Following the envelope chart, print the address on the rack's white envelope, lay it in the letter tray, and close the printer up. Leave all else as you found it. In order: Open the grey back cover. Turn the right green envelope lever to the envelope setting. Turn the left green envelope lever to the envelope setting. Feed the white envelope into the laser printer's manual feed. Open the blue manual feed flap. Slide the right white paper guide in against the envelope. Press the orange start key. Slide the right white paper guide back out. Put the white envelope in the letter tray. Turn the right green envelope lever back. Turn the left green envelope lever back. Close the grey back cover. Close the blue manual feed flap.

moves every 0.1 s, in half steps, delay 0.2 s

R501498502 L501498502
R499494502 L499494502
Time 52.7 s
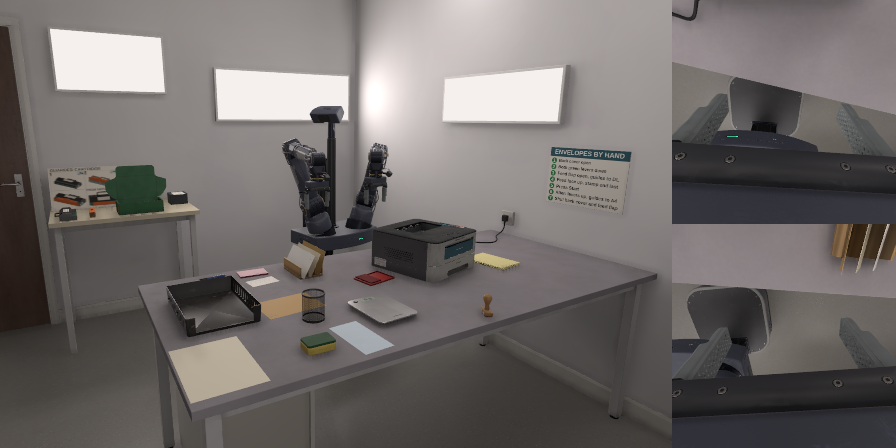C513 R482603804500600500422500437110e446536874 L554601829500600500422500437110e564542907

R499486504e500488500 L499486502e500488500
R499472504e500472500 L499474504e500472500
R501460504e500460500 L501462504e500460500
R501450502e500456500 L501450502e500456500
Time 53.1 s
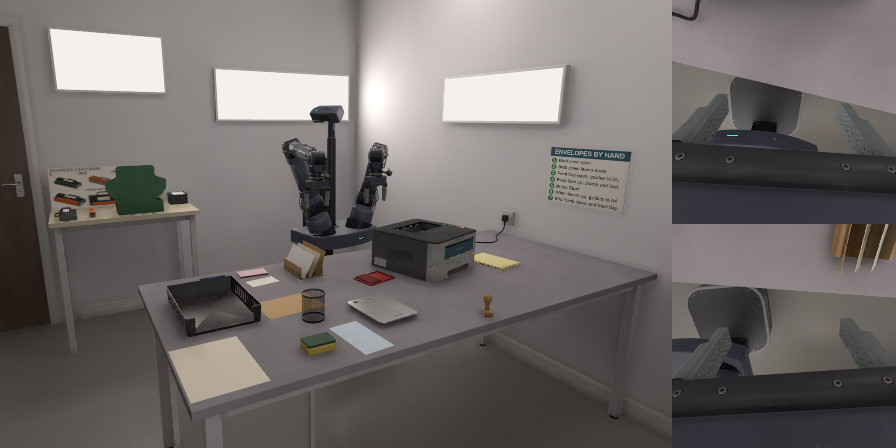C513 R482601804500600500422500437110e446535874 L554599829500600500422500437110e564542907

R501444502e500456500 L499442502e500456500
R499446502e500456500 L499446502e500456500
R499454502e500458500 L501454504e500458500
R499456502e500458500 L501458504e500458500
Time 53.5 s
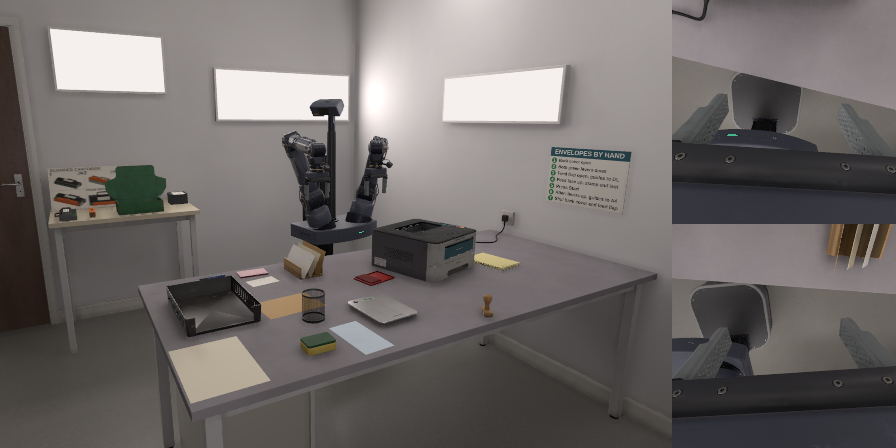C513 R482590804500600500422500437110e446526874 L554588829500600500422500437110e564533907

R501456502e500458500 L501456504e500458500
R501458504e500458500 L499458502e500458500
R501460504e500458500 L499458502e500458500
R499458504e500458500 L499460502e500458500
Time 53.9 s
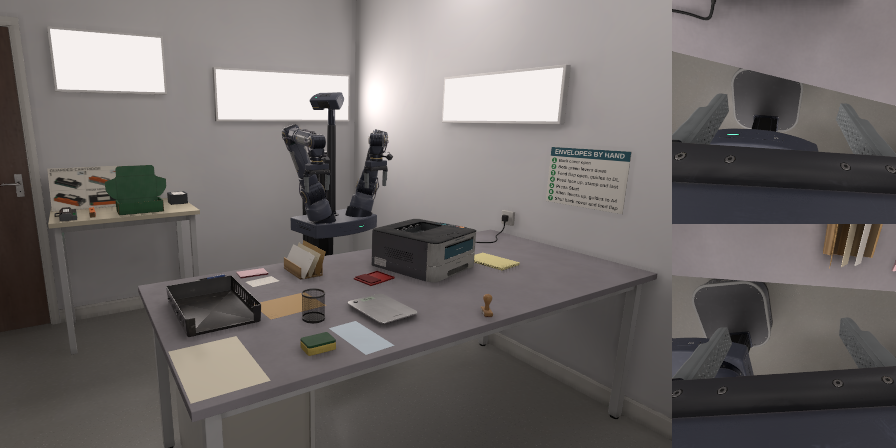C513 R482581804500600500422500437110e446517874 L554579829500600500422500437110e564524907

R499454502e500458500 L501456504e500458500
R501456502e500458500 L501456504e500458500
R501458502e501458498 L501456504e500458500
R501458504e500456500 L499458502e500458500
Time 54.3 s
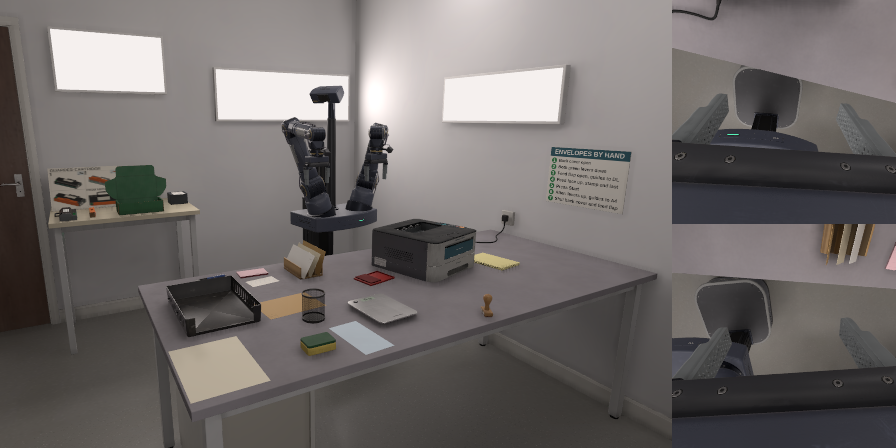C513 R482572804500600500422500437110e446508874 L554571829500600500422500437110e564515907

R499458504e500458500 L499460502e500458500
R501464504e500458500 L501466504e502458501
R501474502e501464498 L501474504e502464501
hold
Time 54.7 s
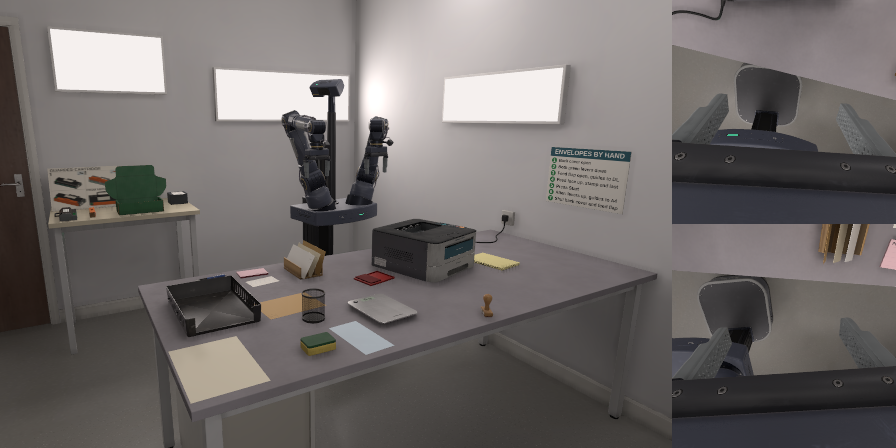C513 R482564804500600500422500437110e446500874 L554562829500600500422500437110e564506907

hold
hold
hold
hold
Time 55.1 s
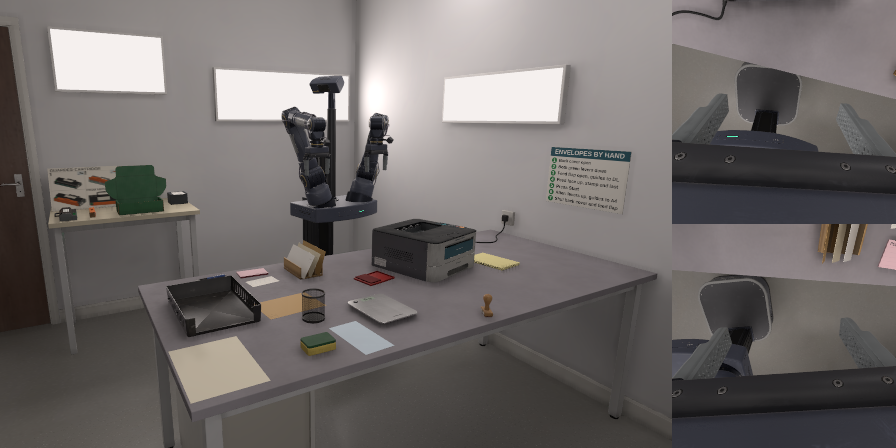C513 R482562804500600500422500437110e446495873 L554560829500600500422500437110e564502907

hold
B498495502
B493486507
B488476512
B483466516
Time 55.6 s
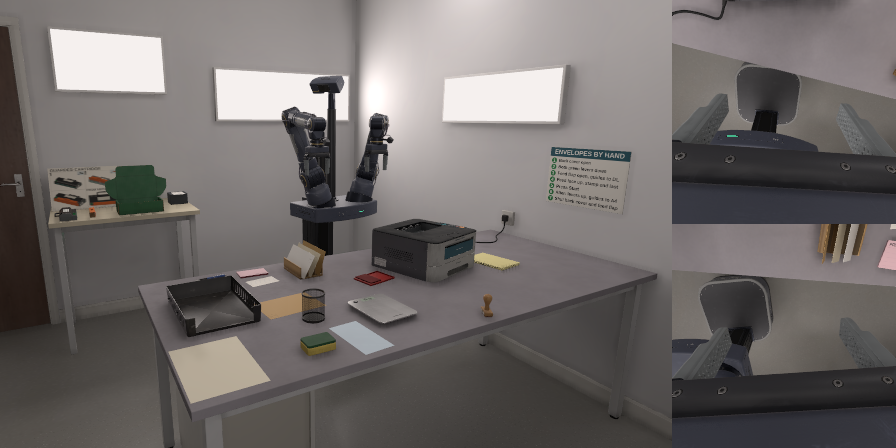C513 R482562804500600500423500437110e445495873 L554560829500600500422500437110e563502907

R494498500 B480457520
B477450524
B475445527
B472440529
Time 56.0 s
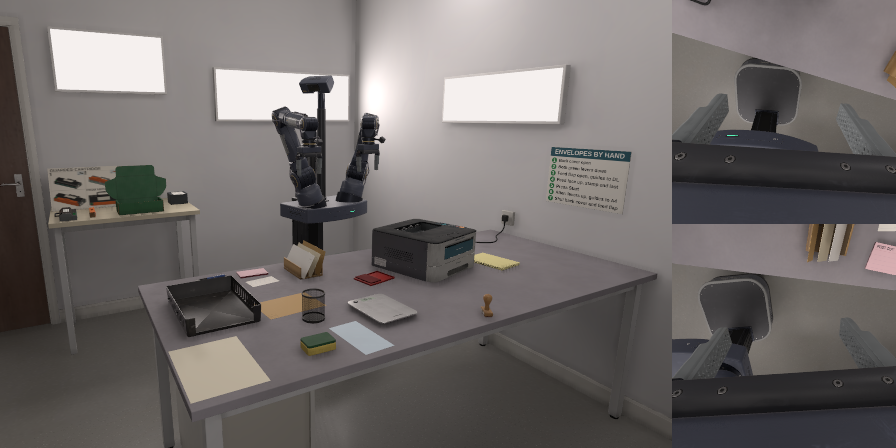C513 R471562799500600500426500433110e433495868 L542560828500600500426500433110e550501907

B471438529
B471438529
B471437530
B473441528
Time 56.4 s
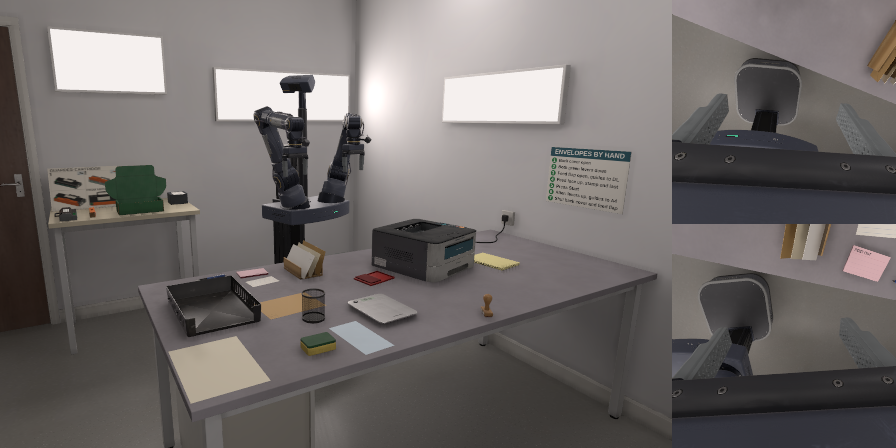C513 R455562790500600500432500427110e413495855 L523560825500600500432500427110e526502904

B474445526
B477451523
B481460519
B485468515
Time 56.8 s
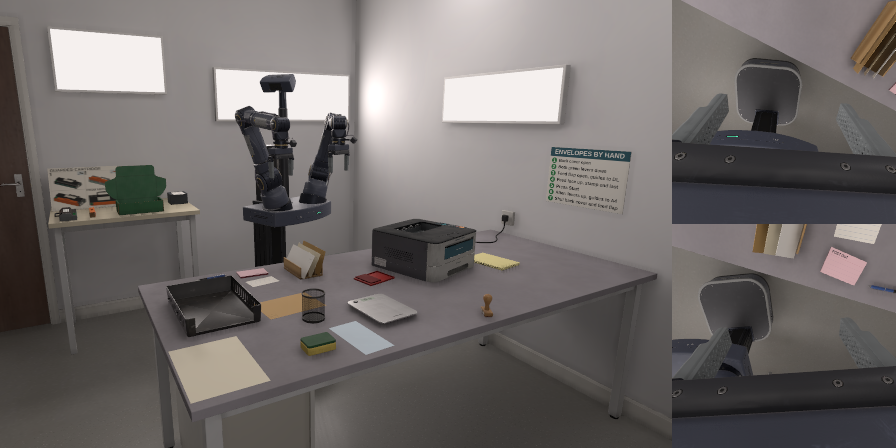C513 R440562779500600500438500422110e392495841 L506560819500600501438500422110e501502898

B489478511
B494488506
R501498504
hold
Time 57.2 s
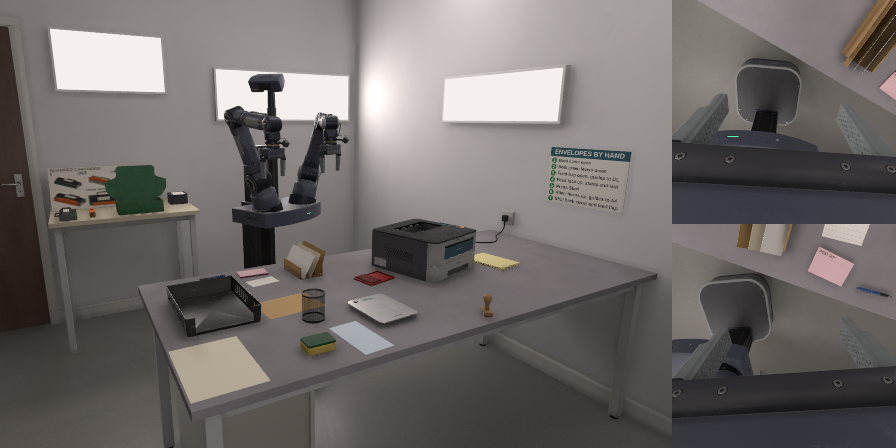C513 R433562774500600500441500419110e381495832 L497560817500600500441500419110e487502895

hold
hold
hold
hold
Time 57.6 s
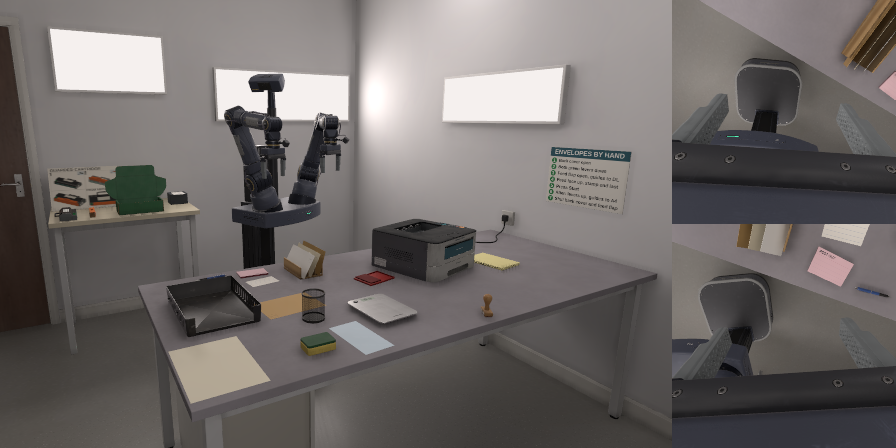C513 R434562774500600500441500419110e381495831 L497560817500600500441500419110e486502894

hold
R508506494497506497460 L508508500496506499460
R517518484491512494500 L516520494492512500460
R531532471486520490500 L529536485487522501460
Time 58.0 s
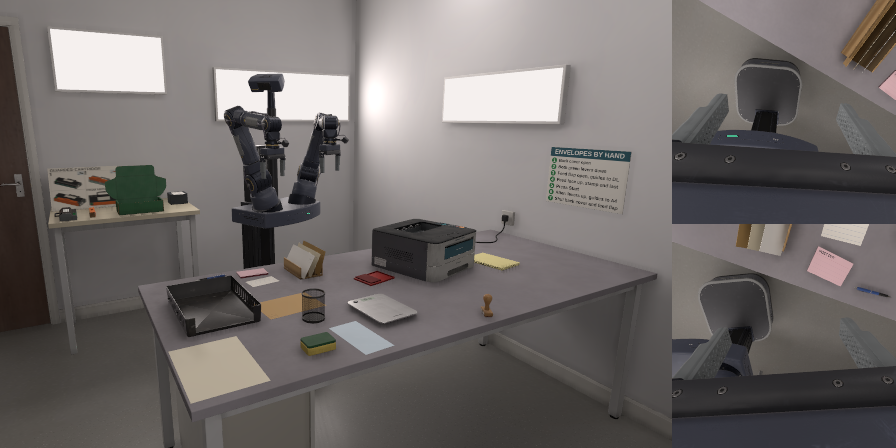C513 R433562774500600500441500419110e381495831 L497560817500600500441500420110e486502894

R541540463483528487500 L539548479484530500460
R546542459481530485500 L543552478480532499470
R546542459480530482500 L544552481478532498500
R548540461480530480500 L544550483478532496500
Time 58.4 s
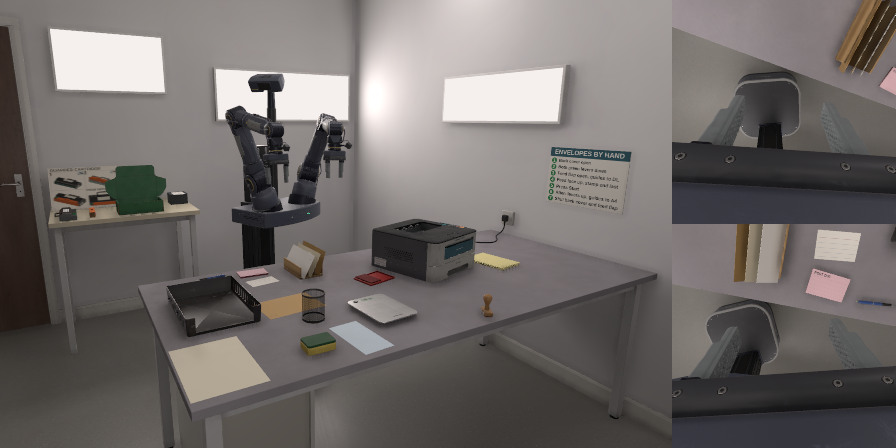C513 R440569767507599490428498430081e383495829 L504569812499600491428493431070e490503895

R549538465481530478500 L542550482481532495500
R552536468482530474500 L543550485479532492500
R553532473484526473500 L544548489477530492500
R555530480487524472500 L545544494478530490500
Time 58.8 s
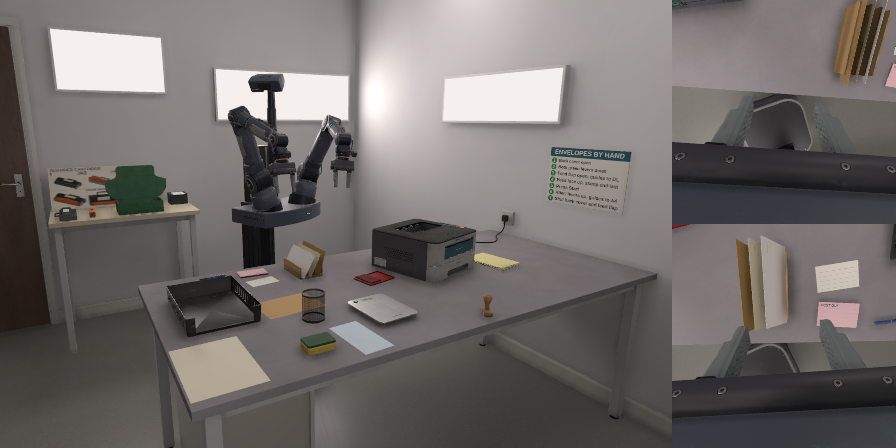C513 R450578758517595475415501447070e387495825 L513580808498597477414487451060e497505897

R556528484487524470500 L543544493478530488500
R558524491490522466500 L545544495477528484500
R557520495493520465500 L544542499478528482500
R555516502495518464500 L545538504479526480500
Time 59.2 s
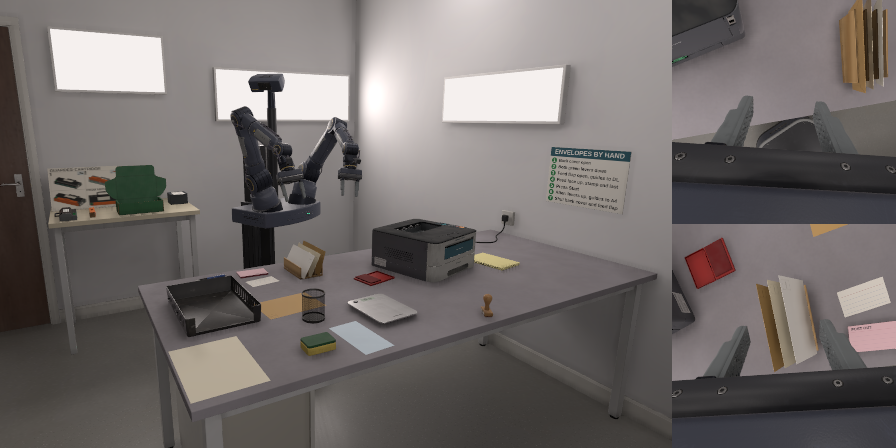C513 R462585753530588462408515463070e391496820 L522590806498593462404488474060e505508900

R556514509498516462500 L546536506481524478500
R556510515500514461500 L543534509481522476500
R554508521504510462500 L542532511481522476500
R550506528508508463500 L541530515482520474500
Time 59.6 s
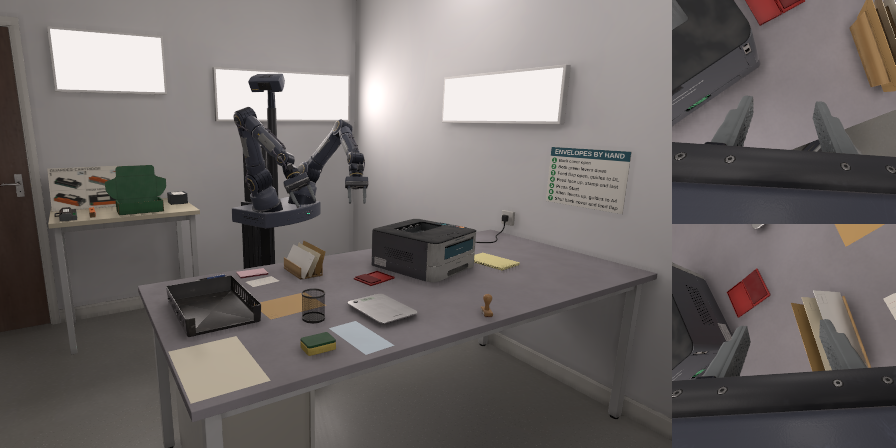C513 R474588753546577455411538474070e395497817 L532598806503586449400500493060e512511903

R544502530509506465500 L539526517484518473500
R543496534509504465500 L538522521487516472500
R538494535512504464500 L541522525487516470500
R538494543516502463500 L542520528486514467500
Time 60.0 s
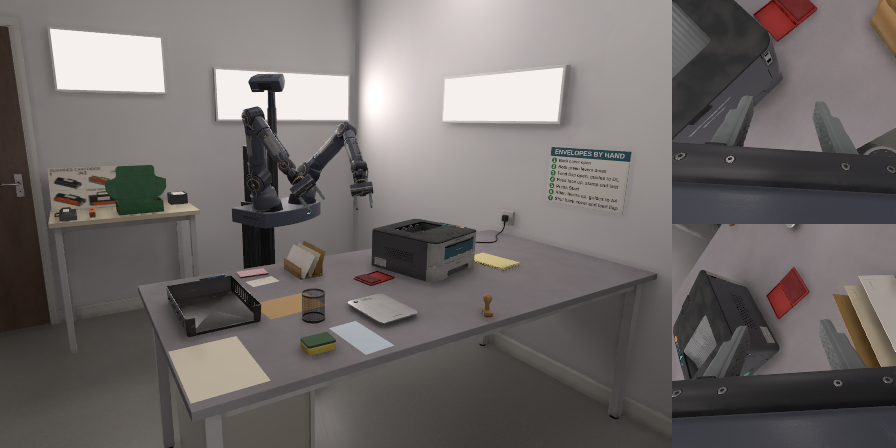C513 R484590759562565456423561481070e404496819 L540604808511578438402518506060e518514908

R535492547520500466500e517504492 L540518529488512466500
R532490552521498466500e515504492 L539516533491510464500
R529488553523496467500e511504490 L536514537493510465500
R525486554525494469500 L535514540495508464500
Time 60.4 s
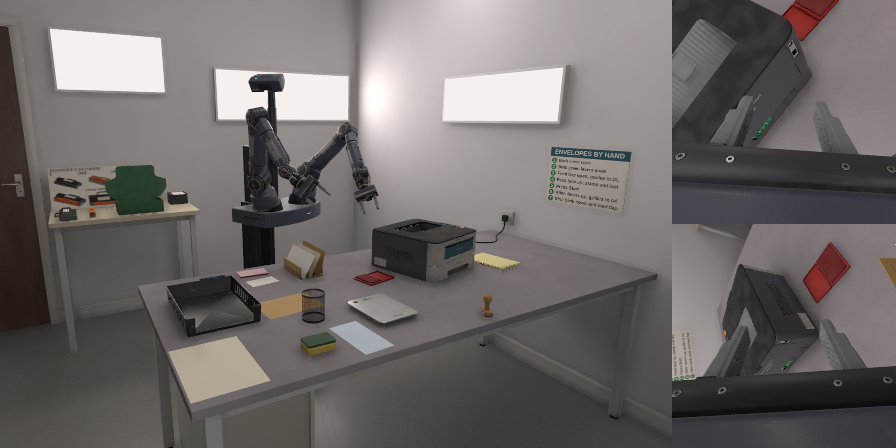C513 R492588767577552463441580491070e409496819 L549609814521568430410542513060e520515910

R522486556524494471500 L534510542496506462500
R518486548519494474500 L534508544498504460500
R512490539516496479500 L535506549500502461500
R507494520509498488500 L532504550502500463500
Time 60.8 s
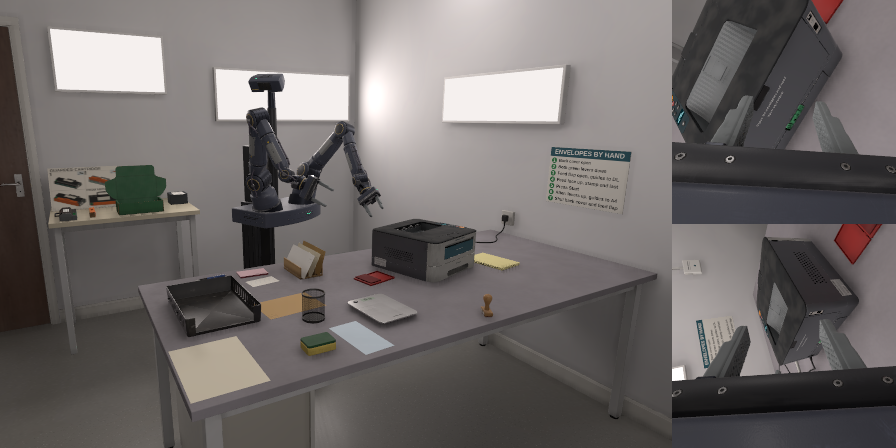C513 R498586778588539473460592504070e410497817 L557612822534558426426565516060e515513905

L529502553504500462500
R499498504 L527500555506498462500
L524498556508496463500
L523498560510494463500
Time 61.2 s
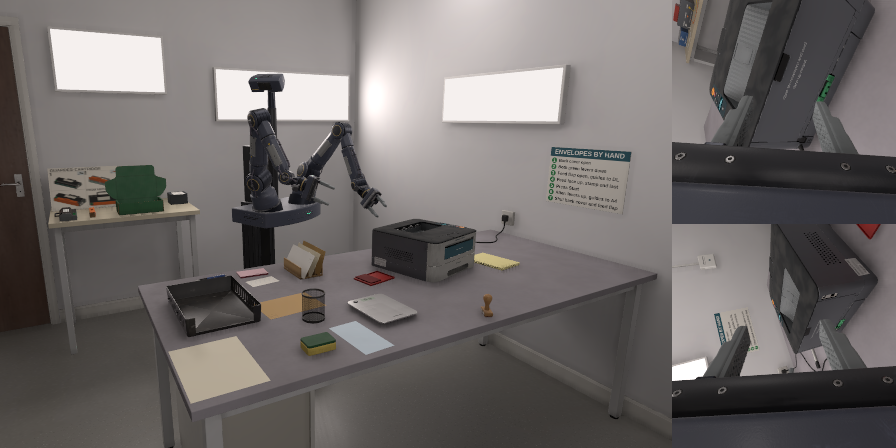C513 R499585782591534477467594509070e412497816 L564612833548548427446582518060e511513898

L523498560510494463500
L519498551508496469500
R500498500 L512496539506496477500
L506496522504498486500
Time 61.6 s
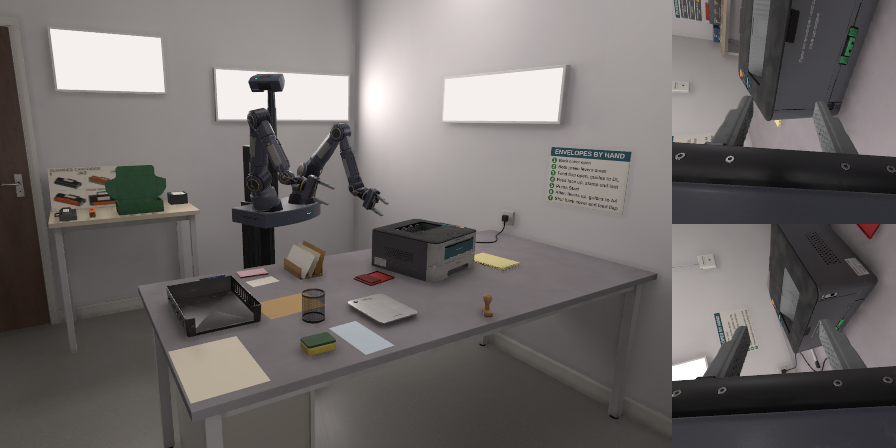C513 R499585782591534477467594509070e412497816 L569612845562538432468592523060e510515893

hold
hold
hold
hold
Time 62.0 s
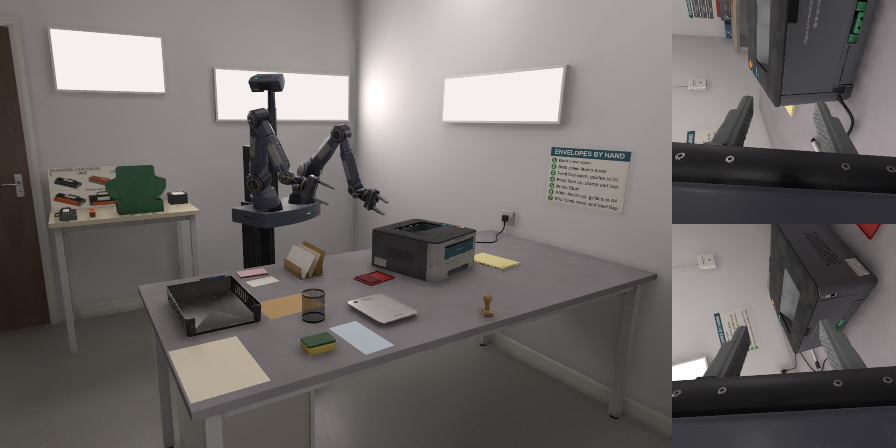C513 R499585782591534477467594509070e412497816 L570612848566534433476594525060e510516891

hold
R497498503
L498500501
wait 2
L498508485
L497520466
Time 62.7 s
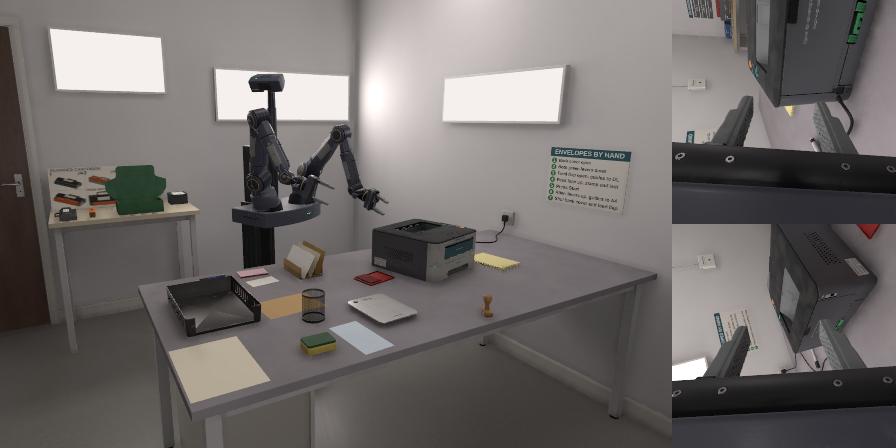C513 R499585782591534477467594509070e412497816 L570612848566535433476594525060e510517891

L497536441
R499498502 L496546422
L495554410
L496554408
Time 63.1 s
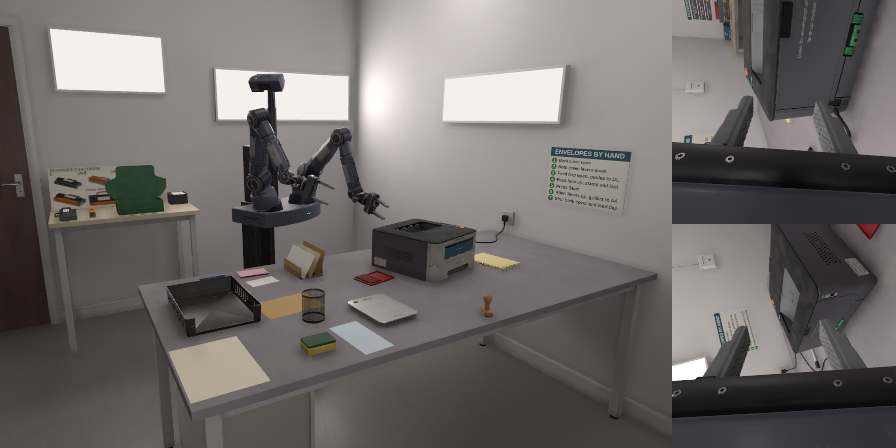C513 R499585782591534477467594509070e412497816 L570618839566535433476594525060e510521885

L496552414
L501550418
L514538431
L526526449
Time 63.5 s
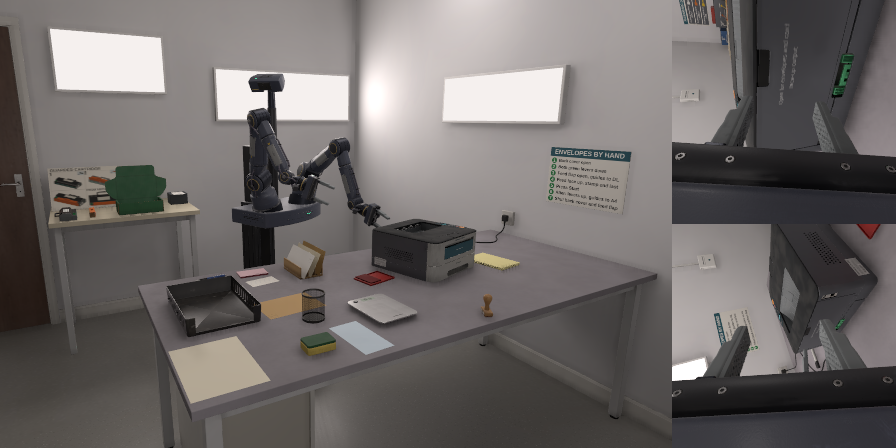C513 R499585782591534477467594509070e411497816 L569629820566535433476594525060e508533872

L529514468
L522510479
L513516489
L502522499
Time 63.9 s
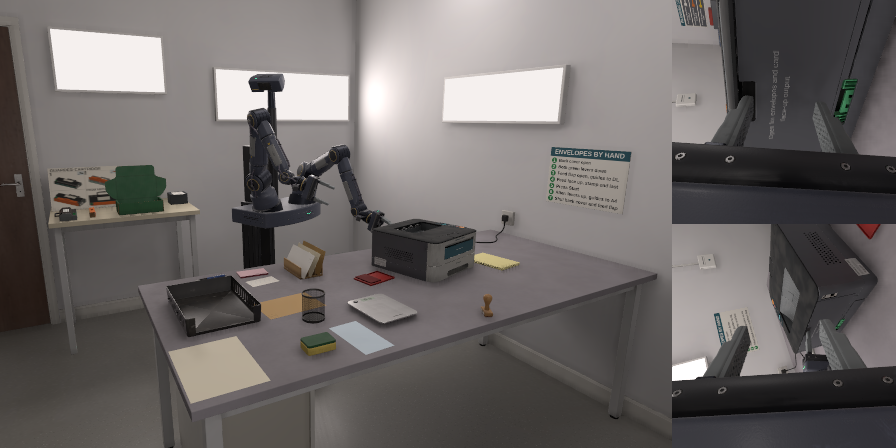C513 R499585782591534477467594509070e411497816 L574635810566534433476594525060e508542866

L494522509
L487522517
L476522527
L467522537
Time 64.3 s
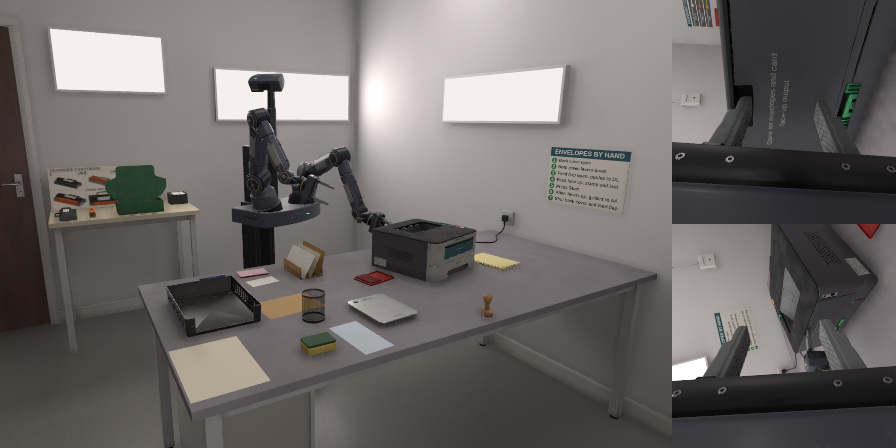C513 R499585782591534477467594509070e412497816 L575636809566531432478595522063e509546865

L464526540
L467530537
L468534535
L471536532
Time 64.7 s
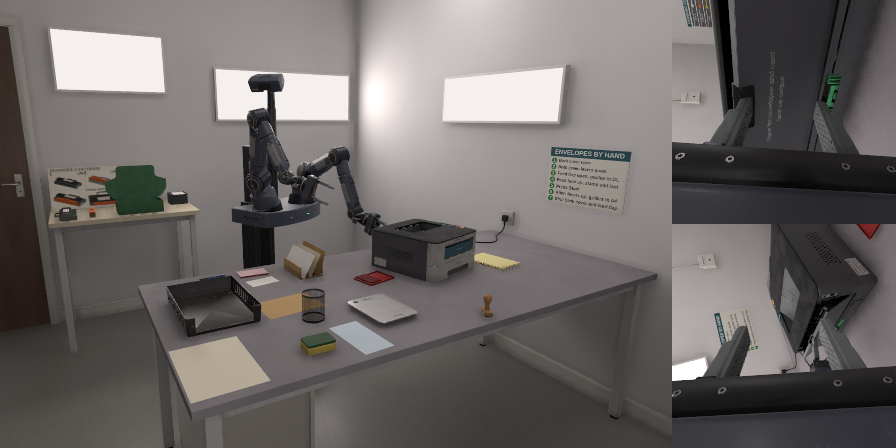C513 R499585782591534477467594509070e412497816 L569638815566532432478595523061e508545865

L476536527
L482530520
L487526517
L490516514
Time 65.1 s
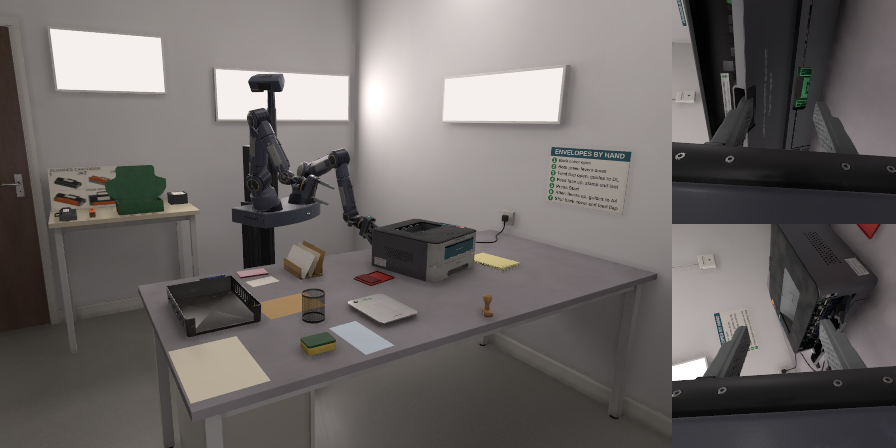C513 R499585782591534477467594509070e412497816 L563645821566533433477594524060e508548864

L482500520
L472482528
L466460532
L471442530
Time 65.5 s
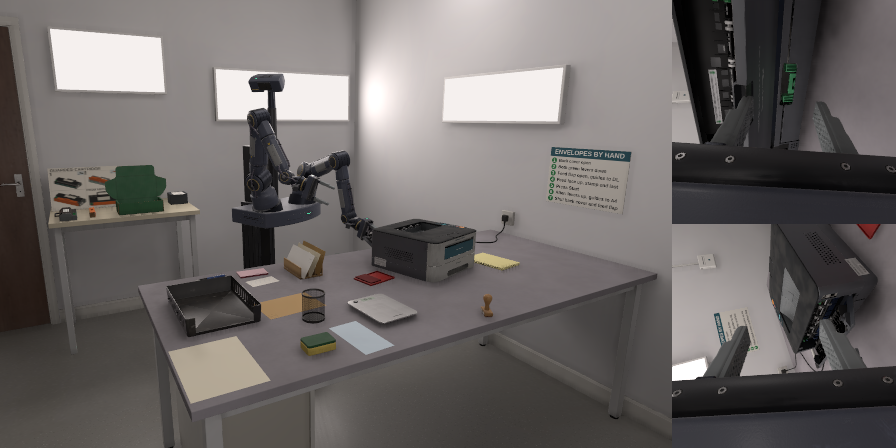C513 R499585782591534477467594509070e411497816 L560647824566534433476594525060e508550863

L486424515
L499410502
L507404496
L507410496
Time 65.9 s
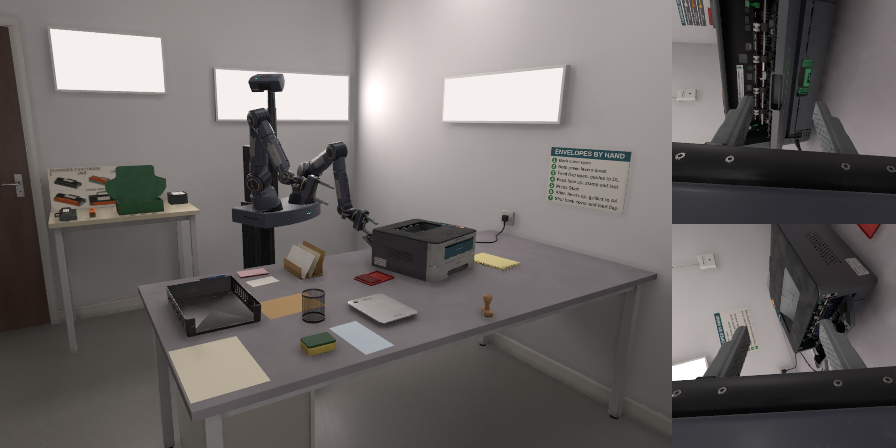C513 R499585782591534477467594509070e411497816 L555634829566535433476594525060e505539866

L505430497
L503454497
L502476499
hold
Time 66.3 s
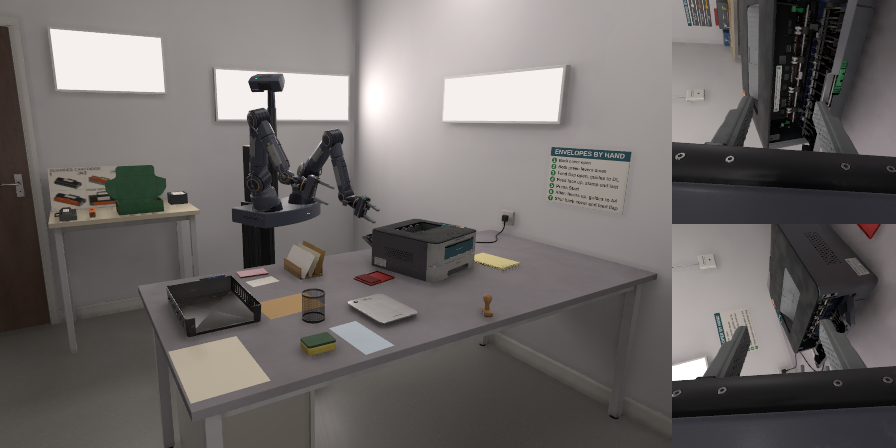C513 R499585782591534477467594509070e412497816 L557617828566535433476594525060e499522874

hold
hold
L497496487498500499540
L495494465498500499540e492504490
L492490436499500498540e480508480
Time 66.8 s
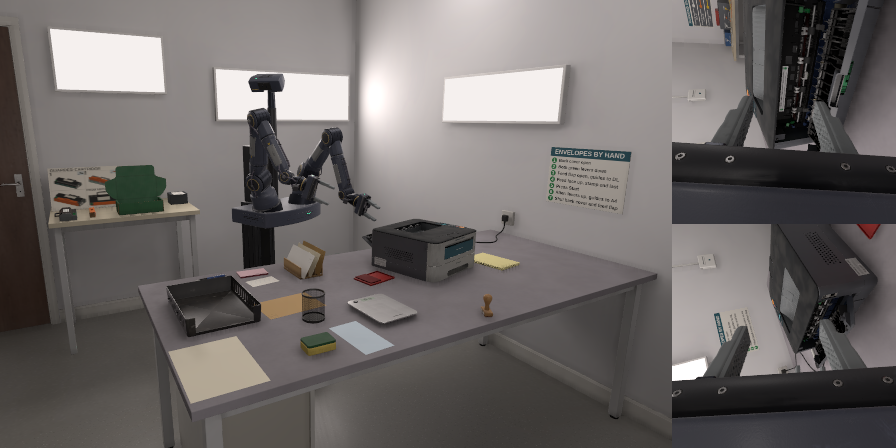C513 R499585782591534477467594509070e412497816 L557616827566535433476594525060e498520876

L494486415497498497540
L497488404497500497500
L503490404
L519498408499500498500
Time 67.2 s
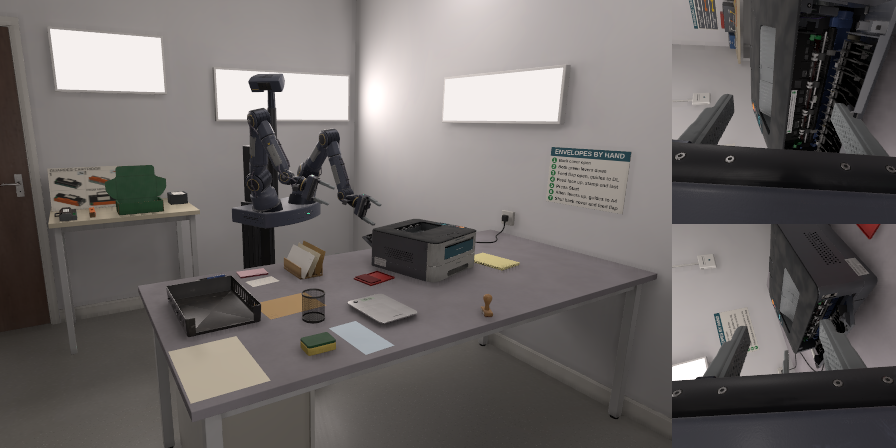C513 R499585782591534477467594509070e411497816 L556614812566532433477595523106e495522872

L534504414
L541508426
L538508442
L529508462
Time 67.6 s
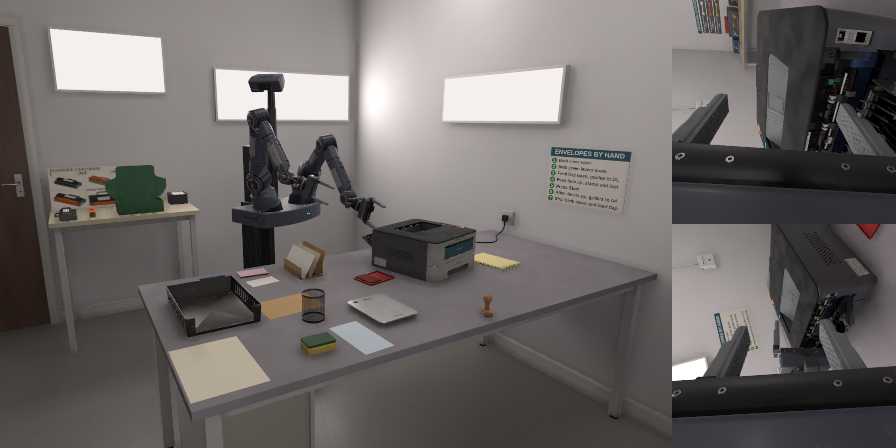C513 R499585782591534477467594509070e411497816 L561614793567531432478595522110e491529865

L522508479
L518506488
L517504490
L515504490
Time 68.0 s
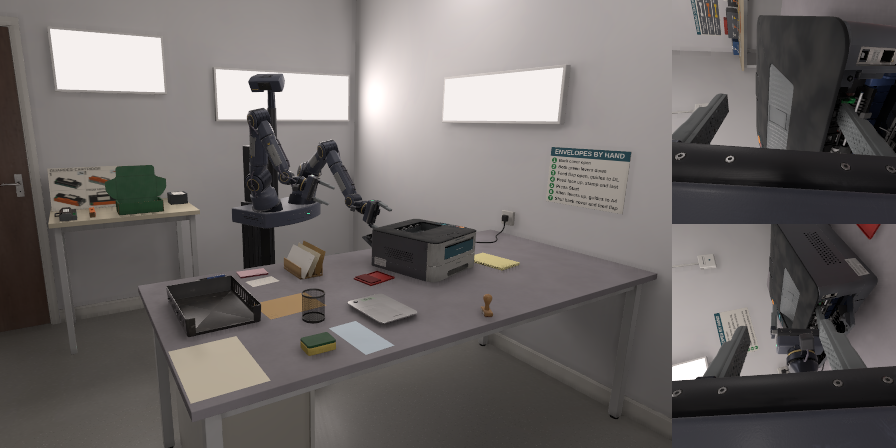C513 R499585782591534477467594509070e411497816 L566616785567531432478595522110e493536861

L510504492
L505500497
hold
L499498502
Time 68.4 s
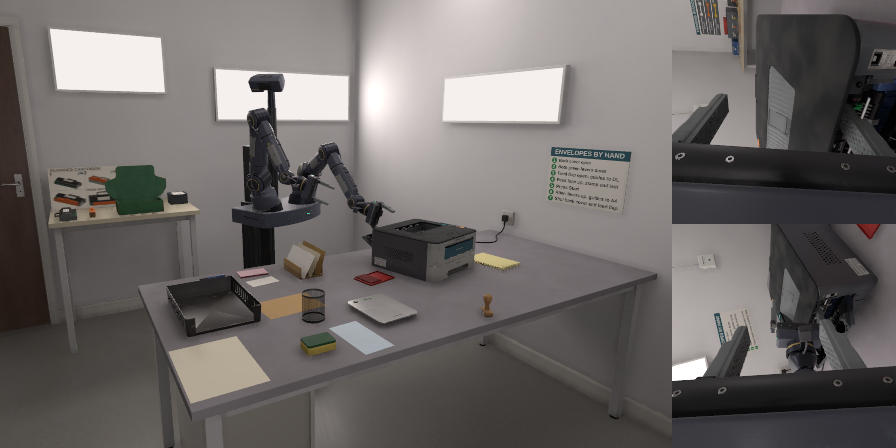C513 R499585782591534477467594509070e411497816 L569617782567531432478595522110e494539860

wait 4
L501496504
hold
hold
hold
L499500504
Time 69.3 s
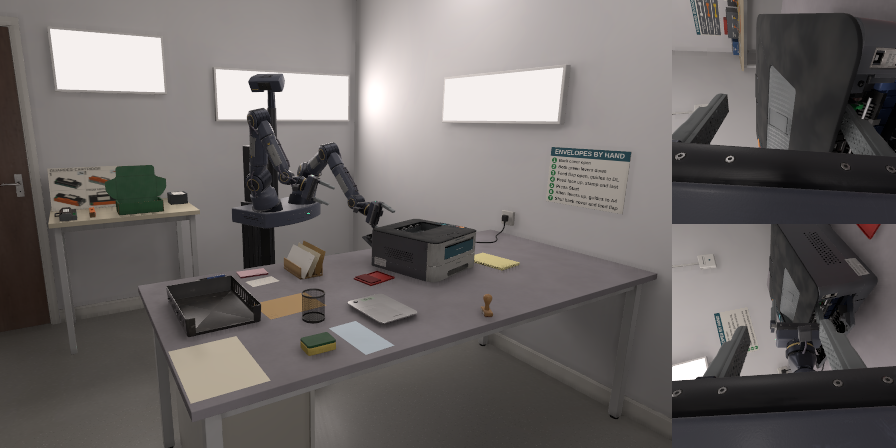C513 R499585782591534477467594509070e411497816 L569617782567531432478595522110e495539860

L497502505
L497510505
L497516503
L499520504
L499526504
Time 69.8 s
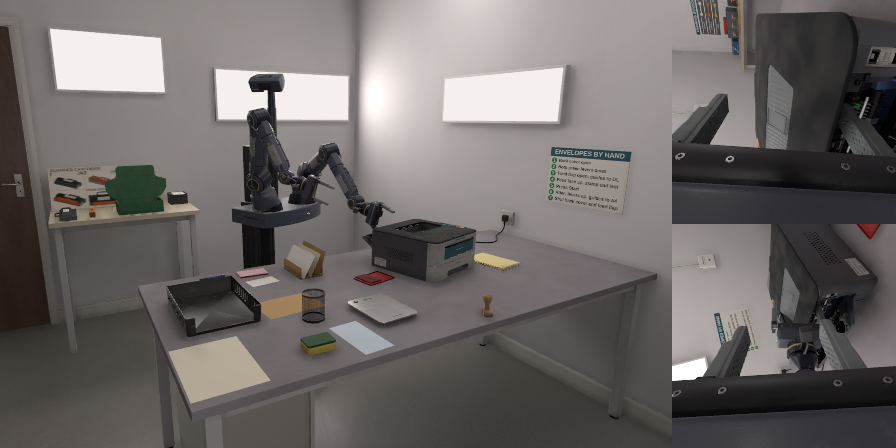C513 R499585782591534477467594509070e411497816 L569618783567531432478595522110e495540860

L501526502
L502516499
L502506499
L501502502
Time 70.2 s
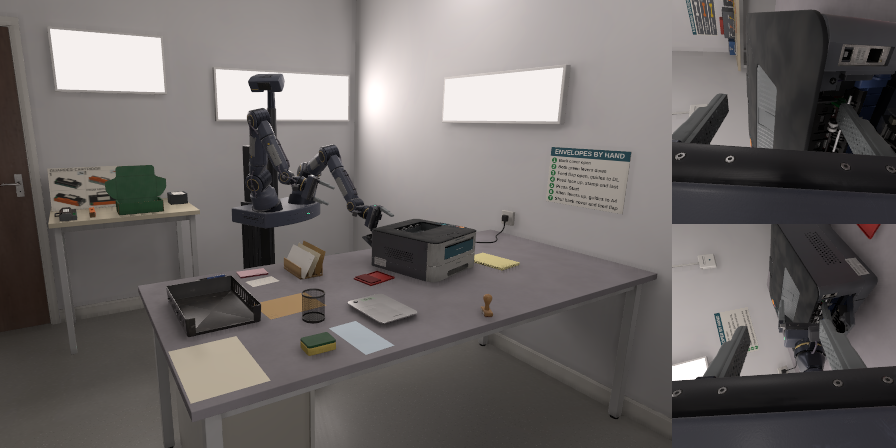C513 R499585782591534477467594509070e412497816 L568623784566532433478595523110e495543859

L491492512
L483482526
L495466548e511456528
L519460567
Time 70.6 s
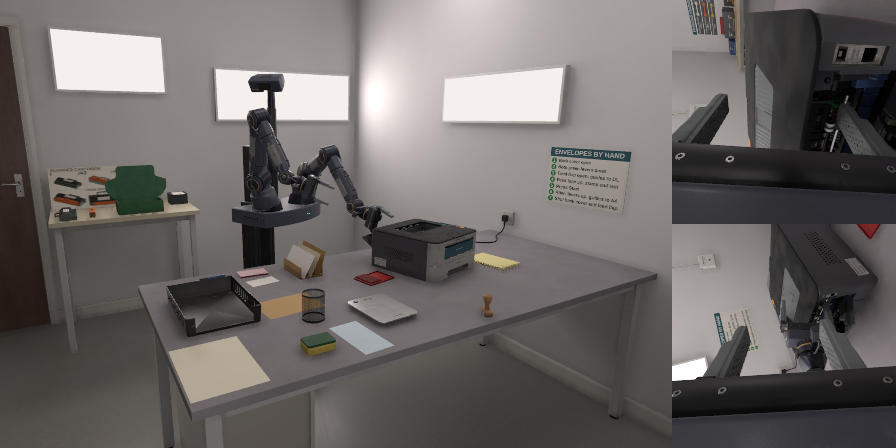C513 R499585782591534477467594509070e412497816 L568623784567532433478595523110e495542859

L552472578
L574486578
L586494581
L585494579
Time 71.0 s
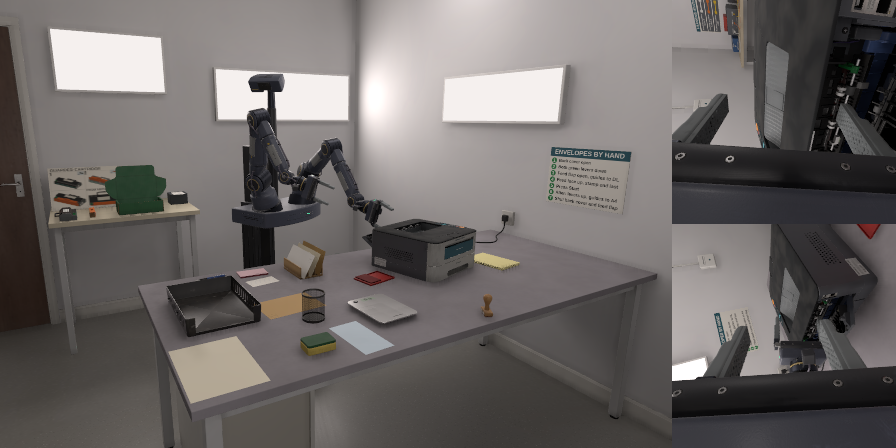C513 R499585782591534477467594509070e411497816 L571616796567531432478595522110e500533866

L586494581
L583494576
L574496572
L562494556
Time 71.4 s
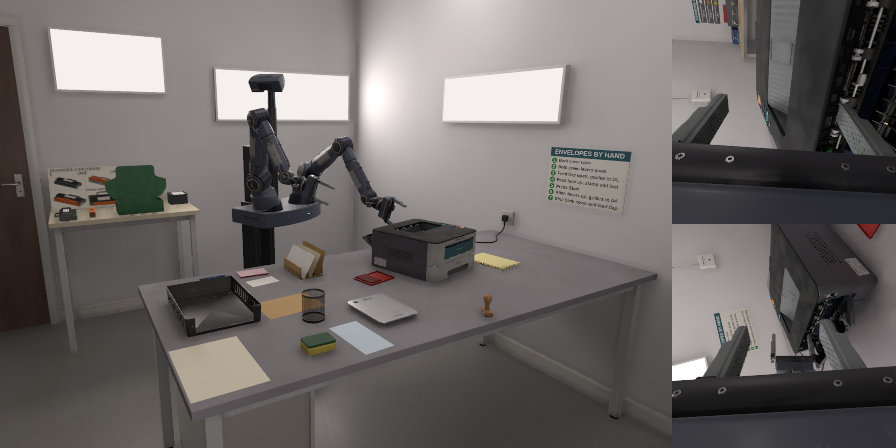C513 R499585782591534477467594509070e411497816 L589616812567531432478595522110e514532877

L540498527
L524502502
L514506487
L512504485
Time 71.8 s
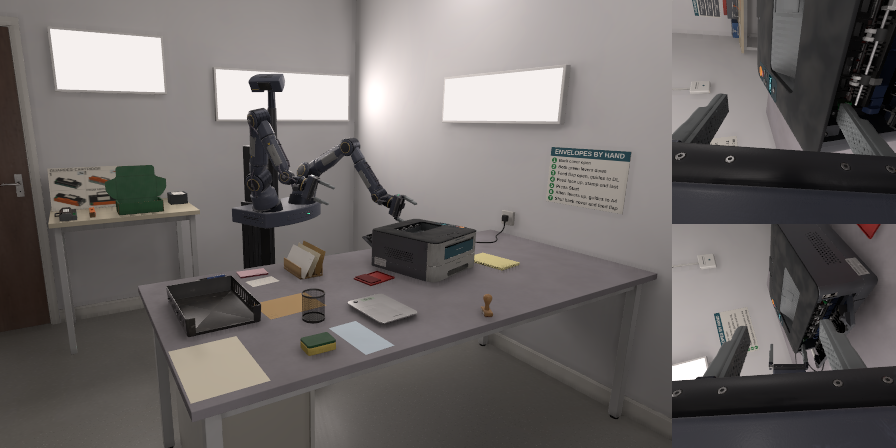C513 R499585782591534477467594509070e411497816 L603615823567531432478595522110e523534886

L509504488
L508504492
hold
L501500498
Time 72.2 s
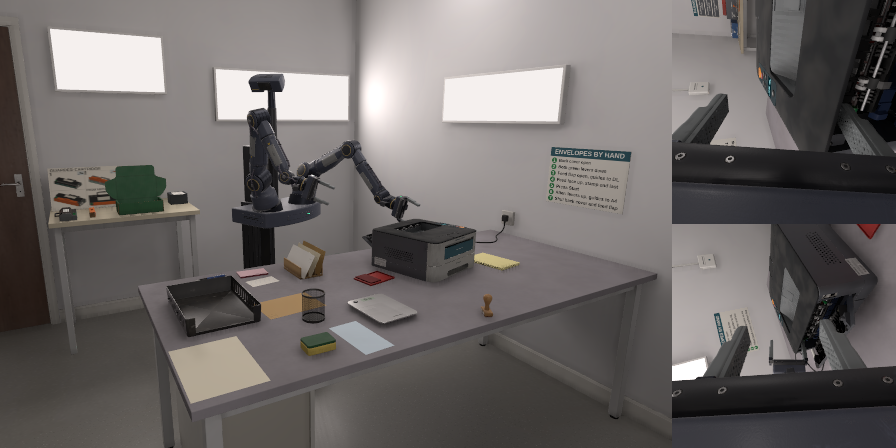C513 R499585782591534477467594509070e411497816 L605617820567531432478595522110e524537885

hold
hold
hold
L499502504
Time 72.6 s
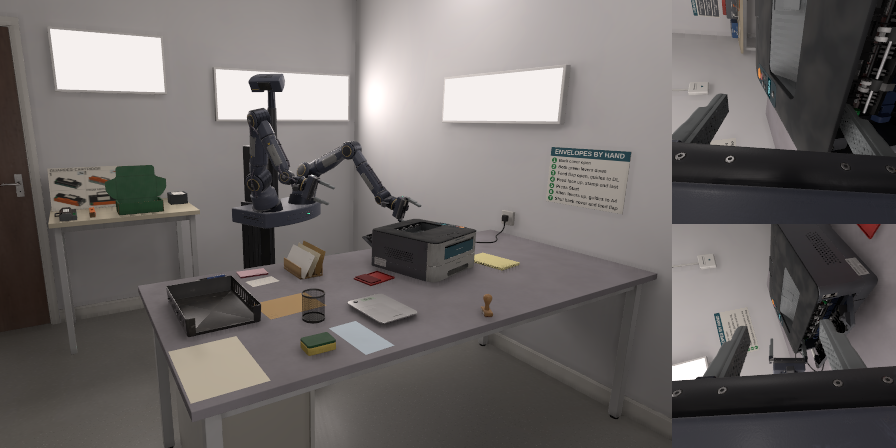C513 R499585782591534477467594509070e411497816 L606617820567531432478595522110e524538885

L499506504
L499510502
L498516501
L498522501
L499524502
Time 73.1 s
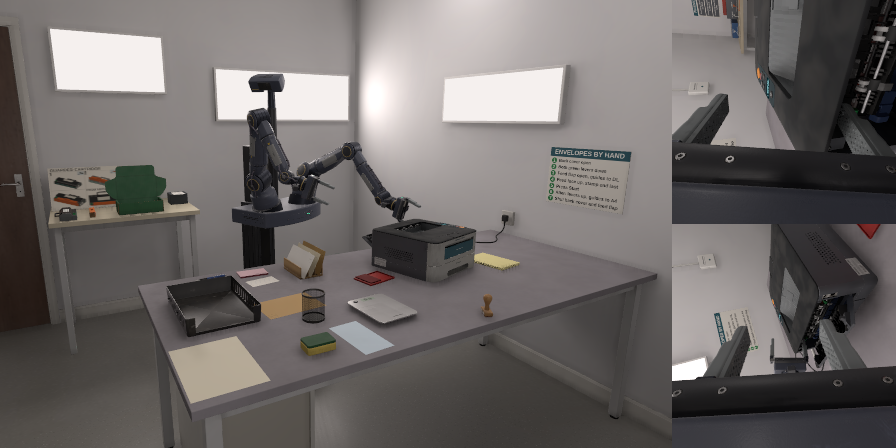C513 R499585782591534477467594509070e411497816 L606618820567531432479595522109e524539885

L499520502
L497516503
hold
L495512505
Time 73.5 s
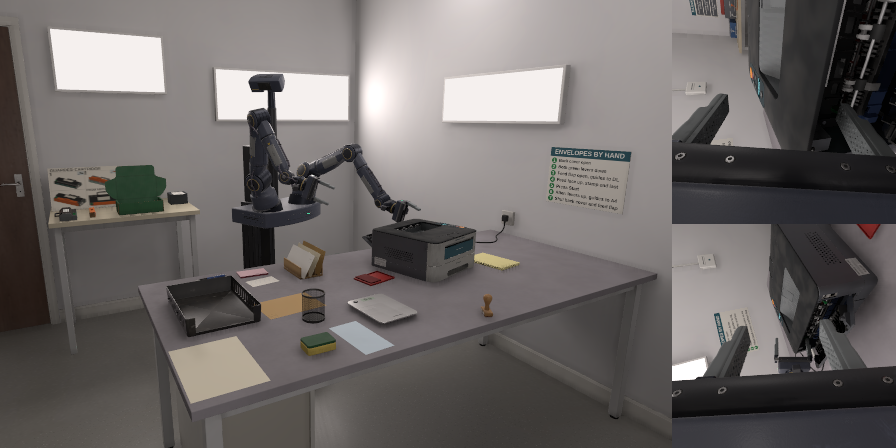C513 R499585782591534477467594509070e411497816 L606622820567531432479595522109e525541884

L486504513
L474492526
L458466541501500502500
L447438550501500502500
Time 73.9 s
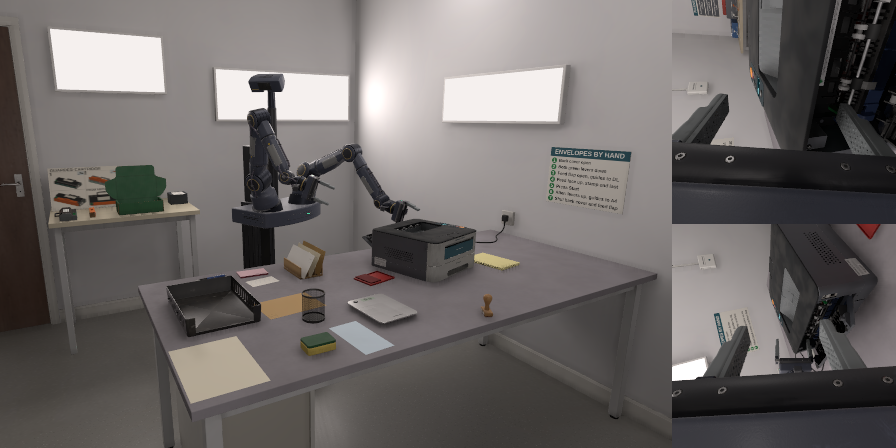C513 R500585782591534477467594509070e412497816 L604623822567531432479595522110e525541883

L437434558503500503500
L434436561505500505500e463414552
L432440560505500505500e462418558
L435444557505500505500
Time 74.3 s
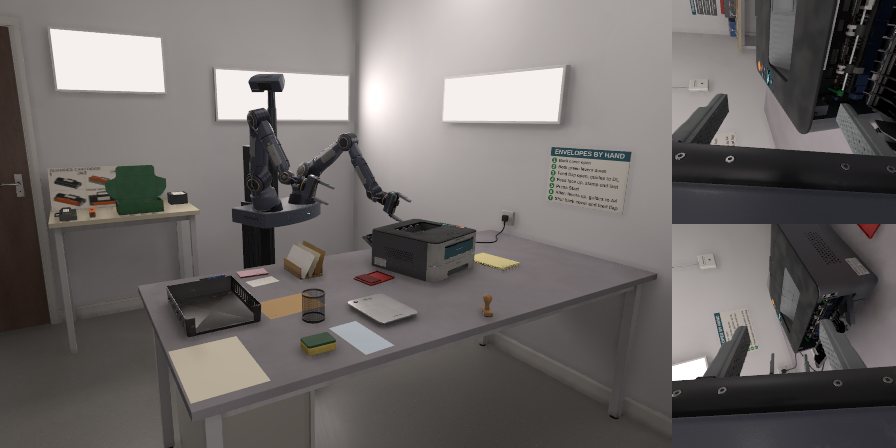C513 R499585782591534477467594509070e411497816 L593611832567533433477594524110e520527889

L446456546
L465470532501502502500
L483484516
L494494507
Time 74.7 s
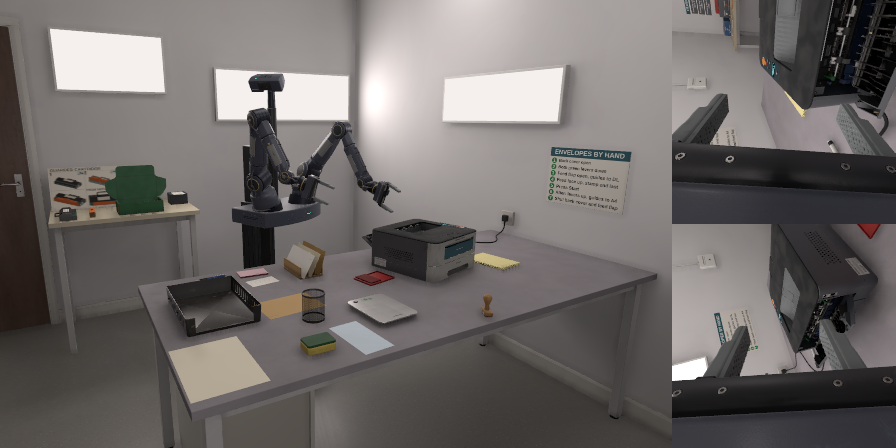C513 R499585782591534477467594509070e412497816 L582601843566537434474593526110e511512900

L498498501
hold
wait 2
L485486508
L469470516499498498500
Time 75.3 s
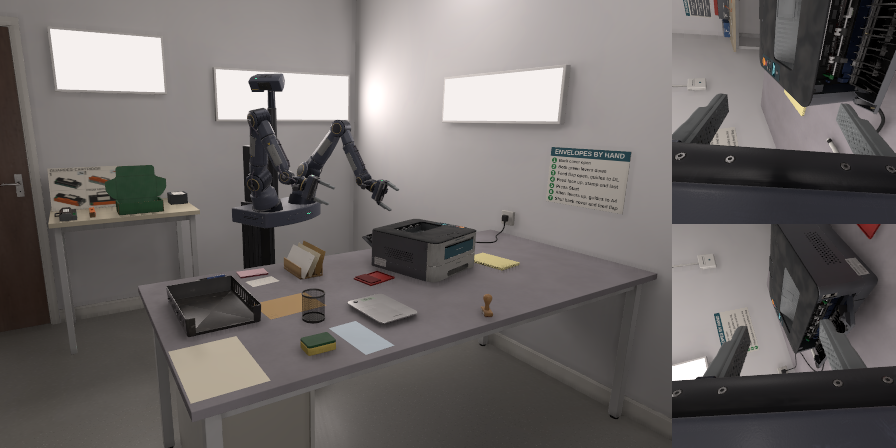C513 R499585782591534477467594509070e412497816 L580600844565537434474593526110e510510903

L447454529
L429446539499498496500
L417446548499498498500
L417456548499498498500
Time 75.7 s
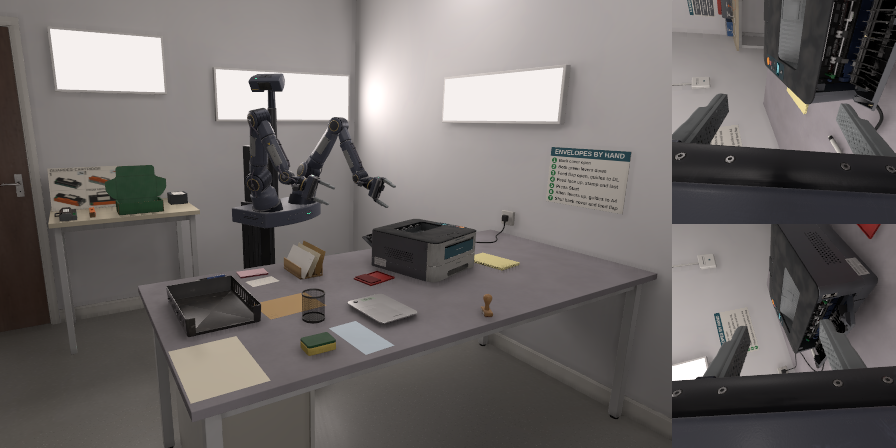C513 R499585782591534477467594509070e412497816 L575595847566536434474593526110e505505907

L431470540498498499500
L453482527
L475490514
L490496506
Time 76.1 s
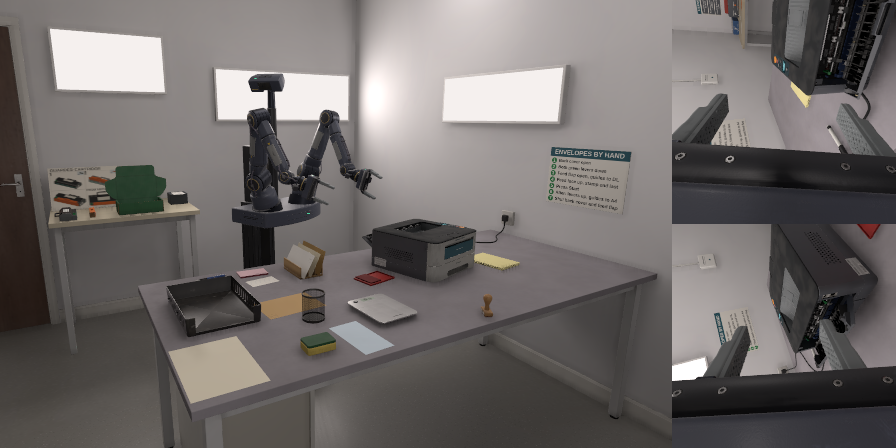C513 R499585782591534477467594509070e412497816 L558586856567534435475594524110e493496920

hold
hold
B500498498
B499493492
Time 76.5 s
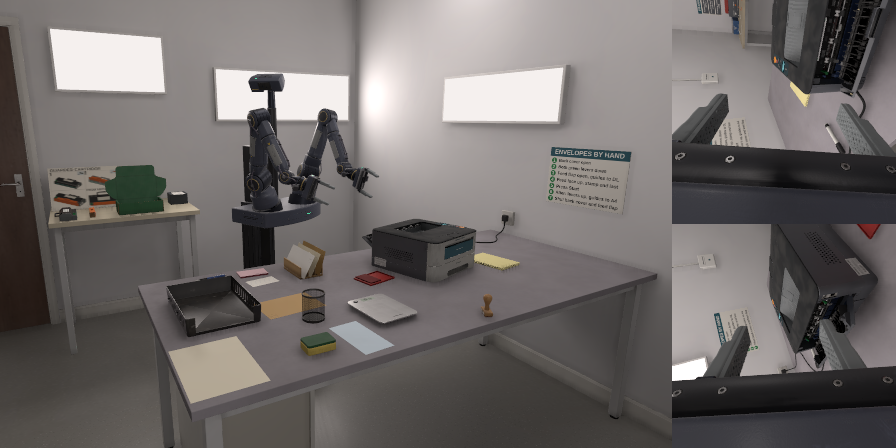C513 R499585782591534477467594509070e412497816 L555585858567535435475594524110e491495923

B498486483
B498479473
B497471463
B495464455
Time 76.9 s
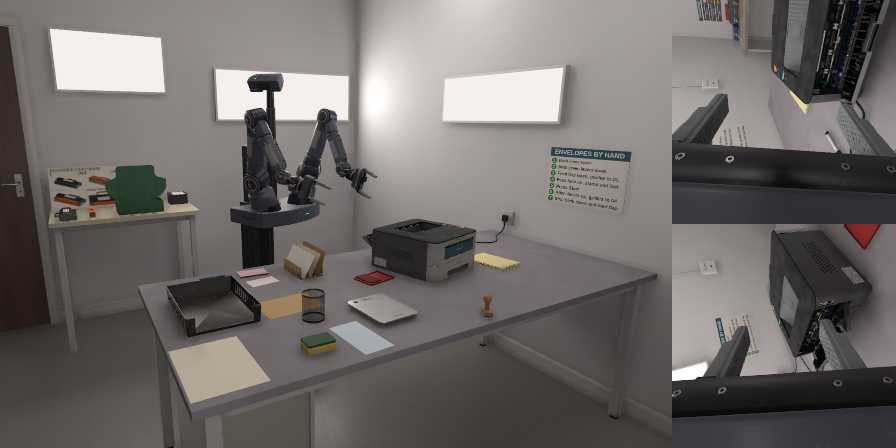C513 R493585777590534474467594510070e408497814 L552585851565534432476594525110e490495920

B494457447
B493453440
B492447433
B491442427
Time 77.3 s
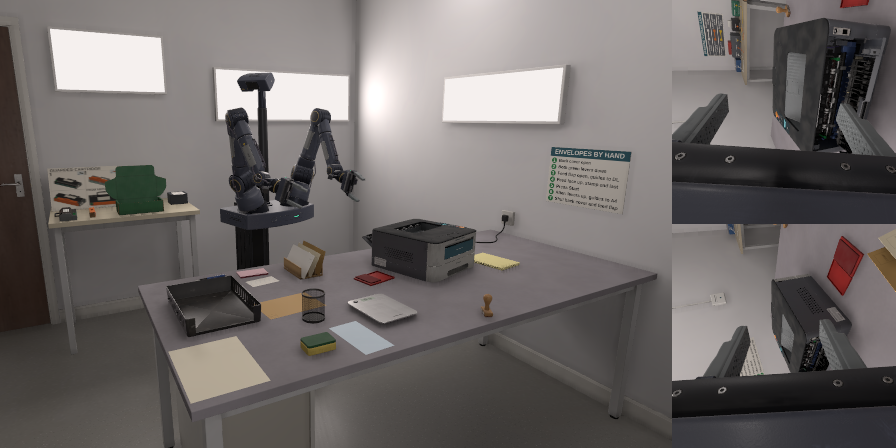C513 R465585757586534462469594514070e387497806 L533585822555534424480594528110e482495901

B490438422
B489437419
B489435416
B489433414
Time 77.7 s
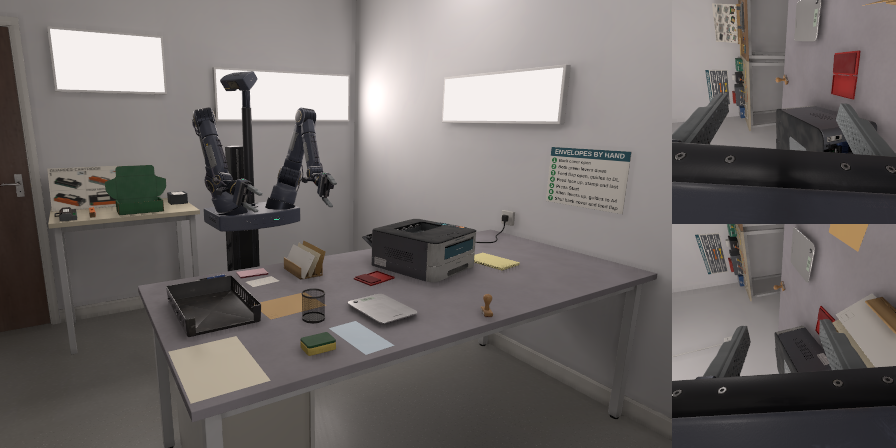C513 R415585734576534444472594520070e351497799 L496585783538535414486594532110e464495872

B489434417
B489434417
B489435417
B490438422
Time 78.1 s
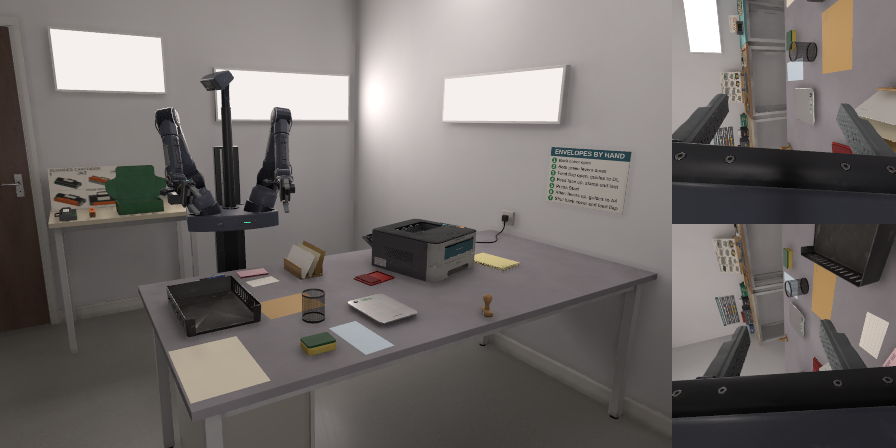C513 R354585722560534427478594527070e309497800 L444585750516535407494594534110e435495844

B491441426
B491444429
B492450437
B493456444
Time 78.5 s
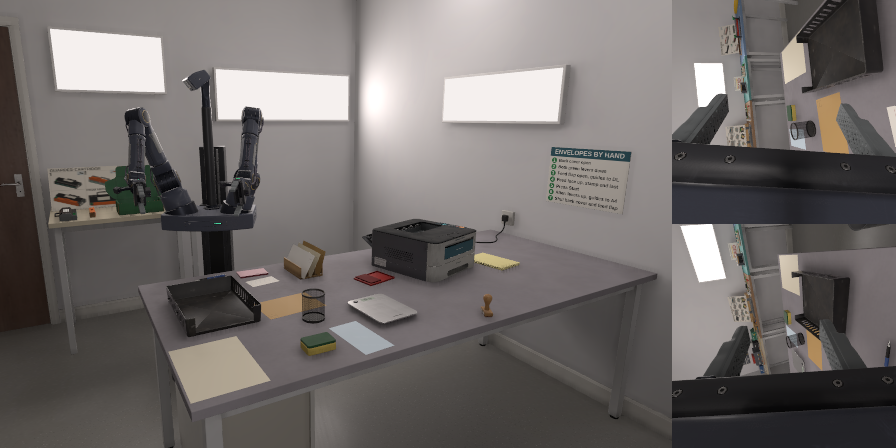C513 R296585724542534416485594531070e269497811 L390585731494535406502594535110e402495824

B495462451
B496467458
B497475468
B498481477
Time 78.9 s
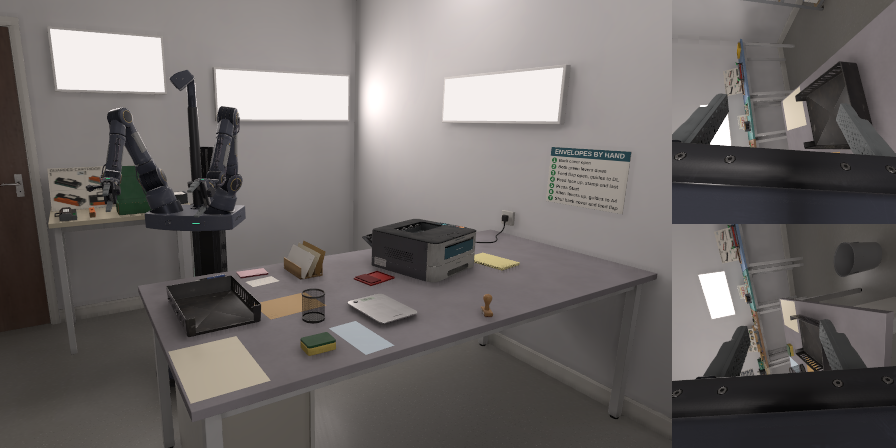C513 R257585734528534410490594533070e242497825 L351585725480534408508594534110e376495815

B499489487
hold
hold
hold
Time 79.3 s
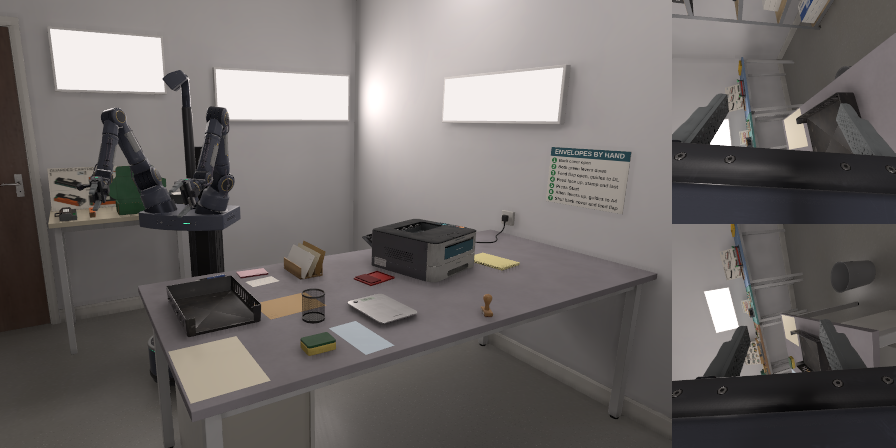C513 R243585739523534409492594533070e232497831 L336585725474535410510594533110e364495812

hold
hold
hold
B501497503
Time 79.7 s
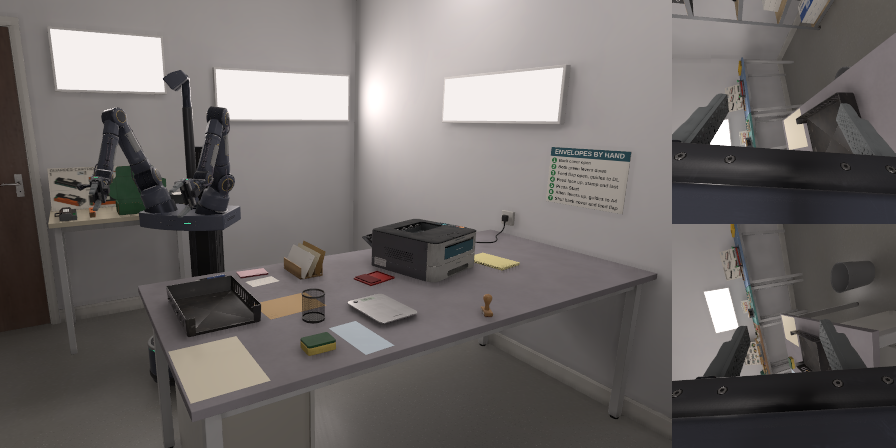C513 R244585738523534409492594533070e232497832 L337585725474535410509594533110e364495812

B501493506
B502489510
B503485514
B504481518
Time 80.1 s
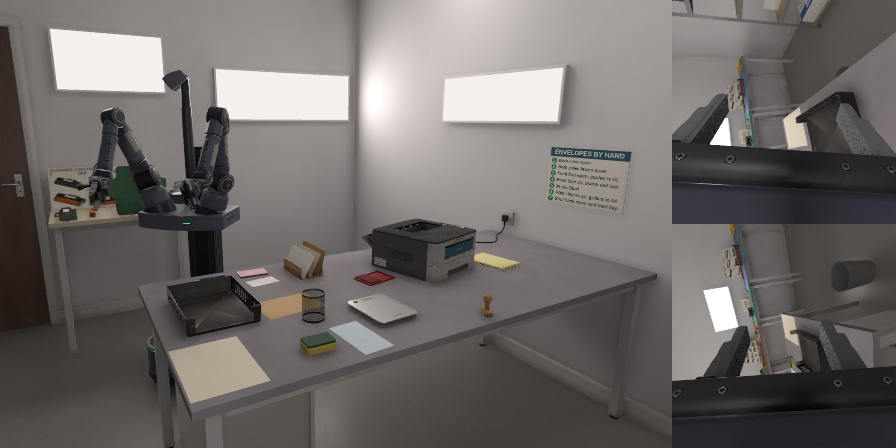C513 R243585738523534409491594533070e231497831 L337585725475535409509594533110e363495813

B505477522
B506473525
B507469529
B507466532
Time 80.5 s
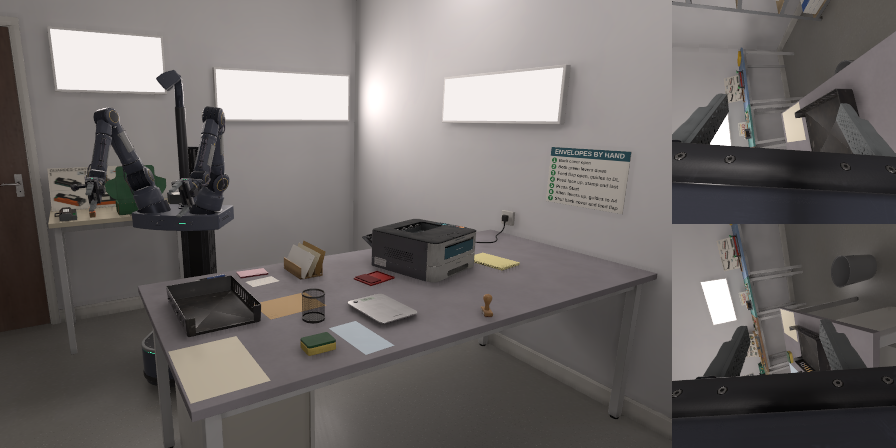C513 R242585733529534411490594533070e225497826 L336585726480534408507594534110e358495815

B508461537
B509458539
B510455542
B511451546
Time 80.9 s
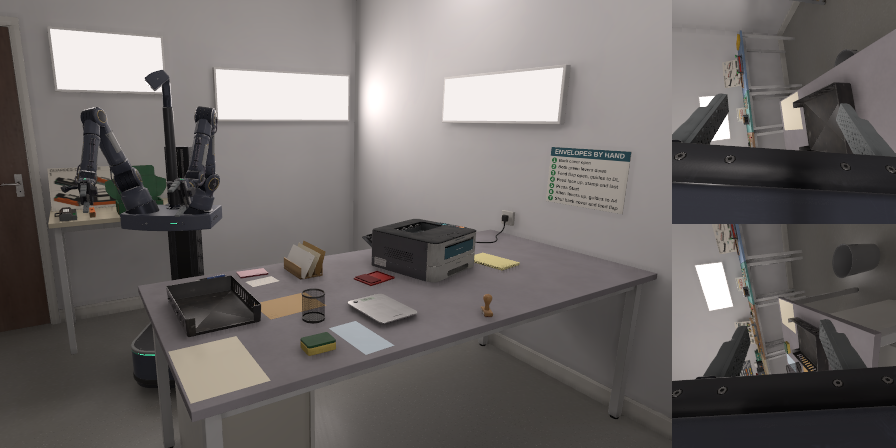C513 R239585726537534414486594531070e214497817 L334585728489534407504594534110e347495818

B512448549
B513445552
B514442554
B514441556
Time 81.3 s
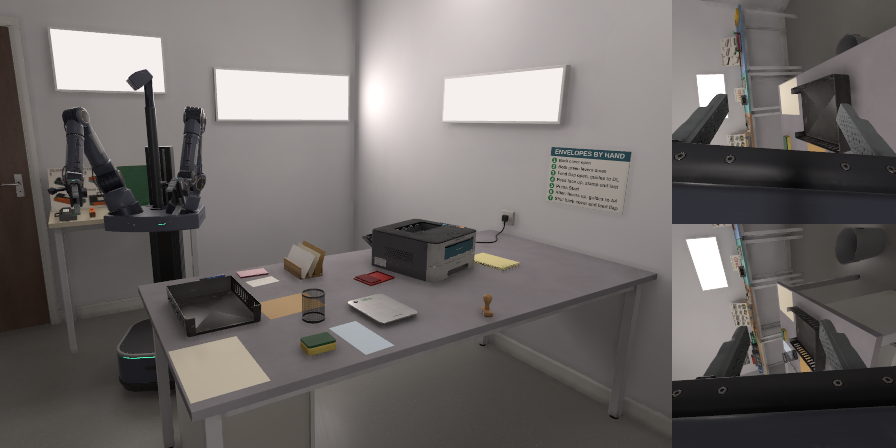C513 R237585716549534420482594529070e200497803 L330585730502534406499594534110e333495821

B515438559
B516435562
B517433562
B517431565
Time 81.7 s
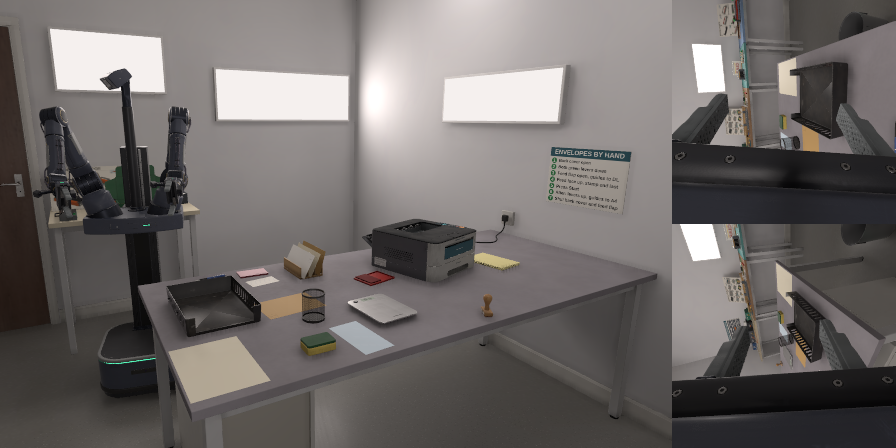C513 R237585702561534429478594526070e186497783 L326585733518534408493594534110e313495823

B518429567
B518429568
B519426570
B519425571
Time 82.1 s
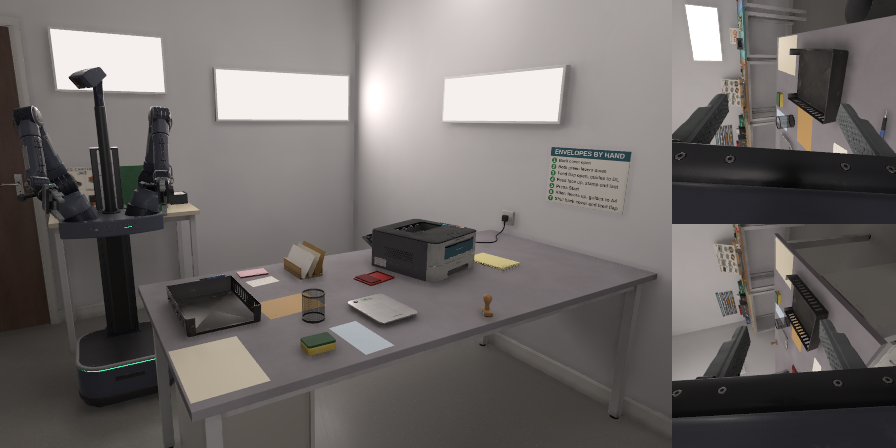C513 R239585688574534442473594521070e174497757 L321585734535534413487594532110e292495820

B519424571
B519424572
B520423574
B519424572
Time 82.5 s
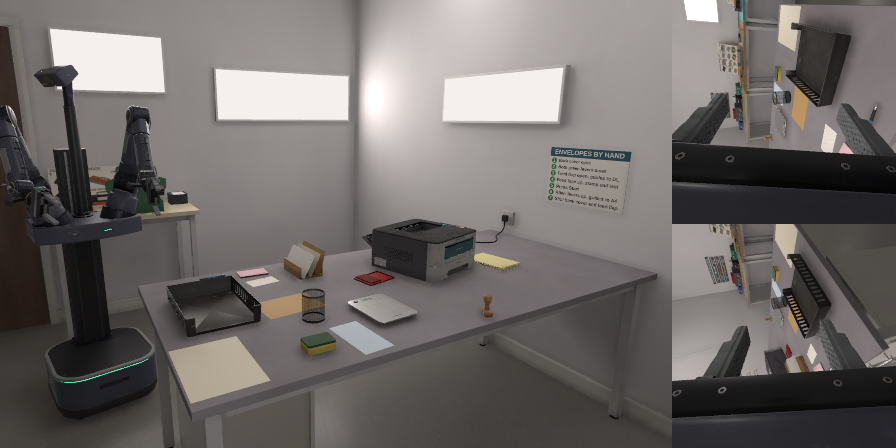C513 R244585672584534458469594515070e166497727 L315585734552534422481594529110e269495813

B520422573
B519425571
B520423573
B519426571
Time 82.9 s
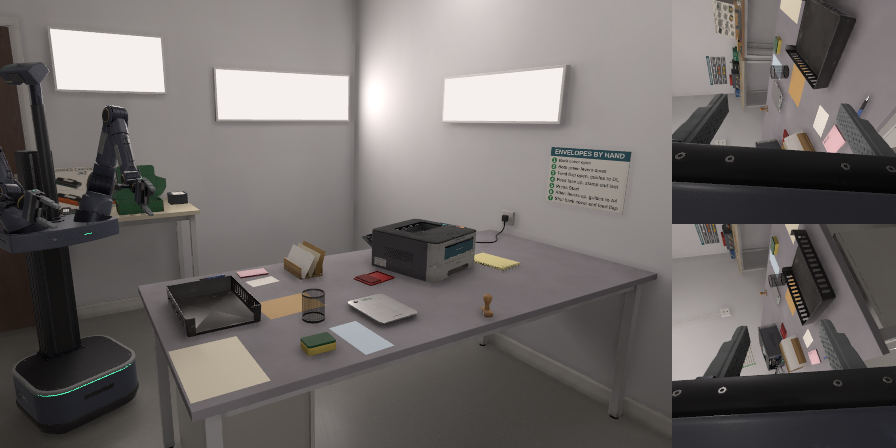C513 R253585658591534477467594509070e165497695 L309585733567534435475594524110e248495801

B519425571
B518428568
B518428568
B518430566
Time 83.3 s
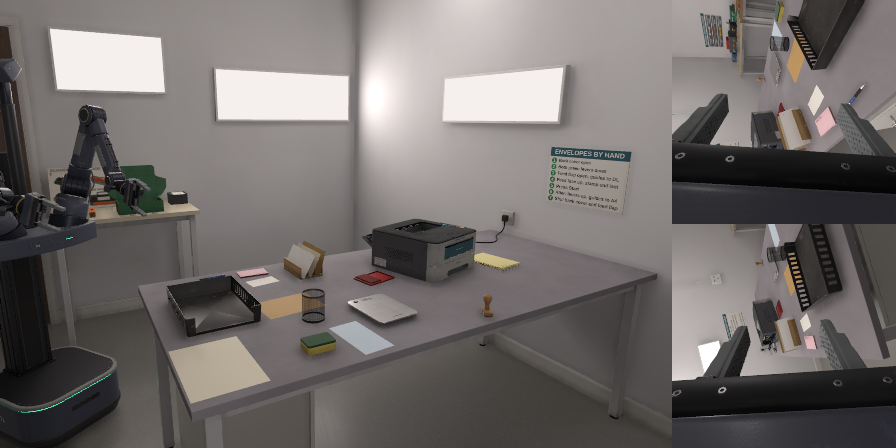C513 R265585646594534496466594501070e171497664 L304585732580534450471594518110e229495784

B517431566
B516433563
B516435562
R498498501 B515438558
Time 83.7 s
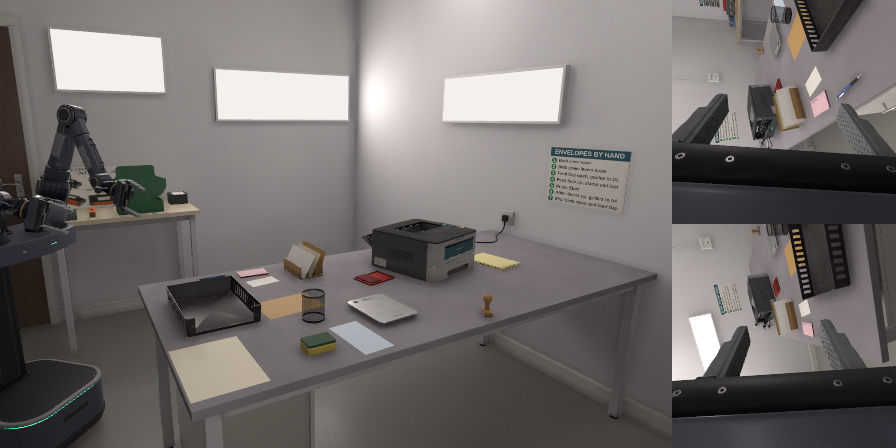C513 R277585637593534514466594495070e182497637 L299585729588535466468594512110e216495766

B515439557
B514443554
B513446551
B512448549
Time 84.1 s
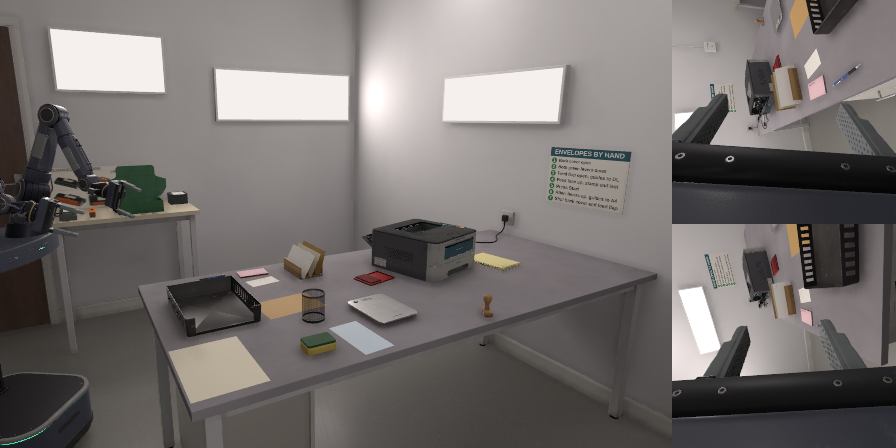C513 R290585631589534530467594489070e196497615 L296585725592535482466594507110e207495748

B511451546
B510455543
B509459539
B509462536
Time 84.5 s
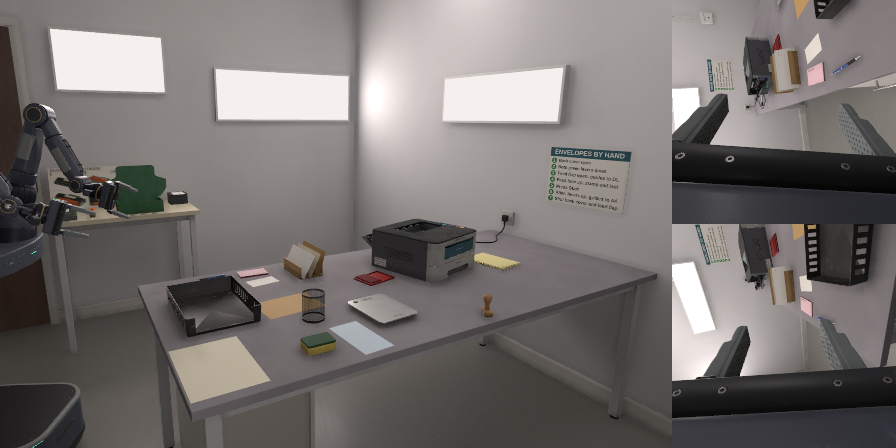C513 R300585629584534542469594485070e210497598 L293585722594535495466594502110e202495732

B508465533
B506470528
B505473525
B505477521
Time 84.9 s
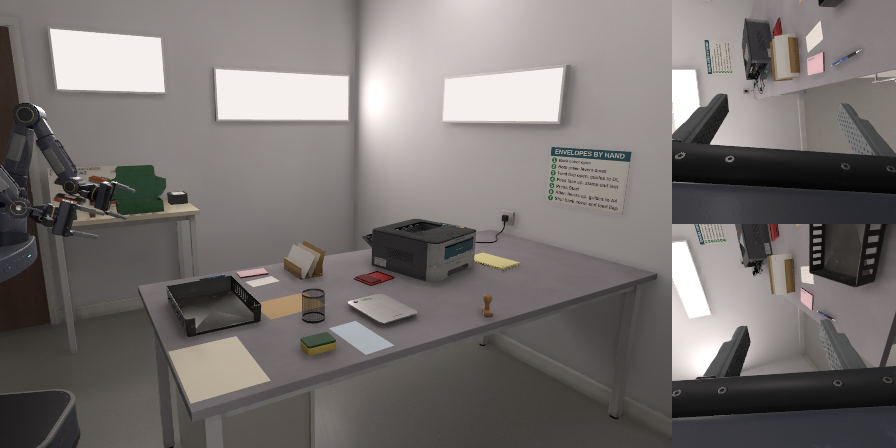C513 R308585628579534550471594482070e222497588 L292585720594535504465594498110e200495720

B504481518
B503486514
B502489510
B501493506
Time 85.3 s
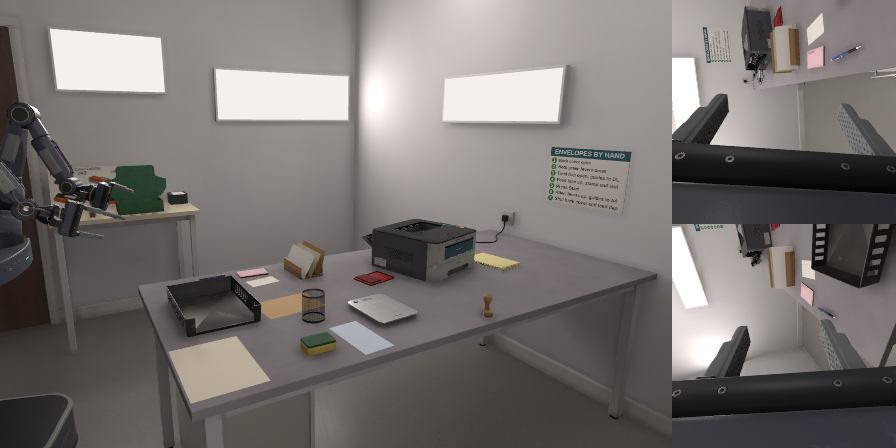C513 R313585627576534555472594480070e230497582 L291585719593535510466594496110e199495712

hold
hold
hold
hold
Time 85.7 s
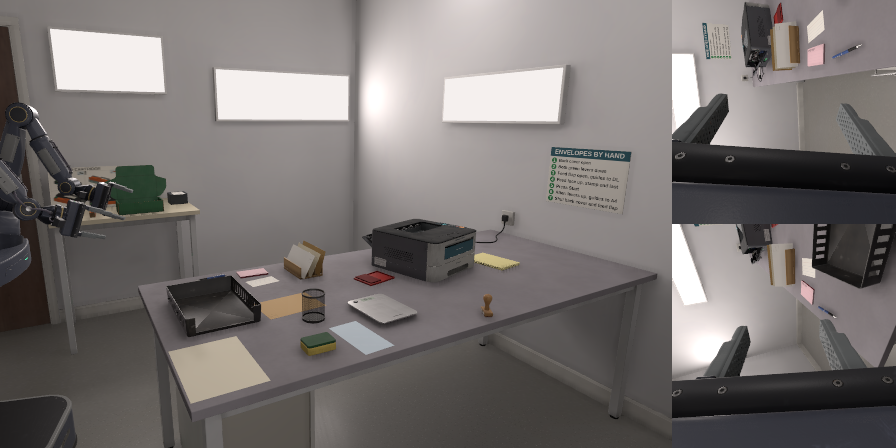C513 R314585627575534556472594480070e233497580 L291585718593535511466594496110e199495710

hold
hold
B500498500
B500494501
B500490502
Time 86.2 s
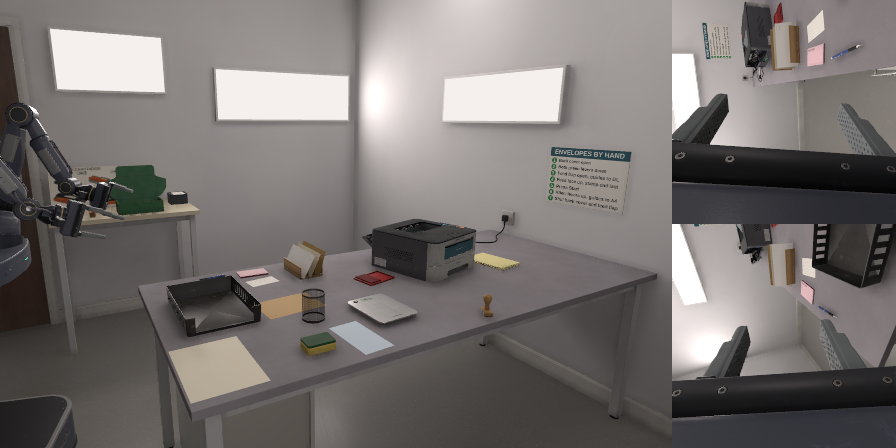C513 R314585627575534556472594480070e233497580 L291585718593535511466594496110e199495710

B500486503
B499481504
B499478504
B500474505
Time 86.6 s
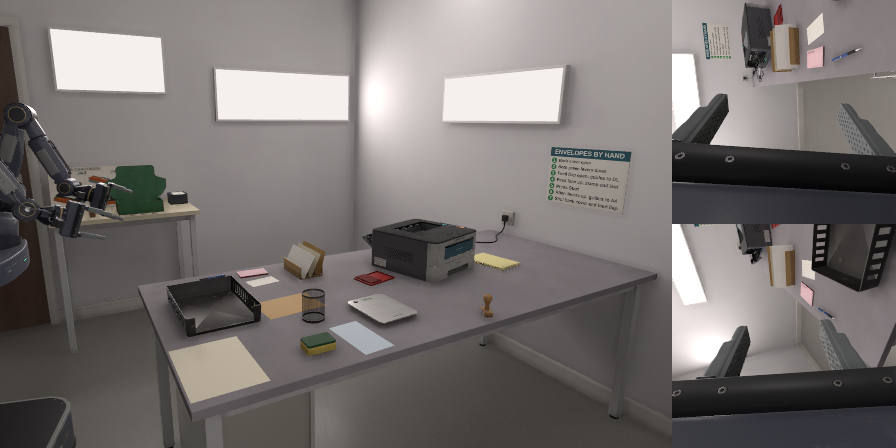C513 R315585624575534557473594479070e234497577 L291585715593535512466594495110e200495706

B500470506
B499467506
B499462507
B500458508
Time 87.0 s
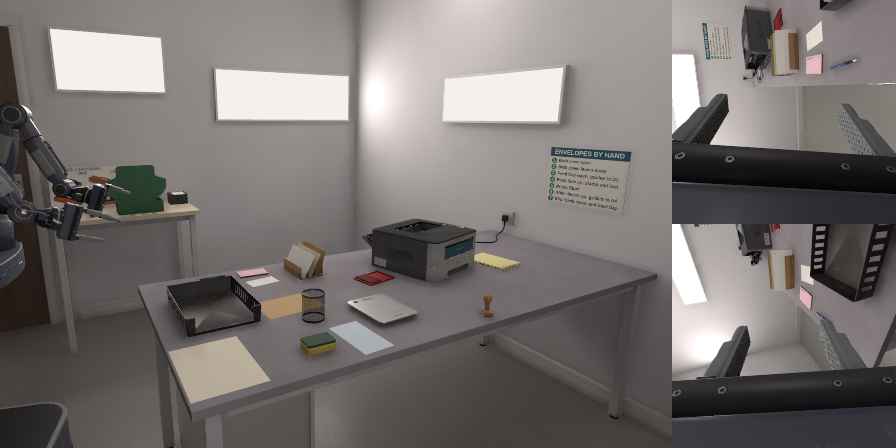C513 R318585615574534558473594479070e237497568 L293585706593535513466594495110e201495696

B500456508
B499452509
B499448510
B499446510
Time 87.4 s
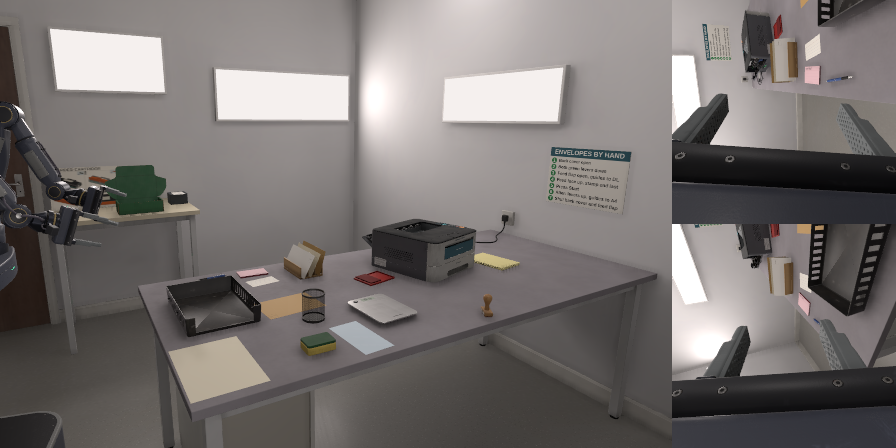C513 R323585601573534559473594478070e243497553 L296585691593535515466594494110e204495681

B500443510
B500439512
B500437512
B499435512
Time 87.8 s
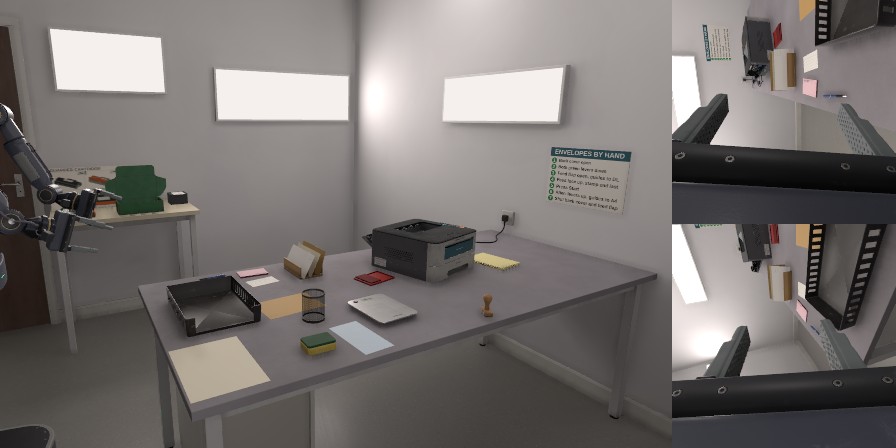C513 R330585583571534561474594478070e251497533 L300585672592534518466594493110e209495660

B499434512
B499430514
B499429514
B499428513
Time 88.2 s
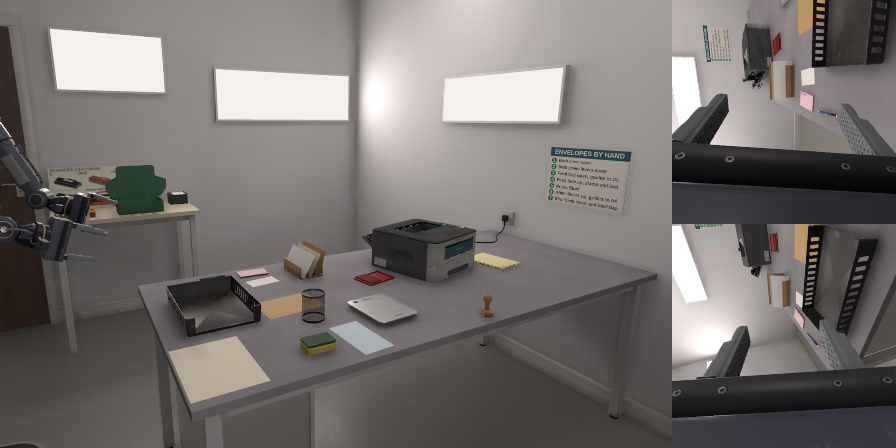C513 R339585562569534564475594477070e262497509 L305585650591534521466594492110e215495634

B500427513
B500425514
B499424515
B499423515
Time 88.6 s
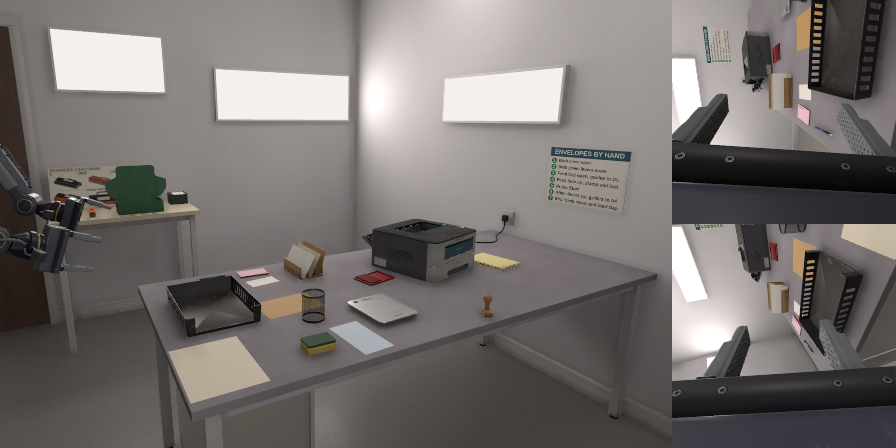C513 R350585539566534567476594476070e275497483 L313585626590534525467594491110e223495607

B500422515
B500421515
B499421515
B499421514
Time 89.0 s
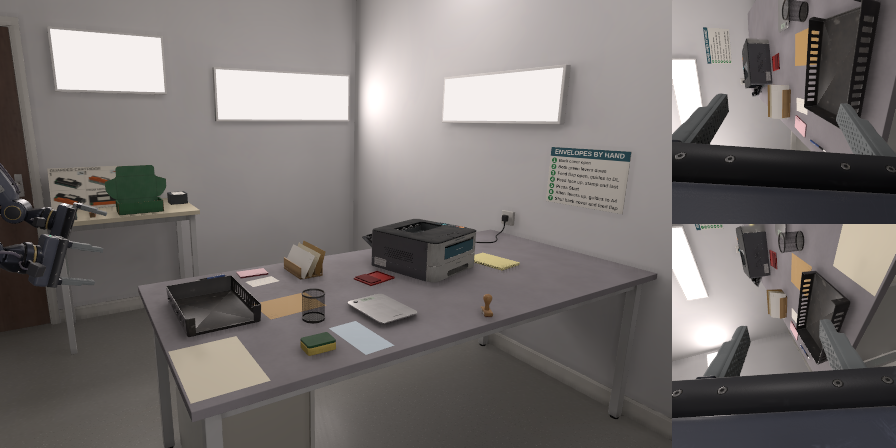C513 R362585515563534570477594475070e290497457 L321585600589534529467594489110e232495577

B499422514
B500422515
B500423515
B499423514
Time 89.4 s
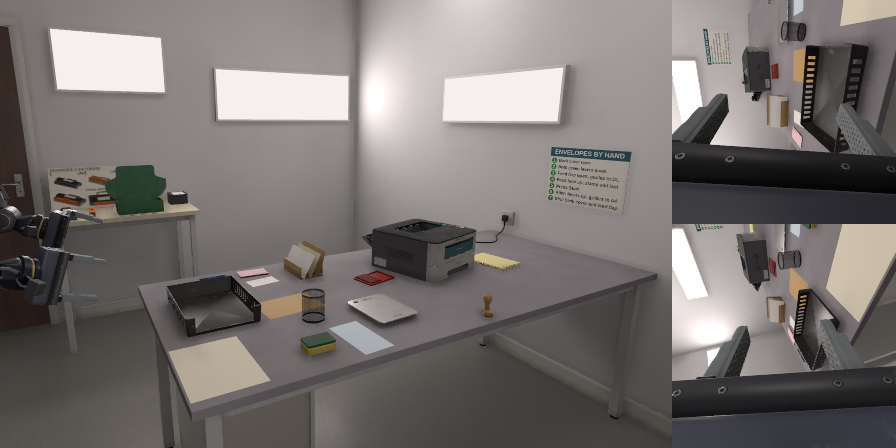C513 R376585491560534572478594474070e306497429 L332585574588535533468594488110e244495548

B499423514
B499425514
B500426514
B500427514
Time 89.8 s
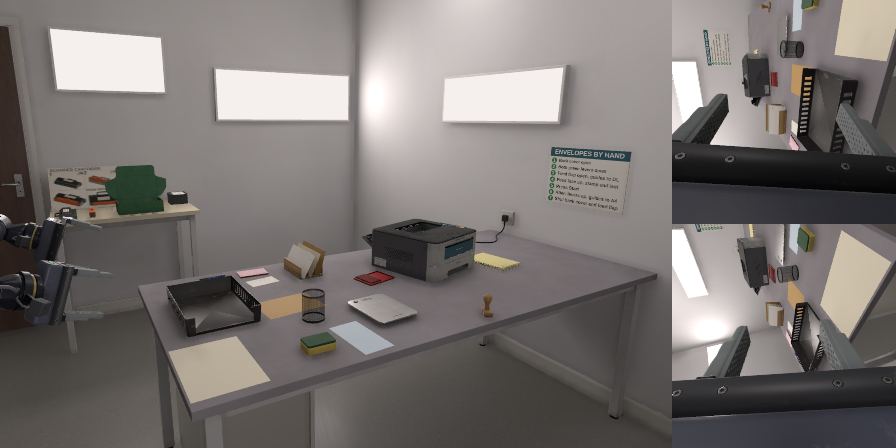C513 R390585468557534575479594473070e323497404 L343585550586534537468594487110e256495519

B500429514
B499431513
B499433513
B499436512
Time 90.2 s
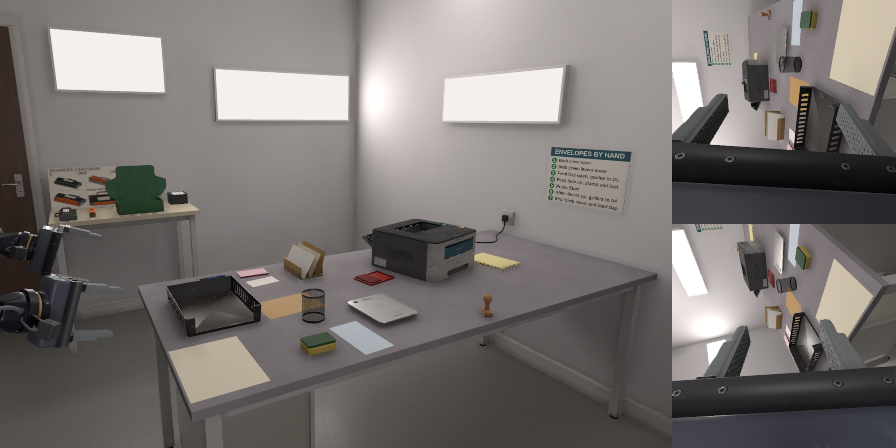C513 R405585449554534577480594472070e340497381 L354585528585535540469594485110e268495494

B499440511
B500441511
B500444511
B499447510
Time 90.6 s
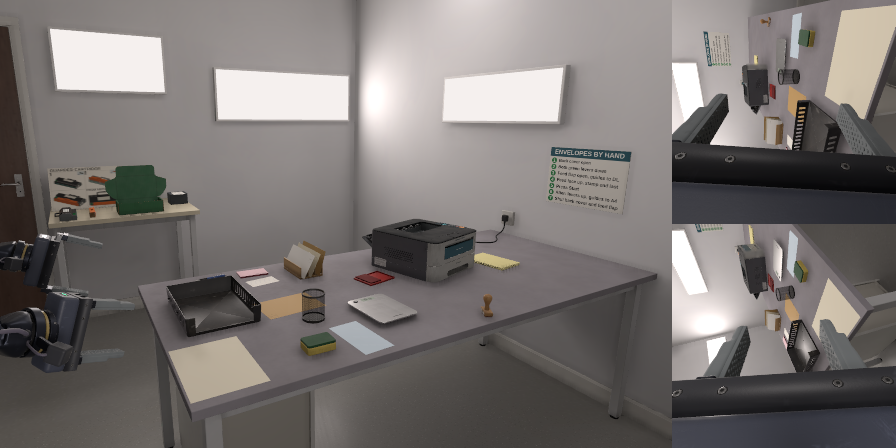C513 R418585431551534579481594471070e356497361 L364585508583535543469594484110e280495471

B499451509
B499455508
B500457508
B500461508
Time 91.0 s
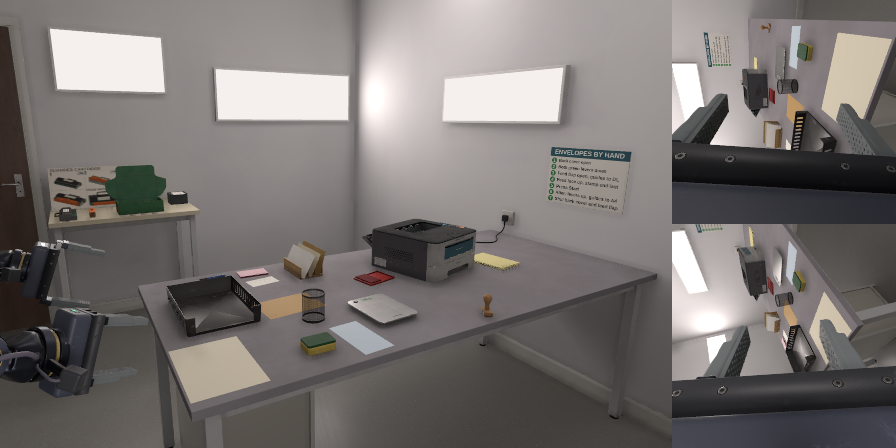C513 R429585417549534580482594471070e370497345 L373585493582534545470594483110e291495453

B500465507
B499468506
B499472505
B499476505
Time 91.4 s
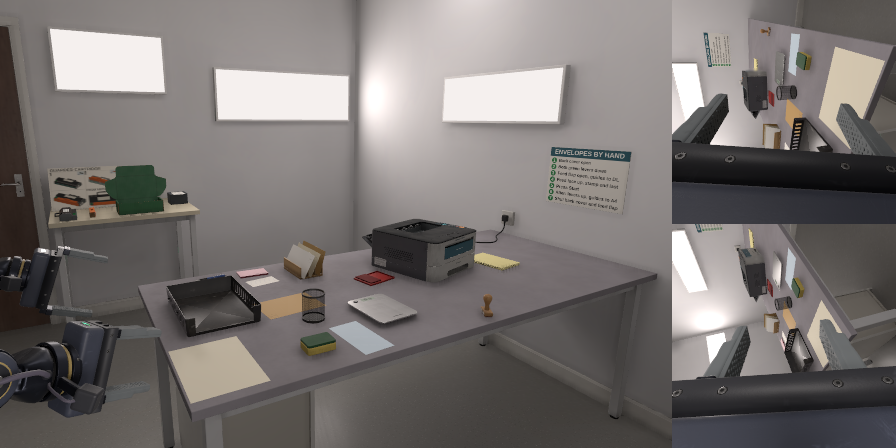C513 R438585407547534581483594470070e380497333 L380585482581535547470594483110e299495439

B500480504
B500484503
B500488502
B500493501
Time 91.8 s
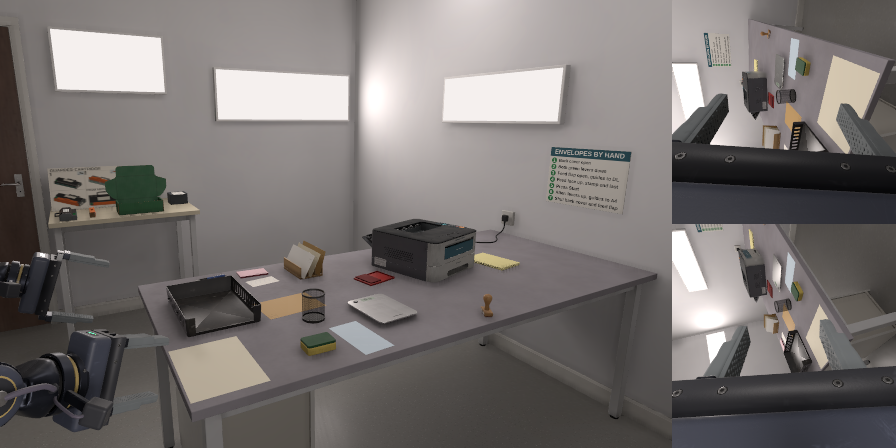C513 R443585401546534582483594470070e387497326 L384585475581534548470594482110e304495431

B500496501
B501498501
B504496503
B509492505
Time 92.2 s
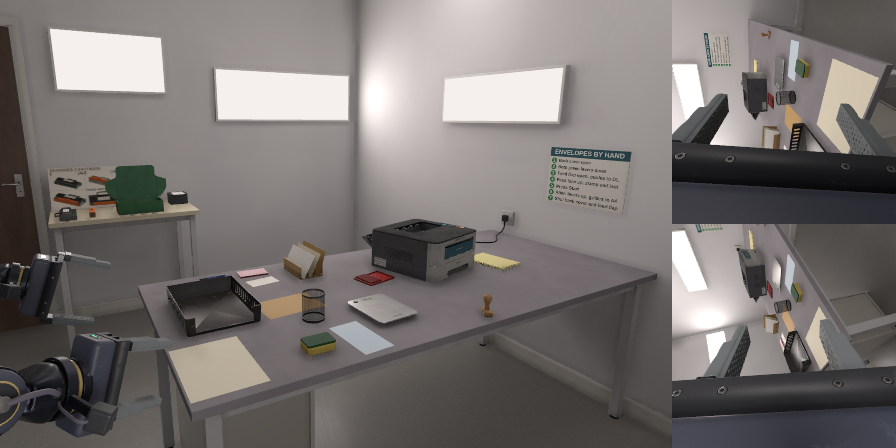C513 R444585399546534582483594470070e389497323 L386585473580535548470594482110e306495428

B513488508
B517485510
B521482512
B525478515
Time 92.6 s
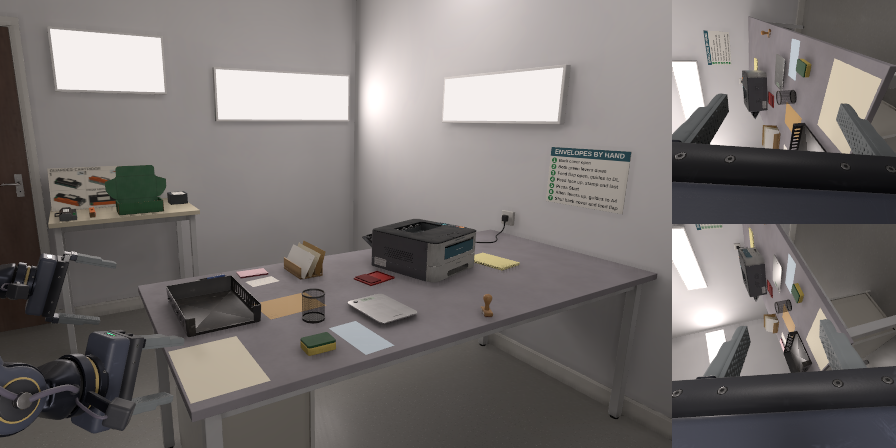C513 R449585402544534583484594470070e394497324 L389585474580535550471594482110e309495427

B528475517
B532472519
B536468522
B539465524
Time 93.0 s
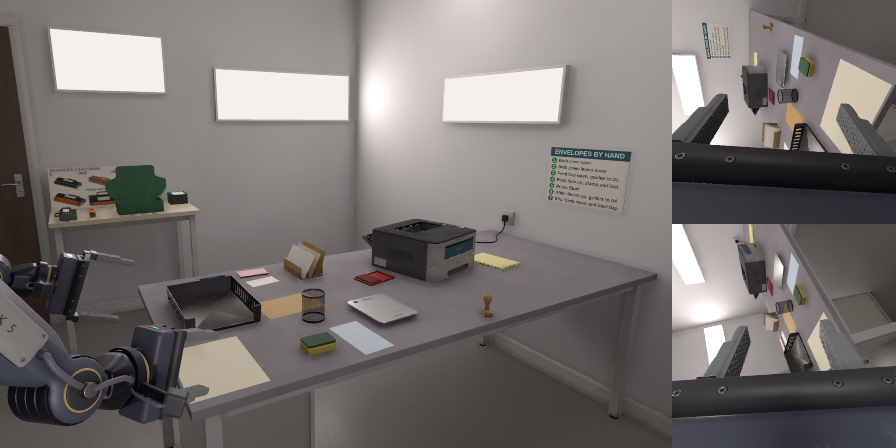C513 R461585407541534585485594469070e409497327 L398585477577534553472594480110e320495427

B541464525
B545461527
B547459528
B550456529
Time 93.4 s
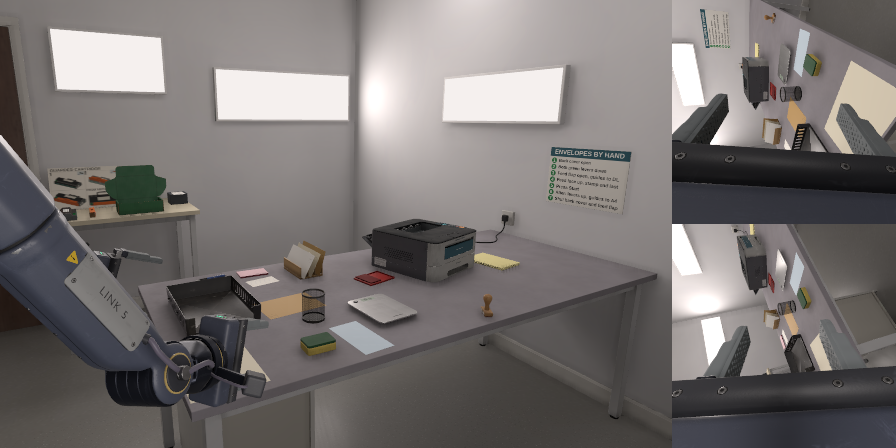C513 R479585417535534587487594468070e432497333 L411585482573534559473594478110e336495426

B552455531
B555453533
B557452534
B556452533
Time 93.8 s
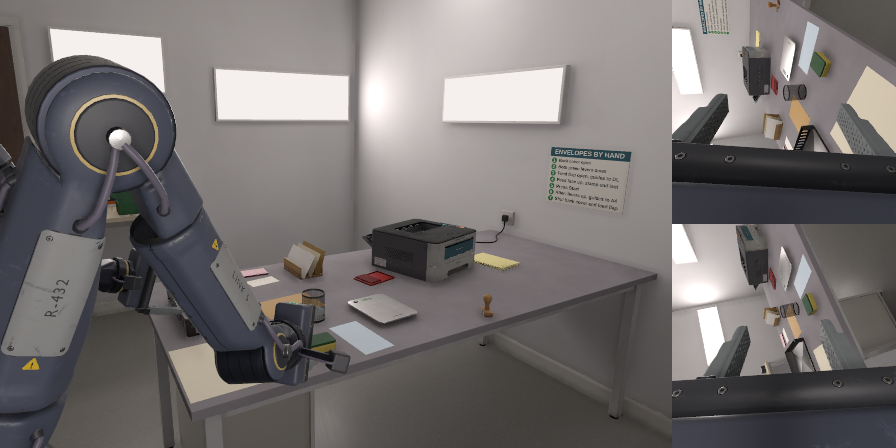C513 R501585431527534590490594467070e460497343 L427585489568534565475594476110e357495428

B558450535
B558449535
B560449535
B560449535
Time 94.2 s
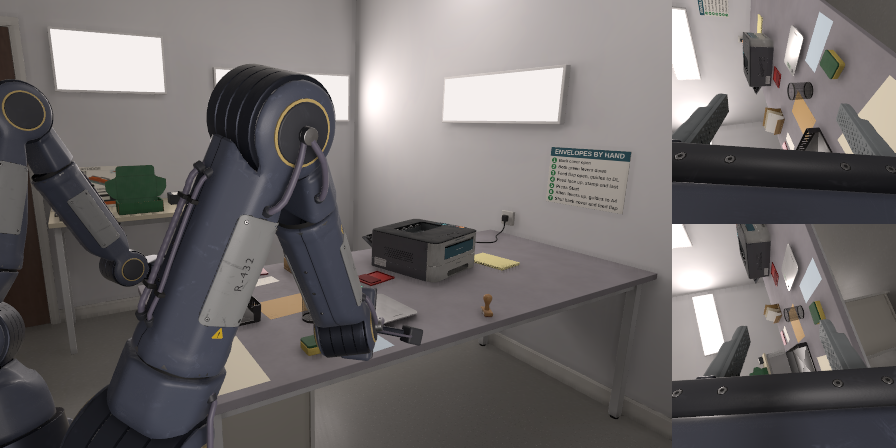C513 R524585449518534592493594466070e492497357 L445585500561535571478594474110e380495431

B560449536
B558450535
B557450534
B556451533
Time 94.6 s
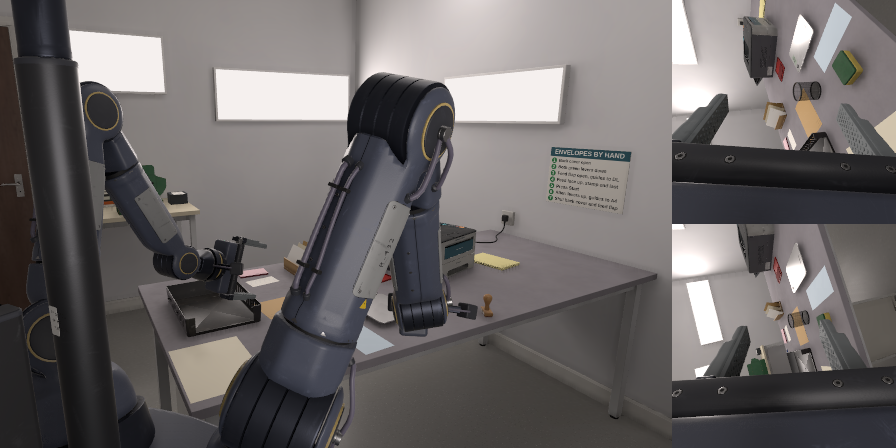C513 R546585470508534594497594466070e523497375 L462585513553535577480594472110e405495438

B555453533
B554454532
B552455531
B550457529
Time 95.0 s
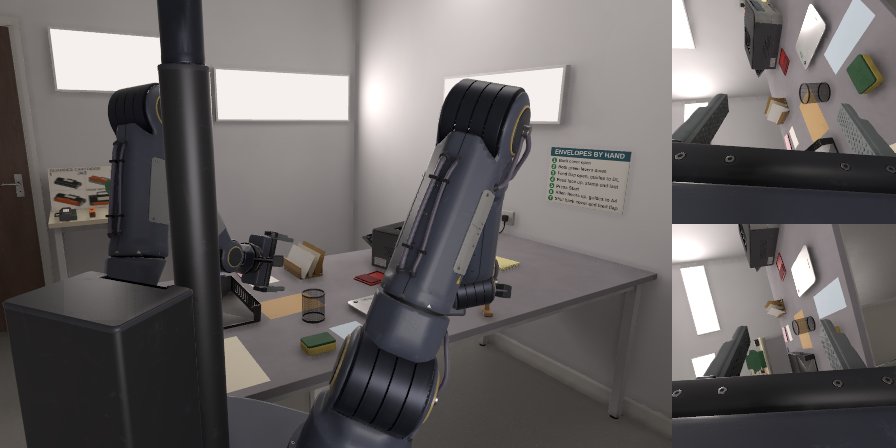C513 R564585491499534594500594466070e551497395 L476585526546534582483594470110e427495446

B546460527
B544462527
B539465524
B537468522
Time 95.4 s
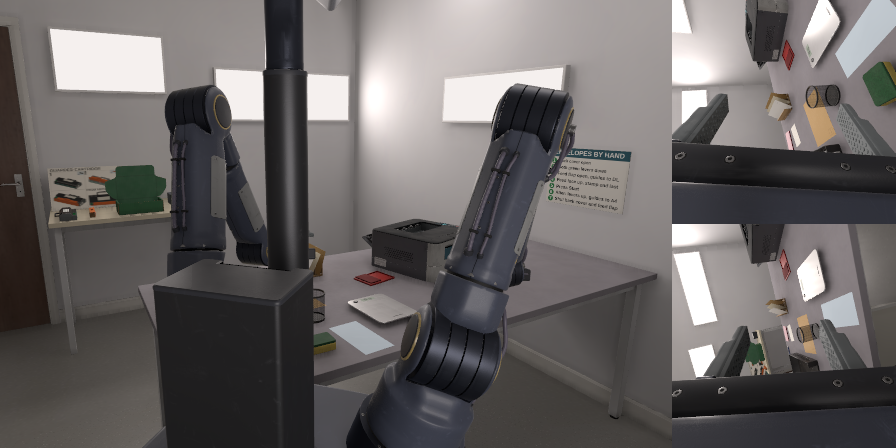C513 R579585512491534594503594466070e574497415 L489585539539535585486594468110e446495455

B534470521
B530473518
B526476516
B524479514
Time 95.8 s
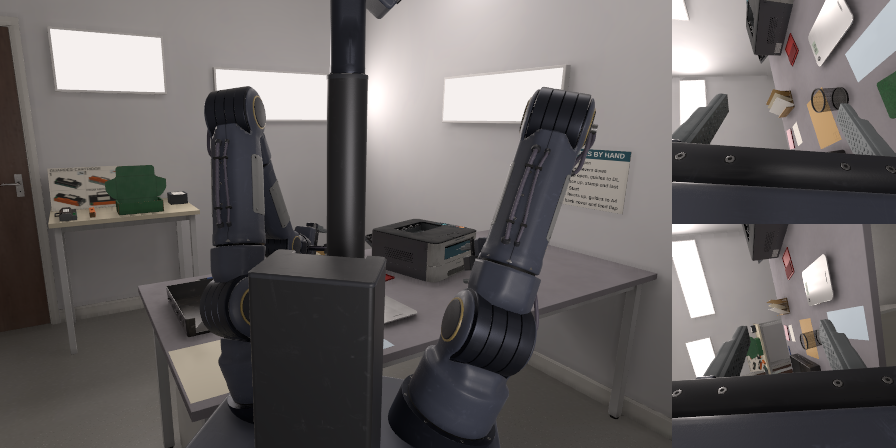C513 R588585528485534593505594466070e590497432 L496585549533535588488594468110e460495463

B520483512
B515487509
B511490507
B507494504
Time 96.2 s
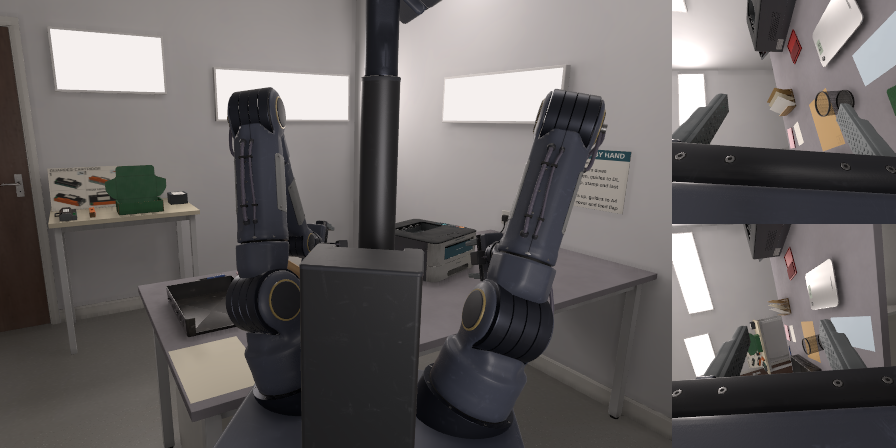C513 R593585538482534592507594466070e600497443 L501585556530535589489594467110e469495469

hold
hold
hold
hold
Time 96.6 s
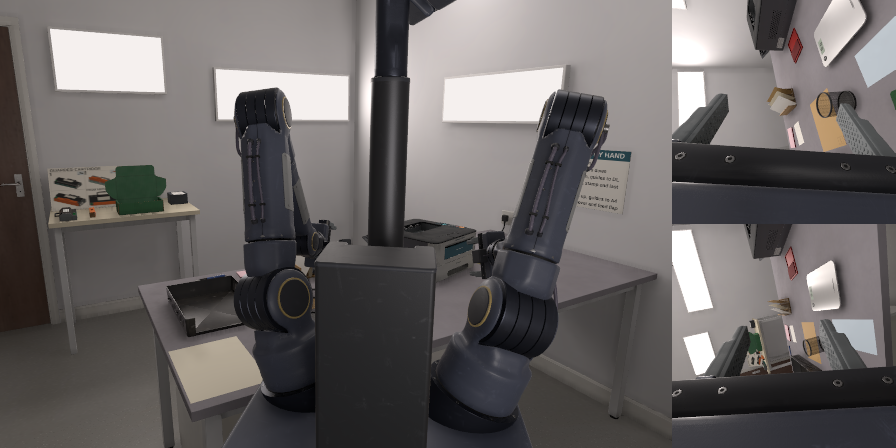C513 R595585540481534592507594466070e603497447 L502585557529535589489594467110e471495471

hold
hold
hold
hold
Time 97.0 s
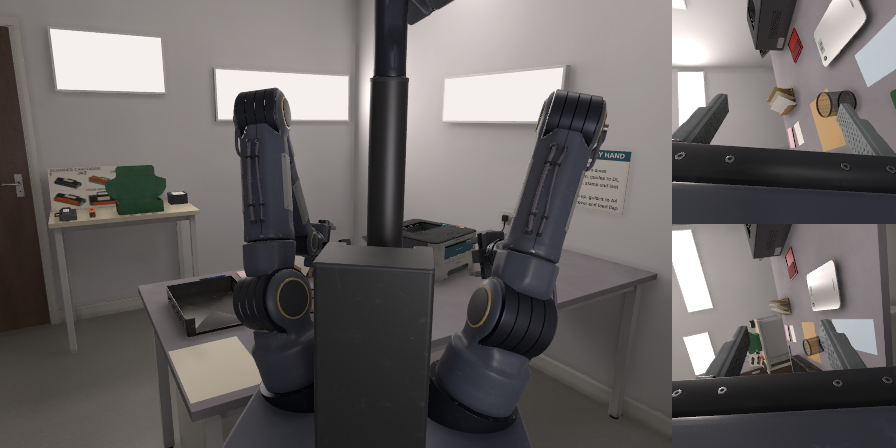C513 R594585540481534592507594466070e603497447 L502585557529535589489594467110e472495471

B502498503
B506494508
B512489514
B517484519
B522479525
B526476531
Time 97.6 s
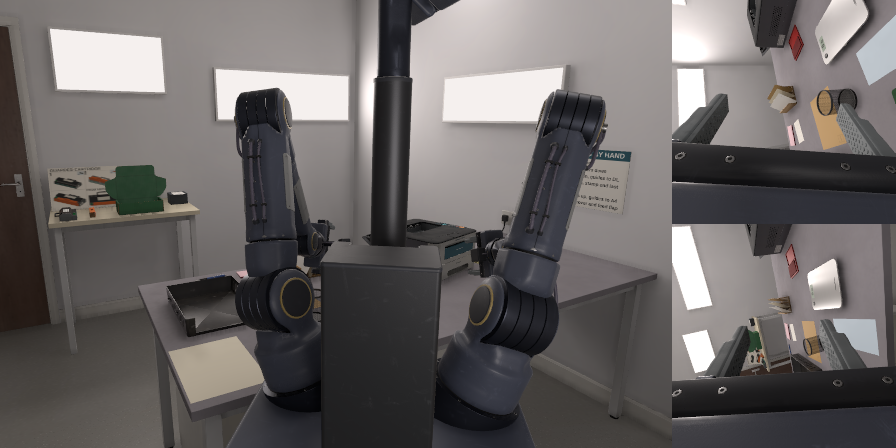C513 R594585543479534592508594467070e605497450 L501585558527534590490594467110e473495472

B530473536
B534469541
B539465546
B543461550
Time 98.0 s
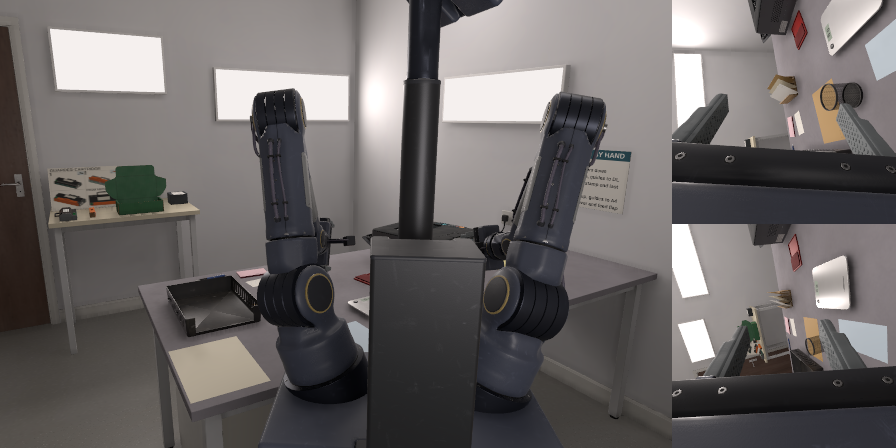C513 R595585558471534589510594467070e613497466 L501585565519534592493594466110e480495476

B545459553
B549457557
B551455560
B553454561
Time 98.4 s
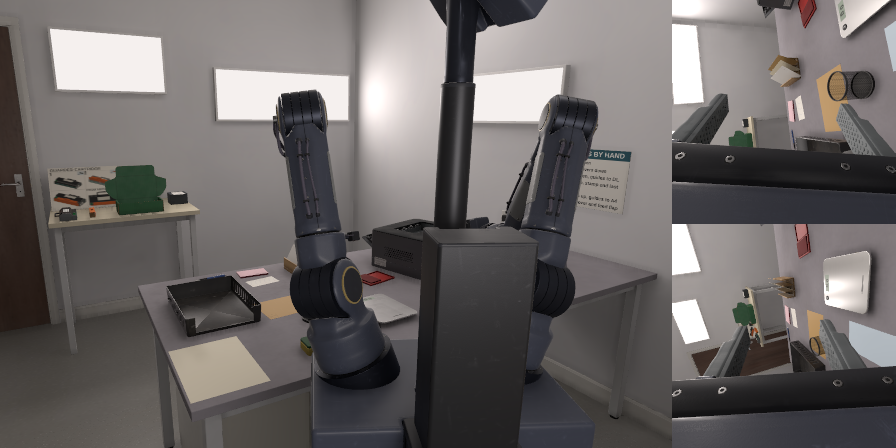C513 R592585581459534584515594469070e624497493 L499585575506534594498594466110e490495484

B555452564
B557451566
B556451565
B557451565
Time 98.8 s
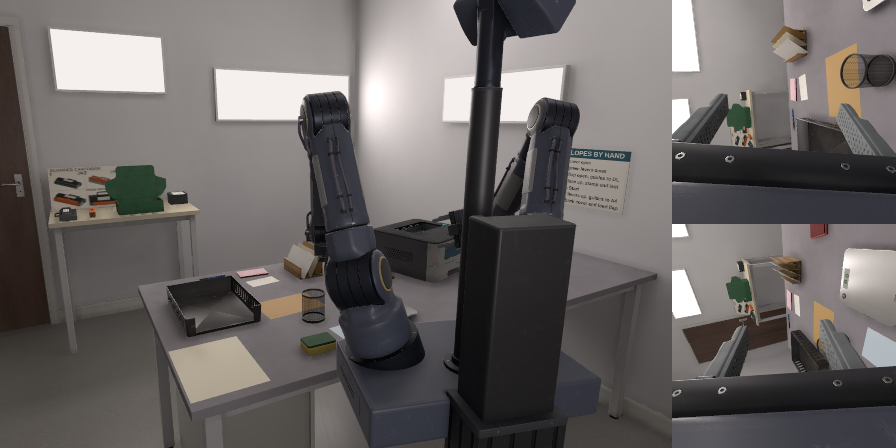C513 R584585610444534576520594473070e631497529 L493585586489534593504594466110e502495496

B558450568
B557451566
B556451565
B553453562
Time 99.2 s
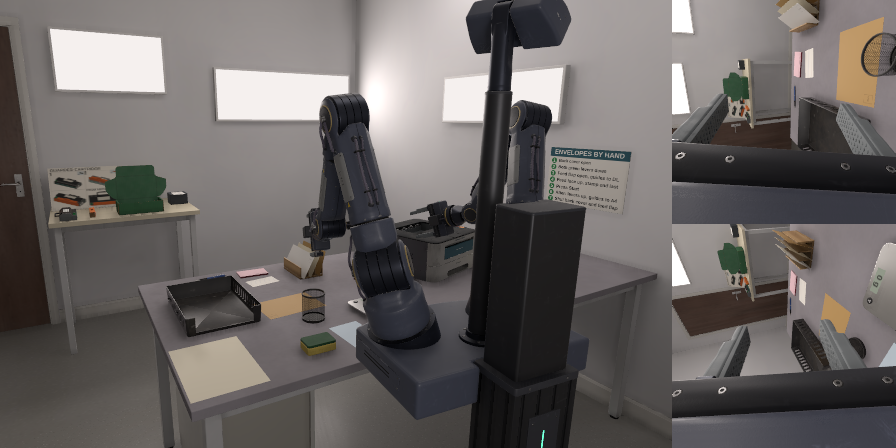C513 R570585638431534563525594477070e632497568 L485585598471535589511594467110e511495510

B553453562
B549457556
B547458555
B543462551
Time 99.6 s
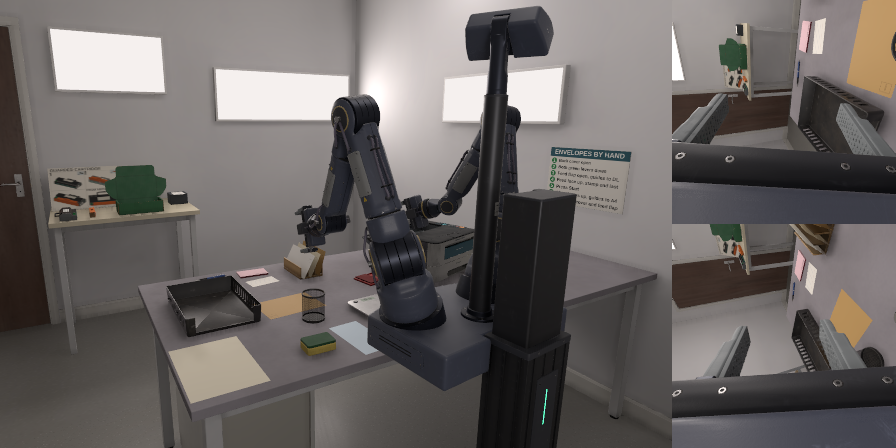C513 R552585663420534550529594482070e626497604 L476585608456535583516594469110e517495526

B540465547
B535468541
B532471537
B527475533
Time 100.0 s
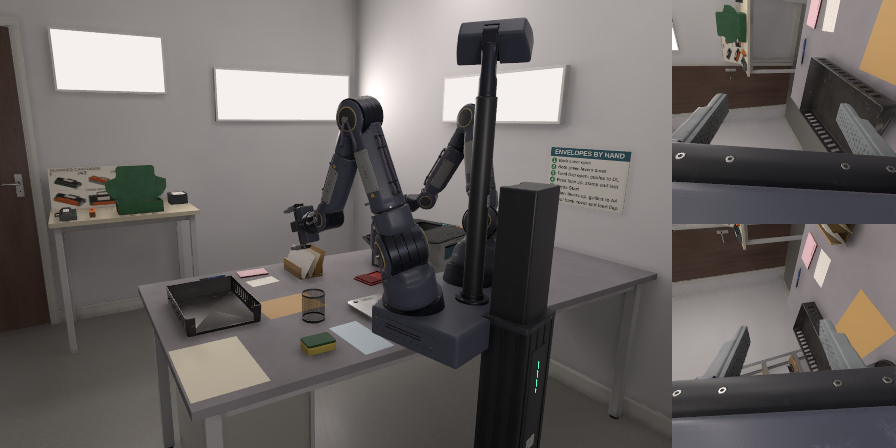C513 R534585680414534537531594486070e616497633 L467585614444535575521594472110e520495539

B522480526
B518483521
B513488515
B508492510
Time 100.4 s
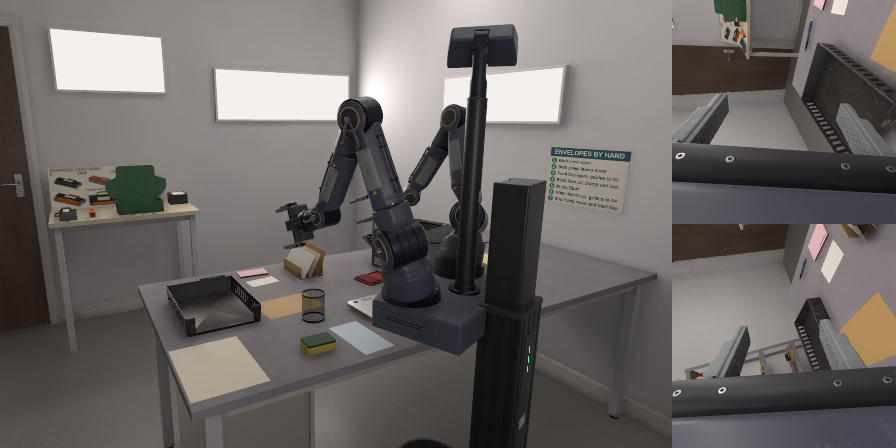C513 R521585690411534529533594489070e607497651 L461585617437535569523594474110e521495548

hold
hold
hold
hold
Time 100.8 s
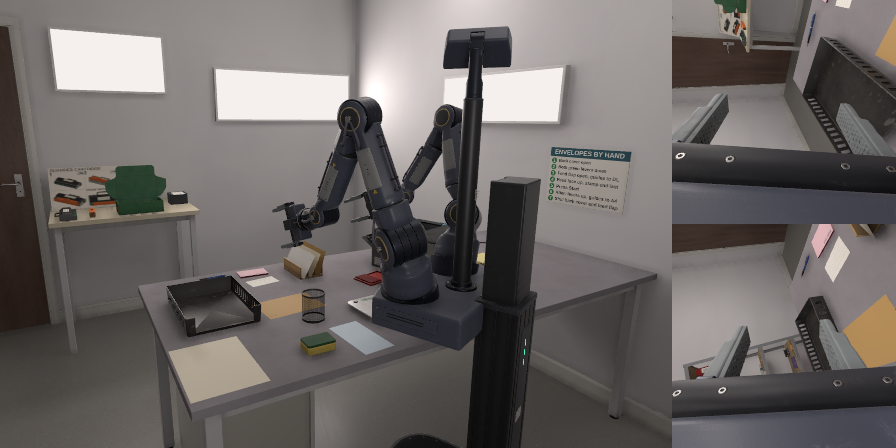C513 R517585693410534526533594490070e604497656 L459585619434535567524594475110e521495551

hold
hold
hold
R494508509505500495500
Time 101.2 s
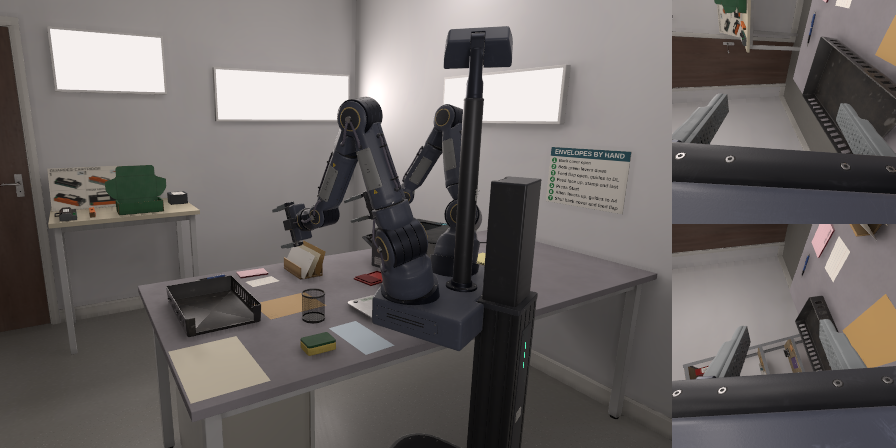C513 R517585692410534526533594490070e604497656 L459585618435535567524594475110e521495551

R482522520511500489500
R468540535520498480500
R459552545525496476500
R453558545526494472500
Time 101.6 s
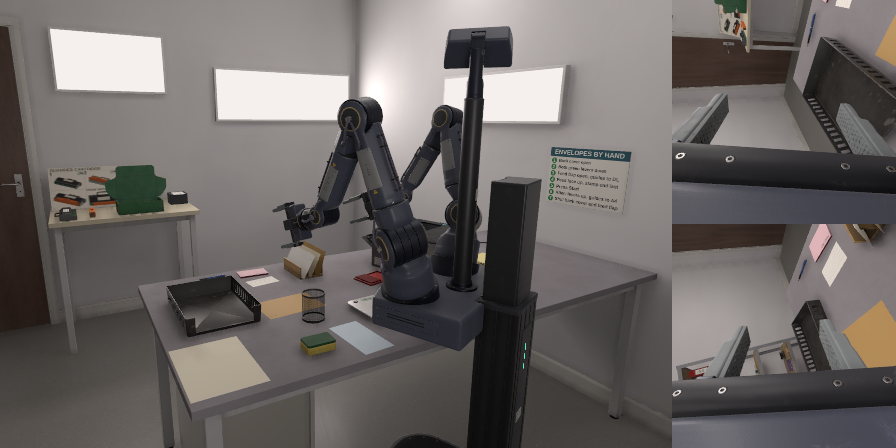C513 R515587694411537527536593494070e600498657 L459585618435534567524594475110e521495551

R453560543526494472500
R452566539527494470500e404538497
R454566533526492472500e403542491
R451568528524490471500
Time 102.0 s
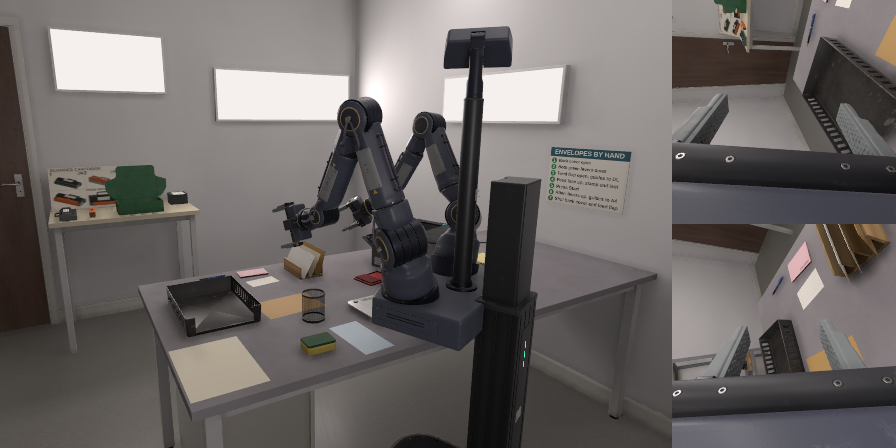C513 R505599704418548531554584512070e584503660 L459585618435535567524594475110e521495551

R452572524524490471500
R452576516524488471500
R454576510522486471500
R463562507517488476500
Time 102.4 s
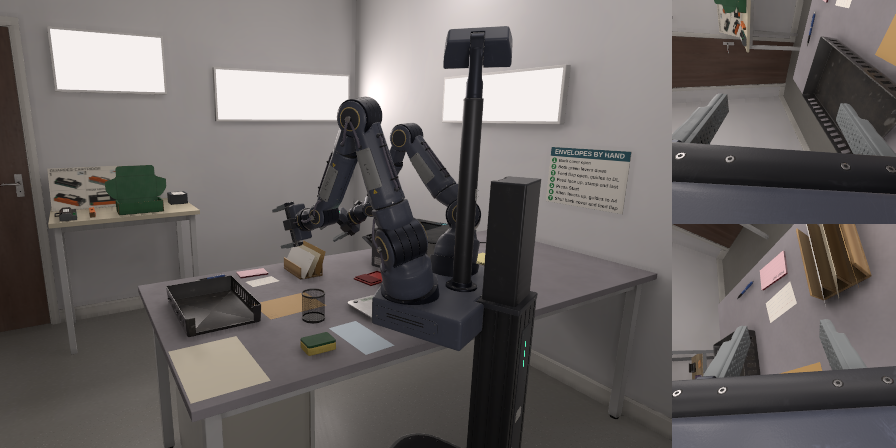C513 R495614711427558536568567530070e565513659 L459585618435535567524594475110e521495551

R475544502512492485500
R490522499506496493500
hold
hold
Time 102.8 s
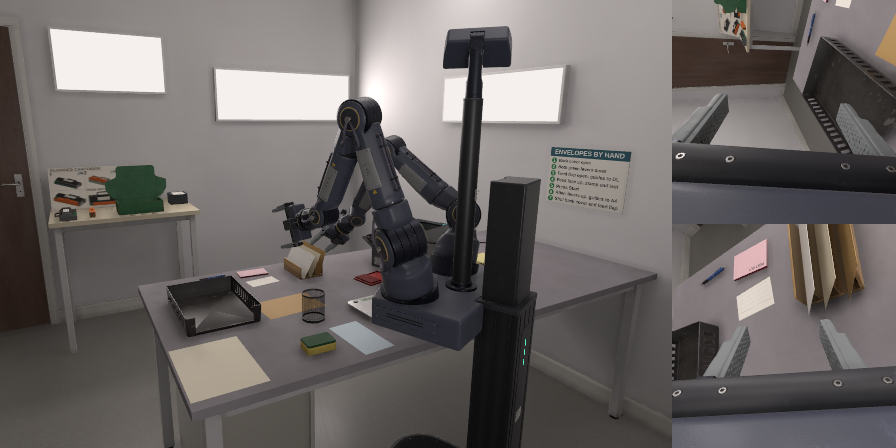C513 R487627713434565538575550543070e552524656 L459585618435535567524594475110e521495551

hold
hold
hold
R500506508504502501460e479516484
R501514519509506505460e462532473
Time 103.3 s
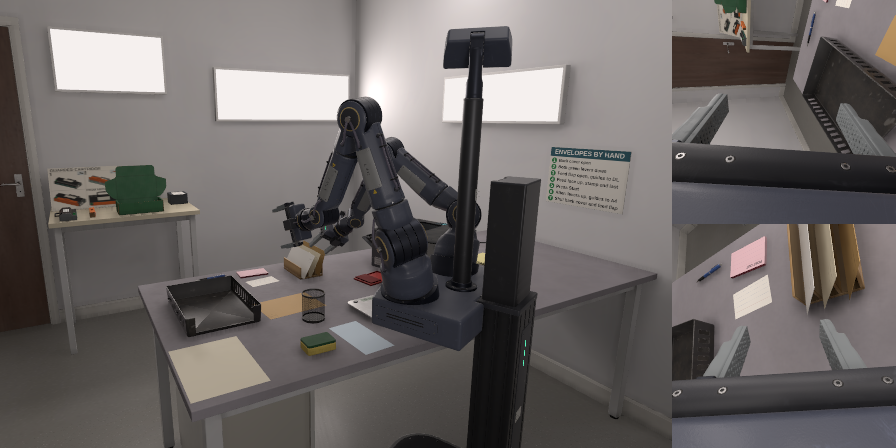C513 R486628713435566538575549544070e551525656 L459585618435535567524594475110e521495551

R500526531514510508460
R501532542520512512460
R500536546520512512469
R497532543520512512500
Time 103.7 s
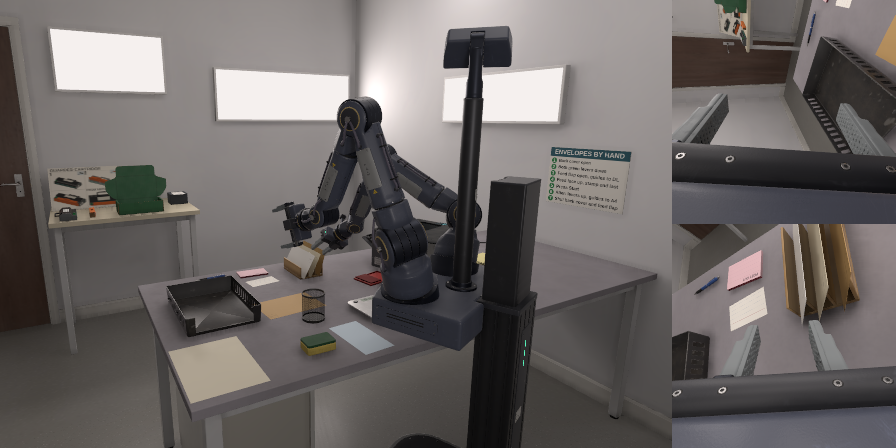C513 R486632718435560546575549544041e545530652 L459585618435535567524594475110e521495551

R490528537512508507500
R482526530507504504500
R476522527
R475522522e493538512
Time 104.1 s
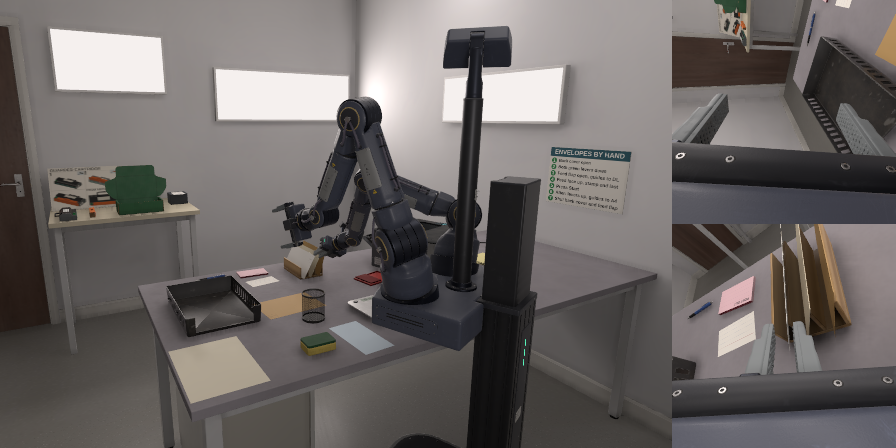C513 R484639726434551556575549544017e536546648 L459585618435535567524594475110e521495551

R475518522e494536513
R475518522
R478516519
R481514516
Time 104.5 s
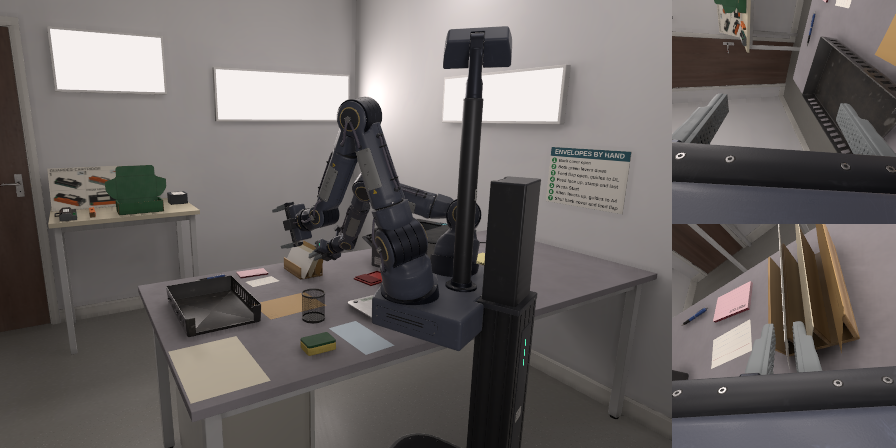C513 R479644732434550557575549544017e534553651 L459585618435535567524594475110e521495551

R491508510
hold
hold
hold
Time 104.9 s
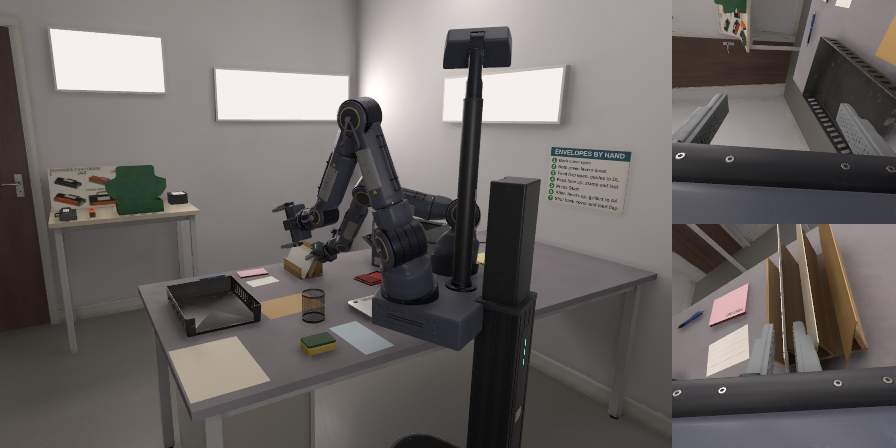C513 R475647735434550557575549544017e534558654 L459585618435535567524594475110e521495551

hold
R502498501500500500482
hold
hold
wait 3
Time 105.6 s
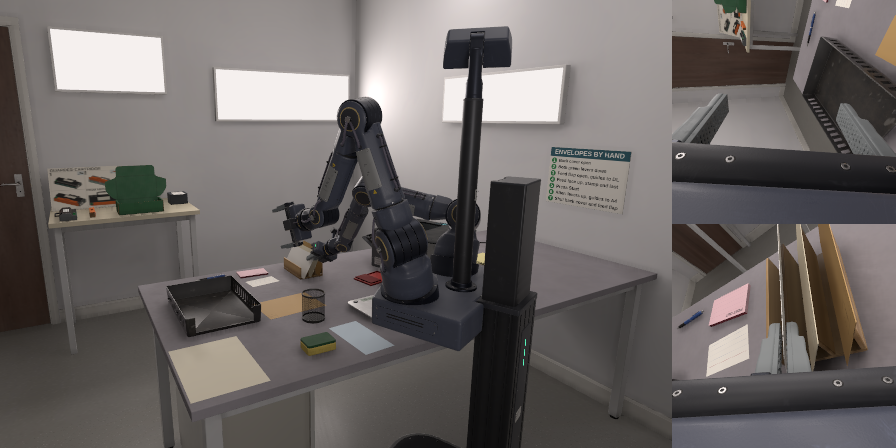C513 R475647735435550557575549544001e534558654 L459585618435535567524594475110e521495551

R504490501
R511476505
R518460509
R524450511501500496500
R524438511505500491500
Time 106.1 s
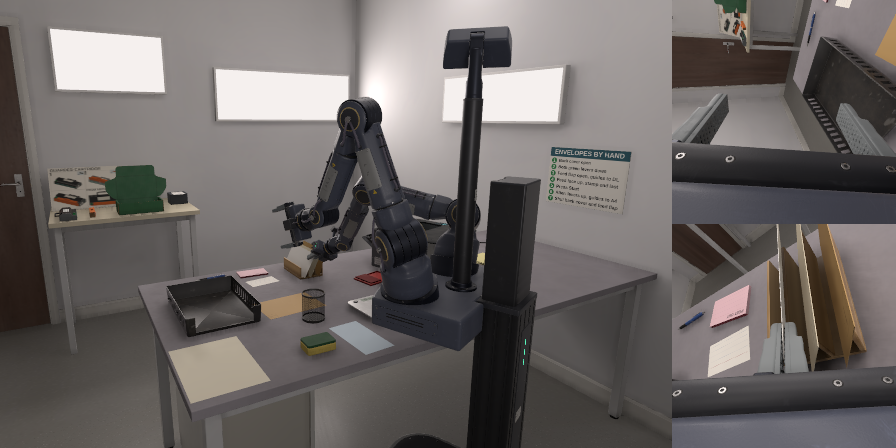C513 R476645735435550557575549544001e535556654 L459585618435535567524594475110e521495551

R520428510510500484500
R511418505514500477500e509444467
R500406500518500472500
R493398494516500473500
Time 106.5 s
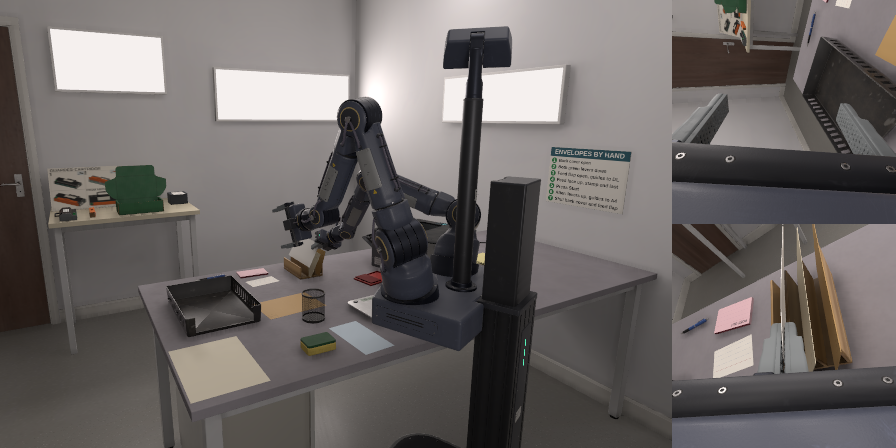C513 R480633738438552558578542546001e538545654 L459585618435534567524594475110e521495551

R494392492514502477500
R508394494508502492500
R530406498498500514500
R549420501488500528500
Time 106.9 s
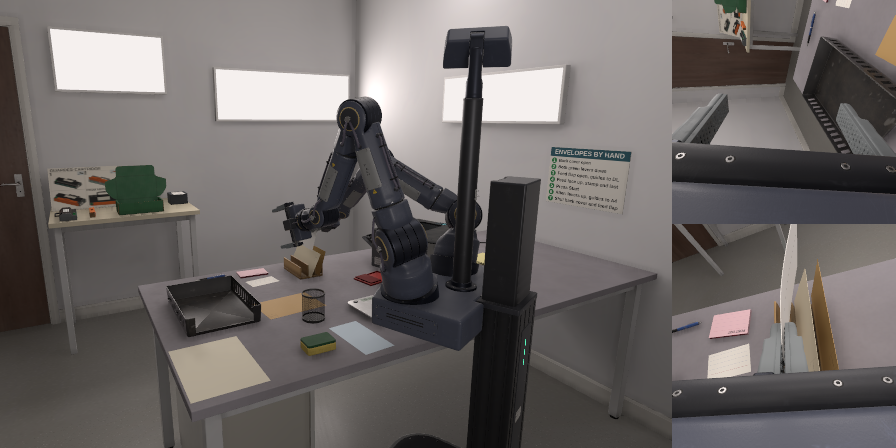C513 R480612737448556564584522549001e542531646 L459585618435534567524594475110e521495551

R553432496485498533500
R554440485480496534500e591438539
R552450477479496534500e597446540
R550458470475494531500e602454544
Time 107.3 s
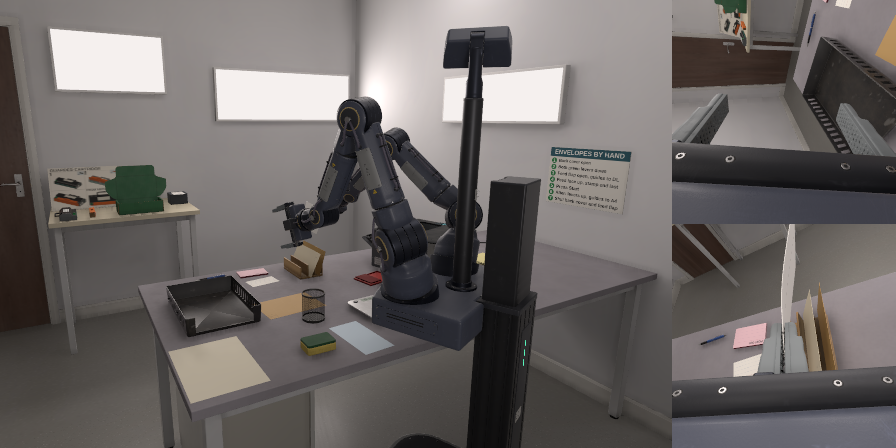C513 R488595736440551562580537548001e557515650 L459585618435534567524594475110e521495551

R547462465474494528500e603462542
R546466459474492528500e598470535
R543468454472492528500
R541472449470492525500
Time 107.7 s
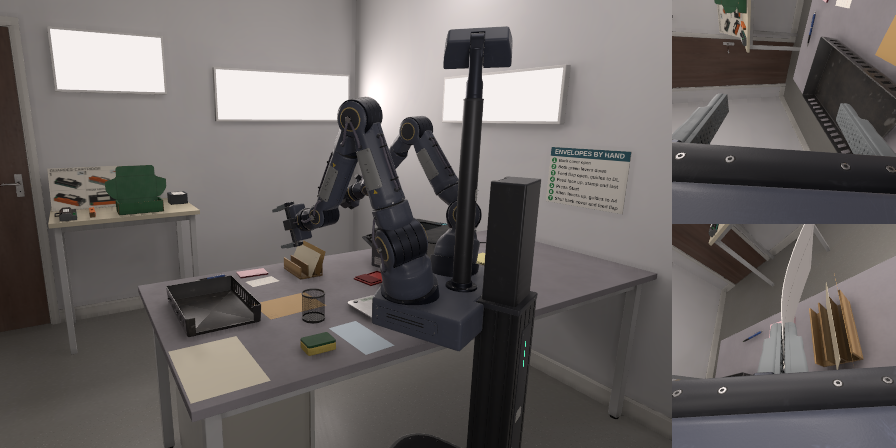C513 R498586731427545551567561542001e577505657 L459585618435534567524594475110e521495551

R539474446471492523500
R538478442471490523500
R536478441469490523500
R535478439469490523500
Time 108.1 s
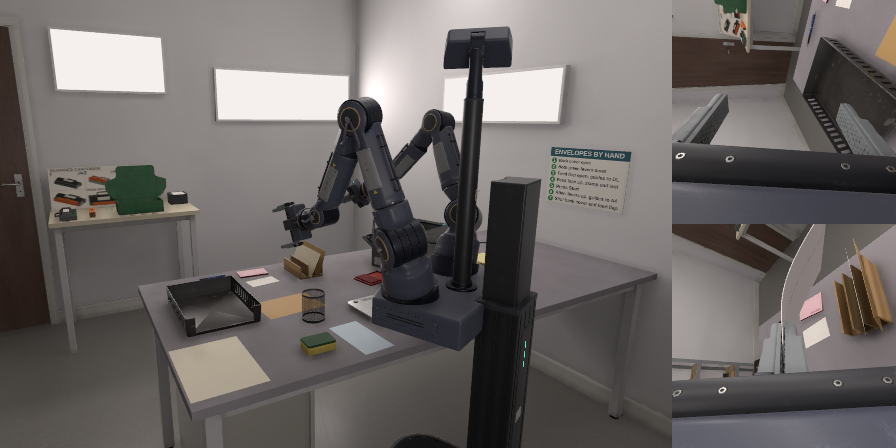C513 R507580720417539539552580531001e596500661 L459585618435534567524594475110e521495551

R536478437470488521500
R534480437470488521500
R534478435468488520500
R532478434468488518500
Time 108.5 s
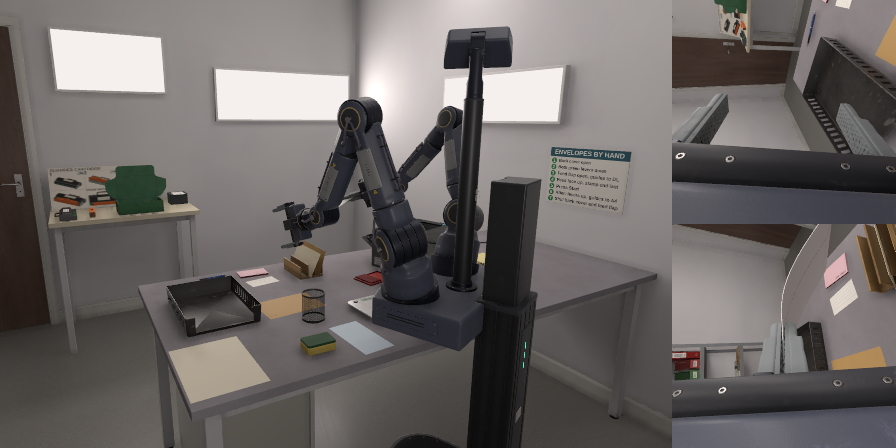C513 R514575708409532525537592516001e608498660 L459585618435534567524594475110e521495551

R533476432468486518500
R528480443473488517500
R520484456480492513500
R512490472488494507500
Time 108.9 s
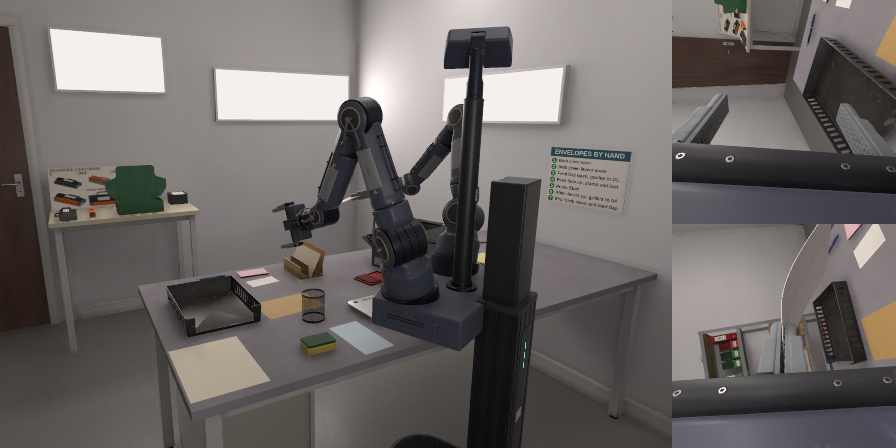C513 R521571694403523510523597497001e616497656 L459585618435535567524594475110e521495551

hold
R503498497498500501500
hold
hold
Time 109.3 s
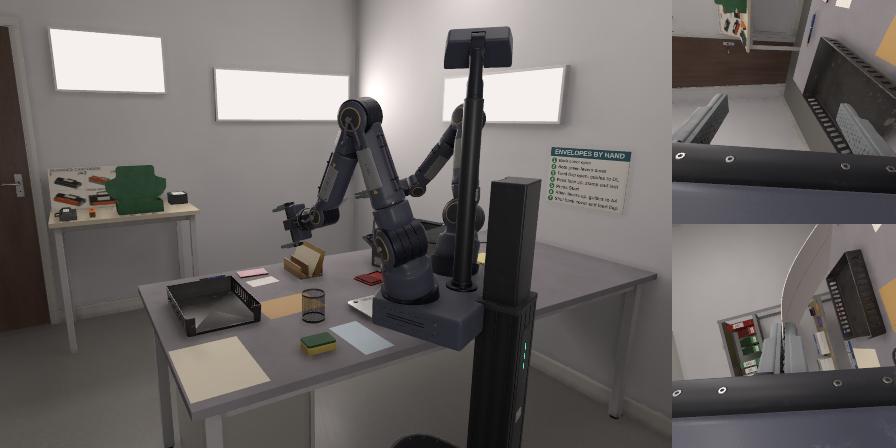C513 R523569688402518504517598488001e618497655 L459585618435535567524594475110e521495551

hold
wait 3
B500499500
B497495498
B494488494
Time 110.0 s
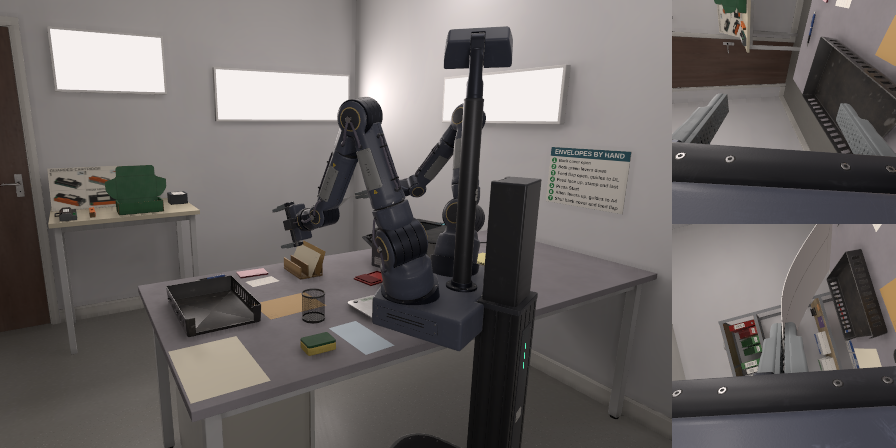C513 R524568688402517504517598487001e618497655 L459585618435535567524594475110e521495551

B491481491
B488475488
B484469485
B481463483
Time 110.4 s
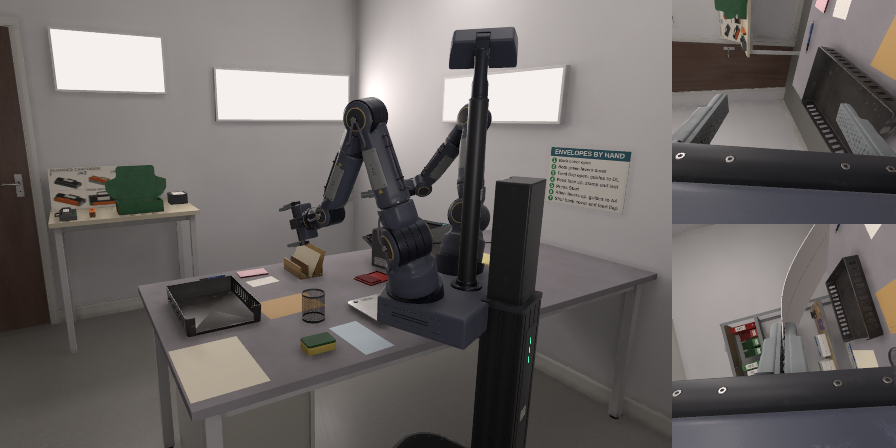C513 R531568692402517506516598487001e624497657 L465585623436534569524594475110e525495554

B477457480
B475453478
B473449475
B471444473
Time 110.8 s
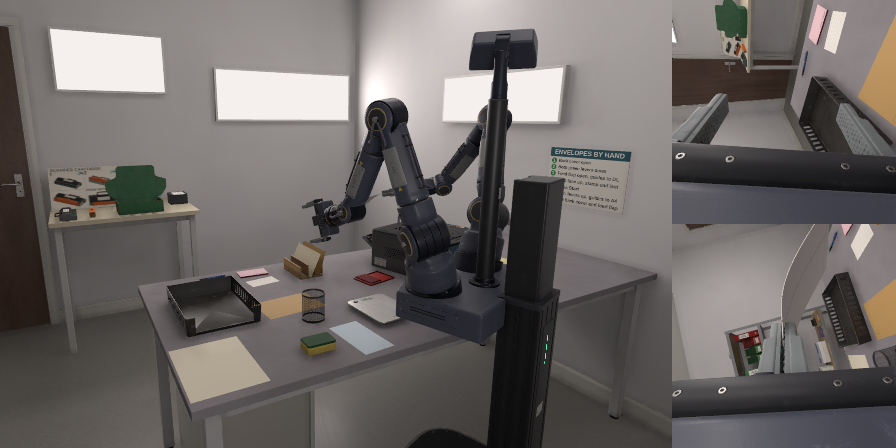C513 R554569703402517511516598486001e643497662 L485585638440535572522594474110e540495564

B469441471
B467438470
B466436469
B466435469
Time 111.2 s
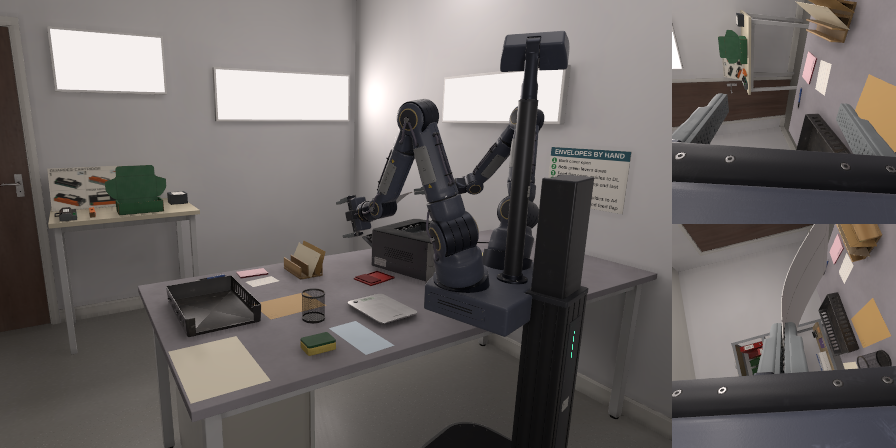C513 R589569716403517519515598485001e674497668 L515585657446535576520594472110e563495579

B465433468
B465434468
B465435469
B465435469
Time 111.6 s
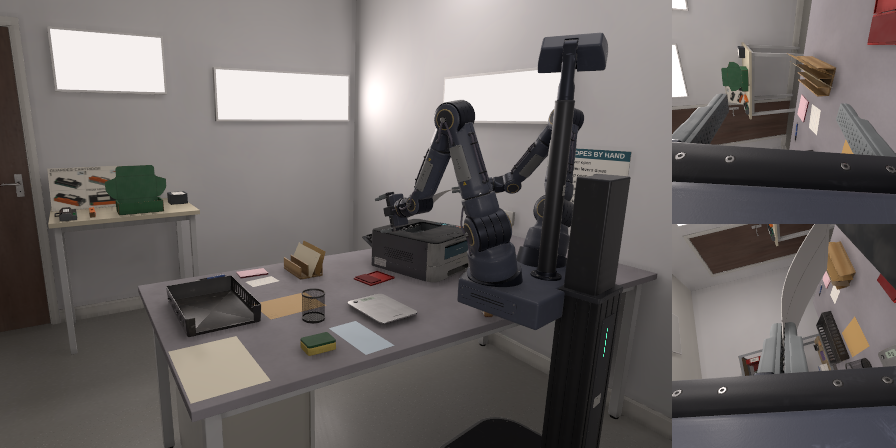C513 R631569728405517528513598483001e710497672 L551585676453535581517594470110e592495594

B467438470
B468440471
B470443473
B473448475
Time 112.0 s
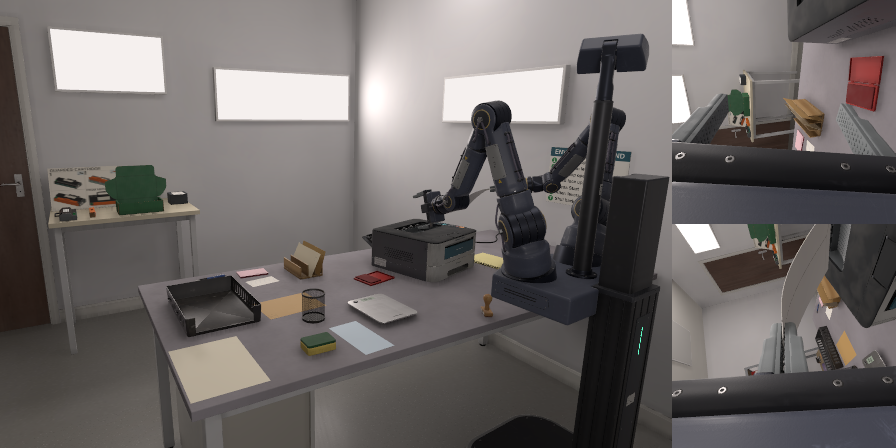C513 R673568736408517536511598482001e747497673 L589585691460534585515594469110e622495606

B475452477
B477457479
B480462482
B483467484
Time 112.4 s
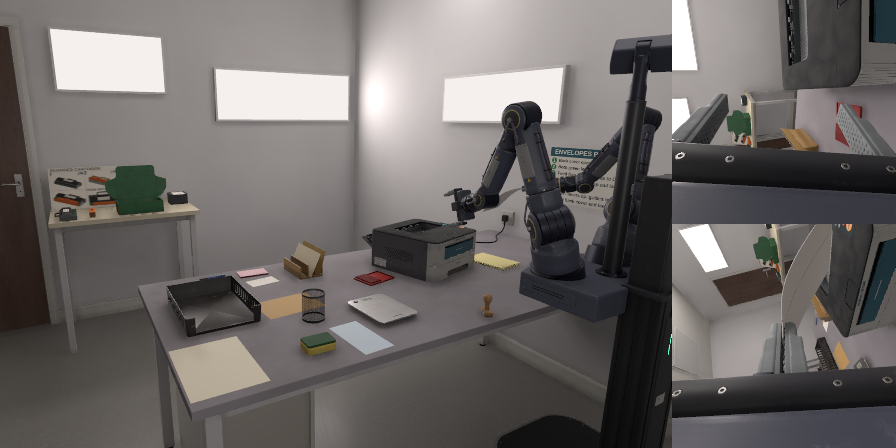C513 R707569740411517543510598481001e777497672 L619585701466535588512594468110e647495614

B487473488
B489478490
B493486493
B496493496
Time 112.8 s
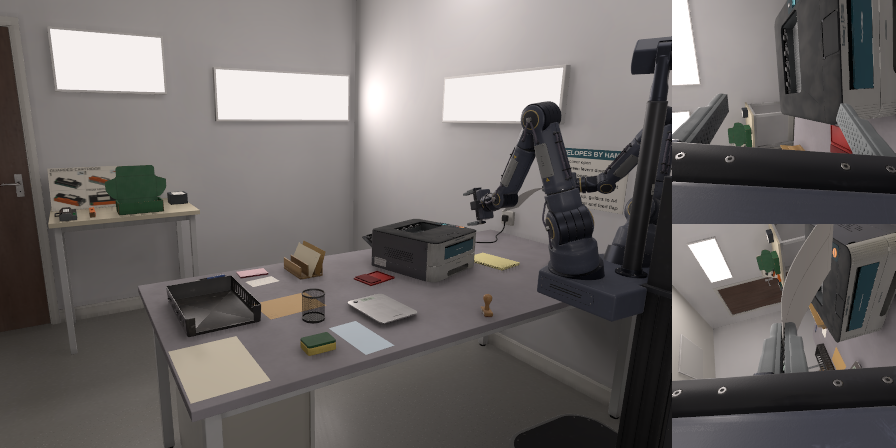C513 R727568740413517546509598481001e796497669 L638585706470535589511594467110e664495618

hold
hold
hold
hold
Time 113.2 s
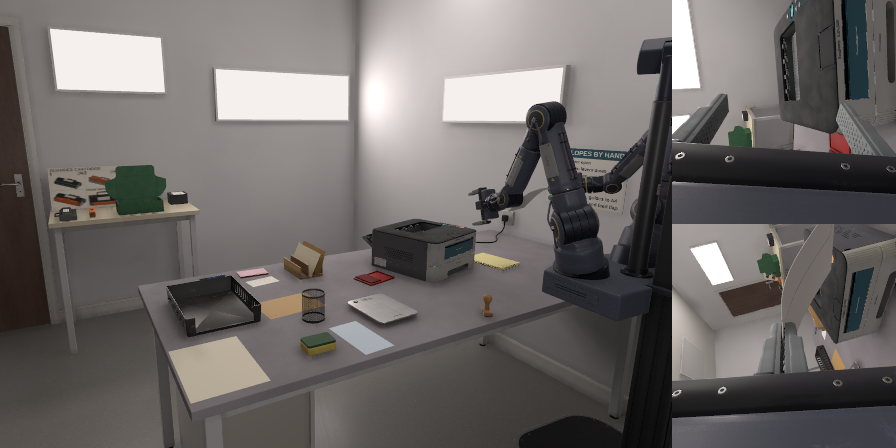C513 R731568740414517547509598481001e801497669 L642585706471535589511594467110e668495618

hold
hold
hold
hold
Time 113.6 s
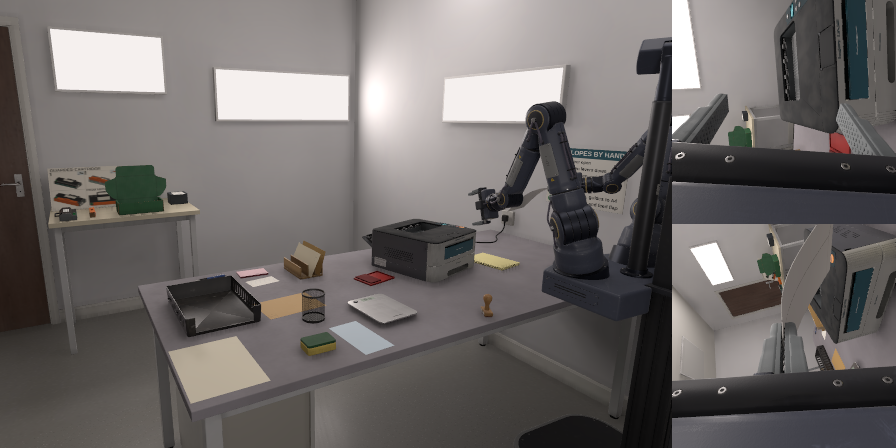C513 R731569740414517547509598481001e801497668 L642585706471535589511594467110e668495618

hold
hold
L500512506500496500460
L500528515502492501460
L502552530501486502460
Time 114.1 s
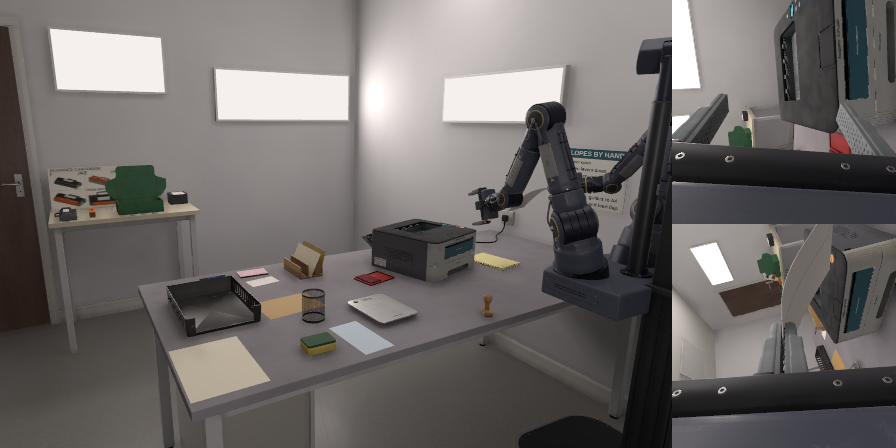C513 R731568740414517547509598481001e801497668 L642585706471534589511594467110e668495618

L501572542503480503500
L504582549503478503460
L502582546503478503460
L503582544506478502500
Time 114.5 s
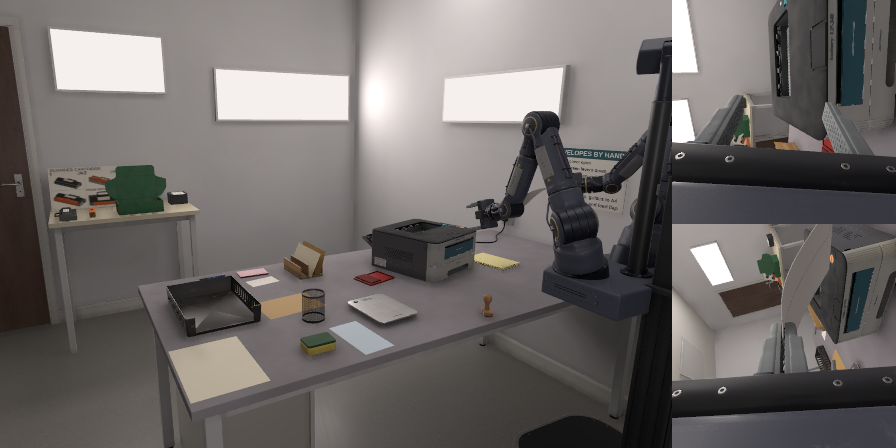C513 R731569740414517547509598481001e801497668 L642597714461533586513595470073e673501638

L502584546506476502500
L502584546503476503500
L503582544503478503500
L503582544503478503500
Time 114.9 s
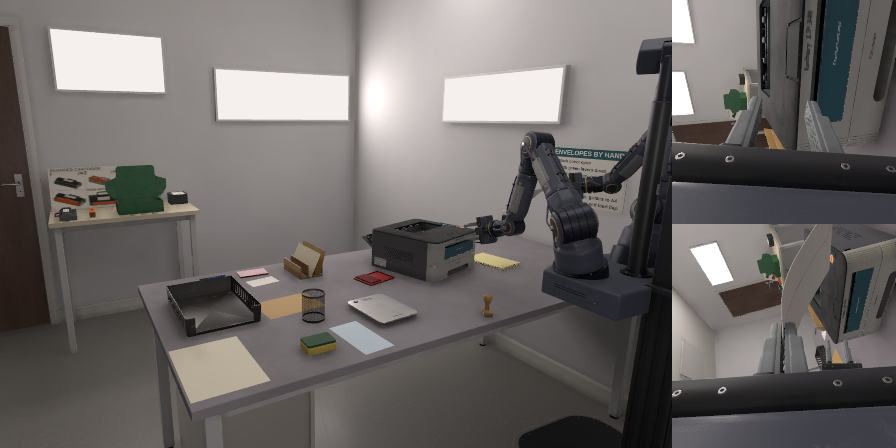C513 R731569740414517547509598481001e801497668 L642615724447529579516596476040e682519662

L501576542504478501500e522588549
L501560533502482501500e512570534
L501540519502490501500
L502520509500496500500
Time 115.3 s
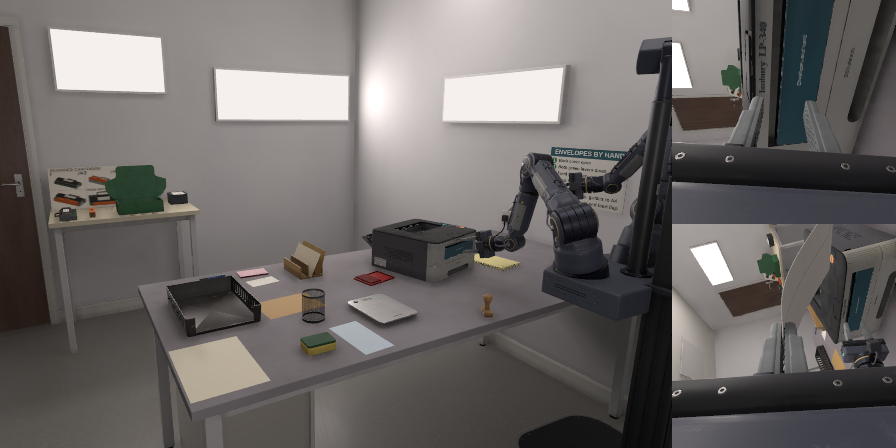C513 R731568740414517547509598481001e801497668 L643632734434526570518596481040e690538676

hold
hold
hold
L493498504
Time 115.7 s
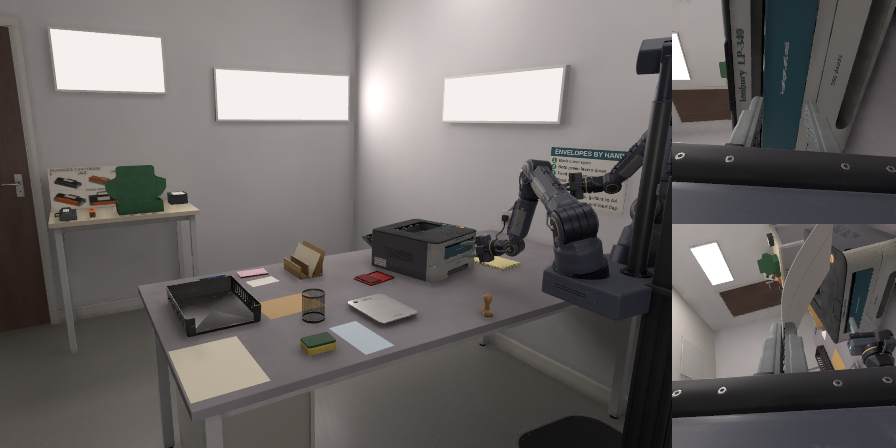C513 R731568740414517547509598481001e801497668 L643636736432526568518597481040e691544678

L487498509
L482500514
L479500515
L482498514
L487498509
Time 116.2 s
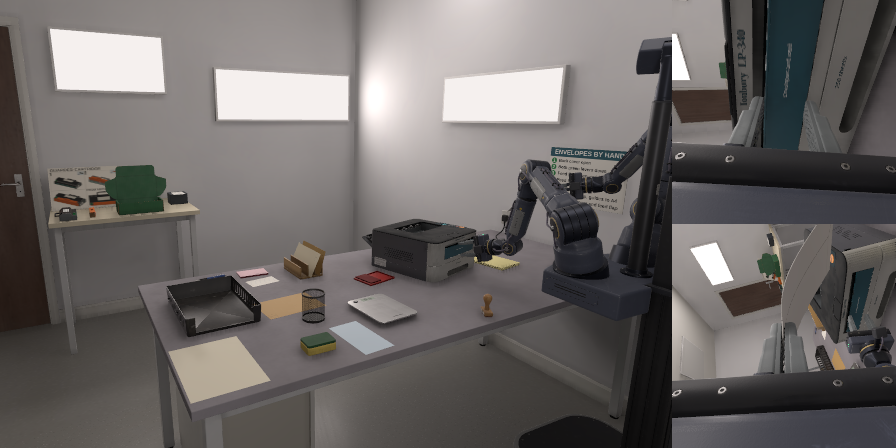C513 R731569740414517547509598481001e801497668 L641636738432526568518597481040e689545678

L492500506
L493498504502500501500
hold
hold
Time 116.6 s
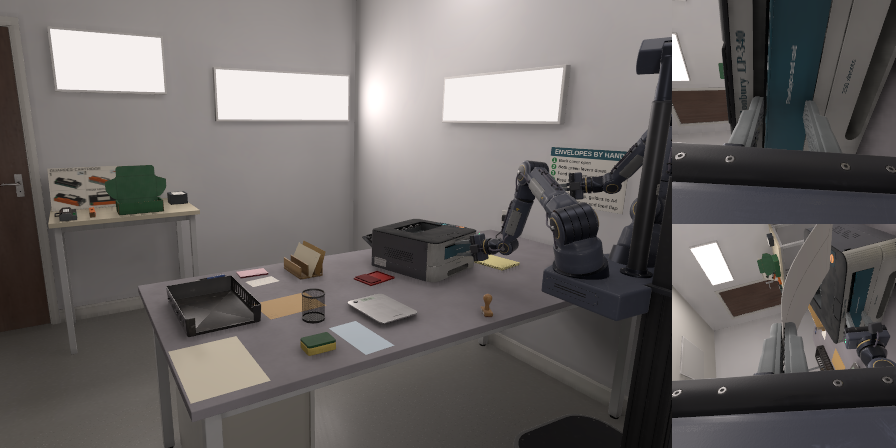C513 R731569740414517547509598481001e801497668 L638636741432526568518596481040e688546679

hold
L496500499
L496504499
L498508499
L501510496
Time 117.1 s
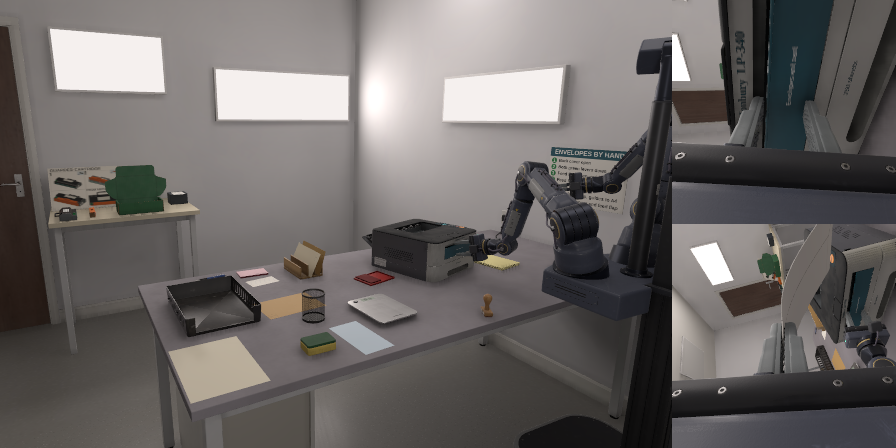C513 R731569740414517547509598481001e801497668 L638636741432526569518597482040e688546679

L507508489
L515508483
L520510479
L521512475
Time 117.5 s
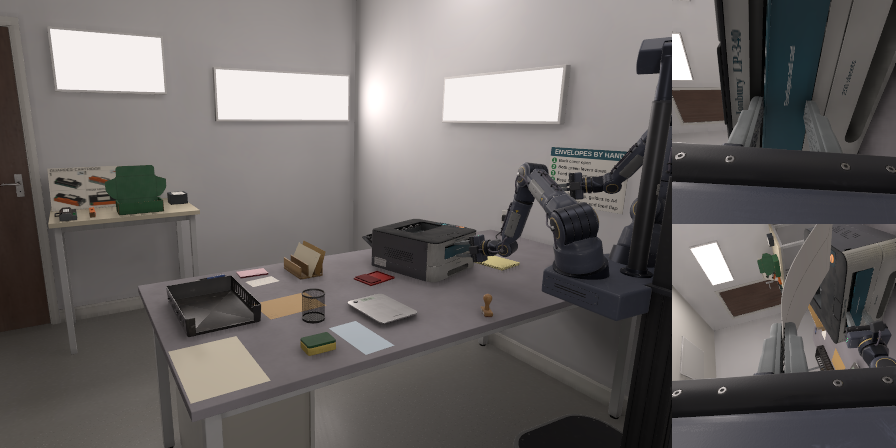C513 R731569740414517547509598481001e801497668 L638637741432524569517597483041e688548679

L526512472
L531510469
L534508466
L533508463
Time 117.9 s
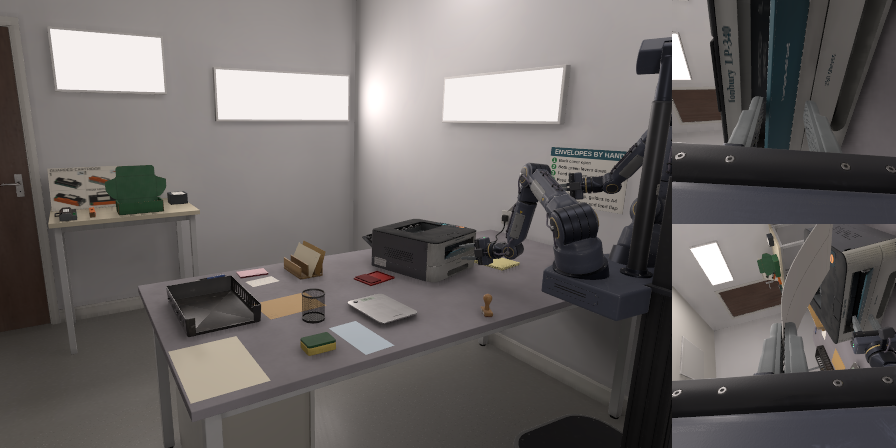C513 R731569740414517547509598481001e801497669 L643639736432525569518597482040e691548679

L529508468
L523506475
L512502485
hold
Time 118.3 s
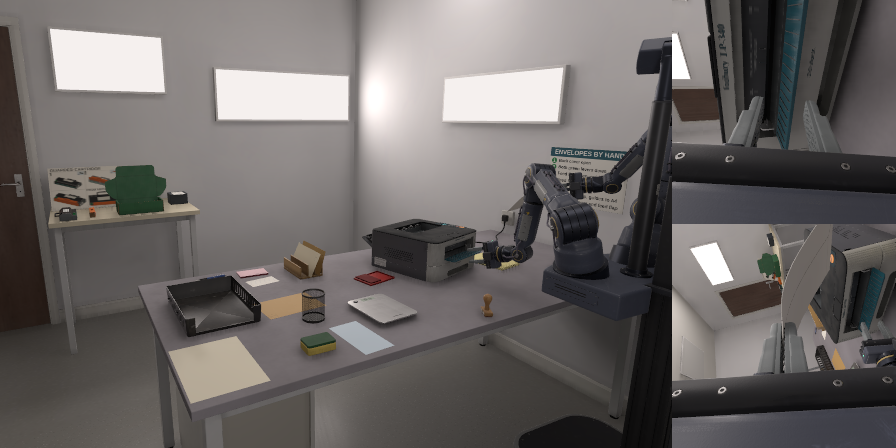C513 R731568740414517547509598481001e801497668 L650641729432526569518597482040e695548679

hold
hold
L510490509497500497460
L521482522493500494500
L537470541490500489500
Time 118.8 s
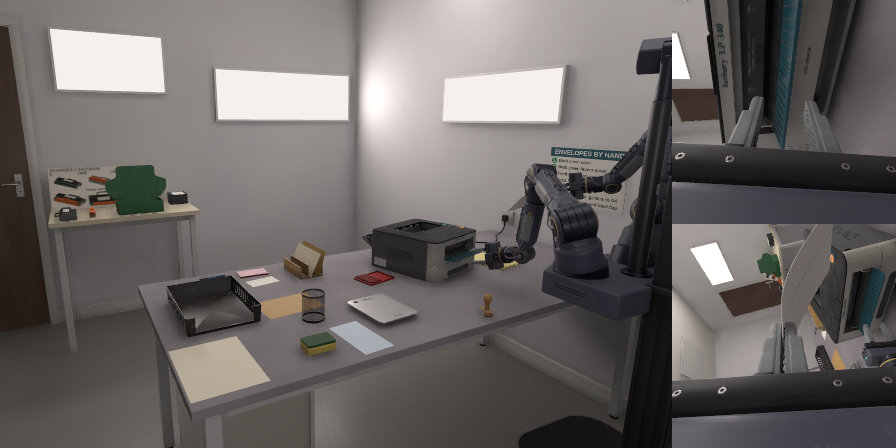C513 R731569740414517547509598481001e801497668 L651641728432526569518597482040e696548679

L548466559489500487500
L552472576490500489500e505476489
L545486587e505508503
L531500593
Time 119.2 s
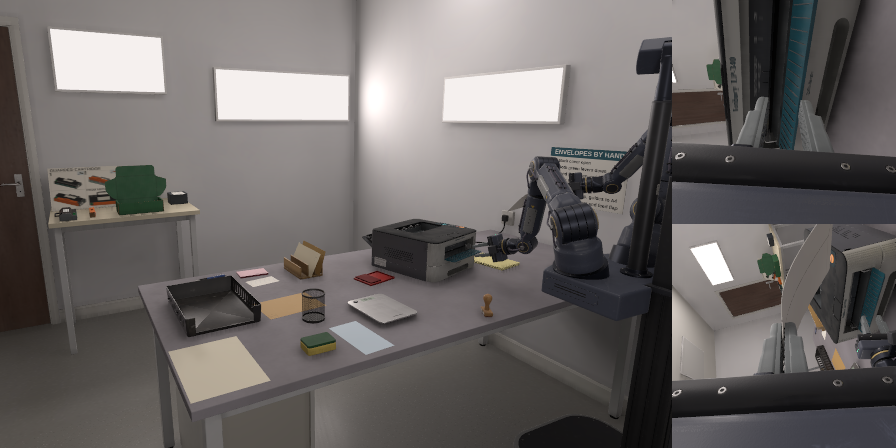C513 R731568740414517547509598481001e801497668 L658636736434534567524594476023e697540676

L518508594
L498514578
L481514563
L477512539
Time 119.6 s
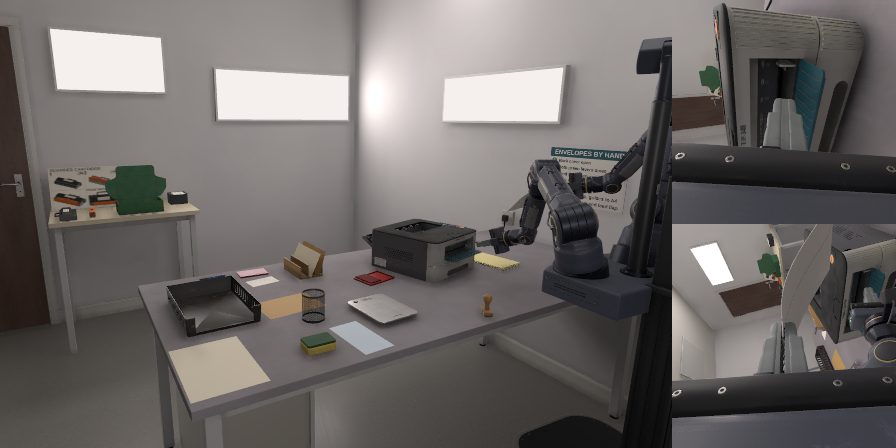C513 R731569740414517547509598481001e801496669 L665635756434537565526593474000e698545678

L477510523
L482506512
L485504508
hold
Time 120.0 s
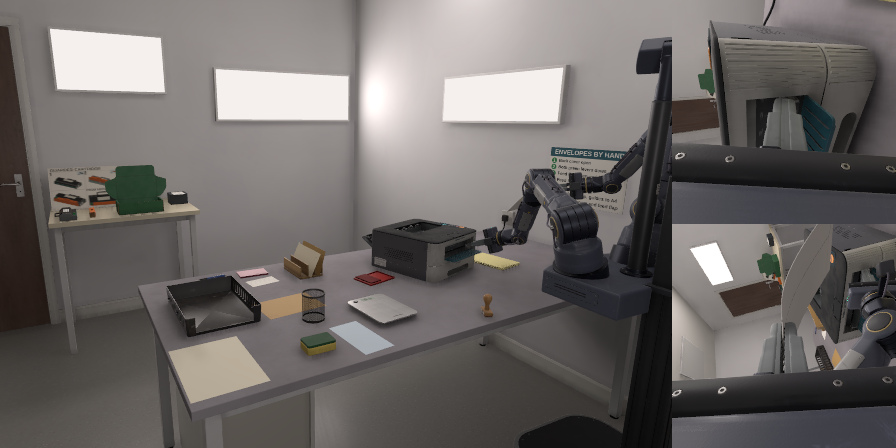C513 R731569740414517547509598481001e801496668 L662638766434537566527593474000e696553681

L491502504
L485502496
L478502488
L468502479
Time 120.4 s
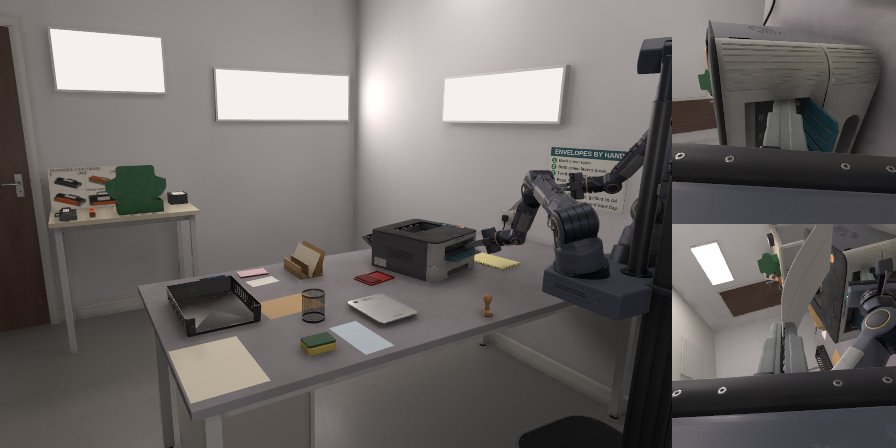C513 R731568740414517547509598481001e801496669 L661638767434537566526593474000e695554681

L465502476
L464502474
L464502474
L465502476
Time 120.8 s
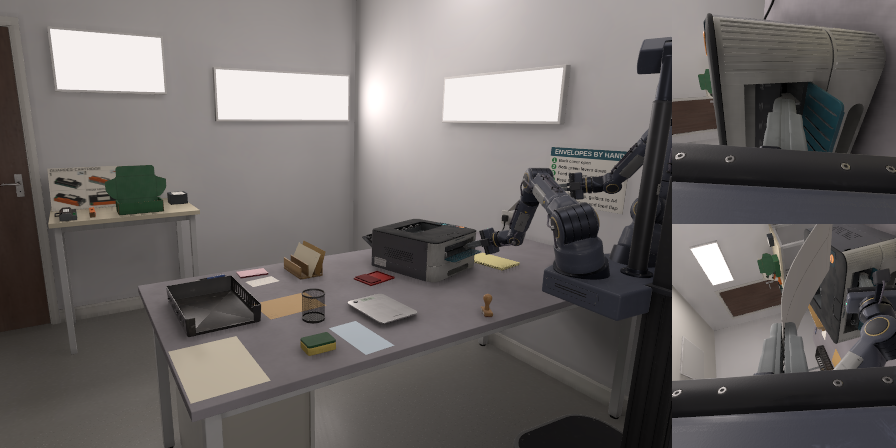C513 R731569740414517547509598481001e801496669 L657638763435537566526593474000e694552681

L470502482
L476502487
L485500494
L499496489
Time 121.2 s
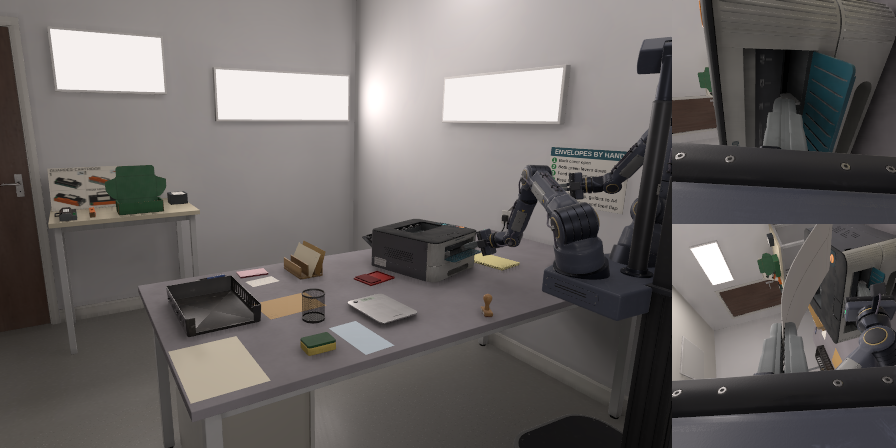C513 R731568740414517547509598481001e801496669 L652638759435537566526593474000e691549680

L513486476
L526470451
L529452431
L520442418
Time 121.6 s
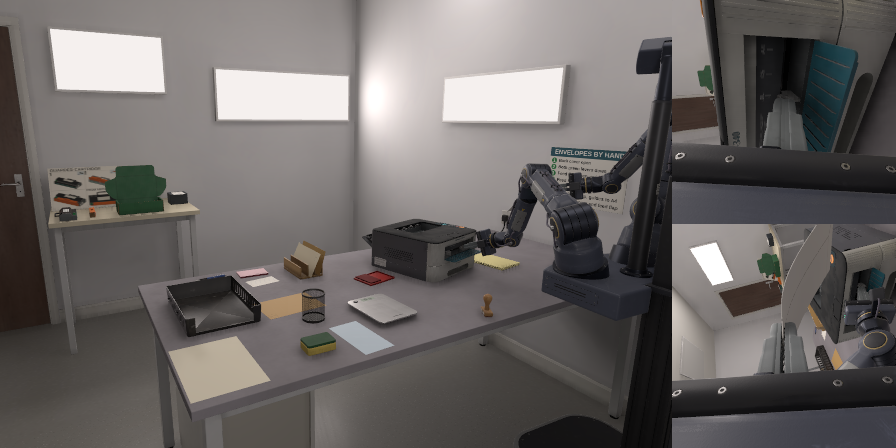C513 R731569741414517547509598481001e801496669 L652638756435537566526593474000e692547679

L506438417500502500500
L492438415500506500500
L481440416500512500500
L469444423501522502500e447434451
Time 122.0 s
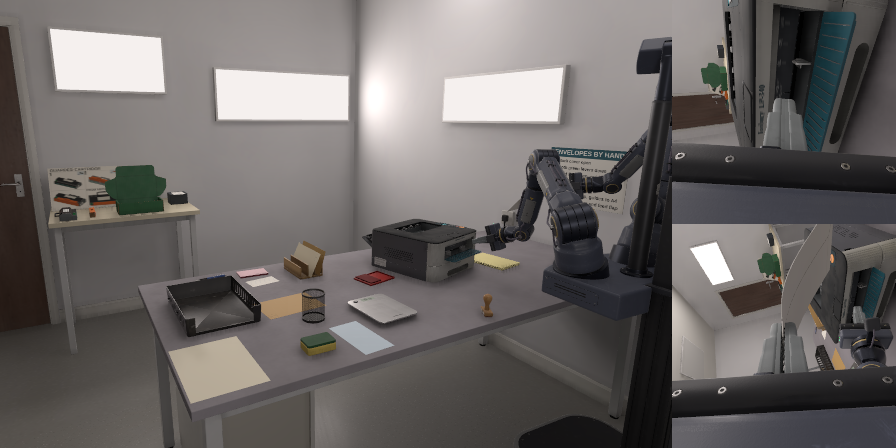C513 R731569740414517547509598481001e801496669 L657627741435537566526593474000e694532672

R497500495 L459450431503530503500
R483508487500498500500 L453458438502534501500
R464518478502492501500 L452462439502534501500
R440532463504486501500 L452462439502534501500
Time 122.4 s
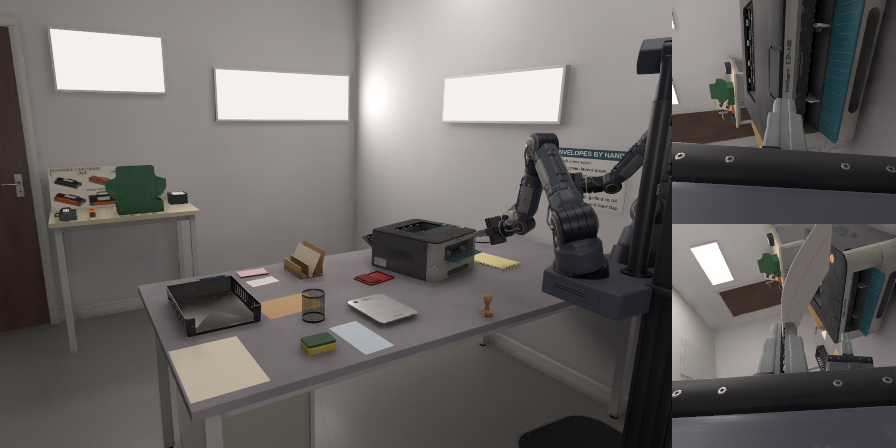C513 R731569740414517547509598481001e801497669 L651615726445536575521593471000e685518662

R422542452503484503500 L457464445504534501500
R411548445503482503500 L467472454502528501500
R411548445503480503500 L479482470502518501500
R412550443503480503500 L490490485
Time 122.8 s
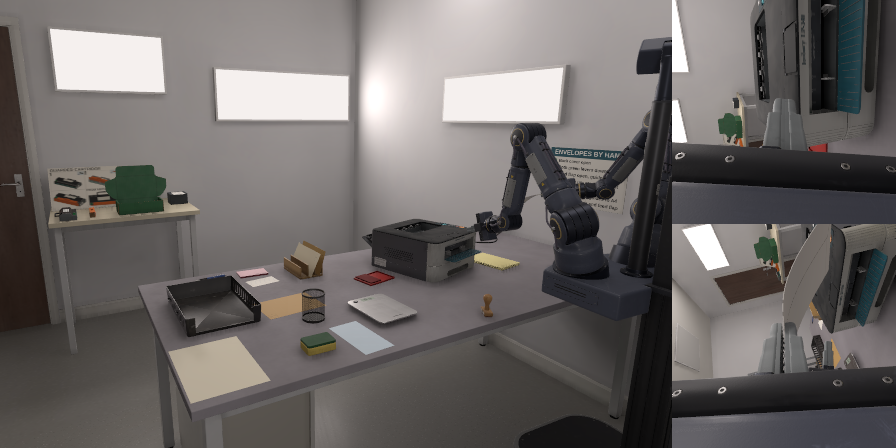C513 R720575734410516540510598483001e796499677 L641607714465535587513594468000e667510649

R413548446503482503500 L497496495500504500500
R415548446503482503500e422540558
R417546447503480503500e421542549 L501498498
R433536457502484501500
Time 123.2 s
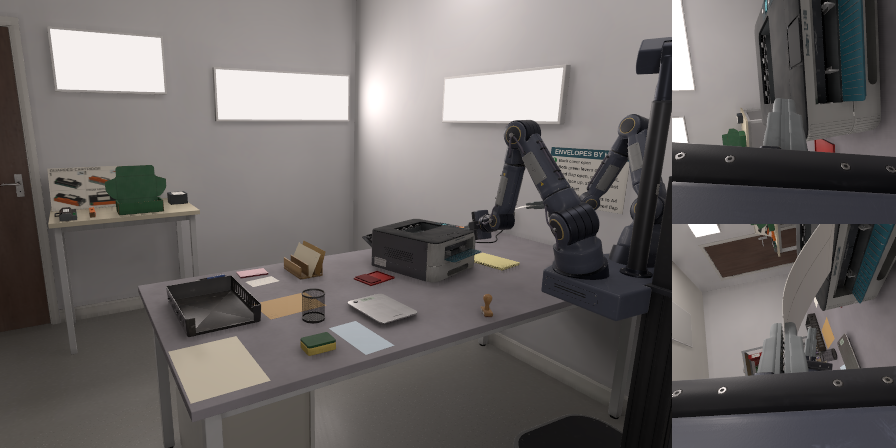C513 R701585723405513528510599487001e783506692 L638605710472534590510594467000e661508643

R454526469502490501500
R479512484
hold
R501498498
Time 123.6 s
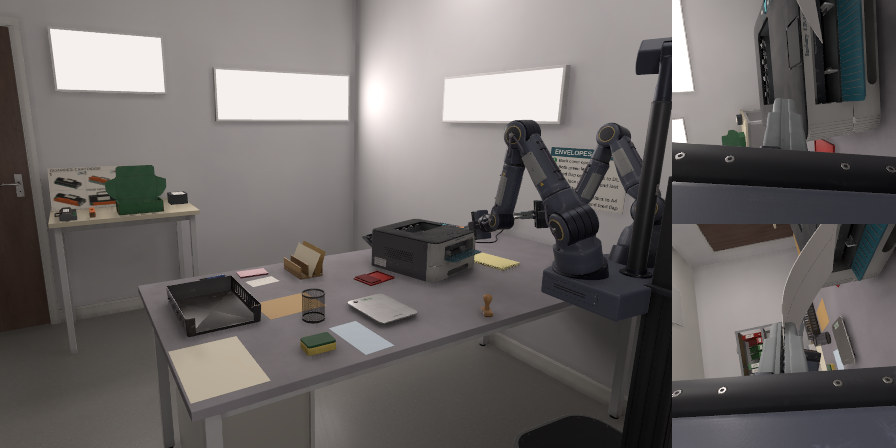C513 R686594715402512517510599490001e770513700 L638605710473534590510594467000e661508643

hold
hold
hold
L502498499
R504498501 L502498501
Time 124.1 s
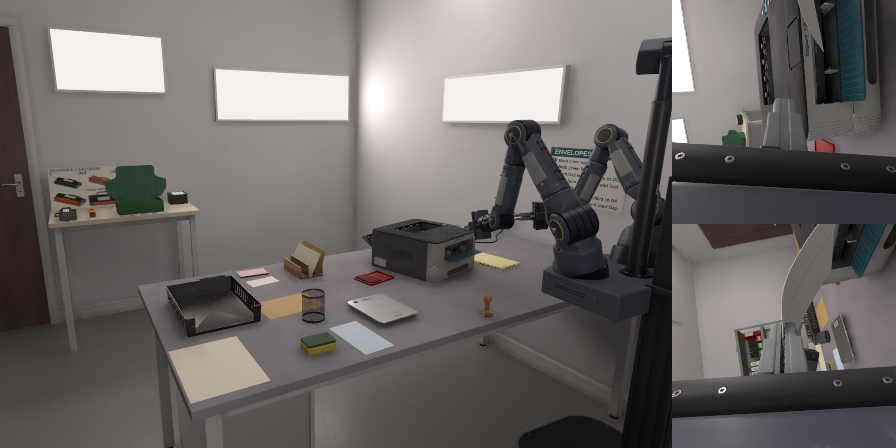C513 R685594714402512517510599490001e769514700 L638605710473534590510594467000e661508643

hold
hold
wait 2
R493516504
R484536512
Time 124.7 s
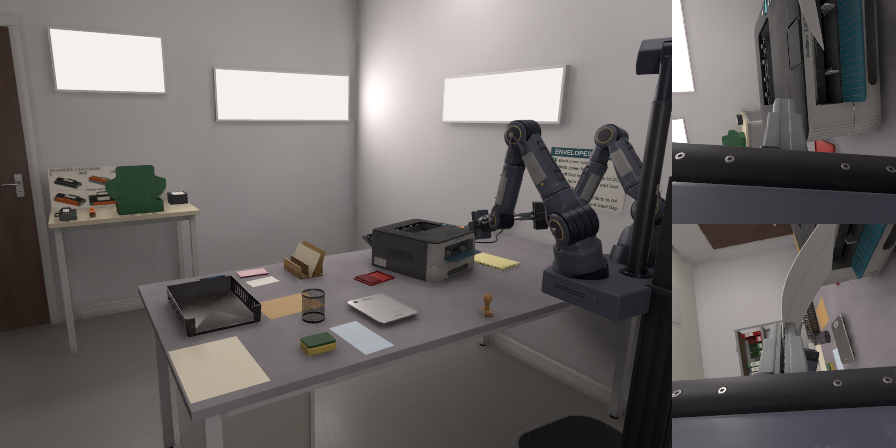C513 R686594714402512517510599490001e769514700 L638605710473534590510594467000e661508643

R472562526
R466580532
R474590526498500499500e450582547
R486586515497500497500e457574536
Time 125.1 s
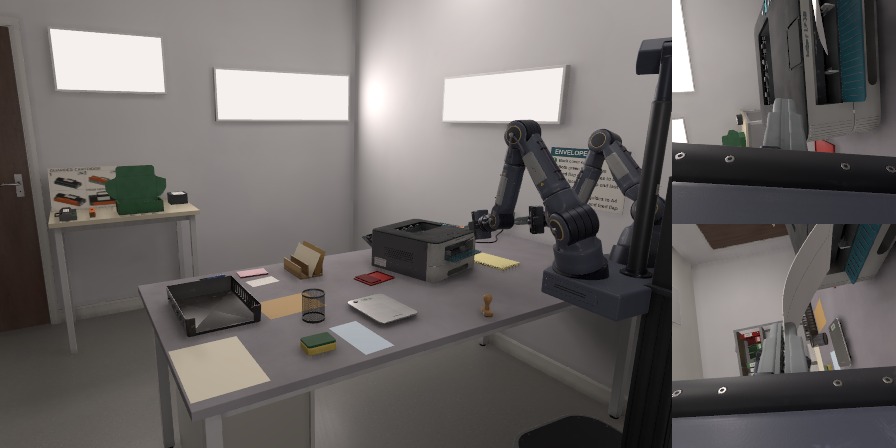C513 R682601717402511517510599490001e764520706 L638605710473534590510594467000e661508643

R498580501497500495500e469566529
R506578493497500495500e476564527
R511574490495500495500e482560522
R511568490493500494500e483554516
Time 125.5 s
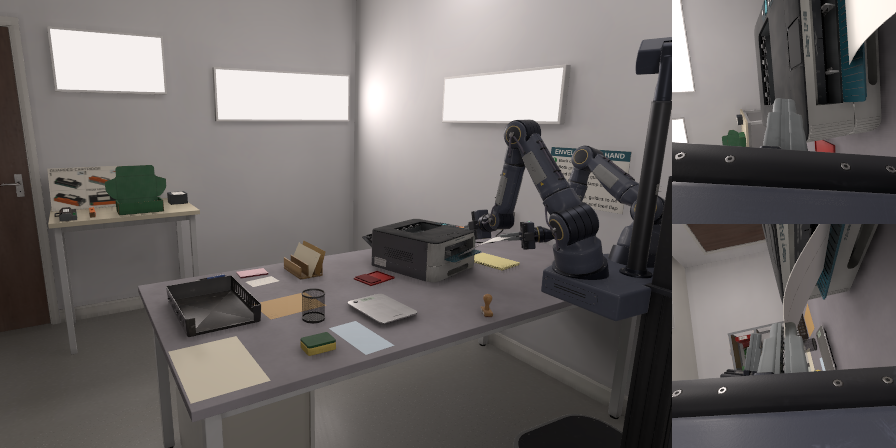C513 R678620721402513516511599489001e755536714 L638605710473534590510594467000e661508643

R511564490493500494500
R509560490493500494500
R508552492495500495500
R506542493495500495500
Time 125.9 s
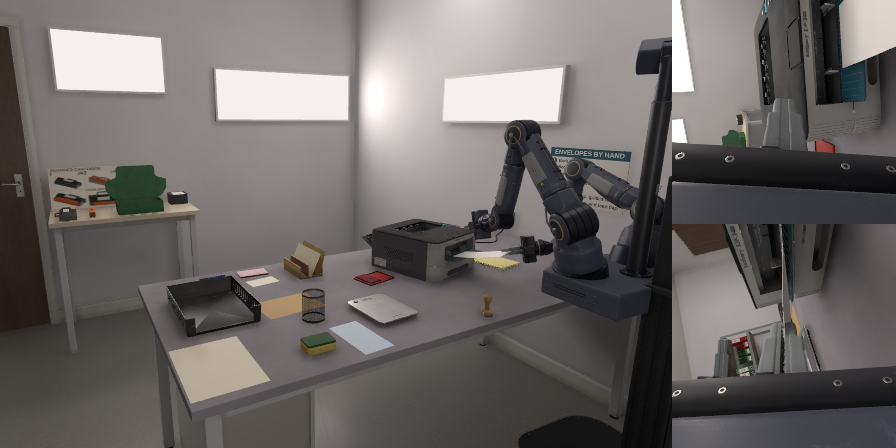C513 R680634720403518516515598485001e752548718 L638605710473534590510594467000e661508643

R505524495
hold
hold
hold
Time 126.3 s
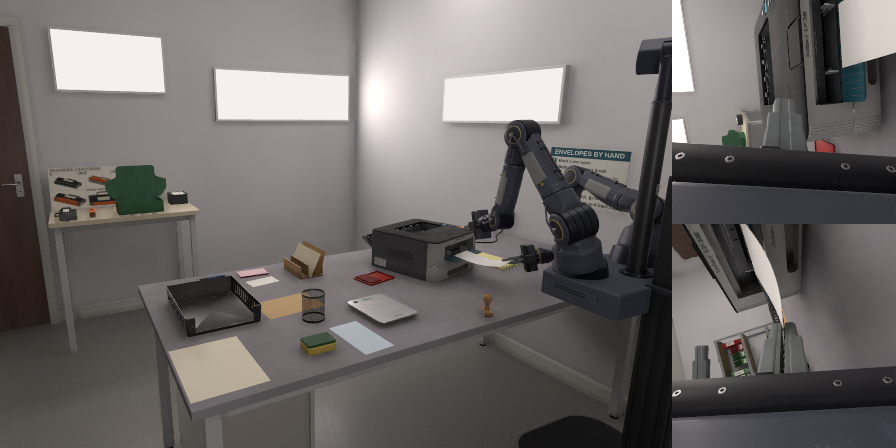C513 R681643718403521515519597482001e751555720 L638605710473534590510594467000e661508643

hold
R500498500500502500500
R497498503
R489498510500502500500
R483498516
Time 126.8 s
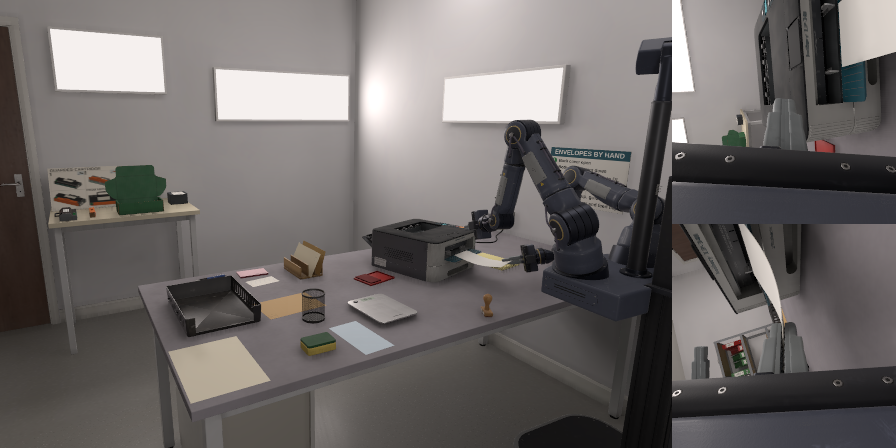C513 R681644719404522516519597481001e751555720 L638605710473534590510594467000e661508643

R481494518501500502500
R483488516503500503500
R483488516505500503500
R483490518507500506500e490506497
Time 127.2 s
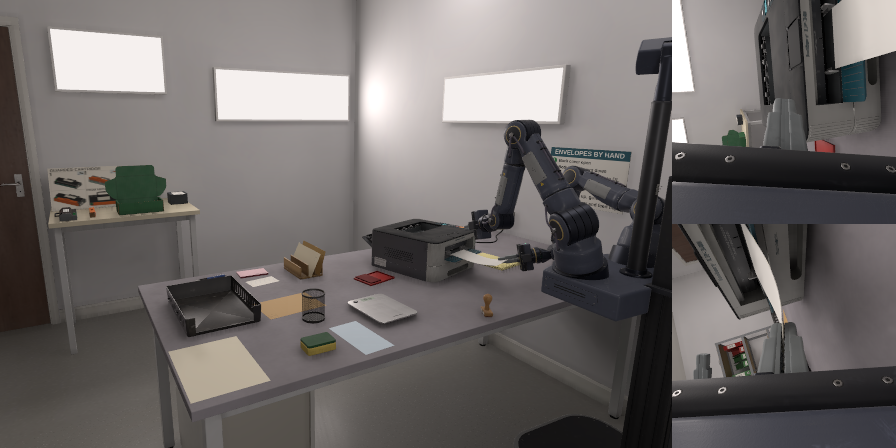C513 R678643722403520516517597482001e750555720 L638605710473534590510594467000e661508643

R480494520506500508500
R475496524506502508500
R472498528507502506500
R469500529507500506500
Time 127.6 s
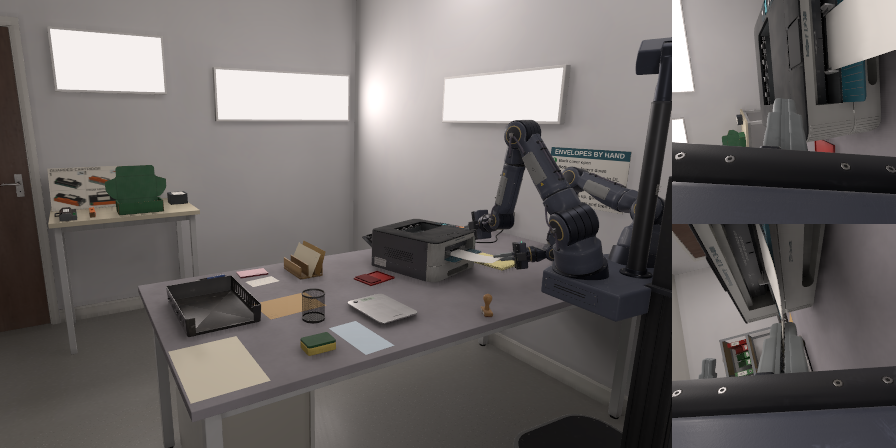C513 R674641726403516517513598486001e749556719 L638605710473534590510594467000e661508643

R467502530508500508500
R469506529506500508500
R477508525505500505500
R483510518503500503500
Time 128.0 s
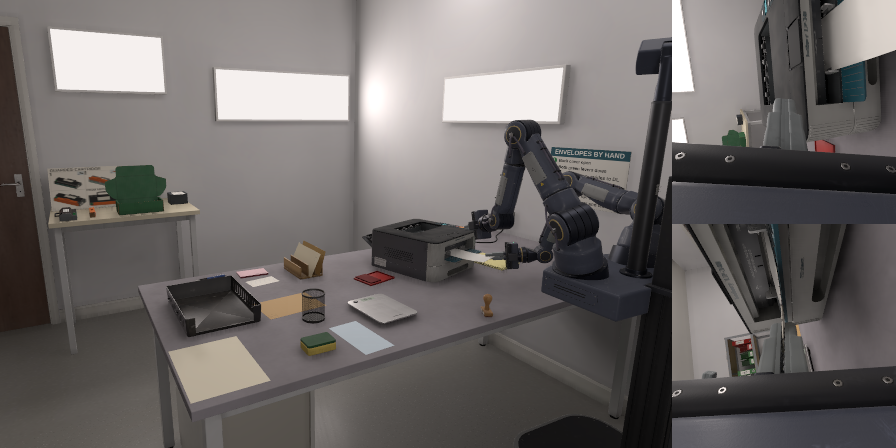C513 R667642733402510518508599492001e747560719 L638605710473534590510594467000e661508643

R486510513
R491508510
R495504505502500501500
hold
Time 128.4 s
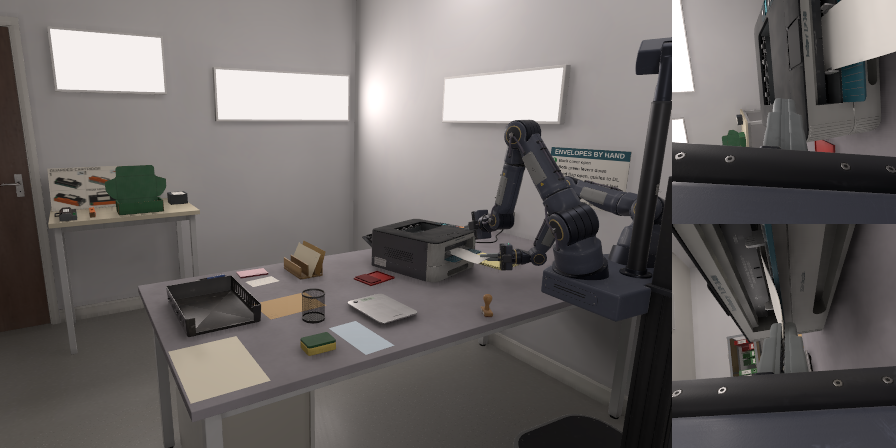C513 R663644737402508518506600493001e745565720 L638605710473534590510594467000e661508643

hold
hold
R502498501500500500524
hold
hold
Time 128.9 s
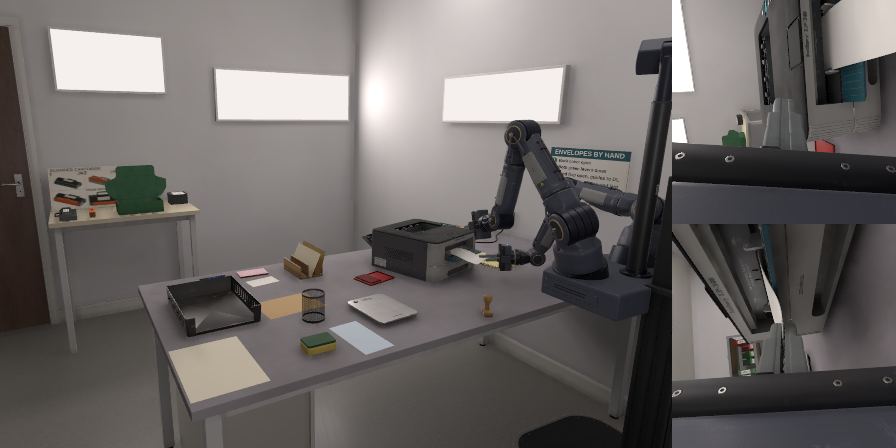C513 R662645737402507518506600494001e745566719 L638605710473534590510594467000e661508643

hold
R501498498
hold
hold
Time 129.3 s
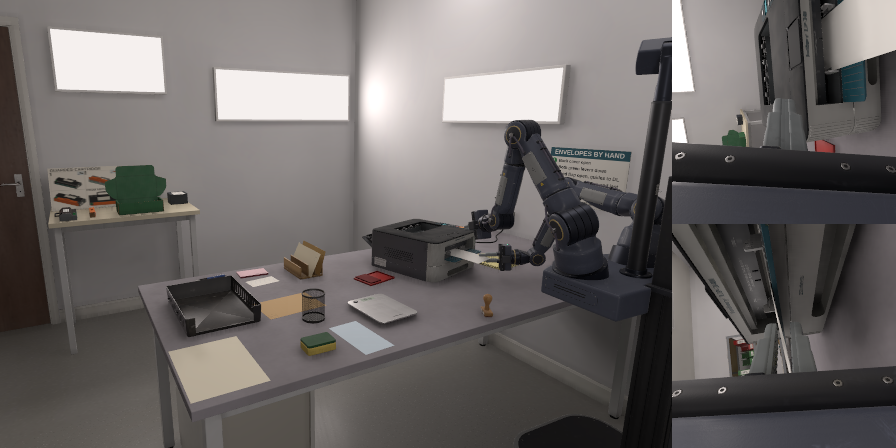C513 R662645738402508518507600494019e745566720 L638605710473534590510594467000e661508643

R516500496
R533500492e509498505
R552498491500502500500e517490507
R561494489
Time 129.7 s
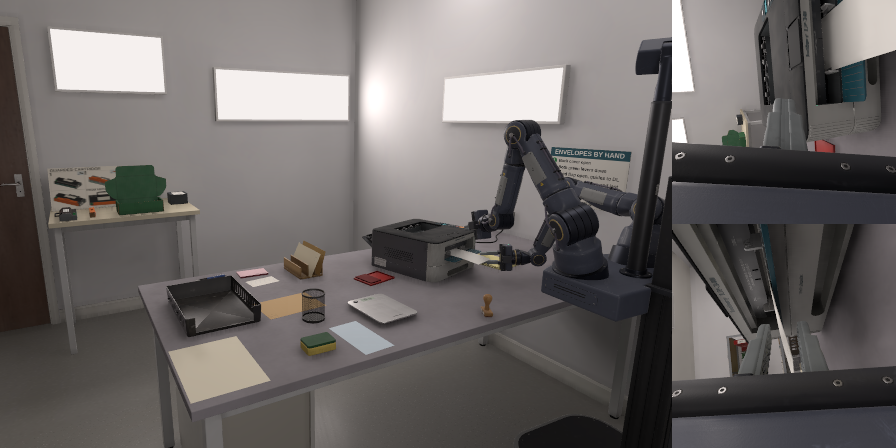C513 R664645737402507518506600494025e746566720 L638605710473534590510594467000e661508643

R554478498498510493500
R541458511494520484500
R526444519491526479500
R517444521492526477500
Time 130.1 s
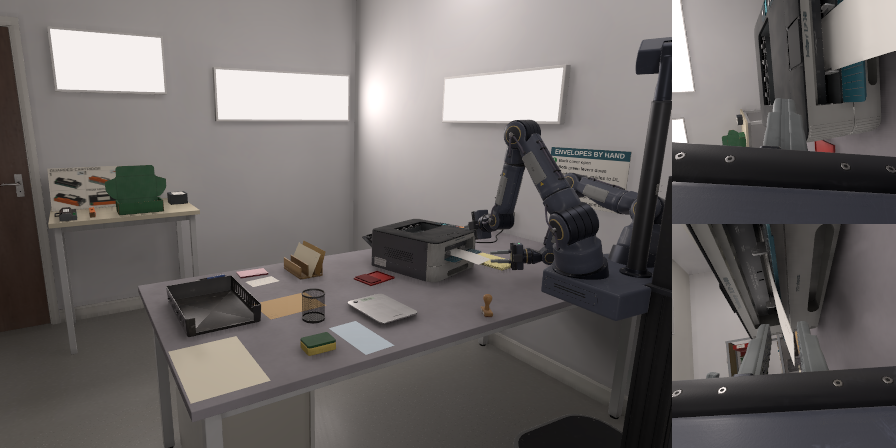C513 R676642737403511523510599492025e750562721 L639605710473534590510594467000e661508643

R515444523492528477500e498402460
R515442523492530477500
R517442523492530477500
R517442523490528477500
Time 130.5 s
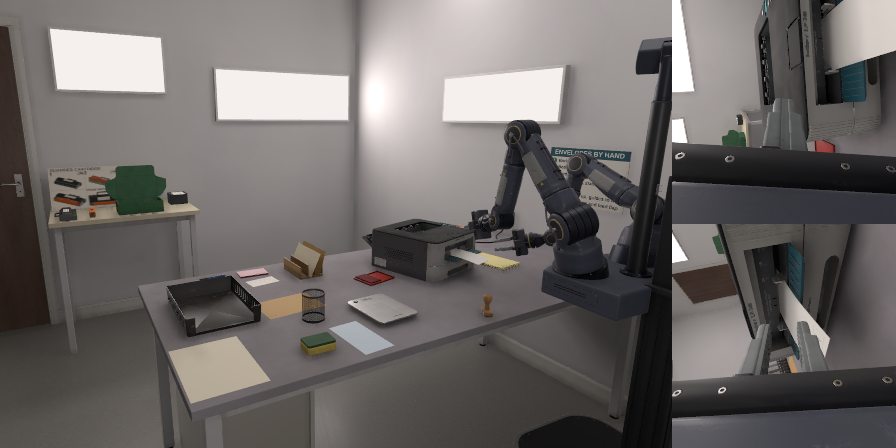C513 R679630741413528540523596482025e753541716 L638605710473534590510594467000e661508643

R514442526490528477500
R508442533492528477500
R487448550493524481500
R465458569493520486500
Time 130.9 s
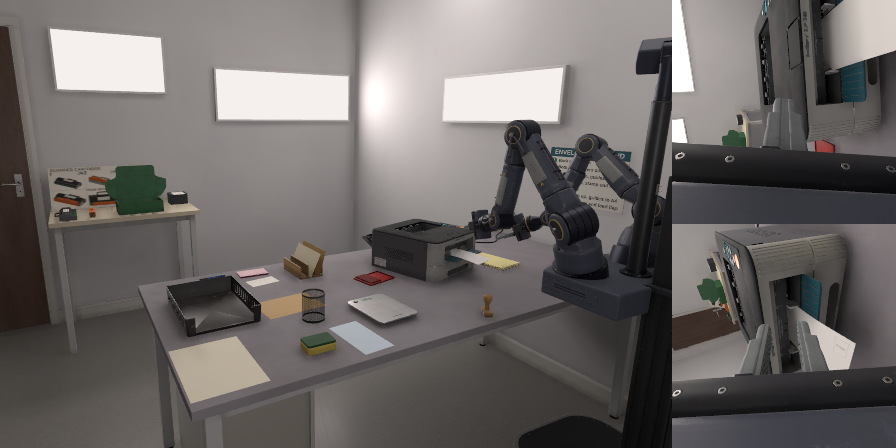C513 R682619747429545554534589470025e753523704 L639605710473534590510594467000e661508643

R445472581496512491500
R435482582
R433490581
R432492583
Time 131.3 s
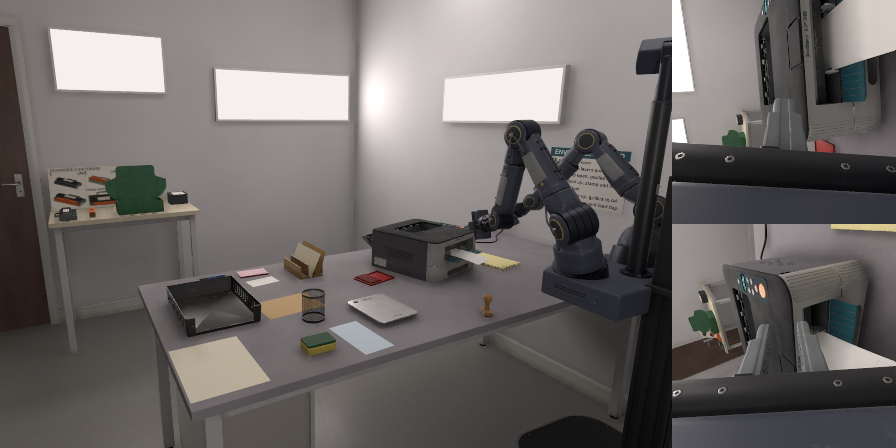C513 R674611762440553559538585462025e747517696 L638605710473534590510594467000e661508643

R433498579
R436504576
R448516561
R461528545
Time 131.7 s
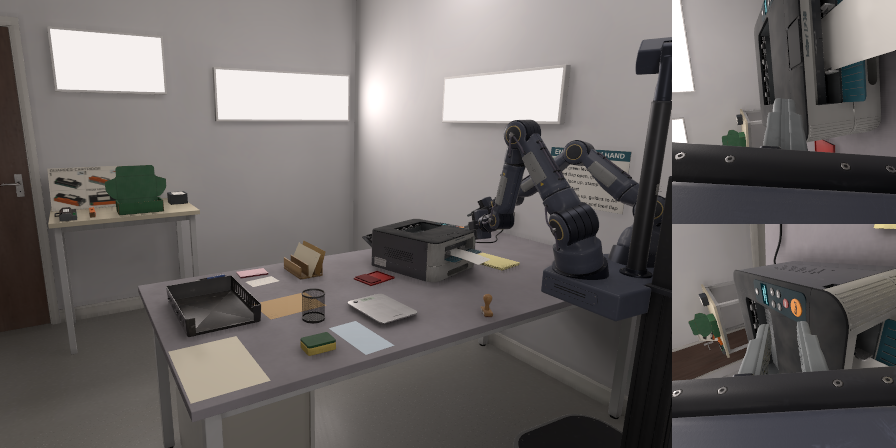C513 R659610779440554559538584462025e740528701 L638605710473534590510594467000e661508643

R477530525
R494526509
R502522501
R504518499
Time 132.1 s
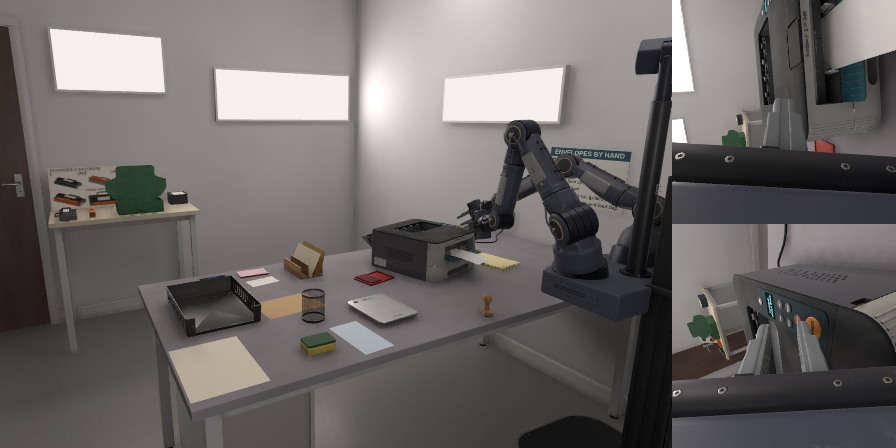C513 R652615787440554559538584462025e734541705 L638605710473534590510594467000e661508643

R502514499
hold
R505500497
R510482494
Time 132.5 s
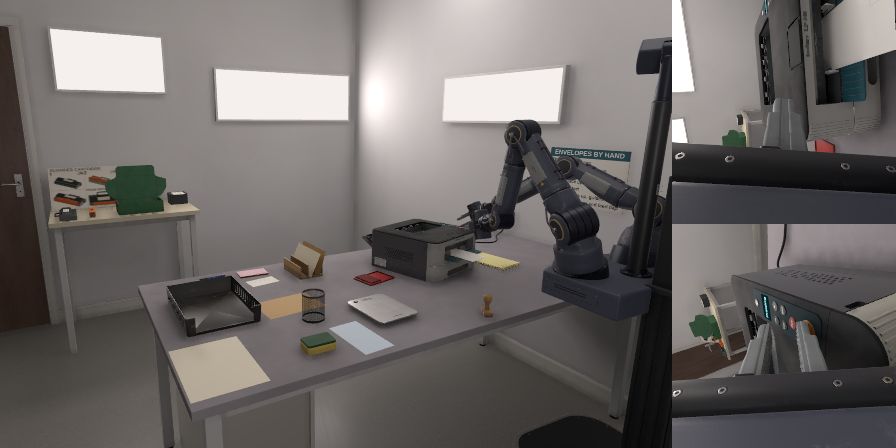C513 R652617787440552560537585463024e734543706 L639605710473534590510594467000e661508643

R513464491
R513452489
R508466492
R505486497
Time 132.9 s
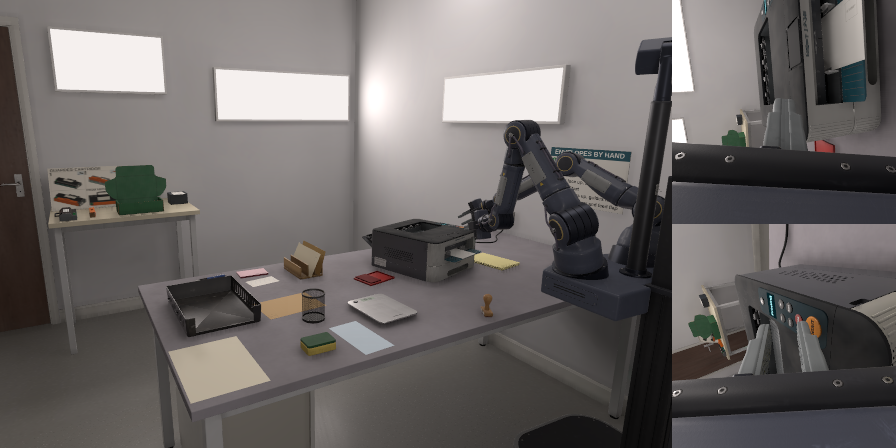C513 R653612786440553560538585463025e735539705 L638605710473534590510594467000e661508643

hold
hold
hold
R515486490500500500524
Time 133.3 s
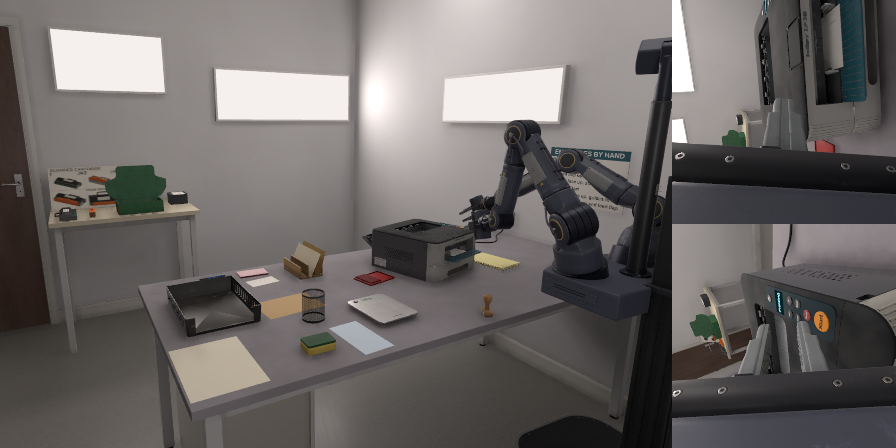C513 R654610786440553560538585463025e736536704 L638605710473534590510594467000e661508643

R532472480
R554452467
R571440459502500501500
R582434466506500500500
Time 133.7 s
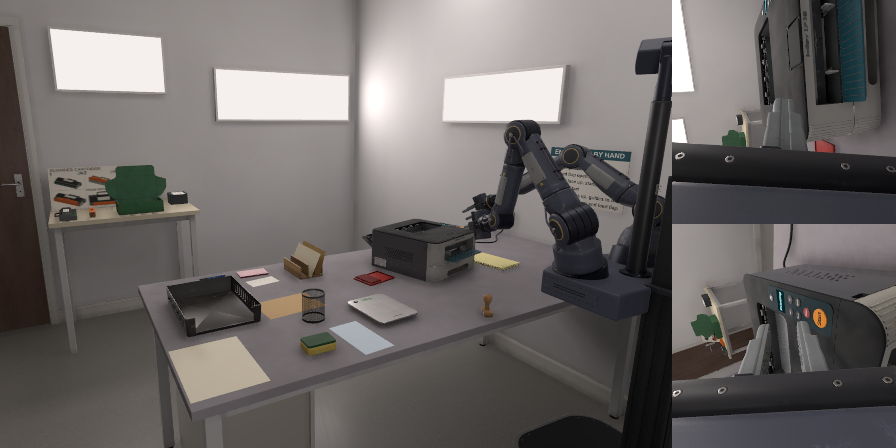C513 R658606783440553560538585463029e739532703 L638605710473534590510594467000e661508643

R587436478513498497500e564434472 L504500499500498500500
R589442499524496496500e559452481 L509506506500494500500
R588448513535494495500e562468492 L514514516500488500500
R588456511536488495500e579480505 L523526529498478499500
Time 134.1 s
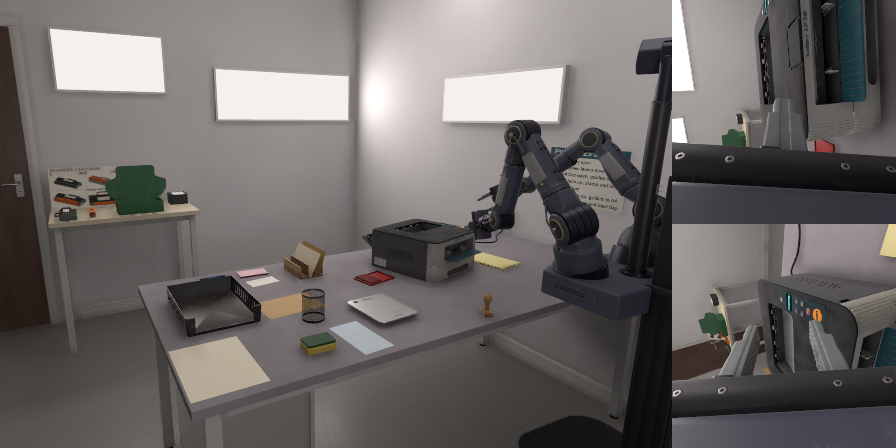C513 R675593777440549563539587469049e752516697 L639605710472534590511594468000e661508643

R586458494532482498500e597482508 L531534539498472499500
R590462466523474500500e621484505 L538538543498466499500
R584472440513466499500e632488496 L538540543498464499500
R576486419502464501500e626492486 L539542546498464499500
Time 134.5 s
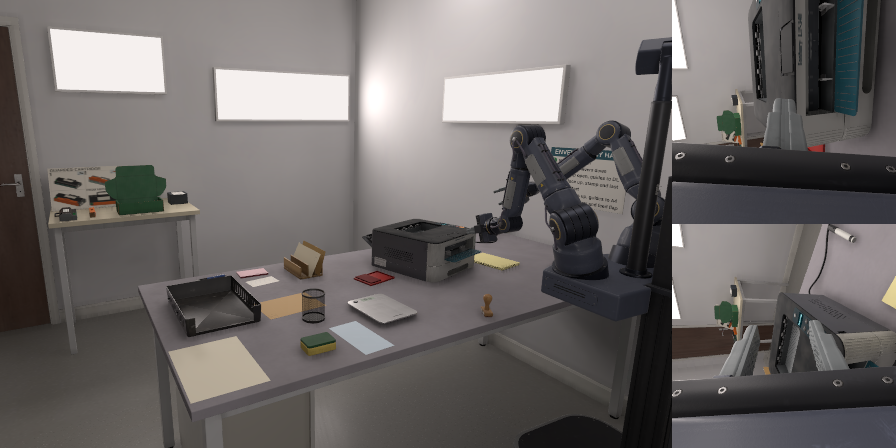C513 R693584778434535567543590494049e768510697 L643611717458535584516594469000e670513653

R567500406491464502500e608494477 L537546547498466499500
R560508400482466504500e583492468 L530550558499472498500
R558514393477468502500 L525552569499480498500
R552516392472472503500 L515550576498488499500e518564540
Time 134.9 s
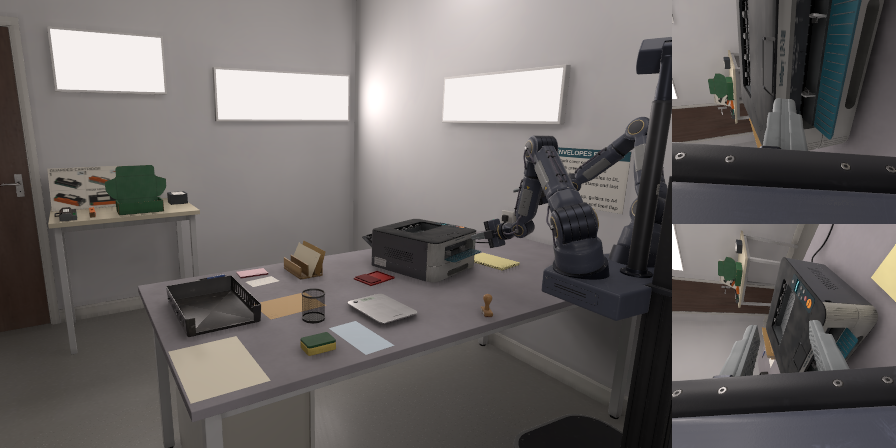C513 R709582761420535549542591505049e793507693 L652621728439536571524593473000e687522665

R546516397470476502500 L507546574
R538514413475480502500 L500538560
R524508440481486501500 L500524539
R513504468490492499500 L499510518
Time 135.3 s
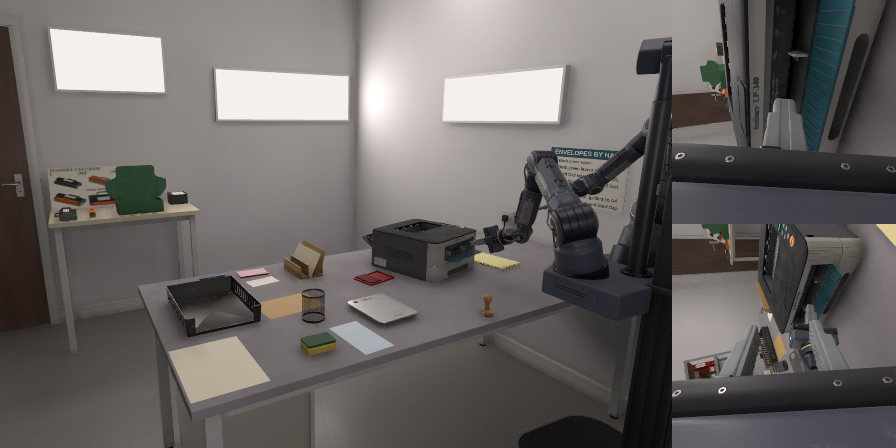C513 R719585740412540526540592495049e803504684 L655631744434537565526593474000e693536674

hold
hold
hold
hold
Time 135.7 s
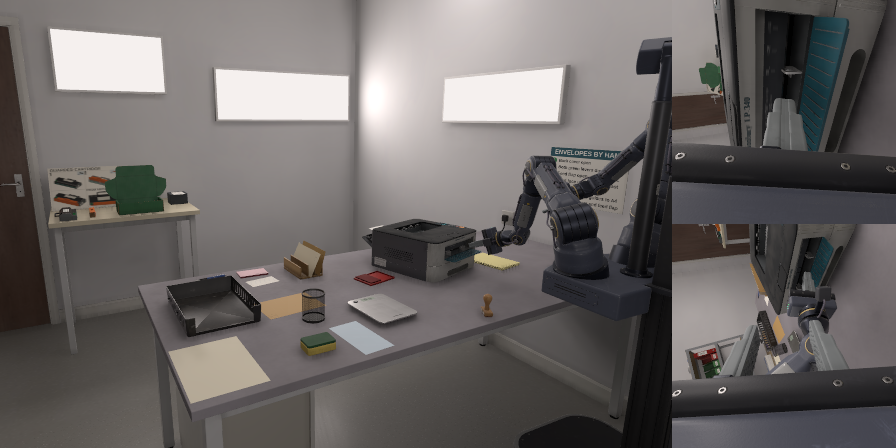C513 R722586734411541519540591492049e804503681 L655634748434537566526593473000e693540676

hold
R497498495 L497498495
hold
hold
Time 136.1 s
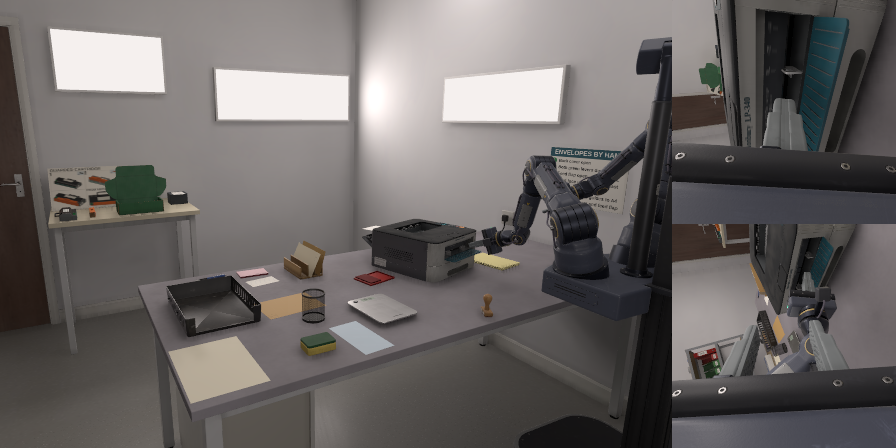C513 R722586734411541519540591492049e804503681 L655634748434537566526593473000e693540676

L499498498
hold
L498498499
L492502506
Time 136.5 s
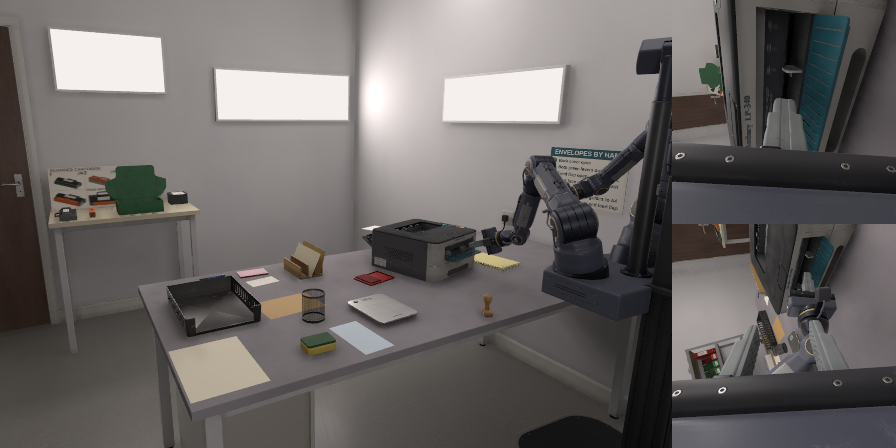C513 R722586734411541519540591492049e804503681 L655634747434537566526593473000e693540676

L486506515
L479510525
L475512531
L473514532
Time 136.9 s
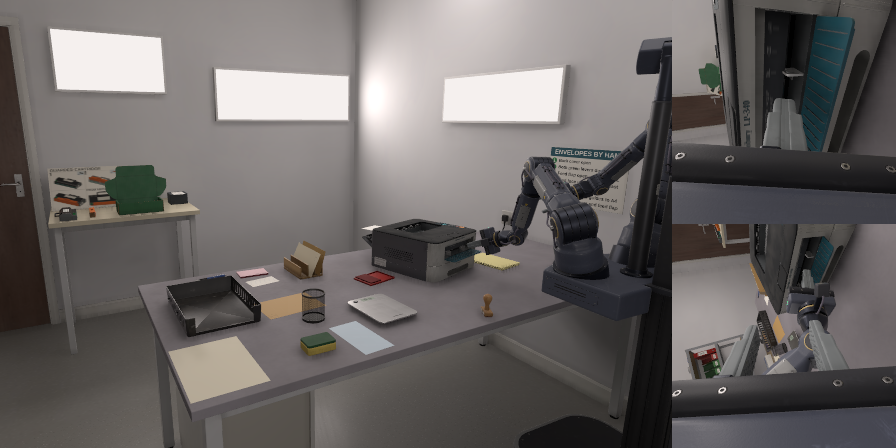C513 R722586734411541519540591492049e804503681 L653635750434537566526593473000e692541677

L477514531
L494508531
L517502529
L530496527
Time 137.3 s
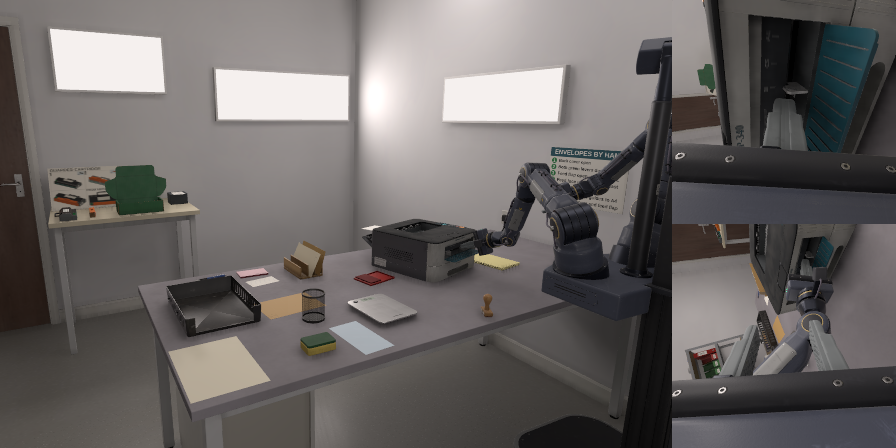C513 R722586734411541519540591492049e804503681 L648638757434537565526593473000e690547679

L530496527
L528498526
L528498526
L525498523
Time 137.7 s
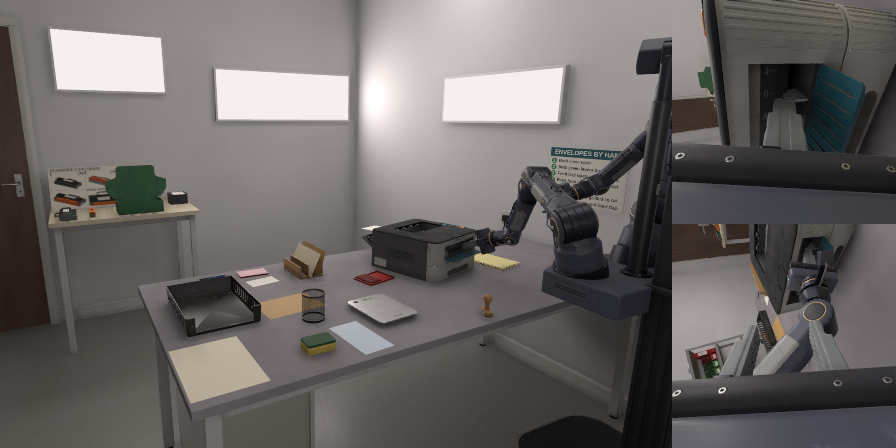C513 R722586734411541519540591492049e804503681 L653638763434537565526593473000e692551680

L520498518
L510498509
L510496503
L515492490
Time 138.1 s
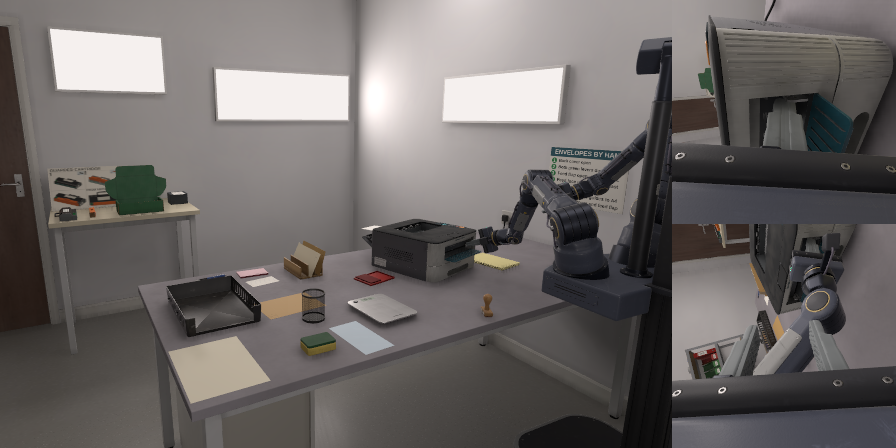C513 R722586734411541519540591492049e804503681 L657638767434537565526593473000e694554681

L525482469
L535466439
R501498496 L535448416
L522440411
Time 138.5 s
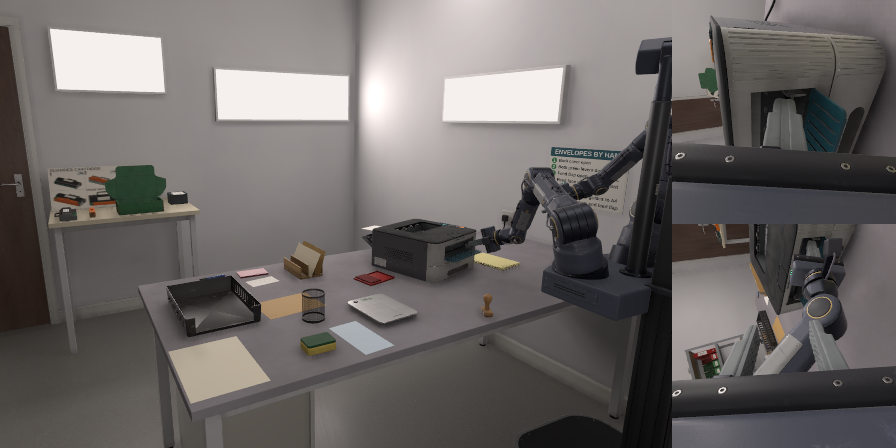C513 R722586734411541519540591491049e804503681 L661636764434537565526593473000e695551680

L512434410501498498500
L506432408
L500432407500494500500
L486434405500486500500
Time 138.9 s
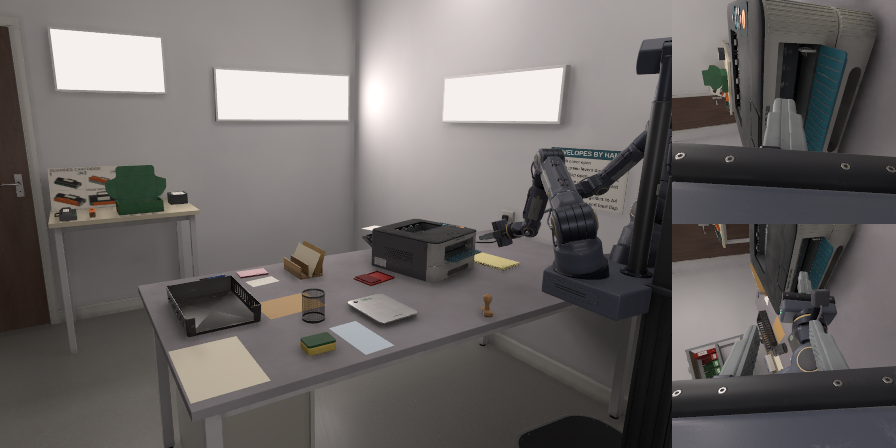C513 R722586734411541519540591492049e804503681 L665623746435538566527593474000e699534673

L470436403499478498500
L453444405499470496500
L442448406499464496500
L438450407499460496500
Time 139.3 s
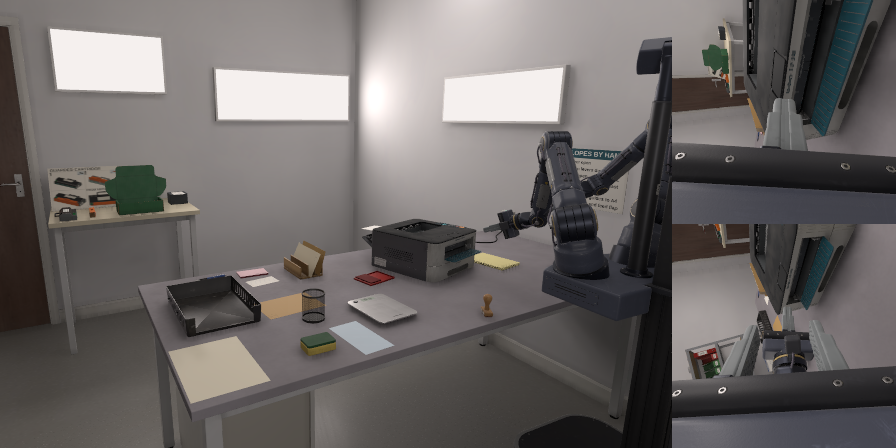C513 R722586734411541519540591492049e804503681 L662610727429539559531592476000e698518661

L438452407497460495500
L437450404497458495500
L439452405497460497500
L439450403497460497500
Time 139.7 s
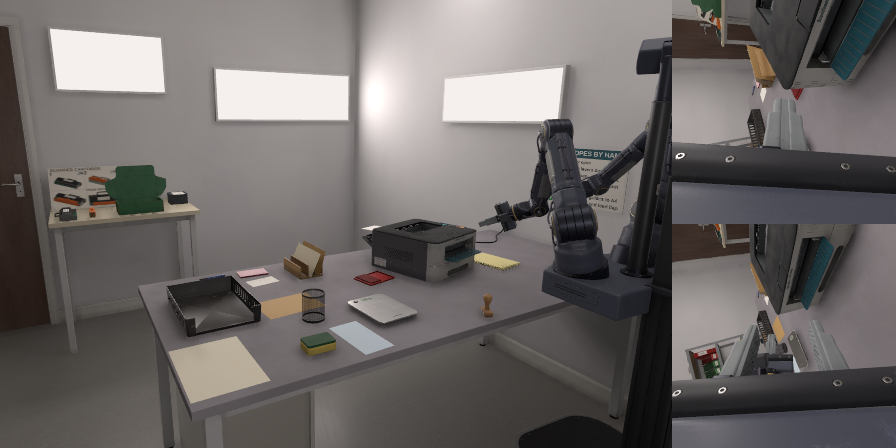C513 R722586734411541519540591492049e804503681 L650600708417542537539591484000e692508651

L441452405499460496500
L442452408499460496500
L445454411499460496500
L456464426497468497500
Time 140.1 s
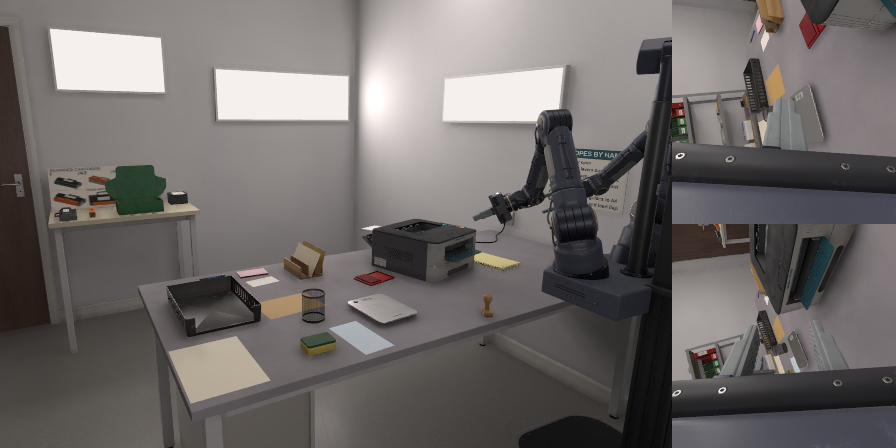C513 R722586734411541519540591492049e804503681 L638590689412545513545589495000e685500639

L470474449499480498500
L484486473500490500500
hold
hold
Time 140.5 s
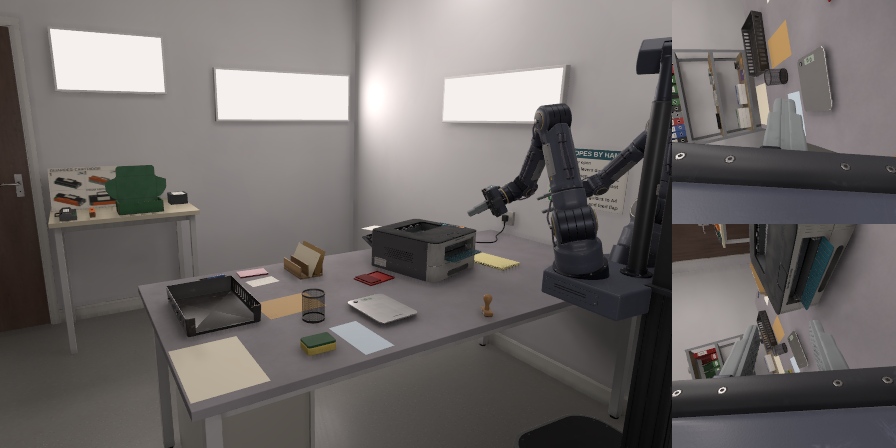C513 R722586734411541519540591492049e804503681 L630583676412547495547588503000e678496629

hold
hold
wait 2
B499503499
B497507499
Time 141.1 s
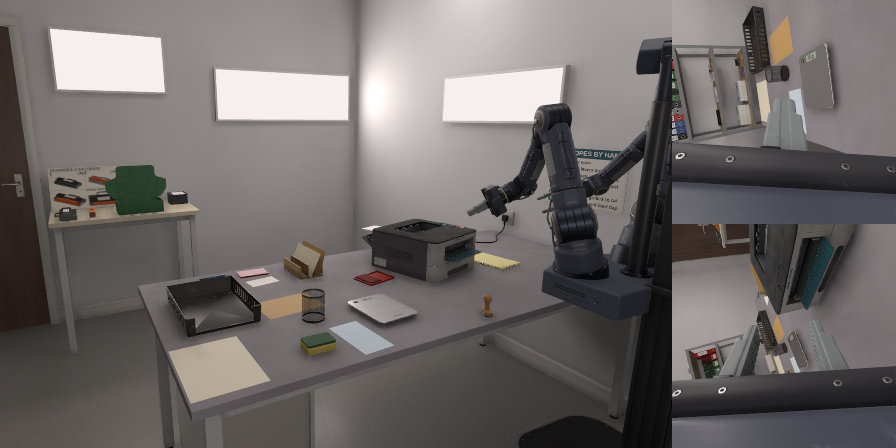C513 R722586734411541519540591492049e804503681 L629583676412547494547588503000e678496628

B495510498
B493514497
B492517496
B490520496
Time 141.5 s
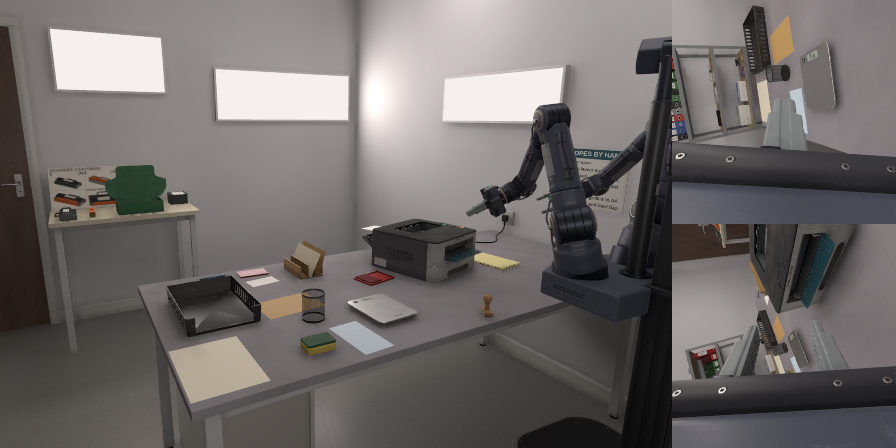C513 R720586732411541519540591491049e803503679 L628583674412547495547588503000e676496627

B489524495
B487528494
B485531494
B484534494
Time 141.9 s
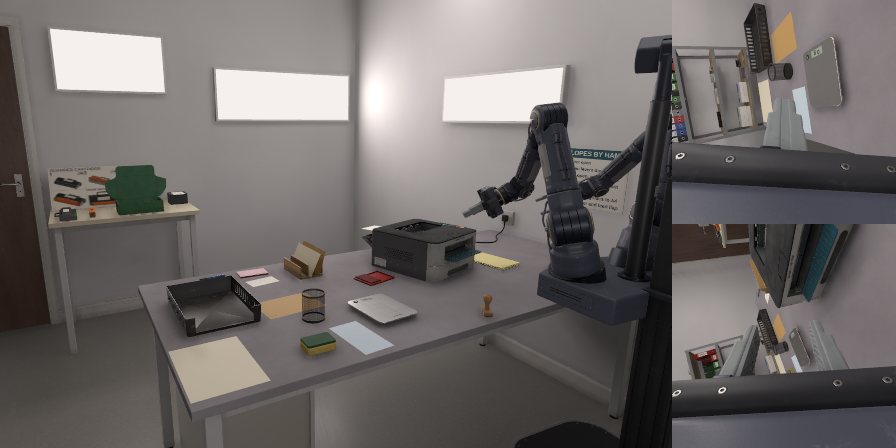C513 R716586724411541521540591491049e798503671 L623583668412547496547588502000e671496620

B483538492
B481540491
B480542491
B479545491
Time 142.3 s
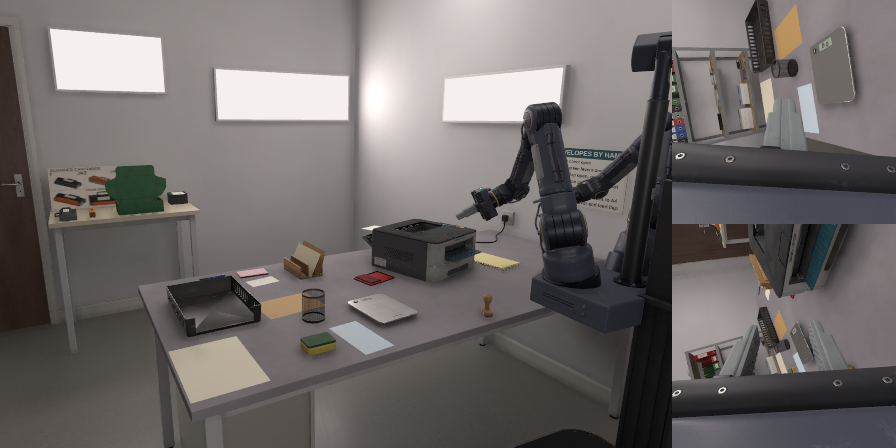C513 R708586712412541523540591490049e789503658 L613583658412547498547588501000e661496610

B477549490
R497498495500500500500 B476551490
R499498496 B476554490
B474556489
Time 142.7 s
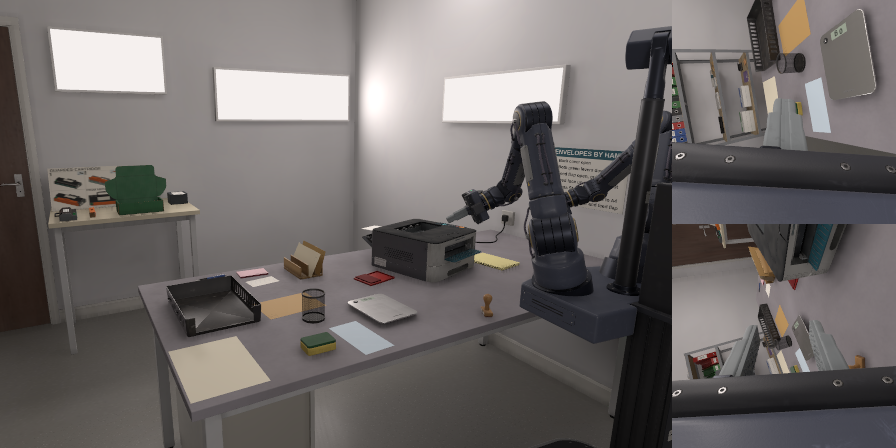C513 R697586696412541525540591489049e778503640 L601583645412547500547588500000e648496596

B473558488
B472560488
B471563487
B471563487
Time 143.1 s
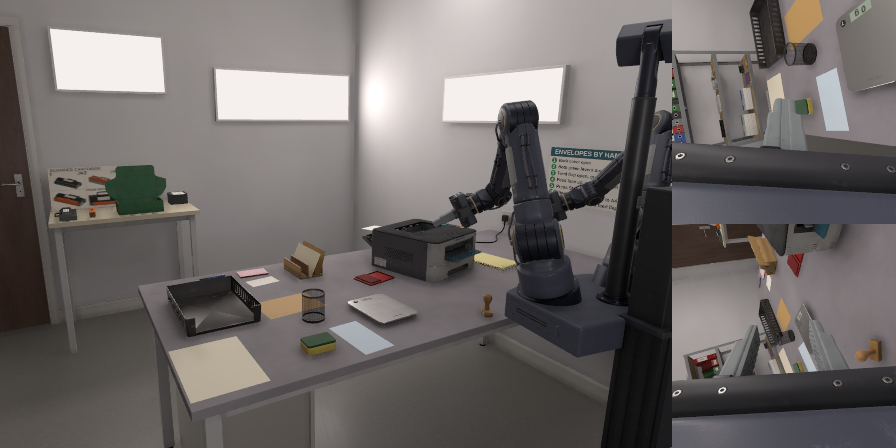C513 R683586678413541528539591487049e762503620 L586583629412547503547588499000e632496579

B470566487
B469567487
B469568486
B468571485
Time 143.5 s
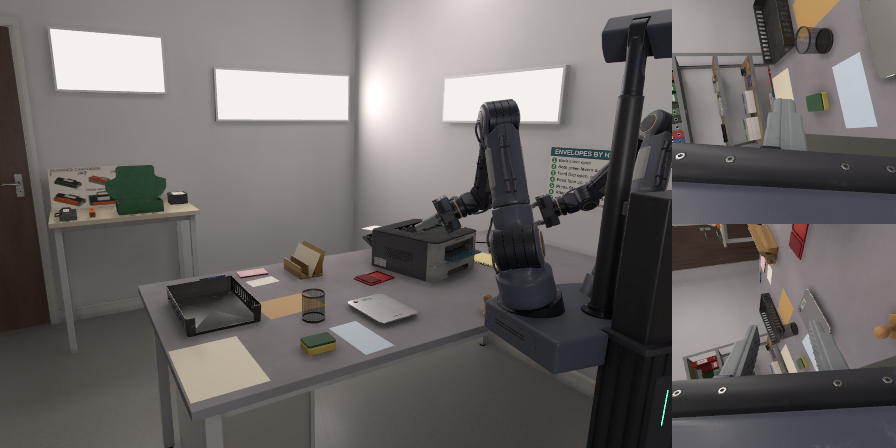C513 R667586657414541531539591486049e744503596 L568583612412547506547588497000e612496561

B468570486
B467572486
B467570486
B467572485
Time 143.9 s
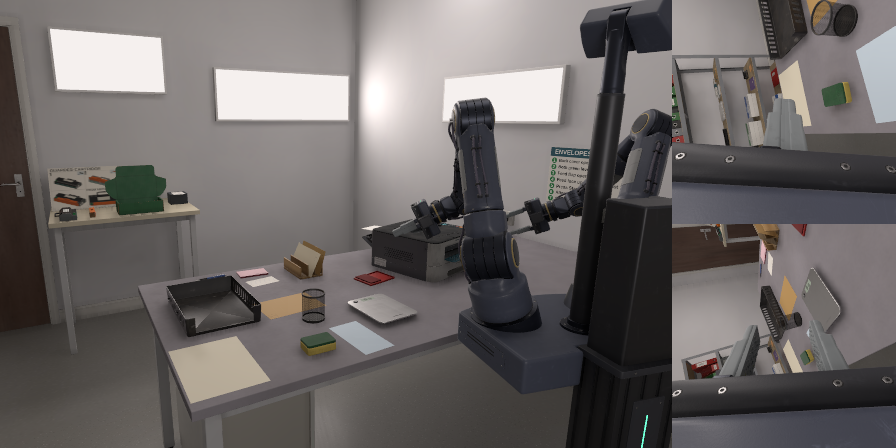C513 R648586635416541535538591484049e723503572 L547583595412547510547588495000e589496542

R499498498 B467572485
B467572486
B467572486
B467572486
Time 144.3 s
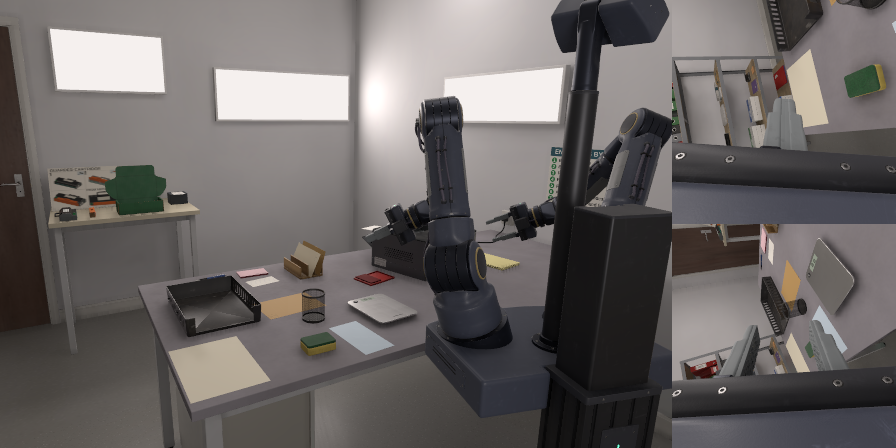C513 R628586614417541538537591483049e700503547 L526583578413547514546588493000e566496523

B467572485
B468569486
B468571485
B469568486
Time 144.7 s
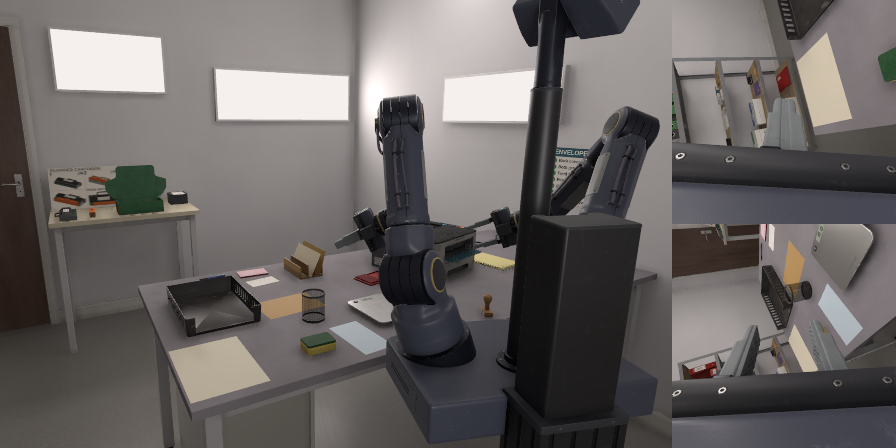C513 R607586594419541542536591481049e677503524 L503583561413547518546588491000e541496505

B469567486
B469567487
B471564487
B471563487
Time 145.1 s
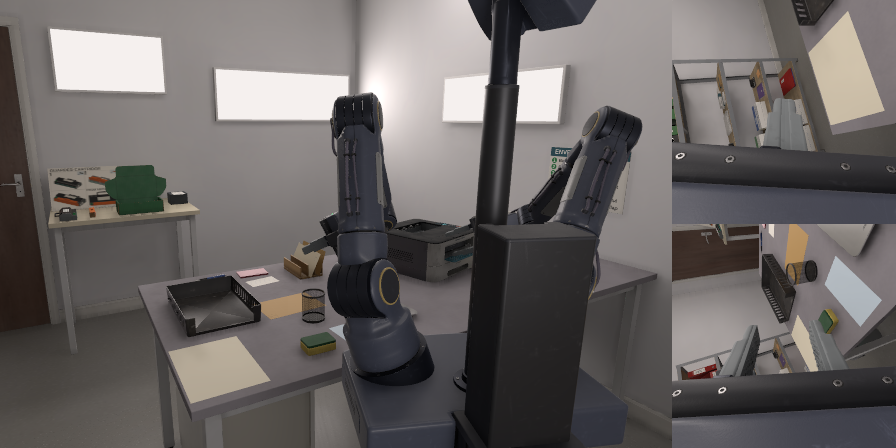C513 R587586575421541545536591480049e652503502 L481583547414547521546588489000e516496489

B472560488
B472560488
B473557489
B474556489
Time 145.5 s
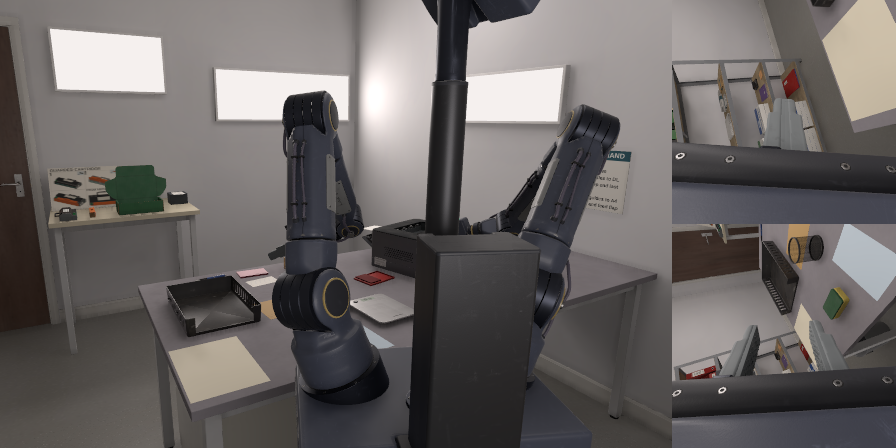C513 R567586559422541548535591478049e630503483 L461583535415547524545588488000e494496475

B476551490
B478549490
B478547490
B479545491
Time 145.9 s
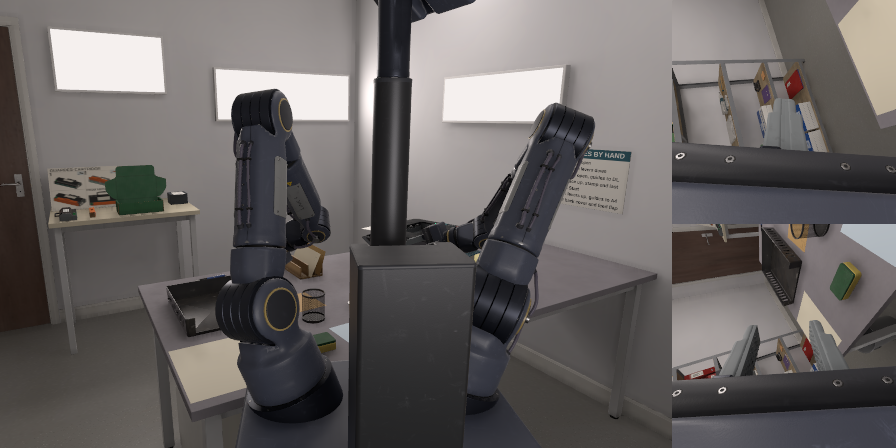C513 R549586545424541550534591477049e610503467 L443583524416547527545588486000e473496463

B480542491
B482538492
B484536493
B485533494
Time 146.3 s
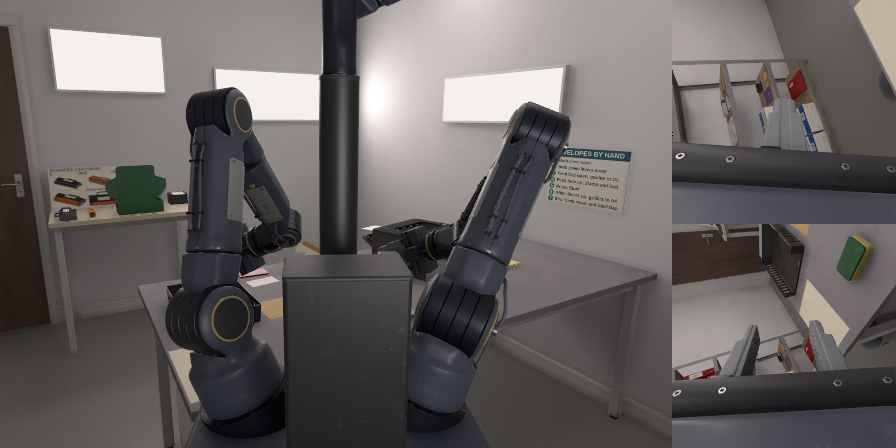C513 R535586534425541552534591477049e593503455 L428583516417547529544588485000e456496454

B487529494
B488525495
B490522495
B491519496
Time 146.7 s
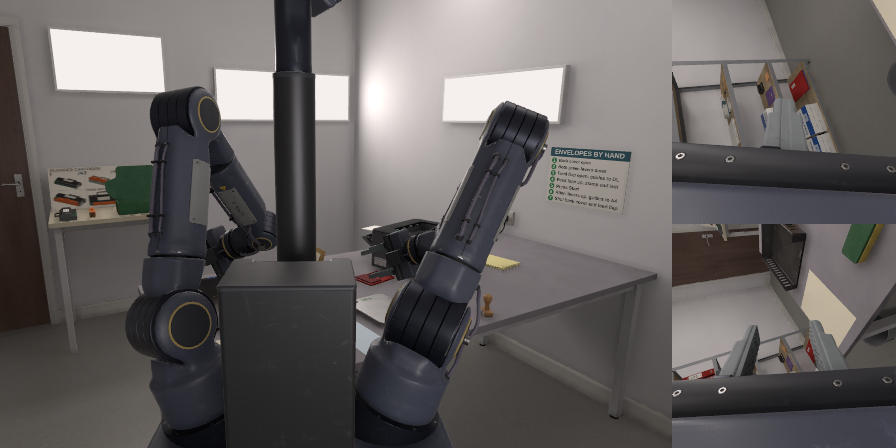C513 R524586527426541554533591476049e580503446 L417583511417547531544588484000e443496448

B493515497
B494512498
B496509498
B498505499
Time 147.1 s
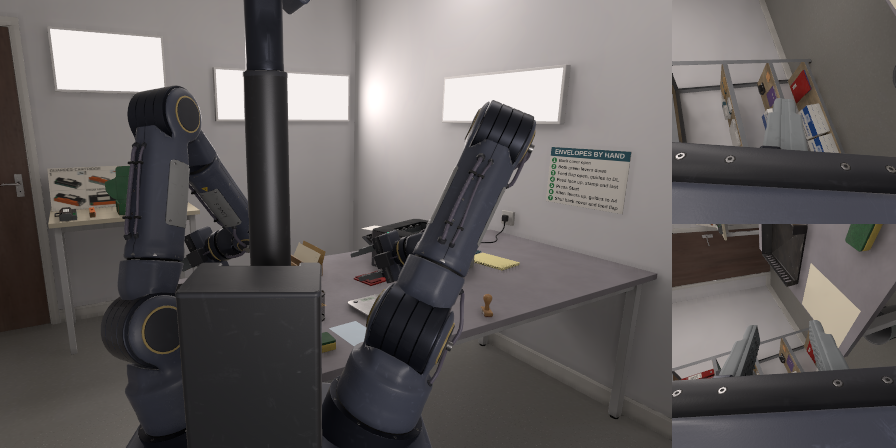C513 R518586523427541554533591476049e573503441 L411583508418547532544588484000e436496445

B499502499
B497503497
B493507492
B489512487
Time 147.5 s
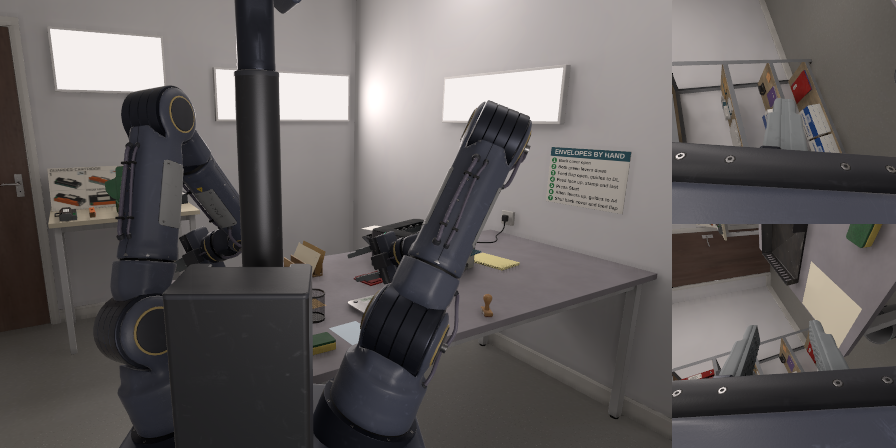C513 R517586522427541555533591475049e570503439 L409583508418547532544588483000e434496444

B486517482
B482522478
B478527474
B475531469
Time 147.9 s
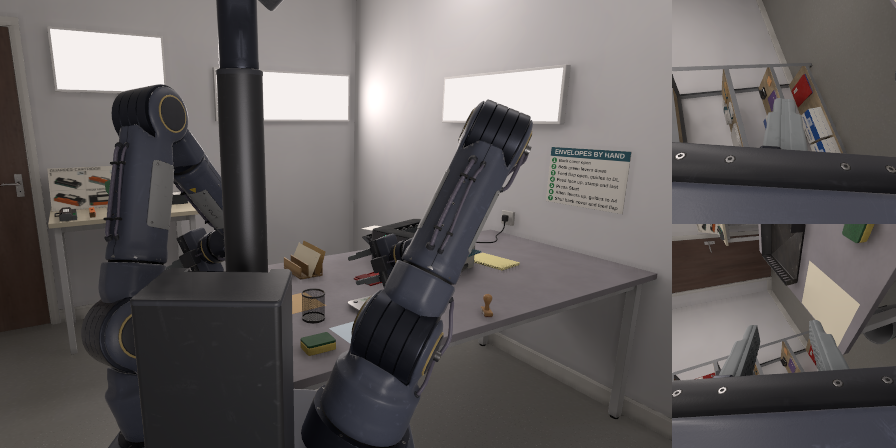C513 R517586515429541558532591474049e567503432 L409583505419547535543588482000e430496441

B472535465
B469539461
B466542457
B463545454
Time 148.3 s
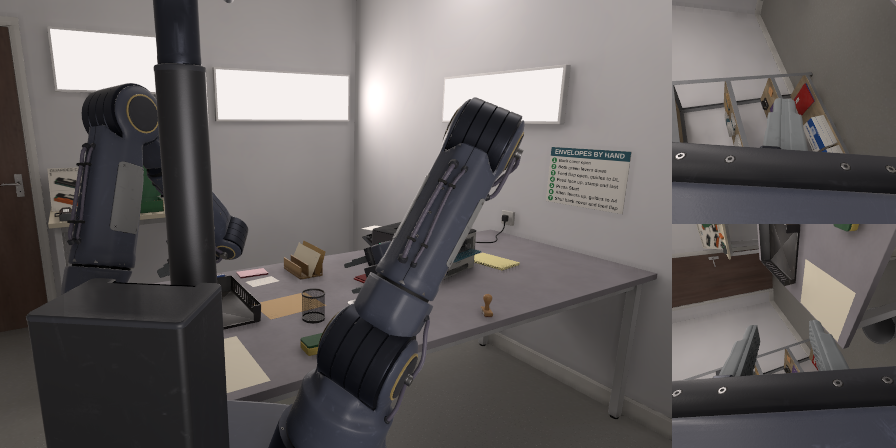C513 R514586500435541564529591471049e557503414 L405583501423547543541588478000e422496435

B460549451
B459552448
B457555445
B456557444
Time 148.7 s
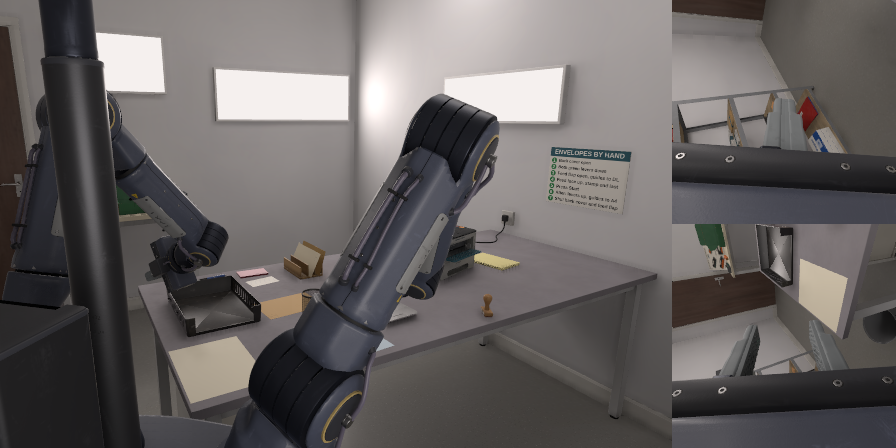C513 R508586479444541572525591468049e540503389 L401583495429547553538588472000e409496428

B455558443
B453560441
B453560441
B454560441
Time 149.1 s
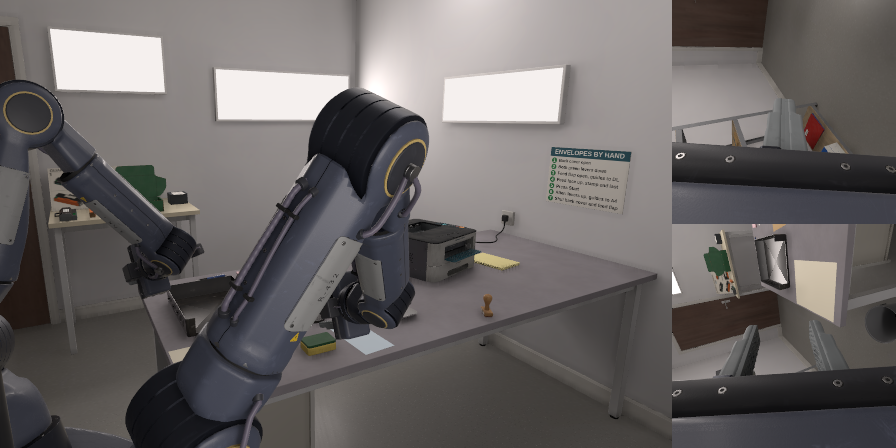C513 R497586456457541580519591464049e513503362 L393583489439547564533588466000e391496422

B453561440
B453560440
B454558442
B455558442
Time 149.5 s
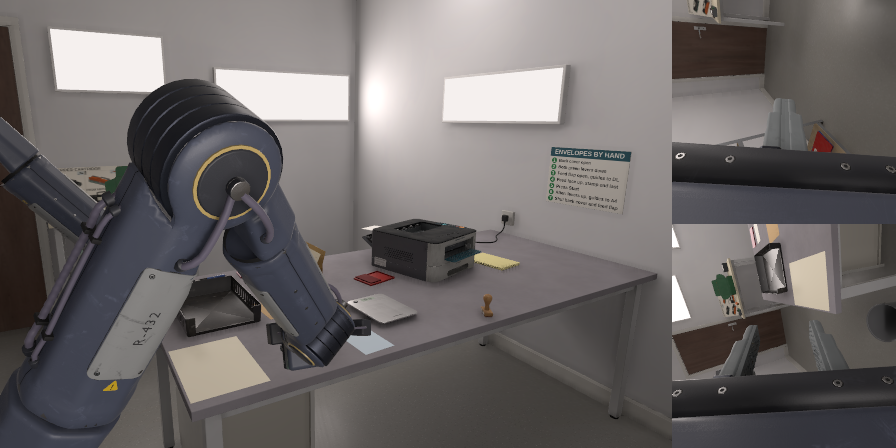C513 R481586433472541587513591461049e481503338 L385583484451547573526588461000e371496418

B456557444
B458554447
B459552448
B461549451
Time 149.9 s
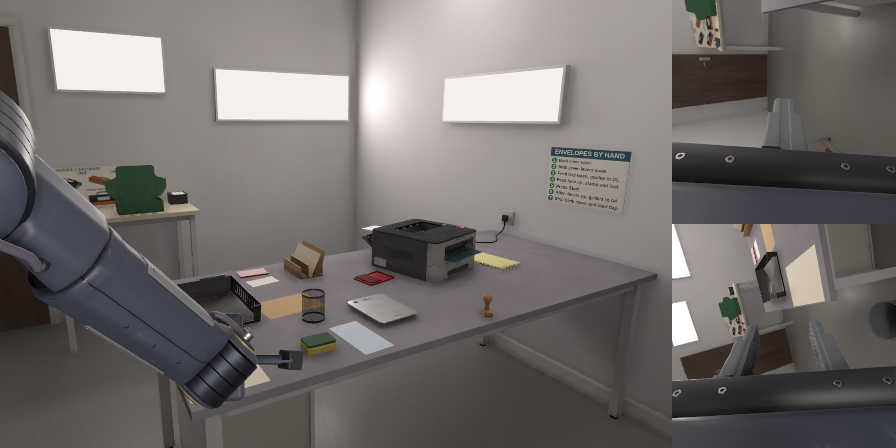C513 R463586415486541590506591460049e447503320 L376583480464547581520588457000e351496418

B464546454
B466543457
B469538461
B472535465
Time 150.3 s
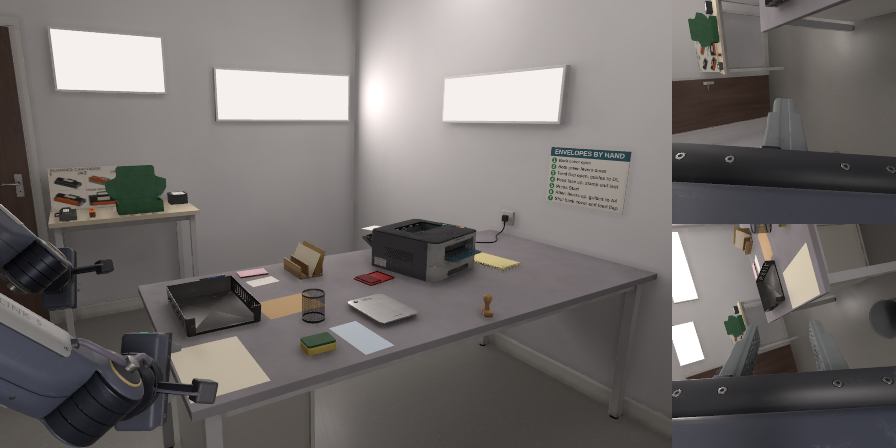C513 R445586401499541591500591459049e415503310 L368583479475547585513588455000e334496420

B475530469
B479526474
B482521479
B486517483
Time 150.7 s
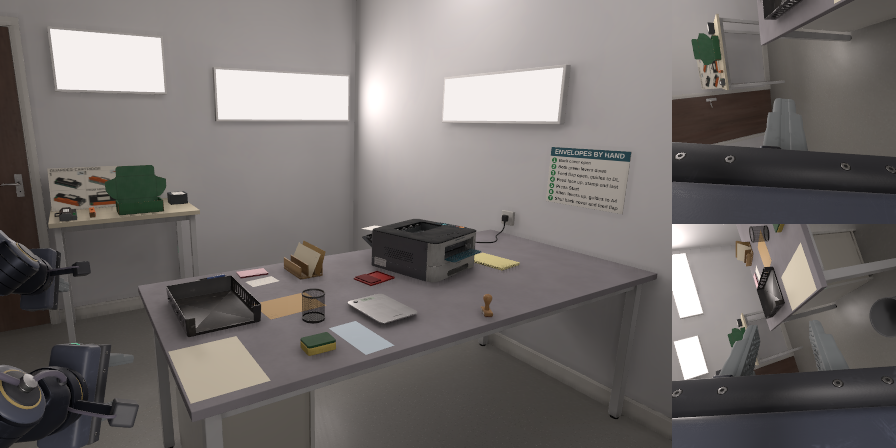C513 R431586394508541591496591459049e391503306 L363583478484547587509588454000e323496424

B489513487
B494508492
hold
hold
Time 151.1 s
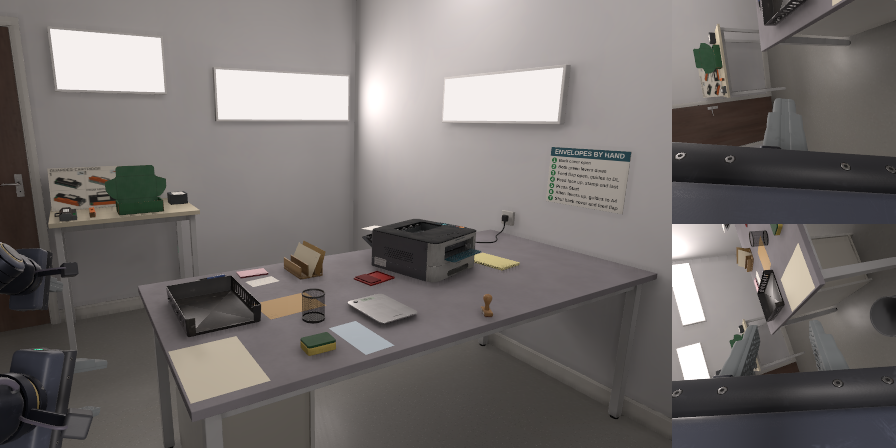C513 R425586391512541590494591459049e379503304 L360583478488547587507588454000e317496426

hold
hold
hold
hold
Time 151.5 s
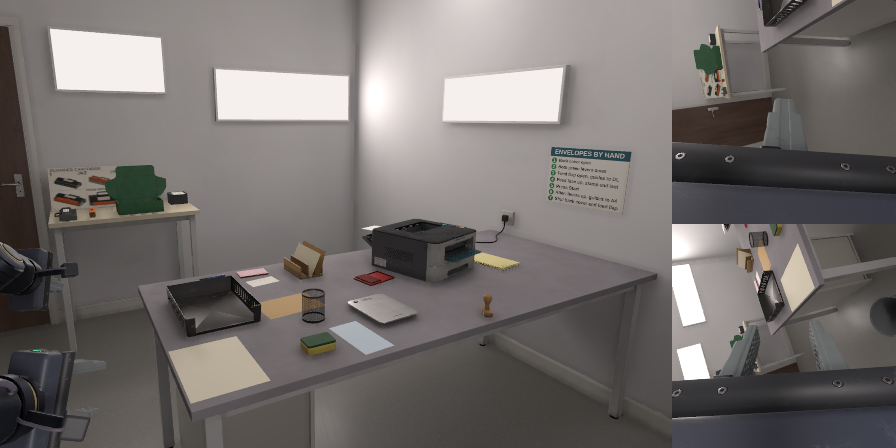C513 R425586390513541590494591459049e378503304 L360583478488547588507588454000e316496426

hold
hold
B500505500
B499512500
B499521500
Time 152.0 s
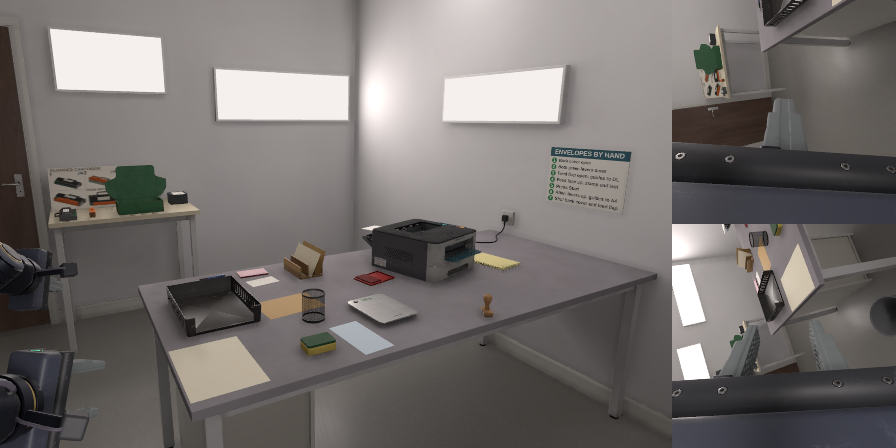C513 R425586390513541590494591459049e378503304 L360583478488547588507588454000e316496426

B499529500
B498537500
B497545501
B497550501
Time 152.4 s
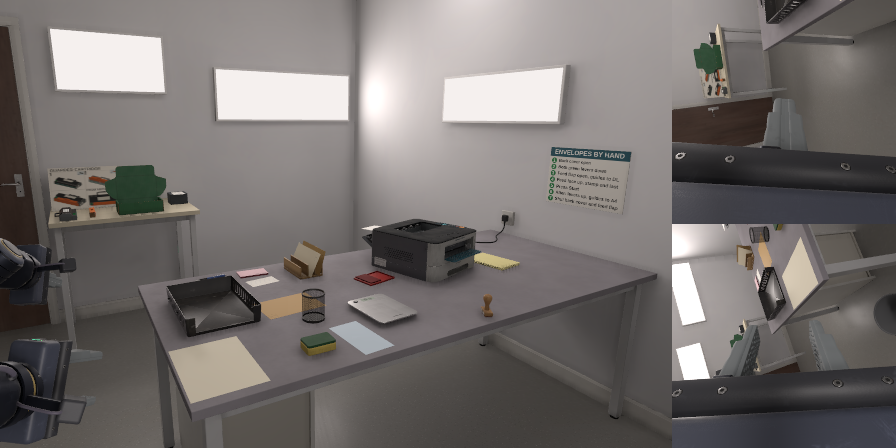C513 R419586399513541590494591460049e373503311 L355583486488547588507588454000e312496433

B497557501
B497563500
B497566501
B497569501
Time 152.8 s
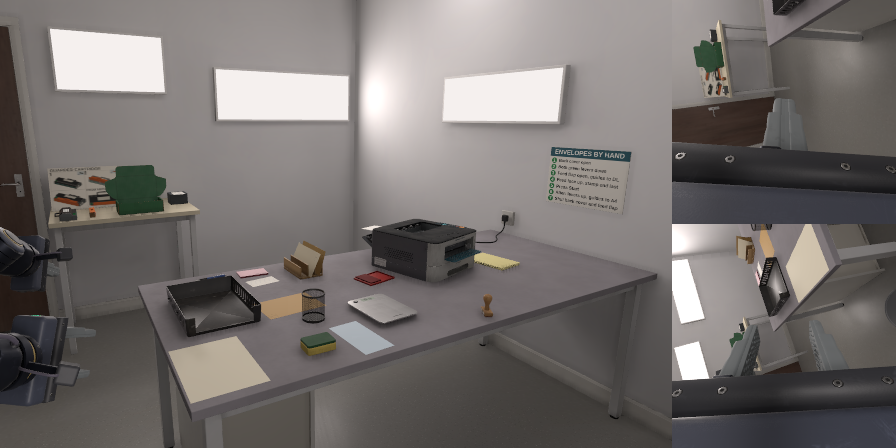C513 R407586417512541590494591459049e362503328 L343583505488547588507588454000e300496450

B496572501
B496574500
B496575501
B496573501
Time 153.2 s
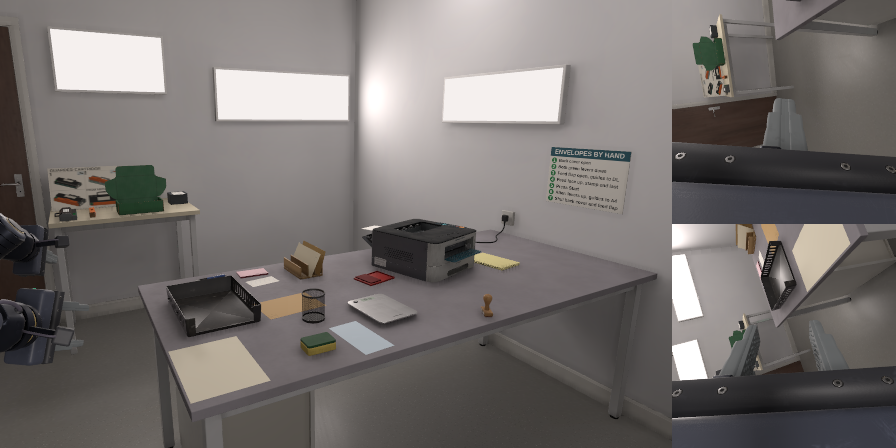C513 R391586442512541590494591460049e347503353 L327583529488547588507588454000e285496474

B496572501
B497569500
B497565501
B497561501
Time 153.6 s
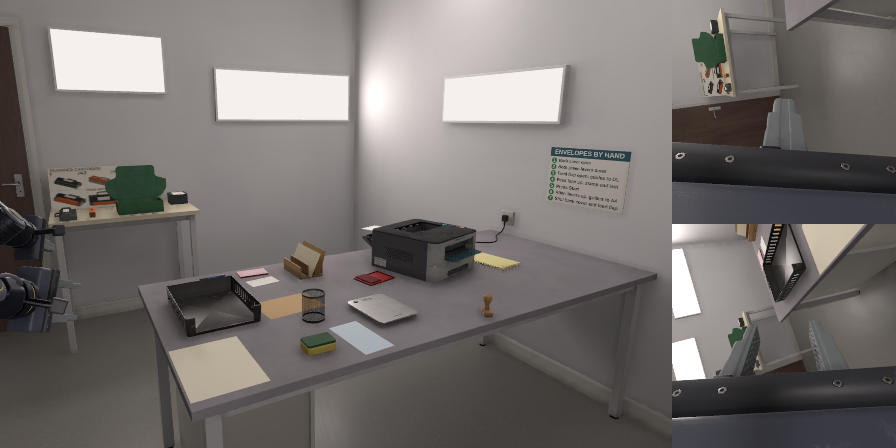C513 R374586468512541590495591459049e330503379 L309583556488547587507588454000e268496500

B497556501
B498548500
B498542500
B498535500
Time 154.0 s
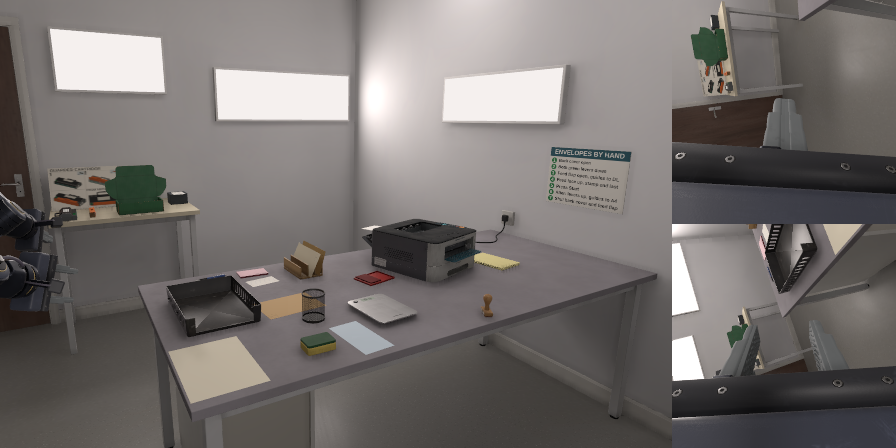C513 R361586489512541590495591459049e316503400 L295583577488547587507588454000e253496522

B498527500
B499519500
B500510500
B500504500
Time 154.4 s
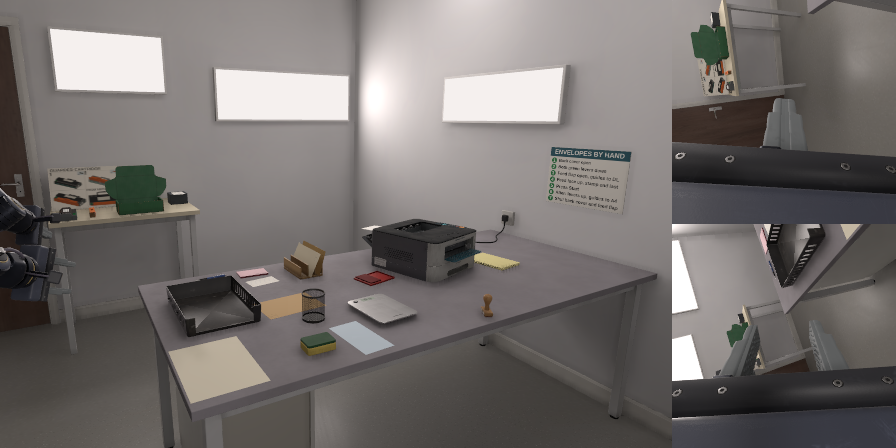C513 R353586501512541590495591459049e308503413 L288583588488547587507588454000e245496534

B500504499
B501507498
B502511496
B502515495
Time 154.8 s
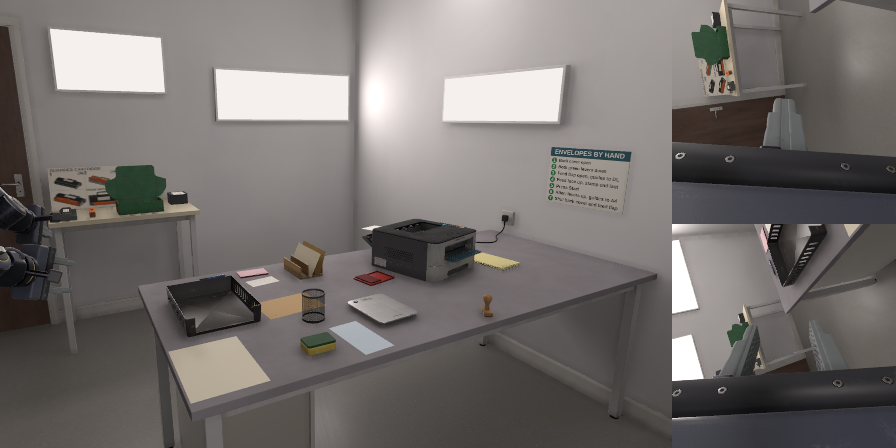C513 R352586502512541590494591460049e306503416 L287583589488547588507588454000e243496537

B503519494
B503522492
B504526491
B504530490
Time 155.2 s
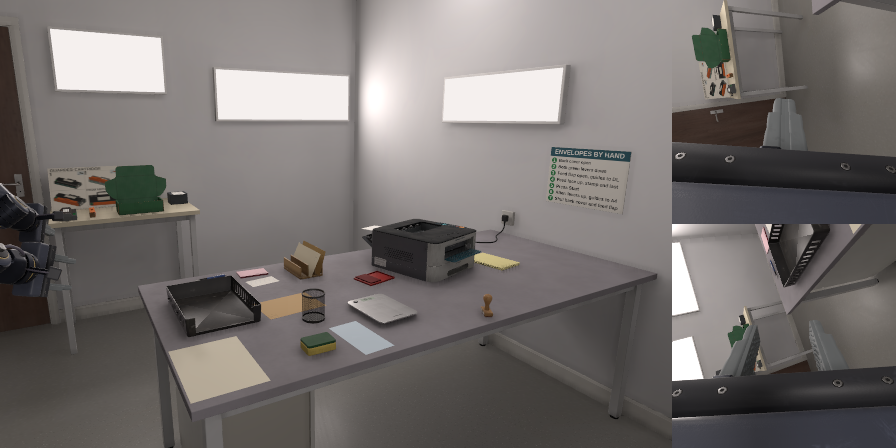C513 R350586507513541590494591460049e303503420 L286583595489547588506588454000e242496543

B505534489
B505536487
B506541486
B507544485
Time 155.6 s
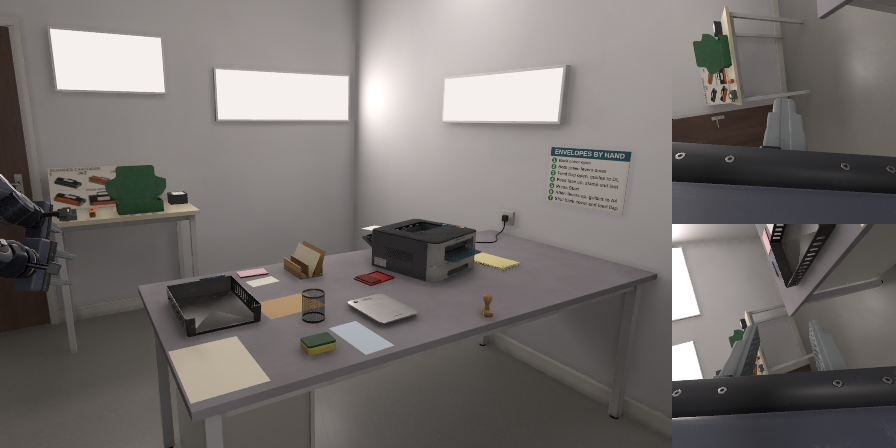C513 R346586515516541590493591460049e297503429 L285583605492547588505588453000e240496553

B508548484
B508551482
B508553482
B508555481
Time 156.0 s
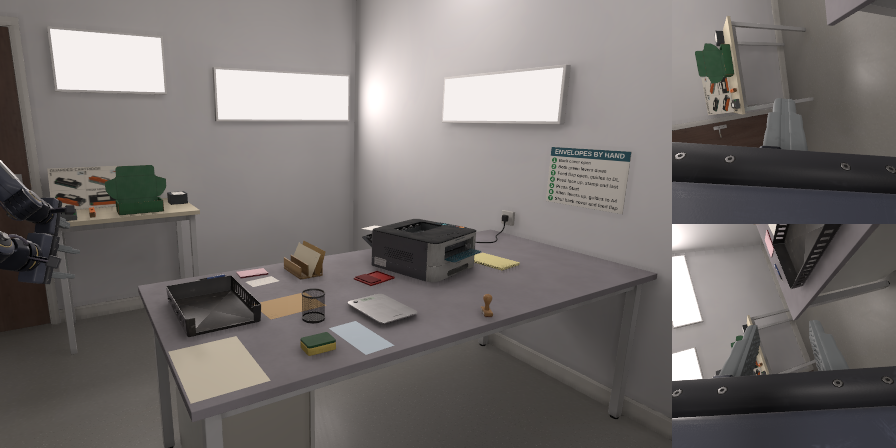C513 R341586527520541589491591460049e288503444 L284583620496547588503588453000e236496570

B509558480
B510562479
B510563478
B510566477
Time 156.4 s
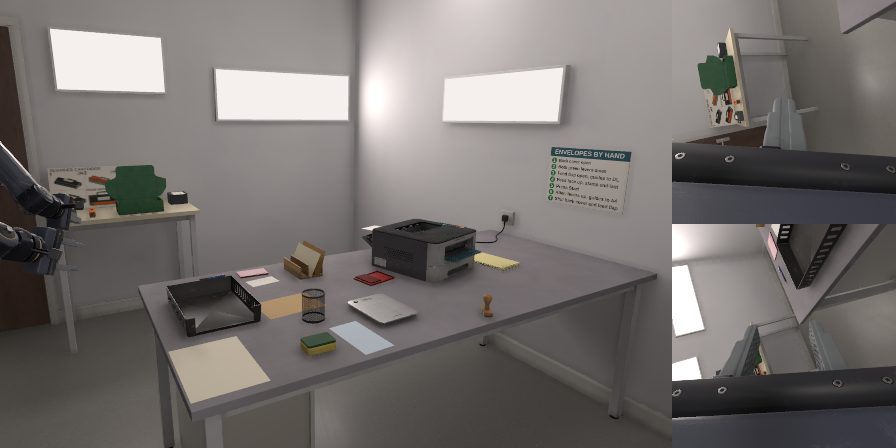C513 R335586543525541588489591461049e278503462 L284583639501547588500588453000e233496591

B511568477
B511569477
B512572475
B512573475
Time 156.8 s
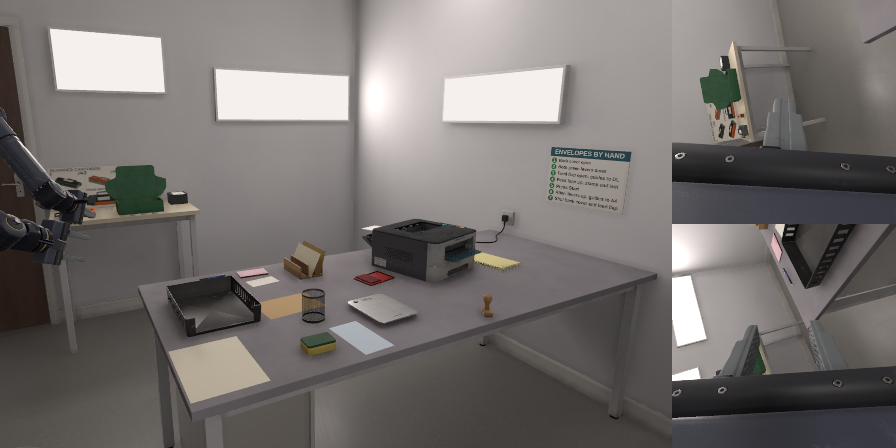C513 R330586562531541586486591462049e268503485 L285583661506547588497588453000e231496616

B512575474
B512575474
B512575474
B512577474
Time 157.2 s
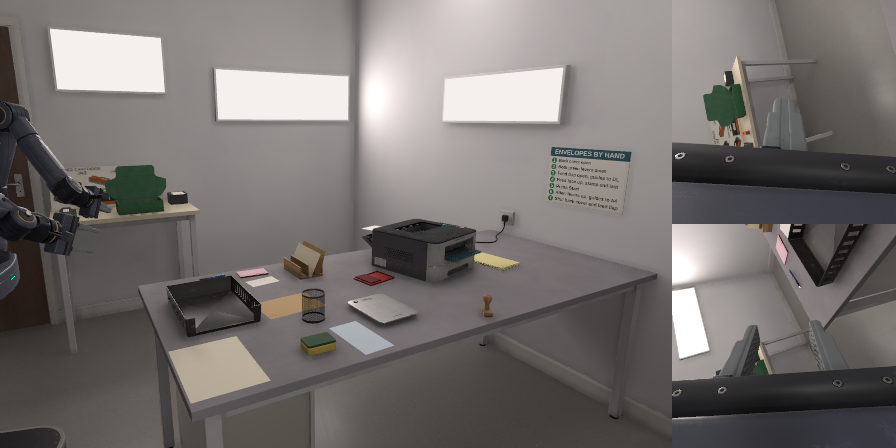C513 R325586584537541583483591463049e258503511 L288583686513547587493588454000e231496645

B513579473
B513579473
B513580472
B512577474
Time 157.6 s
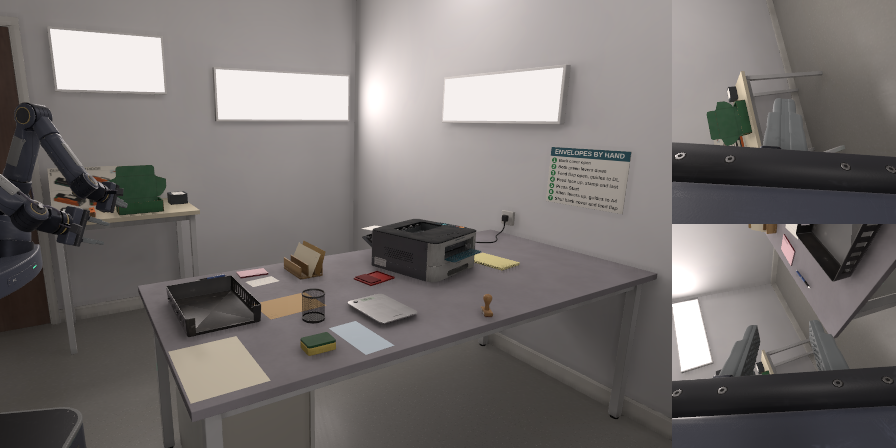C513 R322586606544541580480591464049e249503539 L293583711520547586490588454000e233496674

B513578473
B513577474
B512577474
B512577474
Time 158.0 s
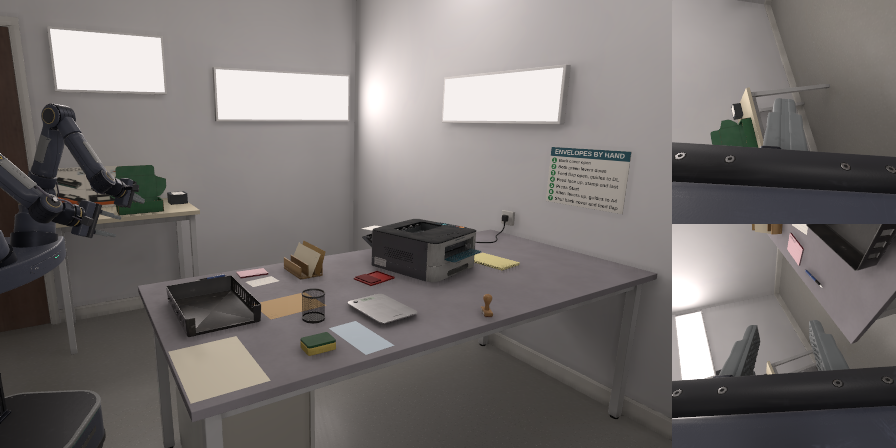C513 R321586630550541576478591466049e243503568 L300583737527547584486588455000e237496705

B512576473
B512574474
B512573475
B512572476
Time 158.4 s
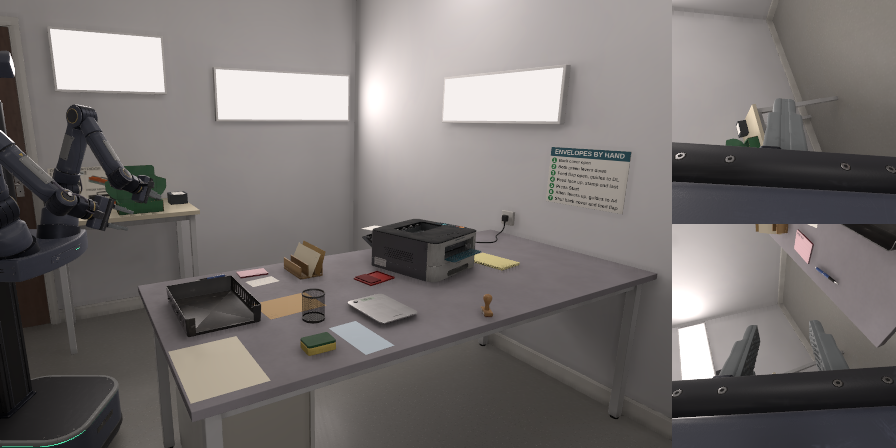C513 R322586653556541572475591467049e239503598 L309583761533547582483588456000e244496734

B511570476
B510567477
B510565478
B510564478
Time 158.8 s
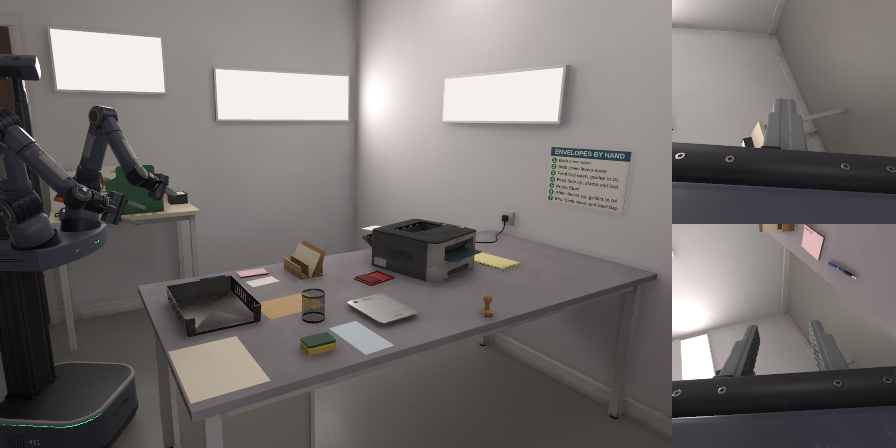C513 R324586674561541568473591469049e237503625 L319583783539547579480588458000e252496761

B510562479
B510560479
B509556481
B508554481
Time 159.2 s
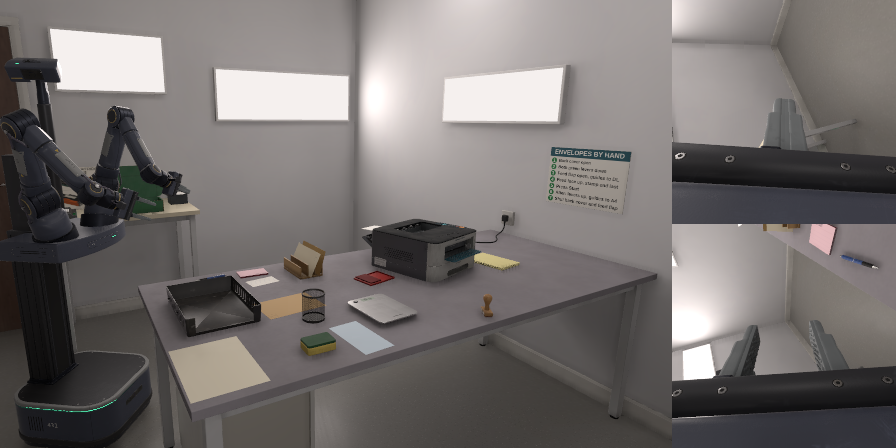C513 R327586693565541564471591471049e237503650 L329583802544547577477588459000e261496784

B507550483
B507547484
B507543485
B506540486
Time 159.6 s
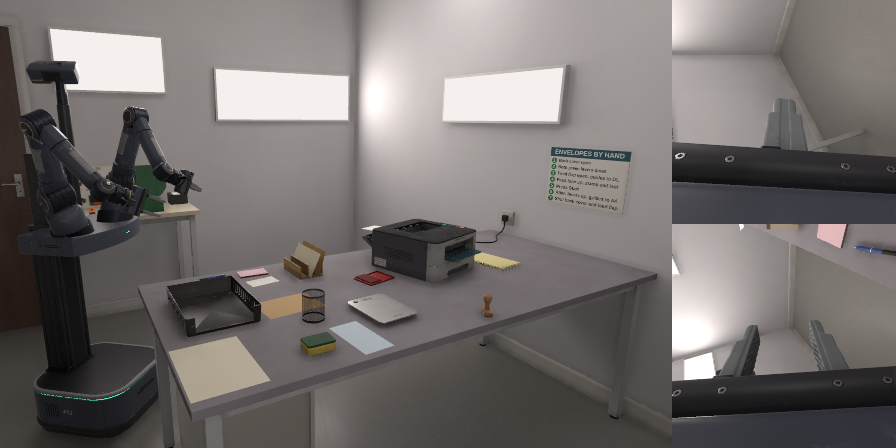C513 R330586708568541561469591473049e238503670 L338583817548547574475588460000e270496803

B506538487
B505535488
B505531489
B504527491
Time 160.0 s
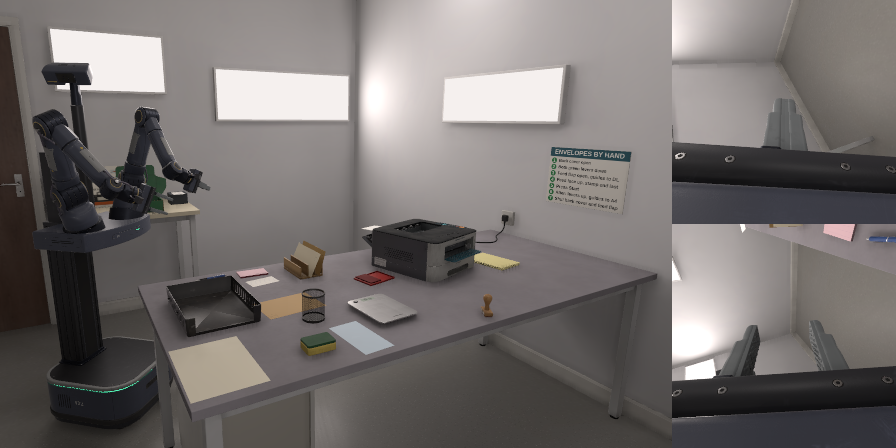C513 R333586719570541558468591474049e240503686 L345583827551547572474588461000e277496817

B503523493
B502519494
B502515495
B502512496
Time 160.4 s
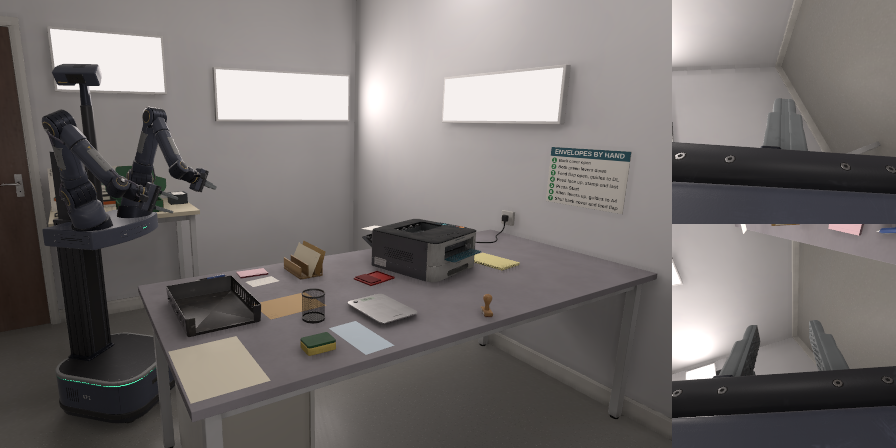C513 R336586727572541556468591475049e242503697 L350583835552547571472588462000e282496827

B502508497
hold
hold
hold
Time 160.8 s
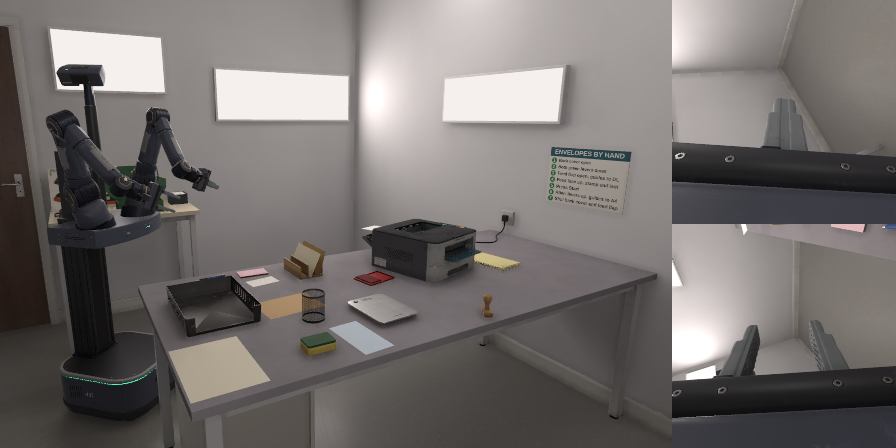C513 R337586730572541555467591475049e243503701 L353583838553547571472588462000e285496831

hold
hold
hold
B501502500
B502505499
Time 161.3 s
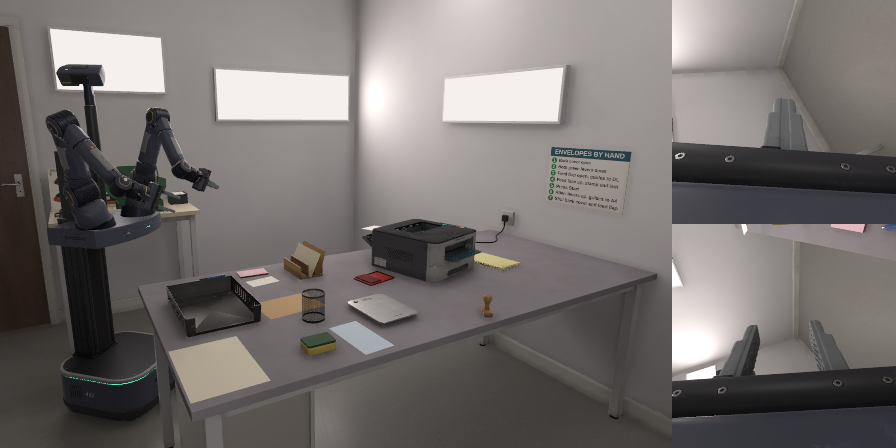C513 R337586730572541555467591475049e243503701 L353583837553547571472588462000e285496831

B504511497
B506516496
B509522495
B511526495
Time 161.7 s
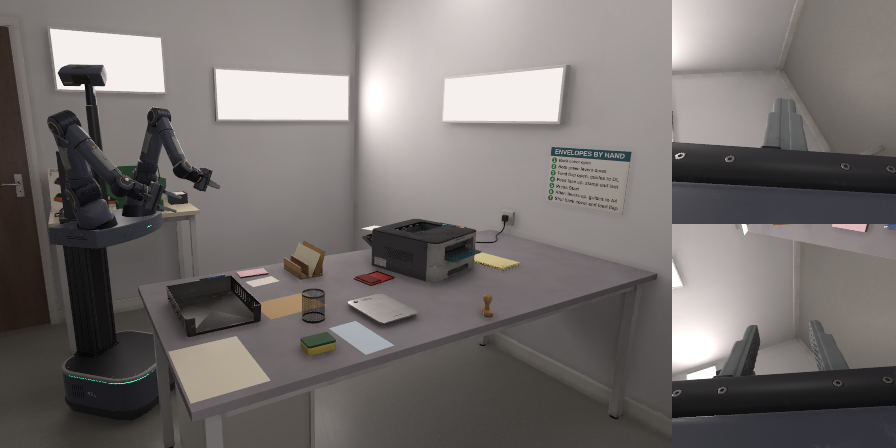C513 R338586731573541555467591475049e244503703 L354583839554547570472588463000e286496833

B512531493
B514537492
B516541491
B519546490
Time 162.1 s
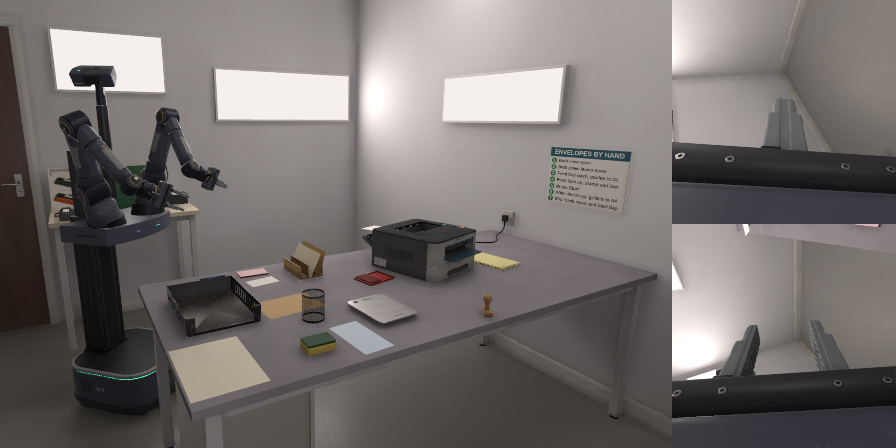C513 R345586739574541554467591476049e249503712 L363583847555547569471588463000e294496841

B520548489
B521553488
B522557488
B524561487
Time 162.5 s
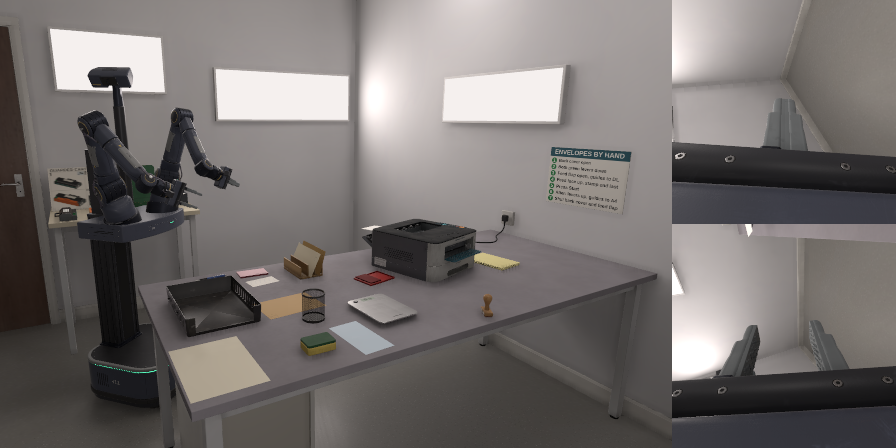C513 R355586753575541552466591477049e259503727 L377583859557547568470588464000e307496855

B525562487
B526564486
B527567485
B528569484
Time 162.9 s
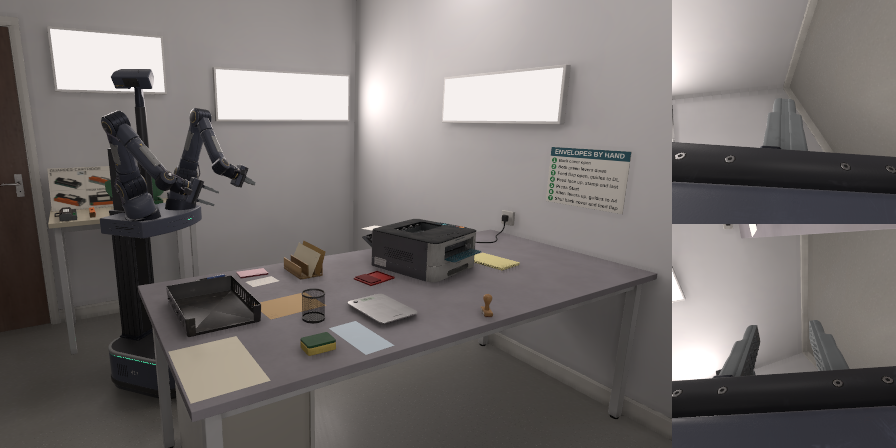C513 R370586770577541549465591478049e272503747 L395583876559547566469588465000e325496873

B529570484
B529571485
B528571485
B529571484
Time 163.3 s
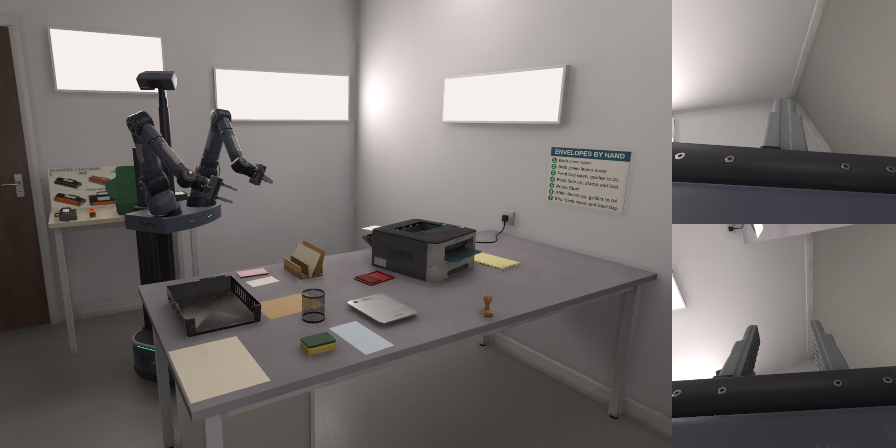C513 R388586788579541545464591480049e289503770 L418583893562547563467588466000e347496894

B529570484
B529572484
B528569485
B528569485
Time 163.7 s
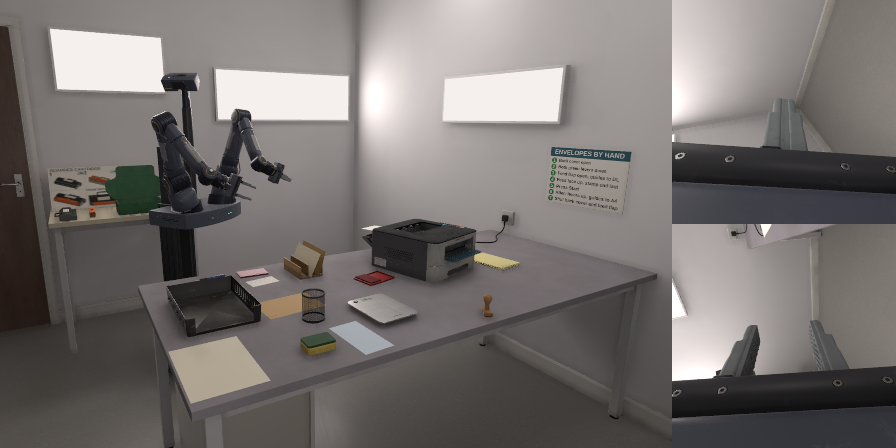C513 R407586807581541541463591481049e307503793 L442583910565547560466588468000e371496914

B527567486
B526566485
B525563486
B524560487
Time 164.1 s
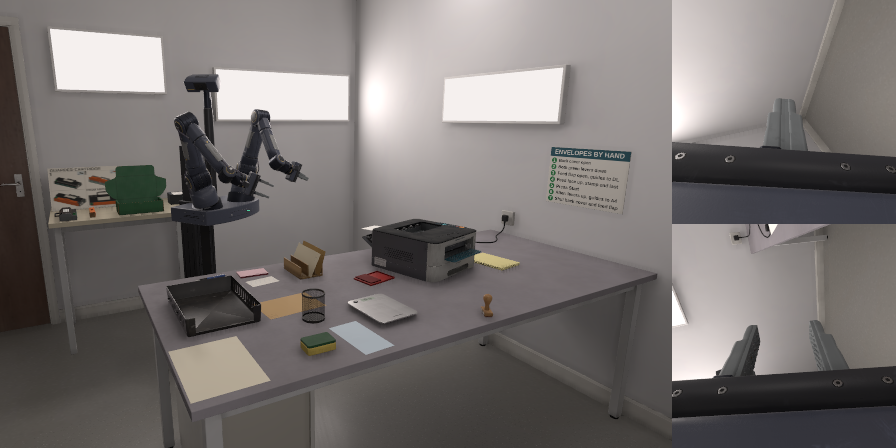C513 R426586823583541538463591483049e325503814 L465583925568547557464588469000e395496932

B523556488
B521552488
B519548489
B518545490
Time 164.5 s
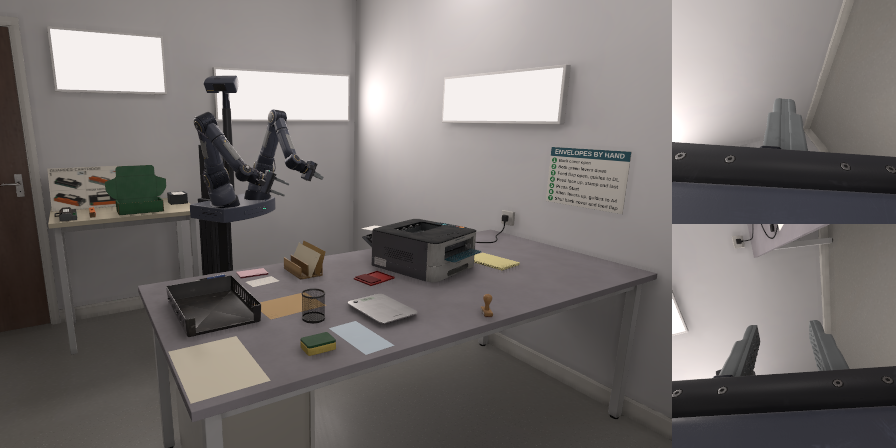C513 R443586837584541535462591484049e343503832 L486583937570547554463588471000e416496947

B516541491
B515537492
B512531494
B511526495
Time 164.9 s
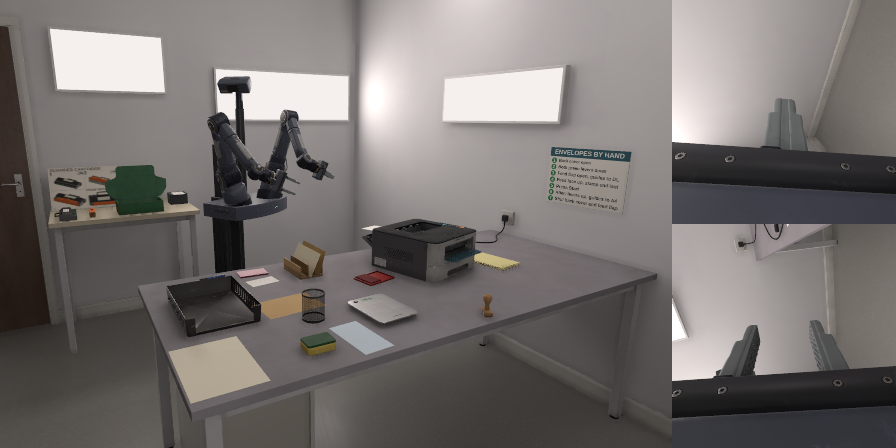C513 R455586847585541532462591486049e356503846 L502583946571547552462588472000e433496958

B509521495
B506516496
B504511497
B502506499
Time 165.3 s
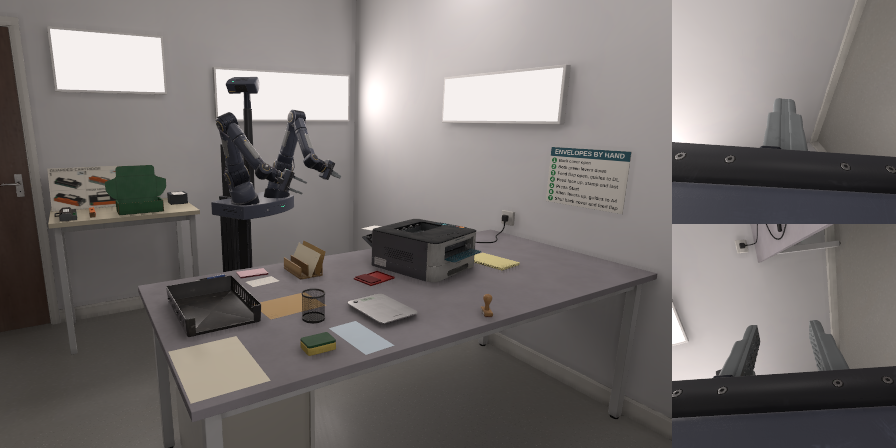C513 R463586852586541531461591486049e364503853 L511583950572547551462588472000e443496965

hold
hold
hold
hold
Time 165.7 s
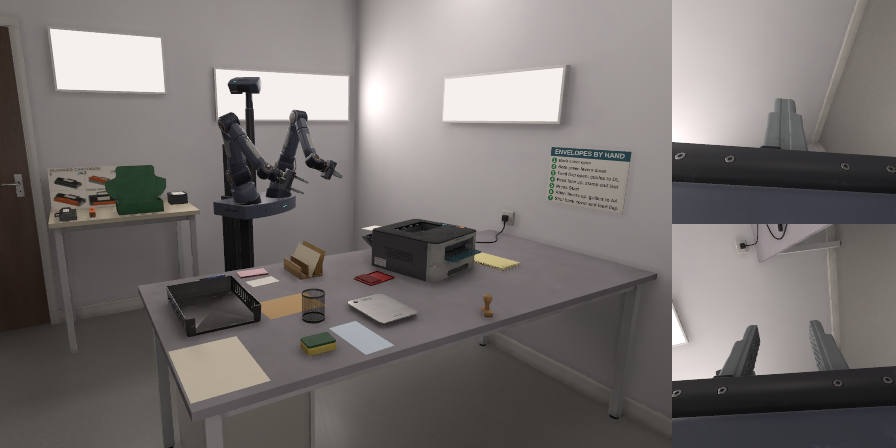C513 R464586854586541531461591486049e366503855 L512583951572547551462588473000e446496966

R504498501
R519490499500502494500
R539482494502504486500
R570472486502506478500
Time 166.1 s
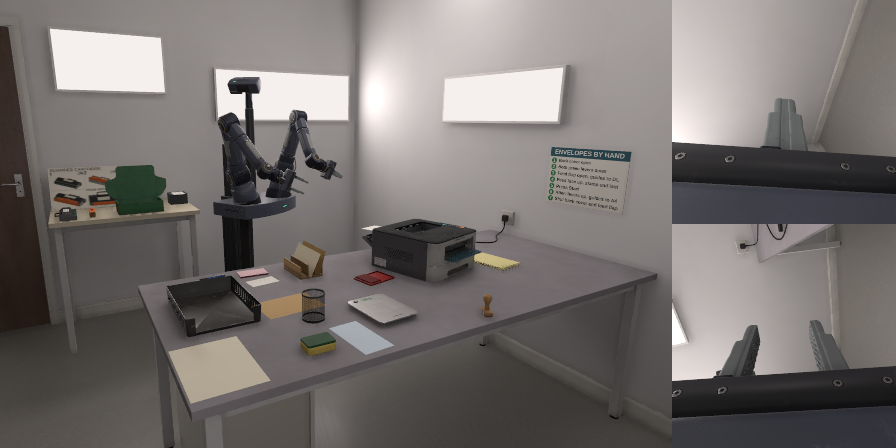C513 R465586853586541530462591486049e366503855 L512583951572547551462588473000e446496966

R594462480501510471500
R605460479503514468500
R608460477503516468500
R609464473503520468500
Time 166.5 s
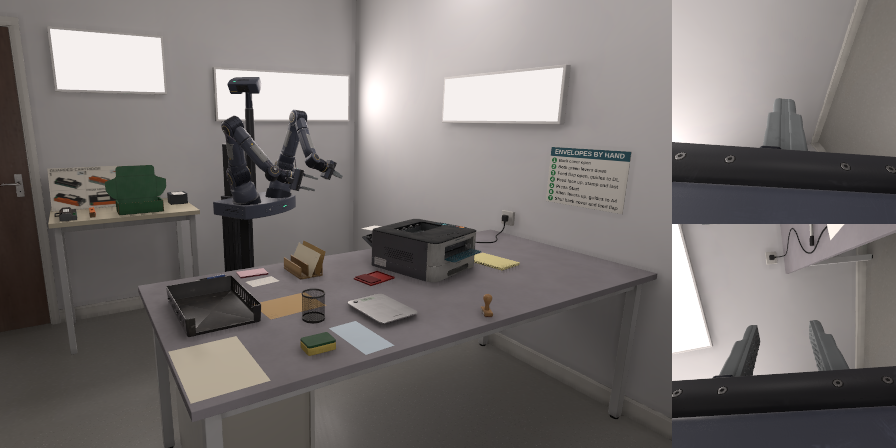C513 R481580850593525526477597489049e373507849 L512583951572547551462588473000e446496966

R609470473504524470500
R609480471505528472500
R607490473504530476500
R600506473505534481500
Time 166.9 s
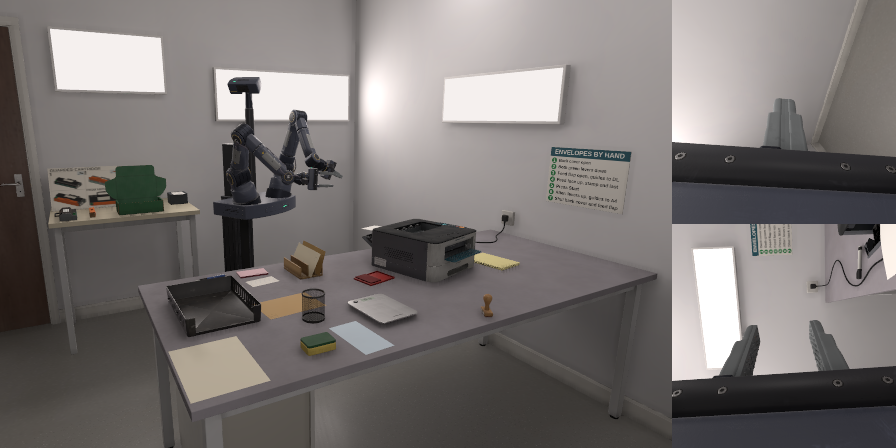C513 R504573844599503512497600494049e386517841 L512583951572547551462588473000e446496966

R594520475507538488500
R586538480510540494500
R574550485508538500500
R565566490509538506500
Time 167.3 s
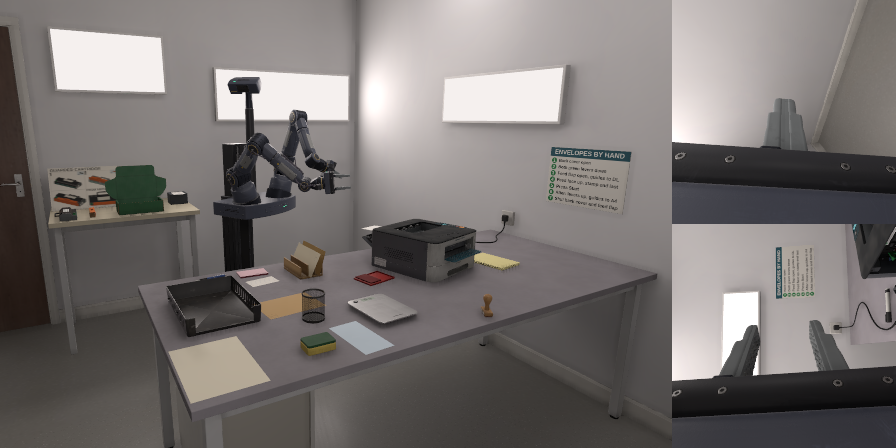C513 R525575838599492488508600498049e405528841 L512583951572547551462588473000e446496966

R554576498510536511500
R544590508512534516500
R533600515513534520500e573548561
R523606523512530526500
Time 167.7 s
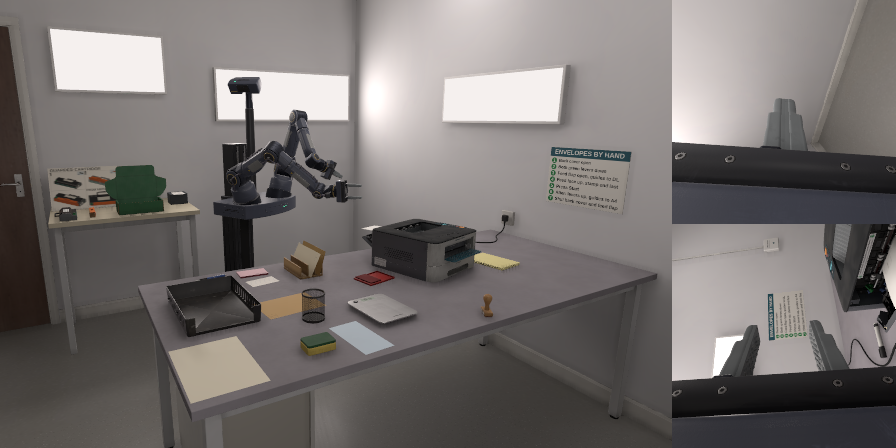C513 R539590836593498463503600503049e423539848 L512583951572547551462588473000e446496966

R516608531513526528500
R507612535513524530500
R502608538513520528500
R497586532510516523500
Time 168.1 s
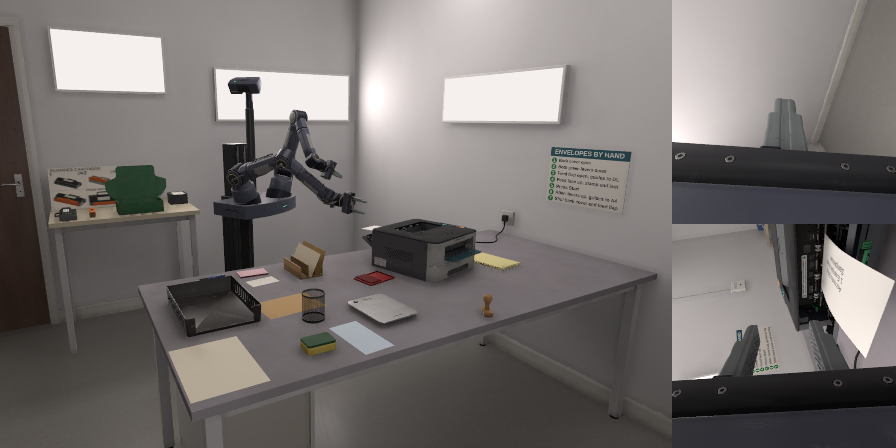C513 R544612840582518446487598513049e436549859 L512583951572547551462588473000e446496966

R498560524508510517500
R496528514504506509500
hold
hold
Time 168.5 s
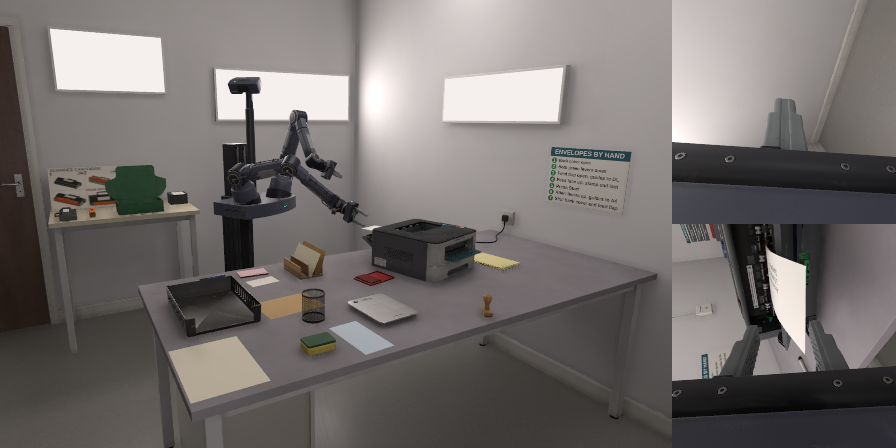C513 R544629846573534440474594521049e443558867 L512583951572547551462588473000e446496966

R498498499
R499500498500500500484
R500510494
R503522488
R518524480
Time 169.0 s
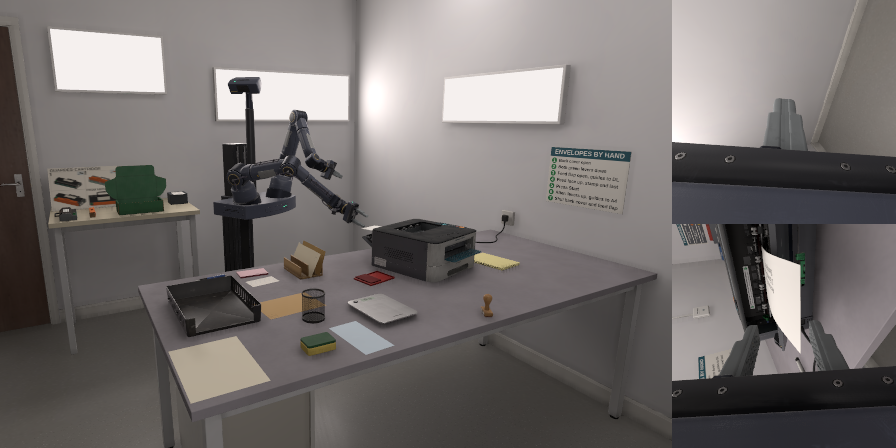C513 R544629846572534440474594522049e443559868 L512583951572547551462588473000e446496966

R531520471
R533514471
R525512478
R514504487
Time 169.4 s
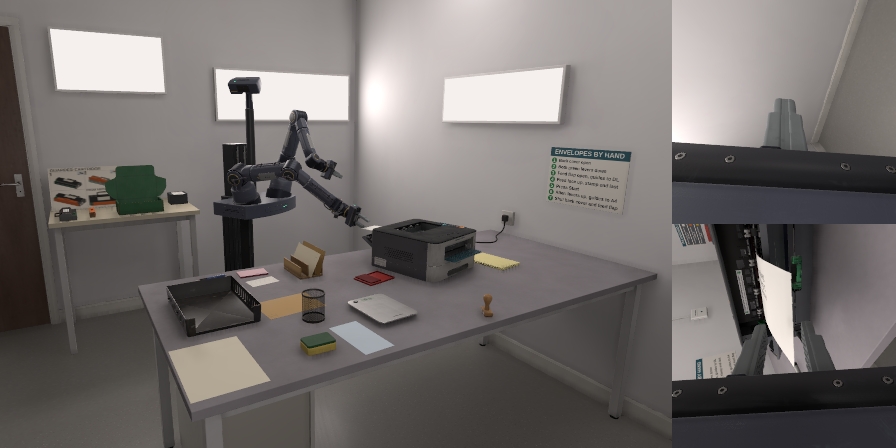C513 R548634842572534439474594522033e444565869 L512583951572547551462588473000e446496966

hold
hold
hold
hold
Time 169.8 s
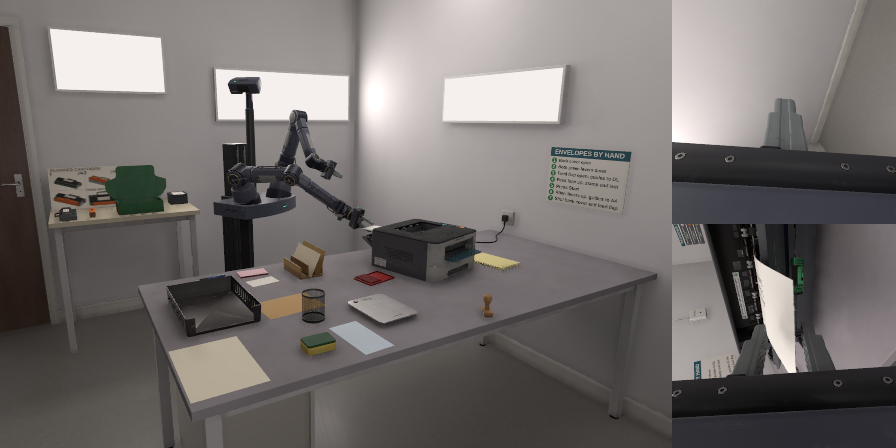C513 R552635839572534439474594522033e445570869 L512583951572547551462588473000e446496966

hold
hold
hold
R496498499
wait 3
R498498501500500500466 L498498501500500500540
L498498501500500500540
L498498501500500500540
L498498499500500500540
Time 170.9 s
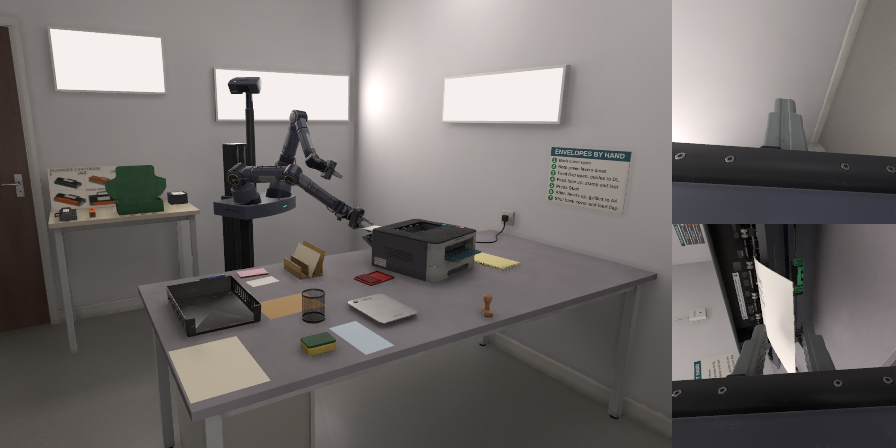C513 R551635839572534439474594522033e445570869 L512583951572547551462588473000e446496966

L498498499500500500540
L498500499500500500540
L498500501500500500540
L498498501500500500540
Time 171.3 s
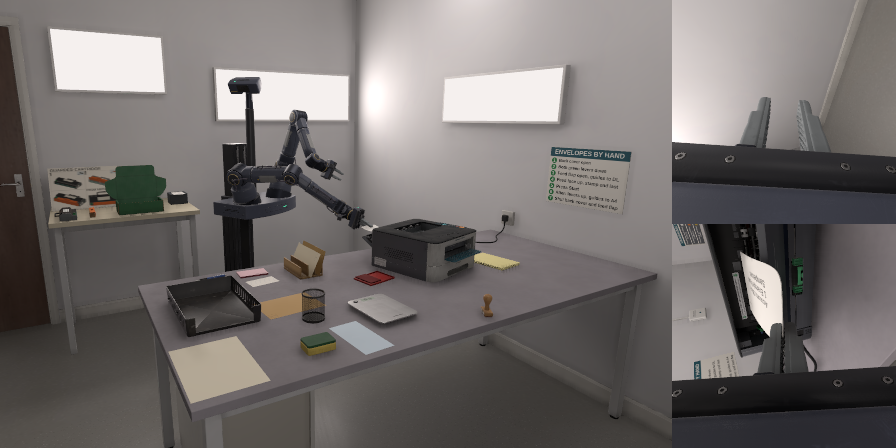C513 R551635839572534440473594522001e445570869 L512583951572547551462588473033e446496967

L498498501500500500540
L498498501500500500533
hold
hold
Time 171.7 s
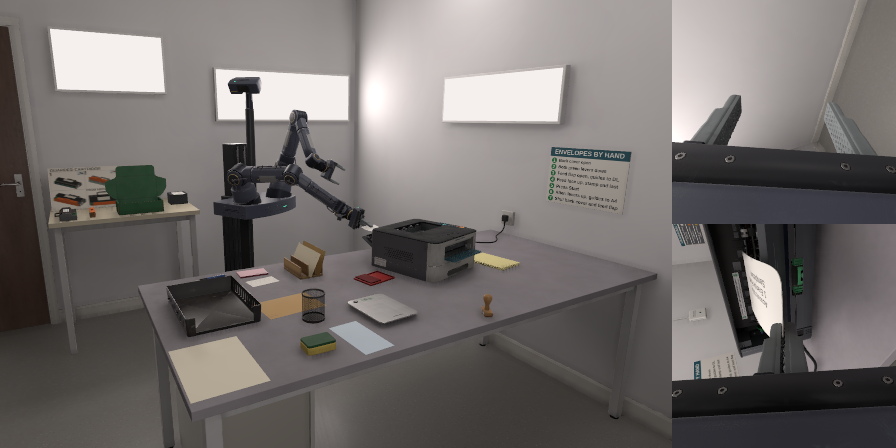C513 R551635839572534440473594522001e445570869 L512583951572547551462588473091e446496967

R490494506
R479488517
R463478529
R455468538
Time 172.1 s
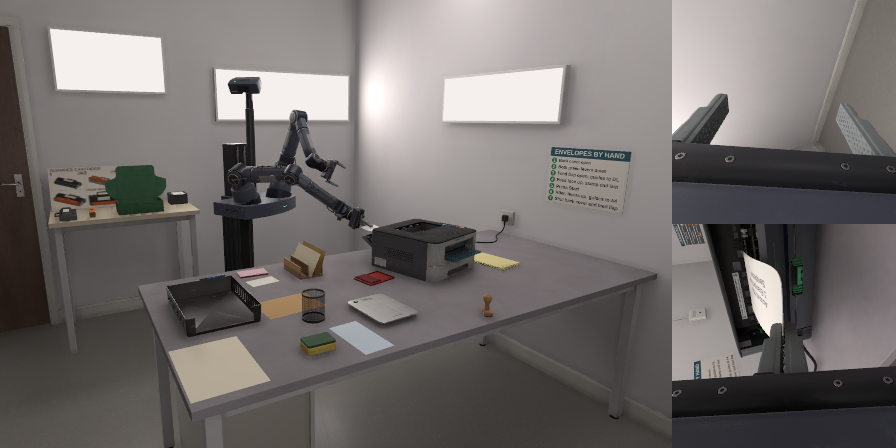C513 R551635839572534440473594522001e445569869 L512583951572547551461588473110e446496967

R455446536
R466422528
R476400519 L503496497499504496500
R484388512 L514492493498508491500
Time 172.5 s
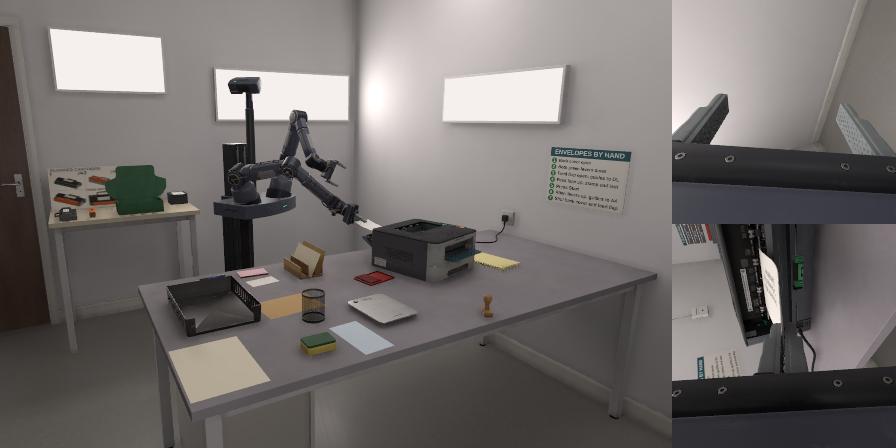C513 R543629846572534440474594522001e443558867 L512583951572547551462588473110e446496967

R474390503500498500500 L528484489499516487500
R451400499500494500500 L544476483498524483500
R423418494500492500500 L550472476497532479500
R407436492501490498500 L549472472497534479500
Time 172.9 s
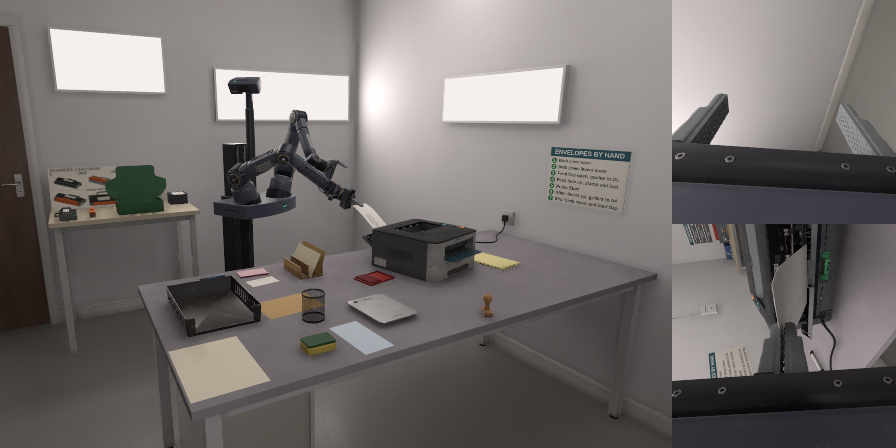C513 R538608849572534440473594522001e436540866 L516582950577544547465590474110e446496967

R400446488500490500500 L544474468499534479500
R396448487500490500500 L538474465499536481500
R398450487500488500500 L528480464500538485500
R397450489500488500500 L522484463499538487500
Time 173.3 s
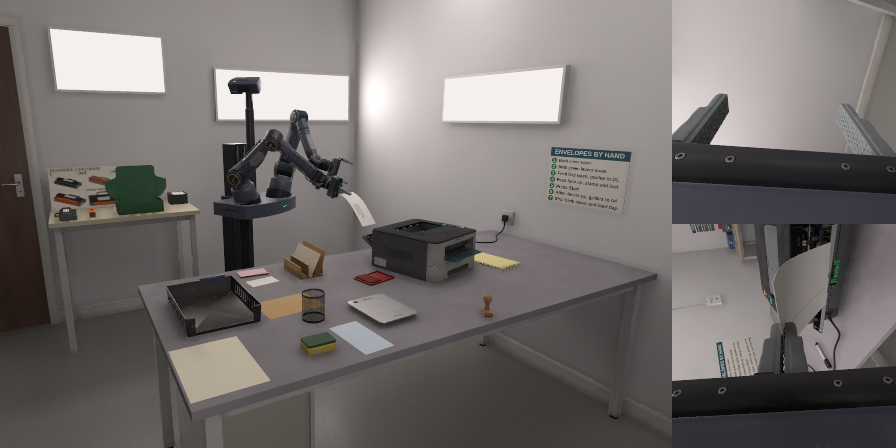C513 R520593847576534445472594520001e419522860 L526577944591532526473594480110e447496969

R395448488500488500500 L515488460501538490500
R393448488500488500500 L509492459502540492500
R395450488500488500500 L500498461503540495500
R399450490500490500500 L492504461505540497500
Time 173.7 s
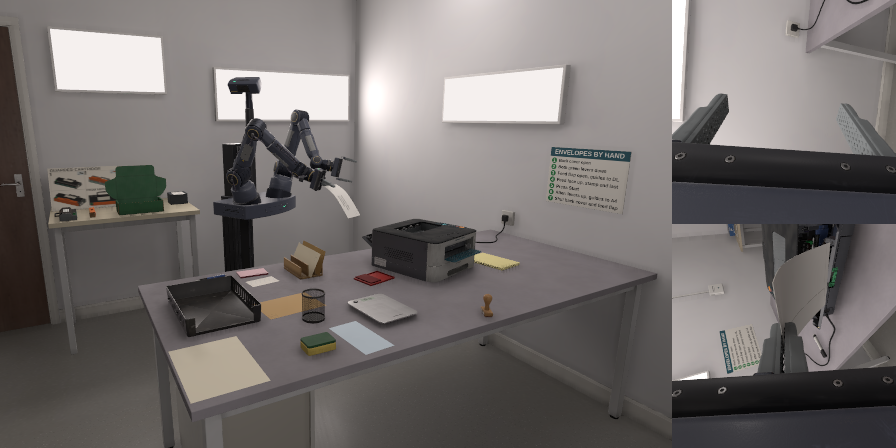C513 R499583845581534452471594517001e397509856 L532573936597523501477597487110e448496972

R398448487500488500500 L486508461504540499500
R399448490500488500500 L480514466506540502500
R409456490500490500500 L473520468510538503500
R431466494500492500500 L467526470511538505500
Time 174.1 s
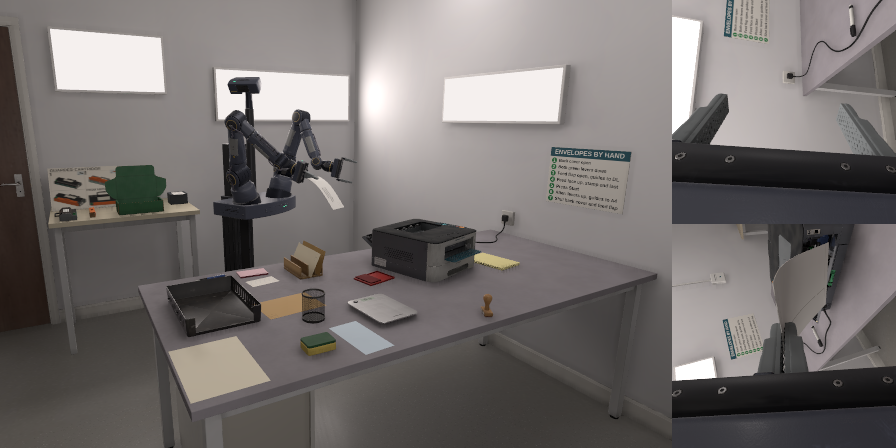C513 R478572842585534459470594515001e371499862 L531574927594521474477597497110e450496976

R458480495 L463530476511538507500
R480492497499498502500 L460534481512538507500
L460532485512532507500
L468524489511524507500
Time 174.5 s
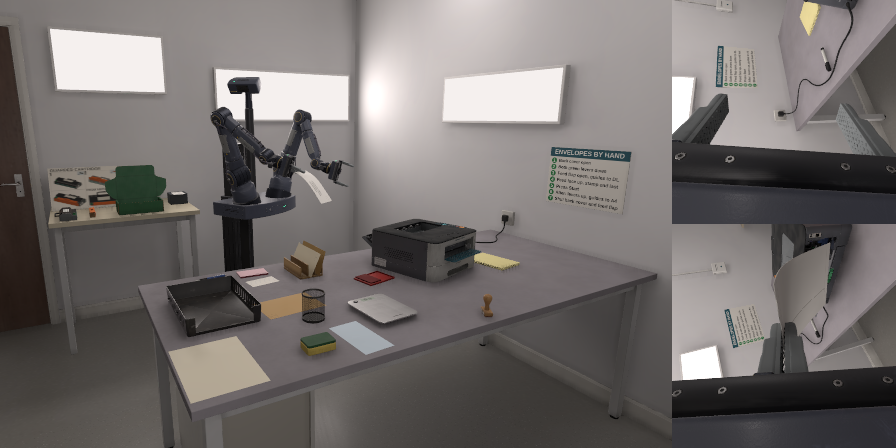C513 R463565841587534464469594513001e353496873 L524580921583527451475596510110e452496981

L478514496507514504500
L488506499
L496500501500502500500
hold
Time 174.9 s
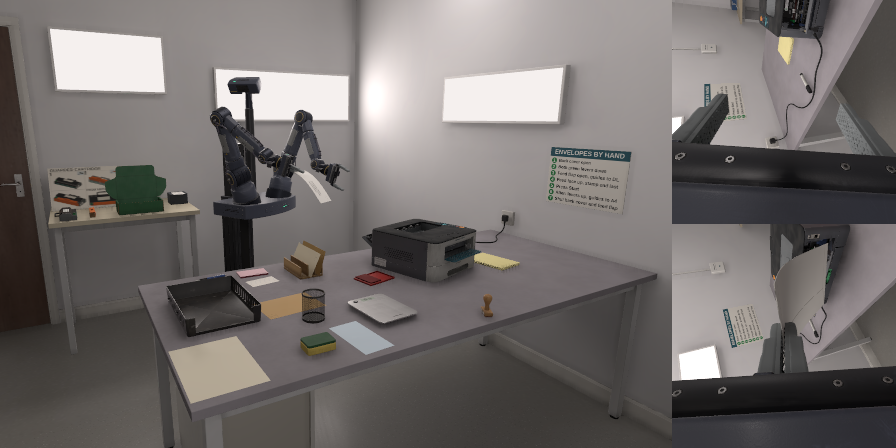C513 R462565841587535464468594513001e352495874 L518585919572534440474594522110e452496984

hold
hold
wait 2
B502499499
B507495494
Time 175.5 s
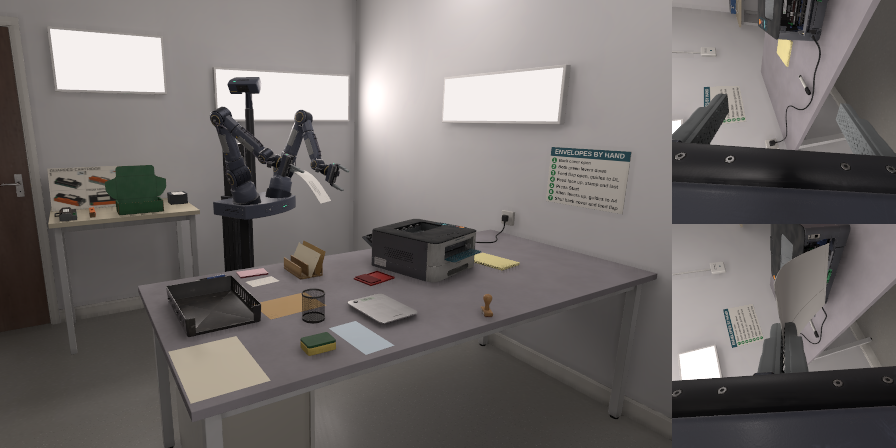C513 R462565841587534464468594513001e352495874 L518585919572534439474594522110e453496984

B516489488
R499500498 B525483481
B533477474
B540472468
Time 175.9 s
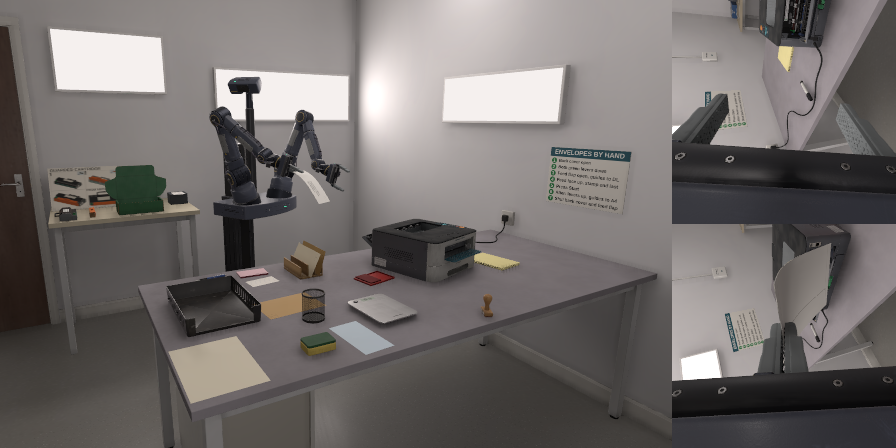C513 R462565835586534462469594513001e352495871 L519585911570534437474594523110e455496980

B547467463
B551463459
B555461457
B556460456
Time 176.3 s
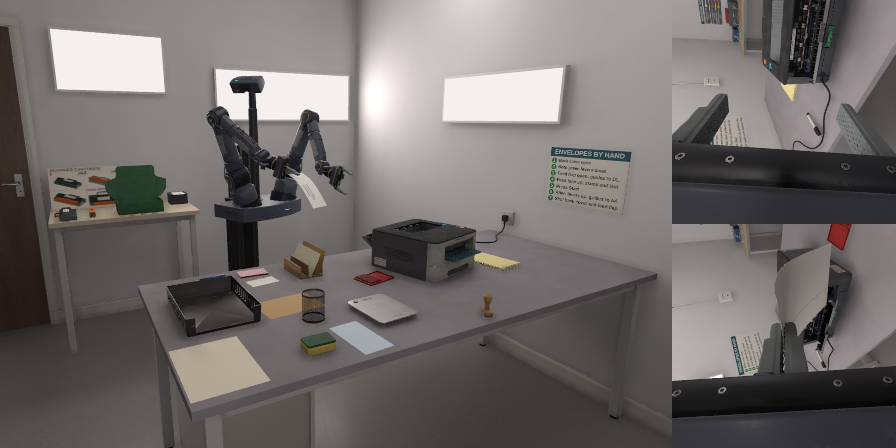C513 R458565807582534454470594517001e353495856 L523585878564534431477594525110e464496955

B558458454
B555460456
B554461457
B549465461
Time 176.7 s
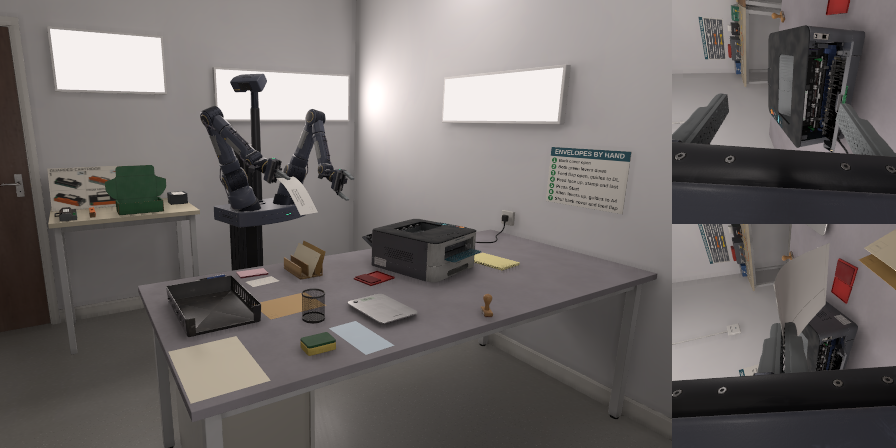C513 R449565771575535444472594520001e351495834 L522585833554534423480594528110e474496917

B545468464
B539473469
B531478475
B522484483
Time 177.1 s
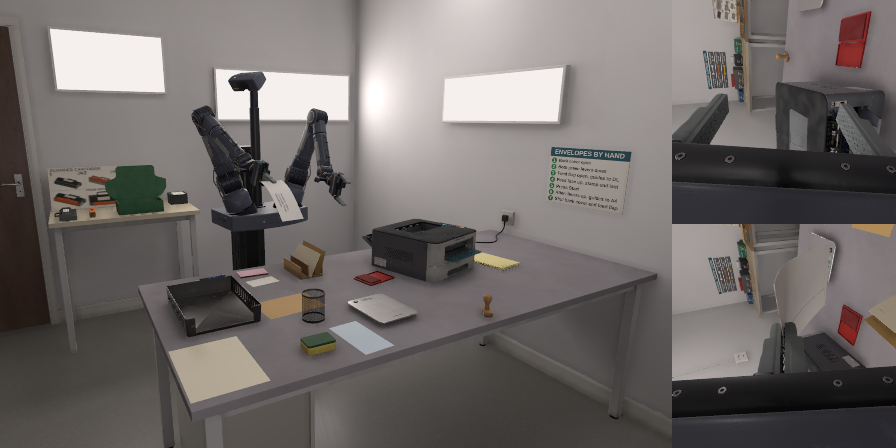C513 R437565741568535436475594523001e346495814 L517585794546534418483594530110e479496883

B514490489
hold
hold
hold
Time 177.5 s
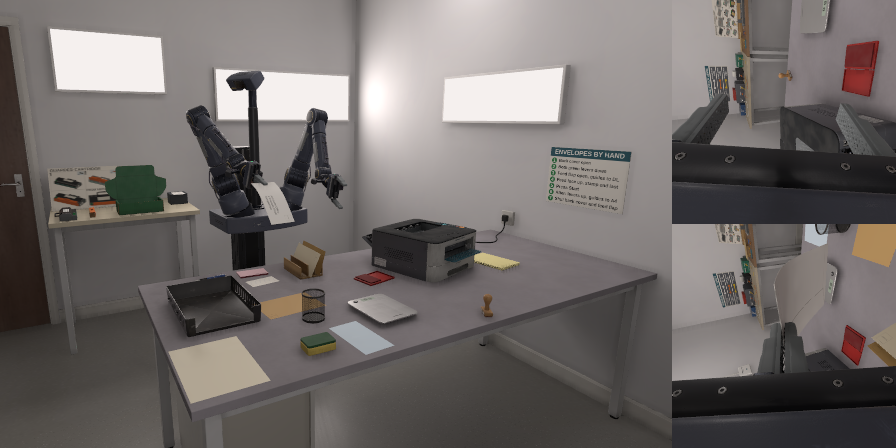C513 R431565729565534433476594525001e343495805 L513585779542534416485594531110e479496866

hold
R501500498
hold
hold
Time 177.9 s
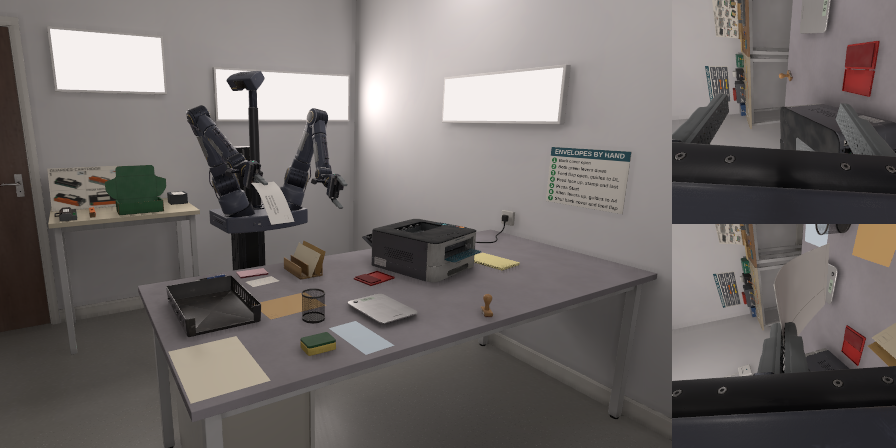C513 R431565730565534433476594524001e343495804 L513585779542534416485594531110e479496865

hold
R500500500
R511504489501494502500
R524510471503488505500
R537522446508484508500
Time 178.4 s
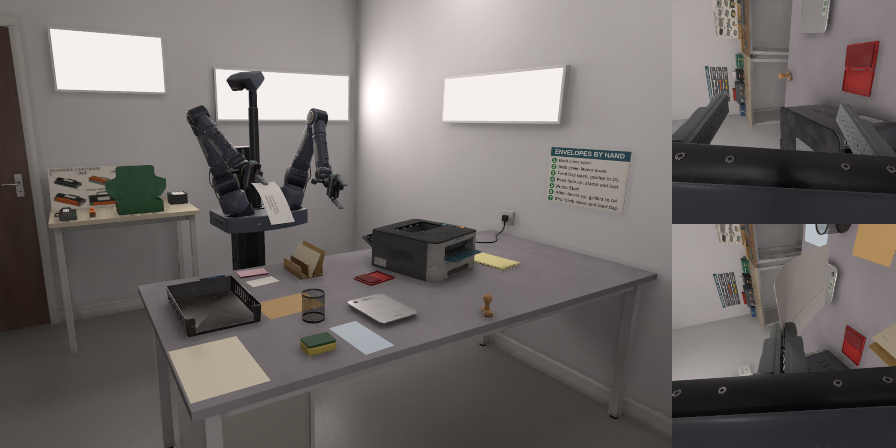C513 R432565730565534433476594524001e343495804 L513585779542534416485594531110e479496865

R541532426510480509500
R526536410510484511500
R501536403508492508500
R480532404507498506500
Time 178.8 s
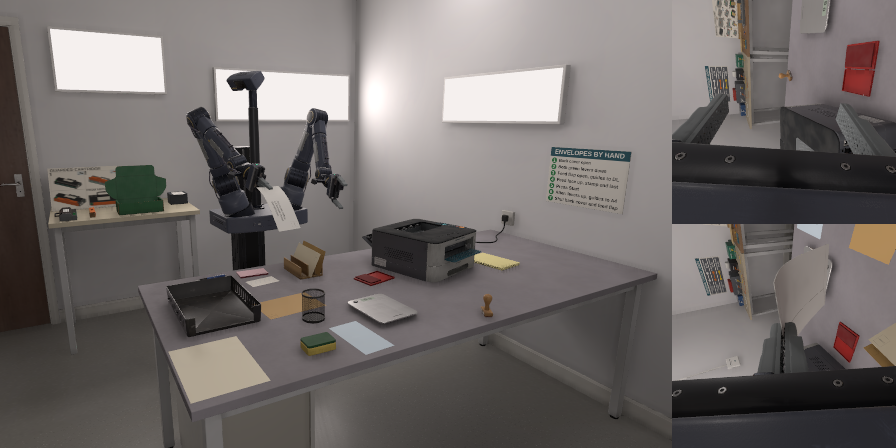C513 R439569719570541442468591526001e347499790 L513585779542534416485594531110e479496865

R462530401505504505500
R449526404505508505500
R443526410503512505500
R434526414503514505500
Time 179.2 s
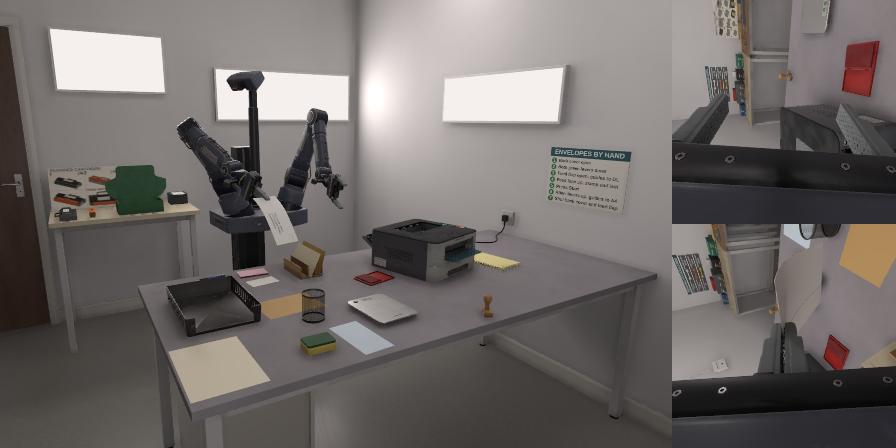C513 R436577698569548446462588530001e341511772 L513585779542534416485594531110e479496866

R428524421503516503500
R419524422503518503500
R419524431501518502500
R414524435501520502500
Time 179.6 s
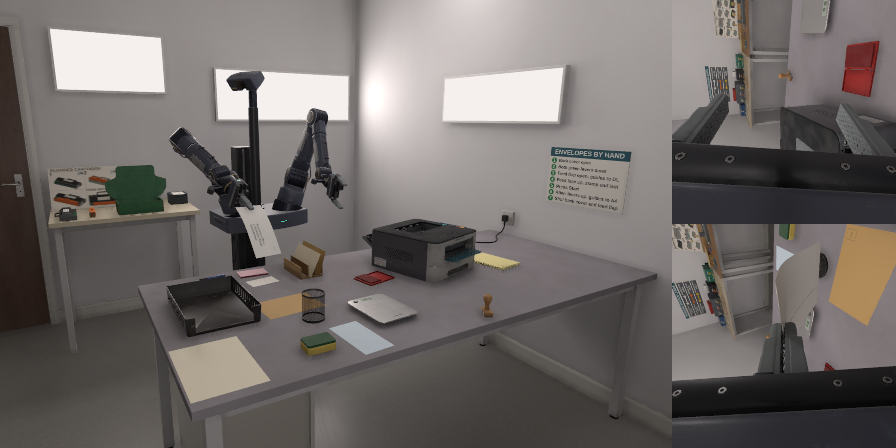C513 R422583679563552442463586536001e335521765 L513585779542534416485594531110e479496866

R409524438501522502500
R408524442503522503500
R411522447503520503500
R428518460501516502500
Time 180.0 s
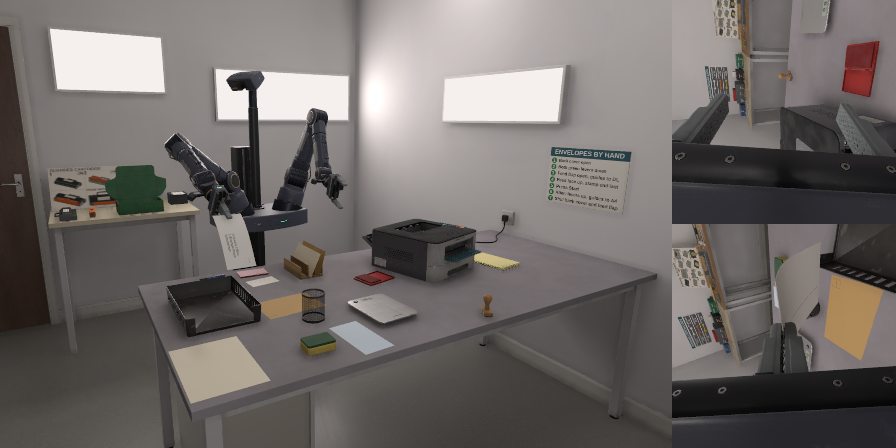C513 R404588665553554434467584542001e331527762 L513585779542534416485594531110e479496866

R451510474501512502500e493512494
R476504489
R490500497
R499498502500502500500
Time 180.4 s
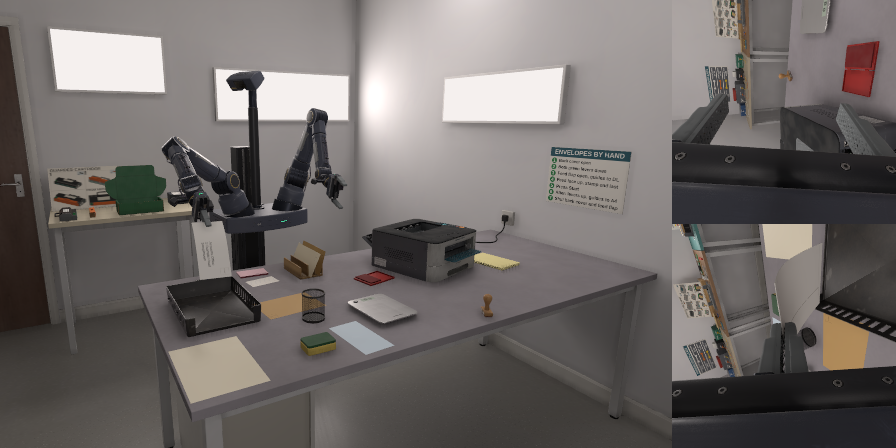C513 R389593656544556430471583547001e329530761 L513585779542534416485594531110e479496865

hold
hold
hold
hold
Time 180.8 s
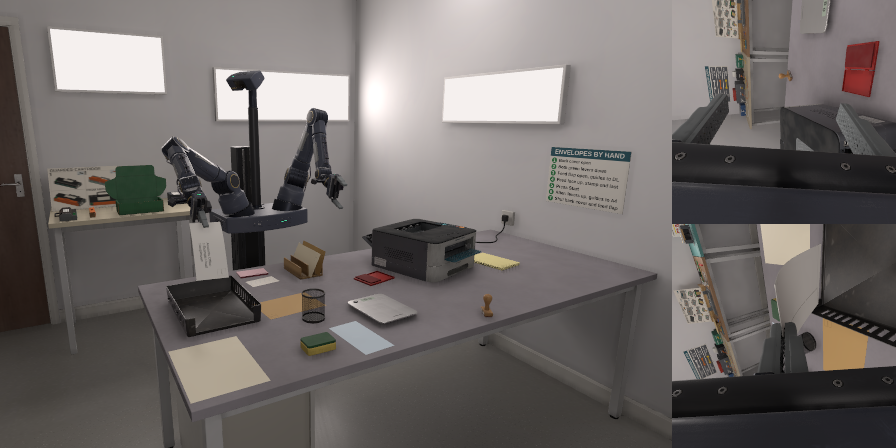C513 R388593655543556429471583548001e329530761 L513585779542534416485594531110e479496865

R501496504
hold
hold
R501498502
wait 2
R503512495498500499500
R508532486
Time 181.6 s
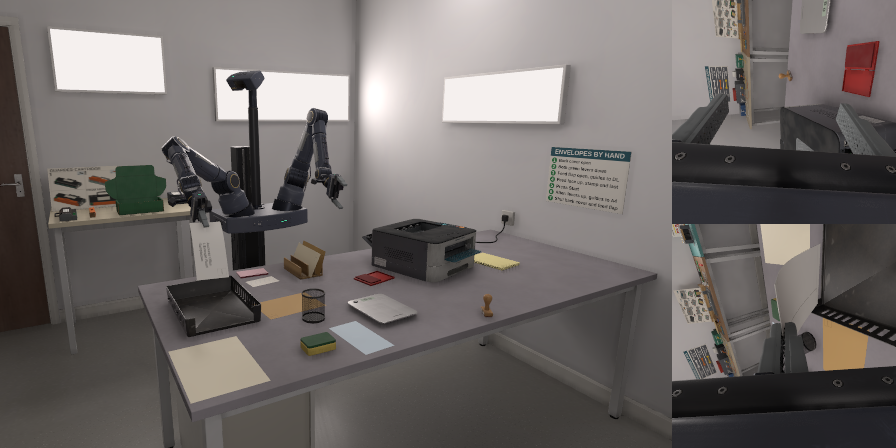C513 R388593655543556429471583548001e329530761 L513585779542534416485594531110e479496865

R512558472496502499500
R515576460497502497500
R516586457497502497500
R513588460496504499500
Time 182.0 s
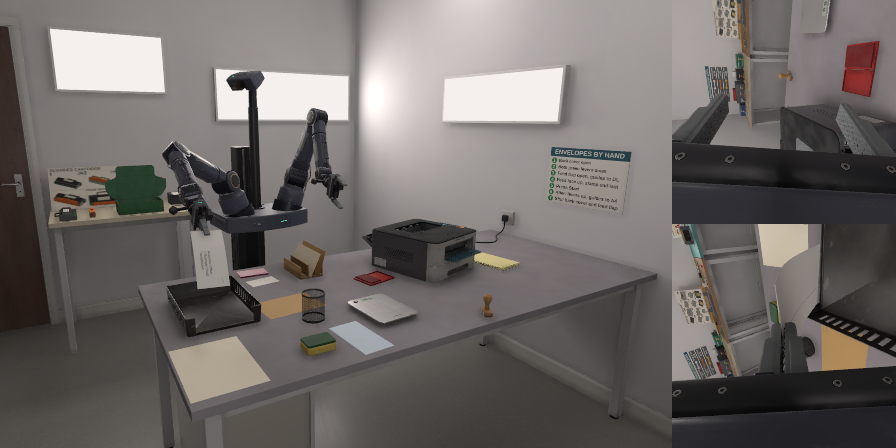C513 R390602651543555428472584547001e331535757 L513585779542534416485594531110e479496865

R509590473499502502500
R503594488505502503500
R494596507511502505500
R488590520516502509500
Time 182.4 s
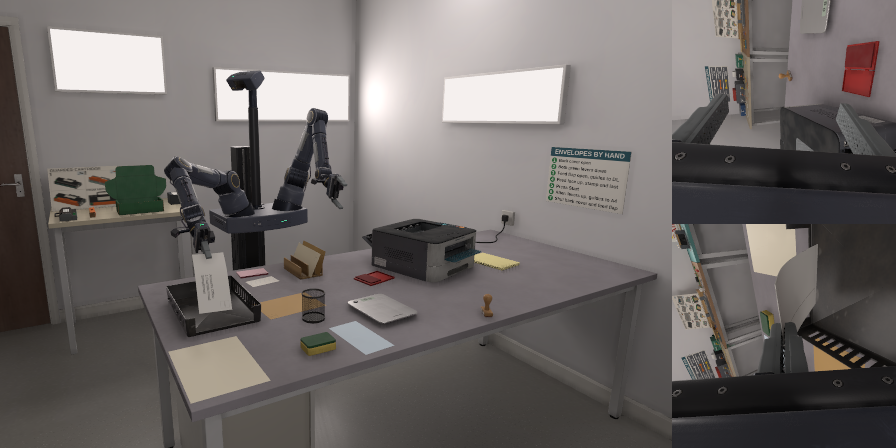C513 R392621643542554427473584547001e335551747 L513585779542534416485594531110e479496865

R484586529520500512500
R483582531523500514500
R483574531525500515500e519520491
R483568531527500516500
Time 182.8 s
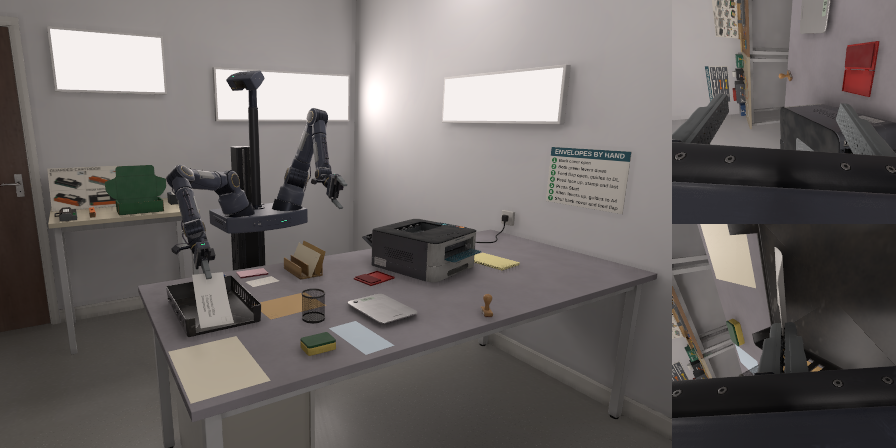C513 R390641647538565434468576557001e338559744 L513585779542534416485594531110e479496865

R484562529527500516500
R489556526525500515500
R493542519519500513500
R494530513514500510500
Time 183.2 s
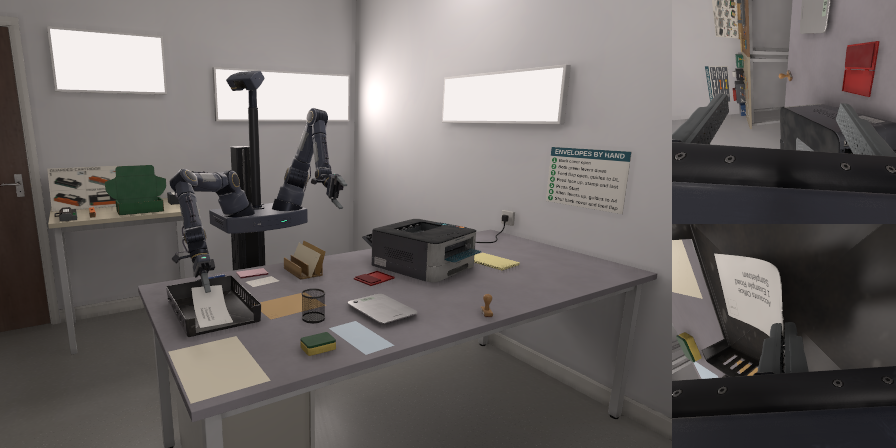C513 R387655652530580448461560570001e342563742 L513585779542534416485594531110e479496865

R497514505
hold
hold
hold
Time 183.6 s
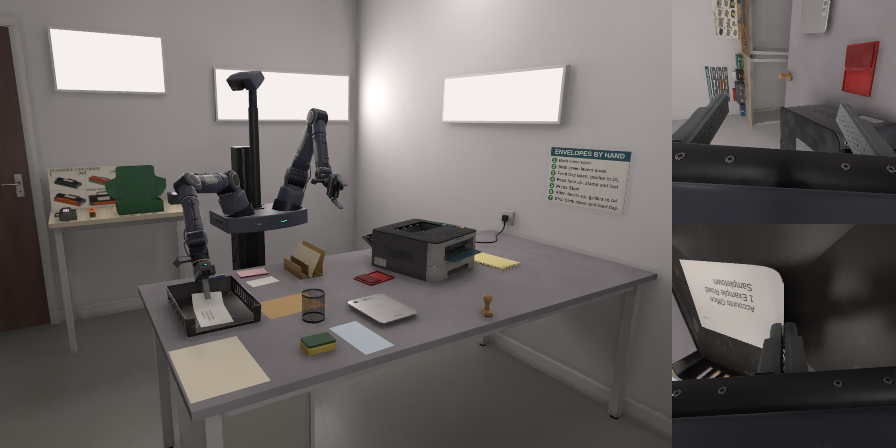C513 R386661654526586455458552574001e346567740 L513585779542534416485594531110e479496865

hold
hold
hold
R500496500
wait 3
R501498502502500501520
hold
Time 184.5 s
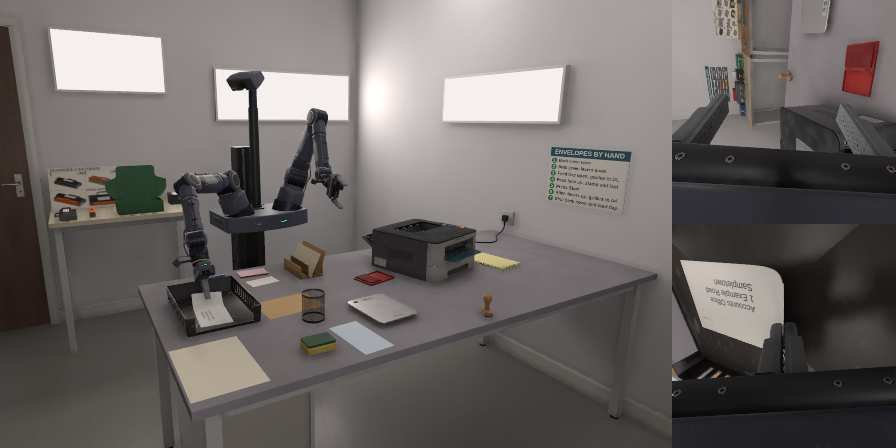C513 R386661654526585455458552574001e346567740 L513585779542534416485594531110e479496865

R501498502500500500500
hold
hold
hold
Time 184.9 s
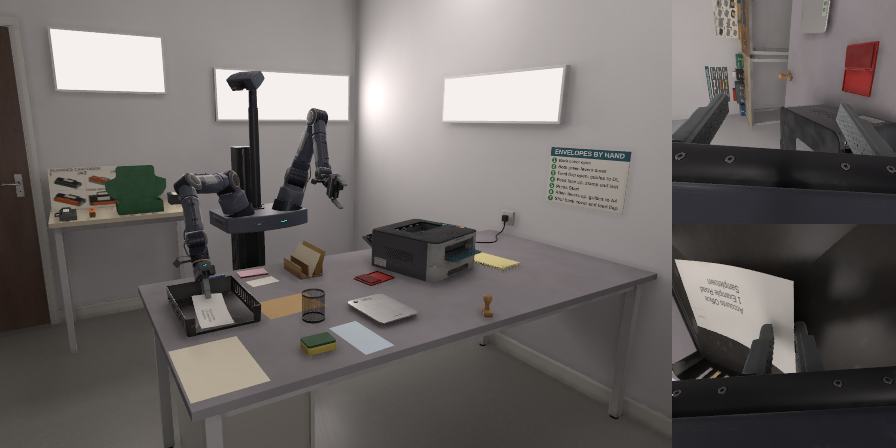C513 R386661654526586455458551575021e346567740 L513585779542534416485594531110e479496865

R496488507
R491474518
R485452525
R484430527
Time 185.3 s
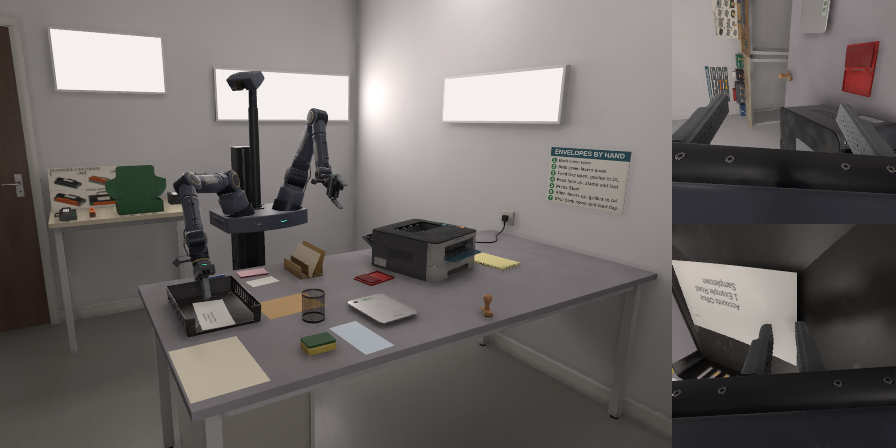C513 R385660654526586455458552575021e346566741 L513585779542534416485594531110e479496865

R488410522e477430523
R494394515e480428528
R497384510
R502384509
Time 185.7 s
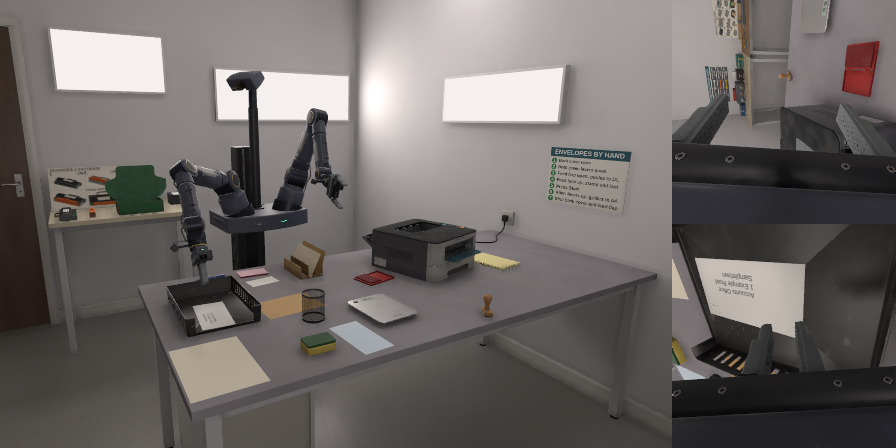C513 R383645659525586455458552575021e341553744 L513585779542534416485594531110e479496865

R516382510497498495500
R539392517494496490500
R565408520492492483500
R589428524489490478500e496478515
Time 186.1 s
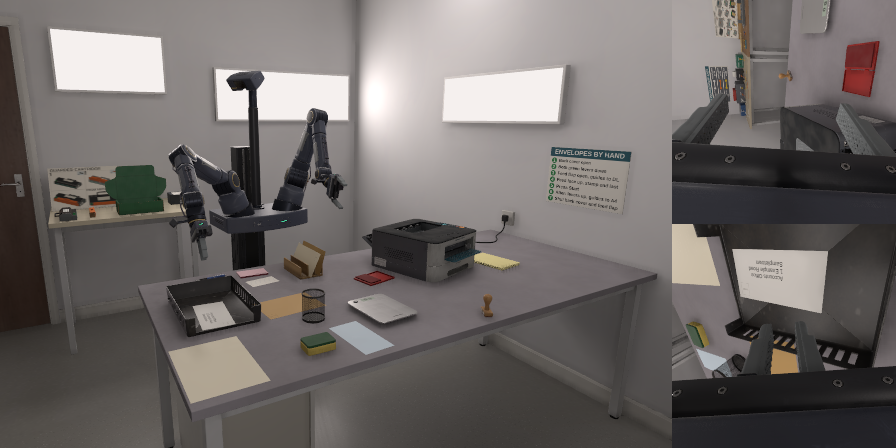C513 R384621661528584454458554573021e339538751 L513585779542534416485594531110e479496865

R602442527488490474500e497488510
R610446531486490474500e500490506
R609444535484490473500e505486505
R603442540487494472500e511482507
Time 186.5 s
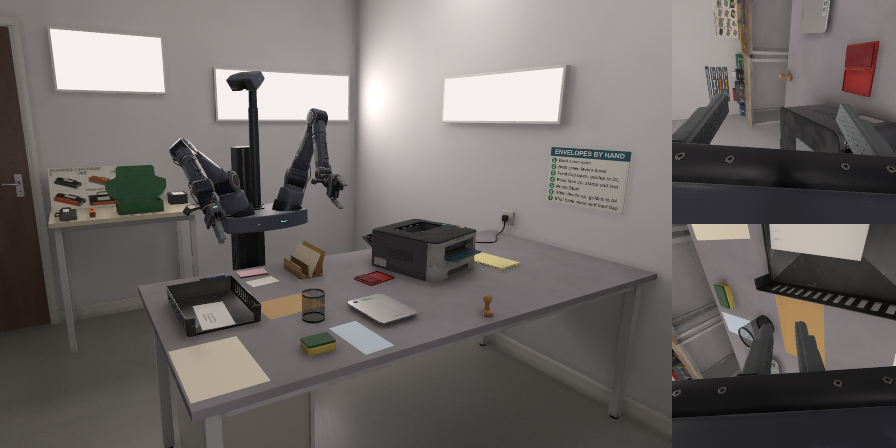C513 R403607665543575450463565566021e339531755 L513585779542534416485594531110e479497866

R597442547487496472500
R596438553486498474500
R586440556486502475500
R582440565488506476500
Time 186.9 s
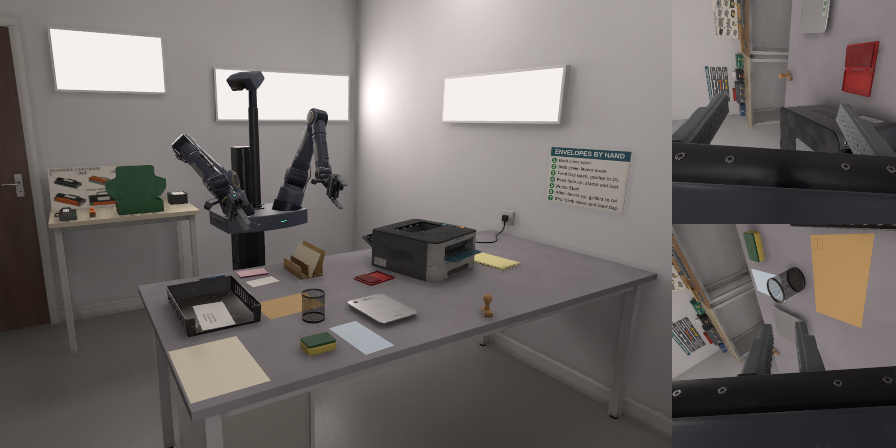C513 R425595674559560445475578558021e341527757 L513585779542534416485594531110e479496865

R570446579489510478500
R550452584490516483500e577424566
R529460591490522489500e567432574
R498480591494528500500e554442577
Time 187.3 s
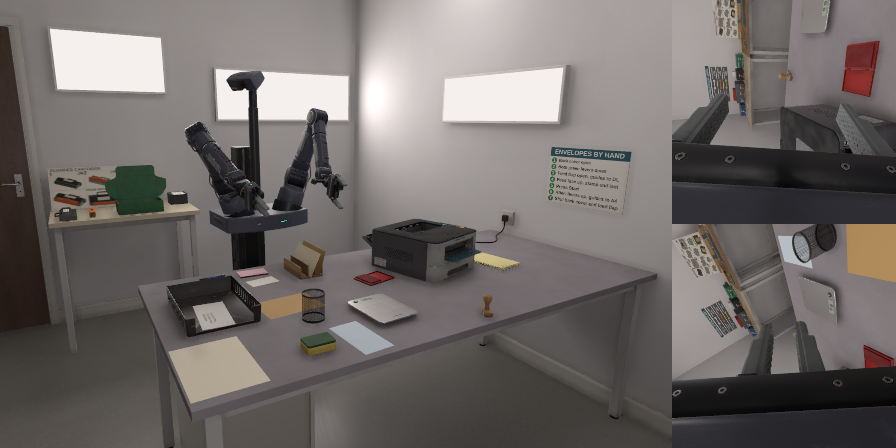C513 R441584688564545438491585552021e353514765 L513585779542534416485594531110e479496865

R475496595495532509500
R452508595497532518500
R434518590498530524500
R422524581499528529500
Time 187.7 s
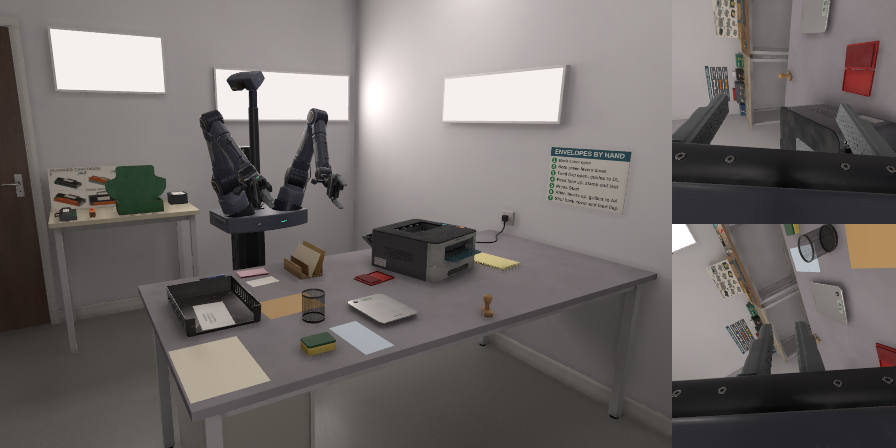C513 R439580707550542424500588548021e365501781 L513585779542534416485594531110e479496865

R423524570500524529500
R437520556502518525500
R459514539502514517500
R480508520
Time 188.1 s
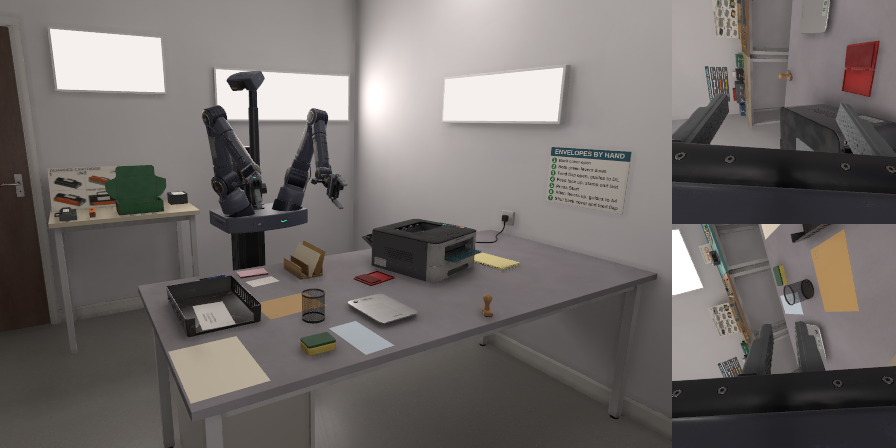C513 R424584723526548416492587548021e365495793 L513585779542534416485594531110e479496865

R496502507499502504500
R499500502499500502500
hold
L503500503
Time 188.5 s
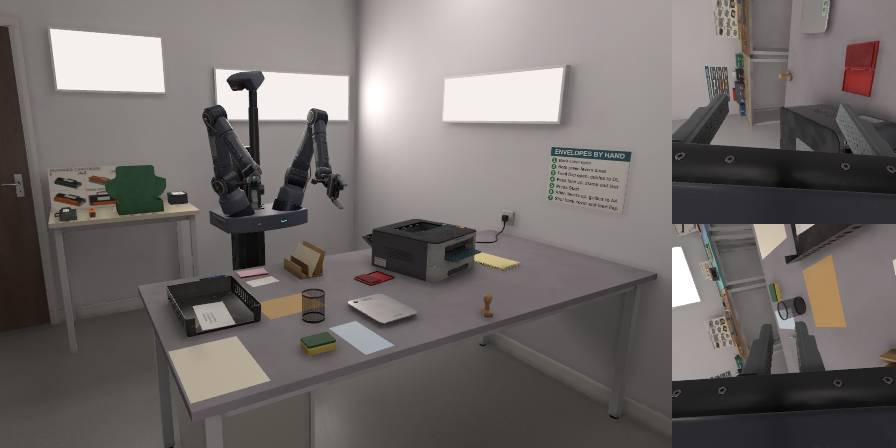C513 R420586726519550415489587549021e365495794 L513585779542534416485594531110e479496865

R499498502 L516508509502496501500
L535520516505492503500
L559536526509488506500
L579548536510484509500
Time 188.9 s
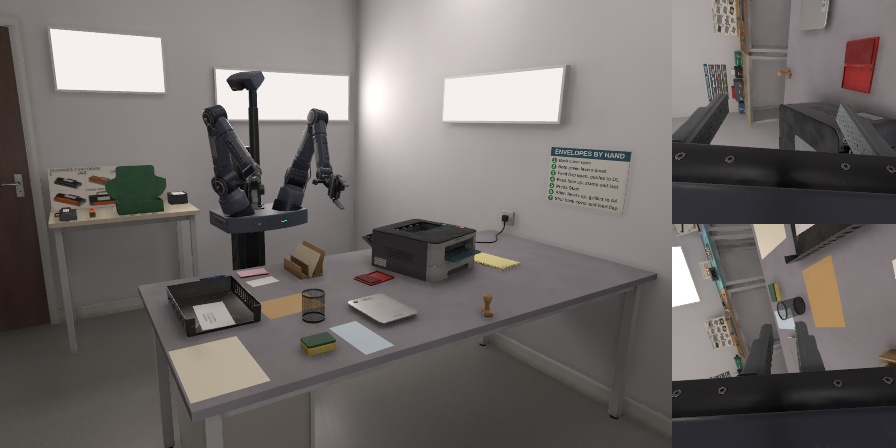C513 R420586726519550415489587549021e365495794 L516586780543535417484594532110e480497865

L590552541510482509500
L590552541512482509500
L589552540512482507500
L589552540512480507500
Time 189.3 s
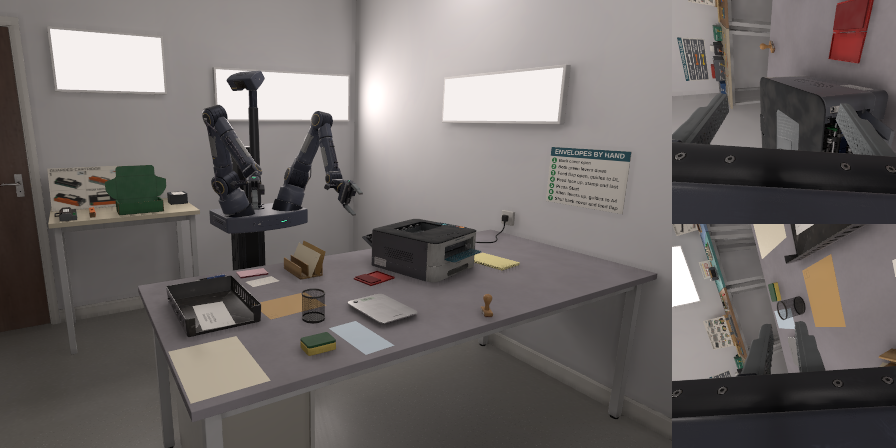C513 R420586726519550416489587549021e365495794 L533597787550544425474590536110e485500861

L589552540512480509500
L583548539512482509500
L564538532509486506500
L542524522505490503500
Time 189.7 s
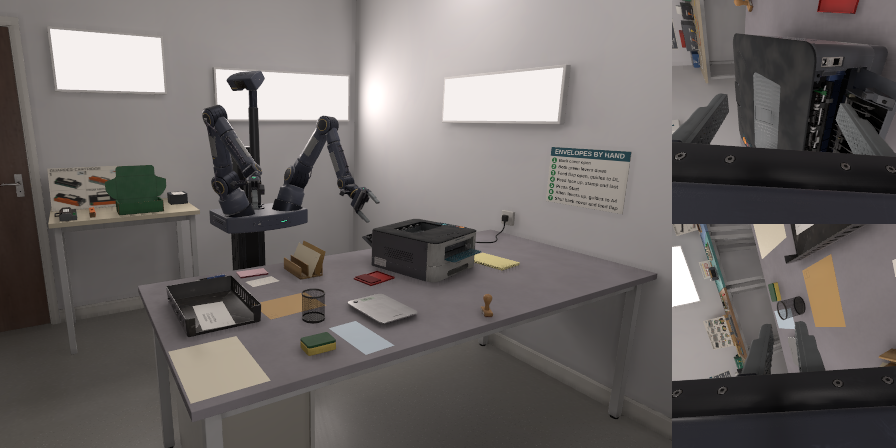C513 R420586726519550416489587549021e365495794 L552608795556554437464584539110e493505856

L520510512
hold
hold
hold
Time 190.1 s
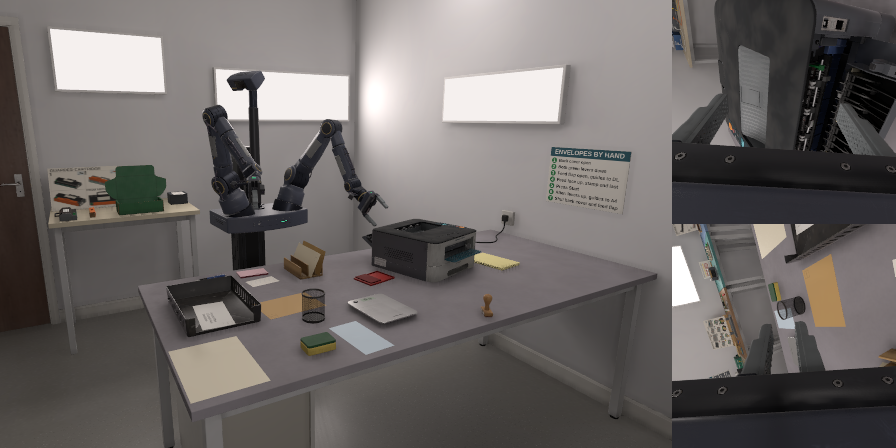C513 R420586726519550416489587549021e365495794 L560613799558557442459582540110e497509854

hold
hold
L496500499
hold
L498498499
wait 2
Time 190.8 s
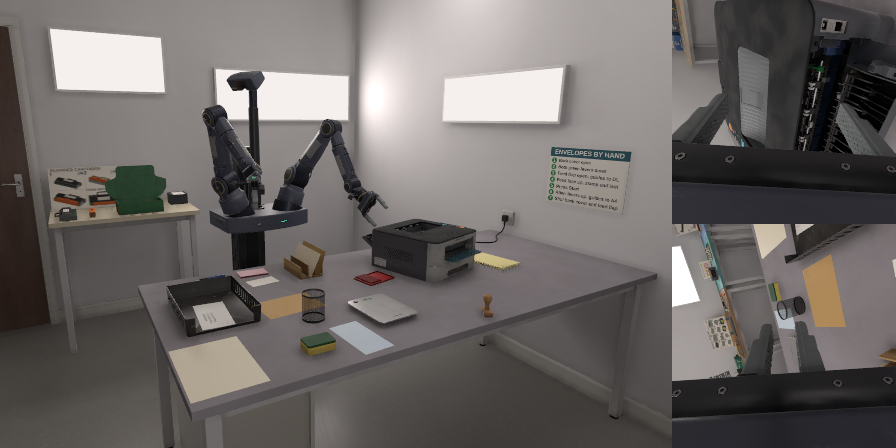C513 R420586726519550416489587549021e365495794 L559613798558557442459582540110e497509854

L505508491
L513520476
L524538459
L531548446
L531548446
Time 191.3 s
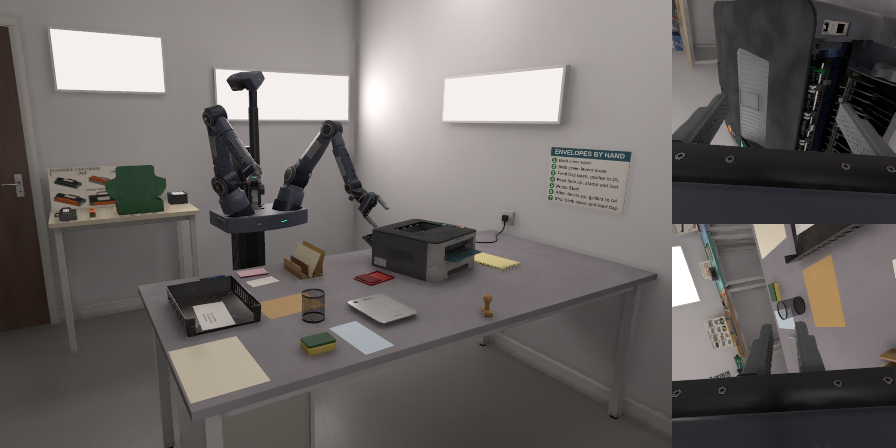C513 R420586726519550415489587549021e365495794 L561615796558557442459582540110e499511851

L527540453
L521530468
L516522477500502500500
L514516485
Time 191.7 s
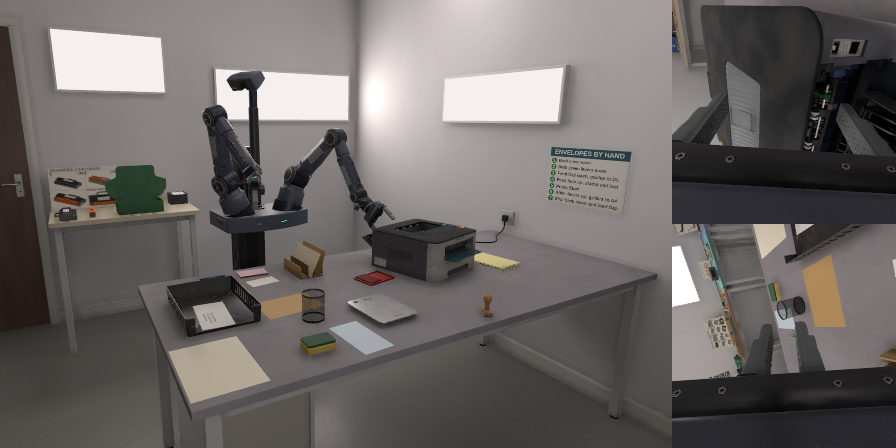C513 R420586726519550416489587549021e365495794 L567625785558557442459582540110e503521840

L511512489
L505506495
hold
L499492502
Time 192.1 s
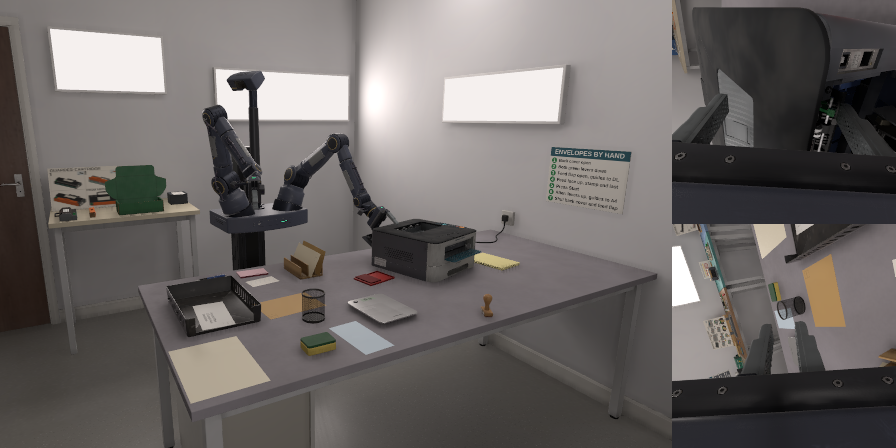C513 R420586726519550416489587549021e365495794 L571629781557557441459582541110e506527837

L499484502
L498478499
L498474499
L500472500
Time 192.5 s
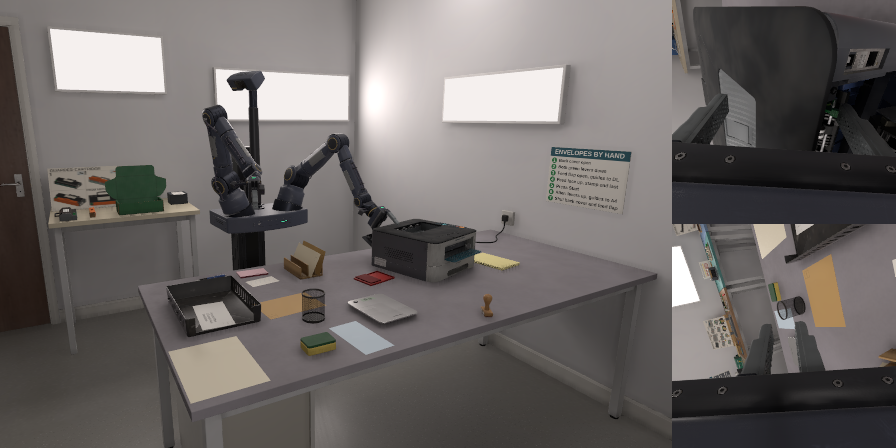C513 R420586726519550416489587549021e365495794 L571628781557558442459582541110e506526838

L500480500
L498488499
L495494503
L486490513
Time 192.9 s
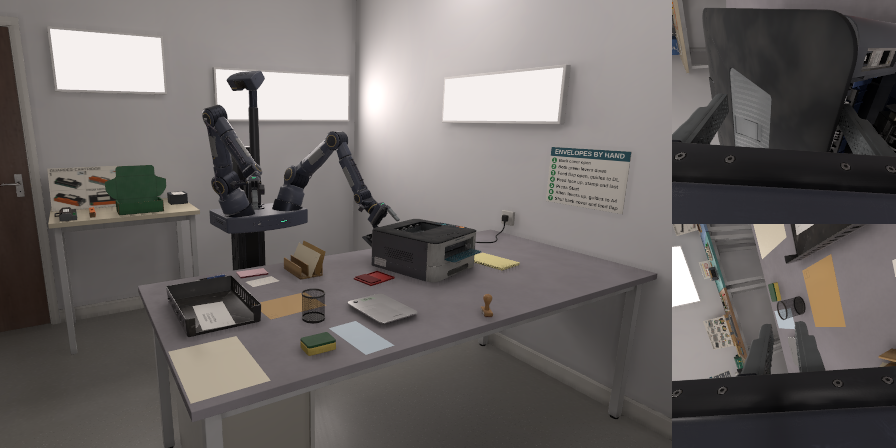C513 R420586726519550416489587549021e365495794 L571624781557557442459582541110e505523840

L484486529
L509490552
L543500570
L566506578
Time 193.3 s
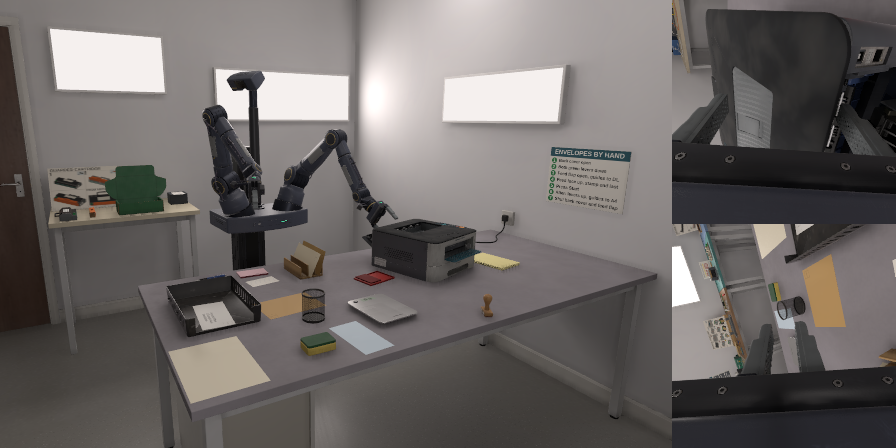C513 R420586726519550416489587549021e365495794 L569622783557557441459582540110e503521841

L573508575500500500500
L575506576
L575506576e544528576
L573506575e540532575
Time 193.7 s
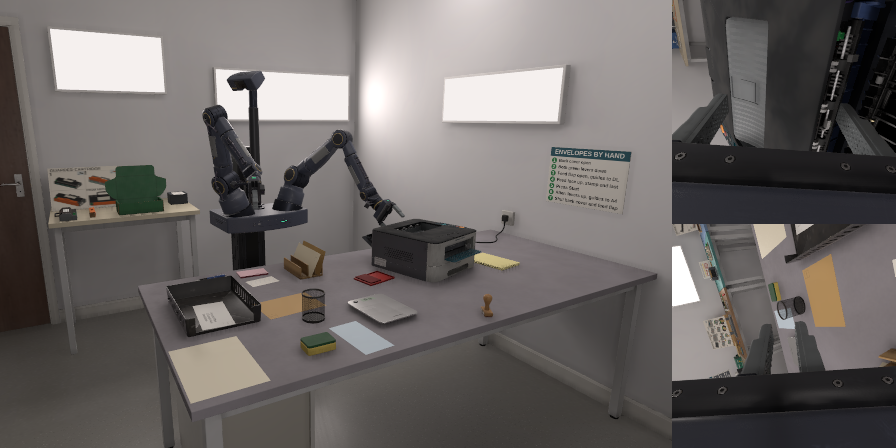C513 R420586726519550416489587549021e365495794 L581623798557557442459582541110e512523854

L575506576e536536568
L563506565e528532551
L554506552e523530537
L536510522
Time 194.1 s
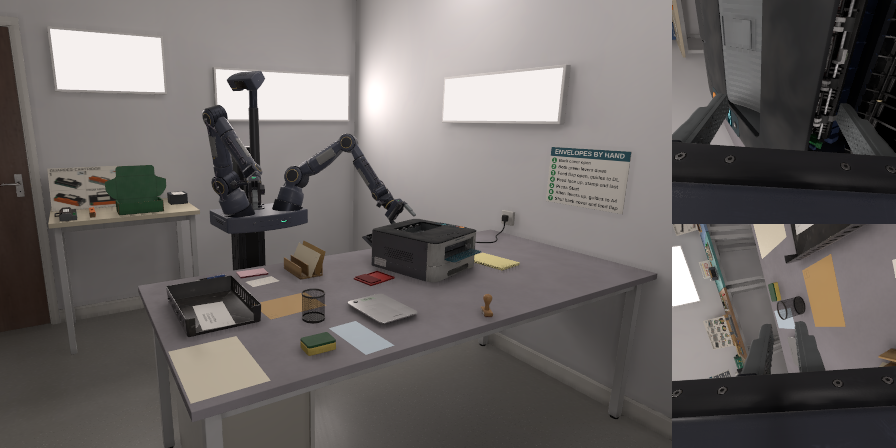C513 R420586727519550416489587549021e365495795 L597625813557557442459582540110e520529869

L523514498
L514516485
L510512486
L504506493
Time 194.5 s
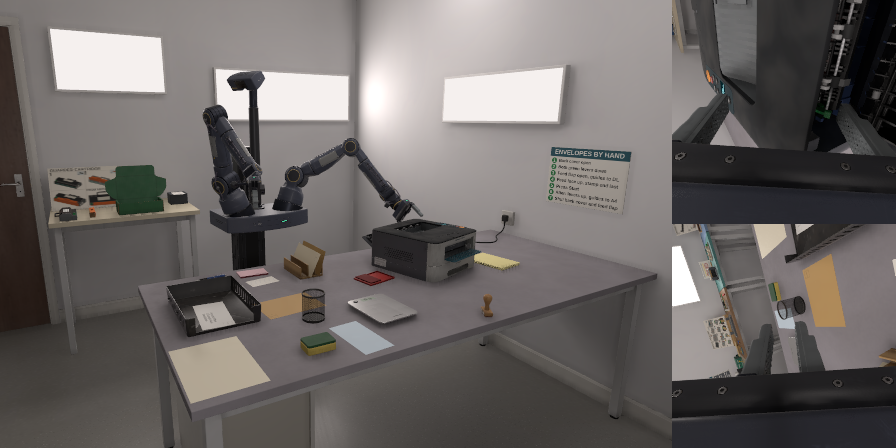C513 R420586726519550415489587549021e365495794 L606628819557558442459582541110e524535873

hold
hold
L498490499
L498484499
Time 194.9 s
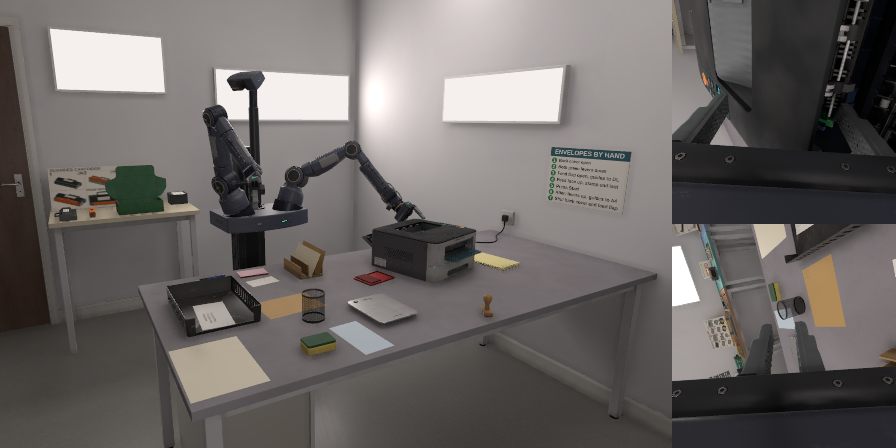C513 R420586726519550415489587549021e365495794 L608630817557557442459582541110e526537872

L498478499
L498474501
L498470499
L498478499
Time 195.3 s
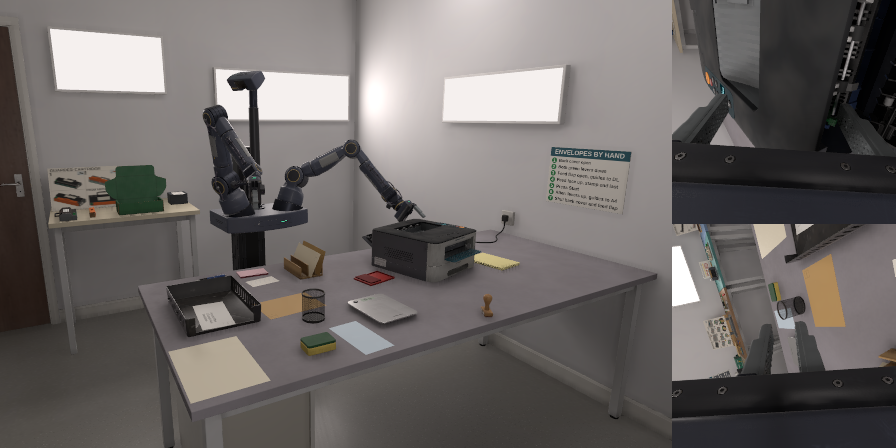C513 R421586726519550415489587549021e365495794 L608627817557558442459582541110e525536872

L498486499
L498494501
L489492510
L476486520
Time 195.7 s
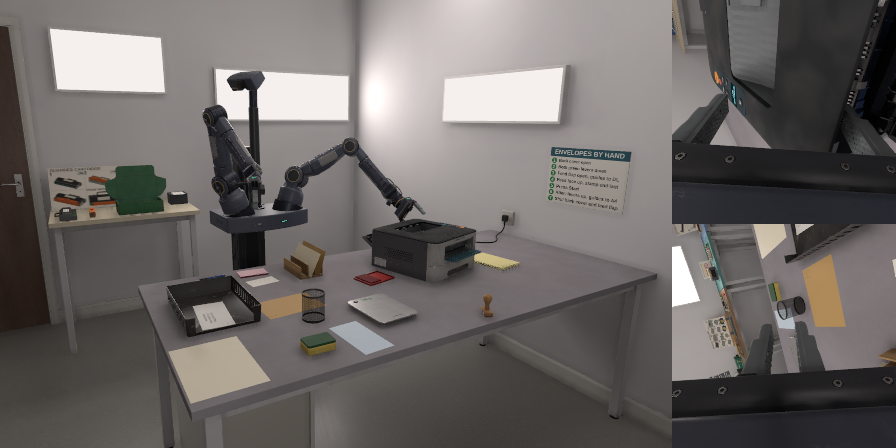C513 R420586726519550415489587549021e365495794 L608624817557558442459582541110e524533872

L457476536
L444466547
L434462555
L430462552
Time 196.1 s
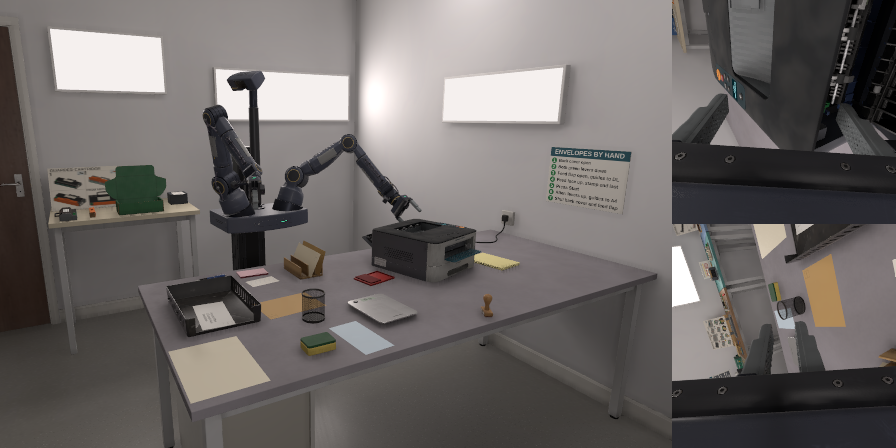C513 R421586726519550415489587549021e365495794 L602620822558557442459582540110e521529875

L428462551
L433462548
L448472538
L464482526
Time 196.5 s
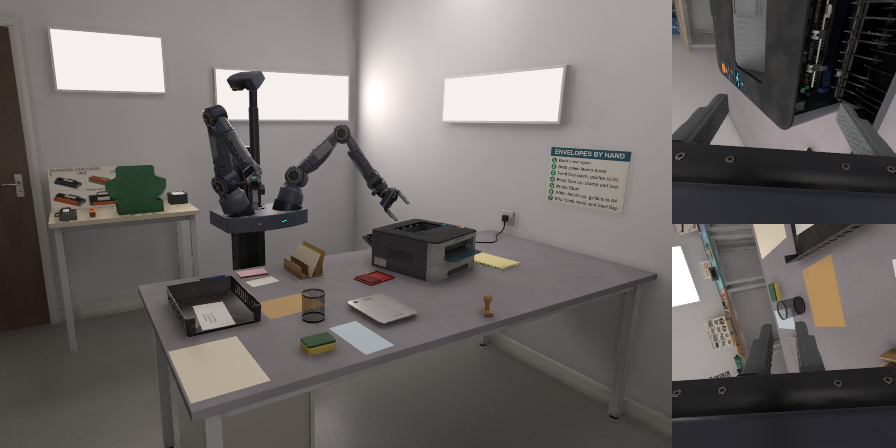C513 R420586726519550415489587549021e365495794 L588612833558557442459582540110e512517882

L482490512
hold
L498498501
hold
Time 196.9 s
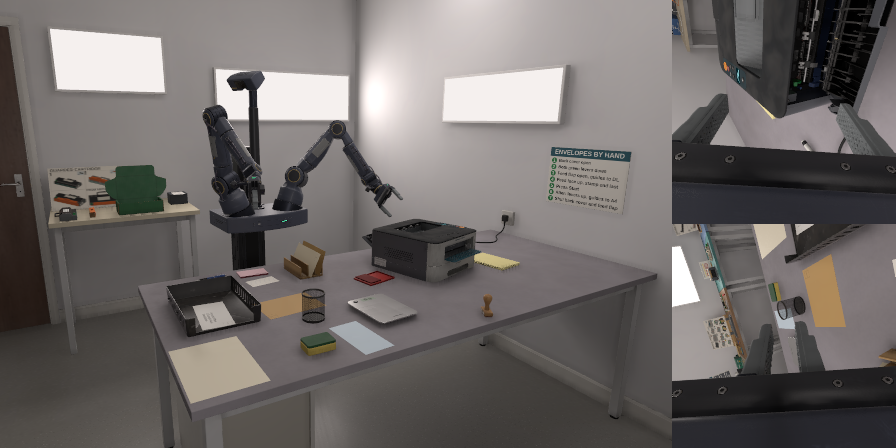C513 R420586726519550415489587549021e365495794 L582609838558557442459582541110e506511885

L496500501500500500460
L492508508505500503460
L483518516510500509460
L470534527518500517500
L462548535522500525460
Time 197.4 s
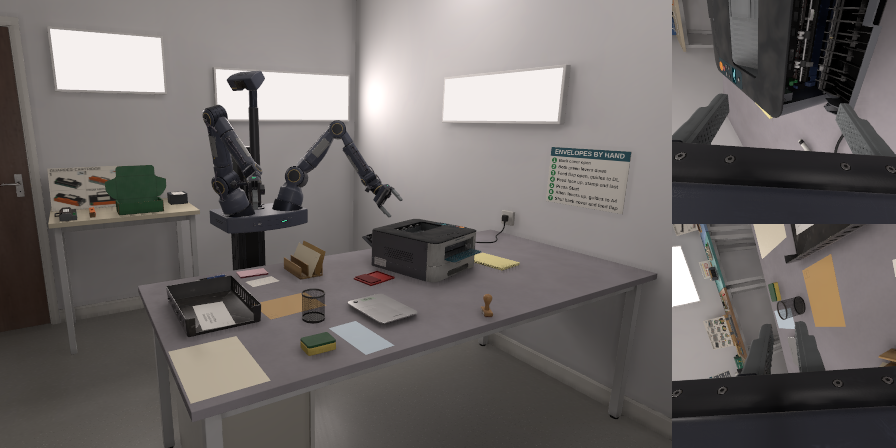C513 R420586726519550415489587549021e365495794 L582611839556560443458580543101e506511885

L458554541526500528460
L458558542528500526460
L462568535525500523460
L470578527520500520460
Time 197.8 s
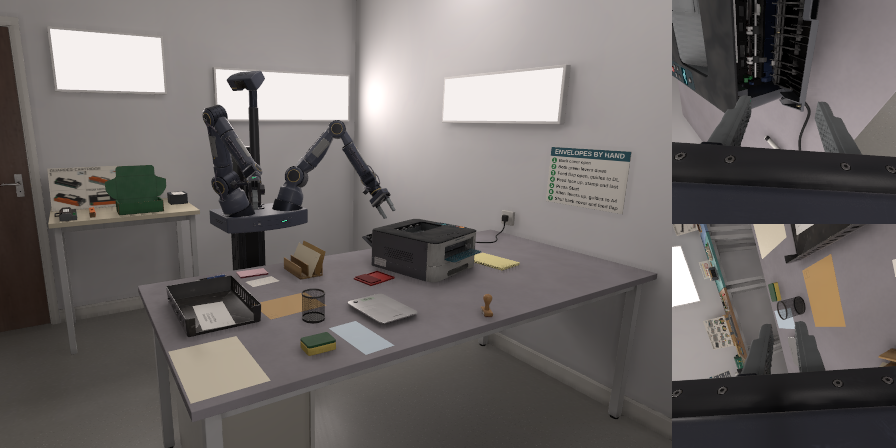C513 R420586726519550415489587549021e365495794 L574621846545577454446564554057e505511885

L486586513513500512465
L503586497
L523574475
L539548461
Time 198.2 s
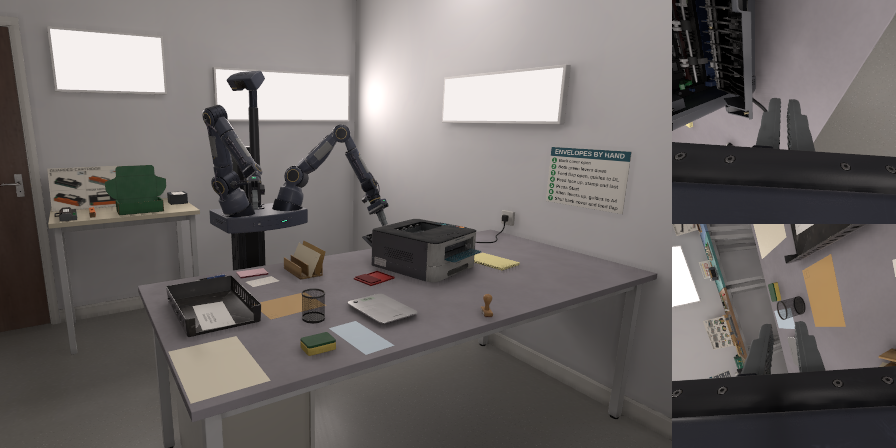C513 R420586726519550416489587549021e365495794 L570638850535587465439550562000e511516879

L542514453500500500500
L536482460
L530458467
L526450474
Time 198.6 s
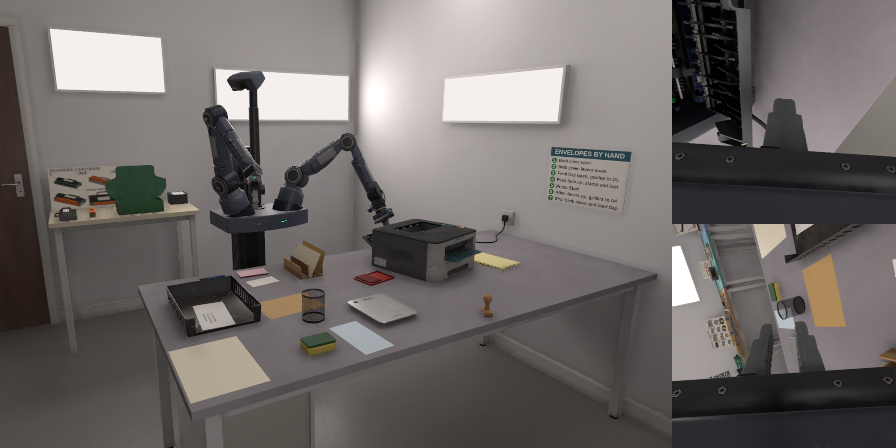C513 R421586726519550416489587549021e365495794 L578646843535587465439550562000e520527873

L526450474
L529456470
L531462469
L532468467
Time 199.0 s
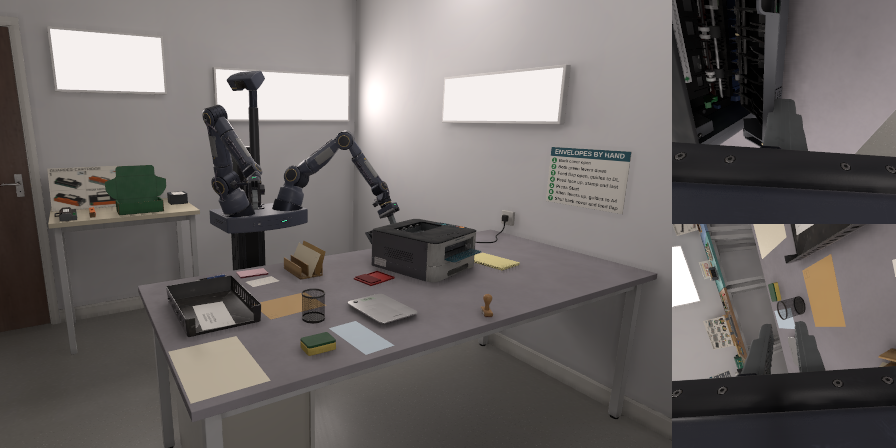C513 R420586726519550415489587549021e365495794 L584637837535587465439550562000e516524863

L529476468
L526482472
L520488479
L512494487
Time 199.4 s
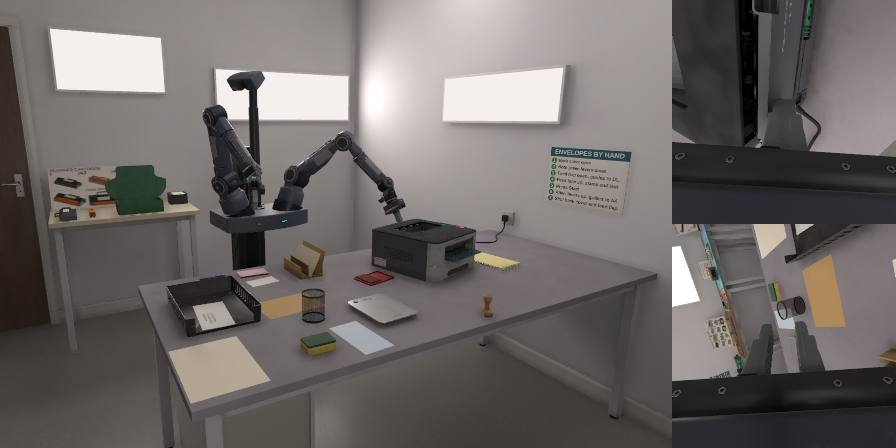C513 R420586726519550415489587549021e365495794 L590631830535587465439550562000e514524855

L506496493
L503498497
hold
L498496499
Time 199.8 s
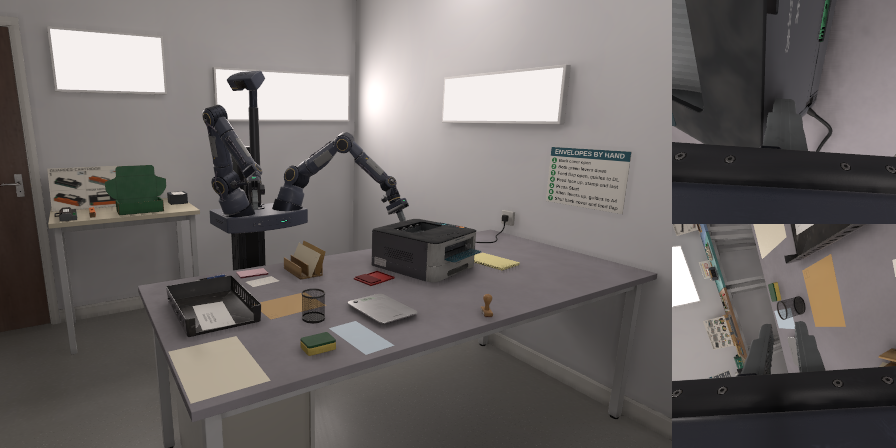C513 R420586726519550415489587549021e365495794 L593630827535587465439550562000e514526852

L492484508e494486515
L481464518e484468523
L466438534499500502500
L456416542501500502500
L455408544505500505500
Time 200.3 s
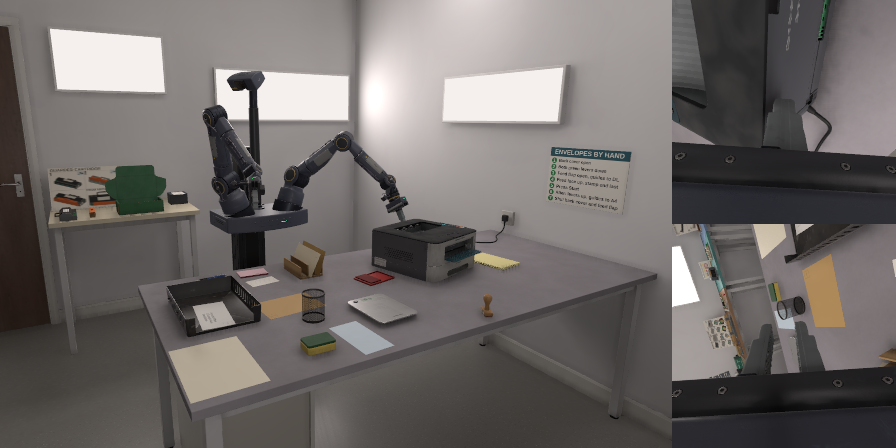C513 R421586726519550416489587549021e365495794 L592627829535587465439550562000e513523855

L456408540507500506500
L466426532507500506500
L475446524505500505500
L486472513
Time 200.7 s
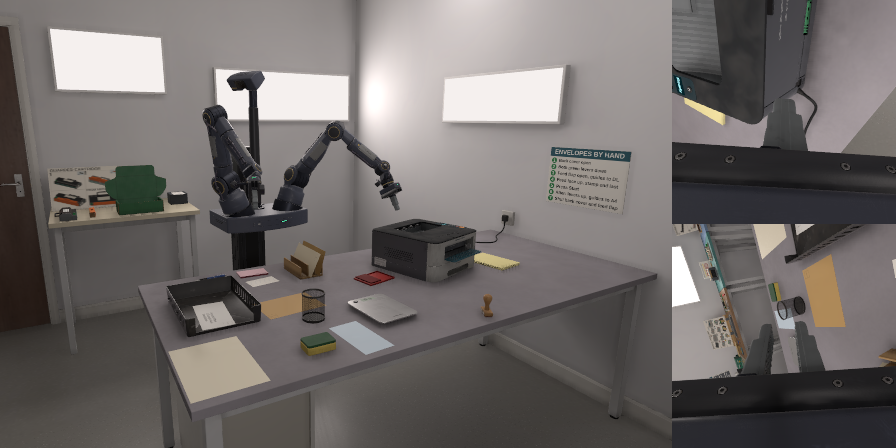C513 R420586726519550415489587549021e365495794 L583609837533588467438547563000e501510859

hold
hold
hold
hold
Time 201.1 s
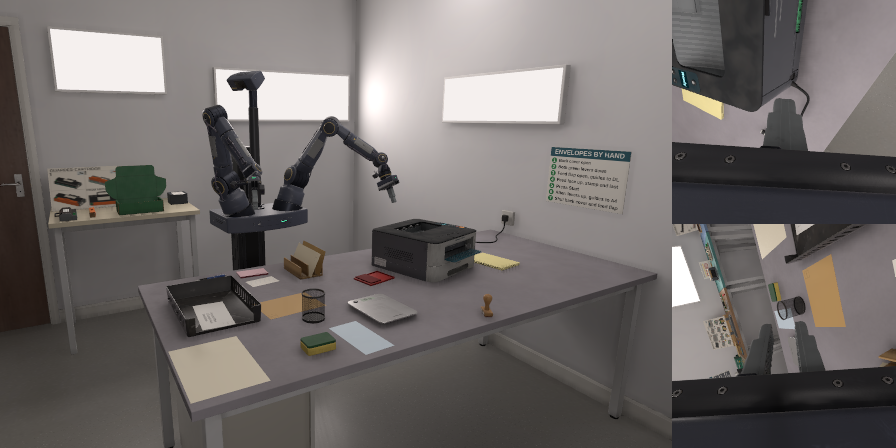C513 R420586726519550415489587549021e365495794 L580602840531590469437544564000e497506861

L499496498498500499500
L504492485495498497500
L509486467489494493500
L514480448482490489500
L516472434477488486500
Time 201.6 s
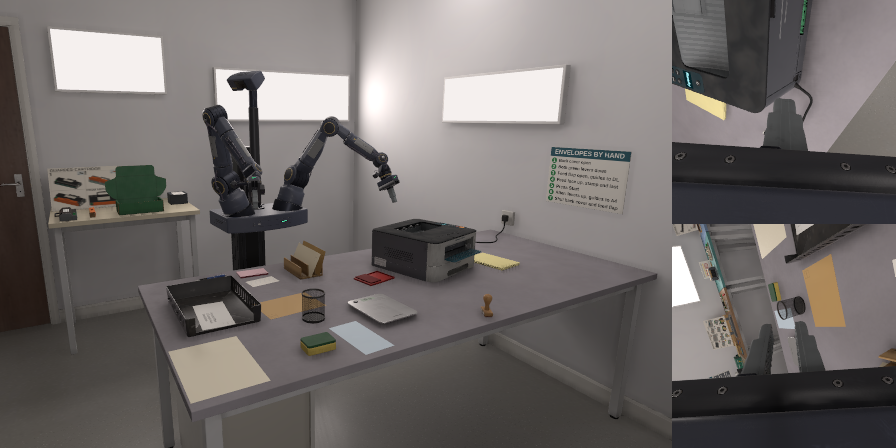C513 R420586726519550415489587549021e365495794 L581601838532589467437546562000e497506861

L519462422471484484500
L518454418467478483500
L515450415465474484500
L510448416464468488500e486492496
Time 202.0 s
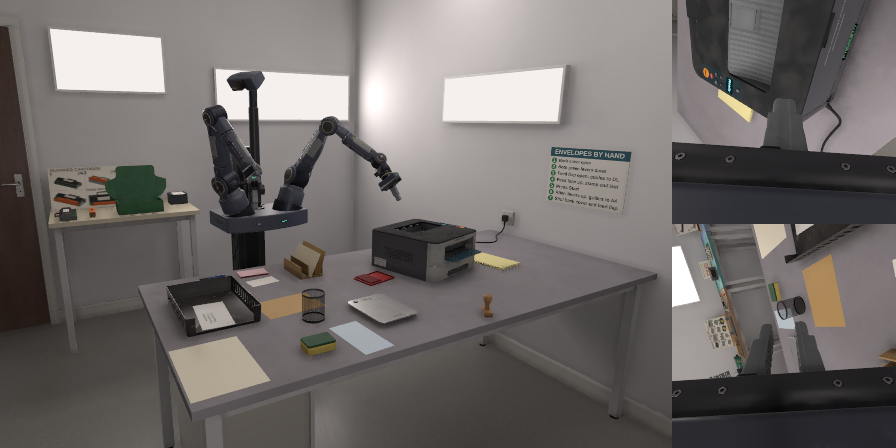C513 R420586726519550415489587549021e365495794 L585595823545578456436562546000e495505861

L504448422463462492500e485492494
L493452432463458498500e486492498
L480462443465456505500
L465476453470454513500e486492505
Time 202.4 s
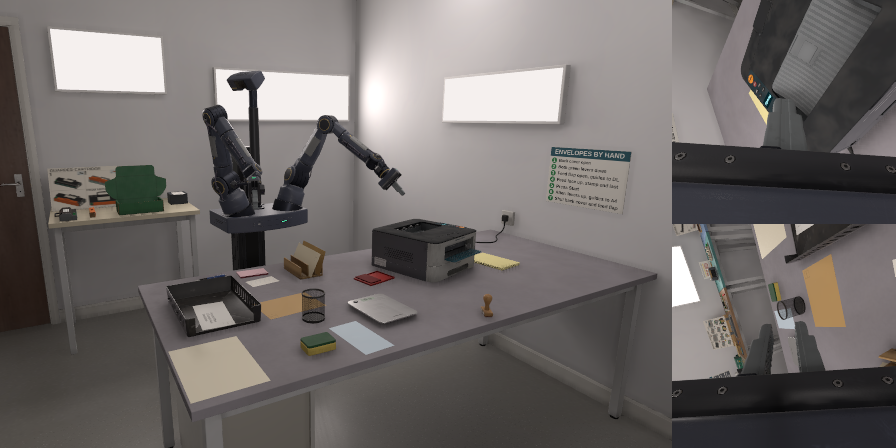C513 R420586726519550416489587549021e365495794 L587585806562562451434574511000e493504861

L448492461474452520500
L427508470480454530500
L409520478486456538500
L386532484492460544500
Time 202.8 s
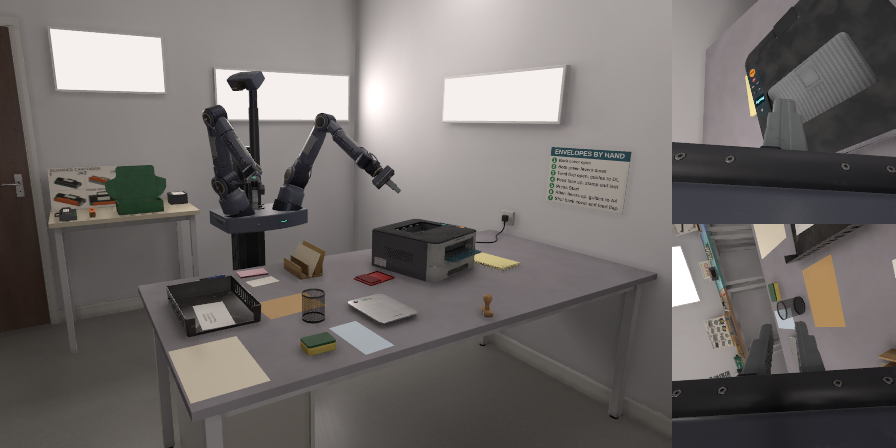C513 R420586726519550416489587549021e365495794 L579582797570560461429565473000e490502862

L369538488498466547500
L353540492503472551500
L348534496509478552500
L340530501513484553500
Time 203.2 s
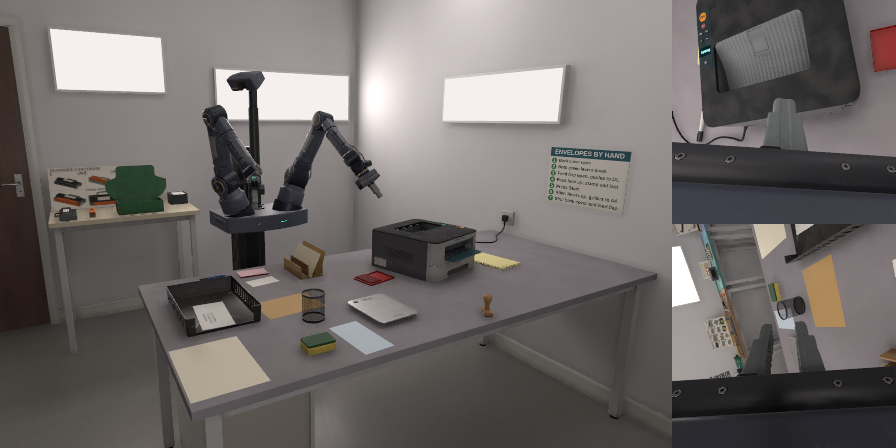C513 R420586726519550416489587549021e365495794 L555589793557579476423540450000e486500863

L343520506514488549500
L354512511515492545500
L366504514516496542500
L386498515513498535500
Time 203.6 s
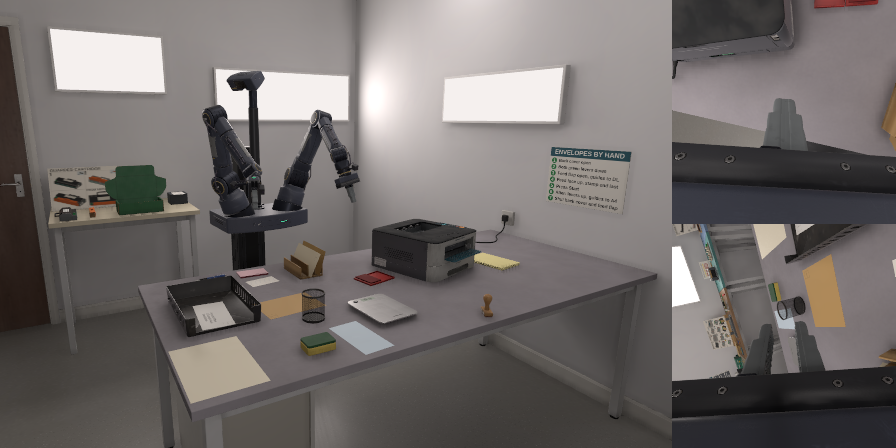C513 R420586726519550416489587549021e365495794 L522594794527596488419516443000e484499865

L407494514511500528500
L433494511509502521500
L458496509507500514500
L482498506502500507500
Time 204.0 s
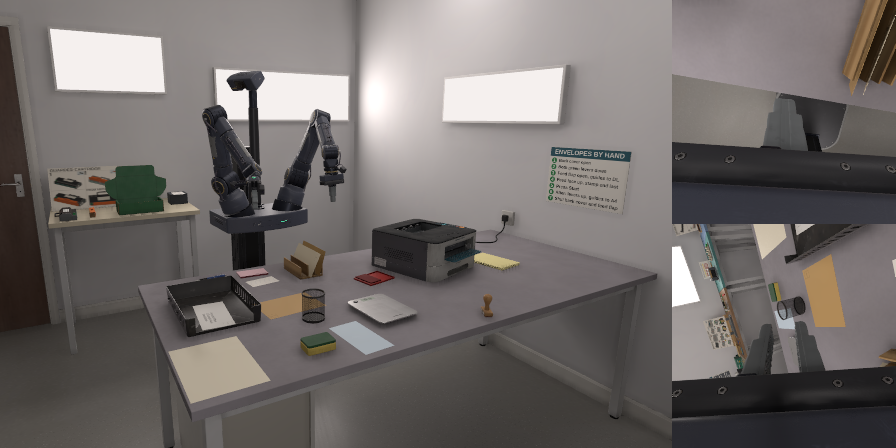C513 R420586726519550416489587549021e365495794 L499594797504600498417503444000e483498865

hold
hold
hold
hold
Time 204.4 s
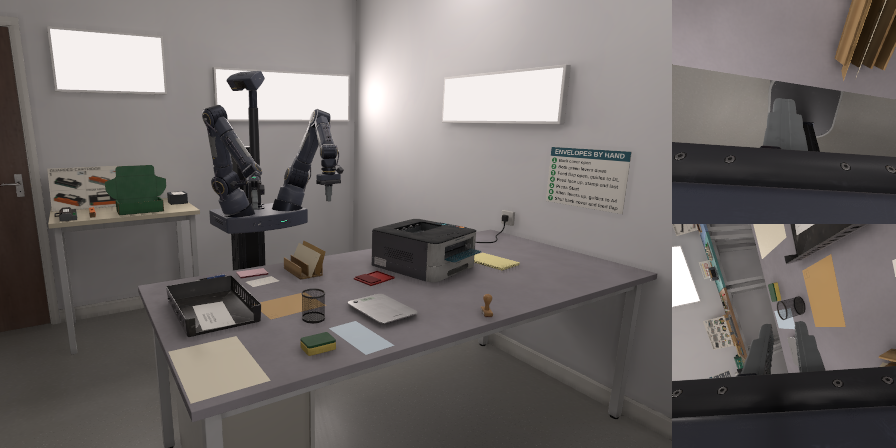C513 R420586726519550416489587549021e365495794 L496593797500600500417500444000e483498866

hold
L501500502
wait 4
B502504499
B505510497
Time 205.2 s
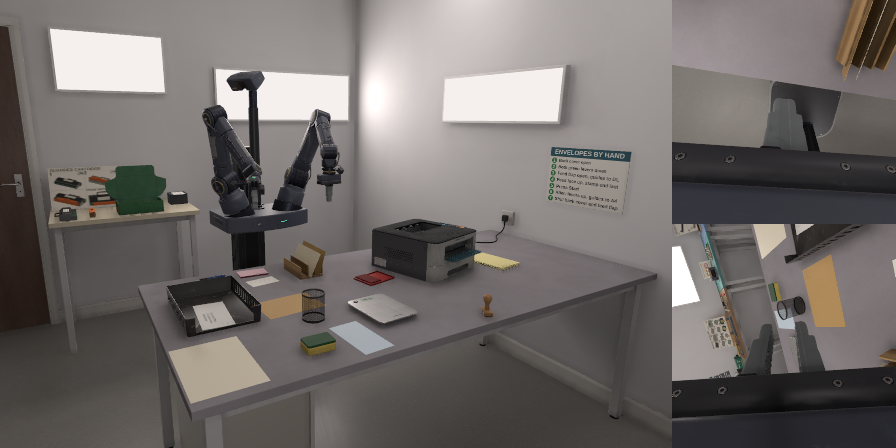C513 R420586726519550416489587549021e365495794 L496594797500600500417500444000e483498865

B508517495
B510524494
B513531492
B516537490
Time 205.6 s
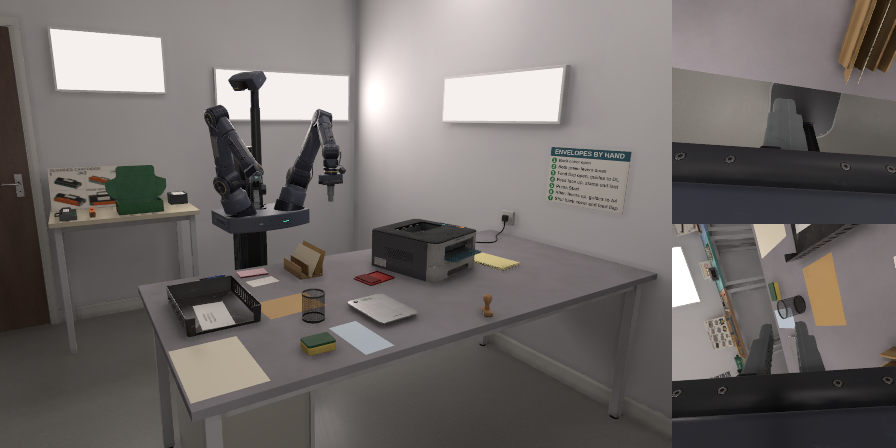C513 R423586727518550415489587549021e368495795 L499594797500600500417500444000e487498865

B519543488
B521547487
B524553485
B527558484
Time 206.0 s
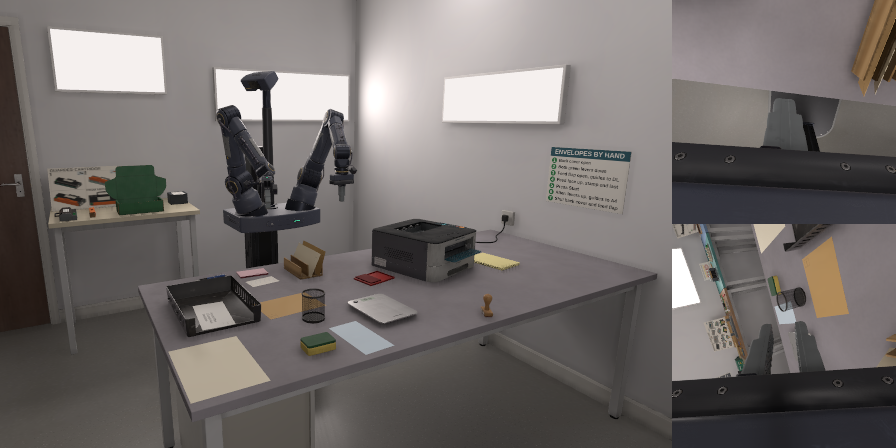C513 R435586729516550415491587549021e383495799 L514594797500600500415500447000e503498866

B527561484
B529564483
B530566482
B531567481
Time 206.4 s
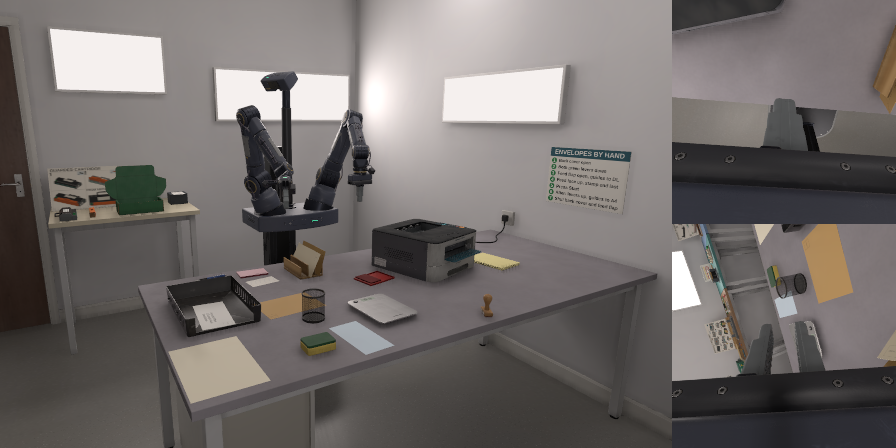C513 R455586732512550414493587550021e405495804 L536594796500600500413500451000e529498865

B531569481
B531568481
B531569481
B529565482
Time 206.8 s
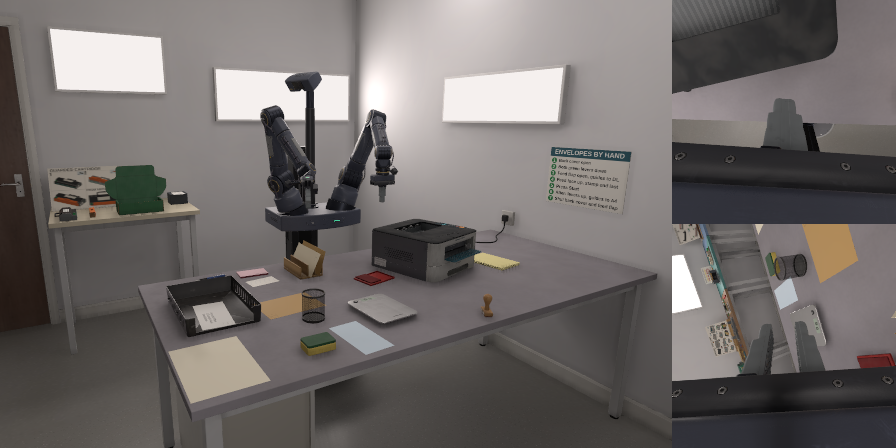C513 R478586734507550414495587550021e432495809 L563594794500600500411500455000e559498863

B529565483
B527560484
B527559484
B524554485
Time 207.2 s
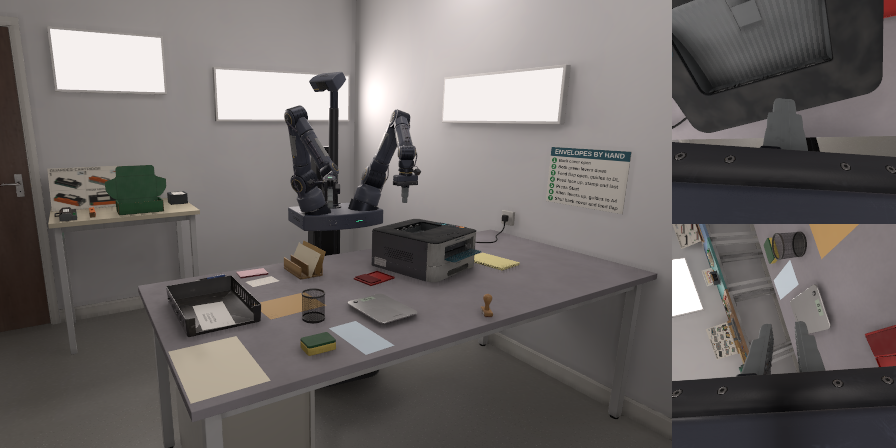C513 R502586735503550413498587550021e459495812 L589594791500600500408500460000e588498860

B522550486
B519543488
B517537490
B514531492
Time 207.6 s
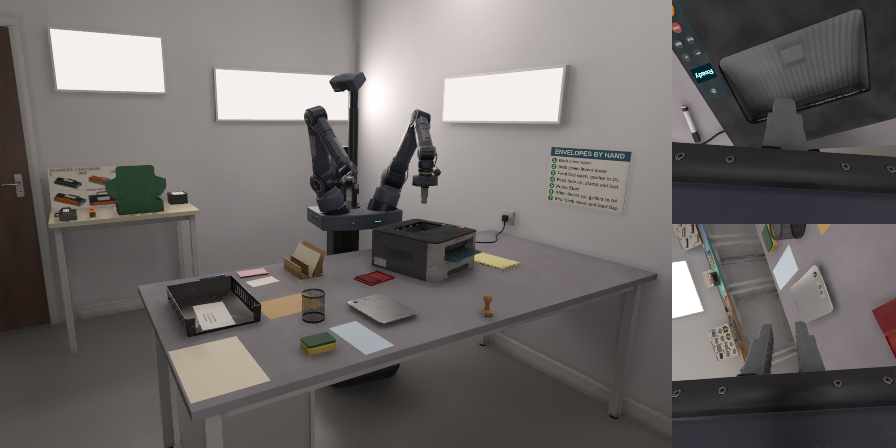C513 R521586735499550413500587550021e482495814 L611594787500600500407500464000e613498856

B512526493
B508518495
B505511497
hold
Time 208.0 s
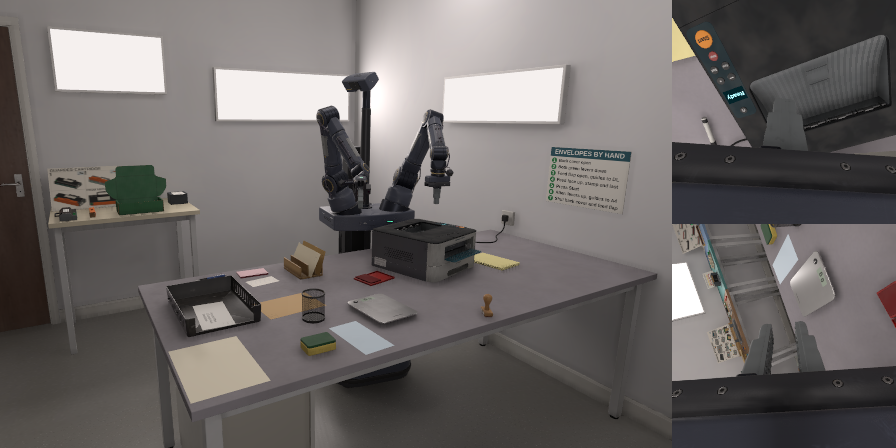C513 R532586734497550413501587550021e495495814 L623594784500600500406500467000e628498853

hold
hold
hold
hold
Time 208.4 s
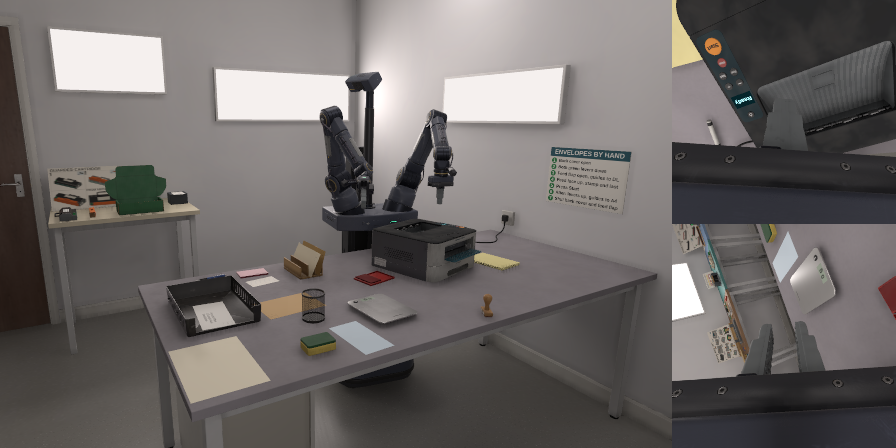C513 R534586734496550414502587550021e498495814 L626594783500600500406500467000e631498853

hold
hold
L513504489498496499500
L531510475495490497500
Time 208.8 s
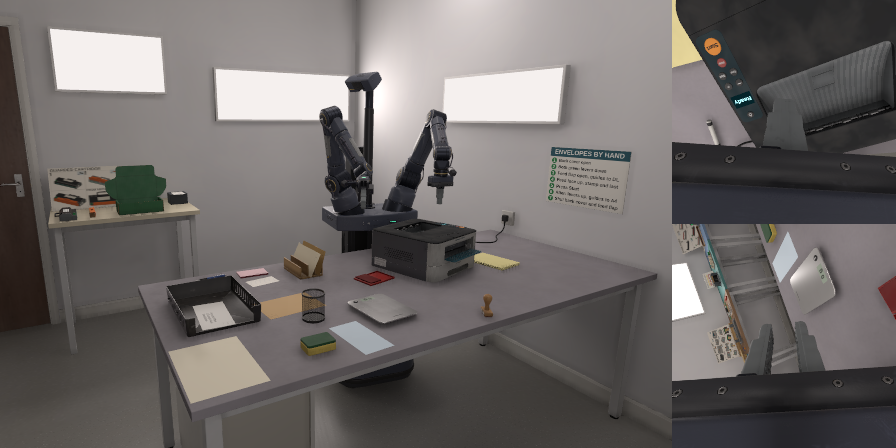C513 R534586734496550414502587550021e498495814 L626594783500600500406500467000e631498852

L556518455493482496500
L572524441491476494500
L582528433489472493500
L585526432488472493500
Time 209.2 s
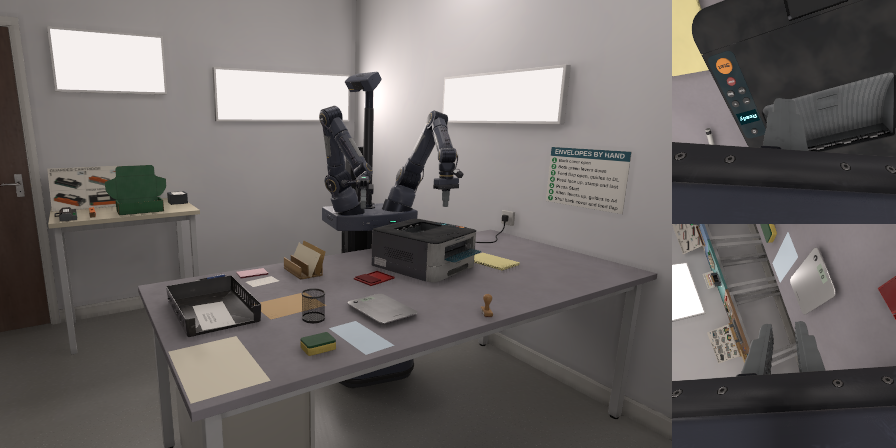C513 R534586734496550414502587550021e498495814 L634597776502600496409500458000e631499848

L585526432488474493500
L585528432488474493500
L579538436491474494500
L574550441493476496500
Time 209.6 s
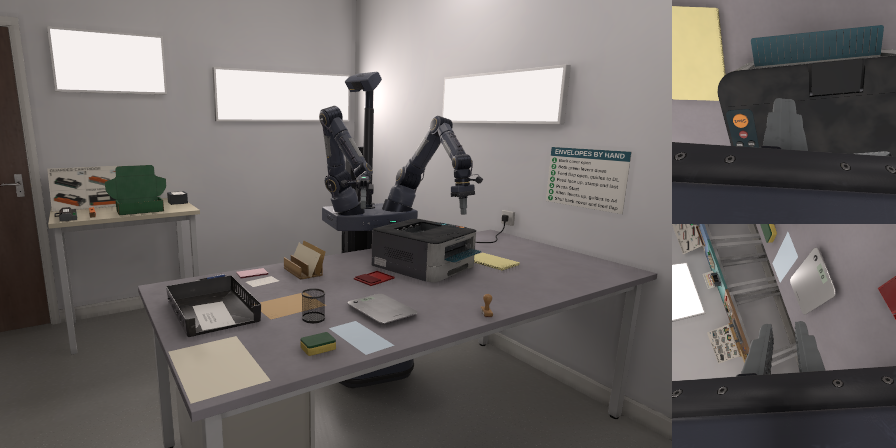C513 R534586734496550414502587550021e498495814 L652603761508599490419501441000e634506836

L559572452499484502500
L540588465505490505500
L525600478508496508500
L514598487510500511500
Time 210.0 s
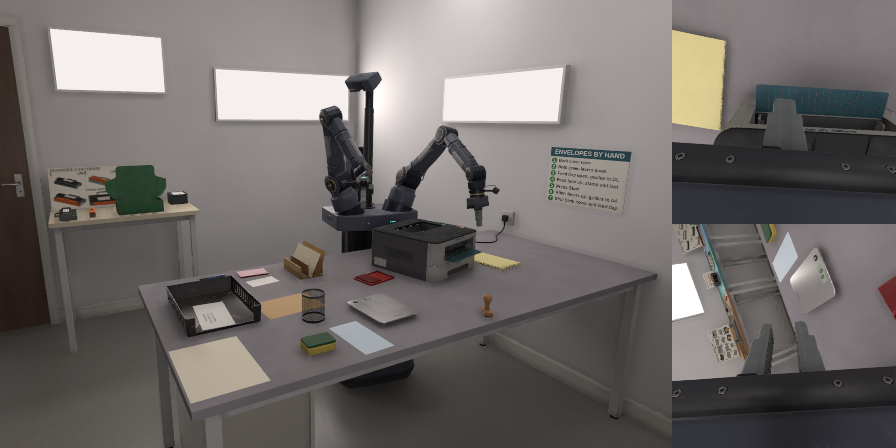C513 R534586734496550414502587550021e498495814 L666615750510599490428500430000e638517823

L505596495510500511500
L502590499508500508500
L498578501505500505500
L494568507505500505500
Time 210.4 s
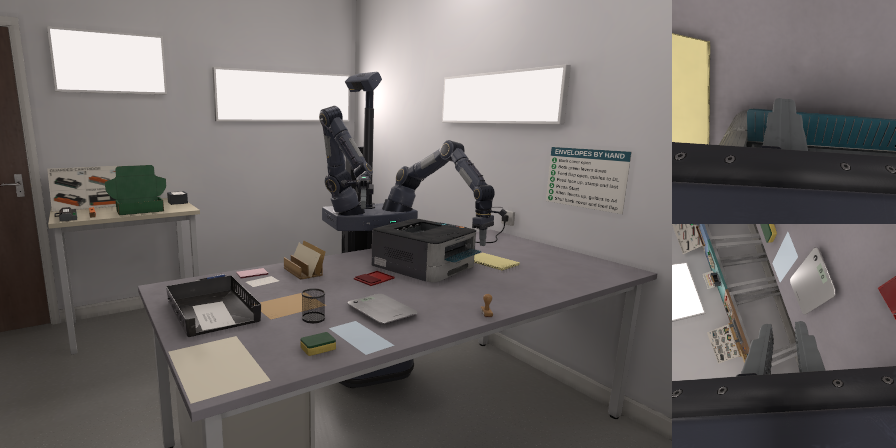C513 R534586734496550414502587550021e498495814 L668636747503600497429500429000e644534812

L486538515
L478508521
L481480518500500500500
L489470511501500502500
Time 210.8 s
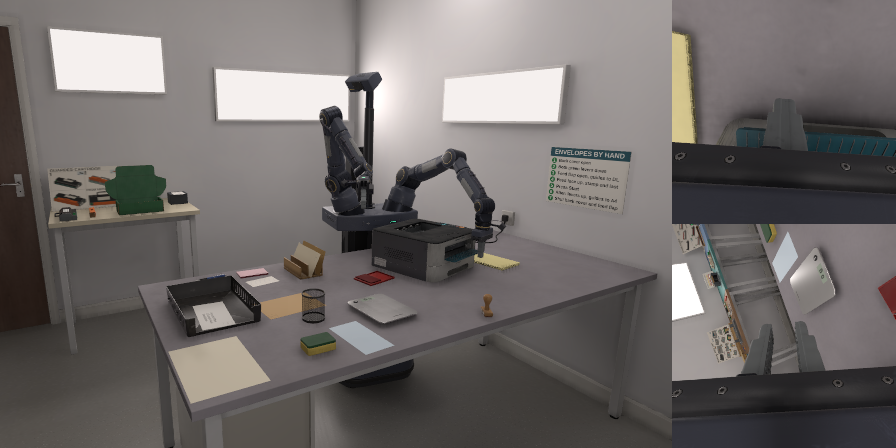C513 R534586734496550414502587550021e498495814 L667648749500600500429500429000e646543808

L488468513505500505500
L485468517508500508500
L480474521510500509500
L477478525508500508500
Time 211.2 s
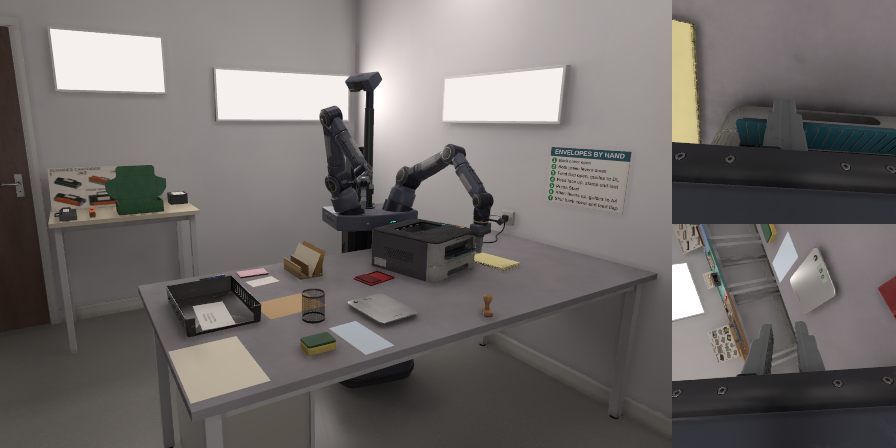C513 R534586734496550414502587550021e498495814 L665642750498600501429500429000e645538810

L475482524506500508500
L475486524507500506500
L478492521507500506500
L483494518
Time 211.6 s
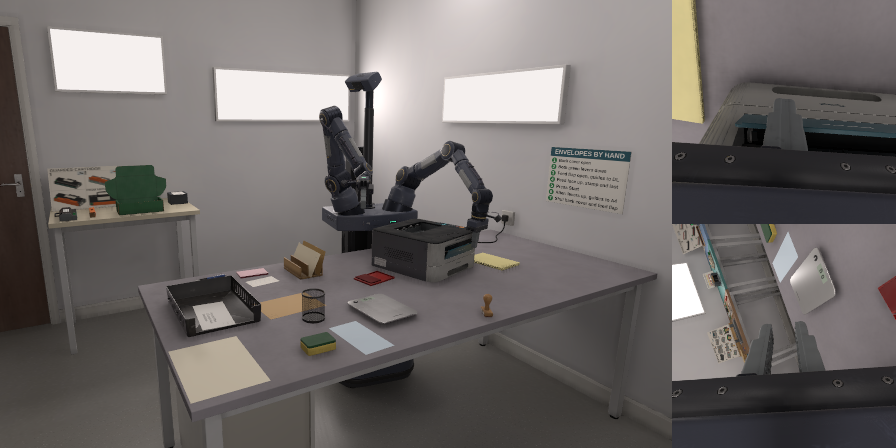C513 R534586734496550414502587550021e498495814 L660638755493599507429500429000e645535812

L488496513
L492496508502500501500
L496500507
L497500505
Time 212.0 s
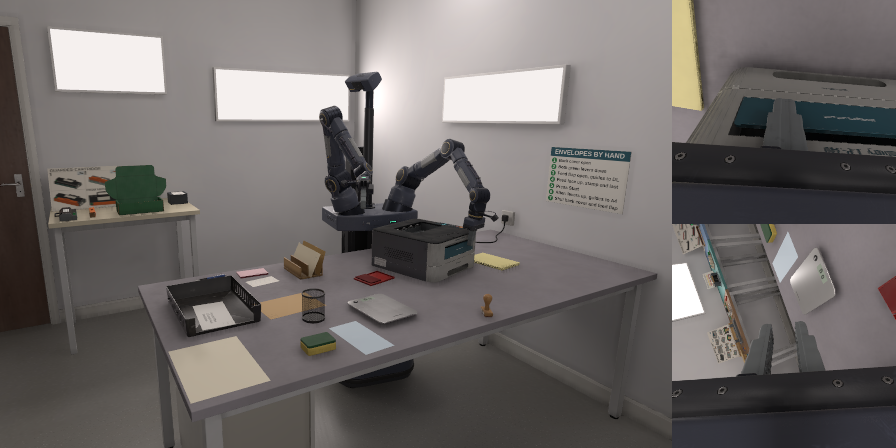C513 R534586734496550414502587550021e498495814 L657637758491599509429500429000e644533814

L505494497498500499500
L514482487495500497500
L525460476492500492500
L528440472489500489500
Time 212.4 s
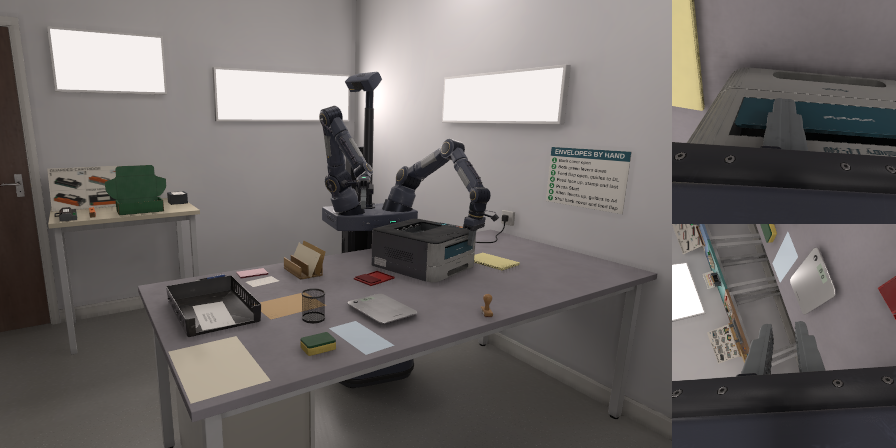C513 R534586734496550414502587550021e498495814 L658636757491599508429500429000e644533814

L520420480487500486500
L510408492489500489500
L502406499490500489500
L502414499490500489500
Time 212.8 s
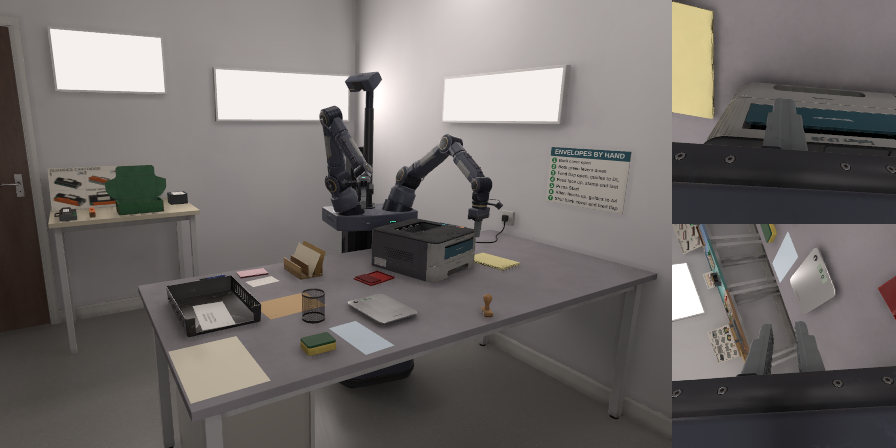C513 R534586734496550414502587550021e498495814 L663623752499600501429500429000e642527816

L501434498492500492500
L500456500
L501478502499500498500
L499492502
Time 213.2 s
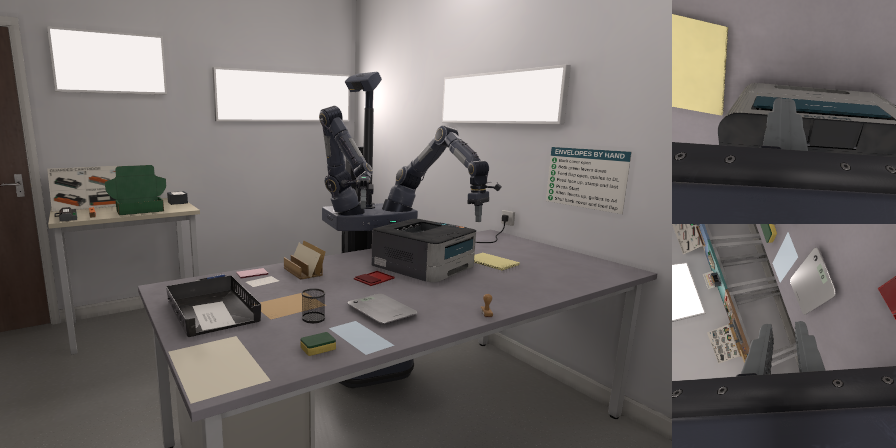C513 R534586734496550414502587550021e498495814 L663607752506600494429500429000e639517823

hold
hold
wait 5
R499498502500500500540 L494492515500500500540
R499498502500500500540 L488482530500500500540
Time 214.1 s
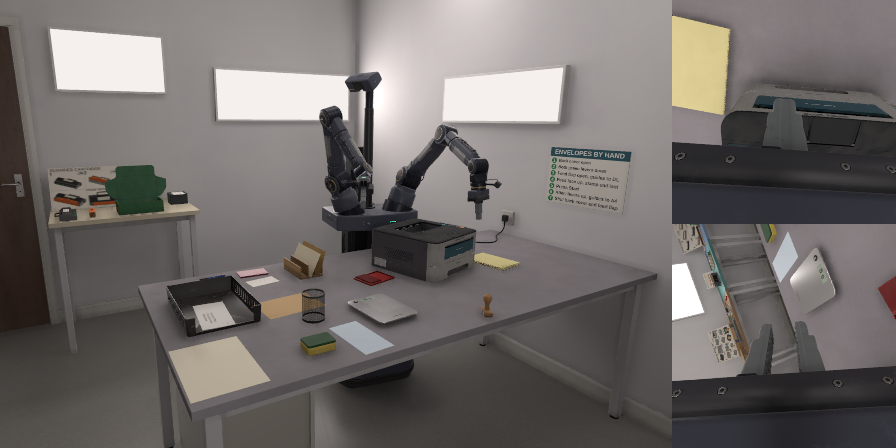C513 R534586734496550414502587550021e498495814 L663605752506600494429500429000e638516824

R499498502500500500540 L482468551498500499540
R499498504500500500540 L476460566500500500540
R499498504500500500540 L473454576500500500540
R499500502500500500540 L470452579500500500540
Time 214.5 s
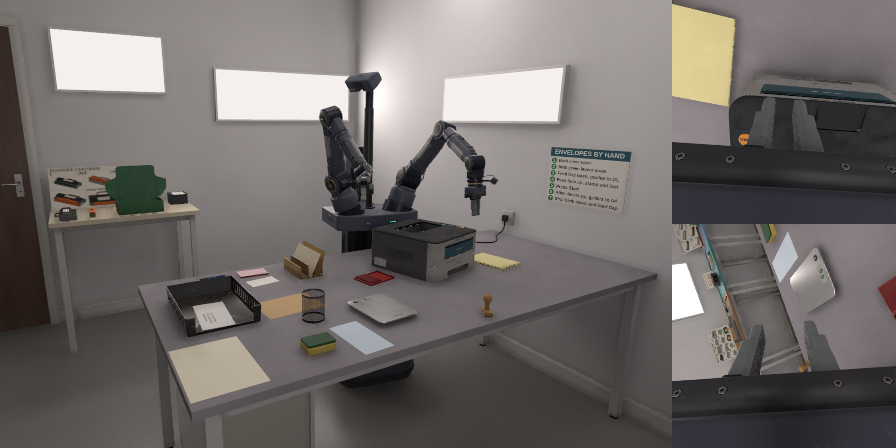C513 R534586734496550414502586550046e498495814 L661601759507600493429500429025e637511830

R498500499500500500540 L472454580500500500540
R498498501500500500528 L473456576502500501540
R499498502 L480466559502500501535
L485476540
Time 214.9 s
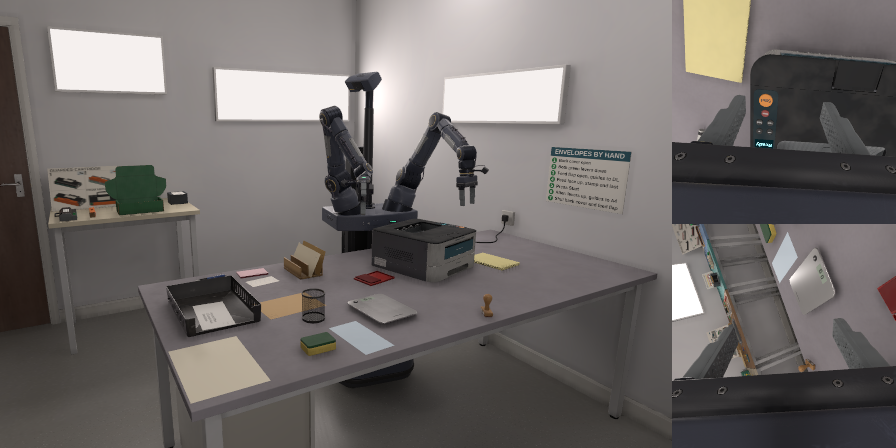C513 R534586734496550414502586550103e498495814 L655591775507600493429500429082e634501846

L492488521
hold
hold
hold
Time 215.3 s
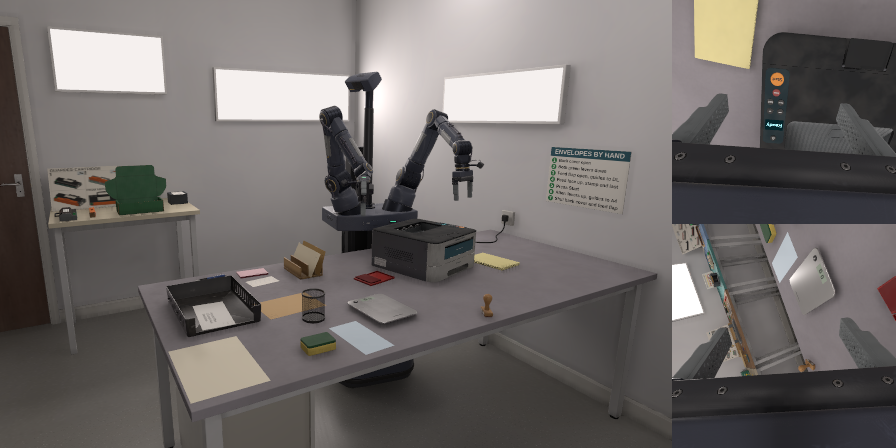C513 R534586734496550414502586550110e498495814 L653587782507600494429500430110e633498856

hold
hold
R497500503
hold
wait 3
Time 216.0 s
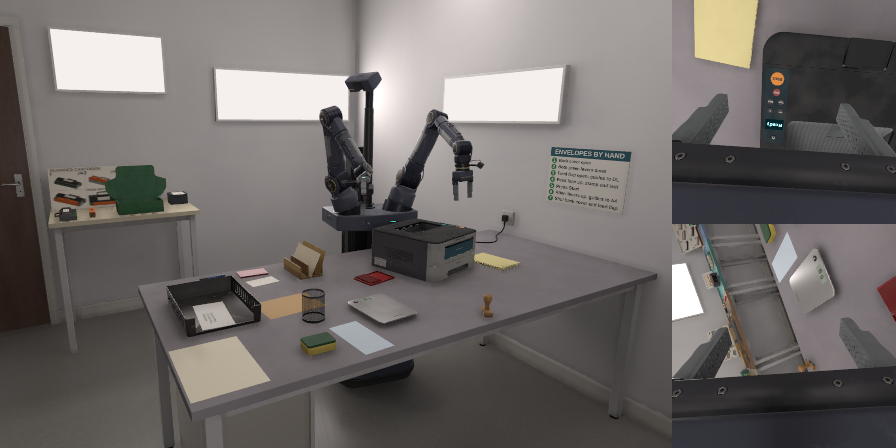C513 R534586734496550414502586550110e498495814 L653587782506600494429500430110e633498856

hold
hold
hold
hold
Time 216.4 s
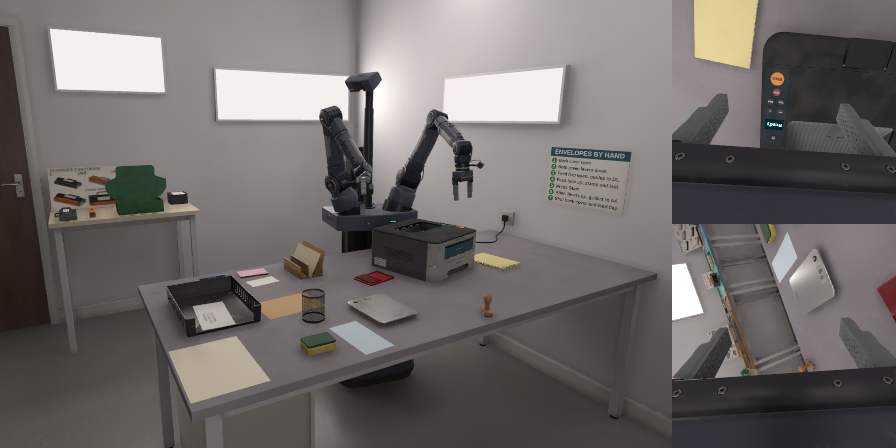C513 R534586734496550414502586550110e498495814 L653587782506600494429500430110e633498856

hold
hold
hold
hold
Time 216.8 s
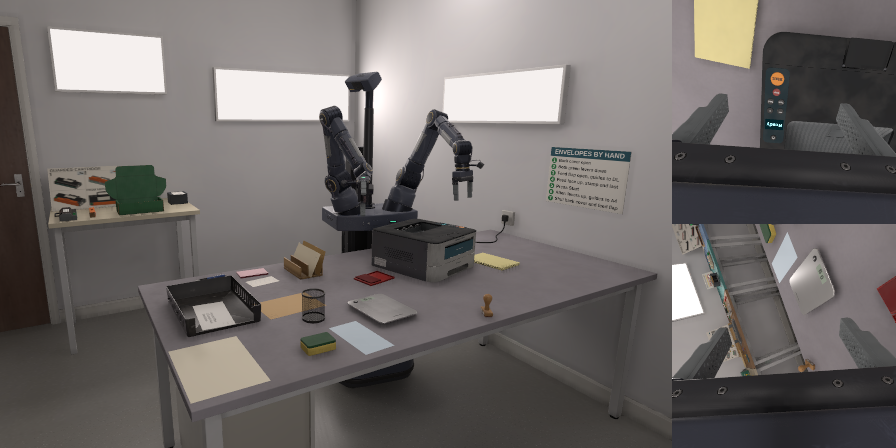C513 R534586734496550414502586550110e498495814 L653587782506600494429500430110e633498856

done
